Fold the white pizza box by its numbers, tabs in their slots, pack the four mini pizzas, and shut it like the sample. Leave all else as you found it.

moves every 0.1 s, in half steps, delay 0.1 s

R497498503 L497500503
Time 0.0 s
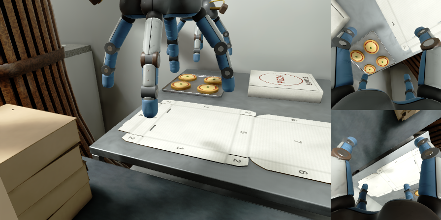C526 R499533344500600500520500598195t500390679i609500679m500609679r391500679e395470329 L531542461500600500480500402196t500610679i610500679m500390679r390500679e477477553

R497500503 Lt500491504i495500502m500505502r505500502
Lt500455512i483498507m500517507r517499507
Lt500417508i445496512m499555512r555498512
Lt500391487i433495509m499567509r567497509
Lt500408472i437497502m499563502r564497502
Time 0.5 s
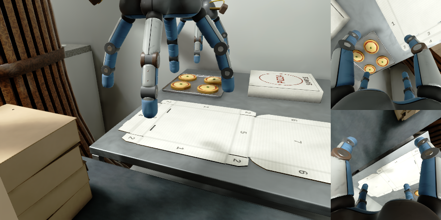C526 R499533344500600500520500598195t500390679i609500679m500609679r391500679e395470329 L530542461500600500480500402139t500567691i592498686m500408686r408499686e477477553

Li464498498m500536498r536498498
Lt500480487i493499500m500506500r507499500
Lt500494495i500500499m500501500r499500500
Lt500505504i495502491m500505491r505501491
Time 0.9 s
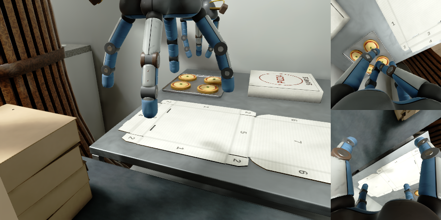C526 R499533344500600500520500598195t500390679i609500679m500609679r391500679e395470329 L530542461500600500480500402000t500476664i534495689m499466689r466496689e477477553

Lt500515511i492504468m501513468r508503468
Lt500521514i498505451m501502450r503503450
Lt500520512i506503457m501496455r493502454
Lt500521512i510502473m501504464r489501474
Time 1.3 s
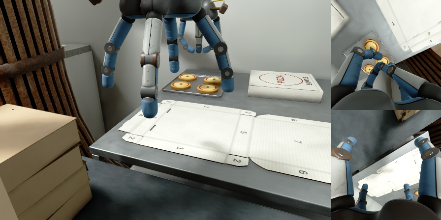C526 R499533344500600500520500598195t500390679i609500679m500609679r391500679e395470329 L530542461500600500480500402000t500479666i524498660m499466670r477499660e477477553

Lm500494491
Lt500502501i504500496m500495496r496501497
Lt500501501i502500498m500497497
R499504503 L499506503
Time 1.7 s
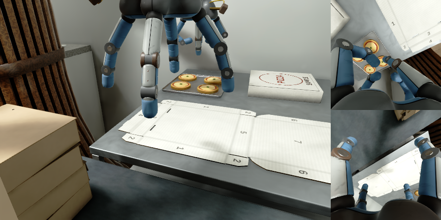C526 R499533344500600500520500598195t500390679i609500679m500609679r391500679e395470329 L530542461500600500480500402013t500500678i533500633m500467635r466500634e477477553

R499518503e512516498 L499518503e514514485
R497534503e512534498 L497536503e514532487
R497546503e510542499 L497548503e512540487
R499548503e511540500 L499550504e510538486
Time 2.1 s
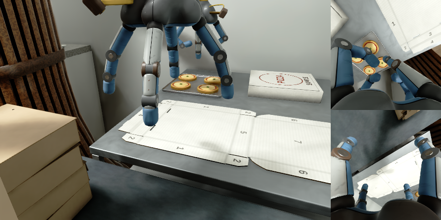C526 R499537344500600500520500598195t500390679i609500679m500609679r391500679e395474330 L530547460500600500480500402014t500500679i534500632m500466632r466500632e477481552

R497546503e511538500 L497546503e510536486
R497540503e510536499 L497540503e512534487
R498534501e511536496 L497536503e514534487
R498524501e513534493 L497526503e517532488
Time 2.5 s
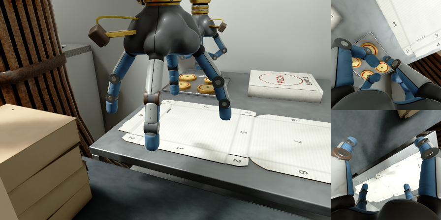C526 R499548344500600500520500598195t500390679i609500679m500609679r391500679e395483330 L531557460500600500480500402014t500500679i534500632m500466632r466500632e476490552

R497510503e513520495 L499512503e517516488
hold
hold
hold
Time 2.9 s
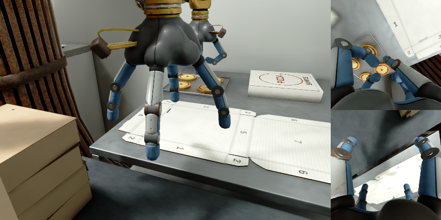C526 R499551344500600500520500598195t500390679i609500679m500609679r391500679e395488329 L531560460500600500480500402014t500500679i534500632m500466632r466500632e477495552

hold
hold
L499500503
R499500503 L497498499498502501500
L496496495497506499500
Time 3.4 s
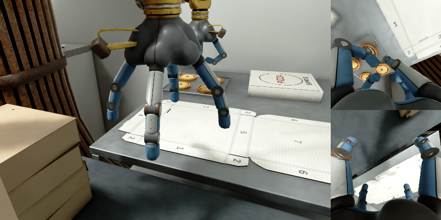C526 R499551344500600500520500598195t500390679i609500679m500609679r391500679e395488330 L531560460500600500480500402014t500500679i534500632m500466632r466500632e477495552

L497496491497508499500e510500480
L495494487496510499500e506502475
L494492483496512499500e506502475
L495490480493514498500e508502474
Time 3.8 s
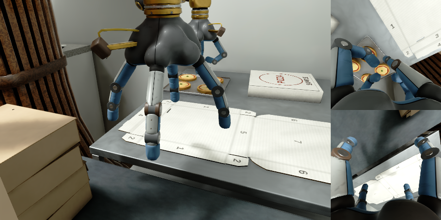C526 R499551344500600500520500598195t500390679i609500679m500609679r391500679e395488330 L530559458500600498475498403014t500500679i534500632m500466632r466500632e476496551

L496488476493516498500e507504472
L495486474493518498500e508504470
L494486470491520499500e506504468
L493484468490522497500e503506467
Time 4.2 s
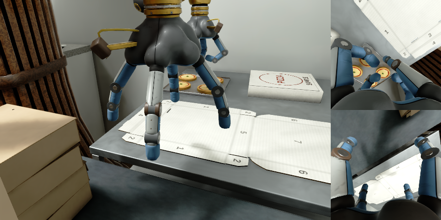C526 R499551344500600500520500598195t500390679i609500679m500609679r391500679e395488330 L530556452500600493463494407014t500500679i534500632m500466632r466500632e475498547

L493482467490524497500e501506466
L490482465490526495500e501506466
L490482465490528495500e499506466
L490480465488530496500e498508465
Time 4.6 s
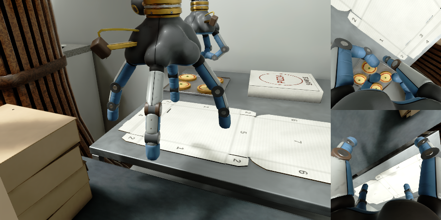C526 R499551344500600500520500598195t500390679i609500679m500609679r391500679e395488330 L528552443500599486446488416014t500500679i534500632m500466632r466500632e473500542

L487480464487530494500e496508463
L488480466487530492500e494508466
L488480466487532492500e494508464
L486480467488534491500e493508462
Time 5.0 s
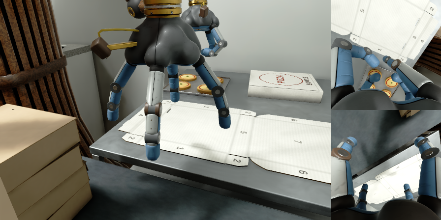C526 R499551344500600500520500598195t500390679i609500679m500609679r391500679e395488330 L526547434500597477428484433014t500500679i534500632m500466632r466500632e468504537

L484480467488534489500e492508465
L484482472488534489500e489508468
L485484476487536488500e487508469
L483486476487536488500e485508469
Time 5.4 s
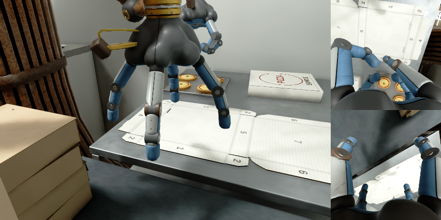C526 R499551344500600500520500598195t500390679i609500679m500609679r391500679e395488330 L524543426499595468412485456014t500500679i534500632m500466632r466500632e463507530

L482488479487536488500e485508469
L483488483488536485500e484508472
L483492487488536485500e483506474
L480496490488536485500e481506477
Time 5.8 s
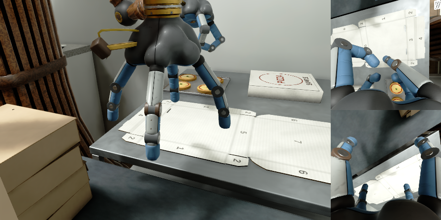C526 R499551344500600500520500598195t500390679i609500679m500609679r391500679e395488330 L521540421498592460402491484014t500500679i534500632m500466632r466500632e455511524

L478498493490536482500e479506478
L480500497492536482500e478508480
L477502502492534482500e477506483
L474506505492534484500e474506486
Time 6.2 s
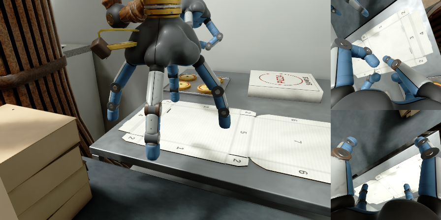C526 R499551344500600500520500598195t500390679i609500679m500609679r391500679e395488330 L517539418497588453401503512014t500500679i534500632m500466632r466500632e446513520

L474510509492534484500e472506487
L472514512493534481500e471506491
L472516516493534481500e470506493
L469520521494534483500e469504496
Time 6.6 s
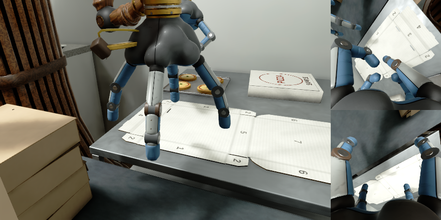C526 R499551344500600500520500598195t500390679i609500679m500609679r391500679e395488330 L511541419496586449409518537014t500500679i534500632m500466632r466500632e436516518

L466522525496532482500e468504499
L466524529498532482500
L463528534498532484500
L465528540498530484500
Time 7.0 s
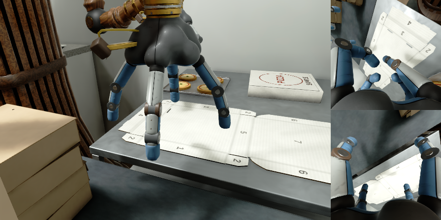C526 R499551344500600500520500598195t500390679i609500679m500609679r391500679e395488330 L504545424494585447425531558014t500500679i534500632m500466632r466500632e424517518

L464530542500530483500e470502512
L465532546503530484500
L462534554502534482500
L464532555503530484500e471498519
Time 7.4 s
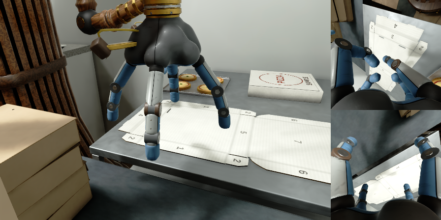C526 R499551344500600500520500598195t500390679i609500679m500609679r391500679e395488330 L497552433493585448444540573014t500500679i534500632m500466632r466500632e413518521

L468530554504528486500e478498521
L470530553504528486500e479498520
L473528556504526486500e481498519
L474526558506526487500e483496519
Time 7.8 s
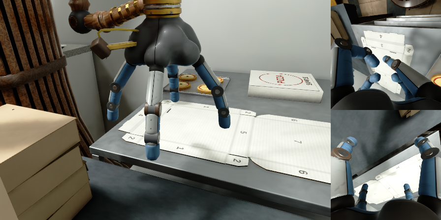C526 R499551344500600500520500598195t500390679i609500679m500609679r391500679e395488330 L490559445492587451467544584014t500500679i534500632m500466632r466500632e403517527

L475524555506524487500e485496518
L477522555505524490500e488496519
L479520554505522490500e491498518
L481518553507520489500e491498518
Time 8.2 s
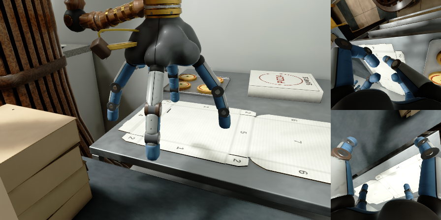C526 R499551344500600500520500598195t500390679i609500679m500609679r391500679e395488330 L485564457492589456488543590014t500500679i534500632m500466632r466500632e396516533

L484516550507520491500e495498517
L485514548506518494500e499496515
L485512543504516494500e498498513
L487512541504516494500e498498511
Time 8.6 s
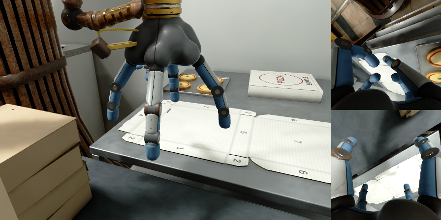C526 R499551344500600500520500598195t500390679i609500679m500609679r391500679e395488330 L481567468492592461505539592014t500500679i534500632m500466632r466500632e391514538

L489510536504514494500e501500510
L490508531504512494500e503500509
L493506528503510497500
L495504521501508497500
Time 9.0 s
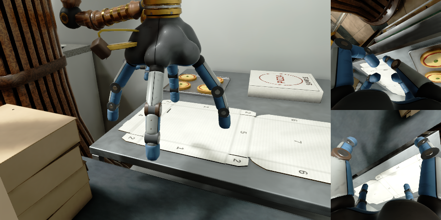C526 R499551344500600500520500598195t500390679i609500679m500609679r391500679e395488330 L479569476492593465517536592014t500500679i534500632m500466632r466500632e388513543

L495504517501506497500
L496504512501504497500
L497502510
hold
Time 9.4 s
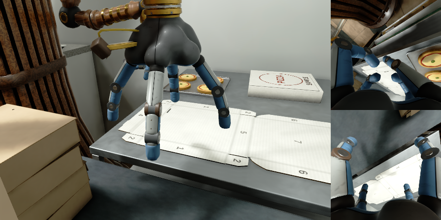C526 R499551344500600500520500598195t500390679i609500679m500609679r391500679e395488329 L478570479492594466522535591014t500500679i534500632m500466632r466500632e387512544

hold
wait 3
L497502503
hold
L497502503
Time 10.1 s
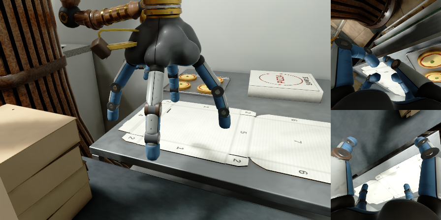C526 R499551344500600500520500598195t500390679i609500679m500609679r391500679e395488329 L478570480492594467522534591014t500500679i534500632m500466632r466500632e386512544

hold
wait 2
R501500502
R503498501
R508496499497502499500
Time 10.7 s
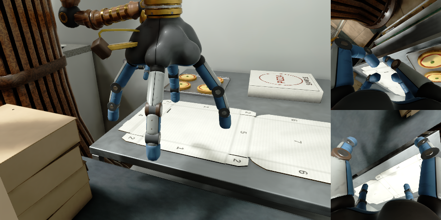C526 R499551344500600500520500598195t500390679i609500679m500609679r391500679e395488329 L478570480492594467522534591014t500500679i534500632m500466632r466500632e386512544

R514496497497504497500
R518494496497504497500
R521492495497504497500
R526492495497506497500e529500503
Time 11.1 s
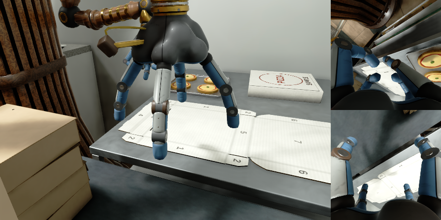C526 R503550343501600498522501597195t500390679i609500679m500609679r391500679e398488329 L478570480492594467522534591014t500500679i534500632m500466632r466500632e386512544

R530490494497506497500e532502506
R533490493496508495500e534500505
R540488492495508493500e537498504
R542486494495508493500e540498505
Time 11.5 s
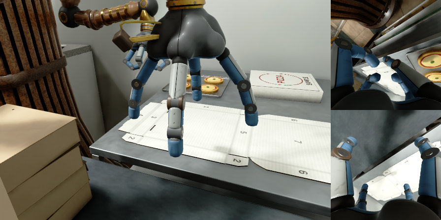C526 R511548340504600496528503596195t500390679i609500679m500609679r391500679e403488330 L478570480492594467522534591014t500500679i534500632m500466632r466500632e386512544

R545486495496510495500e543498508
R547486494495512493500e546498509
R549484495495512493500e546498509
R550482497495512493500e549498513
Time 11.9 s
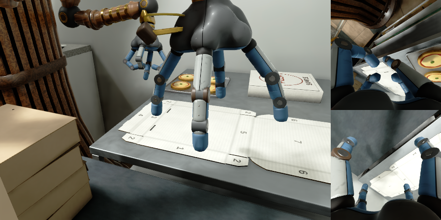C526 R521545338508599493536504593195t500390679i609500679m500609679r391500679e411488332 L478570480492594467522534591014t500500679i534500632m500466632r466500632e386512544

R553484500495512493500e550498516
R554484502497514492500e551498518
R553484505497514492500e549498519
R553486507497514492500e550498521
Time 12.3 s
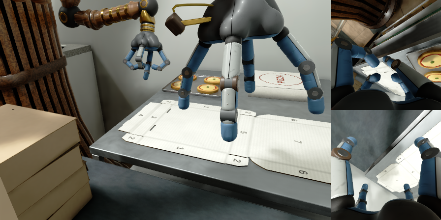C526 R534541338511599490545504589195t500390679i609500679m500609679r391500679e421488335 L478570480492594467522534591014t500500679i534500632m500466632r466500632e386512544

R552488509497516492500e551498525
R551488514499516492500e550498529
R550490516500514494500e551496531
R547492520500516494500e551496531
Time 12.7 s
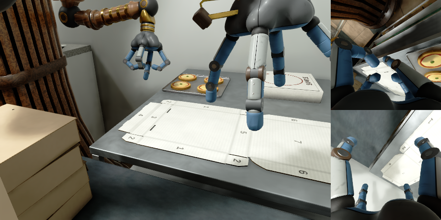C526 R546539339514598489556502583195t500390679i609500679m500609679r391500679e432488341 L478570480492594467522534591014t500500679i534500632m500466632r466500632e386512544

R546496522500516494500e550498533
R543498525501516496500e549498536
R540502530501516497500e547496538
R537504534503516497500e545496539
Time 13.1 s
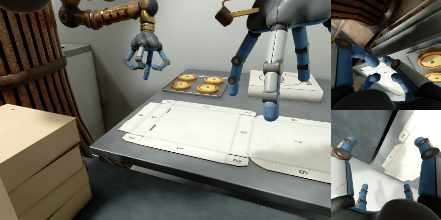C526 R557538344515598488566499575195t500390679i609500679m500609679r391500679e442488349 L478570480492594467522534591014t500500679i534500632m500466632r466500632e386512544

R533508535503514497500e542498540
R530510536502514499500e540498543
R525514540502516499500e541496543
R522518545504514501500e536496542
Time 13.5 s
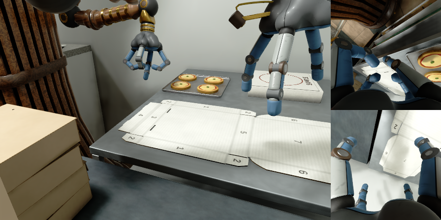C526 R565540351514598489574497567195t500390679i609500679m500609679r391500679e450489358 L478570480492594467522534591014t500500679i534500632m500466632r466500632e386512544

R518522547504514501500e536496542
R515524548503514503500e534494543
R511524549503512503500e532494544
R506526549503512503500e528494543
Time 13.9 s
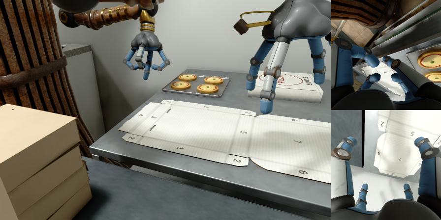C526 R569546361511599491581496558195t500390679i609500679m500609679r391500679e456490368 L478570480492594467522534591014t500500679i534500632m500466632r466500632e386512544

R503528550503512503500e527494541
R501530551504510505500e525494540
R496532550502510506500e525494540
R494532551502510506500e521494537
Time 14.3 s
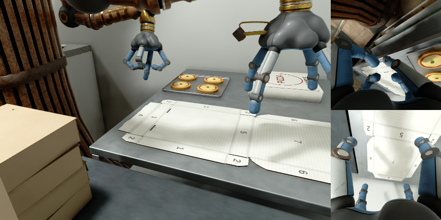C526 R570553371506600494586498550195t500390679i609500679m500609679r391500679e460490378 L478570480492594467522534591014t500500679i534500632m500466632r466500632e386512544

R491530548502508506500e521492535
R490530544502508506500e518492534
R489530540502508506500e519492531
R488530534504506505500e518492528
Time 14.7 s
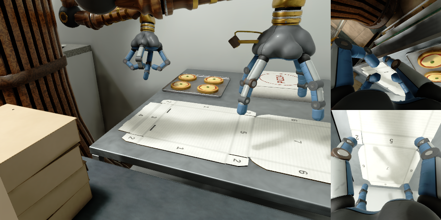C526 R568560381501600495590501544195t500390679i609500679m500609679r391500679e462491387 L478570480492594467522534591014t500500679i534500632m500466632r466500632e386512544

R490530525503506503500e517490524
R493526515503506501500e517488517
R494524502503506501500e517488511
R497520492502506499500e517490505
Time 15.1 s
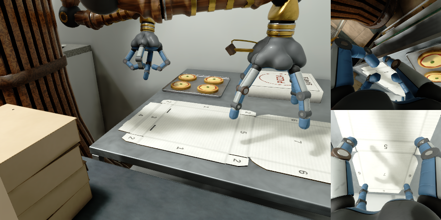C526 R567566386498600498592502540195t500390679i609500679m500609679r391500679e462492393 L478570480492594467522534591014t500500679i534500632m500466632r466500632e386512544

R498514488501504497500e515490499
R498510484501502497500e514488497
R499508485501502497500e516486497
R499506490e515486495
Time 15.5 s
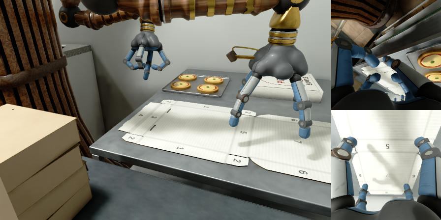C526 R567570382499600500593501537195t500390679i609500679m500609679r391500679e462492394 L478570480492594467522534591014t500500679i534500632m500466632r466500632e386512544

R499504492499502498500e515486495
R498502494
hold
hold
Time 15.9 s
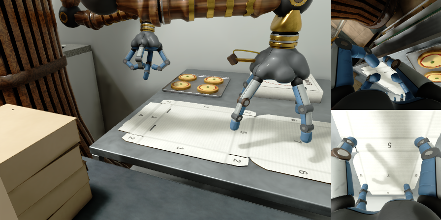C526 R567571380500600500593500536195t500390679i609500679m500609679r391500679e462492394 L478570480492594467522534591014t500500679i534500632m500466632r466500632e386512544

hold
hold
hold
R495498504
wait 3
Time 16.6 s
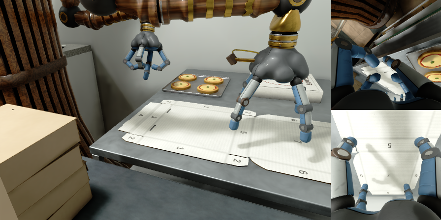C526 R567571381500600500593500536195t500390679i609500679m500609679r391500679e462492394 L478570480492594467522534591014t500500679i534500632m500466632r466500632e386512544

R499534504
R499568504
R497564503
R497542503
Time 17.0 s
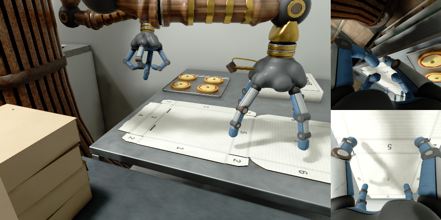C526 R567579381499600500593501536195t500390679i609500679m500609679r391500679e464491394 L478570480492594467522534591014t500500679i534500632m500466632r466500632e386512544

R497532503
R491528505
R468520518
R440520534
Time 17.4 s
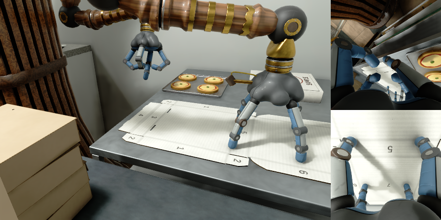C526 R567585381500600500593500536195t500390679i610500679m500610679r390500679e465490394 L478570480492594466522534591014t500500679i534500632m500466632r466500632e386512544

R427518540
R423518542
R425518541m501498501r502499501
R425518541i500498500
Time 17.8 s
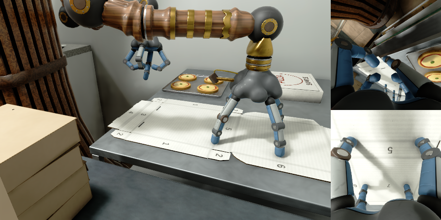C526 R555585388500600500593500536195t500390679i610501679m499611678r389501678e451500397 L478570480492594466522534591014t500500679i534500632m500466632r466500632e386512544

R426518543m502497501r503499501
R426518543
R426518543
R426518543i500498500
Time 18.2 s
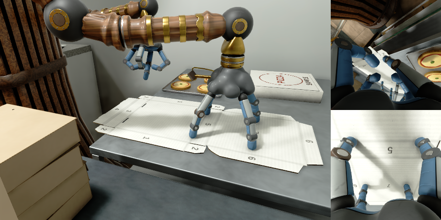C526 R542585396500600500593500536195t500390679i610501679m499611678r389501678e436509401 L478570480492594466522535591014t500500679i534500632m500466632r466500632e386512544

R425518541t500501501r503498502
R430518537t500502501m502497502r504498502
R454518525i500498501m502496502
R477518512
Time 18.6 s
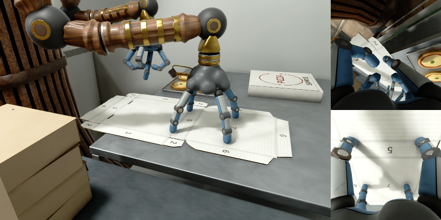C526 R528585404500600500593500536195t500390679i610501679m500611678r389500679e423513404 L478570480492594466522535591014t500500679i534500632m500466632r466500632e386512544

hold
Ri500497500r504498501
R489514506
R489490506m502496501r505498501
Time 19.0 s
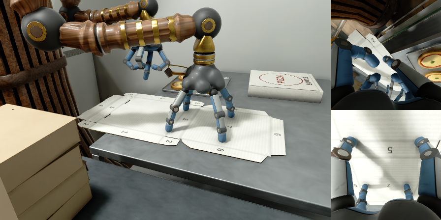C526 R526585405500600500593500536195t500390679i610500679m500611679r389500679e421514404 L478570480492594467522534591014t500500679i534500632m500466632r466500632e386512544

R486466507
R467468514i500501500r501500501
R438488522t500499500m499502500r498501500
R424502526i500502500m498503499r497501499
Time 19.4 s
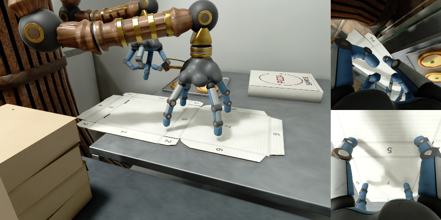C526 R523580406500600500593500536195t500391679i610498679m502607680r393499680e417515405 L478570480492594467522534591014t500500679i534500632m500466632r466500632e386512544

R424504526
R426504526
R426506526
R426506526
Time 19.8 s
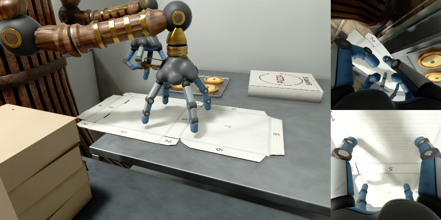C526 R506580411501600500593500536195t500390679i610500679m500609679r391500679e401517407 L478570480492594466522534591014t500500679i534500632m500466632r466500632e386512544

R424504526
R424504526
R430506524 L497506503
R455516516 L491534503
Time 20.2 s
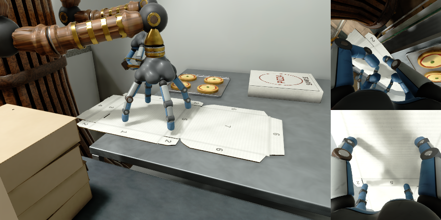C526 R490581417500600500593500536195t500390679i610500679m500610679r391500679e385518408 L478570480492594466522534591014t500500679i534500632m500466632r466500632e386512544

R482528508 L484564503
R495532504 L488572502
R499530503 L494564502
R496526501t500501500 L497560503
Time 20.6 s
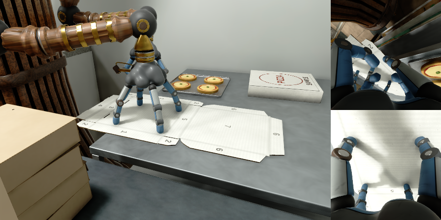C526 R484585419500600500593500536195t500389679i610499679m500610679r390499679e380517408 L476581480492594467522535591014t500500679i534500632m500466632r466500632e385511545

R496526501t500502500 L497556499
Ri499501500r500502501 L491534475
Rt500503501 L482506455
Ri498502500m500501500 L486482467
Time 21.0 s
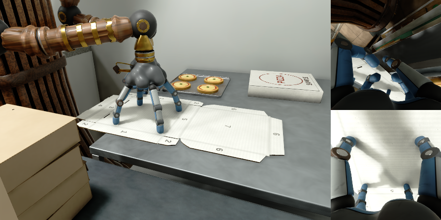C526 R484585419500600500593500536195t500388678i611499679m500609679r390499678e380517408 L475592478492594466522535591014t500500679i534500632m500466632r466500632e386512545

Rt500504501 L495470491
Rr501503500 L497466497
Ri497502501 L497466491
Rt500505502i497502502 L493468486
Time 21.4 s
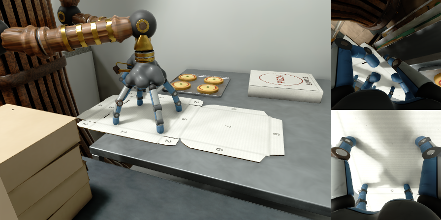C526 R484585419501600500593500536195t500389678i611499678m500610679r390499679e380517408 L473587473492594467522534591021t500506682i534500632m500466632r466500632e385512545

L491470480t500491495
L489476474t500487493
Rt500505503i496502502 L486482471t500488493
Rt500505503 L484488467t500487493
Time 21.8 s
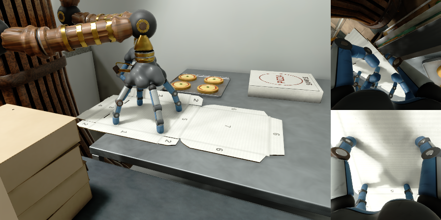C526 R484585419500600500593500536195t500389678i611500678m500610679r390500678e380517408 L471582470492594467522534591024t500510683i534500632m500466632r466500632e385512545

Ri496503502 L483496464t500482490
Rt500506502m501500501 L482504462t500481490
Rr502503501 L484512467t500481490
L486514473t500481490
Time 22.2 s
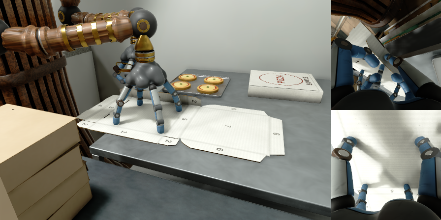C526 R484585419500600500593500537195t500389679i610500679m500610679r390500678e380517408 L469580464493594467522533592022t500507682i534500632m500466632r466500632e386512545

Rt500506502m501499500 L488518477
L491516480t500482489
L493512486t500484490
Ri498505500r505500502 L499502498
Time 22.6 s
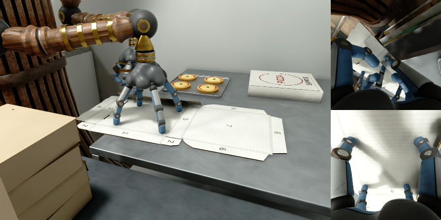C526 R484585418500600501593500538195t500390679i609499680m499611679r388502678e380517408 L468582462493595468522532592017t500503680i534500632m500466632r466500632e386512544

Rt500506502i499505500m502498500 L505492513t500483489
Rm502498501r506499503 L511494532
R496526506t500506502m502497501 L515502543t500493495
Ri499505501r506498503 L516514541t500501500
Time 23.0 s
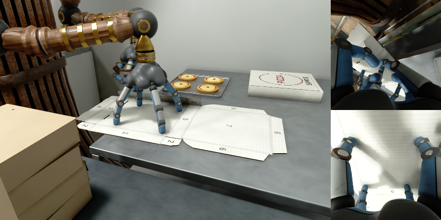C526 R484585418499600500593500537195t500390679i609499679m500611678r388502678e381517408 L469580465492594467523534591002t500488671i534500632m500466632r466500632e386512545

R496520506i499506501m502496502r507497503 L515518537t500504503
R492482503 L512494530t500507505
R485442499 L509464520500502500500t500510507
R463426479t500499500i500499500m500499501r501499500 L509452507498506501500t500510506
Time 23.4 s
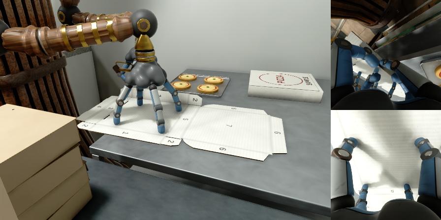C526 R484584419500600500593500537195t500394680i609503680m501609679r392500680e380517408 L473581472492594466522535591004t500490672i534500632m500466632r466500632e385512545

R439438460t500496498i501496499m499501499r497500498 L511454490496510501500
R424460446500500500500t500495498m498502499 L514462474494514502500
R418476442502496499500 L515470465492516503500
R421488449504486494500i501499500 L515480459492514503500
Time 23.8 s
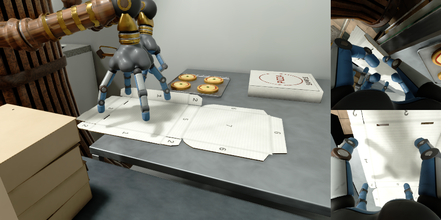C526 R473570411501600500593499537195t500392679i609501679m501609679r392500680e368515409 L475571470489593464529537588014t500500678i534500632m500466632r466500632e389513543

R426494458507476489500r499500500 L513490453494512502500
R436500469511472488500 L513498451496508501500
R449504475511470488500 L512506449496506501500
R457506481510470486500 L512512449
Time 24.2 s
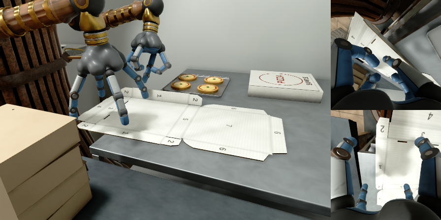C526 R457568401507599507586490551195t500390679i610500679m500610679r390500679e348509410 L478568459484591462536541584014t500500678i534500632m500466632r466500632e398516538

R461508484510470486500 L511516452500500500500
R461508486510470486500 L509516452
R461508486512470485500 L508514451
R461508486512470485500 L508516451
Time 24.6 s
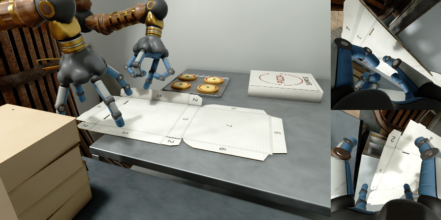C526 R448569397515597518569477568195t500390679i610500679m500610679r390500679e335503408 L481570448483591462537542583014t500500678i534500632m500466632r466500632e405517532

R464506487510472486500 L508516455
R476504493506482492500 L506510475
R491502499 L502502493
hold
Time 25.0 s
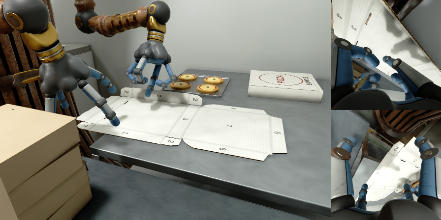C526 R442570395519594529552465578195t500390679i610500679m500610679r390500679e327498406 L483573438483591462537542583014t500500678i534500632m500466632r466500632e411518528

hold
hold
hold
R499504503
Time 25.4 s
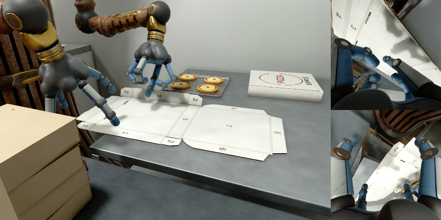C526 R442570395519594529552466578195t500390679i610500679m500610679r390500679e327498406 L483573438483591462537542583014t500500678i534500632m500466632r466500632e411518528

hold
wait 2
Rt500507503i496500502m500496502r504501502
Rt500540512i481501507m500482507r519501507
Rt500580509i456503512m500455512r544503512
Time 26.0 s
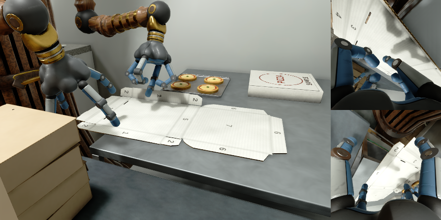C526 R442571395519594529552466578195t500392679i609500679m500609679r391500679e328498406 L483573438483591462537542583014t500500678i534500632m500466632r466500632e410518528

Rt500607491i430505508m500433509r570503508
Rt500599469i446504505r554503505
Rt500560472i469502500m499468500r532501500
Rm499490500r509501500
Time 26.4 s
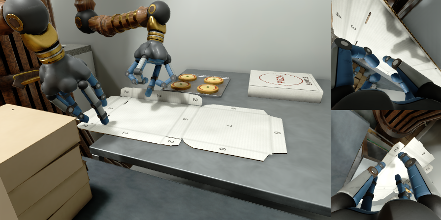C526 R442571395519594529552466578030t500501678i550505691m500551691r451503691e328498406 L483573438483591462537542583014t500500678i534500632m500466632r466500632e410518528

Rt500504497i496500499m500496499r504500499
Rt500494505i484498489m500484489r511499491
Rt500488508i489497470m501488470r511497471
Rt500483511i493496451m501494451r505497450
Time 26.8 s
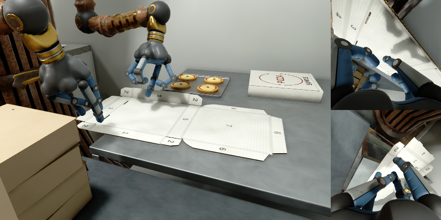C526 R442571395519594529552466578000t500524664i535505689m499535689r464503689e328498406 L483573438483591462537542583014t500500678i534500632m500466632r466500632e410518528

Rt500479513i508497453m501505451r496498456
Rt500479514i510498475m501500466r491499474
Rt500489506m500504486
Ri505500496m500503496r495500496
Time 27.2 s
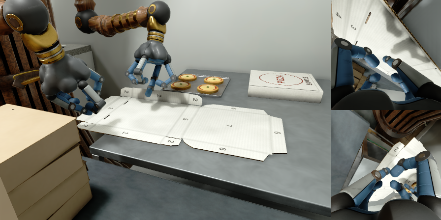C526 R442571395519594529552466578008t500504677i530500636m500531636r470500638e328498406 L483573438483591462537542583014t500500678i534500632m500466632r466500632e410518528

Rr497500496
R494514500i502500497m500501498r498500496 L495516498500498500500
R486536496500496500500 L490540491500496500500
R483550493r500500499 L487552488500496500500
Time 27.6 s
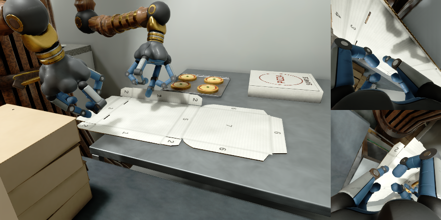C526 R441572394519594529552466578015t500500678i534500632m500534632r466500633e327498406 L483574438483591462536542583014t500500678i534500632m500466632r466500632e410518528

R486552496500496500500 L490546491499496498500
R491550499 L496536499
R496546501 L499528504
R497544503 L500524506
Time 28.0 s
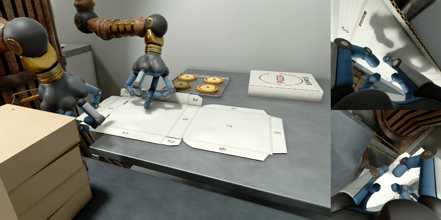C526 R439583393518594530550466580015t500500678i534500632m500534632r465500632e327498404 L481584435484591461534542584014t500500678i534500632m500466632r466500632e410518529

R497542503 L499524504
R505532515 L499522503
R518514540 L496516501
R519492542 Lt500512508
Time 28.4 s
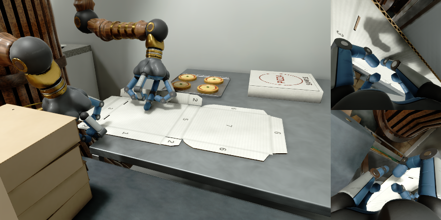C526 R439592395518594530550465580015t500500678i534500632m500534632r465500632e329499404 L482588436485591461534542584004t500489671i534500632m500466632r466500632e409517529

R507476521 Lt500514509
R500466506 Lt500515510
R501466508t500503499 Lt500516510
R505468515t500504498 L496512499t500518511
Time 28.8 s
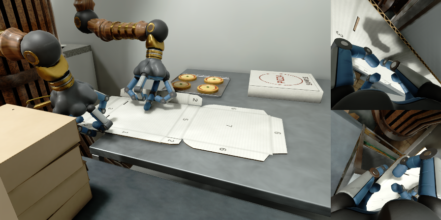C526 R442588400518594529550466580020t500495681i534500632m500534632r465500632e329499405 L482588436484590460534543584002t500488671i534500632m500466632r466500632e409518529

R508470523 Lt500522512
R510472528t500510495 Lt500524513
R511478532 Lt500525513
R513484536t500513494e515510507 Lt500526513
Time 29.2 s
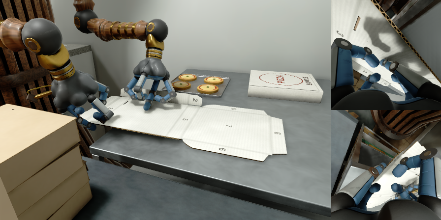C526 R443582403518594529550466580026t500489684i534500632m500534632r465500632e329498405 L482587436484590460534543584003t500489672i534500632m500466632r466500632e409518529

R516492539t500515493 Lt500527513
R516498541t500517492 Lt500527513
R518506538t500519491 L493518498503500501500t500529514
R514512535t500520490 Lt500530514
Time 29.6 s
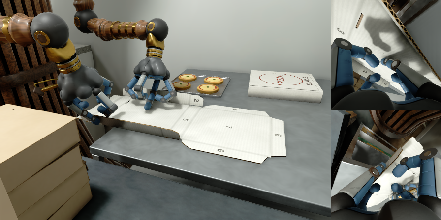C526 R445580409517594528550467580026t500488684i534500632m500534632r465500632e330499406 L482587436485590460534543584007t500492674i534500632m500466632r466500632e409517529

R512518530t500520489 Lt500532514
R510516524t500519489 Lt500533514
Rt500519489 Lt500532514
R505504509t500519488
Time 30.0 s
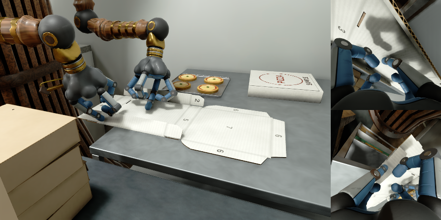C526 R446582412517595528550467580019t500496681i534500632m500534632r465500632e331500406 L482586436485590460534543584010t500496675i534500632m500466632r466500632e410517528

R500492494 Lt500531514
R490490476t500514490 Lt500532514
R484496465t500508493 L490524501
R482506462t500505495
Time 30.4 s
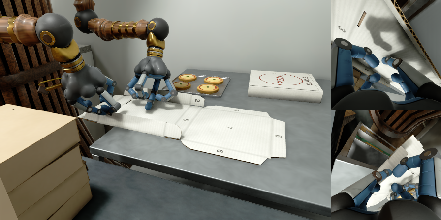C526 R446580410518594529550466580002t500513671i534500632m500534632r465500632e331500406 L483586436484590460534543584010t500496675i534500632m500466632r466500632e410518529

R483518464t500501499 Lt500533515
R487518475t500498502 Lt500533515
R494510489t500488509
Rt500486510 Lt500531514
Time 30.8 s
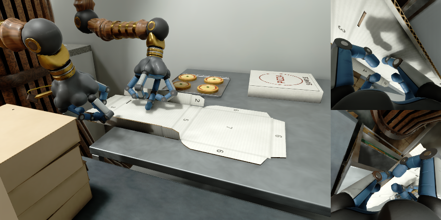C526 R442583402518594530550465580000t500516668i534500632m500534632r465500632e329499405 L482586436484590460534543584011t500496675i534500632m500466632r466500632e410518529

Rt500487509 Lt500530514
Rt500492504 Lt500529514
R495500504 Lt500528513
R474502517500502500500 L494520502503506501500
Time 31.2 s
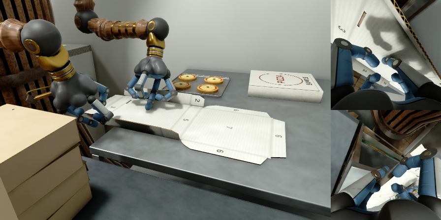C526 R442583402518594529550466580013t500501678i534500632m500534632r465500632e329499405 L483586436484590460534543584010t500495675i534500632m500466632r466500632e410518529

R452502534500506500500 L499514503503510501500
R444502547499508498500t500500501 L499512504502508499500t500526513
R451500553500506500500e461468528 Lt500524512
R478494552500504500500
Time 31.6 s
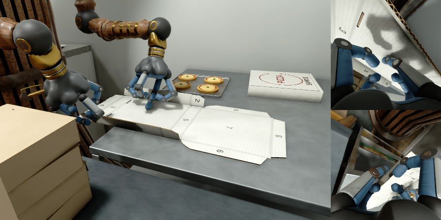C526 R434584408519594529553466578015t500500679i534500632m500534632r465500632e320492408 L483586436482590460538543582011t500497676i534500632m500466632r466500632e411518528

R508490546498500501500 Lt500527512
R527488539493500505500 Lt500528512
R537486532487500511500t500500499 Lt500530512
R546488522480500515500
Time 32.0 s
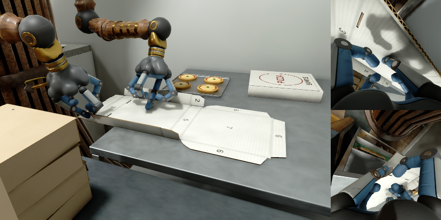C526 R434581417519595526554468578016t500499680i534500632m500534632r465500632e319491412 L483586436482590460538543582010t500496676i534500632m500466632r466500632e411518527

R550492510474500517500t500501499 Lt500531513
R549496495472500518500t500502499
R545500484473500520500
R536504475476500517500t500502499 Lt500528513
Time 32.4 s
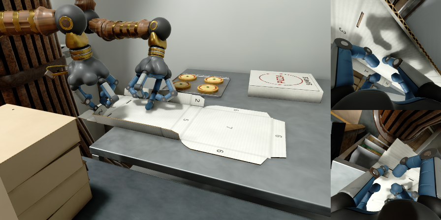C526 R444579419507599509557489581016t500499679i534500632m500534632r466500632e334502412 L483586436482590460538544582012t500497676i534500632m500466632r466500632e411518528

R526506472479500514500 Lt500524511
R512506481488498508500 Lt500525512
R502502495 Lt500527512
R483498519509500495500 Lt500527512
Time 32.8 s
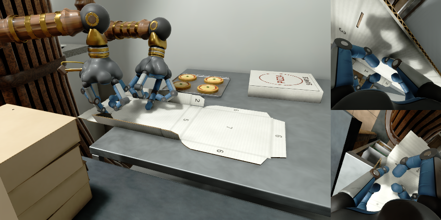C526 R449580413497600495557506582014t500501678i534500632m500534632r466500632e347508410 L483586436482590460538543582010t500496675i534500632m500466632r466500632e411518528

R466494537521500486500t500499501 Lt500526512
R446500534526500483500 Lt500527512
R436502518525500481500 Lt500525512
R455468505517500488500e436458510 Lt500527512
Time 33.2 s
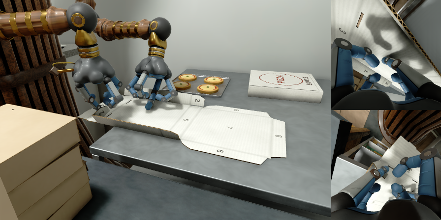C526 R443580419504600507557492582015t500500679i534500632m500534632r465500632e335502411 L483586436482590460538544582010t500496676i534500632m500466632r466500632e411518528

R485430495507500495500e479486507
R521440469503496497500
R545470440502492499500 Lt500527512
R556488425502490499500 Lt500527512
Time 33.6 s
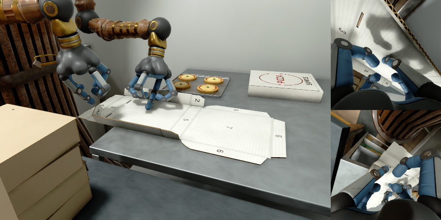C526 R439569416511598515555481581015t500500679i534500632m500534632r466500632e327497412 L483586436482590460538544582010t500496676i534500632m500466632r466500632e411518527

R560496424502492499500 Lt500527512
R564500429502494499500
R570504435502494499500 Lt500526512
R578508443 Lt500524512
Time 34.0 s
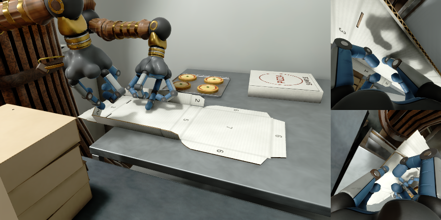C526 R453568399510598518550479584015t500500679i534500632m500534632r466500632e343506408 L483586436482590460538543582011t500496676i534500632m500466632r466500632e411518528

R581512446497498499500
R580514449497498499500 Lt500526512
R580514449
R580514449498498501500 Lt500528512
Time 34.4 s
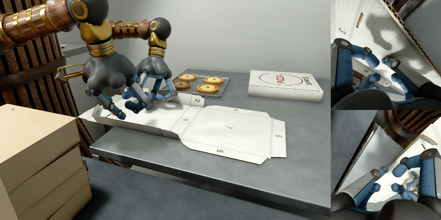C526 R470570387510598519547478585015t500500679i534500632m500534632r466500632e364514405 L483586436482590461538543582009t500495676i534500632m500466632r466500632e411518528

R581516453 Lt500529512
R582526467496496499500 Lt500530512
R583538482494494500500 Lt500528512
R577546507494494500500 Lt500526512
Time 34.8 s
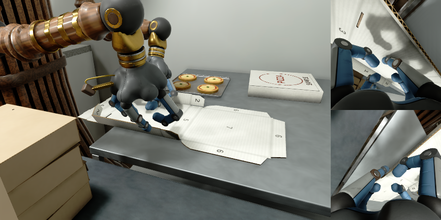C526 R489574376509598519545479587015t500500679i534500632m500534632r466500632e385518403 L483586436482590461538543582011t500497675i534500632m500466632r466500632e411518528

R566546530494494500500 Lt500527513
R545524544496496499500 Lt500526513
R527498546496498499500 Lt500524512
R508486548490500501500 Lt500523511
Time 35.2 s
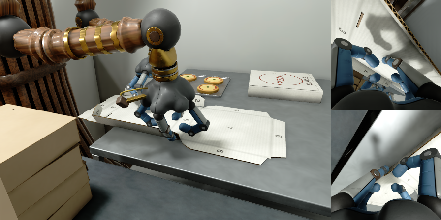C526 R503583380507598517542482589015t500500679i534500632m500534632r466500632e398517403 L483586436482590460538543582011t500496676i534500632m500466632r466500632e411518528

R497486552483500506500 Lt500525511
R486488551480500509500 Lt500526512
R473492545480500509500 Lt500525512
R464496536480500509500 Lt500524512
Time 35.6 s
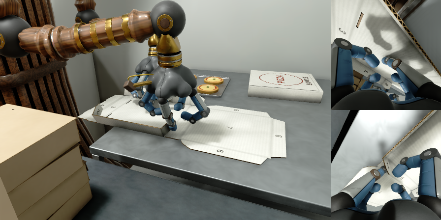C526 R503580390503600506542494590016t500499679i534500632m500534632r466500632e398518404 L483586436482590461538543582010t500496676i534500632m500466632r466500632e411518528

R458500525480500509500t500501499 Lt500527512
R458504513480500509500t500501499
R458508502481500511500 Lt500528512
R464510494484500510500 Lt500528512
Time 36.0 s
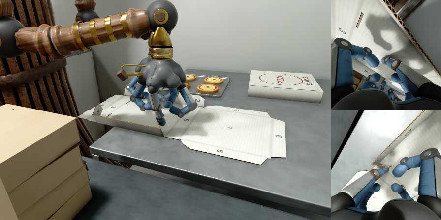C526 R495579395496599490542511590014t500501678i534500632m500534632r466500632e393518405 L483586436482590460538543582010t500495676i534500632m500466632r466500632e411518528

R471512489489500506500 Lt500528512
R483508493494500502500t500499501 Lt500526512
R496500501t500498501 Lt500524512
R522494509509500497500
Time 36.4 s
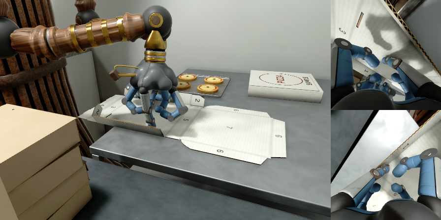C526 R488581393492598482542520589013t500502678i534500632m500534632r466500632e389518404 L483586436482590460538543582011t500497676i534500632m500466632r466500632e411518528

R551488514522500490500t500498501
R566490494530500488500 Lt500526512
R564498471530500488500 Lt500527512
R540502475518500490500t500501500 Lt500529512
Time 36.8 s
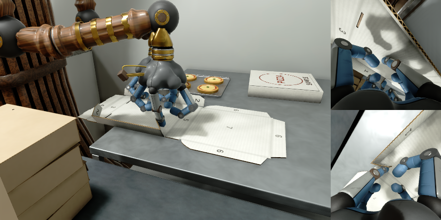C526 R498580394497600495542506590016t500499679i534500632m500534632r466500632e395518405 L483586436482590460538543582010t500495676i534500632m500466632r466500632e411518528

R514500491
R498500501501500497500 Lt500530513
R497500503 Lt500526512
Lt500525512
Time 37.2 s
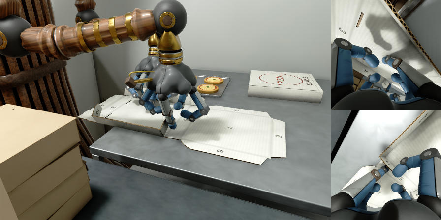C526 R503580390502600503542496591015t500500679i534500632m500534632r466500632e398518404 L483586436482590460538543582011t500497676i534500632m500466632r466500632e411518528

hold
hold
R509460501502500499500 Lt500526512
R523428500508500497500 Lt500527512
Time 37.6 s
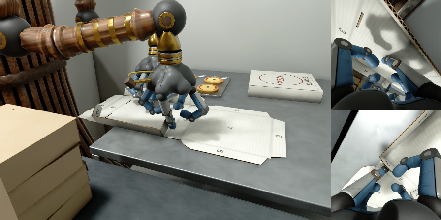C526 R503580390502600504542496591015t500500679i534500632m500534632r466500632e398518404 L483586436482590460538543582010t500496676i534500632m500466632r466500632e411518528

R547452501516500492500 Lt500528512
R566496502528500488500
R573522504531500487500
R569534503531500485500
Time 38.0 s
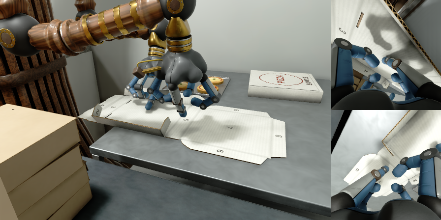C526 R513571391507598516542483589015t500500679i534500632m500534632r466500632e407517404 L483586436482590460538543582011t500496676i534500632m500466632r466500632e411518528

R544550504519500489500 Lt500526512
R518560502509500495500
R502552499 Lt500525512
R497536499 Lt500524512
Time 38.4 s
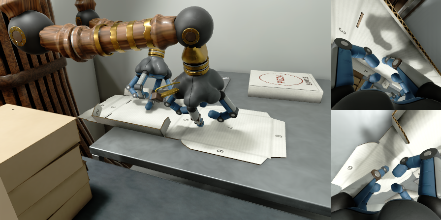C526 R524581392513594531540466585015t500500679i534500632m500534632r466500632e414515402 L483586436482590460538543582011t500496676i534500632m500466632r466500632e411518528

R497528499499502498500
R497530499t500498501 L497510503
R497526503t500496502 L498490501t500526511
Rt500488507 L497464503t500526511
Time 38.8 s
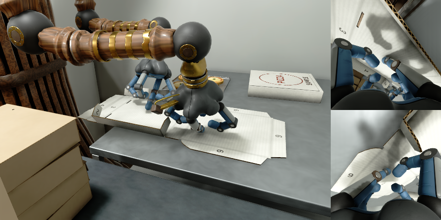C526 R523587390515594531540465585005t500510673i534500632m500534632r466500632e414515402 L483586436482590460538543582011t500497677i534500632m500466632r466500632e411518528

Rt500484509 L496434514504498499500t500521508
Rt500483510 L495416527504496499500t500506502
Rt500481511 L489434559504492499500t500485494
R498514507 L484464588506488500500t500480492
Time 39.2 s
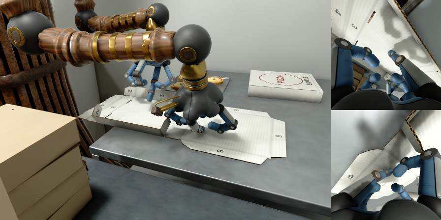C526 R524587390515594532540465585004t500511671i535500632m500534632r466500632e413516402 L482572439484591462537541583036t500522687i534500632m500466632r466500632e409518529

Rt500480511 L483482601508486499500t500483493
Rt500479512 L482490606508484497500
Rt500476513 L478502605506486498500
Rt500474514 L470516602506490500500
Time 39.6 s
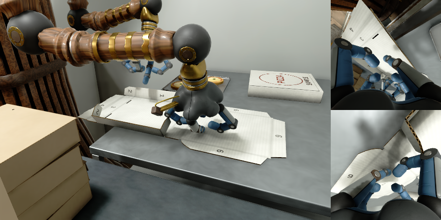C526 R524587390515594532540465585005t500510672i535500632m500534632r466500632e413516402 L479567459489593465528537589016t500501679i534500632m500466632r466500632e397515538

Rt500475513 L459536589
Rt500473513 L452552574
Rt500474513 L446568538
Rt500471514 L446572504
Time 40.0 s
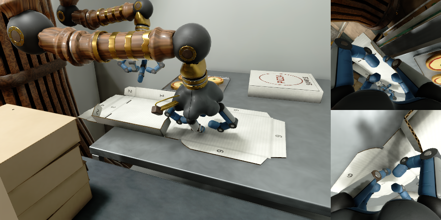C526 R524587390515593532540464585006t500509673i535500632m500534632r466500632e413516402 L471574479491594467524534591015t500501679i534500632m500466632r466500632e382510547

Rt500471514 L466546493
Rt500468515 L489514498
Rt500467515
Rt500465516
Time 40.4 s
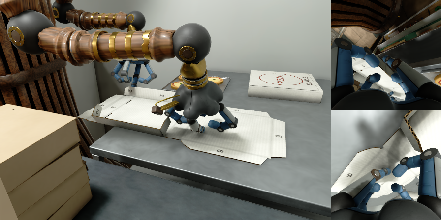C526 R524587391515593532539464585007t500508673i535500632m500534632r466500632e414516402 L463583479491594467525534591015t500501679i534500632m500466632r466500632e377507551

hold
Rt500464516
Rt500462516
Rt500460516 L502502499
Rt500460516
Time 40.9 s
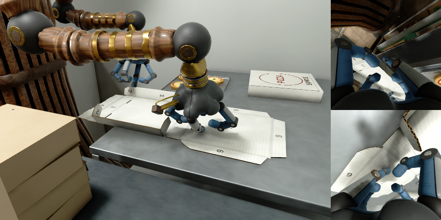C526 R524586391515593533539464585008t500506675i535500632m500534632r466500632e414516402 L463583479491594467525534591015t500501679i534500632m500466632r466500632e377507551

Rt500459516
L499502503
Rt500459516
L494502494
Rt500459516 L483502481
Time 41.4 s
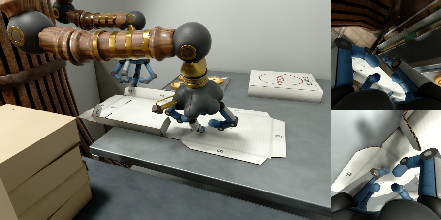C526 R524586391515593533539464585010t500505675i535500632m500534632r466500632e414516402 L463583479491594467524534591015t500501679i534500632m500466632r466500632e377507550

Rt500458516 L477498470
L477490464
Rt500460516 L485486458504500499500
Rt500461516 L497486455513500495500t500499499
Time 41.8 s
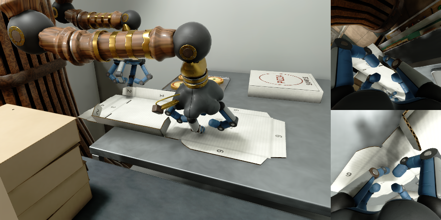C526 R524586391515593533539464585011t500504675i535500632m500534632r466500632e414516402 L459582472491594468525533591016t500501679i534500632m500466632r466500632e376507551

L509488452521500495500t500498499
Rt500463516 L522490454527500493500
L534494463529500492500t500498499
Rt500464516 L540498475531500491500t500498499
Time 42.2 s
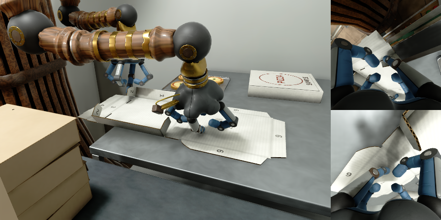C526 R524586391515593533539464585010t500505675i535500632m500534632r466500632e414516402 L462579462496599485526516595015t500500679i534500632m500466632r466500632e385511545

Rt500465515 L543502489529500492500
Rt500464515 L542506498525500493500
Rt500462515 L531506504518500496500
Rt500464515 L514504504
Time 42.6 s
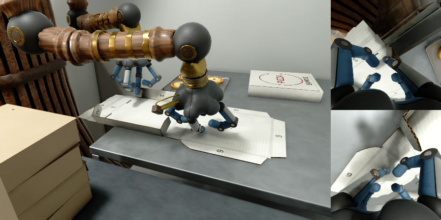C526 R524586391515593533539464585009t500506674i535500632m500534632r466500632e414516402 L471580460502600505526495596013t500498678i534500632m500466632r466500632e398516536

Rt500463516 L488500502494500502500t500501501
Rt500466516 L460496501480500505500
Rt500467515 L445498513471500508500t500502501
Rt500465515 L442504533469500509500
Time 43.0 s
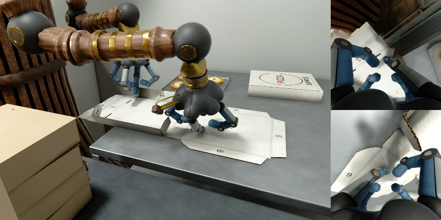C526 R524586391515593533539464585009t500506675i535500632m500534632r466500632e413516402 L466579460499600497526503597014t500499679i534500632m500466632r466500632e396515538

Rt500464515 L458484536474500505500
Rt500466515 L483444523
Rt500467515 L520434510496504501500
Rt500468515 L566460507499506503500
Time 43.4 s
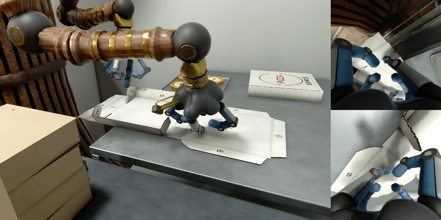C526 R524586391515593532539464585010t500505674i535500632m500534632r466500632e414516402 L460571466496598483526518595015t500500679i534500632m500466632r466500632e383510547

Rt500469515 L592484508497508503500
Rt500469515 L599492510497510503500
Rt500467515 L599498504498508501500
Rt500465515 L598504495498506501500
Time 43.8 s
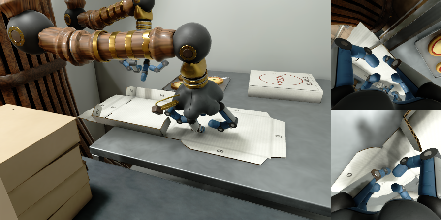C526 R524586391515593532539464585008t500507674i535500632m500534632r466500632e414516402 L479567467493598481532520593015t500501679i534500632m500466632r466500632e395515539

Rt500465515 L597508485500504500500
Rt500464515 L595510480
L593514476499502498500
Rt500463515 L593514476499502498500
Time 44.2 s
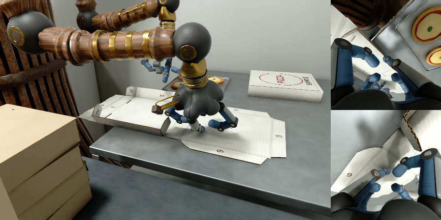C526 R524586391515593532539464585008t500506674i535500632m500534632r466500632e413516402 L501569463492598481534521591015t500501679i534500632m500466632r466500632e413518527

Rt500465515 L593514476501502497500
L590516473501502497500
Rt500467516 L584522466501504497500
Rt500468515 L576534456503504497500
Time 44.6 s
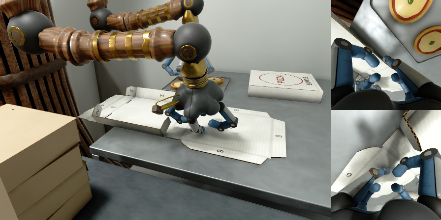C526 R524586391515593532539464585010t500505674i535500632m500534632r466500632e413516402 L521573457491598481537521591015t500501679i534500632m500466632r466500632e430516516

Rt500469515 L557544444503506497500
Rt500467515 L531550432502506495500
Rt500466515 L507536434502504495500
L488508447
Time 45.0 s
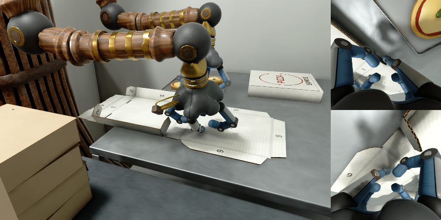C526 R524586391515593532539464585008t500507674i535500632m500534632r466500632e413516402 L532582443491598484541518589015t500501679i534500632m500466632r466500632e445512506

Rt500463515 L475490460504500494500
L463486466512500492500t500499499
Rt500466515 L455488475518500492500t500498499
Rt500468515 L451492487520500491500
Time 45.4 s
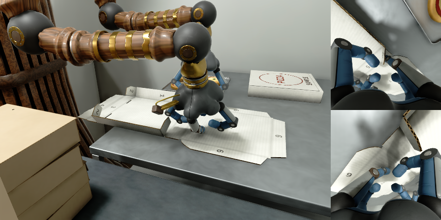C526 R524586391515593532539464585010t500505674i535500632m500534632r466500632e413516402 L526580435496599491542510590016t500501679i534500632m500466632r466500632e444512503

L449496501520500491500t500498499
Rt500469515 L453500512520500491500t500498499
Rt500470515 L462504524520500491500
Rt500471515 L468508530520500491500
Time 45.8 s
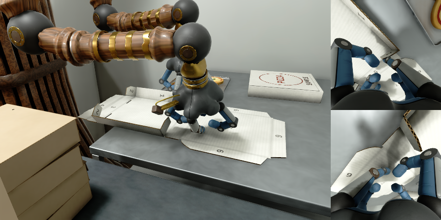C526 R524586391515593532539464585009t500506674i535500632m500534632r466500632e413516402 L516579436503600506542493591014t500499678i534500632m500466632r466500632e438514504

Rt500472514 L478510533519500493500
Rt500469514 L488512532515500495500t500501500
L496508525
Lt500502501
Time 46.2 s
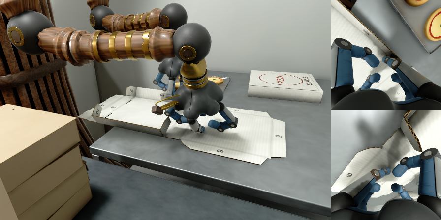C526 R524586391515593532539464585008t500507674i535500632m500534632r466500632e413516402 L513581443509598518541480589013t500498678i534500632m500466632r466500632e434515507

L506498492495500504500
Rt500470515 L517490462484500508500
Rt500471514 L537490453474500511500t500501501
L561498464470500512500
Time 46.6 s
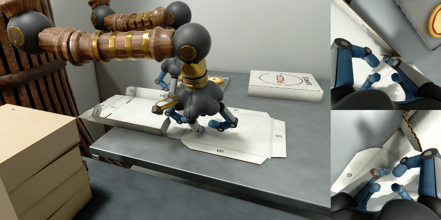C526 R524586391515593532539464585008t500507674i535500632m500534632r466500632e413516402 L515580438505599510542489590014t500500679i534500632m500466632r466500632e435514506

Rt500469515 L557502482476500510500
Rt500469515 L528500495487500507500
Rt500469515
L499500503
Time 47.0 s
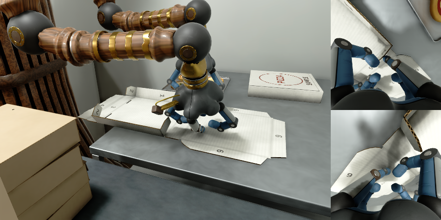C526 R524586391515593532539464585008t500507674i535500632m500534632r466500632e413516402 L524580434498600497542503591015t500501679i534500632m500466632r466500632e443512502

Rt500467515
Rt500466515 L501502502
L500494500500502500500
L499458498500506500500
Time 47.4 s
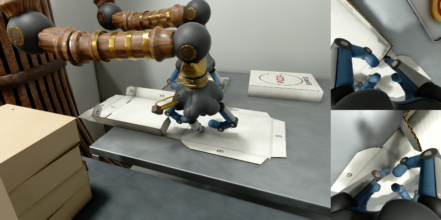C526 R524586391515593532539464585008t500507674i535500632m500534632r466500632e413516402 L524579434498600497542503591015t500501679i534500632m500466632r466500632e443512502

Rt500465515 L494430496500512500500
Rt500464515 L477446489502532499500
Rt500463515 L462476483504550501500
Rt500462515 L455492482504556501500
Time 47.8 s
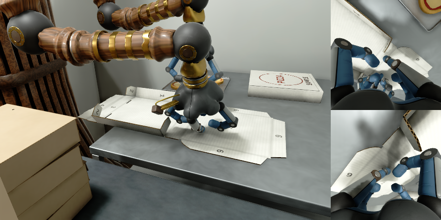C526 R524586391515593533539464585008t500507674i535500632m500534632r466500632e413516402 L521568432499600498558502582015t500501679i534500632m500466632r466500632e443512502

L454496482504556501500
Rt500464516 L454498482504556501500
L454498482504556501500
Rt500466516 L454498482503556501500
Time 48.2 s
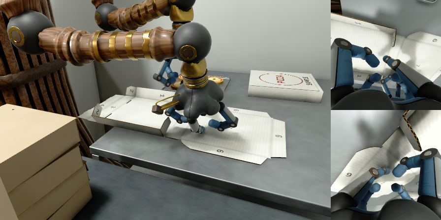C526 R524586391515593533539464585010t500505674i535500632m500534632r466500632e413516402 L511567428499600502587500550015t500501679i534500632m500466632r466500632e441513502

Rt500466515 L454496482503556501500
Rt500465515 L454496482504556501500
Rt500463515 L454498482504556501500
L455498482504556501500
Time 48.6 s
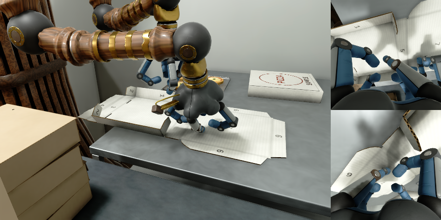C526 R524586391515593533539464585009t500506675i535500632m500534632r466500632e413516402 L500566423500600506600499508015t500501679i534500632m500466632r466500632e438513503

Rt500462515 L455496482503556501500e493500487
Rt500463516 L454496482503556501500
Rt500466515 L457498485504550501500
L476500493502530499500
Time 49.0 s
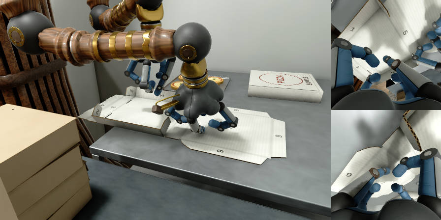C526 R524586391515593533539464585010t500505674i535500632m500534632r466500632e413516402 L490565419503600508594500465015t500501679i534500632m500466632r466500632e435514503

Rt500467515
Rt500468515
Rt500469515
Lt500501500i501500502m500499501r500500501
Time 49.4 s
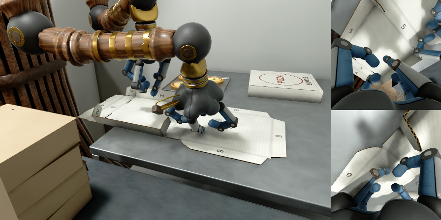C526 R524586391515593532539464585009t500506674i535500632m500534632r466500632e413516402 L489565419504600508590500457015t500501679i534500632m500466632r466500632e434514503

Rt500470515 L498500501t500518507i510500519m500494515r491500519
Lt500554512i544500542m500473538r456500542
Rt500468515 Lt500582506i583500538m500442544r414500536
Rt500467514 Lt500580496i593500511m500437530r404499508
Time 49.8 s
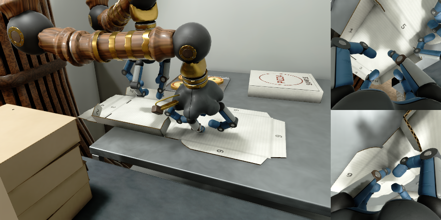C526 R524586391515593532539464585007t500507674i535500632m500534632r466500632e413516402 L488565418504600508591500458064t500535690i557500665m500452660r443501665e434514503

Rt500464515 Lt500559488i566500488r429499484
Rt500464515 Li528500486m500480500
Rt500464516 Li515500489m500489499r489500491
Rt500464516 Lm500493499
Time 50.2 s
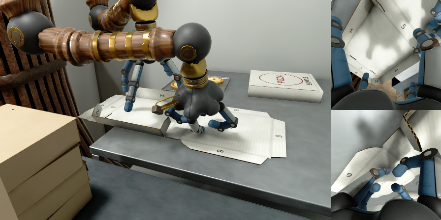C526 R524586391515593532539464585009t500506674i535500632m500534632r466500632e413516402 L488565418504600508591500458192t500608680i638500664m500396680r356500659e434514503

hold
Rt500468515
L501514497502500499500t500491500m500505500
L503536490504500499500t500487500m500511500
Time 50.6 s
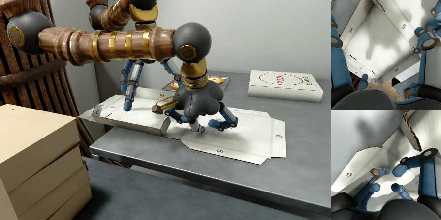C526 R524586391515593532539464585009t500506674i535500632m500534632r466500632e413516402 L488565418504600508591500458196t500609679i646500658m500391679r355500658e434514503

L502548489506500498500m500511500
Rt500468514 L501546491t500492499m500510499
L501542496t500495499m500510499
Rt500469514 L500542500499500498500t500495500m500511500
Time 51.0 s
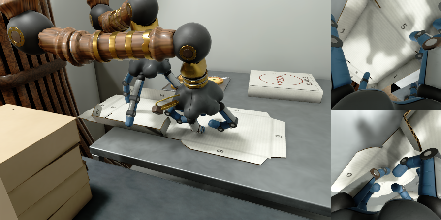C526 R524586391515593532539464585009t500506674i535500632m500534632r466500632e413516402 L489575416505599511591501458171t500595679i646500658m500405679r354500658e435514501

Rt500466516 L502530512t500495500m500512500
L511512530t500493500m500512500
Rt500467516 L518498540t500492500m500511500
Rt500470515 L519494542t500492500m500505500
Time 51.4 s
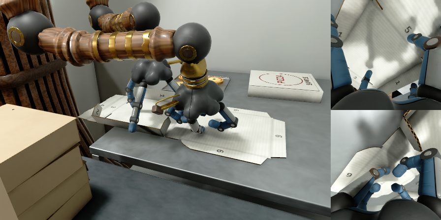C526 R524586391515593532539464585009t500506674i535500632m500534632r466500632e413516402 L491580420505599511591500458149t500587679i646500658m500419679r354500658e434514502

Rt500473513 L514500535496500501500t500492500m500505500
Rt500470514 L507510521489500506500t500492500
Rt500470514 L500516506486500507500t500502500m500504500
Rt500470514 L499518498487500505500t500493500i496500503m500518498r505500504
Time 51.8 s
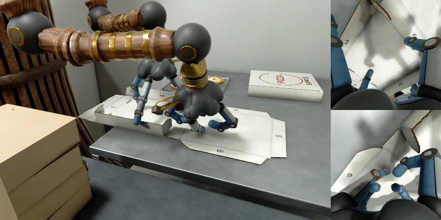C526 R524586391515593532539464585008t500507674i535500632m500534632r466500632e413516402 L493580425502600506591500458133t500578679i646500658m500425679r352500655e431516507

Rt500468514 L498514494491508503500t500482499i493500506m500531495r507500506
L495510493496520501500t500475498i492500506m500533494r507500506
Rt500472514 L494506494500530500500t500503500i504500497m500485502r502500502
Rt500469515 L494504494500534500500m500474504
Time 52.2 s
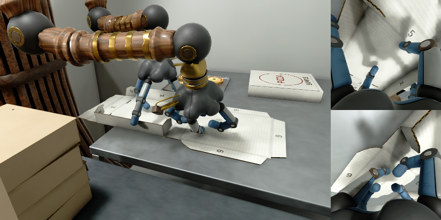C526 R524586391515593532539464585009t500506673i535500632m500534632r466500632e413516402 L493582423500600500586500449085t500559678i643499660m500455674r355501658e430516509

Rt500470515 L497504497500534500500i504501497
Rt500471515 L497504499500534500500i503501497r500499501
L497502499500528500500
Rt500471514 L499502498500518500500i499501501r501498501e521496495
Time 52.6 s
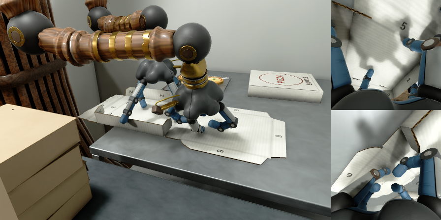C526 R524586391515593532539464585008t500507674i535500632m500534632r466500632e413516402 L492583422500600500571500430129t500574679i651499653m500426679r353501656e430516509

L500502500500512500500r502498502e530496500
Rt500469514 L501502502498510501500i495502505r502498502e534494505
L500502500498510501500r503498503e536494506
Rt500470514 L501504502500512500500i493502506r503498502e539494508
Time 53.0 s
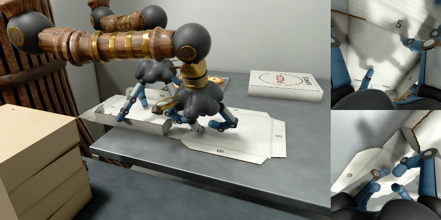C526 R524586391515593532539464585008t500507674i535500632m500534632r466500632e413516402 L492582422501600500565500424129t500574679i652499652m500426679r351501655e433516510

L498510507i492502507r501498501
Rt500471514 L498516507i490502509e524496502
Rt500472514 L497522503i493502507r502497502
L497524503499504503500i492502508
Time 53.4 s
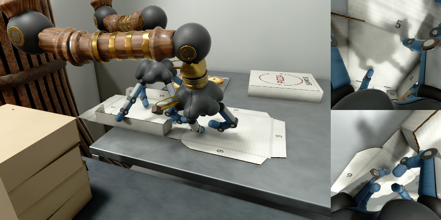C526 R524586391515593532539464585008t500507673i535500632m500534632r466500632e413516402 L492583422501600501563500422129t500574679i652500651m500426679r349500653e436515512

R494492502 L496522501i489502510r505498505
R495450504t500471514 L498520501r507498507
R477436489496502501500t500474511 Li486502512r509499508
R450444465498506501500t500497501 L496518506i487503511r509499509
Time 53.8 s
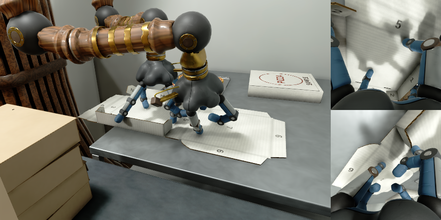C526 R523579390515594531540465585033t500482686i535500632m500534632r466500632e413516402 L492585422500600501563501422130t500573678i649499654m500424678r348499652e437515512

R428460447501510502500t500513495 Lr510500509
R424472440501512502500t500517493 Lt500501501i486503512r513500511
R421478437500512500500t500515494 Li485502512
R421480439500510500500t500510496 Lt500501500i484502513r513500511
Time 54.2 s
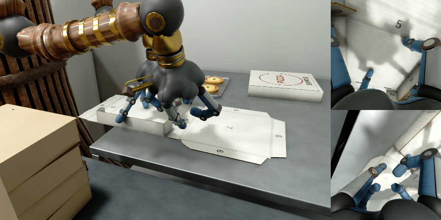C526 R508571378518594530547465581022t500492682i535500632m500534632r466500632e402517402 L492585422500600501563500422130t500574679i649500654m500425678r352499655e437515512

R417480444501510502500 L497520503i483502514
R413482452501510502500 Lr512500510
R409488477499508503500 Lt500502500i483502514m500501501
R405496508 Li482502515r513501511
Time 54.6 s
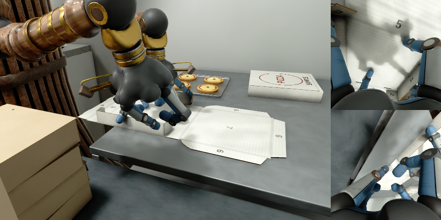C526 R490566367520594528553465578015t500500679i535500632m500534632r466500632e390518402 L492585422500600501563501422130t500574679i649500655m500425678r352499655e437515512

R403502532 Li481502515
R404504542 Lr514501512
R408506545 Li480502515
R408506547 Li481502515r515500513
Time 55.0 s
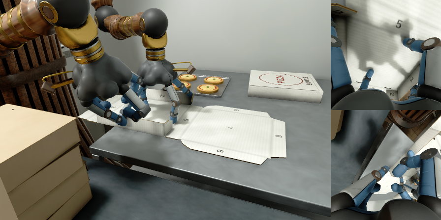C526 R469566373520594527554466577015t500500679i535500632m500534632r466500632e368515407 L492584422500600501563501422130t500575679i649500655m500425679r352500655e437515512

R408506547502500499500 Li479502516r516500513
R408506547 Lt500501501
R408506545 Li478502517m500500502r516501513
R408506547 Li477502517m500500501r517501514
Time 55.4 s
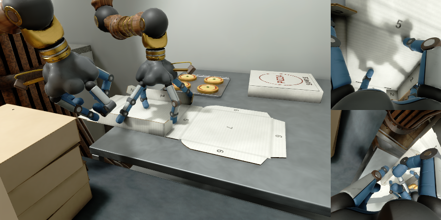C526 R448567383520594528554466577015t500500679i535500632m500534632r466500632e345507414 L492584422500600501563501422131t500576679i649500655m500425679r352500655e437515512

R415512553 Lt500499500i477502517r517501514
R422520561 Lt500500499i487501511m500502500r510500509
R434530572 Lt500496499i492500507m500507499r507500506
R447540580 Lt500493499m500512499r509500508
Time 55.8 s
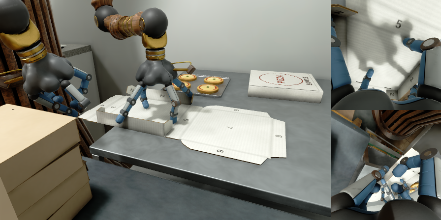C526 R430571396520594528554466577015t500500679i535500632m500534632r466500632e324494422 L492584422500600501563501422131t500575679i648500655m500425679r351500655e438515512

R457544583 Li493500507m500511500r508500508
R460544584 Lt500494500m500508500r507500507
R469532562 Lt500498500i493501507m500504500
R485514529 Li492501507m500502500r510500509
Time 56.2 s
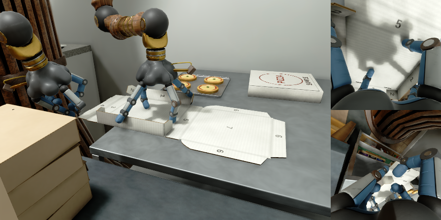C526 R421580414520594528554466577015t500500679i535500632m500534632r466500632e314483428 L492585422500600501562501422124t500572678i650499654m500428678r351500655e438515512

R496504506 Lt500500501i490501509m500501501r509500508
Lt500501501m500500501
Li492501508
Lt500502500i493501506m500499501r507500507
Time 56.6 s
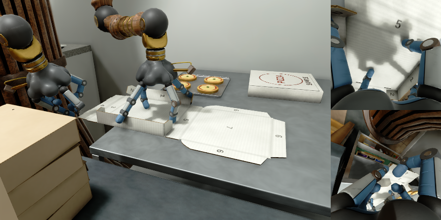C526 R420581415520594528554465577015t500500679i535500632m500534632r466500632e312481430 L492585422500600501562500422124t500571679i648499655m500428678r351500655e437515512

Li494501506
R503502501 Li494501505r506499506
Lt500502500
Li494501506r506500505
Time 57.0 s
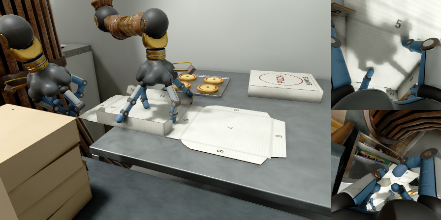C526 R421581415520594528554465577015t500500679i535500632m500534632r466500632e313482429 L492585422500600500562500422124t500572679i650499654m500428678r351500655e437515512

Lr505500505
hold
R499500503 Li495501505m500498501r506500505
Lr505500505
R512486475e521522493
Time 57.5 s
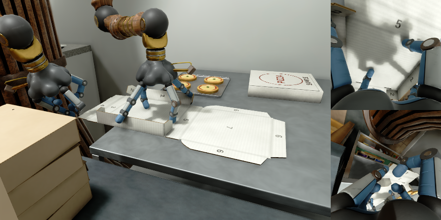C526 R421581415520594528554465577015t500500679i535500632m500534632r466500632e313482429 L492585422500600501562501422125t500572678i649499654m500428678r351501655e437515512

R529468439 Lr505499505
R542458420 Lr505499505
R547456416
R557462421
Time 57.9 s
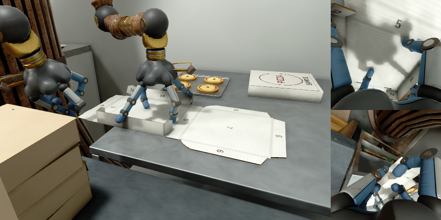C526 R426574403520594528554465577015t500500679i535500632m500534632r466500632e318487425 L492585422500600501562501422125t500572678i649499654m500428678r350500654e437515512

R571472431e591576458
R583484441e606576459
R592492449e612570457
R596496454e616562457
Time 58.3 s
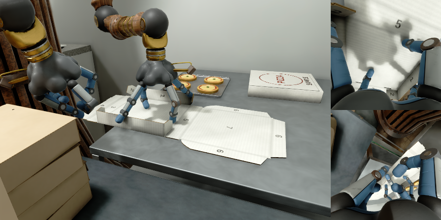C526 R441568387520594529554465577015t500500679i535500632m500534632r466500632e334501417 L492585422500600501562501422125t500572678i649499654m500428678r350500654e437515512

R597498456e620554462
R595496456
R596496458
R597496456
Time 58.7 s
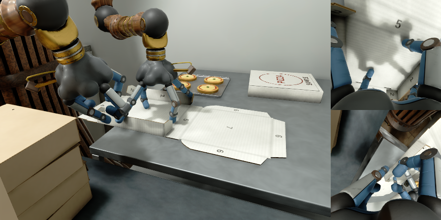C526 R463567376520594529554465577015t500500679i535500632m500534632r466500632e358512409 L492585422500600501562500422125t500572678i649499654m500428678r350500654e437515512

R597496456
R598500470
R600504488498498501500
R596510519498494501500
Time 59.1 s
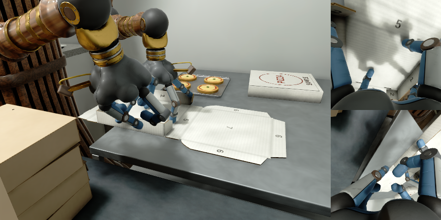C526 R485566367519594529553465577015t500500679i535500632m500534632r466500632e383517403 L492585422500600501562500422125t500572678i649499654m500428678r350500654e437515512

R587518548497490499500
R580522565497488499500
R579524570497488499500
R579524570497488499500
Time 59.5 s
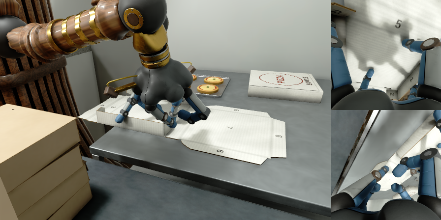C526 R505570375517594530548465581015t500500679i535500632m500534632r466500632e400517401 L492585422500600501562500422125t500572678i649499654m500428678r350500654e437515512

R578524570499490498500
R562536557499492498500
R539554537499494498500
R517554517
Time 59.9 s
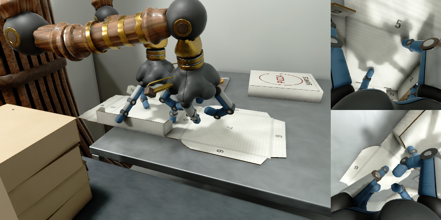C526 R522576389514594531541466585015t500500679i535500632m500534632r466500632e412516402 L492585422500600501562500422125t500572678i649499654m500428678r350500654e437515512

R503542503 L497518503
R497532497 L497504503
R495530498499500498500t500502499 L497482503
R496526501 L500464506498494501500i500501500r500499500
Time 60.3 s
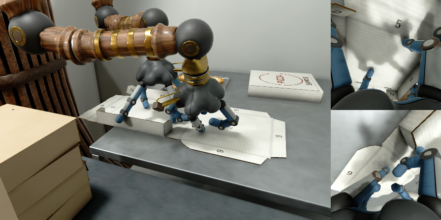C526 R524585391514594531540466585009t500506676i535500632m500534632r466500632e414515402 L492584422500600501562501422127t500573679i649499655m500427679r351500655e437515512

R495518504t500492504 L504456511494484502500t500501500i499501501m500499500
R496514506t500488506 L503464514494478502500r500500499
Rt500487507 L501484510497486503500t500501500r501500501
Rt500487508
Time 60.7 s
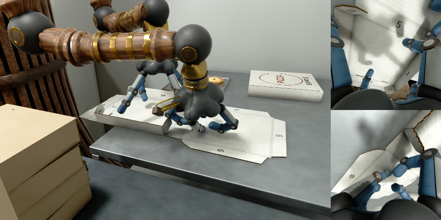C526 R524587390515594531540465585002t500512671i535500632m500534632r466500632e414516402 L493576423499600498570499429129t500574679i646500657m500426679r353500656e435516513

Rt500484509 L501502502500500500500r497500498
Rt500482510 Lr499500499
R499500503500500500500t500480511 L499500503
Rt500479512
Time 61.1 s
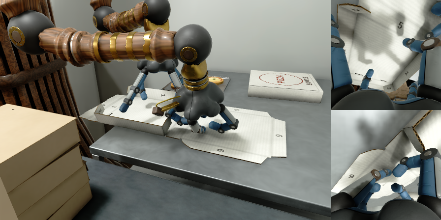C526 R524587390515594532539465585005t500510671i535500632m500534632r466500632e414516402 L493576424498600497571499430129t500574679i646500658m500425679r354500658e435516513

Rt500481511 Lr499500498
Rt500482511
Rt500481511 Lr497500497
Rt500480510 L499500503500498500500
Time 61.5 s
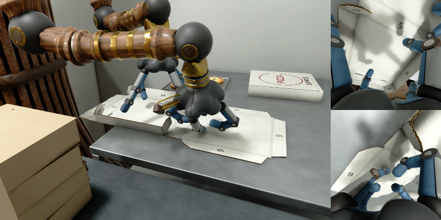C526 R525586391515593532539464585009t500506675i535500632m500534632r466500632e414515402 L493575424498600497571499430129t500574679i646500658m500425679r358500661e435515513

R494518500t500478511 L501498508498490501500
R492522501t500476511 L503494516495478504500
R492522501497500503500t500475512 L504490518493472505500
Rt500473513 L506490517493472505500
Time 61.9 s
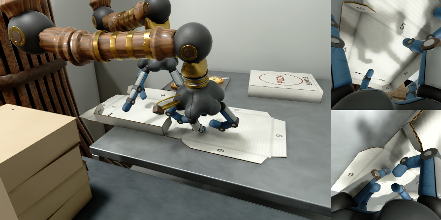C526 R525586391516593532539464585008t500507674i535500632m500534632r466500632e414515402 L493575425497600495577499436129t500574679i646500658m500425679r357500660e433516514

L507496519494472506500
Rt500471514 L507502521494472506500
Rt500469514 L505504515497480503500
Rt500468515
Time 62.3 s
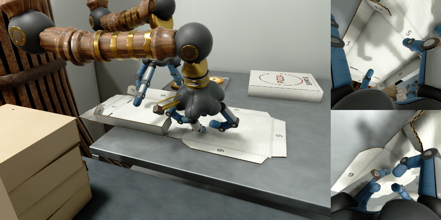C526 R525586390515594532539465585007t500507674i535500632m500534632r466500632e414515402 L495573428495599489589500455129t500574679i646500658m500425679r357500660e430516515

Rt500468515 L499500503
Rt500468515
Rt500466515
Rt500464515
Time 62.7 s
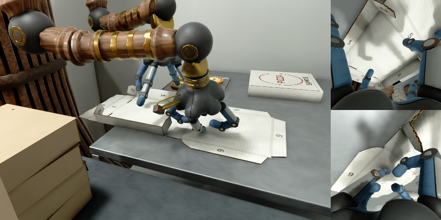C526 R525586391515593532539465585008t500506674i535500632m500534632r466500632e414515402 L495573429495599489591500458129t500574679i646500658m500425679r357500660e429517515

Rt500463515 L501506502494500502500
L501516504486500507500
L499522498482500508500
Rt500464516 L493520487485500505500
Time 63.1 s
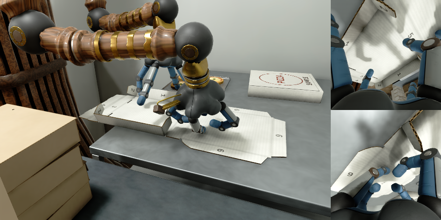C526 R525586391515593532539464585011t500504674i535500632m500534632r466500632e414515402 L495576429491598482591500458130t500574679i646500658m500425679r357500660e428517516

L489510481491500503500
Rt500465516 L489496481494500502500
Rt500467515 L489490481498500501500i502499498
Rt500469514 L489494481502502499500
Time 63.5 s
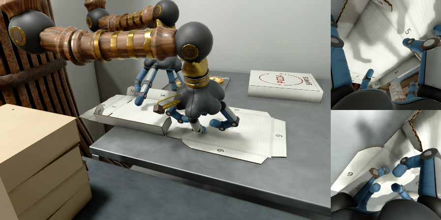C526 R525586391515593532539464585010t500505675i535500632m500534632r466500632e414515402 L493576425489597477591500458130t500574679i647500656m500425679r357500660e427517516

Rt500469514 L490502482507500495500i502499498
Rt500470514 L493514486513500493500i501500499
Rt500471514 L494522489518500492500
Rt500472514 L496526495520500491500i499500501
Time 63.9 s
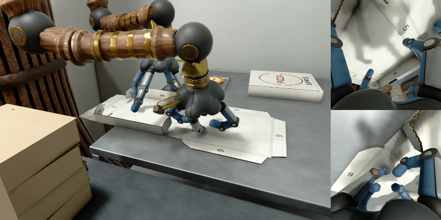C526 R525586391515593532539464585009t500505674i535500632m500534632r466500632e414515402 L492578421492598484591500458130t500574679i650500654m500425679r357500660e430516515

Rt500472514 L497526499518500492500
L499526503516500492500i498500502
Rt500468514 L499520504513506493500i497500502
L499512504505520496500
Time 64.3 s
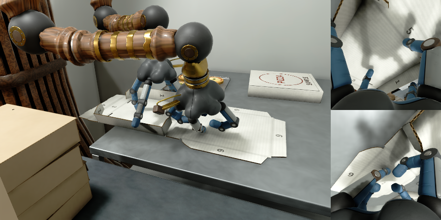C526 R525586391515594532539465585008t500507674i535500632m500534632r466500632e414515402 L492583421499600499590500457130t500574679i650500654m500425679r357500660e436515512

Rt500466515 L502504506500528500500i496501503r498500498
Rt500469515 L500500506498530501500i496502503r498500498
Rt500470514 L499500504498530501500i496503503r501499501
Rt500469514 L499500504498528501500i498503500
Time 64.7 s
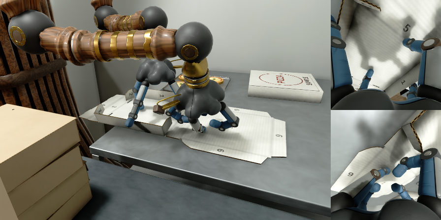C526 R525586391515593532539465585009t500506674i535500632m500534632r466500632e414515402 L492583422501600501581500441130t500574679i645498659m500425679r354501658e437515512

L501500504498526501500i499503500r501499500
L499502504499524503500i499503499
L500504506499524503500i501504498r502498501
L502506506498526501500i504503495r502497501
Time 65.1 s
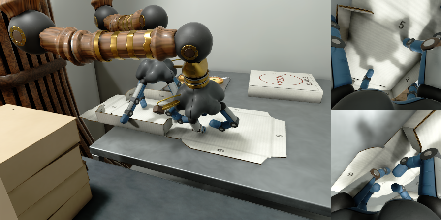C526 R525586391515594532539465585009t500506674i535500632m500534632r466500632e414515402 L492583422500600500570500429130t500574679i644500659m500425679r355502658e437515512

L500508506500522500500i501502498r502497501
L500512506r502496501
L499516504i502502497r502495500
L497520503r502494500
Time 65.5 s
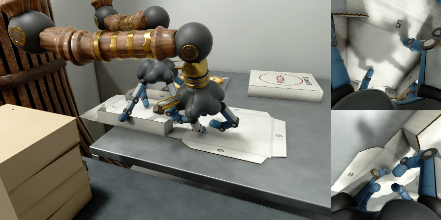C526 R525586391515593532539465585009t500506674i535500632m500534632r466500632e414515402 L493583423499600500564500423130t500574679i646500657m500425679r355503659e437515513

L497522503r502494500
L495524504i503502497r502494499
R492502503t500470514 L493524505i502502498r501495499
R494460506 Lr498496496
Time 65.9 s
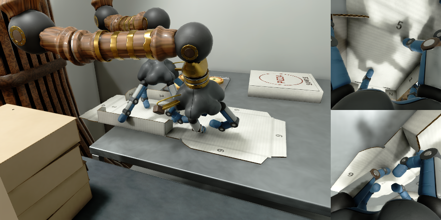C526 R525586391515594532539465585010t500505675i535500632m500534632r466500632e414515402 L493585423500600500564500423129t500574679i647501656m500426678r353500656e437515513

R482436496496504501500t500475511 Lr498497496
R454442472498508501500 L495518504i501502500r494498492
R432456450501510502500t500511496 Lt500501501i500502500r493498492
R422470440501512502500t500517494 Li498502502r492499492
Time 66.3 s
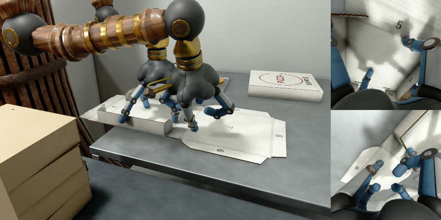C526 R518574387516594530543466584037t500478687i535500632m500534632r466500632e410516402 L493585423500600500564501423130t500574678i650500653m501425678r356498658e437515512

R421478437500512500500t500516494 Li494502505m498500502
R419480437500510500500t500512495
R416480441501510502500 Li495501505m498500502
R413482450501510502500t500504498 Lt500501500i494501506
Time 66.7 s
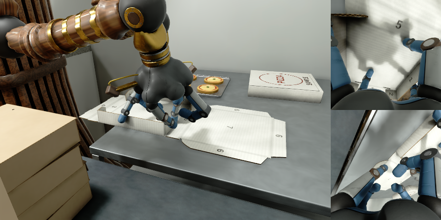C526 R501569373519594529549466580018t500497680i535500632m500534632r466500632e397518402 L493584423500600500563501423129t500574679i649500654m501426679r355499657e437515512

R408486473501508502500 Lr493499493
R406494503 Li493502507m498499501
R404500527500502500500 Li491502508r493499494
R404504540 Li490502509
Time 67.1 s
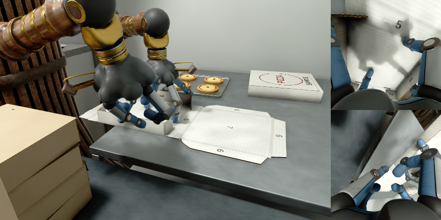C526 R481566369520594528553466577015t500500679i535500632m500534632r466500632e381517404 L493584423500600501563501422129t500575679i650500654m500426679r354500656e437515512

R406504546 L495520504t500501501i491503508
R408506547501500502500 Li490503509r499499499
R408506545 Li489503509m500498501r501499501
R408506545 Lr502499502
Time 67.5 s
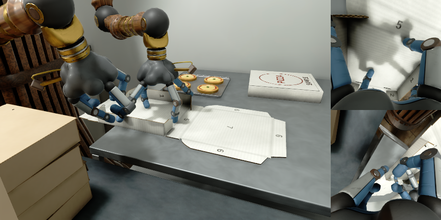C526 R460567379520594528554466577015t500500679i535500632m500534632r466500632e357512409 L493584423501600501563501422130t500575679i649500655m499426679r349499652e437515512

R408506547 Lm501498501r502499503
R408506547 Li489503510r503500503
R412510552 Li488503510r505500506
R420520562 Lr509500509
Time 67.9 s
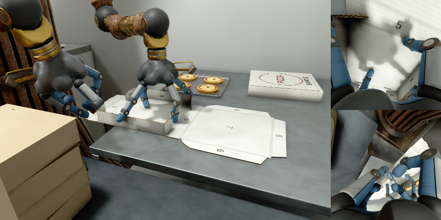C526 R440568389520594528554466577015t500500679i535500632m500534632r466500632e335502416 L493584423500600501563501422130t500575679i649500655m499426679r348499652e437515512

R433530570 Lm502497501r509500508
R446538576 Li485503513r510500509
R454542582 Li484504513r511500510
R458544585e471466531 Lm504497501r510501509
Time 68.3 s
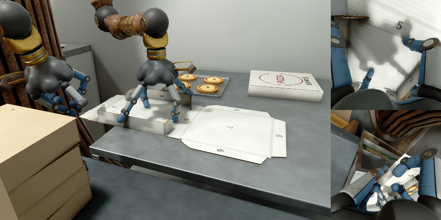C526 R426575405519594528554466577015t500500679i535500632m500534632r466500632e318489424 L493584423501600502563501422131t500575679i647500656m498425679r350499654e437515512

R464536568 Lt500500499i484504512
R482518534 Li483504513r511501510
Lt500499499i483503513m504498500
Li483503513m504498500r513501511
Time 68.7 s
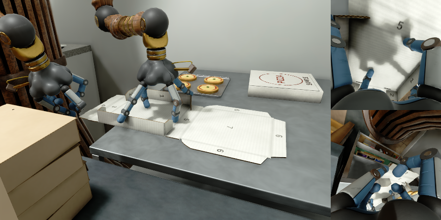C526 R421580416520594528554466577015t500500679i535500632m500534632r466500632e313482429 L493584423501600502563501423131t500575679i647500657m499425679r350499653e438515512

Li482503512r514501513
R499512504 Lr515501513
R498532507 Li485503510m503500500r515501513
R499548509 Lt500500501i487503509r515501513
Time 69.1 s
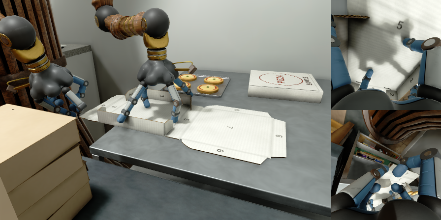C526 R421582416519594528554466577015t500500679i535500632m500534632r466500632e313482429 L493585423500600501563501423131t500575678i645500657m501424679r351500654e438515512

R497552510 Li489503509r516501513
R505542521 Li492503506m501501501r517501514
R520520550e523516517 Li492502507
R524490557496500501500 Lr517501513
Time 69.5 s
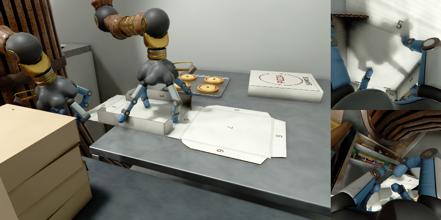C526 R422592420520594529554465577015t500500679i535500632m500534632r466500632e315485428 L493585423500600501563501423132t500575679i647501656m502424678r352500656e437515512

R516454535494500502500 Lm499502501
R514434516492498507500e502506493 Li489502509m498502501
R524432515485494512500t500505498e516526467 Li488502510m497502501r516500513
R541438515479492514500t500507496e541548466 Li487501511m495502501
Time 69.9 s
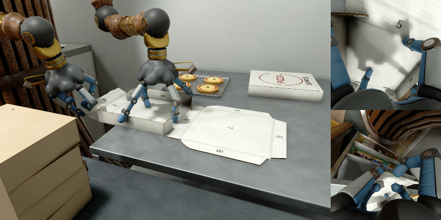C526 R426582427516596523554472579021t500493682i535500632m500534632r466500632e316484432 L493584423500600500563501422132t500575679i649501654m504424678r353501656e437515512

R557444512477492514500t500510494e568568457 Li485501513
R566452507476494515500t500512494e590580447 Lr518500514
R569466503476494515500t500509495e606578471 Li483500514m493502501
R562478495481494513500e602564494
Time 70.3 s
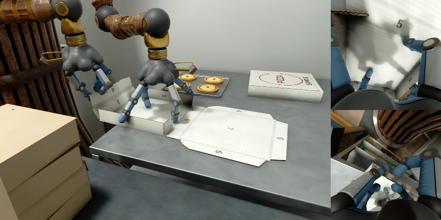C526 R438571428504600506552492585014t500501678i535500632m500534632r466500632e327496423 L493584423500600501562501421131t500575679i649501654m502424679r355500659e438515512

R549488489490496508500e575544497 Li482500515m494503501
R532494489 Li482500515r514499511
Rt500501500 Li480499516r513499510
R503500497t500499500 Lt500499500m496503501
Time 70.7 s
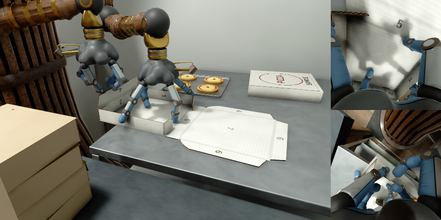C526 R447568425499600500550500586011t500504677i535500632m500534632r466500632e342505422 L493584423500600501562501421131t500575679i649501655m499425679r355501659e438515512

R502500499t500499501 Li479499517r513499510
Rt500498501 Li478499517
R509504501498502494500t500498502 Lt500501500m498501501r512499510
R520508503492508484500t500497502 Lt500502499i477499517m498500500
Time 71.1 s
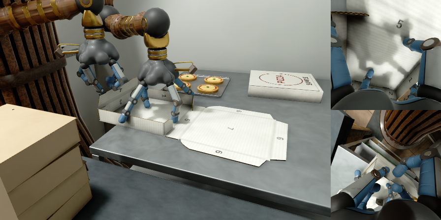C526 R447568425500600500550500586012t500503677i535500632m500534632r466500632e342505422 L494584423500600501562501421131t500575679i648500655m498425679r355500658e438515512

R527514503487506475500t500497501 Li478499516
R527520499484498474500t500502498e481494475 Lt500502500i478499517m499500500r513499510
R523524498486492479500t500500499e491500469 Lm500499500r512499510
R518530498490486491500 Li477499517
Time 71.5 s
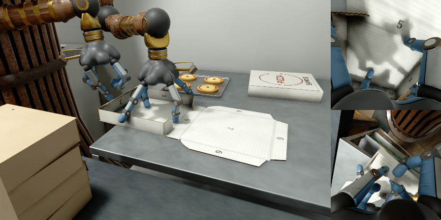C526 R452571425515598491551500586013t500502677i535500632m500534632r466500632e338503420 L494584423500600501562501421133t500577679i648500656m498425679r354500657e438515512

R513532500491484499500 L492516503501502504500t500499500m500499500r513499510
R510532503493484505500 L496510499510502511500m501499500
R506536506496486508500t500495503 L501502496517500517500i477500517
R501532508500486513500t500495504 L501498496522500522500m502499500
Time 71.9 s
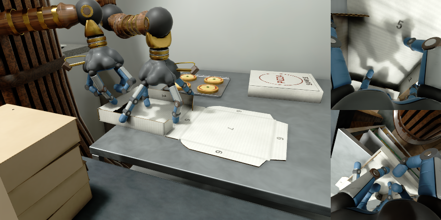C526 R455576425516598487541505591011t500504676i535500632m500534632r466500632e340504416 L494583423497600506562507422134t500577678i646497658m499424679r357499660e442514511

R494528508502486518500t500494504 L502494495525502523500t500500501r510500507
R493522509505488520500 L502494493528502524500m501500500e603444432
R492516507505492515500t500494503 L501498496524496521500i483505512r505500504e591446440
R494506502500500500500 L499506504513482514500t500502502i484506511r502500502
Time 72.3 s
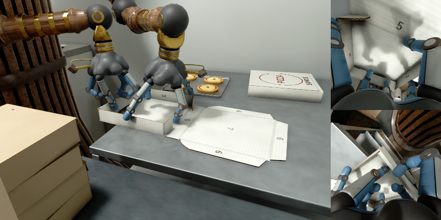C526 R455580427506599490532508594014t500501678i535500632m500534632r466500632e347508415 L495580421484596521561526425132t500574678i639495663m500423679r366499666e458507502

R494500500497506492500 L500516513506468511500i485507510r500500501
R492500503497504492500 L497522516503464508500t500506501i491506506r491501493
R494502502 L497526516503470508500i493504504r489501491
L496526514505482509500t500509501i495501503
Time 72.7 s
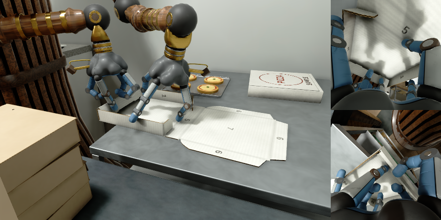C526 R455579426510599489534507594016t500499679i535500632m500534632r466500632e345507415 L496579421478596518574528439128t500571679i636503666m500423679r362500664e462505501

Rt500498501 Lt500511501i496499503r494500495
Rt500499501 Lt500513501i497499502
Lt500514501i499498501
Lt500515501i502497499
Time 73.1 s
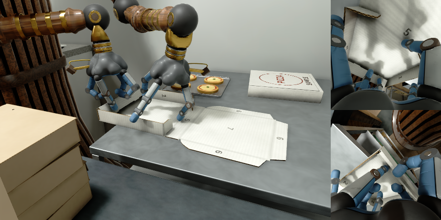C526 R455579426510599489534507594016t500499680i535500632m500534632r466500632e345507415 L496580421478596516577527442128t500570678i635503666m500423679r354500657e461506502

Rt500497501 Lt500516501i501497500
Rt500498501 Lt500517501i499497500
Rt500497501 Lt500518501i506499495
R496504501505498507500t500499500 Lt500518501i504500497
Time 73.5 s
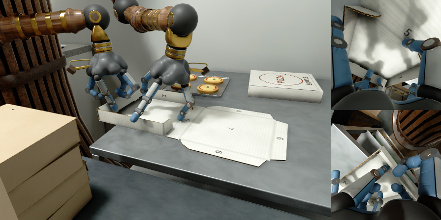C526 R455579426510599488534507594016t500499680i535500632m500534632r466500632e345507415 L496580421478596516577527443130t500573678i636500665m500423679r354500657e460506502

R496506501513496514500t500498501 Lt500518501i509500493
R497508503518494521500t500500499
R497508503519492523500t500501499 Lt500518500
R495506504515494518500 Lt500519500
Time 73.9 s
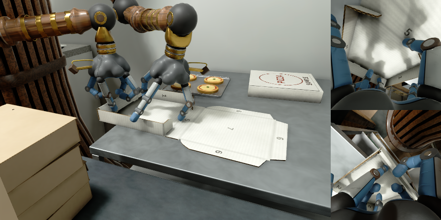C526 R454580426500600498531502595018t500497680i535500632m500534632r466500632e350509415 L496579421478596516578527443131t500574679i644500659m500423679r354500657e460506503

R491504505t500501499
R489502506 Lt500520500
R487502507
R489500506t500505498 Lt500521499
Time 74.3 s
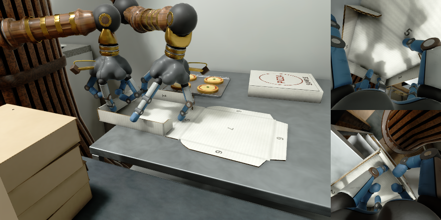C526 R453580427494600503529499596018t500497680i535500632m500534632r466500632e353511415 L496579421478596516578527443131t500574679i645500659m500423679r354500657e460506503

R490500508t500506497
R488502508t500503499
R488502508t500504498
R488502508t500505498
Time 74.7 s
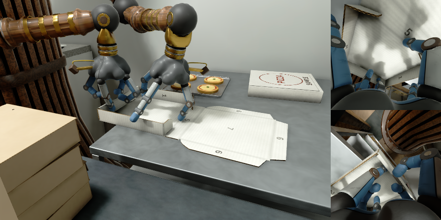C526 R452580427495600503529499596018t500497680i535500632m500534632r466500632e352510415 L496580421478596516578527443132t500575678i645500659m500423679r354500657e460506503

R486502509t500506497
R486502509499498503500t500507497
R488502508495498504500t500506497
R488504508493500505500t500506497
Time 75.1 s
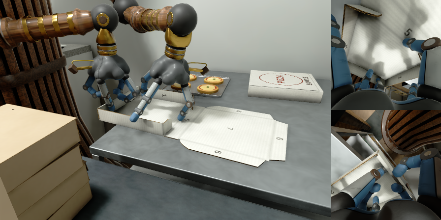C526 R452580428495600501528500596016t500499680i535500632m500534632r466500632e351510415 L496580422478596516578527443131t500574678i645500659m500423679r354500657e460506503

R490508508493500505500t500503498
R490512508493498505500t500503498
R490514508t500503498
R490520508t500503498
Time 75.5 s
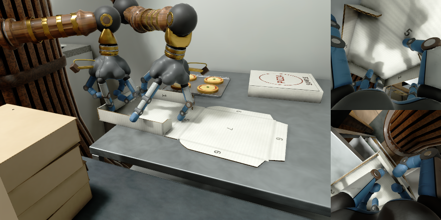C526 R452581428493600496528506596014t500501678i535500632m500534632r466500632e353511414 L496580422478596516577527443131t500574678i645500659m500423679r354500657e460506503

R490524508
R489526506 Lt500522500
R489528506
R489526504t500502499
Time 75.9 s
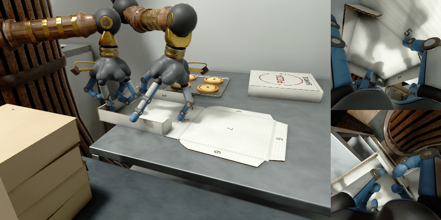C526 R452583428494600498528504596013t500501678i535500632m500533628r466500632e353511414 L496580422478596516578527443131t500574678i645500659m500423679r354500657e460506503

Rm499501505
R489524504m499501506
Rm499501507
Rt500501499
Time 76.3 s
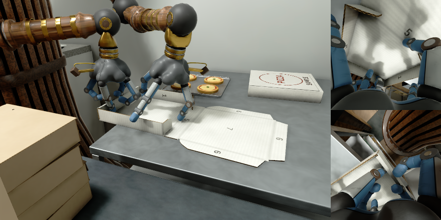C526 R452583428494600500528502596013t500501678i535500632m500533628r466500632e353510414 L496580422478596516578527443131t500574678i645500659m500423679r354500657e460506503

R491510503497502503500m499501508
R498490501503504503500m499501506
R502456499501504502500t500501500m499501506
R501420497492502503500t500502499e520506503
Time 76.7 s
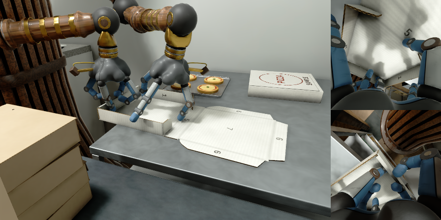C526 R453581428494600503529499596014t500500678i535500632m500534634r466500632e352510415 L496580422478596516578527443131t500574678i645500659m500423679r354500657e460507503

R496418476494506500500m499501502e511502507 L493522511501504504500t500523500
R488438443501514497500m500501502e491494512 L488520513493510492500
R484456417510520492500m500500497 L483516512488512485500t500522499
R485468403515524488500t500499501m501500496 L481510513485514482500t500512499
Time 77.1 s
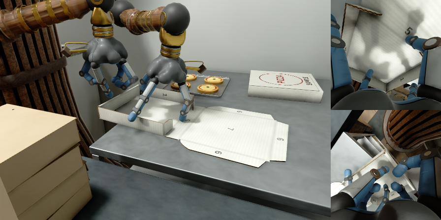C526 R453565419497600504536498593013t500502678i535500632m499534637r466500632e351510416 L495581423486598511576518438147t500590679i645500659m500423679r354500657e455509506

R492478399516524486500m501500496 L474502516485506482500t500495500
R501484400516524486500 L459500523488494485500t500485501
R521492410514520486500m500500499 L449502531492484490500t500484501
R549500423511514490500 L442502533498476494500t500488500
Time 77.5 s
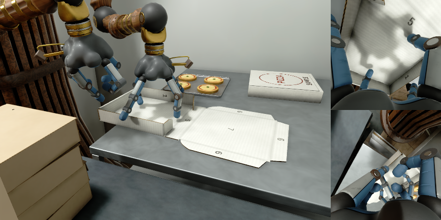C526 R452560397509598517551481584014t500500679i535500632m500534633r466500632e347507421 L489581426499600500577501437142t500585679i645500659m500423679r354500657e435516514

R572506434510510492500 L440504534499474498500
R582510444508508493500 L442504533500476500500
R584512449506508494500 L443504531503484501500
R585514451508506493500 L445502530
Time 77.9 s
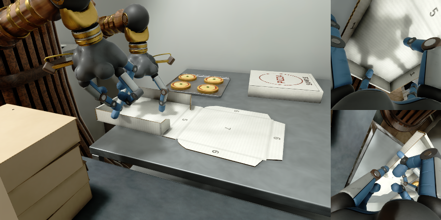C526 R469562383516596524556471578014t500500679i535500632m500534632r466500632e364514417 L476581433500600499588500452134t500577679i645500659m500424679r354500657e413517516

R583518454509506490500 L447502529e442494499
R582528454512506487500 L449502529e442492499
R567542462517506483500 L457506523e463494502
R551556471522506479500 L469514515e484498503
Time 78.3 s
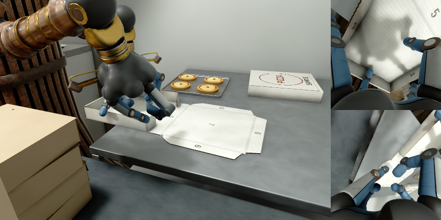C526 R488566372525591533556459572014t500500679i535500632m500534632r466500632e382517409 L465582439500600500588500453134t500577679i645500659m500424679r354500657e396516517

R538566480526506476500 L487522507e506502500
R528570484526506476500 L503530501e527506497
R516552492519504483500 L506526500495500493500e511502500
R506524498 L499524503490500484500t500504501m500506500e479496512
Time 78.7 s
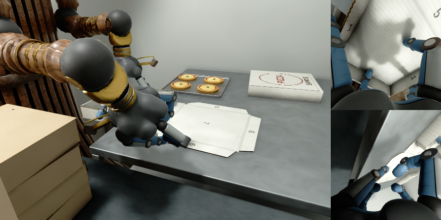C526 R496580368539578548551438560014t500500679i535500632m500534632r466500632e389518405 L464585439501600499588499452134t500574678i645500659m500420679r354500657e392515518

R498506505499502498500 L493526505488498479500t500497501i498500501m500521499r503500503e469494526
L493526505488498477500t500485499i495500504m500536496r507500506e476496534
L497524503492500484500t500483498i491500507r509500508e492500524
R501502502 Lt500488499i488500509m500514499
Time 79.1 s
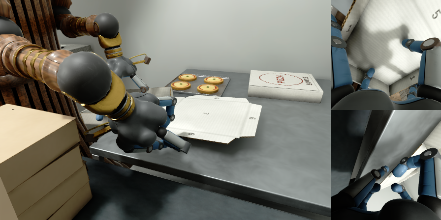C526 R497581368541577549550436558014t500500679i535500632m500534632r466500632e390518404 L463586440518598491586480454108t500568678i644500659m500440677r355500659e381512524

Lt500501501i488501509m500493502
Lt500507502i499501501m500482503r498501498
Lt500515502i504502496m500480502
Lt500521502i505501496m500481502
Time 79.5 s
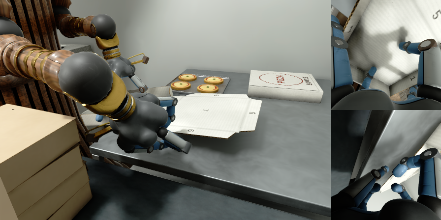C526 R497581368541577549550436558014t500500679i535500632m500534632r466500632e390518404 L463586440520598491586478454101t500561677i641499662m500441677r353500657e380512526

Lt500524502i505501496m500479502r501500500
L503518501t500523501i505501495m499479501r501500501
Lt500519500i504500496m499479501
Lt500515500i502500498m499481501
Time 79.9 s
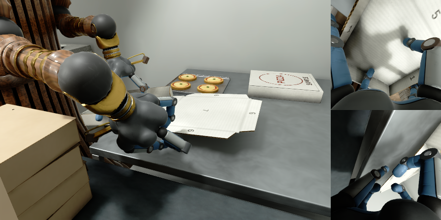C526 R497581368541577549550436558014t500500679i535500632m500534632r466500632e390518404 L463586439520597490586478454130t500578679i645501658m500429678r353500657e380512526

R503504508 Li500499500m499484501
R511514526500496500500 Lt500509500m499487500
R520520544500494500500 L503518501503500508500t500506500
R525512553 L504516499508500518500t500503500m499495500
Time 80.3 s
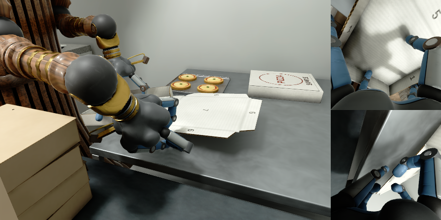C526 R499583371540577550549436559014t500500679i535500632m500534632r466500632e390518404 L463586439519598490586478454149t500585679i646500657m500416679r354500657e379512526

R521502548 L506516498512500528500t500501500m499497500
R510496528499498498500 L506516498514500533500t500499501m499499501
R500484511499492498500 L504516501515500531500t500498501m499501501
R491464505500488500500t500501499 L499520503509500520500t500497501m499503501
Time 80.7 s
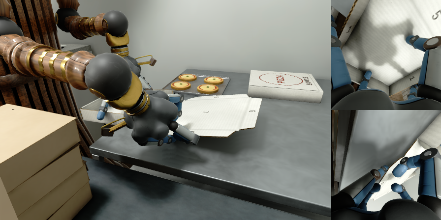C526 R502584379540577550547436561016t500499680i535500632m500534632r466500632e389518405 L464585439504600498588496453150t500584678i646500657m500414678r354500657e391515522

R486446509500486500500 L495522504504500511500t500496501m499506501
R477440512500484500500t500503498 Lt500495501m500508501
R470442517499484498500t500505497 Lt500494501m500510501
R462448520496484489500t500507496 Lt500493501m500512501
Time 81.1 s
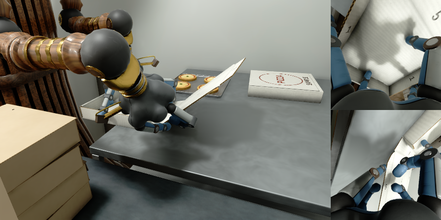C526 R498572381534577554540436566020t500495681i535500632m500534632r466500632e389518405 L465585439501600499588499453149t500583678i646500657m500414678r354500657e396516520

R457456523492484484500 Lt500491501m500512501
R452464525492490482500t500506497 Lt500489501m500513501
R450472526492498482500t500506497 Lt500488501m500512501
R450478528492500484500t500508496 Lt500488501m499509500
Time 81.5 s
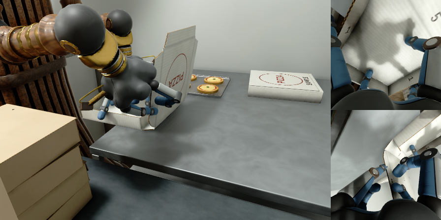C526 R489563385539576552526437573021t500494682i535500632m501534632r466500632e379517411 L465585438502600499588498452137t500579678i646500657m500423679r354500657e395516520

R451484530495500485500t500510495 Lm499507500
R455490529497500491500t500512494m497500500e446486517 Lt500493501m499505500
R464494523499500496500 Lt500497501m499503500
R480496515t500516492 Lt500501502m499501500
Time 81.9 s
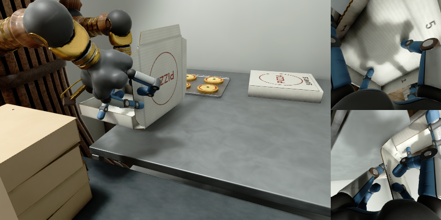C526 R480560390547575547520439577024t500491683i535500632m502534632r466500632e362513418 L465585439502600499588498452119t500567678i647500657m501428679r354500657e395516521

R506500504506500504500t500517491m496500500 Lt500506502m498499500
R545510484509498514500t500518490 Lt500509502m498498500
R576522469514500523500t500518490m495500499 Lt500511502i498500502m498497500
R585540464517506530500t500515491 Lt500512502i498500502m498495501
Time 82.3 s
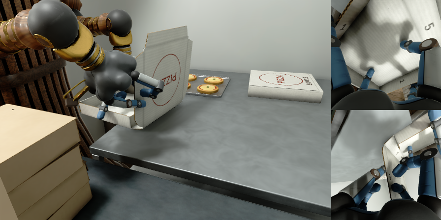C526 R484562388543575550523437574014t500501678i535500632m500534632r466500632e365514416 L464585439501600499588499452117t500566678i647500656m500430678r354500657e396516520

R575552465514510529500 Lt500514502m499494501
R557558474509516520500t500506496m499501501 Lt500516502i497500503m499492501
R540560482504518511500m502500501 Lt500518502m499491502
R524558490499518504500t500501499m503500501 Lt500519501m499490501
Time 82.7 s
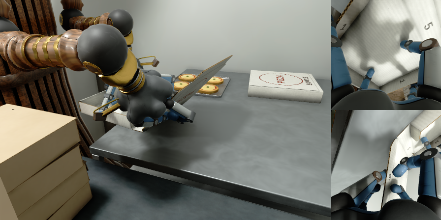C526 R499573381535576555540435565002t500513671i535500632m497534632r466500632e388518405 L464585439500600500588500452118t500567678i648500656m500430678r354500657e396516520

R527546486498512501500t500498501 Lt500519501i499499501m499489501
R551526471498502501500t500490506 Lt500518500m499490501
R578504456498492501500t500488507 Lm499491501
R589490452496488501500t500490506 Lm500492501
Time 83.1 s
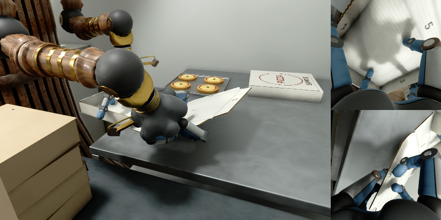C526 R508581376536576554543435563007t500508674i535500632m500534632r466500632e396518402 L464584439500600500588500452133t500576679i648501656m499424679r354500657e397516520

R590482454496486501500
R587476457494486502500
R586472468492488503500 Lt500509501
R590474492491486503500 Lm500496501
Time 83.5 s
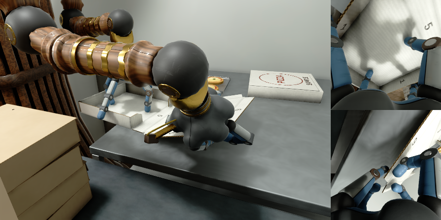C526 R528577365529578556537437569014t500500678i535500632m500534632r466500632e420513390 L464585439499600500588501453138t500579679i648500656m499421679r354500657e397516520

R589484513489482504500 Lt500507501
R578506523489484506500 Lt500507500i498500501
R561528523493488509500 Lt500506500m500497501
R541546515497492510500 Li496500503
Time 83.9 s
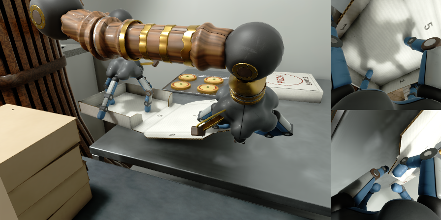C526 R546577367519582554531443576014t500500678i535500632m500534632r466500632e441504383 L464584439499600500588500453138t500579679i647500657m499421679r354500657e397516520

R526552508501494508500 Lt500505500i495500504
R510534503499498504500 Lt500504500i497500502m501498500
R501510502
L495524504t500503501m501499501
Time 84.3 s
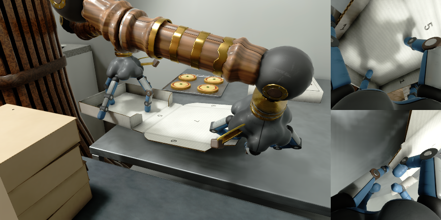C526 R552585369512583555531445577014t500500678i535500632m500534632r466500632e454495378 L465585439499600500588501453138t500578678i645500657m500421679r354500657e397516520

Li500500501
R499496503 Lt500502501i501500500m501500501
R499468498 Li499500501
R499436496 Lt500501501i495500504m501501501
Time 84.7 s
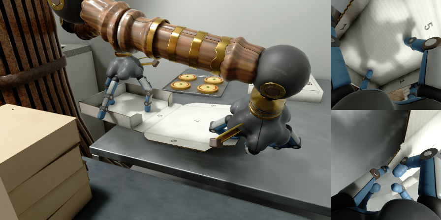C526 R551584369512583554531445578014t500500678i535500632m500534632r466500632e453495378 L464585439499600500588501453138t500579678i647500656m500421679r354500657e397516520

R489426506498500501500 Lt500501501
R472434518496500501500 Lt500500501i494500505m501502501
R451460536492502501500 L499524498502496506500i494500505
R431488556490504501500 L505522490502490506500m501503501
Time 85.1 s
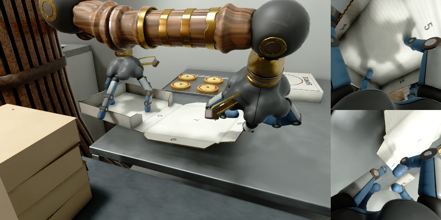C526 R548569370513585551531448579014t500500678i535500632m500534632r466500632e447501382 L465585439499600500588501453138t500578679i645500658m500421679r354500657e397516520

R421502564490504501500 L507522485502488506500t500500501
R421504564488502502500 L510522481502486506500m497507501
R421504564488502502500 L510522482502486506500t500506501m496508501
R418504563488504502500 L510522482502486506500t500509501i494501506m496509501
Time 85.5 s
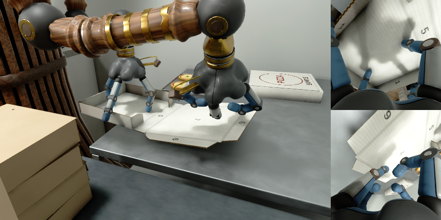C526 R531569383514590542534456583014t500500678i535500632m500534632r466500632e427512393 L467585436499600500592501461133t500570678i646499657m503418679r354500657e401517519

R418504563489504504500 L510520482500488506500m495510501
R423506563489502504500 L510520482500488506500t500510502m495511501
R438526552492502501500 L507520489500492506500t500511501i493500506
R456548537494502502500 L501522497500496506500t500511501i494500506m497509500
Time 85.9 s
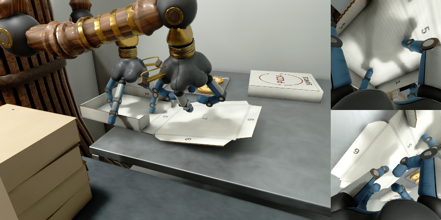C526 R514570396514593533537464586014t500500678i535500632m500534632r466500632e406517402 L469584432499600501595501469130t500572679i647500656m500423679r354500657e408517518

R476560517 Lt500512501
R493564505 Lt500512501i493500506m498506500
R498552501 Lt500513501
R497534499 L500518500t500514500i493499507m499504500
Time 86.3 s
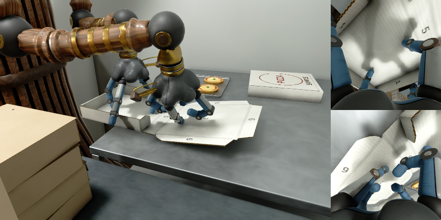C526 R510583399513594531538466586014t500501678i535500632m500534632r466500632e399518404 L469584432499600501595501469127t500572679i647501656m499425679r354500657e409517517

R495528498t500499501 L500496500i492499507
R496528499 L501470502t500513500m500503500
R497522503 L514448510501500504500t500499500i494499505m501497500
R496516506t500491506 L533446522503500501500t500493500i501500499m502495500
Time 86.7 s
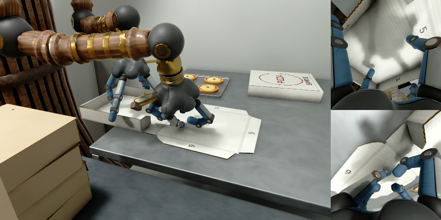C526 R510587398514594532538465586003t500511672i535500632m500534632r466500632e398518404 L470580432498600501595503469138t500586679i639500664m498428679r354500657e410518517

Rt500488507 L556458540504500499500t500491500i504500497
Rt500486509 L575474550508500497500i506500495
Rt500483510 L583480556509500495500
Rt500482510 L581482554509500495500i506500495
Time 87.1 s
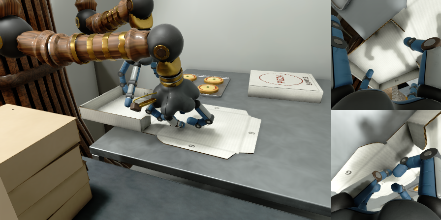C526 R510587397514594532538465586003t500512672i535500632m500534632r466500632e398518404 L484571440500600505595502470134t500577679i641500662m500424679r354500657e415518517

Rt500480511 L551488535
Rt500479511 L517496513
Rt500478512
Rt500477512
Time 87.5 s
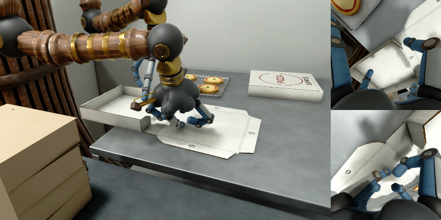C526 R510587398514594532538465586005t500510673i535500632m500534632r466500632e398518404 L493569446501600508595501470134t500577679i645500659m500424679r354500657e421517517

Rt500475513
Rt500473514
Rt500472514
Rt500471514
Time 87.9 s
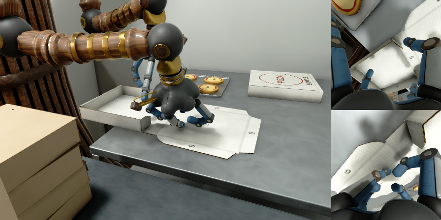C526 R510587398514594532538465586006t500509674i535500632m500534632r466500632e398518404 L493569446502600508595501470134t500577679i645500659m500424679r354500657e421517517

Rt500470514
Rt500469514
Rt500468514 L499502503
Rt500467514
Rt500465515 L498512501
Rt500461516 L496534501500504500500
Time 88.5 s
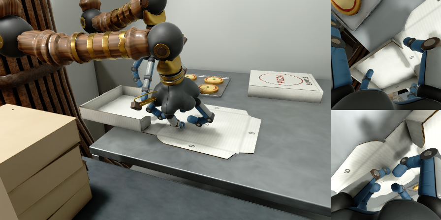C526 R510586398514594532538465586008t500507674i535500632m500534632r466500632e398518404 L493569446502600508595501470134t500577679i645500659m500424679r354500657e420517517

Rt500461517 L496550501500506500500
Rt500460517 L496556501499506498500
L489546498499506498500
Rt500464515 L468522494
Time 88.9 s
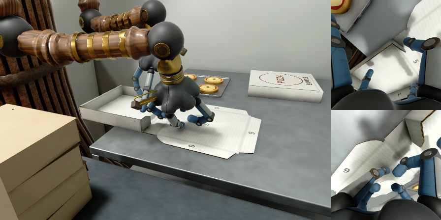C526 R510586399514593533538464586010t500505675i535500632m500534632r466500632e398518404 L492580446502600509594501466134t500577679i645500659m500424679r354500657e419518517

Rt500462515 L456504496
L454500508
Rt500460516 L457502517
Rt500459517 L463502528e460496499
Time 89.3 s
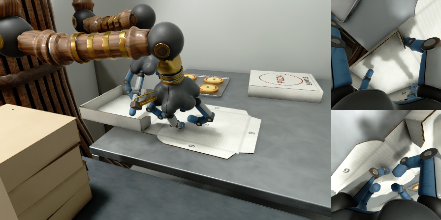C526 R510586399514593533538464586010t500504674i535500632m500534632r466500632e398518404 L483581446503600508594501465134t500577679i645500659m500424679r354500657e411518518

Rt500458517 L473502533
L482502534
Rt500466515 L490502531
Rt500462515 L495502527
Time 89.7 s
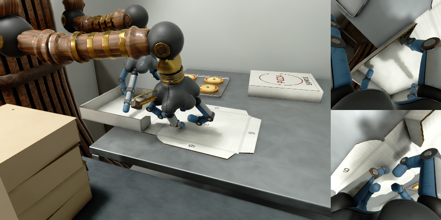C526 R510586399515593533537464585011t500504675i535500632m500534632r466500632e398517404 L478581453503600508594500465134t500577679i645500659m500424679r354500657e399516518

Rt500467514 L498502520
Rt500467515
Rt500462516 L503500490
Rt500463516 L509500465
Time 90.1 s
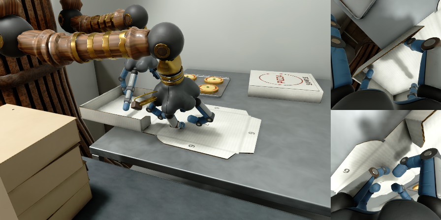C526 R510586399514593533538464586010t500505674i535500632m500534632r466500632e398517404 L478581456502600508594501465134t500577679i645500659m500424679r354500657e396516519

Rt500465515 L521502450
Rt500464516 L539502454
L550500472
Rt500466516 L550500491
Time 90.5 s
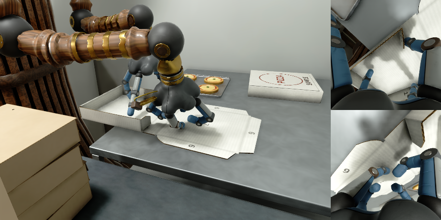C526 R510586399514593533538464586011t500504674i535500632m500534632r466500632e398517404 L484582446503600509594501465134t500577679i645500659m500424679r354500657e409517518

Rt500468515 L539486501
Rt500469515 L518456502
Rt500471514 L489446498498502501500
Rt500472514 L454464489496504501500
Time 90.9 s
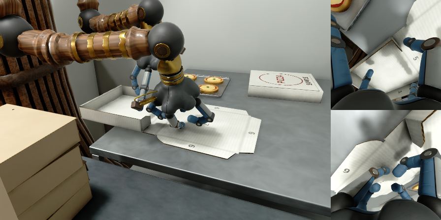C526 R510586399514593533538464586010t500505674i535500632m500534632r466500632e398517404 L490575445502600508594501465134t500577679i645500659m500424679r354500657e418517517

Rt500473514 L426488482494508502500
Rt500474514 L409506477492510503500
Rt500475513 L405514476492510503500
Rt500475512 L403516477492510503500e444494503
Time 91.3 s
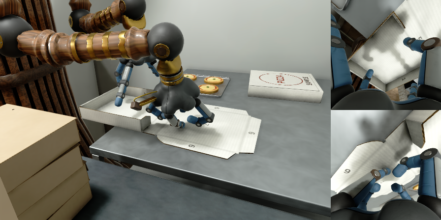C526 R510586398514593532538464586007t500508674i535500632m500534632r466500632e398517404 L474573441501600504591501459134t500577679i645500659m500424679r354500657e407517518

Rt500473513 L423514480492508503500
Rt500475513 L461508492
Rt500476513
Rt500475513
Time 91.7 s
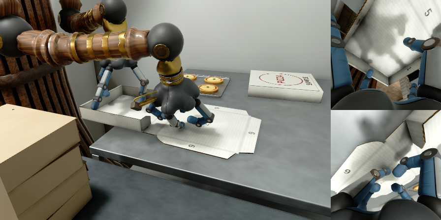C526 R510587398514594532538465586007t500508673i535500632m500534632r466500632e398517404 L461575437500600500589500455134t500577679i645500659m500424679r354500657e395516519

Rt500473513 L501502502
Rt500471514
L499504503
Rt500473514 L499520503
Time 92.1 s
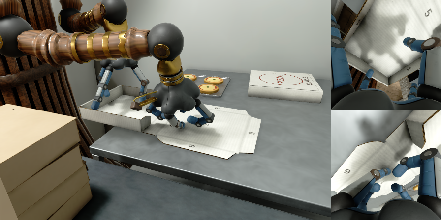C526 R510587398514594532538465586007t500508673i535500632m500534632r466500632e398517404 L461575437500600500589500455134t500577679i645500659m500424679r354500657e395516519

Rt500472514 L501538502
Rt500469514 L501544502
R495516504t500471513 L501538502
R487480500496504501500t500469514 L499532503m500499500
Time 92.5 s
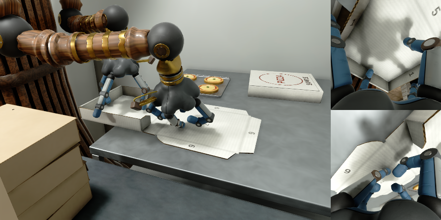C526 R510586398514594532538465586007t500507674i535500632m500534632r466500632e398517404 L461583437500600500589500455133t500577679i645500659m500425679r354500657e395516519

R476440493496510501500 L497526503
R462432469500514500500t500475510 L495520504i502501498
R452442443502514499500t500502500 Lm500499500
R447456427502514499500t500519493 Lt500502500
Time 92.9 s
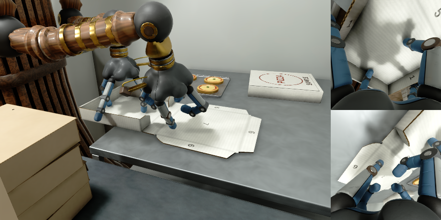C526 R504575393517594531544465583039t500475689i535500632m500534632r466500632e393518405 L462585437501600499589499455132t500575678i645500658m500424679r354500657e395516520

R447466421502514499500t500519493 Lm500498500
R448476419506514498500t500515493 Lt500503501
R454488418511516494500t500508496 L495518504501500502500
R478516436518512490500 L492520503496500495500t500504502
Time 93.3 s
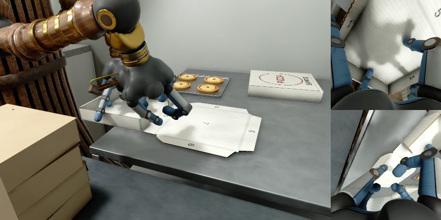C526 R493568375523592532552461576018t500497680i535500632m500534632r466500632e387518406 L462585437502600499589498455132t500575678i645500658m500423678r354500657e394516520

R504546458524508483500t500502499 L491524505493500486500m500499501
R519562476527506480500 L489526506491500480500t500505501i502500498
R524564485526506478500 L491526505489500481500i504500496
R518542492516504486500 L493524505492500490500t500505501m500498501
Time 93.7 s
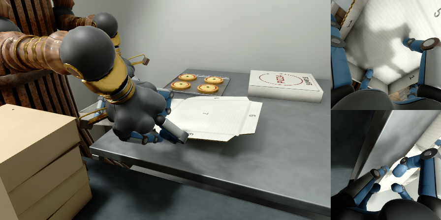C526 R494578367536581547550441563015t500500679i535500632m500534632r466500632e389518404 L461586437516598493588483456132t500575679i645500658m500424679r354500657e385513523

L497520503t500505501i501500498
L499518503501500502500t500505501i501500498
R499500504 Lt500505500i501500498
Li502500497m499496500
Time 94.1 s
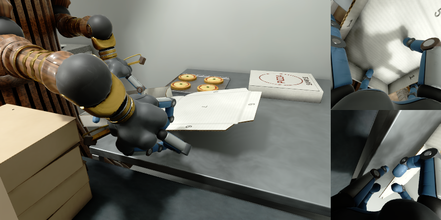C526 R496581366540577550548436560015t500500679i535500632m500534632r466500632e391518403 L461586437521597490587477456132t500576679i646500658m500425679r354500657e379512526

R499502504 Lt500505500i502500497
R502512523 Li503500496
R507520544 L501516502502500506500i504500495m499495500
R515516554 L502514499506500517500t500506500i505500494
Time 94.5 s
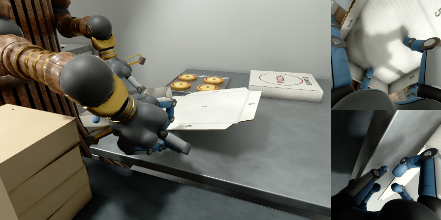C526 R497583369540577550549436560015t500500679i535500632m500534632r466500632e390518404 L461586437521597490587477456132t500576679i646500658m500425679r354500657e379512526

R519506555 L504512499512500528500i506500493
R514498535499498498500 L506512498514500533500i506500492m499494500
R503492514499494498500 L506514498514500533500t500506501i505500493
R487476507502490499500 L503516501510500524500i506500492m499494500
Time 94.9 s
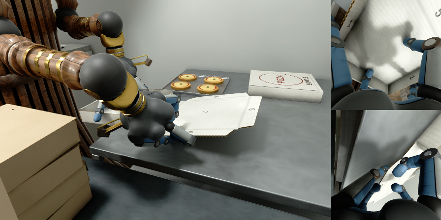C526 R500584378540577550547436561015t500499679i535500632m500534632r466500632e388518406 L462585437505600498589494455132t500576678i647500656m500424679r354500657e390515522

R478460510502486499500 L497520503i503500497
R471454514500484500500 Lt500508501i501500499
R466456518499484498500t500502499
R463462521495484491500 Lt500509502i500499500
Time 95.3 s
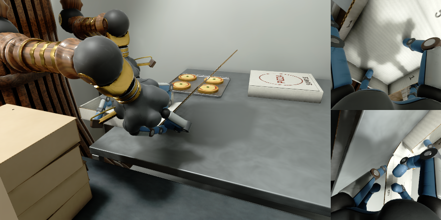C526 R495575381535577554541436565016t500498680i535500632m500534632r466500632e387518406 L462585437500600500589499455132t500575678i647500657m500423679r354500657e396516520

R461468522492484484500 Li501500499
R455474524492490482500t500504498e455496529 Lt500510501i501500499
R455480524491496480500 Li501500499m499496501
R468490518493498487500m498500500
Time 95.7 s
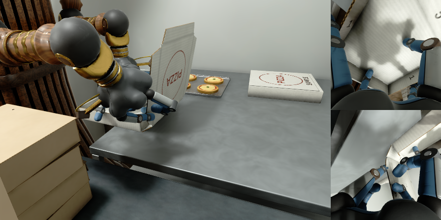C526 R487568385540576552526437573017t500498680i535500632m502535632r466500632e377517411 L462585437501600500589499455132t500575679i646500658m500423679r354500657e396516520

Rt500505497 Lt500511500
Rt500505497
Rt500505497m496499501
Rm495498501 Lm499494500
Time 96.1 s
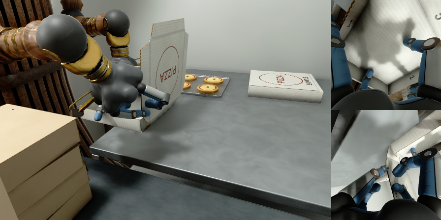C526 R485567386543575550523437574017t500499679i535500632m502535631r466500632e370515415 L462584437499600500589501455132t500576679i646500658m500424679r354500657e397516520

R490504508501500502500t500505497
R480502515499500496500 Lt500511500
R470502523497500491500m496498501
R464506525497500491500e455486510 Lm499494501
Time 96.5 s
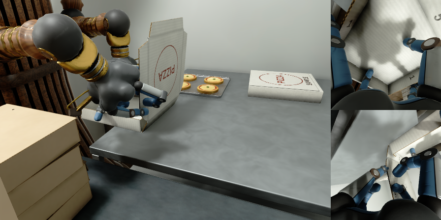C526 R483566387546575548521438576017t500499679i535500632m501535631r466500632e368515416 L462585437499600500589501455132t500576679i646500658m500424679r354500657e397516520

R466510525497500492500t500505497m495498501e452486502
R470516523497500492500e460488506
R475516519497500492500t500504498m495498502
R483516517m495497502
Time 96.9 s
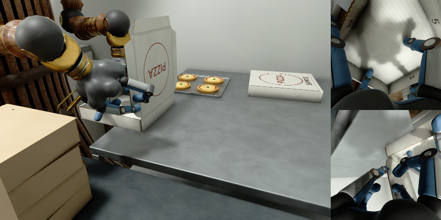C526 R477566390553572544516440579015t500501678i535500632m501536631r466500632e356511420 L462584437499600500589501455132t500576679i646500658m500424679r354500657e397516520

hold
Rt500504498
Rm493497502 Lm499493501
Lt500510501m499493500
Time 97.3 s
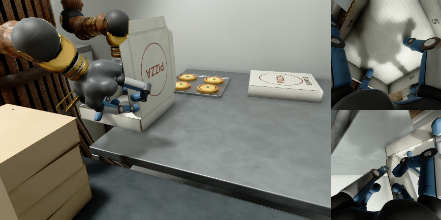C526 R477566390555571543514441579016t500500678i535500632m502535632r466500632e353510421 L462584437499600500589501455132t500576679i646500658m500424679r354500657e397516520

Rm492497502 Li501501499m499492500
hold
Rt500503498m492496502 Li500500499
hold
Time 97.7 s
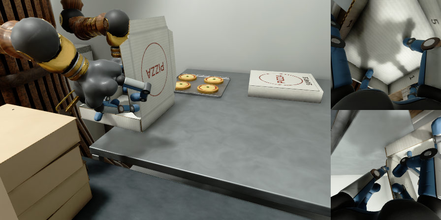C526 R477565390555571543514441579016t500500679i535500632m501535632r466500632e353509421 L462584437499600500589501455132t500575679i645500658m500424679r354500657e397516520

Rm492496502
L495522504502500506500i501500497
Rm491497502 Li503500496m499492500
Li504500495
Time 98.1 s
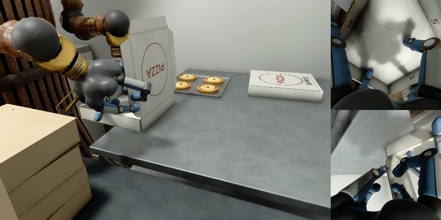C526 R477565390555571543514441579015t500500679i535500632m501535632r466500632e352509421 L462584437500600501589501455133t500576679i645500659m499424679r354500657e397516520

Rt500504498 Li505500494
Rm492497501 Li506500493
Li507500492
Rm492497501 Li509500490
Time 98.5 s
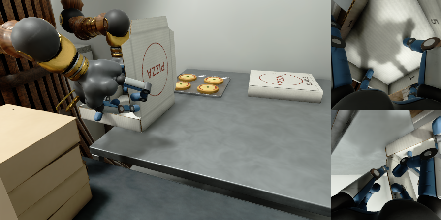C526 R477565390555571543514441579015t500500679i535500632m500535632r466500632e352509421 L462584437499600501589501455133t500575679i646500657m500424679r354500657e397516520

hold
R498514507507498513500 Lt500510500i503500497
R512508498510498518500 Li500500501
R530508488513498525500t500505498 Li499500501
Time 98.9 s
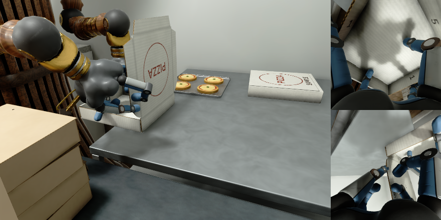C526 R478565389553572544516440578015t500500679i535500632m499534633r466500632e354510421 L462584437499600500589501455133t500576679i649500655m500424679r354500657e397516520

R546510480514498529500m494498500 Li498500502
R555518476517500530500m495498500 Lm500491500
R560526473517504530500m497499499
R561534474513510525500t500503498
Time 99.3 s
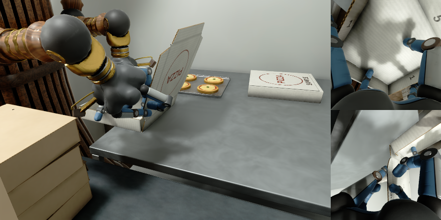C526 R487568384539576552528436572013t500501679i535500632m493533633r466500632e371516411 L462585437499600500589501455133t500576678i647500657m500424679r354500657e397516520

R555542476509516520500m501500499
R546548480505520513500t500501499m505501499
R538552480501518504500t500497501m506501499
R546538475t500496502m506501500
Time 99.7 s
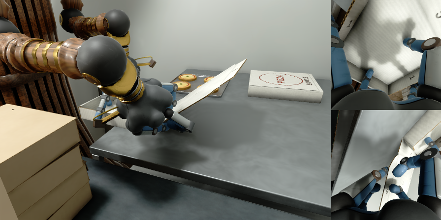C526 R499578379536576554543436563010t500504677i535500632m495533632r466500632e388518405 L462585437499600500589501455133t500576678i646500657m500424679r354500657e397516520

R571514460497498499500m504501500
R587496451496490501500
R589488452496488501500 Lm500490500
R587480457494486502500
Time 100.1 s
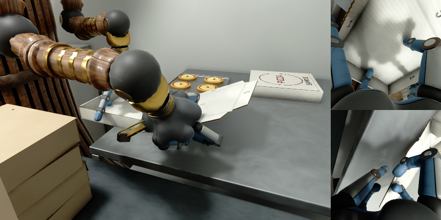C526 R515580370534576555541436564015t500500679i535500632m500534632r466500632e404517398 L462585437499600500589501455133t500576678i646500657m500424679r354500657e397516520

R585474458494486502500
R589474475492486503500 Lt500510501
R592478502489484504500
R586492521487484507500 L495522504
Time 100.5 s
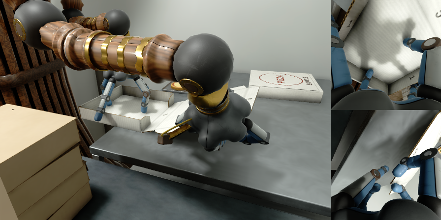C526 R534575363527579555534439571015t500500679i535500632m500534632r466500632e428510387 L462585437499600500589501455133t500576678i646500657m500423679r354500657e397516520

R572514525491486510500
R554536521494488508500
R534550512499492509500
R519548506500496506500
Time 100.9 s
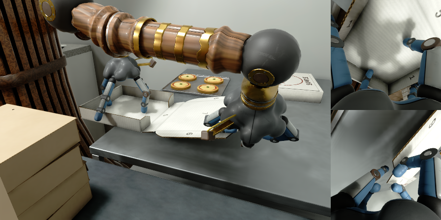C526 R549580367515583554530444577015t500500679i535500632m500534632r466500632e447500382 L462585437499600500589501455133t500575679i646500657m500423679r354500657e397516520

R507526502499500503500
hold
R495498504
hold
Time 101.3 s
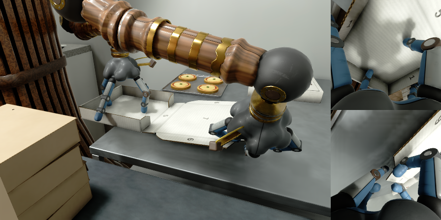C526 R551585367512583554531445577015t500500679i535500632m500534632r466500632e454495378 L462585437499600500589501455133t500575679i646500657m500423679r354500657e396516520

L498510501
L506478498m500490501
L518446492
L535424484501496504500t500496500m500503500
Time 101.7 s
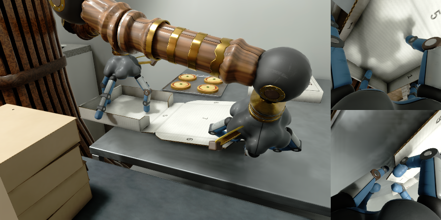C526 R551585367512583554531445578014t500500679i535500632m500534632r466500632e453496379 L463581436498600501589502455150t500585679i646500657m500415679r354500657e398517519

L550432478501490502500t500493499m500508499
L567458474500482500500t500493499m500508499
L581480470500472500500m500505500
L584492468500468500500t500498500
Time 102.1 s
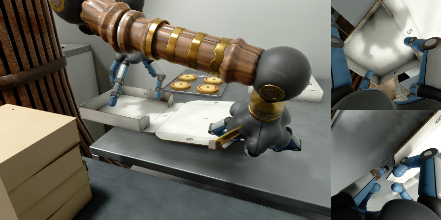C526 R551585367512583554531445578015t500500679i535500632m500534632r466500632e453496379 L476569430498600501594502465137t500578679i646500657m500421679r354500657e416518516

L584498466498468501500
L584500466497468499500
L584498468497466499500
L584498466497466497500
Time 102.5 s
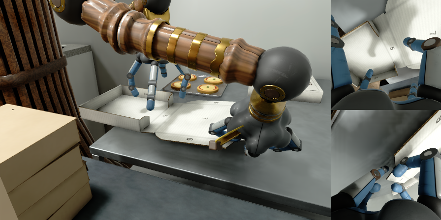C526 R551585367512583554531445578015t500500679i535500632m500534632r466500632e453496379 L495568422498600502599502490134t500577679i646500657m500423679r354500657e439515512

L584498468497468497500
L584498466497468499500
L584498468499468498500
L584498468499468496500
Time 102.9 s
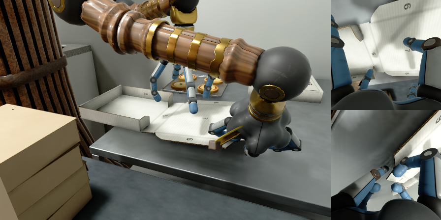C526 R551585367512583554531445578015t500500679i535500632m500534632r466500632e453496379 L515568414498600501599501516134t500577679i646500657m500423679r354500657e457508505

L569498474497472497500
L534498488497486497500
hold
L495502504
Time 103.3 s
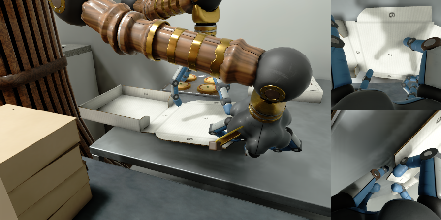C526 R551586367512583554531445578014t500501679i535500632m500534632r466500632e453496379 L527567409499600500595500531134t500577679i646500657m500423679r354500657e468501498

hold
hold
L499500503500500500500t500501500i499500501m500499500r501500501
Lt500508502i492500507m500493501r508500507
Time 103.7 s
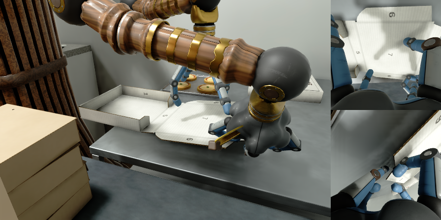C526 R551585367512583554531445578014t500500679i535500632m500534632r466500632e453496379 L526568409500600500595500531134t500577679i646500657m500423679r354500657e467502498

L497500503t500519503i479500515m500481502r521500515
Lt500527501i470500519m500475501r528500518
Lt500521499i471500515m500475498r528500515
Lt500513498r519500508
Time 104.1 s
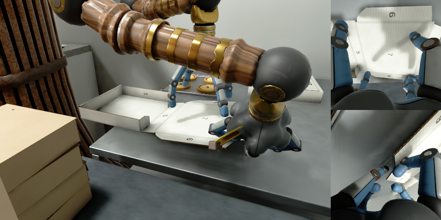C526 R551585367512583554531445578014t500500679i535500632m500534632r466500632e453496379 L526567409500600500595500531179t500600681i623500674m500402681r376500673e467502498

Lt500508498
hold
Lt500502499m500499500
L497512503t500499500
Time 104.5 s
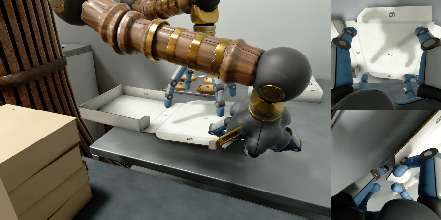C526 R551585367512583554531445578014t500500679i535500632m500534632r466500632e453496379 L526568409500600500595500531196t500611679i610500679m500391679r391500679e467502498

R501498502 L498540505
R503498501 L496564506
R503498501 L496568506
R499498503 L497560503
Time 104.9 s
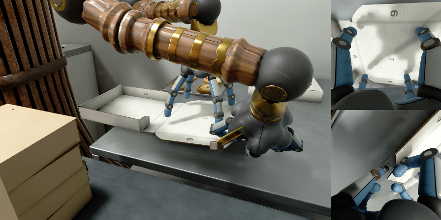C526 R552585367512583554531445578014t500500679i535500632m500534632r466500632e453495379 L526578409499600500595500531196t500610679i610500679m500390679r391500679e467502498

L497544503
L495536504
L496538506
R495496504 L496536506
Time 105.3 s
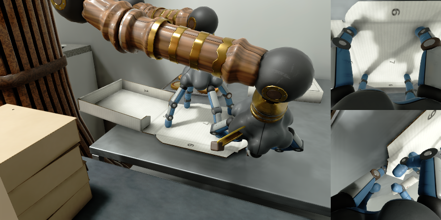C526 R552585367513583554531445577015t500499679i535500632m500534632r466500632e454495378 L526585409501600499595499531196t500611678i611500679m500390679r390500678e465503498

R491488505 L494534506
R486482509 Lr500500501
R481480511t500503498 L492532507t500499501i498501501m499502501
R475482513t500505497 Li497502501m499503501r500501501
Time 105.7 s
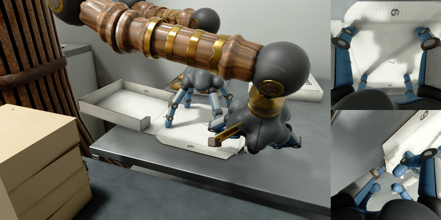C526 R550583367513583554531445578019t500496681i535500632m500534632r466500632e452496379 L527585409500600500595500531196t500610679i612499678m501388678r390499679e467501496

R471486514t500506496
R473490514t500507496 Li496502502m498504502
R481496511t500507496 Lt500499500
R496504506t500505497 Li495502502m498504502
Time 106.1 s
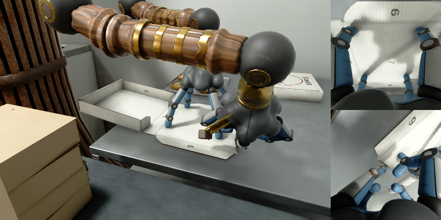C526 R546580369513583554531445578015t500500678i535500632m500534632r466500632e446501383 L527585409501600500595500531196t500610679i612499678m501388678r390499679e467501496

R519512493t500504498 Lm498505502
R528514488t500503499 Lr500501500
R516508492t500499501 Lt500498501i494503502m498505502r500501500
Li494503503
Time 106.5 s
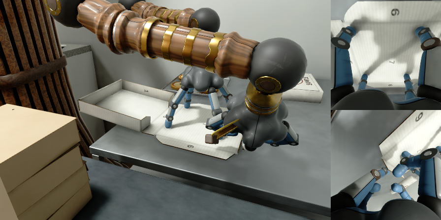C526 R550582368513583554531445577010t500505676i535500632m500534632r466500632e451498380 L527585409500600500595500531196t500611678i612499678m501389678r390500679e467501496

Rt500497502
Rt500496502 Lt500497501i493503503m497506503
R495494493t500496502 L492516507r500501500
R491478467500502500500t500496502 L492474507i493503503
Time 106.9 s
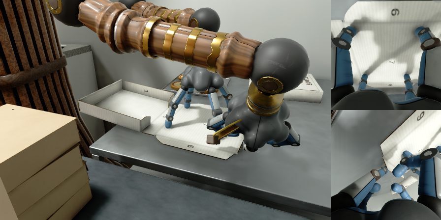C526 R550582367512583554531445578013t500502677i535500632m500534632r466500632e451497380 L527585409500600500595500531196t500611678i611500679m500389679r390500679e467501496

R476466445501506497500 L486434509
R446470436502514493500 L470412512t500500501i500499500m501500499
R417482444500522489500t500501500 L447426523t500501499i504498498m502497498r501499500
R399492461500524489500t500501500 L419460535t500502499m502496498
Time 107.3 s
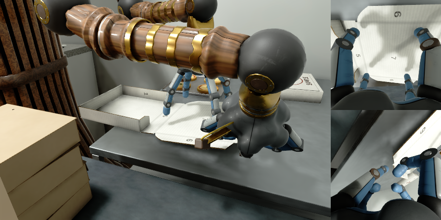C526 R542577355519582553535444575016t500499679i535500632m500534632r466500632e445501378 L523572411500600500595500531195t500608680i606502681m498394681r390501679e464504500

R396502488504520492500 L405490542
R400512518502516495500 L401502543
R404516540503512497500 L403504543
R405516550504510499500 L400502541
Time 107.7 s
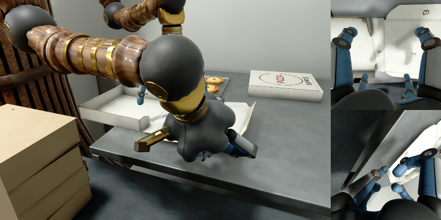C526 R520577354531581550542441569015t500500679i535500632m500534632r466500632e421512388 L502569419501600499595500531196t500610679i609500679m500391679r391500679e448512508

R403516551504510499500 L401502543
R403518551504510499500 L400502541
R418514544504508499500 L400502541
R455508524502504499500 L401502543
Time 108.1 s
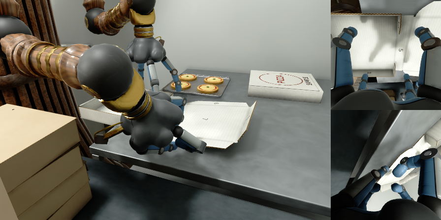C526 R500580365536579549547439564015t500500679i535500632m500534632r466500632e398517400 L481569428500600499595500531196t500610679i609500679m500391679r391500679e425517514

L417514535
L456544520
L487566507
L499568503
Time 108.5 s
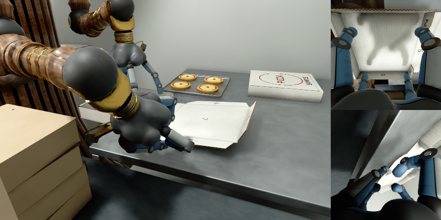C526 R497581366537579549547439563015t500500679i535500632m500534632r466500632e392518403 L467575434500600500595500531196t500610679i609500679m500391679r391500679e406517519

L499558503
R497500503 L497542503
L497526503497500497500
L495516504494500489500
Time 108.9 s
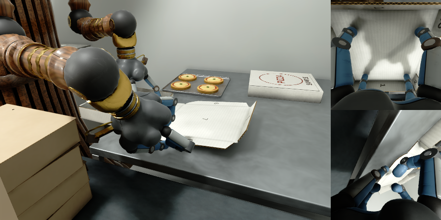C526 R497581366537579549547439563015t500500679i535500632m500534632r466500632e392518403 L468585434500600500595500531196t500610679i610500679m500390679r390500679e406517520

L493516505492500484500
L493516505492500482500
L494516506492500484500
Lt500499501
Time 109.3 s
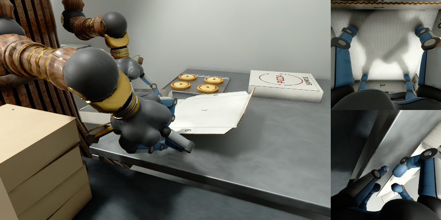C526 R497581366537579549547439563015t500500679i535500632m500534632r466500632e393518403 L467585434512599495595490531196t500610678i610500678m500390679r390500679e397516522

L499514503497500499500
Li499499501r500501501
hold
R501504510
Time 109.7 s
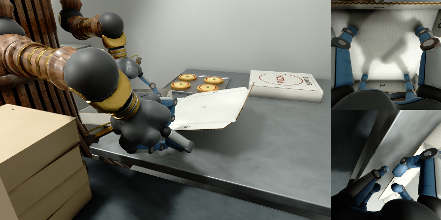C526 R497581366537579549547439563015t500500679i535500632m500534632r466500632e393518402 L467585434514599494594488531196t500610679i610500679m500390679r390500679e394516524

R510512528500502500500
R518518540 L499504503499500504500m499501501
R520516544 L501478502505500515500
R517510536 L508446497510502522500t500499500r499501499
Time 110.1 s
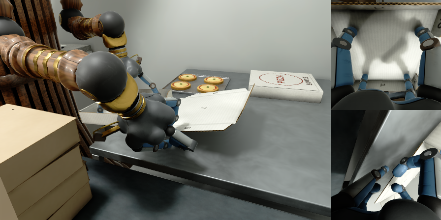C526 R500584372537579549548439563015t500500679i535500632m500534632r466500632e392518403 L467585434511599495595491531196t500610679i609500679m500390679r390500679e395516523

R507504521 L517420494508502518500r500500499
Rt500499500 L534424488504500511500
Rt500500499 L560454477t500501500m501500500r500499500
L582480469i501501499m501500499
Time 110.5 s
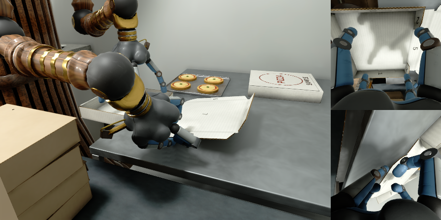C526 R502585376537579549548439563015t500499679i535500632m500534632r466500632e391518404 L473570431501600500595499530196t500609679i609499679m499391680r390501679e410518518

Rt500501500 L592494466501500502500
L593498463
L591498464m500499500e622474468
L588498467
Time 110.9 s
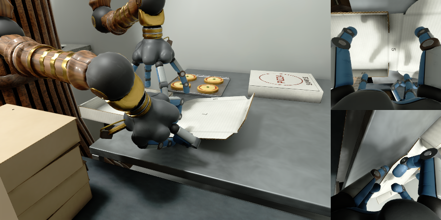C526 R502585376537579549548439563015t500500679i535500632m500534632r466500632e391518404 L493569423500600501595500530196t500610679i610500679m500391679r390500679e434516512

L590500466
L589498463
Rt500499500 L589498464
L582508469
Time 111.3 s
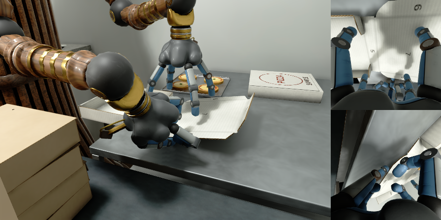C526 R502585376537579549548439563015t500500679i535500632m500534632r466500632e390518404 L513569414500600501595500530196t500610679i610500678m500390679r390500679e455509505

Rt500500499 L564530476
Rt500501500 L539552484
L515564495
L501560502
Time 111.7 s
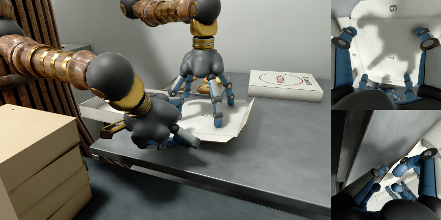C526 R502585376537579549548439563016t500499679i535500632m500534632r466500632e390518404 L526577409499600501595500531196t500610679i610500678m500390679r390500679e468501498

Rt500499500 L496548506
Rt500503498 L496536506
Rt500503498 L494536506
Rt500504497 L493538505m500503501
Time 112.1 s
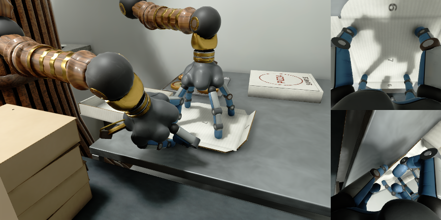C526 R502585376537579549548439563019t500496681i535500632m500534632r466500632e390518404 L527585409499600499595501530196t500610679i611500678m500388678r389498679e468501497

Rt500505497 Li499500501r501503500
Rt500506496 Lt500499500i498499501m499504501
Rt500505497 Li497499502m499505502
Rt500506497 Lt500498500r501504501
R502496506t500505497 Li496499502m499506502r502504501
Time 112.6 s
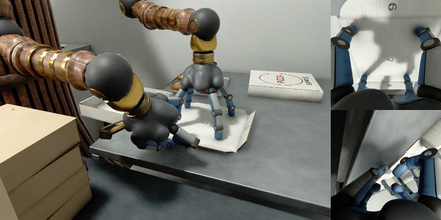C526 R501585376537579549548439563018t500496680i535500632m500534632r466500632e391518404 L527585408501600500595499530196t500611678i612500678m501387677r390498678e468501496

R503490516t500506497 Lm499507503
R507486525500498500500 Lr502505501
R508486529t500507497 Li495500502m498507503
R509488526t500510495 Lt500497501i494500502
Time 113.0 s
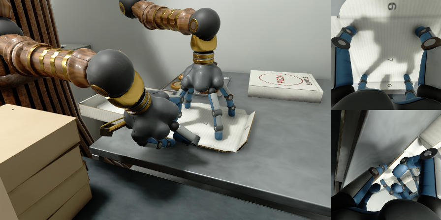C526 R502584378537579549548439563023t500492682i535500632m500534632r466500632e390518404 L527585408500600500595500530196t500611678i612500678m501388678r390499678e468501496

R512494528t500513493 Lt500497502i494500503m498508503
R512498530t500516492 L492532507t500496502i493500503
R512500530t500519491
R514502529t500520490 Lt500495502i492498503r502504501
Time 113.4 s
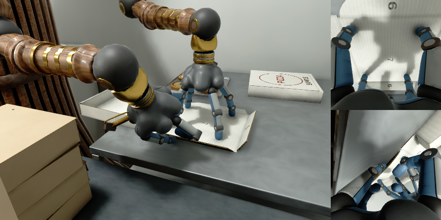C526 R503583381537580548548439563026t500488684i535500632m500534632r466500632e389518405 L527585408500600500595500530196t500612678i612501678m501389678r390500679e468501496

R515502531t500521489 Lm497508503
R514500529t500523488 Lt500494502i491497503
R511500526t500524487 Lt500493503
R505500513t500522487 Lt500492503i490496504m496507503r501502502
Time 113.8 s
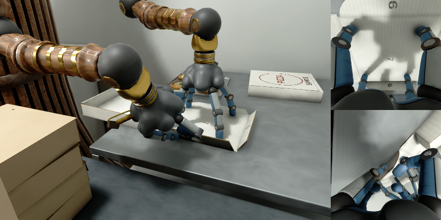C526 R505583383536580548548440563021t500494682i535500632m500534632r466500632e389518405 L527585409500600499596500529196t500613678i612502678m501390679r390501679e468501496

R493494487t500522486 Li489496504
R484486465t500521486 Lt500491503i489496504r501502501
R474478450t500512491 Li489496504m496508503
R475478452t500503497 Li488496504r502502500
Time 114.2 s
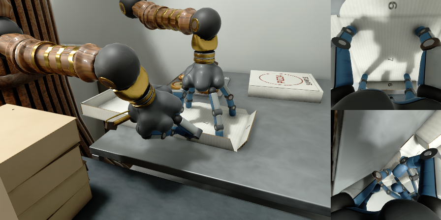C526 R503582380536579549548439563001t500513671i535500632m500534632r466500632e390518405 L527585409500600499596500529196t500611678i612501678m500389679r390501680e468501496

R486488471t500492506 Lt500492503r502502500
Rt500485510 Lt500491503
Rt500485510 Li488496504m496509503
Li488496504r502501501
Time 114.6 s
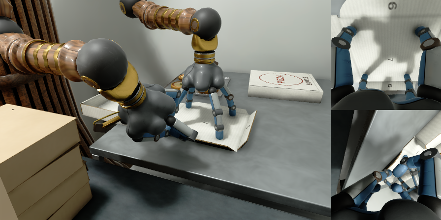C526 R500579374537579549547438563005t500510673i535500632m500534632r466500632e390518404 L527585409500600500596500529196t500611679i611500678m500389679r390501679e468500496

Li487496504
Lt500490503m496510503r503501501
Rt500499500
R498500501
hold
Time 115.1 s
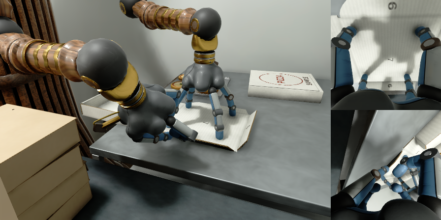C526 R500579374537579549547439563014t500500679i535500632m500534632r466500632e390518404 L527585409500600500596500529196t500611678i611500678m500389678r390501678e468500496

Lt500489503i486497504m496511503
R500502500 Lm496511504
R500498500 L486530503i486497505r504500502
R495468498498498501500 L488498508m496512504
R487430494492494503500 L491458516i486497505
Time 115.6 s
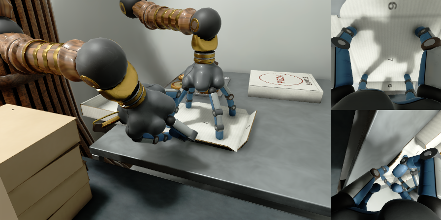C526 R499578373536579549547439563015t500500679i535500632m500534632r466500632e390518404 L527585409500600500596500529196t500609679i608500679m499391679r390501679e468501496

R479428507481486507500 L502426529495488504500t500495502
R472448529470476512500 L508418546492480507500t500506499i506502498m503494499r498499500
R473470543463470515500 L514442559489470510500t500509498i511503497m503491498r497499499
R475482545461468516500 L519470565484460516500i511503496m503491497
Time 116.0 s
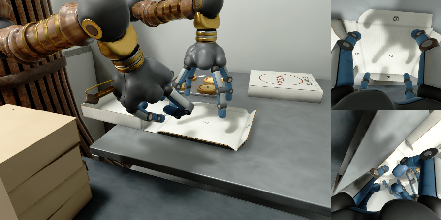C526 R494565375525589539542454578015t500500679i535500632m500534632r466500632e389518405 L528570416497600496592504539188t500604681i601498682m498397681r392500680e466504502

R475490545463468515500 L522484569483456519500t500504498
R474492547463468515500 L522488569485456518500
R469492556465468514500 L519490567484458516500
R464494566467466514500 L519490567483458517500
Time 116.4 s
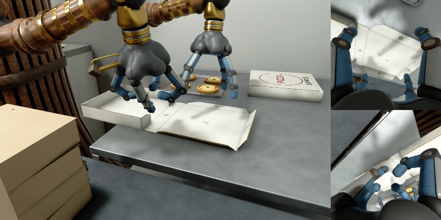C526 R488562384508598516524483595015t500500679i535500632m500534632r466500632e385518407 L533566430488597481572522566196t500609679i609500679m500390679r390500679e461507510

R460500580474466511500 L520490569483456517500
R460506590485468505500 L522490569484456516500
R458512593494472502500 L521490567484458516500
R458516593498474501500 L520490563484460516500
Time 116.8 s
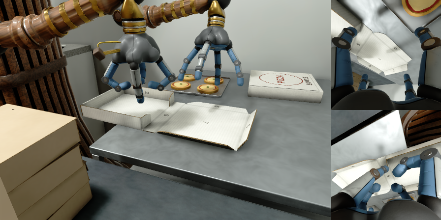C526 R480563402500600500500500600015t500500679i535500632m500534632r466500632e378517408 L538563444485592463543539581196t500610679i609500679m500390679r390500679e455510516

R460516590500474500500 L513492544489472512500
R460514592503474501500
R460514592503474501500 L499502503
R460514590500474500500
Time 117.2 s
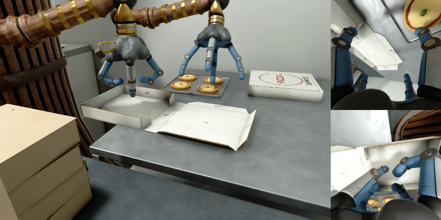C526 R471566422500600500480500598015t500500679i535500632m500534632r466500632e370516407 L541562451486588455526547584196t500610679i609500679m500390679r390500679e452511519

R472510561500482500500
R487504524
R498502505
hold
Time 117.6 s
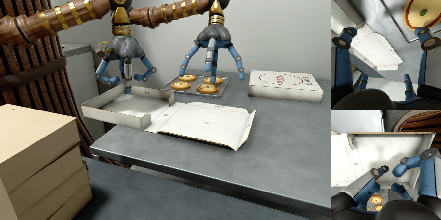C526 R466567432500600499470501595015t500500679i535500632m500534632r466500632e367515406 L541562451486588456527547584196t500610679i609500679m500390679r390500679e453511519

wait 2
L497500503
R497500503
L497500503
hold
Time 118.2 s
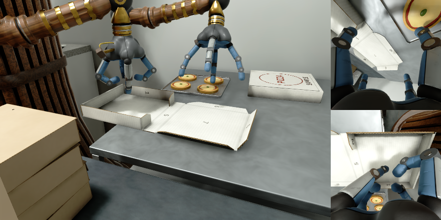C526 R466567432500600500470500595015t500500679i535500632m500534632r466500632e367515406 L541562451486588456527547584196t500610679i609500679m500390679r390500679e453511519

hold
L499500503
Rt500489505i502500509m500503509r498500509
Rt500456512i518500532m500518532r482500532
Rt500419509i549500546m500549546r451500546
Rt500408496i562500536m500562536r438500536
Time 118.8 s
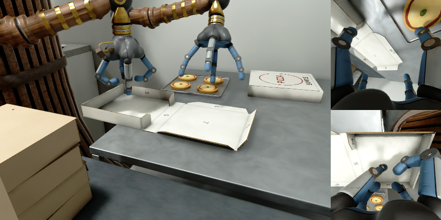C526 R466567432500600500470500595033t500485685i538500644m500538644r462500645e367515406 L541562451486588456527547584196t500610679i609500679m500390679r390500679e453511519

Rt500437490i556500515m500556515r444500515
Rt500471491
Rt500488495i514500498m500514498r486500498
Rm500505499
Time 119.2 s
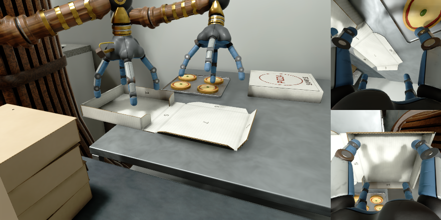C526 R466567432500600500470500595189t500396682i605500680m500605680r395500680e367515406 L541562451486588456527547584196t500610679i609500679m500390679r390500679e453511519

Rt500495498
Lt500497502i499500501m500502501r502500500
Rt500500499 Lt500472510i492499504m500509504r515499506
Rt500501500 Lt500432512i464497511m500536511r541498512
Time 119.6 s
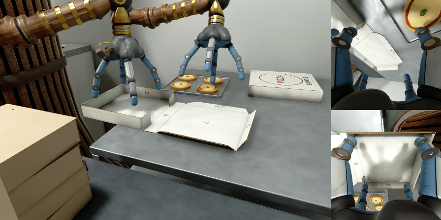C526 R466567432500600500470500595195t500389679i609500679m500610679r391500679e367515406 L541562451486588456527547584196t500609679i609500679m500390679r391500679e453511519

Lt500400498i439495511m500561511r560497511
Lt500387467i439496507m499560507r566498504
Lt500426468i450497500m499548501r544498500
Li473499498m500527498
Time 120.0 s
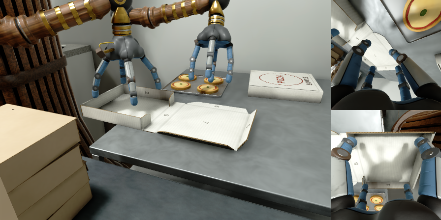C526 R466567432500600500470500595195t500390679i609500679m500610679r391500679e367515406 L541562451486588456527547584046t500507682i558496691m500442691r445497692e453511519

Lt500496497i492500499m500509499r503500499
Lt500507506i493501494m500508494r506501494
Lt500511509i495503479m501508478r505502479
Lt500515511i498504455m501503455r502503456
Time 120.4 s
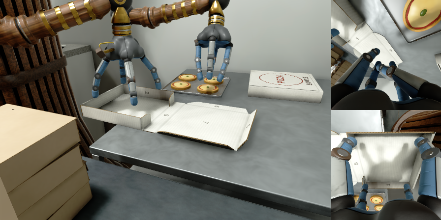C526 R466567432500600500470500595195t500390679i609500679m500610679r391500679e367515406 L541562451486588456527547584000t500475663i533495689m499466689r468497689e453511519

Lt500521513i503504452m501495449r494503450
Lt500521513i510502468m501502460r490502465
Li509501485m500500479r493501488
Lt500505502i506500494m500496494r495500496
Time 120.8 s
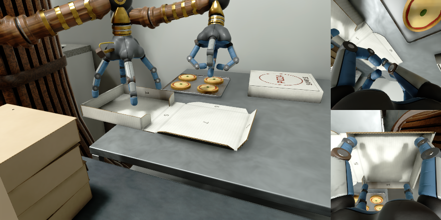C526 R466567432500600500470500595195t500390679i609500679m500610679r391500679e367515406 L541562451486588456527547584007t500495677i528500638m500469638r470500637e453511519

Lr498500497
R501510508 L497510503496500501500
R510536524 L496542508488498502500m500499500
R513560531500498500500 L496572512480498505500
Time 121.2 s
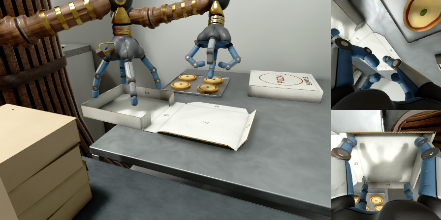C526 R467568433500600500470500595195t500390679i609500679m500610679r391500679e367515406 L541563451485588455526548584015t500500679i534500632m500466632r466500632e452511520

R510570522 L496582512477500506500
R503568508 L498570511480500505500
R498554501 L496538508490498501500
R496534501499500496500 L498510505
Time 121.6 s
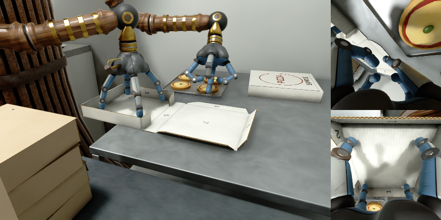C526 R469582437499600500469500595195t500390679i609500679m500610679r391500679e369516406 L540579452481579442524561576015t500500679i534500632m500466632r466500632e452512521

R494516502495500487500
R492514503490500482500
R491516503488502479500r500499500
R492516503489502481500r500499500
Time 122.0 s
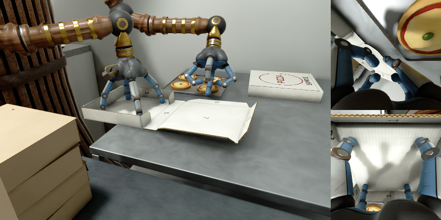C526 R469585437508600496469506595195t500390679i609500679m500610679r390501679e365514405 L540580452482579441523562575015t500500679i534500632m500466632r466500632e451512521

R494514502492500490500
hold
hold
Ri501500500
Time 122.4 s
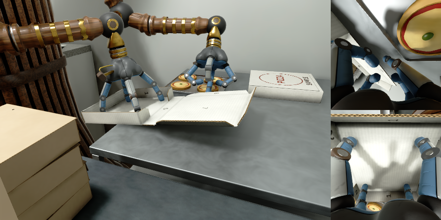C526 R468585437517598492470512595195t500390679i609500679m500610679r390500678e359513404 L540580452482579441523561575015t500500679i534500632m500466632r466500632e451512521

Rm500499501r500499501 L498500501
L493508486
Rt500501501 L484522467
R499500498501502510500 L478524457500502500500
R503478497508502523500m500499500r500499500 L477518457
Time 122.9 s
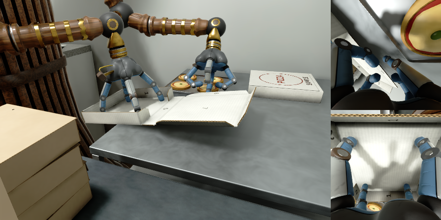C526 R468585437517598493470512595195t500390679i610500679m500610679r390500679e359513404 L538582449482579441523561575015t500500679i534500632m500466632r466500632e451512520

R509444497510502524500t500501500 L484508472
R513414495508500518500t500500499 L491502493
R532426482504500511500i499500500r500501499
R561458464500500506500m500501499
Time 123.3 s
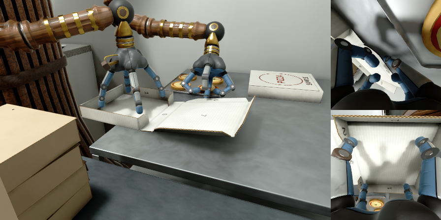C526 R470574436503600499470501595195t500391679i610500679m500609679r390499679e368515406 L536585442482579442524561575015t500500679i534500632m500466632r466500632e450512519

R581482453m500501500
R586494449501500502500 Lt500499500
R584498449
R584498449
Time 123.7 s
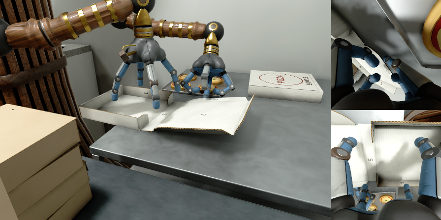C526 R486569426500600500470500595195t500391679i609500679m500610679r390500679e384518407 L535585442482579441524561575016t500501679i534500632m500466632r466500632e450512519

R584498449 Lt500501500
R584500449 Lt500499499
R584500449 L498500501t500501500
R582500450 Lt500499499
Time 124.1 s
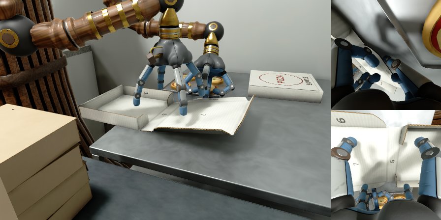C526 R505569414499600500470499595195t500391679i609500679m500610679r390500678e402517407 L535585442482579441524561575016t500501679i534500632m500466632r466500632e449512519

R570516457
R555538468
R532556482
R509566495
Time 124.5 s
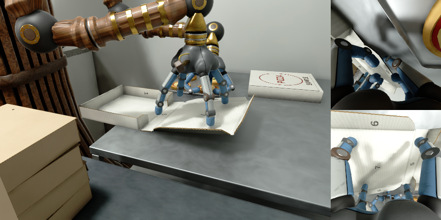C526 R521573404499600501470499595195t500391679i609500679m500610679r390500678e417515405 L535585442482579441524561575015t500500678i534500632m500466632r466500632e449512519

R496558501
R495542504
R494534502r501499501 L499498503
R494538502
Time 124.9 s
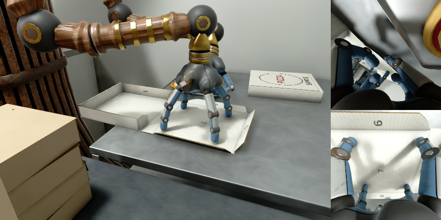C526 R523584403500600501470499595195t500391679i609500679m500611679r390501678e417515405 L535585442482579441524561575019t500504681i534500632m500466632r466500632e449512519

R492536503m500498500r501498501 Lt500495498
R492534503t500500501m500497501 Lt500494497
Rr501497501 Lt500493496
Ri499500501m499496501 Lt500492496
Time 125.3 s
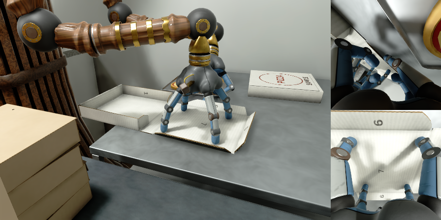C526 R523585403500600500470500595195t500390678i611500678m501612678r390501679e418515405 L535585442482579441524561575019t500504681i534500632m500466632r466500632e450512519

Lt500492496
L494492496t500491495
Rm499496502r501497500 L487488486t500491495
Ri498500501m499495502r500496500 L483486481498502501500
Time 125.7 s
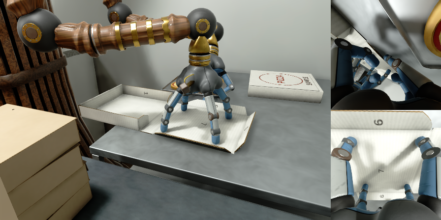C526 R523585403501600500470501595195t500390679i611500678m501611678r390501679e418515405 L535584442482579442524561575021t500506682i534500632m500466632r466500632e450512519

Ri497500502 L482486479t500486493
Rm498495502 L481492477t500485492
L481500475
Ri496501502m498495503 L481504475t500486492
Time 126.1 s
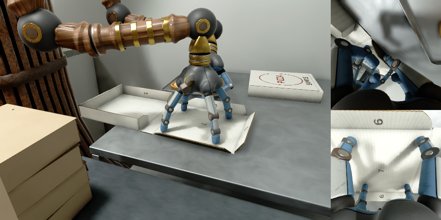C526 R523585403500600500469500595195t500389679i611499679m501611678r391500679e418515405 L533582438482579441524561575017t500502680i534500632m500466632r466500632e448513518

R492532501t500502501 L483506474t500489493
L483506476t500489493
Rt500503501i495501502 L483506476
Ri495502502m497495502 L484506478
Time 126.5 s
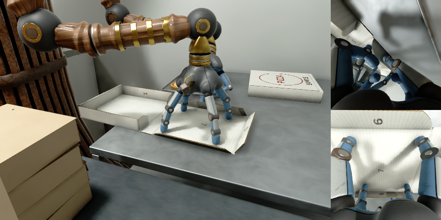C526 R523585403500600500469500595195t500388679i611499679m501610679r390499679e418515405 L531582436482579442524561575016t500501680i534500632m500466632r466500632e448513518

Rt500504501 Lt500489493
L500504506
Rt500504501i495502502 L516500535t500497498
Rt500504501m498494501 L527490554t500501501
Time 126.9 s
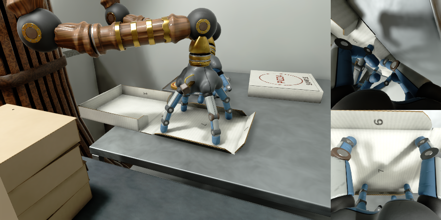C526 R523585403500600500469500595195t500389678i611500679m500611679r390500679e418515405 L530582435481579441525562575003t500488671i534500632m500466632r466500632e447513517

Ri494501502 L530478562t500503502
Rt500505502 L528454556503498501500t500509506
Rm498494502 L520430546504496501500t500510506
Rr501498501 L515436542511490500500t500508505
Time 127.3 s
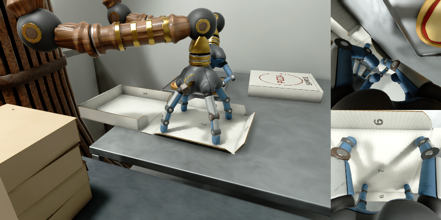C526 R523585403500600500469500595195t500389678i611500678m500610678r390500679e418515405 L537574447482579442524561576009t500494675i534500632m500466632r466500632e449513520

L510458541520482502500
Rt500505502i493502502 L508478542524478502500
Rm498494503 L507490538524478502500
L506496536524476502500
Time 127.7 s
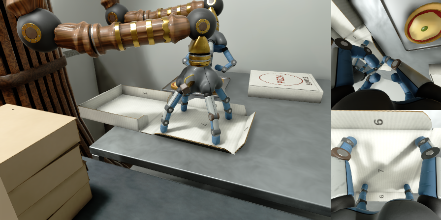C526 R523585403500600500469500595195t500390679i611500678m500610678r390500679e418515405 L539566456489587452512550586015t500500679i534500632m500466632r466500632e447513521

Rt500506502i492501503m498493503 L506498534526476502500
L504500535526478502500
L506500534525478500500
L506498534525476500500
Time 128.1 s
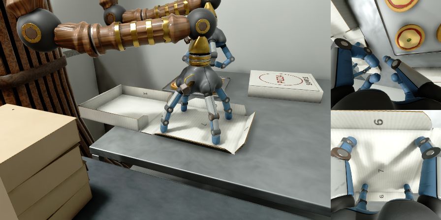C526 R523585403500600500469500595195t500390678i611500678m500610679r390500679e418515405 L541565464496594467495532594015t500500679i534500632m500466632r466500632e445514520

Ri491501503r501498500 L506498534524476502500
L506500534524476502500
L506500534526478502500
Ri491501504 L506500534525478500500
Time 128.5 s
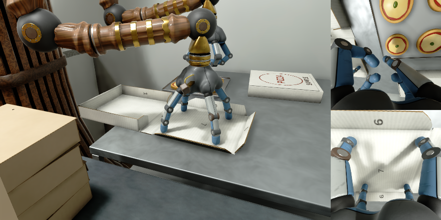C526 R523585403500600500469500595195t500390678i611500678m500610679r390500679e418515405 L542565472499599485477514596015t500500679i534500632m500466632r466500632e445514520

Rm498492503 L506500534523478500500
Rt500507503 L505500526517484500500
hold
Ri491501503 L499502503503498501500
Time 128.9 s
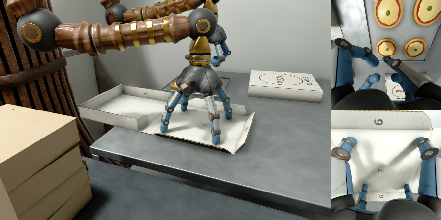C526 R523585403500600500469500595195t500390679i610500679m500610679r390500679e418515405 L543565479501600499464501593015t500500679i534500632m500466632r466500632e447513519

hold
Rr502498501
Rt500507502i490501503 Lt500510504i502500508m500498508r498500508
Lt500540512i516500530m500484530r484500530
Rm498491503r502499501 Lt500579509i547500545m500454545r453500545
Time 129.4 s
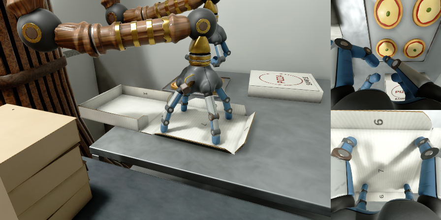C526 R523585403500600500469500595195t500390679i610500679m500610679r390500679e418515405 L543565479500600500463500593017t500502679i534500634m500465634r466500633e447513519

Lt500590498i567500537m500433537r433500537
Rt500508502 L501502502t500570489
hold
Lt500514494i513500498m500487498r486500498
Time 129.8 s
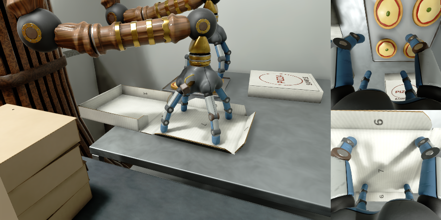C526 R523585403500600500469500595195t500390679i610500679m500610679r390500679e418515405 L543565479500600500463500593173t500596685i596500681m500403681r404500681e448513519

Rt500508503
Lt500502499
Rm498490503
Ri489500504r503498501 Lt500499500
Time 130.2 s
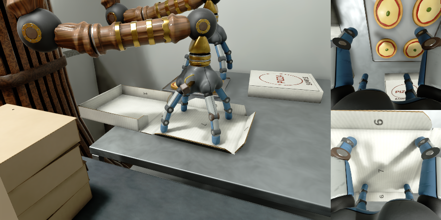C526 R523585403500600500469500595195t500390678i610500678m500610679r390500679e418515405 L543565479500600500463500593196t500610679i609500679m500391679r391500679e448513519

R492528501 Lt500491500i496500500m500504500r505500500
R491518493 Lt500487500i490500500m500510500r510500500
R502512482t500508503i489500504m499490504 Lt500488500i488500500m500512500r512500500
R532512476500500500500m500490504 Lt500492500i489500500m500511500r511500500
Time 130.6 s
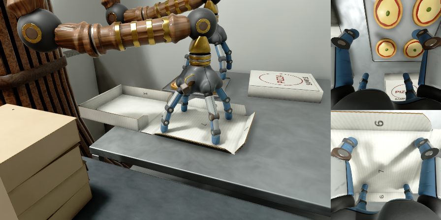C526 R523585402500600499469501595195t500393680i608502680m499609679r390500679e418515405 L544565479500600500463500593182t500600679i602500679m500398679r398500679e448513519

R558514473t500502501r502499501 Lt500495500i489500500m500511500r511500500
R570514476502498499500t500501500i495498501 Lt500496500i489500500m500511500r512500500
R571514477502496499500t500499500i497498501m499492503 Lt500495500i489500500m500511500r512500500
R569514480502494499500t500499500 Lt500493500i489500500m500511500r512500500
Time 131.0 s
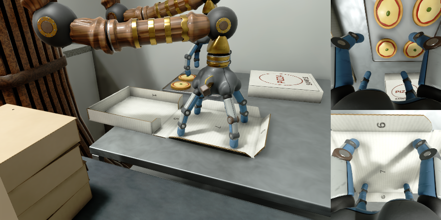C526 R536585396500600499468501595193t500395681i605501681m500608680r391499679e429511403 L543565479500600500463500593161t500592679i588500679m500412679r412500679e447513519

R569514478t500498499i499499500r501500500 Lt500492500i489500500m500511500r512500500
R569514478502496499500t500498499i499499500m499494502r500501500 Lt500492500i489500500m500511500r512500500
R559504481t500497499i500499500 Lt500492500i489500500m500511500r511500500
R535476490500498500500i500499500m498495501r499501500 Lt500491500i496500500m500505500r505500500
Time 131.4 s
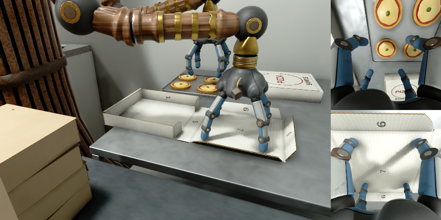C526 R552585391500600500465500594194t500393680i606500680m501607680r392499679e446504400 L543565479500600500463500593138t500583679i575500679m500425679r426500679e447513519

R511446494t500497500i501500500m498497501 Lt500491500i495500500m500505500r504500500
R495428491499502498500t500499500i503501499m500504499r499501500 Lt500491500i496500500m500504500
R479436476499510498500i504501499m501507498 Lt500501500i497500500m500503500r503500500
R462460446500522500500m501506498 Lt500493499i485500498m500515498r514500498
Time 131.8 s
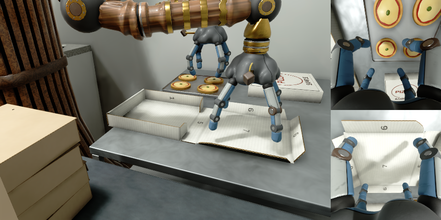C526 R554573388500600500466500594195t500390679i607499680m499605681r391500679e449502399 L544565479500600500463500593121t500572679i569500679m500431679r431500679e447513519

R449484422501530502500 Lt500496500i499500500m500501500r501500500
R446494413501532502500 Lt500491499i491500499m500509499r508500499
R446498413498532501500 Lt500499501i506500501m500493501r493500501
R445496415498532501500 Lt500501500m500495500
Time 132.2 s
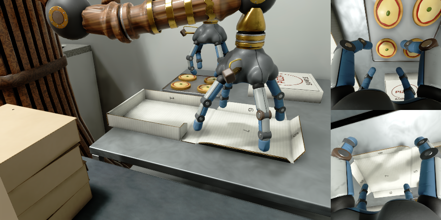C526 R544569370500600500487500599195t500391679i610500679m500609679r391500679e442506395 L544565479500600500463500593108t500566678i562500679m500439679r438500678e447513519

R445496415501534502500 Lt500502500
R446496413499534503500
R446496413498532501500
R446496413498532501500
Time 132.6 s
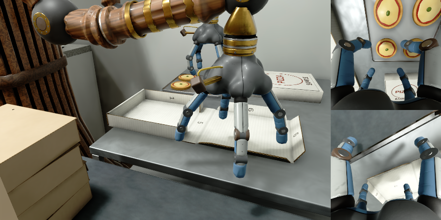C526 R532568350500600500513500599195t500391679i610500679m500609679r391500679e435508392 L544565479500600500463500593116t500568679i567500679m500433679r432500679e447513519

R445496415498532501500
R447496415498532501500
R454496429500526500500
R474496462500514500500
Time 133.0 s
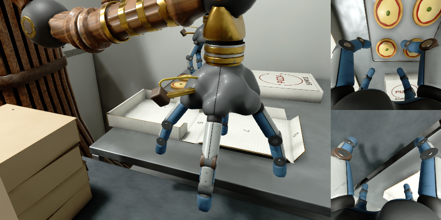C526 R520567331500600500537500593195t500391679i610500679m500609679r391500679e431509388 L544565479500600500463500593116t500568679i567500679m500432679r432500679e447513519

hold
hold
R501500504498500501500
R499500503
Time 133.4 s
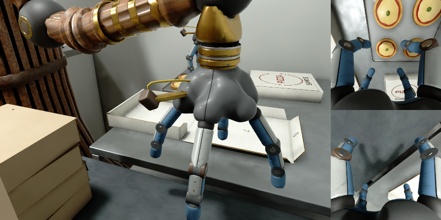C526 R519567328500600500540500592195t500391679i610500679m500609679r391500679e431509387 L544565479500600500463500593116t500568679i567500679m500432679r432500679e447513519

Rt500499499i501500499m500501499r499500499
Rt500493496i507500496m500507496r493500496
Rt500481489i517500491m500517491r482500491
Rt500477484i524500486m500524486r476500486
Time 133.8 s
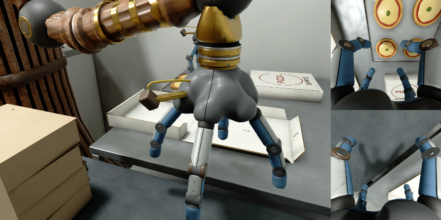C526 R519567328500600500540500591195t500386677i613500677m500613677r387500677e431509387 L544565479500600500463500593116t500568679i567500679m500432679r432500679e447513519

Rt500479484i522500486m500522486r478500486
hold
Rt500496495
hold
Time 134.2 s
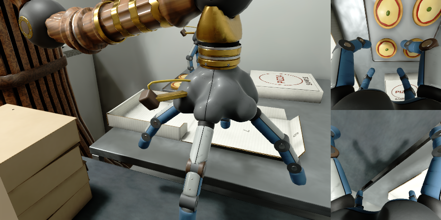C526 R519567328500600500540500591195t500363660i637500663m500636663r363500663e431509387 L544565479500600500463500593116t500568679i567500679m500432679r432500679e447513519

hold
L499536503t500496500i495500500m500504500r505500500
R499498503 L499568503t500495500m500505500
L499572504i495500500m500505500r505500500
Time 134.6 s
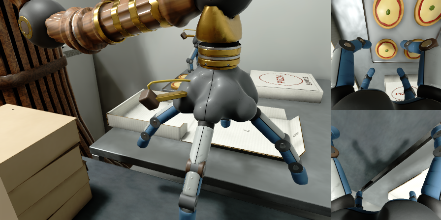C526 R519567328500600500540500591195t500363659i638500662m500638662r362500662e431509387 L544570479500600500463500593113t500566679i565500679m500434679r434500679e447513519

L499560504t500495500i494500500m500505500r505500500
L497550503t500495500i494500500m500505500r505500500
L496542501t500495500i494500499m500505500r505500500
L496524501t500495500i494500499m500505500r505500500
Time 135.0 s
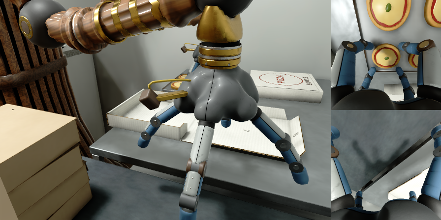C526 R519567328500600500540500592195t500363659i638500662m500638662r362500662e431509387 L544583479499600500463500593101t500560679i559500679m500440679r440500679e446513519

Lt500495500i494500500m500505500r505500500
Lt500495500m500505500r505499500
Lt500495500i496500500m500505500r505499500
Lt500495500i495501500m500505500r505500500
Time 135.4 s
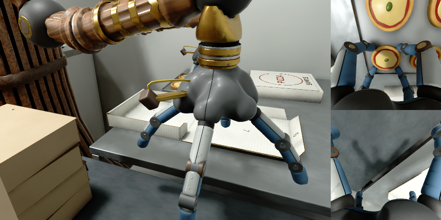C526 R519567328500600500540500591195t500363659i638500662m500638662r362500662e431509387 L544584479500600500463500593090t500554679i554499679m500445679r444500679e445514519

L499506503t500501500m499500500r501500500
Lt500499500i498500500m500502500r502500500
Lt500495499i494500499m500507499r507500499
Lt500493498i493500498m500508498r508499498
L497500503i492500498
L497474503
L499442503r507500498
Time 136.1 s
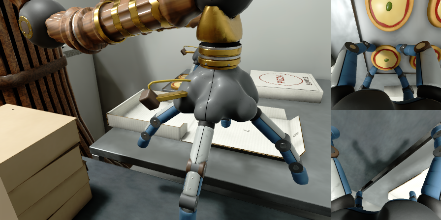C526 R519567328500600500540500591195t500363659i638500662m500638662r362500662e431509387 L544584479500600500463500593086t500552678i552500679m500446679r445500679e445514519

L497426499
L491428493
L478446467
L464468440
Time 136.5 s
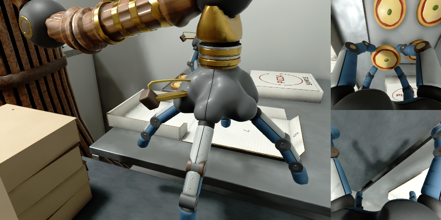C526 R519567328500600500540500591195t500363659i638500662m500638662r362500662e431509387 L543568477501600500463500593085t500552678i552500679m500447679r446500678e446514519

L453490425
L448502419500502500500
L447508415
L449508416
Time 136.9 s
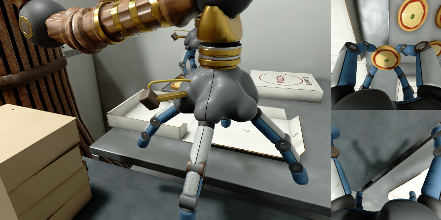C526 R519567328500600500540500591195t500363659i638500662m500638662r362500662e431509387 L532566460500600501464500593085t500551678i551500679m500447678r446500678e444514516

L448508417
L448508417
L448506417
L448506417
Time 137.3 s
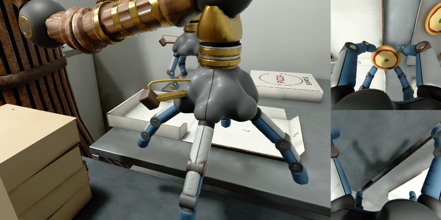C526 R519567328500600500540500592195t500363659i638500662m500638662r362500662e431509387 L521568440500600501464499593085t500551678i551500678m500447678r446500678e443514511

L448508417
L449506416498502501500
L450506418
L448506417
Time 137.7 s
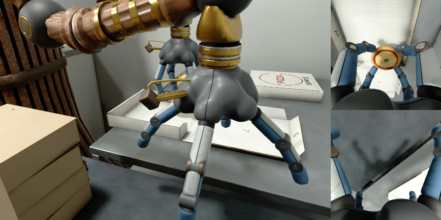C526 R519567328500600500540500591195t500363659i638500662m500638662r362500662e431509387 L510570421500600501464499593084t500551678i551500678m500447678r446500678e445512506

L448506417
L450506424
L469502454
hold
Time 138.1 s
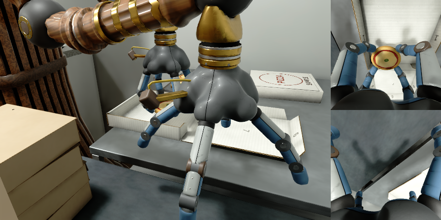C526 R519567328500600500540500591195t500363659i638500662m500638662r362500662e431509387 L499571404500600501465499594084t500551678i550500678m500448678r447500678e448510497

L499500504r506501500
hold
hold
hold
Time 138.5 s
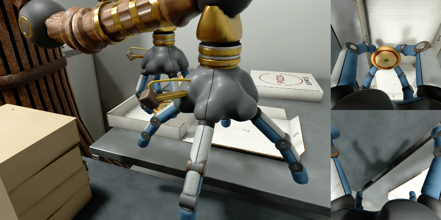C526 R519567328500600500540500592195t500363659i638500662m500638662r362500662e431509387 L499571403500600500465500593084t500551678i550500678m500448678r447500679e449509496

L499526503
L499552503
L498552505
L499538504
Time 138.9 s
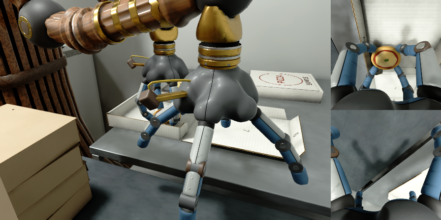C526 R519567328500600500540500591195t500363659i638500662m500638662r362500662e431509387 L499579403500600501465499594084t500551678i550500678m500448678r447500679e448509496

L499530503
L499524503
L497512503
hold
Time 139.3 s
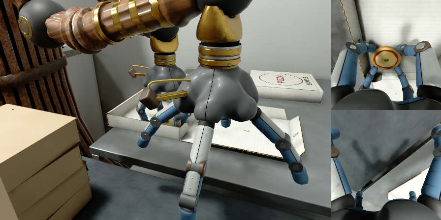C526 R519567328500600500540500592195t500363659i638500662m500638662r362500662e431509387 L499584403500600500465500593083t500551678i550500678m500448678r448501679e448509496

hold
L497498503t500497500i497500499m500504499r504500499
L497488503t500499500i499500500m500501500r501500500
L499464503t500501500i501500500m500499500r499500500
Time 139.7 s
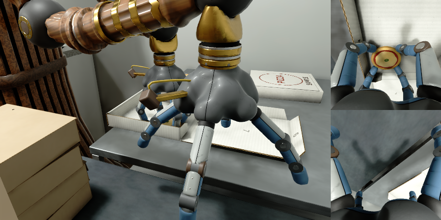C526 R519567328500600500540500591195t500363659i638500662m500638662r362500662e431509387 L499584403500600500465500593083t500551678i550500678m500448678r447501679e448510496

L499440504t500501500i501500500m500498500r499500500
L500424513t500502500i502500500m500498500r498500500
L502420525t500503500i503500500m500497500r497500500
L507444555t500508500i509500500m500493500r493500500
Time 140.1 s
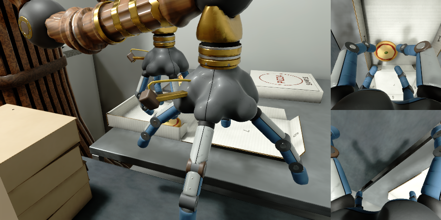C526 R519567328500600500540500591195t500363659i638500662m500638662r362500662e431509387 L499570405500600500465501593087t500553678i551500678m500446678r446501679e448510497

L513478586t500513500i514500500m500487500r488500500
L514496601t500512500i513500500r489500500
L515500603
L514502601i505500500
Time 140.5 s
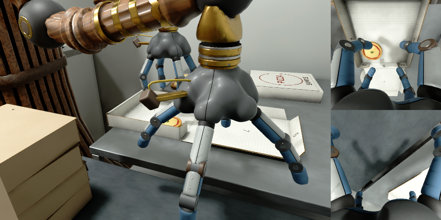C526 R519567328500600500540500592195t500363659i638500662m500638662r362500662e431509387 L503564423500600499465501594112t500566679i565500678m500435678r435501679e441513506

L516504600
L516504600r499499500
L514502601
L514502601502498499500
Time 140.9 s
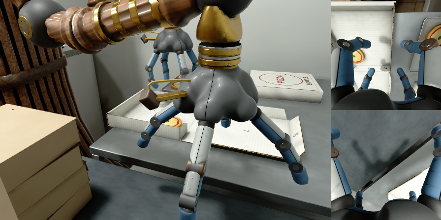C526 R519567328500600500540500591195t500363659i638500662m500638662r362500662e431509387 L507565444500600499465501594115t500567679i568500678m500433678r433500679e431516514

L514502601
L516502600
L516502600
L516502600
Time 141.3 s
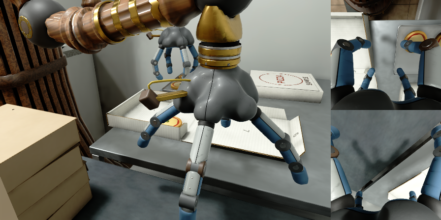C526 R519567328500600500540500591195t500363659i638500662m500638662r362500662e431509387 L511565466500600499464501593115t500567679i568500678m500433678r432500679e422518519

L515502598
L515502598
L513502593
L508500559
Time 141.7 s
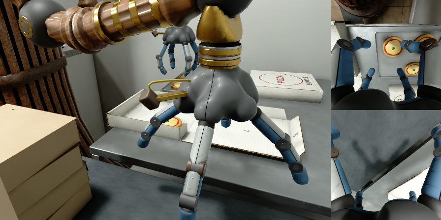C526 R519567328500600500540500591195t500363659i638500662m500638662r362500662e431509387 L514565488500600499464501593115t500567679i568500678m500433678r432500679e417518522

L503500520
hold
hold
hold
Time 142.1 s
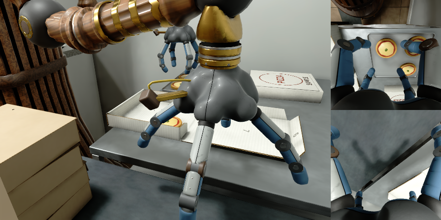C526 R519567328500600500540500591195t500363659i638500662m500638662r362500662e431509387 L515565492500600500464500593115t500567679i568500678m500433678r432500679e416518522

hold
L499536503t500495500i495500500m500505500r505500500
L499570503
L497574503t500495500r505500500
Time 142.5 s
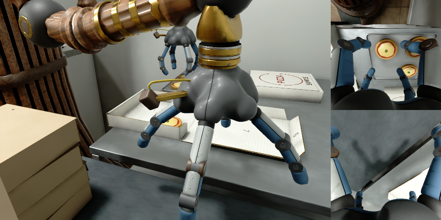C526 R519567328500600500540500591195t500363659i638500662m500638662r362500662e431509387 L515570492500600500464500593111t500565679i566500678m500435678r434500679e416518522

L497560503t500495500i495500500m500505500r505500500
L499550503i495500500r505500500
L499540503t500495500m500504500r505500500
L497524503t500496500i496500500m500504500r505500500
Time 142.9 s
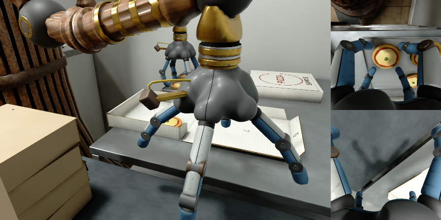C526 R519567328500600500540500591195t500363659i638500662m500638662r362500662e431509387 L515583492500600500464500593100t500559679i560500678m500440678r440500679e414518522

Lt500496500i496500500m500504500r505500500
Lt500495500m500504500r505500500
Li496501500m500504500r505500500
Lt500496500m500504500r505500500
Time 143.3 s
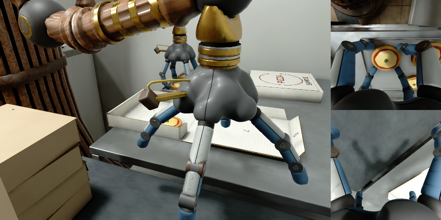C526 R519567328500600500540500591195t500363659i638500662m500638662r362500662e431509387 L515584492500600500464500593090t500554679i558499678m500444678r443500679e414518522

Lt500501500i496500500m500500501r505500500
Lt500501500m500499500r500501500
Li496500501r499500500
Li496500501r499500500
L499500503
L499474503i495500500
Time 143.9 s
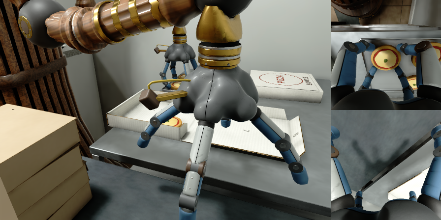C526 R519567328500600500540500591195t500363659i638500662m500638662r362500662e431509387 L515584492500600500464500593090t500554679i554500679m500444679r444500679e414518522

L499444503i495500500
L497428499i494500500
L493430492i495500500
L480448467i495500500
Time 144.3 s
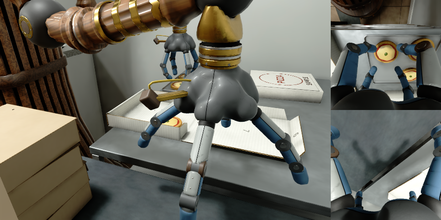C526 R519567328500600500540500592195t500363659i638500662m500638662r362500662e431509387 L515572492501600500464500593090t500554679i548500679m500444679r444500679e414518522

L466468440i495500500
L458488422i495500500
L454502417i495500500
L453508413i495500500
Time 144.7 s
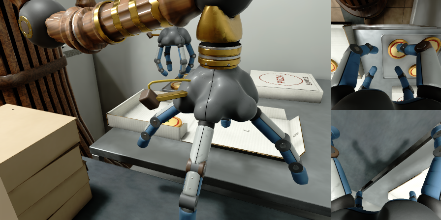C526 R519567328500600500540500591195t500363659i638500662m500638662r362500662e431509387 L508566478501600500464500593090t500554679i542500679m500444679r444500679e414518522

L453508413i495500500
L453508415i495500500
L453508415i495500500
L453508415i495500500
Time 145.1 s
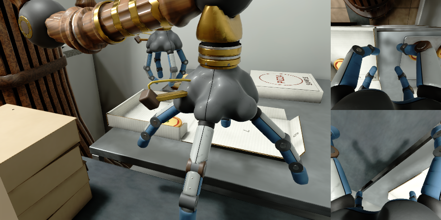C526 R519567328500600500540500591195t500363659i638500662m500638662r362500662e431509387 L498568458501600501464499593090t500554679i536500679m500444679r444500679e414518521

L453508413i494500500
L453508413498502501500i494500500
L453508415i494500500
L455506414i494500500
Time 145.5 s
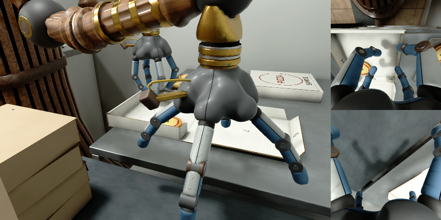C526 R519567328500600500540500591195t500363659i638500662m500638662r362500662e431509387 L487569438500600501464499593090t500554679i530500679m500444679r444500679e418518518

L453506415i494500500
L453506415i494500499
L457506420i494500499
L473504452i494500500
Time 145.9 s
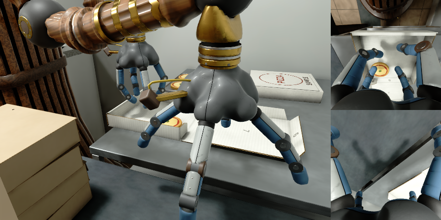C526 R519567328500600500540500591195t500363659i638500662m500638662r362500662e431509387 L477571419501600501464499593090t500554679i523500679m500444679r444500679e426517512

L491500486
L499500503i495500500
Li494500500
Li494500500
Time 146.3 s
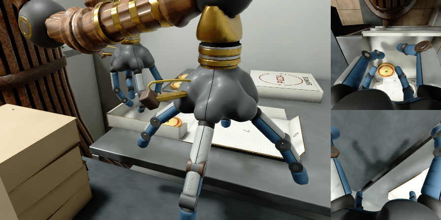C526 R519567328500600500540500592195t500363659i638500662m500638662r362500662e431509387 L475571415500600501464500593090t500554679i517500679m500444679r444500679e429516509

Li494500499
Li494500499
L501500502i494500499
Li495500500
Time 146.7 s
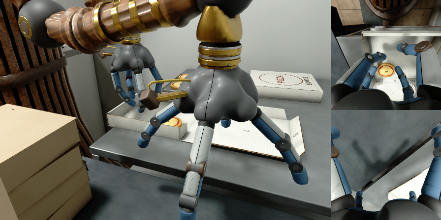C526 R519567328500600500540500591195t500363659i638500662m500638662r362500662e431509387 L475571415500600500464500593090t500554679i511500679m500444679r444500679e429516509

Lt500498500i498500499m500503500r503500500
Lt500495499i495500496m500508499r508500498
Lt500496500i498500500m500504500r505500500
Lt500496500m500504500r504500500
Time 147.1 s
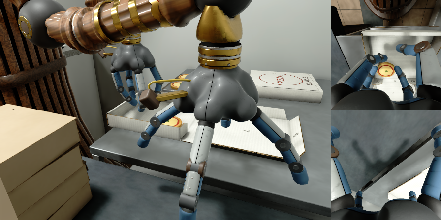C526 R519567328500600500540500591195t500363659i638500662m500638662r362500662e431509387 L475571415500600500464500593083t500551678i505500677m500449678r448500678e429516509

Lt500496501i501500502m500504501r503500501
Lt500496500r504500500
Lt500495500m500504500r504500500
Lt500495500m500505500r505500500
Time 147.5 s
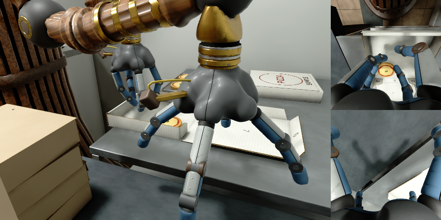C526 R519567328500600500540500591195t500363659i638500662m500638662r362500662e431509387 L475571415500600500464500593074t500546679i506500679m500453679r452500679e429516509

Lt500495500m500505500r504500500
Lt500495500m500505500r504500500
Lt500495500m500505500r505500500
Lt500495500m500505500
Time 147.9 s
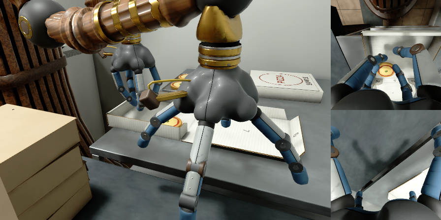C526 R519567328500600500540500591195t500363659i638500662m500638662r362500662e431509387 L475571415500600500464500593063t500540679i506500679m500458679r457500679e429516509

Lt500495500m500505500r505500500
Lt500495500m500505500r505500500
Lt500495500m500505500r505500500
Lt500495500m500505500r505500500
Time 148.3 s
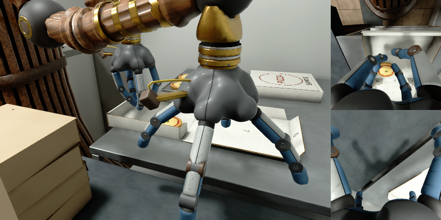C526 R519567328500600500540500591195t500363659i638500662m500638662r362500662e431509387 L475571415500600500464500593051t500534679i506500679m500464679r463500679e429516509

Lt500495500m500505500r505500500
Lt500495500m500505500r505500500
Lt500495500m500506500r505500500
Lt500495500m500506500r505500500
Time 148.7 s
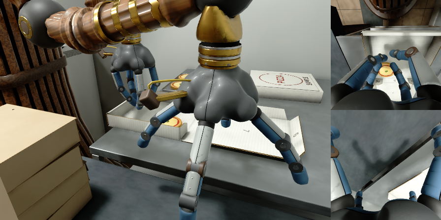C526 R519567328500600500540500591195t500363659i638500662m500638662r362500662e431509387 L475571415500600500464500593039t500527679i506500679m500469679r468500679e429516509

Lt500495500m500506500r505500500
Lt500495500m500506500r505500500
Lt500495500m500506500r505500500
Lt500495500m500506499r505500500
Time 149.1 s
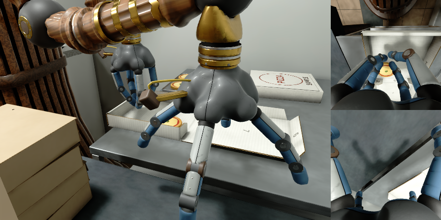C526 R519567328500600500540500591195t500363659i638500662m500638662r362500662e431509387 L475571415500600500464500593025t500521679i506500679m500476679r474500679e429516509

Lt500495500m500506499r505500500
Lt500495500m500506500r505500500
Lt500495500m500505500r506500500
Lt500494500m500505500r506500500
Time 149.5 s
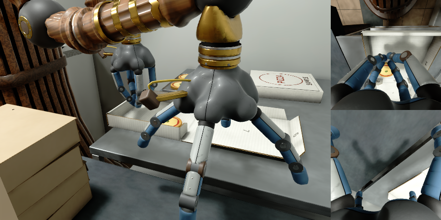C526 R519567328500600500540500591195t500363659i638500662m500638662r362500662e431509387 L475571415500600500464500593014t500516679i506499679m500482679r480500679e429516509

Lt500494499m500507499r506500499
Lt500493499m500507499r506500499
Lt500502500i502501500m500498500r498500500
Lt500502500m500498500r498500500
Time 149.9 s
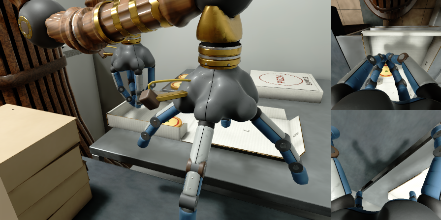C526 R519567328500600500540500591195t500363659i638500662m500638662r362500662e431509387 L475571415500600500464500593009t500513681i507499679m500484681r486500679e429516509

Lt500502500i502501500r498500500
Lt500502500m500498500r498500500
Lt500502500i502501500
Lt500502500
Lt500502500m500498500r498500500
Lt500502500i502500500
Lt500502500m500498500r498500500
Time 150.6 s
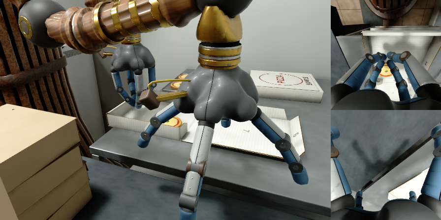C526 R519567328500600500540500591195t500363659i638500662m500638662r362500662e431509387 L475571415500600500464500593019t500518681i510500679m500480681r482500679e429516509

Lt500502500
Lt500502500i502500500m500498500r498500500
Lt500502500
Lt500502500i502500500m500498500r498500500
L502490512t500501498i509500500m500500498
L512468530t500506498i514500500m500495498r494500500
L525462553t500511498i518500500m500490498r489500500
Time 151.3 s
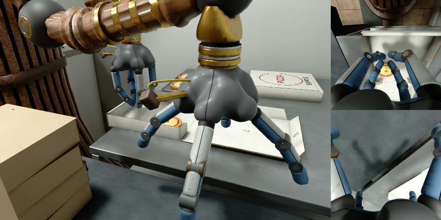C526 R519567328500600500540500591195t500363659i638500662m500638662r362500662e431509387 L476570415500600500464500593024t500522680i514500679m500478680r479500679e429516510

L536478579t500516500i520500501m500484500r484500501
L543496593t500517500i520500500m500482500r481500500
L546500596t500517500i520500500m500481500r481500500
L546502596t500517500i519500500m500481500r481500500
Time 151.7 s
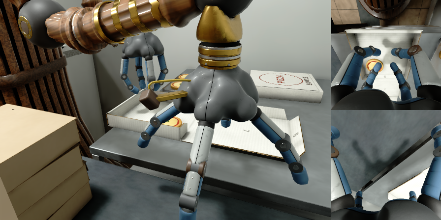C526 R519567328500600500540500592195t500363659i638500662m500638662r362500662e431509387 L483565430500600500464500593054t500537679i536500679m500464679r464500679e423517515

L546502596t500518500i519500500m500481500r481500500
L546502596t500518500i518500500m500481500r481500500
L548502595t500512500i513500500m500487500
L546502596
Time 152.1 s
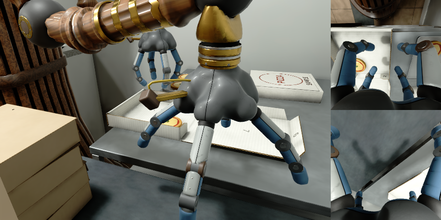C526 R519567328500600500540500591195t500363659i638500662m500638662r362500662e431509387 L494565451500600499465501594099t500560679i558500679m500442679r442500679e416518520

L546500596
L546500594502498499500
L546500594
L546502594
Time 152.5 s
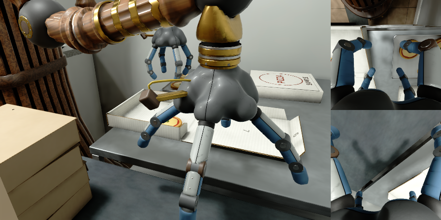C526 R519567328500600500540500591195t500363659i638500662m500638662r362500662e431509387 L505565472500600499464500593111t500566679i565500679m500435679r434500679e414518521

L546502596
L538500578
L518500538
hold
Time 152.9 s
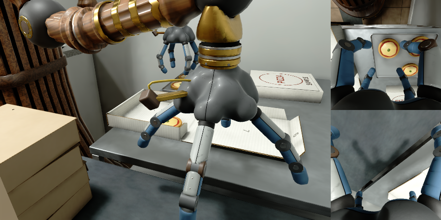C526 R519567328500600500540500591195t500363659i638500662m500638662r362500662e431509387 L515565491500600500464500593112t500566679i565500679m500435678r434500679e416518522

hold
hold
hold
L499536503t500495500i495500500m500505500r505500500
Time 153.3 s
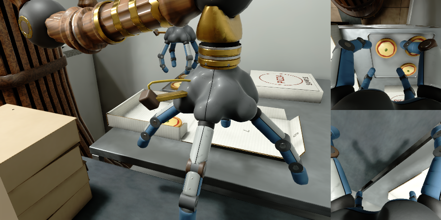C526 R519567328500600500540500591195t500363659i638500662m500638662r362500662e431509387 L515565492500600500464500593112t500566679i565500679m500435678r434500679e416518522

L499568503
L499572503t500495500
L499560503t500495500i495500500m500505500r505500500
L497550503t500495500i495500500m500505500r505500500
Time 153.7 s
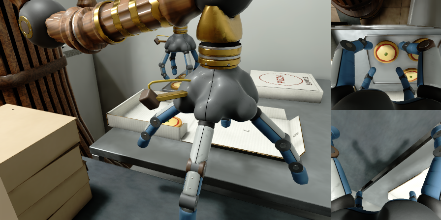C526 R519567328500600500540500592195t500363659i638500662m500638662r362500662e431509387 L516576492500600500464499593103t500561679i561500679m500439679r438500679e415518522

L496542501t500495500i495500500r505500500
L496524501t500495500i495500500m500505500r505500500
Lt500495500i495500500m500505500r505500500
Lt500495499
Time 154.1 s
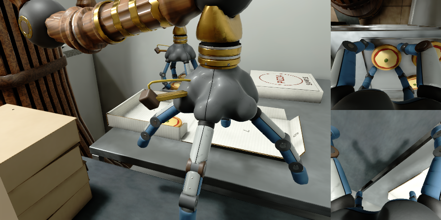C526 R519567328500600500540500591195t500363659i638500662m500638662r362500662e431509387 L515584492500600500464500593092t500555679i557500679m500444678r443500679e414518523

Lt500499500i495500500m500504500r505500500
Li496500500m500499500r499500500
Li496500500r499500500
Lt500497499i498500499m500503499r503500499
Lt500494498i494500498m500509498r509500498
hold
Li494500499m500508499
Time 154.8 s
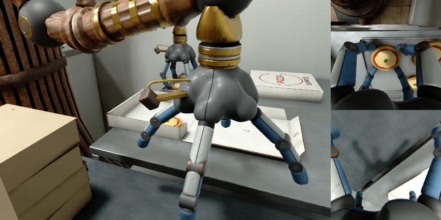C526 R519567328500600500540500591195t500363659i638500662m500638662r362500662e431509387 L515584492500600500464500593086t500552678i552500678m500446678r446500678e414518523

L497500503
L497474503i494500499
L499444503
L500428500
L494430494
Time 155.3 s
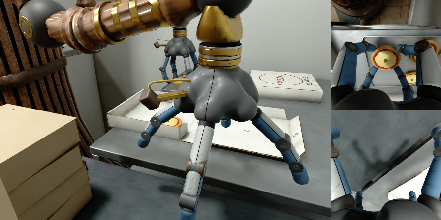C526 R519567328500600500540500592195t500363659i638500662m500638662r362500662e431509387 L515576492500600500464500593085t500552678i552500678m500447678r446500678e414518523

L480446467
L466468440
L458488423
L454502417
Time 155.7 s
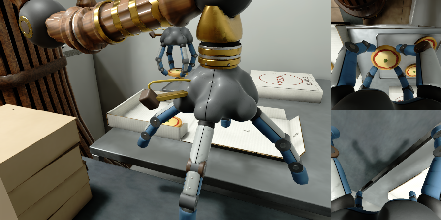C526 R519567328500600500540500591195t500363659i638500662m500638662r362500662e431509387 L510566482500600501464500593085t500551678i552500678m500447678r447500678e414518522

L453508415
L453508415
L455508414
L453508413
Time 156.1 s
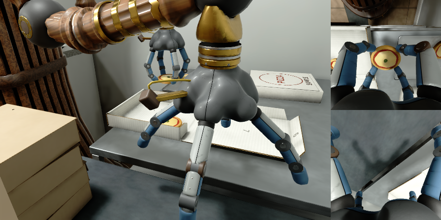C526 R519567328500600500540500591195t500363659i638500662m500638662r362500662e431509387 L500567463500600501464499593084t500551678i552500678m500447678r447500678e414518521

L453508413
L453508415
L453508415496502501500
L453506415
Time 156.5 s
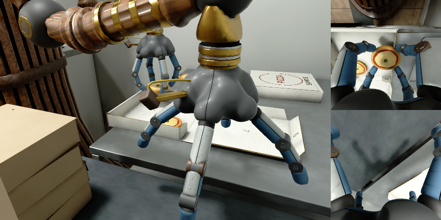C526 R519567328500600500540500591195t500363659i638500662m500638662r362500662e431509387 L490569443500600501464499593084t500551678i551500678m500448678r447500678e417518519

L453506415
L453506415
L455506414e561490464
L458506422
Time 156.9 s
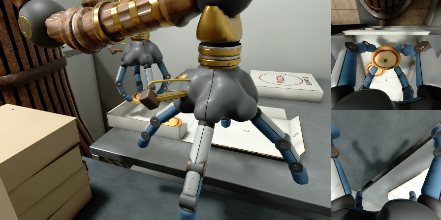C526 R519567328500600500540500591195t500363659i638500662m500638662r362500662e431509387 L480571423500600500464500593084t500551678i551500678m500448678r447500678e424517514

L476504455
L491500486m499506498r506501499
hold
hold
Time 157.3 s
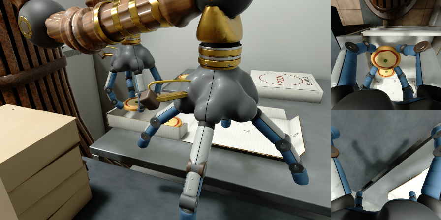C526 R519567328500600500540500591195t500363659i638500662m500638662r362500662e431509387 L475571414500600500464500593083t500551678i551500678m500448678r448500678e430516510

hold
L496528501
L496554501
L496552501
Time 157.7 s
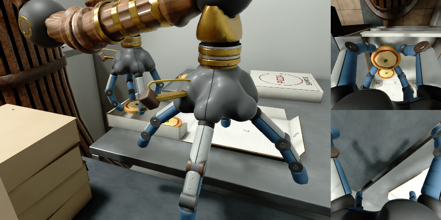C526 R519567328500600500540500592195t500363659i638500662m500638662r362500662e431509387 L475576414500600500465500593083t500551678i551500678m500449678r448500678e430516510

L499538503
L499530503
L499524503
L499512503
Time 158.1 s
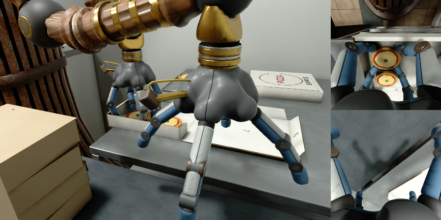C526 R519567328500600500540500591195t500363659i638500662m500638662r362500662e431509387 L475584414500600500464500593083t500551678i551500678m500449678r448500678e429516510

L497504503
hold
hold
L497498503500500500500t500498500i498500500m500502500r503500500
L497488503t500501500i500500501m500500501r501500500
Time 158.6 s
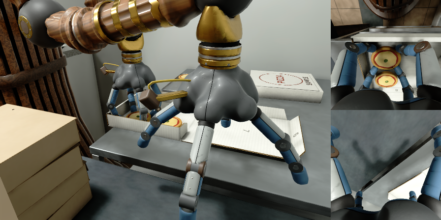C526 R519567328500600500540500591195t500363659i638500662m500638662r362500662e431509387 L475584414500600500464500593083t500551678i550500678m500449678r448501678e429516510

L499466503i501500500m500499500r499500500
L501442504t500502500i502500500m500499500r498500500
L507422513t500502499i502500499m500498499
L517416526t500503500i504500500m500497500r497500500
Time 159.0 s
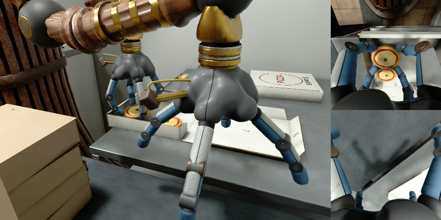C526 R519567328500600500540500591195t500363659i638500662m500638662r362500662e431509387 L475575415500600500464500593086t500553678i552500678m500447678r446500678e429516510

L539444550t500509500i510500500m500491500r491500500
L559480572t500511501i512500501m500489501r489500500
L570498584
L568500584m500494500
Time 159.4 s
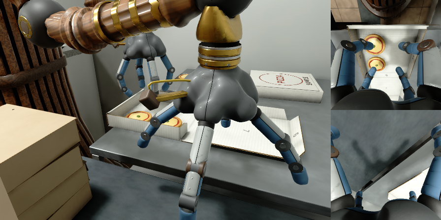C526 R519567328500600500540500592195t500363659i638500662m500638662r362500662e431509387 L486565426500600499464501593105t500562678i562500679m500438679r438500678e428516513

L567500582t500502500
L569500582i501500500
L570502584i501500500
L570502584
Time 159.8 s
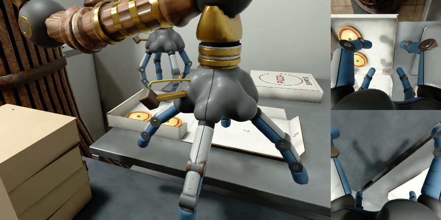C526 R519567328500600500540500591195t500363659i638500662m500638662r362500662e431509387 L501565444500600499465501594112t500565679i565500679m500434679r435500678e426517516

L570500584
L569500582
L567500582
L567500582
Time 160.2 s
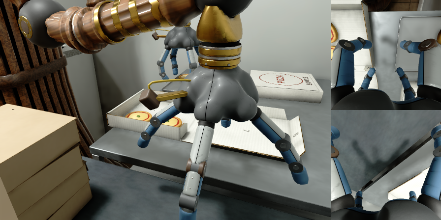C526 R519567328500600500540500591195t500363659i638500662m500638662r362500662e431509387 L517565462500600499465500594112t500565679i565500679m500434679r435500678e429517518

L569500582
L569500582
L569500582
L570500584
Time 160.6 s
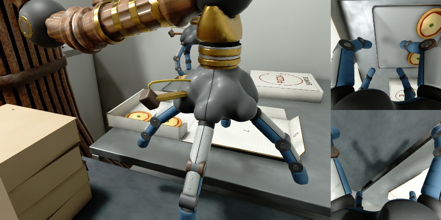C526 R519567328500600500540500591195t500363659i638500662m500638662r362500662e431509387 L533565480500600499465500594112t500566679i565500679m500434679r435500678e436516519

L568500584
L567500582502498499500
L569500582
L563500577
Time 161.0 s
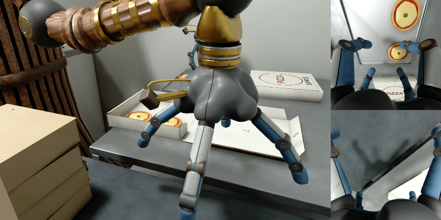C526 R519567328500600500540500591195t500363659i638500662m500638662r362500662e431509387 L549565498499600500464500593112t500565679i565500679m500434679r435500678e446513522

L537498546
L510498516
hold
hold
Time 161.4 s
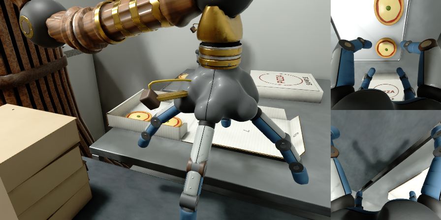C526 R519567328500600500540500592195t500363659i638500662m500638662r362500662e431509387 L556565506499600500464500593112t500566679i565500679m500434678r435500678e453511524

hold
hold
L499536503t500495500i495500500m500505500r505500500
L499568504
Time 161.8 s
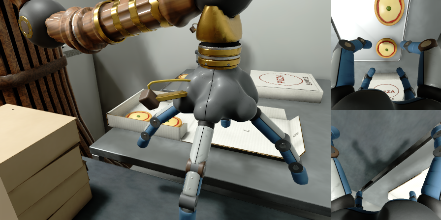C526 R519567328500600500540500591195t500363659i638500662m500638662r362500662e431509387 L556566506500600500464500593112t500565679i565500679m500434678r435500678e453511524

L497572503t500495500i495500500
L497560503t500495500i495500500m500505500r504500500
L497550503t500495500i495500500m500505500r504500500
L499538503t500495500i495500500r504500500
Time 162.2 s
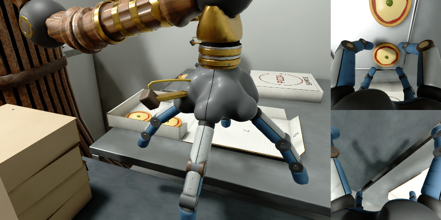C526 R519567328500600500540500592195t500363659i638500662m500638662r362500662e431509387 L556581506499600500464499593099t500559679i559500679m500440679r440500678e452512524

L499522503t500495500i495500500m500505500r504500500
Lt500495500i495500500m500505500r504500500
Lt500495500r504499500
Lt500500501i495500500m500504500r504499500
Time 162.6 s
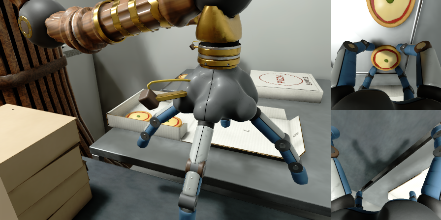C526 R519567328500600500540500591195t500363659i638500662m500638662r362500662e431509387 L556584506500600500464500593089t500553679i555500679m500445679r444501678e452512524

Lt500501500i495500500m500499500r499500500
Li495500500
Lt500496499i497500499m500504499r503500499
Lt500492498i492500498m500508498r509500498
Lr509500499
Lm500508499
L496498501t500495499
L496472501
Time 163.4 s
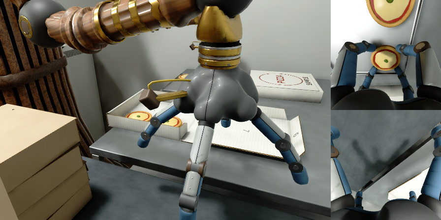C526 R519567328500600500540500592195t500363659i638500662m500638662r362500662e431509387 L556584506500600500464500593086t500551679i552500678m500446678r446500678e452512524

L498440501
L497424499
L490428491
L475448464
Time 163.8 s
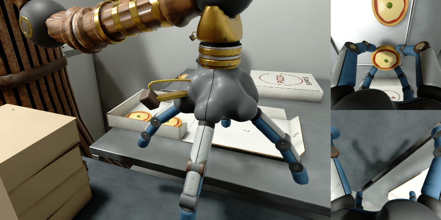C526 R519567328500600500540500592195t500363659i638500662m500638662r362500662e431509387 L556571506500600500464500593085t500551679i551500678m500446679r446500679e451512524

L460472435
L450494418
L446504413
L446508413
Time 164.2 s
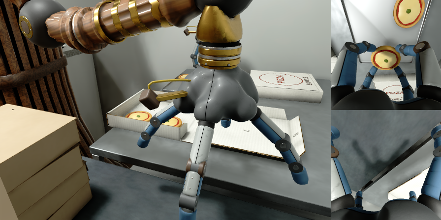C526 R519567328500600500540500591195t500363659i638500662m500638662r362500662e431509387 L547566491500600501464500593085t500551679i551500678m500446679r446500679e447513521

L447508415
L446508413
L444508414
L444508414498502501500
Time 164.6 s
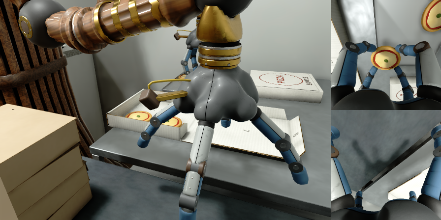C526 R519567328500600500540500592195t500363659i638500662m500638662r362500662e431509387 L535568471500600501464499593084t500550679i551500678m500447679r447500679e442514518

L447506415
L446506413
L447506415
L449506414
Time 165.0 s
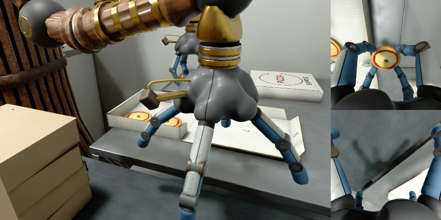C526 R519567328500600500540500591195t500363659i638500662m500638662r362500662e431509387 L523569451500600501464499593084t500550679i550500678m500447679r447500679e439515514

L449506414
L446508413e530490477
L449508420
L470504456i495499499
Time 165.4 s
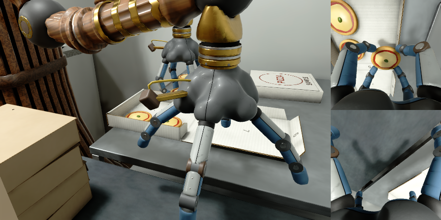C526 R519567328500600500540500591195t500363659i638500662m500638662r362500662e431509387 L512571431500600501464499593084t500550679i550500678m500447679r447500679e441514510

L489500487
hold
hold
hold
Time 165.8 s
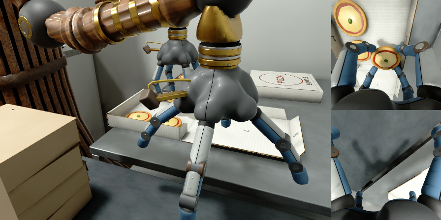C526 R519567328500600500540500592195t500363659i638500662m500638662r362500662e431509387 L509571427500600501464499593083t500550679i550500678m500447679r447500679e442513509

hold
L499526503
L499552503
L499552503
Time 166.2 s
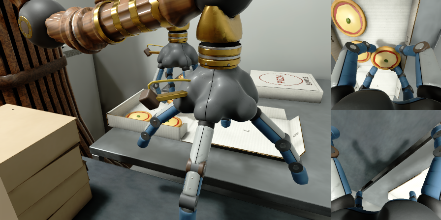C526 R519567328500600500540500591195t500363659i638500662m500638662r362500662e431509387 L509575427500600500464499593083t500550678i550500678m500447679r447500679e442514509

L499538503
L499530503
L499524503
L499514504
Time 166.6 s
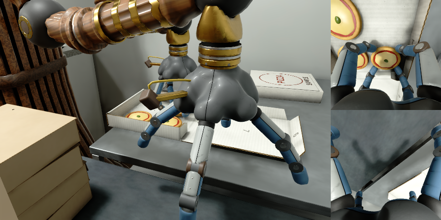C526 R519567328500600500540500591195t500363659i638500662m500638662r362500662e431509387 L510584427500600500464499593083t500550678i550500678m500447679r447500679e441514509

Lr506499498
L497504503
hold
L497502503500502500500t500498499i497500499m500504499r504499499
L497498503t500499500i499500500m500501500r501500500
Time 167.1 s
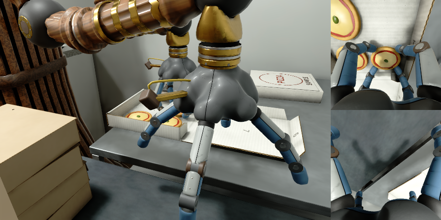C526 R519567328500600500540500591195t500363659i638500662m500638662r362500662e431509387 L510584427500600500465500594083t500550678i550500678m500447678r448500678e441514509

L499488503t500501500i501500500m500499500r499500500
L499464503t500502500i501500500m500499500r499500500
L499440504t500502500i502500500m500498500r498500500
L500422513t500503500i503500500m500498500r498500500
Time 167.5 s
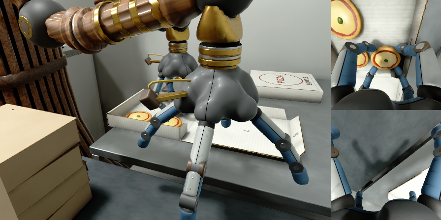C526 R519567328500600500540500591195t500363659i638500662m500638662r362500662e431509387 L510579427500600500465500594086t500551678i551500678m500446678r446500678e441514509

L502418529t500508500i508500500m500493500r493500500
L509446561t500513500i513500500m500488500r488500500
L515478590t500511500m500490500
L516496607m500494500r494500500
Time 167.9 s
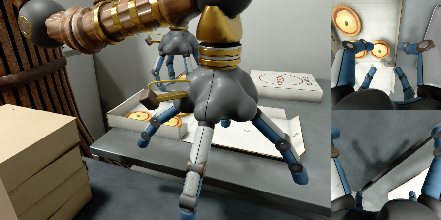C526 R519567328500600500540500592195t500363659i638500662m500638662r362500662e431509387 L511565437500600499465501594104t500561679i560500678m500438679r438500678e439514511

L517502609
L514504607502498499500
L515502605
L516502605
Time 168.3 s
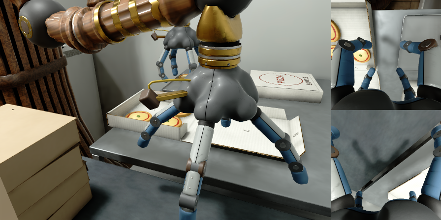C526 R519567328500600500540500592195t500363659i638500662m500638662r362500662e431509387 L515565460500600499465501594111t500565678i565500678m500434678r435500678e429517517

L516502607
L516502607
L516502605
L517500604
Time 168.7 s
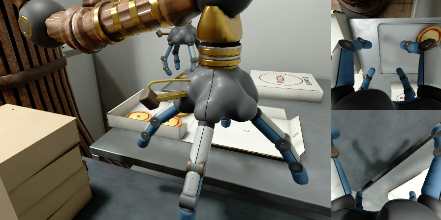C526 R519567328500600500540500591195t500363659i638500662m500638662r362500662e431509387 L519565483500600499465501594111t500565678i565500678m500434678r435500678e423517520

L516500605
L516502605
L515502605
L517502604
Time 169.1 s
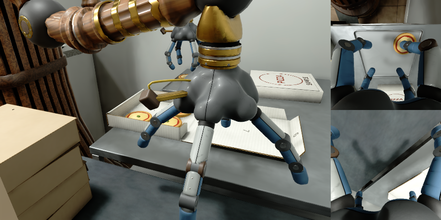C526 R519567328500600500540500591195t500363659i638500662m500638662r362500662e431509387 L523565506500600499465501594111t500565678i565500678m500434678r435500678e421518522

L515500598
L509500561500498500500
hold
hold
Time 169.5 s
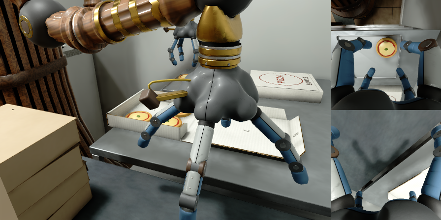C526 R519567328500600500540500591195t500363659i638500662m500638662r362500662e431509387 L526565522500600499464501593111t500565679i565500678m500434678r435500678e423517524

L498500501
L497506503t500498500i498500500m500503500r502500500
L499536503t500495500i495500500m500505500r504500500
L499566503
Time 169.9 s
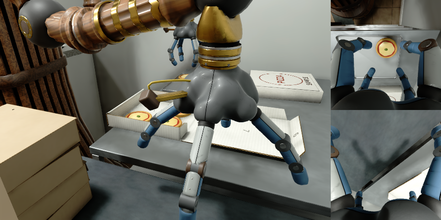C526 R519567328500600500540500591195t500363659i638500662m500638662r362500662e431509387 L526566522500600499464501593110t500564679i564500678m500435678r435500678e423517524

L497570503t500495500i495500500m500505500r504500500
L499560503t500495500i496500500m500505500r504500500
L499550503i496500500r504500500
L499540503t500496500i496500500m500505500r504500500
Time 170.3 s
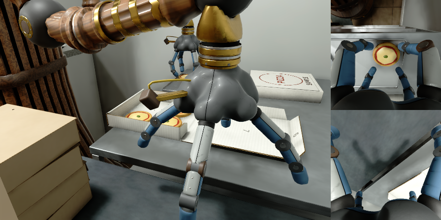C526 R519567328500600500540500592195t500363659i638500662m500638662r362500662e431509387 L526581522500600499464500593097t500558679i559500678m500441679r440500678e421518523

L499522503t500496500i496500500m500504500r504500500
Lt500496500i496500500m500504500r504500500
L496504501500500500500t500496500i496500500m500504500r504500500
Lt500496500i496500500m500504500r504500500
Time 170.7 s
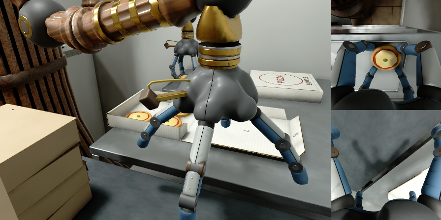C526 R519567328500600500540500591195t500363659i638500662m500638662r362500662e431509387 L526584522500600500464500593089t500554679i555500678m500445679r444500678e421518523

Lt500501500i496500500m500499500r504500500
Lt500499500i499500500m500502500r501500500
Lt500495499i494500499m500507499r506500499
Li493500499m500508499r507500499
Lt500494499
hold
L499498503
L499472503
L498440501
L497424497
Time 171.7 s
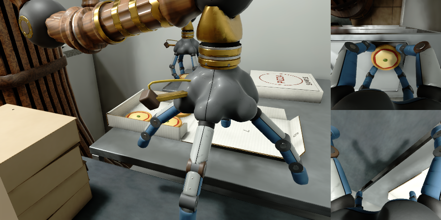C526 R519567328500600500540500591195t500363659i638500662m500638662r362500662e431509387 L526582522500600500464500593085t500552679i552500679m500447679r446500679e421518523

L492428490
L480450460
L465474432
L456494416
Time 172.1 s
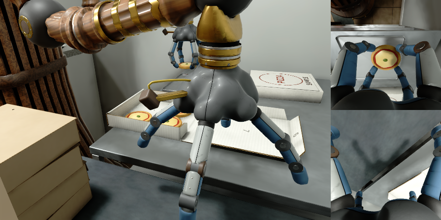C526 R519567328500600500540500591195t500363659i638500662m500638662r362500662e431509387 L524567517501600500464501593085t500552679i552500679m500447679r446500679e420518523

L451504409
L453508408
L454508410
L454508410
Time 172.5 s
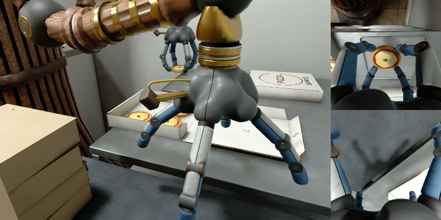C526 R519567328500600500540500591195t500363659i638500662m500638662r362500662e431509387 L514567497500600500464500593084t500551679i552500679m500447679r447500679e413518522

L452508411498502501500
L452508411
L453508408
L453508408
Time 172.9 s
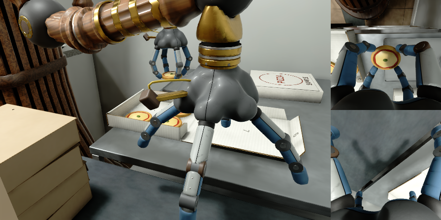C526 R519567328500600500540500592195t500363659i638500662m500638662r362500662e431509387 L504568477500600500464500593084t500551679i552500679m500448679r447500679e410518521

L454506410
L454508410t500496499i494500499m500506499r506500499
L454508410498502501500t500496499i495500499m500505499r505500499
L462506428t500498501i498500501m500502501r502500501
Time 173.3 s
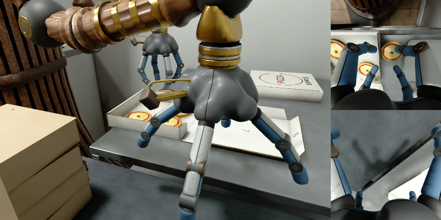C526 R519567328500600500540500591195t500363659i638500662m500638662r362500662e431509387 L494570456500600501464500593074t500547678i546500678m500453678r453500678e411518520

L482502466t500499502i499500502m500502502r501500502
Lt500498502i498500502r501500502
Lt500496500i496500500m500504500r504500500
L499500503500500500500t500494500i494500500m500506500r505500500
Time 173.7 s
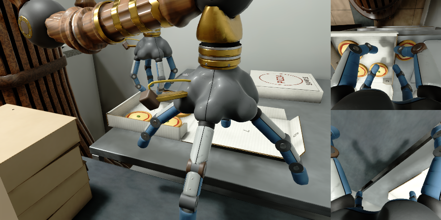C526 R519567328500600500540500591195t500363659i638500662m500638662r362500662e431509387 L489571446500600500465500594068t500544679i544500679m500456679r455500679e414518519

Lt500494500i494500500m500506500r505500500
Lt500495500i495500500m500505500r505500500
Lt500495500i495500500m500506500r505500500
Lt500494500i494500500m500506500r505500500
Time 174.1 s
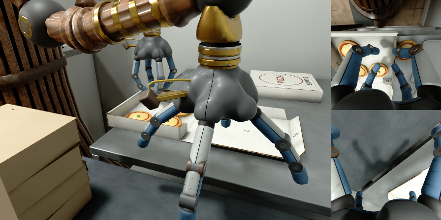C526 R519567328500600500540500592195t500363659i638500662m500638662r362500662e431509387 L489570446500600501465499594055t500537679i537500679m500463679r461500679e414518519

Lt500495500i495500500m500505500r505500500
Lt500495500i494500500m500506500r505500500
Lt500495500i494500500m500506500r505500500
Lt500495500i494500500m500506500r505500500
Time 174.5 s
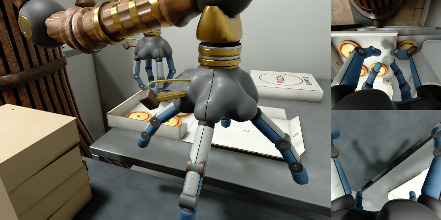C526 R519567328500600500540500591195t500363659i638500662m500638662r362500662e431509387 L489570446500600501465499594043t500531679i531500679m500469679r466500679e414518519

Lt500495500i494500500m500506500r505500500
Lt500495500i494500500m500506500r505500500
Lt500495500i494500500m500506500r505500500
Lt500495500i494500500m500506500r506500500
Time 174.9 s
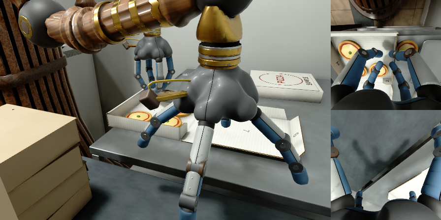C526 R519567328500600500540500591195t500363659i638500662m500638662r362500662e431509387 L489570446500600501465499594029t500524679i524500679m500476679r472500679e414518519

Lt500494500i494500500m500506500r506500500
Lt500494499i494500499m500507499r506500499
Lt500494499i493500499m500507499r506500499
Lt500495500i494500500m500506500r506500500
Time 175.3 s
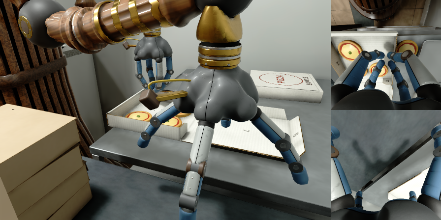C526 R519567328500600500540500591195t500363659i638500662m500638662r362500662e431509387 L489570446500600501465499594016t500518679i518500679m500483680r479500679e414518519

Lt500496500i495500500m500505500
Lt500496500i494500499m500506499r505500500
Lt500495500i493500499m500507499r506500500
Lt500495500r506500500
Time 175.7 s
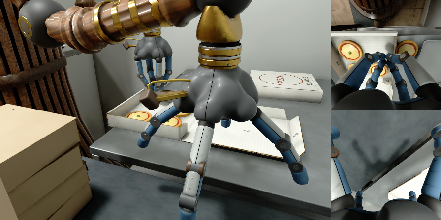C526 R519567328500600500540500591195t500363659i638500662m500638662r362500662e431509387 L489570446500600501465499594005t500512679i512500680m500488680r484500679e414518519

Lt500499501i498500500m501501500r502500500
Lt500516506i525500508m501478507r474500508
Lt500557509i576500506m500450509r419500505
Lt500584502i609500490m500421503r390500490
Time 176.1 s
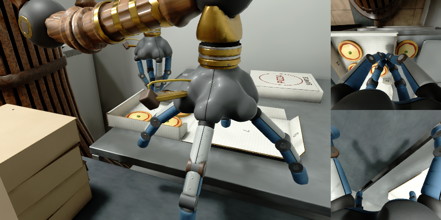C526 R519567328500600500540500591195t500363659i638500662m500638662r362500662e431509387 L489570446500600501465499594009t500514682i515500683m500486682r482500682e414518519

Lt500574493i606500472m500427495r401500475
Lt500544490i561500476r441500473
Lt500520493i527500484m500475492r472500481
Lt500507497i514500490m500485494r486500489
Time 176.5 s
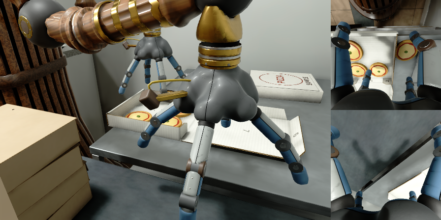C526 R519567328500600500540500591195t500363659i638500662m500638662r362500662e431509387 L489570446500600501465499594177t500601682i631500669m500405685r369500669e414518519

Li511500491r491500493
Lt500502499
L500500506500496500500t500491500m500502499
L507498521500482500500t500485500m500509500
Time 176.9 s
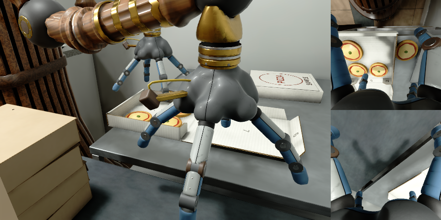C526 R519567328500600500540500591195t500363659i638500662m500638662r362500662e431509387 L489570446500600501465499594196t500609679i645500659m500391679r354500658e414518519

L513498531500472500500t500487500m500512500
L514498535498468501500t500493500m500511500
L514498535497466499500t500496500m500511500
L517498536499466498500t500497500m500511500
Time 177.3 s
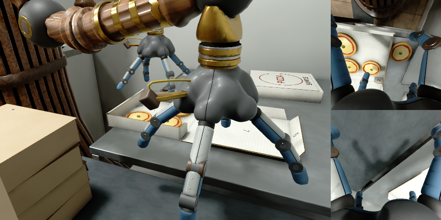C526 R519567328500600500540500591195t500363659i638500662m500638662r362500662e431509387 L492570452500600500448500586172t500594679i646500658m500403679r355500658e412518520

L516496535500468500500t500495500m500511500
L516496535500468500500t500494500m500511500
L514498535500466500500t500493500m500511500
L514498535500466500500t500493500m500511500
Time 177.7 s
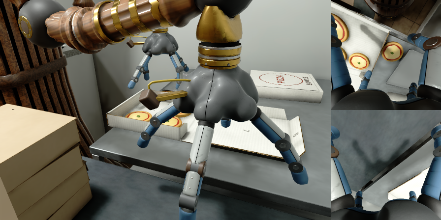C526 R519567328500600500540500591195t500363659i638500662m500638662r362500662e431509387 L496569459500600500428500569153t500588679i646500658m500416679r355500659e411518520

L513498531500472500500t500493500m500511500
L507500519500486500500t500492500m500505500
L500500506t500492500m500505500
L498500501502500499500t500492500m500504500
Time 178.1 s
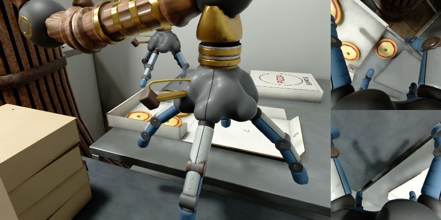C526 R519567328500600500540500591195t500363659i638500662m500638662r362500662e431509387 L499569465500600499416500554132t500579679i646500658m500428679r355500659e410518520

Lt500492500
L499500503500500500500t500500499m500502500r499500499
Lt500496499i496500503m500508499r501500501
L497522503t500496500i501500500m500505500r499500499
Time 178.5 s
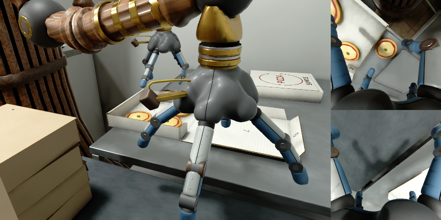C526 R519567328500600500540500591195t500363659i638500662m500638662r362500662e431509387 L499569465500600500416500553120t500571679i646500658m500432679r355500659e411518520

L494556500i501500499m500505500
L494564500t500495500m500505500
L496550501t500495500m500505500
L499538503t500495500m500505500
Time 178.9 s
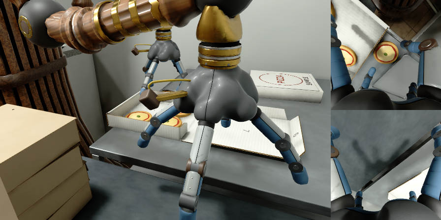C526 R519567328500600500540500591195t500363659i638500662m500638662r362500662e431509387 L498578464500600500415499553109t500566679i645500658m500438679r356500659e409517521

L499532503t500495500m500505500
L498522501t500495500m500505500
L496510501t500495500m500505500
Lt500495500m500505500
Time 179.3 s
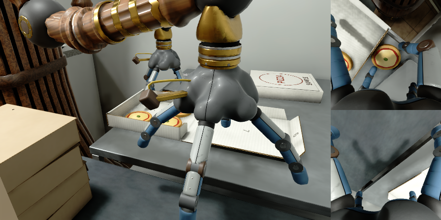C526 R519567328500600500540500591195t500363659i638500662m500638662r362500662e431509387 L498585464500600500415500553097t500560679i646500658m500444679r356500659e409517521

Lt500495500m500505500
Lt500495500m500505500
Lt500499500m500502500
Lt500496499i495500504m500507498r501500501
L499502503i493500506r505500504
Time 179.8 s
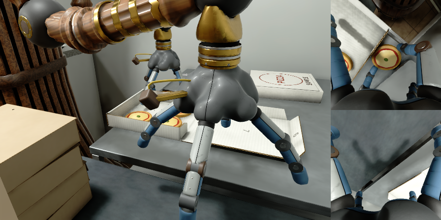C526 R519567328500600500540500591195t500363659i638500662m500638662r362500662e431509387 L498585464500600500416500553088t500555679i646500658m500447679r356500659e408517521

Lt500495499i492500506m500508498r507500506
Lt500495499i492500506r507500505
Li492500506r506500505
Li493500505r505500503
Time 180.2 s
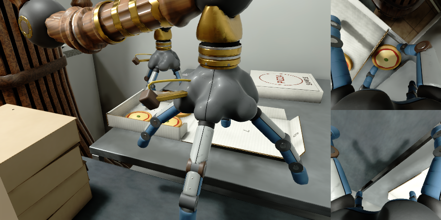C526 R519567328500600500540500591195t500363659i638500662m500638662r362500662e431509387 L498585464500600500416500554086t500554679i637500664m500449678r362500665e408517521

Lt500495499i493500505r506500504
L500498506i492500505m500507499r504500502
L502492512i493500504r505500503
L502476512r505500503
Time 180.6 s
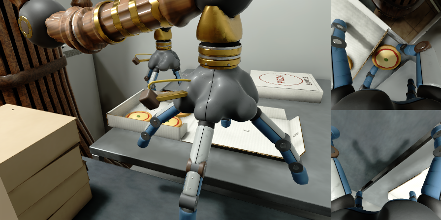C526 R519567328500600500540500591195t500363659i638500662m500638662r362500662e431509387 L498585465500600500416500554084t500553679i629500670m500450678r369500669e408517521

L501458508r506500503
L499448504
L499446503t500495499m500507499
L494452494500508500500
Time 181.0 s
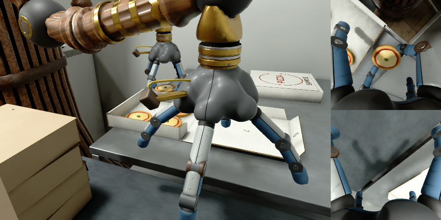C526 R519567328500600500540500591195t500363659i638500662m500638662r362500662e431509387 L499577466500600500416500554082t500553679i624500672m500451679r376500673e408517521

L488460479500518500500
L481474464500526500500
L475492454500534500500
L472504450500536500500t500494499m500507498
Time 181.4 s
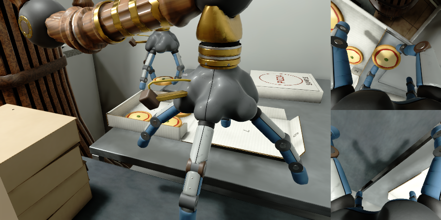C526 R519567328500600500540500591195t500363659i638500662m500638662r362500662e431509387 L497568461500600500423500563081t500552679i624500672m500452679r376500673e410518521

L472506450501536502500
L472504450498536501500
L474504450498536501500
L472504450500538500500
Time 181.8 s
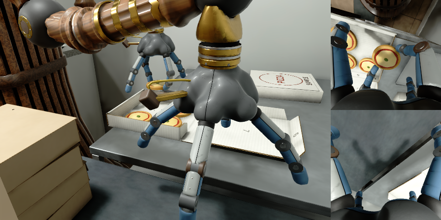C526 R519567328500600500540500591195t500363659i638500662m500638662r362500662e431509387 L491568450500600500443500582079t500551679i624500672m500452679r376500673e413518520

L473504452500536500500
L479502465498526501500
hold
L497500499
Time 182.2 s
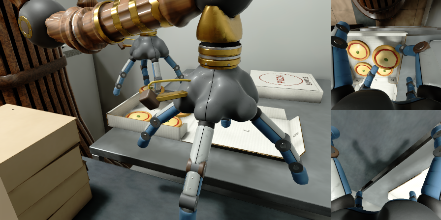C526 R519567328500600500540500591195t500363659i638500662m500638662r362500662e431509387 L486569439500600501466499594079t500550679i624500672m500452679r376500673e417518518

L499500503
hold
L498514505
L498534505500502500500
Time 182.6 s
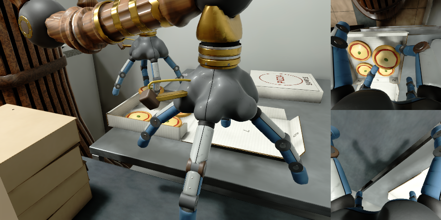C526 R519567328500600500540500592195t500363659i638500662m500638662r362500662e431509387 L486569439500600500467500594078t500550679i624500672m500453679r376500673e417518518

L496544508
L496544508499502498500
L498538505
L497528503
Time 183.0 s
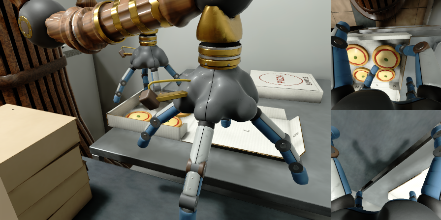C526 R519567328500600500540500591195t500363659i638500662m500638662r362500662e431509387 L485578440500600500468500595078t500550679i624500672m500453679r376500673e415518519

L499522503
L499522503
L499514503
hold
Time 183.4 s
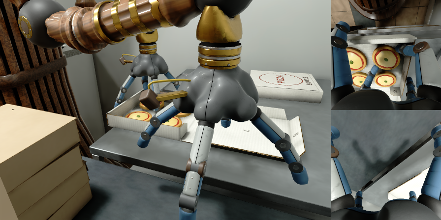C526 R519567328500600500540500591195t500363659i638500662m500638662r362500662e431509387 L485584440500600500468500595077t500550679i624500672m500453679r376500673e414518519

hold
hold
R494504502 Lm500506499
R474528505 L498502501t500498499m500503499
R454554508500502500500 L500502500t500501500m500499500
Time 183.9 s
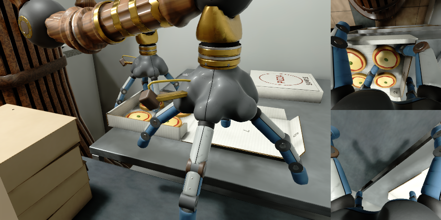C526 R518567328500600500540500592195t500363659i638500662m500638662r362500662e431509387 L485584440500600500468500595077t500550679i624500672m500453679r376500673e414518519

R443566507 L500496500
R447562506 L499486498t500502500m500497500
R468538505 L499466498t500502500m500497500
R489512504 L499444498t500504500i503500499m500495500r497500499
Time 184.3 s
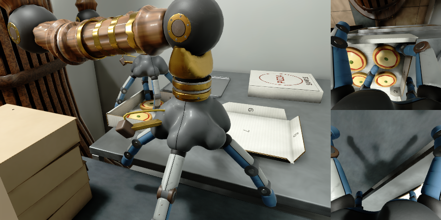C526 R508580329500600500541500591195t500363659i638500662m500638662r362500662e421513390 L485583439500600500468500595080t500551679i624500672m500452679r376500673e415518519

L502430495497496497500t500508500i512500493m500490500r488500493
L504430488492492494500t500509500i515500490m500489500r484500489
L505452477486488490500t500506500i514500489r485500489
L506476468484484484500i510500492m500495500r489500492
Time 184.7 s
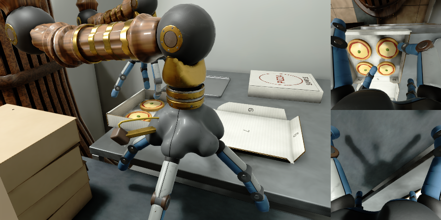C526 R507582329500600500541500591195t500363659i638500662m500638662r362500662e420513391 L486569437503600497465504594097t500559679i634500667m500443679r366500667e416518518

L509490465481482483500i507500494r493500495
L511492464480480484500
L511494464480480484500r499500499
L511494464481480481500i502500499
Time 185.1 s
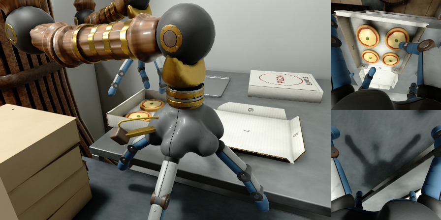C526 R507582329500600500541500591195t500363659i638500662m500638662r362500662e420513391 L489565429515598485454520586103t500561679i644500659m500439679r355500658e412518520

L511494464481482481500r499500498
L508494468481484483500r497500497
L502496482488490489500
L501500496494496496500r497500497
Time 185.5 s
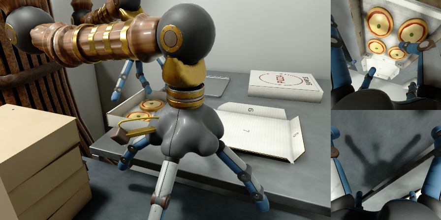C526 R507582329500600500541500591195t500363659i638500662m500638662r362500662e420513391 L492563420530592475446538575104t500561679i646500657m500438679r358500661e408517521

L501500502r495500496
hold
Lr496500497
Lr499500499
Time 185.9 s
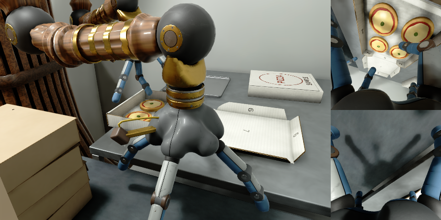C526 R507582329500600500541500591195t500363659i638500662m500638662r362500662e420513391 L493563419532591474445541573104t500561679i646500657m500438679r355500658e407517521

hold
R497496503
hold
Lr498500498
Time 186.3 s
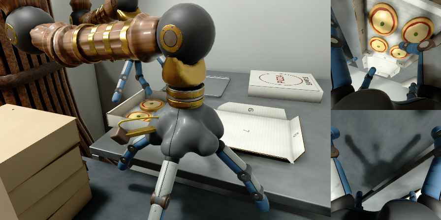C526 R507582330500600500541500591195t500363659i638500662m500638662r362500662e420513391 L493563419532591474446541573104t500561679i646500657m500438679r355500659e407517521

R499500503
hold
Lt500495501i495500505m500501501r502500502
Lt500474504i472499520m500508504r521499515
Lt500447500i431497533m500519510r568498531
Lt500428487i405495528m499526510r595497528
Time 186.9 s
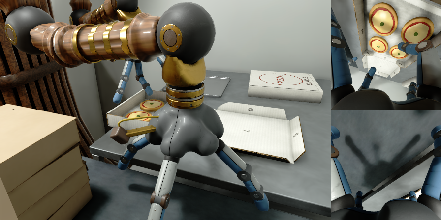C526 R507582330500600500541500591195t500363659i638500662m500638662r362500662e420513391 L493563419532591474446541573095t500554681i639500664m500440680r361500664e407517521

Lt500435477i419496513m499524506
Lm499516501r541498502
Lt500481486i480499498r518499498
Lt500495495i499500500m500503499r503500499
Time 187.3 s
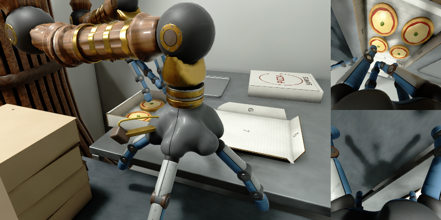C526 R507582330500600500541500591195t500363659i638500662m500638662r362500662e420513391 L493563419532591474446541573000t500476664i540495691m499464690r455497692e407517521

Lt500504503i495501492m501508491r511501491
Lt500512509i495504472m501508470r511503473
Lt500523516i498505450m501505451r504503449
Lt500522514i510504450m501496451r495502454
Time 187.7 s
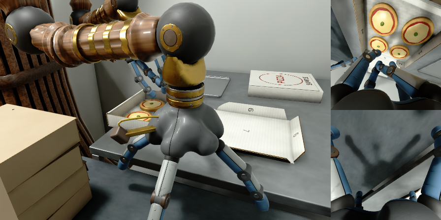C526 R507582330500600500541500591195t500363659i638500662m500638662r362500662e420513391 L493563419532591474446541573000t500476663i525496682m499471682r472498682e407517521

Li511502473m501504461
Lt500508504m500494489r496501487
Lt500504502i503500496m500496496r496501494
hold
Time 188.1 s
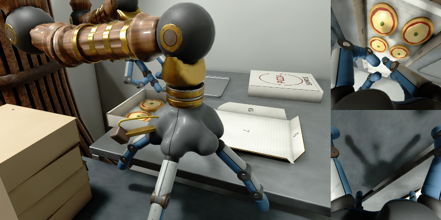C526 R507582330500600500541500591195t500363659i638500662m500638662r362500662e420513391 L493563419532591474446541573008t500497677i532500636m500469634r468500635e407517521

R499506504 L499516503
R500520506 L499544503
R501530508 L497562503i501500500
R501534508 L497566503499500498500
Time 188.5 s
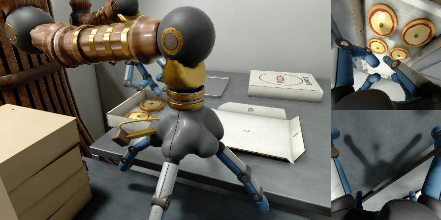C526 R507584330500600500541500591195t500363659i638500662m500638662r362500662e420513391 L493567419532591474445540573014t500500679i534500632m500466632r466500632e406517521

R500524506 L497560503
R499510504 L497552503
L496542506
L496534506
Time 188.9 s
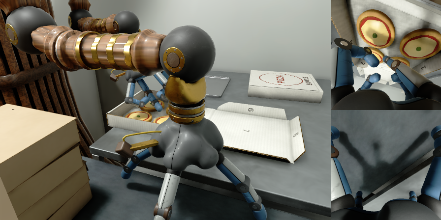C526 R507589331500600500541500591195t500363659i638500662m500638662r362500662e420513391 L493581419533591474446541573014t500500679i534500632m500466632r466500632e405517522

R501498508 L498530505
R507500519 L498528505
R522500520 L497528503t500502501
R541500509 Lt500510505
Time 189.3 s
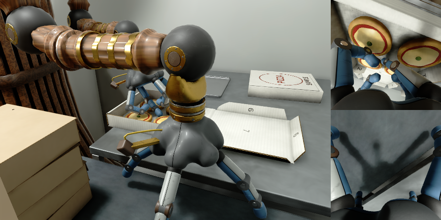C526 R508589333500600500541500591195t500363659i638500662m500638662r362500662e420513391 L492587420533591474446541573006t500491674i534500632m500466632r466500632e404517523

R556500497 Lt500515508
R557500495 L500512500t500517510
R557498495
R556496497 Lt500518511
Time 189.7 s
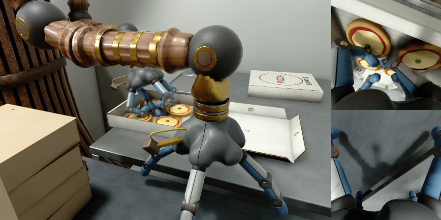C526 R519590333500600500541500591195t500363659i638500662m500637663r362500662e429510388 L492588420533590473446542573003t500488671i534500632m500466632r466500632e403517523

R558496497m500502498 Lt500519511
R558498497 Lt500521512
R558498497m499504497 Lt500522513
R558498497m499505496 Lt500524513
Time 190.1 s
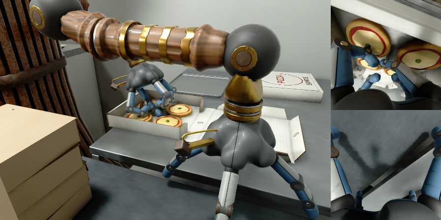C526 R532589331499600501541500591195t500363659i638500662m501635664r362500662e441504383 L492588420534590473446542573004t500489672i534500632m500466632r466500632e403517523

R540478505m498505496
R504442518m498505496 Lt500526513
R475422526m498507495 Lt500527514
R463424532 Lt500530515
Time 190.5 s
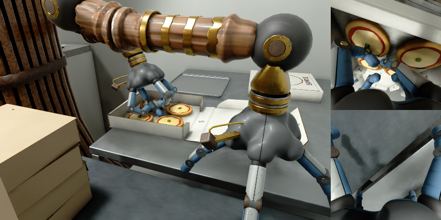C526 R540584331500600500541500591195t500363659i638500662m500635664r362500662e447500382 L493587420534590473446542573004t500490672i534500632m500466632r466500632e403517523

R456432537m501509494 L492516503503500503500t500531515
R451438541m502509494 Lt500532515
R441442544500498500500m503510493 Lt500533515
R433446551497498497500 L492520501t500534515
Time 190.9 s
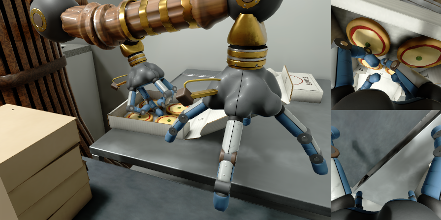C526 R531568337501600500542500591195t500363659i638500662m497635664r362500662e437507387 L493587420534590473446542572006t500492674i534500632m500466632r466500632e403517523

R423448552495498493500 Lt500534515
R415448553495498491500m502505495 Lt500535515
R418456545497500492500m502503497 Lt500537515
R432474535498500494500m501503497 Lt500538515
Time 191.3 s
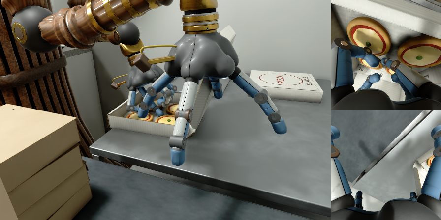C526 R515556348507600496541501591195t500363659i638500662m500641660r362500662e419514395 L493586420534590473446543572007t500493675i534500632m500466632r466500632e403517523

R443486526498498494500 Lt500541516
R447488525498498494500m500503497 Lt500537516
R442492527498500494500 Lt500540516
R433498532497500492500m500503497 Lt500540516
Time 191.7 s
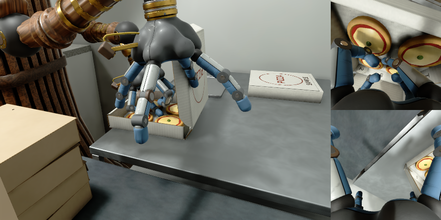C526 R502551354513599494541500591195t500363659i638500662m501640661r362500662e404517401 L493586420534590472446543572010t500495675i534500632m500466632r466500632e404517523

R431506533497500491500m500503497 Lt500538515
R437514531 Lt500541516
R453516523499498498500 Lt500542516
R479508512 Lt500544517
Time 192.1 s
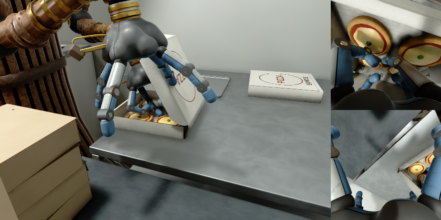C526 R488552360518598492542500591195t500363659i638500662m500638662r362500662e384517407 L493586420534590472446543572011t500497674i534500632m500466632r466500632e404517522

R495502504 Lt500538516
Lt500542517
Lt500534515
Lt500538516
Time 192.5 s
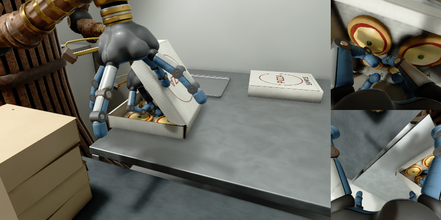C526 R486553362519598492541500591195t500363659i638500662m500638662r362500662e381517408 L493586420534590472446543572012t500497675i534500632m500466632r466500632e404517522

Rm500505496 Lt500535515
R499502503 Lt500535515
Lt500533515
hold
Lt500532515
Lt500529514
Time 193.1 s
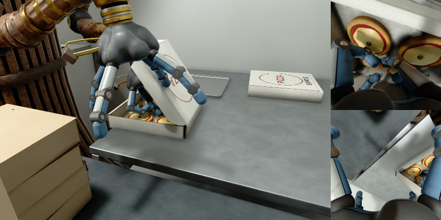C526 R486554362519598492541500591195t500363659i638500662m500639661r362500662e381517408 L493586420534590473446543572010t500495674i534500632m500466632r466500632e404517523

R503500501 L491522505t500528513
R518498498498494501500m501504497 L492510503503498503500t500527513
R531496498498490501500 L496498501503496503500
R523496500m501503497 L498488501503494503500
R507498502499498498500 L498480505
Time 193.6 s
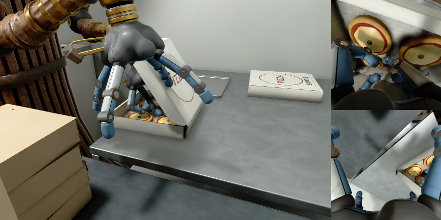C526 R490553361519598492538500593195t500363659i638500662m500640661r362500662e385518407 L493585419534590473444542572014t500499677i534500632m500466632r466500632e404517522

Rm501502498 L486466514t500514507
L474454522500504500500e479498501
L475454545497516497500t500494498
L483464567494528496500t500484494
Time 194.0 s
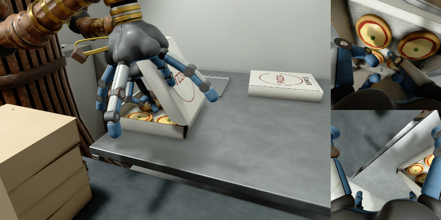C526 R491553361519598492537500593195t500363659i638500662m500638661r362500662e386518407 L491577422534590474444542571033t500519687i534500632m500466632r466500632e401517523

L492472581492536494500t500484493
L500476585492536494500t500489495
L509482586490534497500
L517486585489534498500
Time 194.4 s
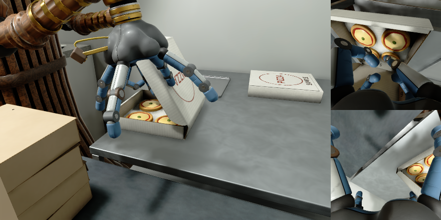C526 R491553361519598492537500593195t500363659i638500662m500639661r362500662e386518407 L489570437529588461464547580016t500502680i534500632m500466632r466500632e385513530

L524488587487534500500t500499499
L527490590487534500500
L529492589487534500500
Rm500502498 L532492586488534502500
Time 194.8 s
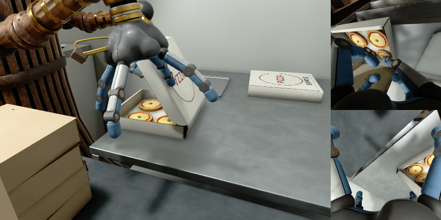C526 R491553361519598492537500593195t500363659i638500662m500639661r362500662e386518407 L494567456518583447486555582014t500500679i534500632m500466632r465500632e384513534

L545488575492534503500
L560482555499534504500
L576476511515526505500
L585472470527518503500
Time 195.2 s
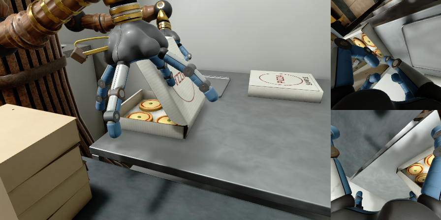C526 R491553361520598492537500593195t500363659i638500662m500638662r362500662e386518407 L503564471502580439506560579014t500500678i534500632m500466632r465500632e398516531

L580468444532514501500
L564464435533510497500
L524464424531508487500
R494496500498500501500 L486466422528506482500
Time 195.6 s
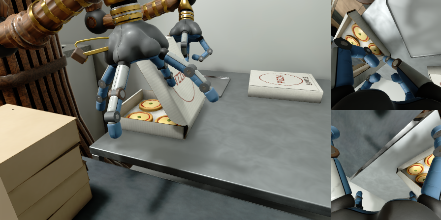C526 R491553361519598492537500593195t500363659i638500662m500638662r362500662e385518407 L520557462495590458516543589014t500500678i534500632m500466632r465500632e425517521

R482484490487502505500 L477478453516504486500
R472474474477504508500m500502498
R470482464484504508500m500501499
R473498459 L501504504
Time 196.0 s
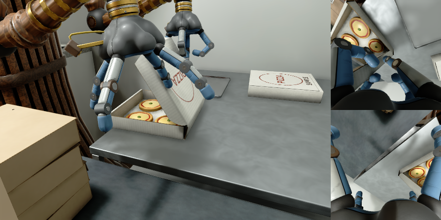C526 R487550357516597484539509592195t500363659i638500662m500638662r362500662e385518407 L518552451502595470522528593014t500500678i534500632m500466632r465500632e427517518

R471508459498500501500
R464512470
R468514494m500501499
R479512514 Lm500499500
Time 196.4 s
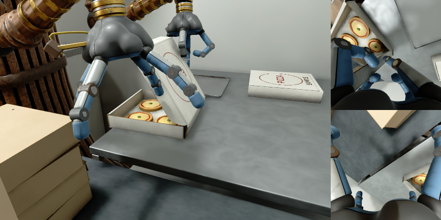C526 R481551348514597481539512591195t500363659i638500662m500637662r362500662e382517408 L519553451502595470522529593014t500500678i534500632m500466632r465500632e427517518

R488506515
R496502508m500501499 Lm500499501
L499500503
hold
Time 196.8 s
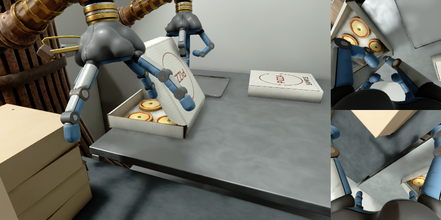C526 R478552350515597481539512591195t500363659i638500662m500637662r362500662e378517409 L518553451502595470522529593015t500500678i534500632m500465632r465500632e427517518

hold
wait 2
L497502503
hold
hold
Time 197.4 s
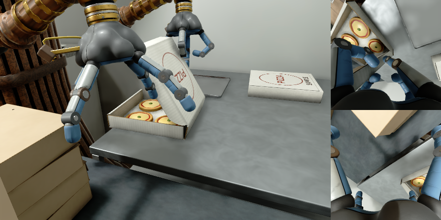C526 R478552350514597481539512591195t500363659i638500662m500636662r362500662e378517409 L518553451502595470522529593015t500500678i534500632m500465632r465500632e427517518

Lm500500499
Lm500501499
R500502511 L494500496
R502504525500498500500 L486500486500498500500
R503504533 L483500481
R505504532500498500500m500503498 L485502480
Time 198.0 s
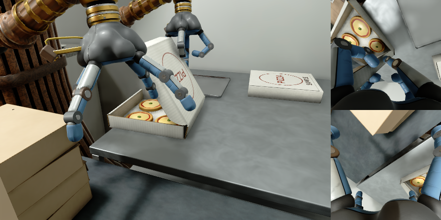C526 R479553352515597481539512591195t500363659i638500662m500636663r362500662e378517409 L517553450502595470521529593014t500500678i534500632m500466632r465500632e426517518

R507504532500496500500m500505497 L483506481501502502500
R507506532501496502500m499507495 L481508481501504502500m501499501
R505506526501498502500m499510494 L485508486501506502500t500496498
R503502516m499512492 L489506493t500495498
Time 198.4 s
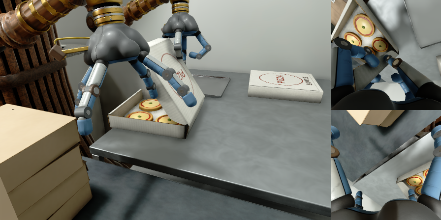C526 R480554358514597481536513592195t500363659i638500662m501631666r362500662e376517409 L514553446501596471522528593018t500504680i535500632m500466631r465500632e426517518

R499506509501496502500m499514491 L489508498499504503500t500494497
R495516510501492504500m499515489 L482518502499510504500t500492496
R493524511502488506500m499516488 L475528507503514508500
R493530511503488508500m499516488 L473534507503516509500t500491495
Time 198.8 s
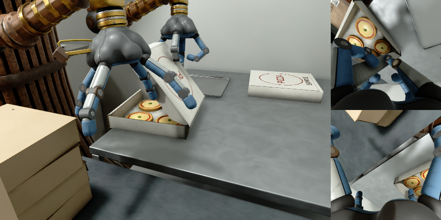C526 R479556359512598482533514593195t500363659i638500662m500632666r362500662e376517409 L512555446498596472525528593019t500504681i535500632m500465632r465500632e425517518

R495534510503486508500m499517487 L477538506503516509500t500491495
R499536509501486508500m499517486 L479538505503512508500t500491495
R499540504501486508500m500517486 L481540507501506508500
R501542502503486508500m500516486 L484544508501504510500t500491495
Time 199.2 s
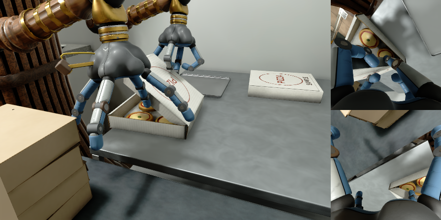C526 R478564360508598484523514596195t500363659i638500662m500636664r362500662e376517409 L507563448489596475533527591017t500502680i535500632m500465632r465500632e425517518

R501536502502490506500 L488536508503502508500
R501520502 L493520505501500504500
R496506495 L499508509t500495497
R490500482 L507502525t500496497
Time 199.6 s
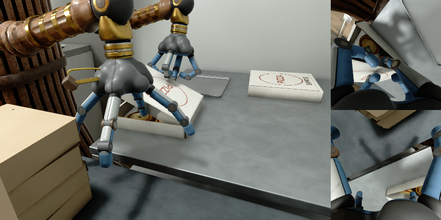C526 R478571359505599486515513598195t500363659i638500662m501639661r362500662e377517408 L505570449484596477533527591013t500498678i535500632m500465632r465500632e425517518

R488498470m499511490 L505494539500498500500t500497498
R491496463 L496486544499492498500t500500499
R514486461m500500499 L479476543499482498500t500504503
R550474461m500498501 L456464537499472498500t500506503
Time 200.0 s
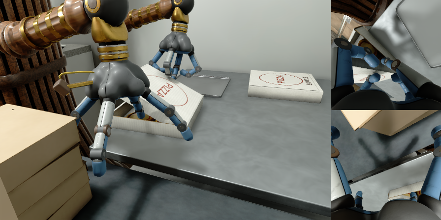C526 R476570353505599486515513598195t500363659i638500662m500642659r362500662e378517408 L505569456485596476530527591009t500494675i535500632m500465632r465500632e423518520

R579470470498498501500m500498501 L440458529499466498500t500505503
R590474490501494502500m500499500 L435458527497466499500
R588482516503490501500 L436456529497466499500
R581496544503486501500 L436456529499464498500
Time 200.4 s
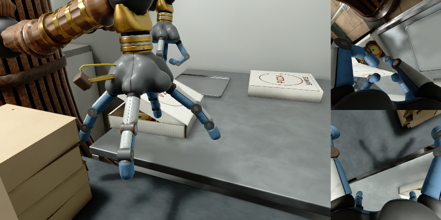C526 R491565346504599486513513598195t500363659i638500662m500638662r362500662e396518403 L494560463493596473508528596015t500500679i535500632m500465632r465500632e407517528

R574506561503482501500 L436458522499464498500
R570510567503480503500 L439460513497466499500
R571512569503480503500 L450464496497466499500
R571512569504480501500 L459472474497466499500
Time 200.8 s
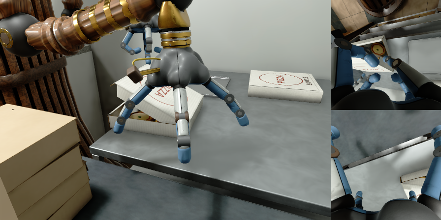C526 R509566358503599489500511599195t500363659i638500662m500636663r362500662e409516401 L481550467503596471483529594015t500500679i535500632m500465632r465500632e390514535

R571512569504480501500 L466480451497466499500
R571512569505480502500 L472484433497466497500
R571512569505480502500 L478484425497466497500
R571512569504482501500 L479486423497466497500
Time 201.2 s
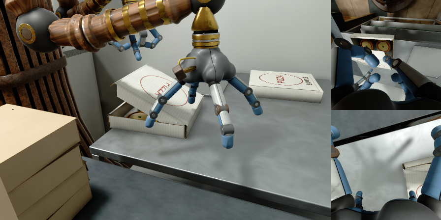C526 R525569373502600493484507598195t500363659i638500662m500636663r362500662e422514401 L474544457512595472459531586015t500500679i535500632m500465632r465500632e385513537

R569512569506482500500 L479488421497466497500
R569510569506480500500 L479486421497466497500
R569510569504480501500 L481490441497474497500
R571512569505480502500 L491496474
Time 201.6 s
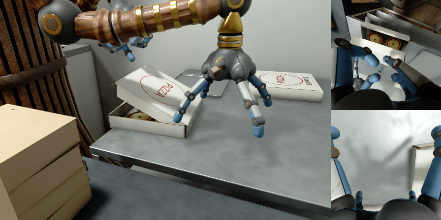C526 R541572388501600497469503595195t500363659i638500662m500636663r362500662e436509402 L470541439522594475438533571015t500500679i535500632m500465632r465500632e392515532

R553508554504486501500 L497500497497498499500
R522502526502494499500
L498500505
R496498499501500497500
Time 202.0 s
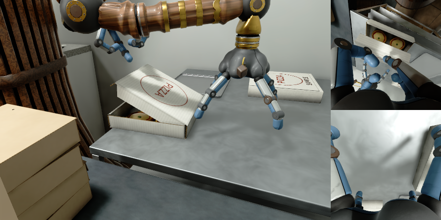C526 R552574398499600499460500591195t500363659i638500662m500636663r362500662e447503403 L470540436524594476435534567015t500500679i535500632m500465632r465500632e393515531

hold
R497510503
R497532510500498500500
R493540515 L501508504
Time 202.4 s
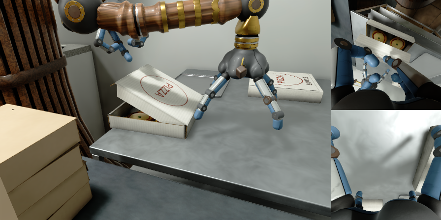C526 R552575398500600500459500591195t500363659i638500662m500636663r362500662e447503403 L469540436524594475435535568015t500500679i535500632m500465632r465500632e393515531

R486532515 L507518502500498500500
R481522513499498498500 L499534503500496500500
R478512510 L482550508
R481502507 L472560512
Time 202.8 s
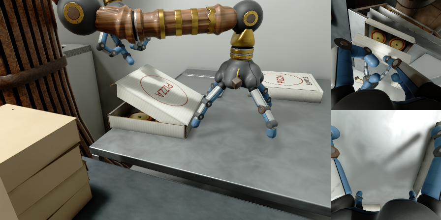C526 R550582401500600500458500591195t500363659i638500662m500636663r362500662e445505404 L470544436524594476434534567015t500500679i535500632m500465632r465500632e392515532

R491498505 L472560512
L482550508
Ri501501499 L495536504
Ri501501499 L504528501
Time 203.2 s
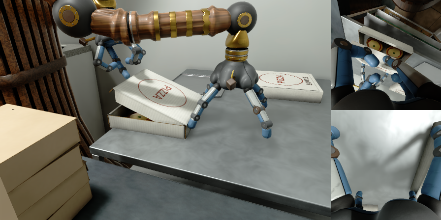C526 R548582401500600500458500591195t500363659i637499662m500636663r362500662e442506404 L465557437525594476434534566015t500500678i535500632m500465632r465500632e385513537

L510524499
L512522498
L512524498
L508526499
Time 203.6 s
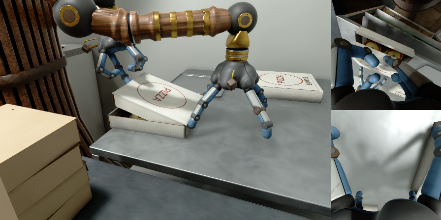C526 R548582401500600500458500591195t500363659i638500662m499636663r362500662e443506404 L467562437524594476434534566016t500501679i535500632m500465632r465500632e385513536

Rm501503498 L503528501t500498499
Rm502504498 L499530503
Rm502505497 L497528503t500496498
Ri502502498 L497528503
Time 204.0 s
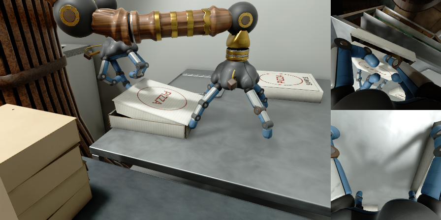C526 R548582401500600500458500591195t500363659i637499662m499635663r362500662e443506404 L468568436524594476434534567018t500503680i535500632m500465632r465500632e385513536

Ri503502498m502506496 L497528503t500495498
Rm502506496 L499520503
Rm503506496 L499512503t500496498
Lt500498499
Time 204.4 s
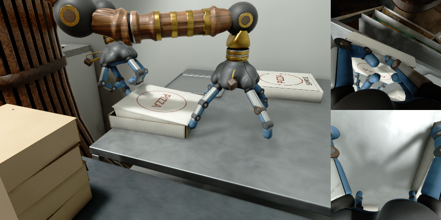C526 R548582401500600500458500591195t500363659i637499662m499636663r362500662e443506404 L467573437524594476434534567016t500501679i535500632m500465632r465500632e384512537

Ri504502497m503507495 Lt500498499
Lt500498499
Rm502507494 Lt500497498
Ri504503497m502507494 Lt500496497
Rm502508494 L495500504t500499499
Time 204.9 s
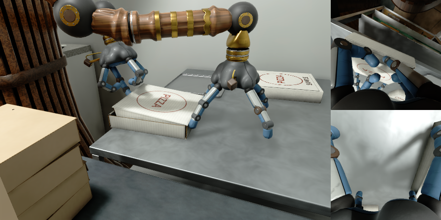C526 R548582401500600500458500591195t500363659i637499662m500637663r362500662e443506404 L466574437524594476434534567014t500499679i535500632m500465632r465500632e383512537

Ri505503497m502508494 L482496508t500499499
L478480510
L489456506t500499499
Ri500499500m500501499 L511452496t500501501
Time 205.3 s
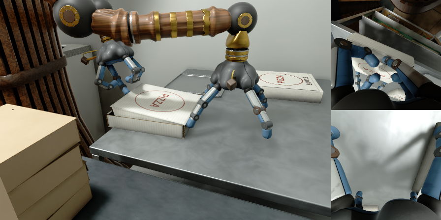C526 R548582401500600500458500591195t500363659i641502660m501641660r362500662e442506404 L463570438525594476434534566013t500498677i535500632m500465632r465500632e381511539

Ri499499500m499501499 L536466487t500502501
Rm499500499 L543490485
Ri498499501m499499500 L535512490
Rm499499500 L516528497
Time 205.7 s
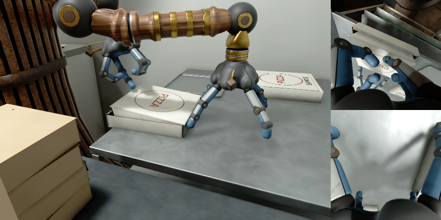C526 R548583401500600500458500591195t500363659i639501661m501639661r362500662e443506404 L471565435525594476434534566015t500500678i535500632m500465632r465500632e387514535

Rm499500500 L503532501
Ri500499500 L497534503
L497536503
L499528503
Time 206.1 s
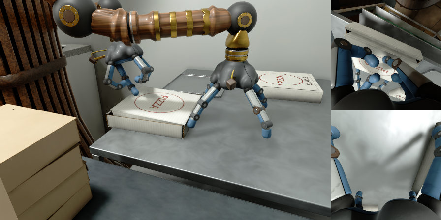C526 R548582402500600500458500591195t500363659i638500661m500638662r362500662e442506404 L472572435524594476434534567013t500498677i535500632m500465632r465500632e388514534

L499514503t500502502
hold
Lt500504502
Lt500503502
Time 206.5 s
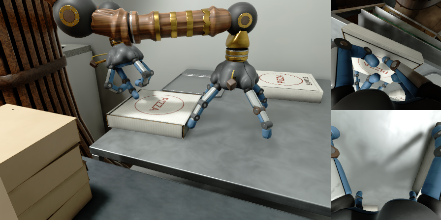C526 R548582401500600500458500591195t500363659i638500661m500638662r362500662e443506404 L472574435525594476434535566012t500497677i535500632m500465632r465500632e388514534

Lt500504502
Lt500505503
R504488499 L495486504t500505502
R516468490 L492458507501502502500
R515446478e530482496 L497436522501506502500
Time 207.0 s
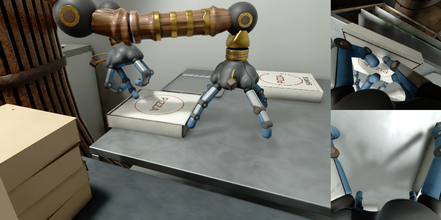C526 R548582401500600500458500591195t500363659i638500661m500638662r362500662e443506404 L472573435525594476434534566015t500500679i535500632m500465632r465500632e388514535

R503432461 L510430545503514503500t500499499
R491426450 L520434563506520504500
R485426444 L525436572506522504500
R485428444 L526438574506522504500
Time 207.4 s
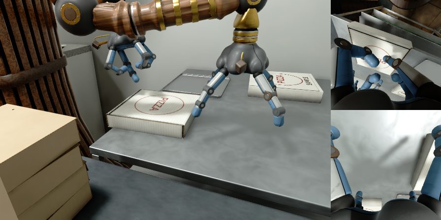C526 R550568393500600500458500591195t500363659i638500661m500638662r362500662e444504402 L474559444520595476440532573016t500501679i535500632m500465632r465500632e387513536

R485428444 L526440576508522506500
R487444458 L520454559506518504500
R493474481 L510478528
L501496508503502501500
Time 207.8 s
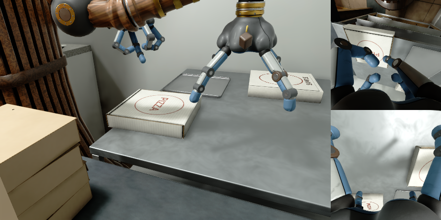C526 R547553381501600500458500591195t500363659i638500661m500638662r362500662e444504398 L479546458513596477451527583015t500500679i535500632m500465632r465500632e389514535

L499500503
hold
Lt500505503i501500505m500499505r499500505
Lt500532510i511500525m500489525r489500525
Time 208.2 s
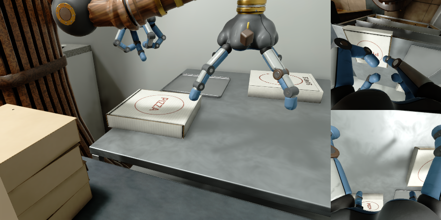C526 R547552381500600500458500591195t500363659i638500661m500638662r362500662e445504398 L479545459513597478452526584015t500500679i535500632m500465632r465500632e390514534

Lt500571511i540500544m500460544r460500544
Lt500585502i559500540m500441540r441499540
Lt500577490i558500522m500442522r442499522
hold
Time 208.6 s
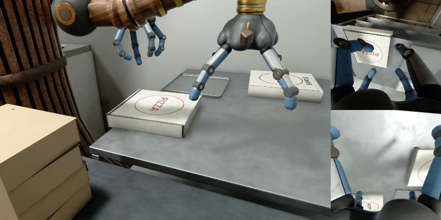C526 R547552381500600500458500591195t500363659i638500661m500638662r362500662e445504398 L479545459513597478452526584115t500565691i569500675m500431675r431500675e390514534

Li520500499m500480499r480500499
hold
hold
hold
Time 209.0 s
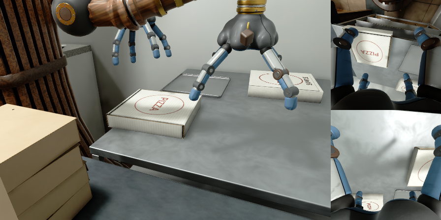C526 R547552381500600500458500591195t500363659i638500661m500638662r362500662e445504398 L479545459513597478452526584196t500609679i609500679m500391680r391500679e391514534

hold
hold
hold
hold
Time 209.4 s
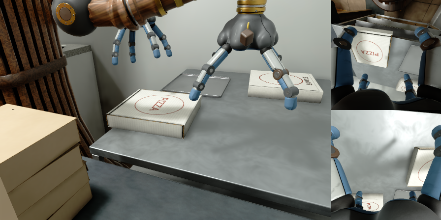C526 R547552381500600500458500591195t500363659i638500661m500638662r362500662e445504398 L479545459513597478452526584196t500610679i610500679m500390679r390500679e390514534

hold
hold
hold
hold
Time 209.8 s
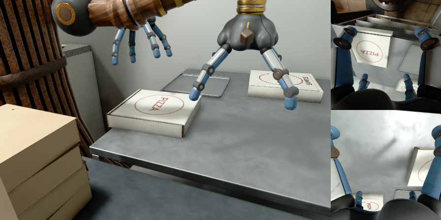C526 R547552381500600500458500591195t500363659i638500661m500638662r362500662e445504398 L479545459513597478452526584196t500610679i610500679m500390679r390500679e390514534

hold
hold
hold
hold
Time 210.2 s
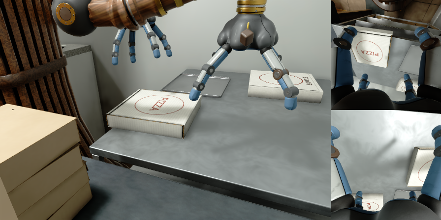C526 R547552381500600500458500591195t500363659i638500661m500638662r362500662e445504398 L479545459513597478452526584196t500610679i610500679m500390679r390500679e390514534

done
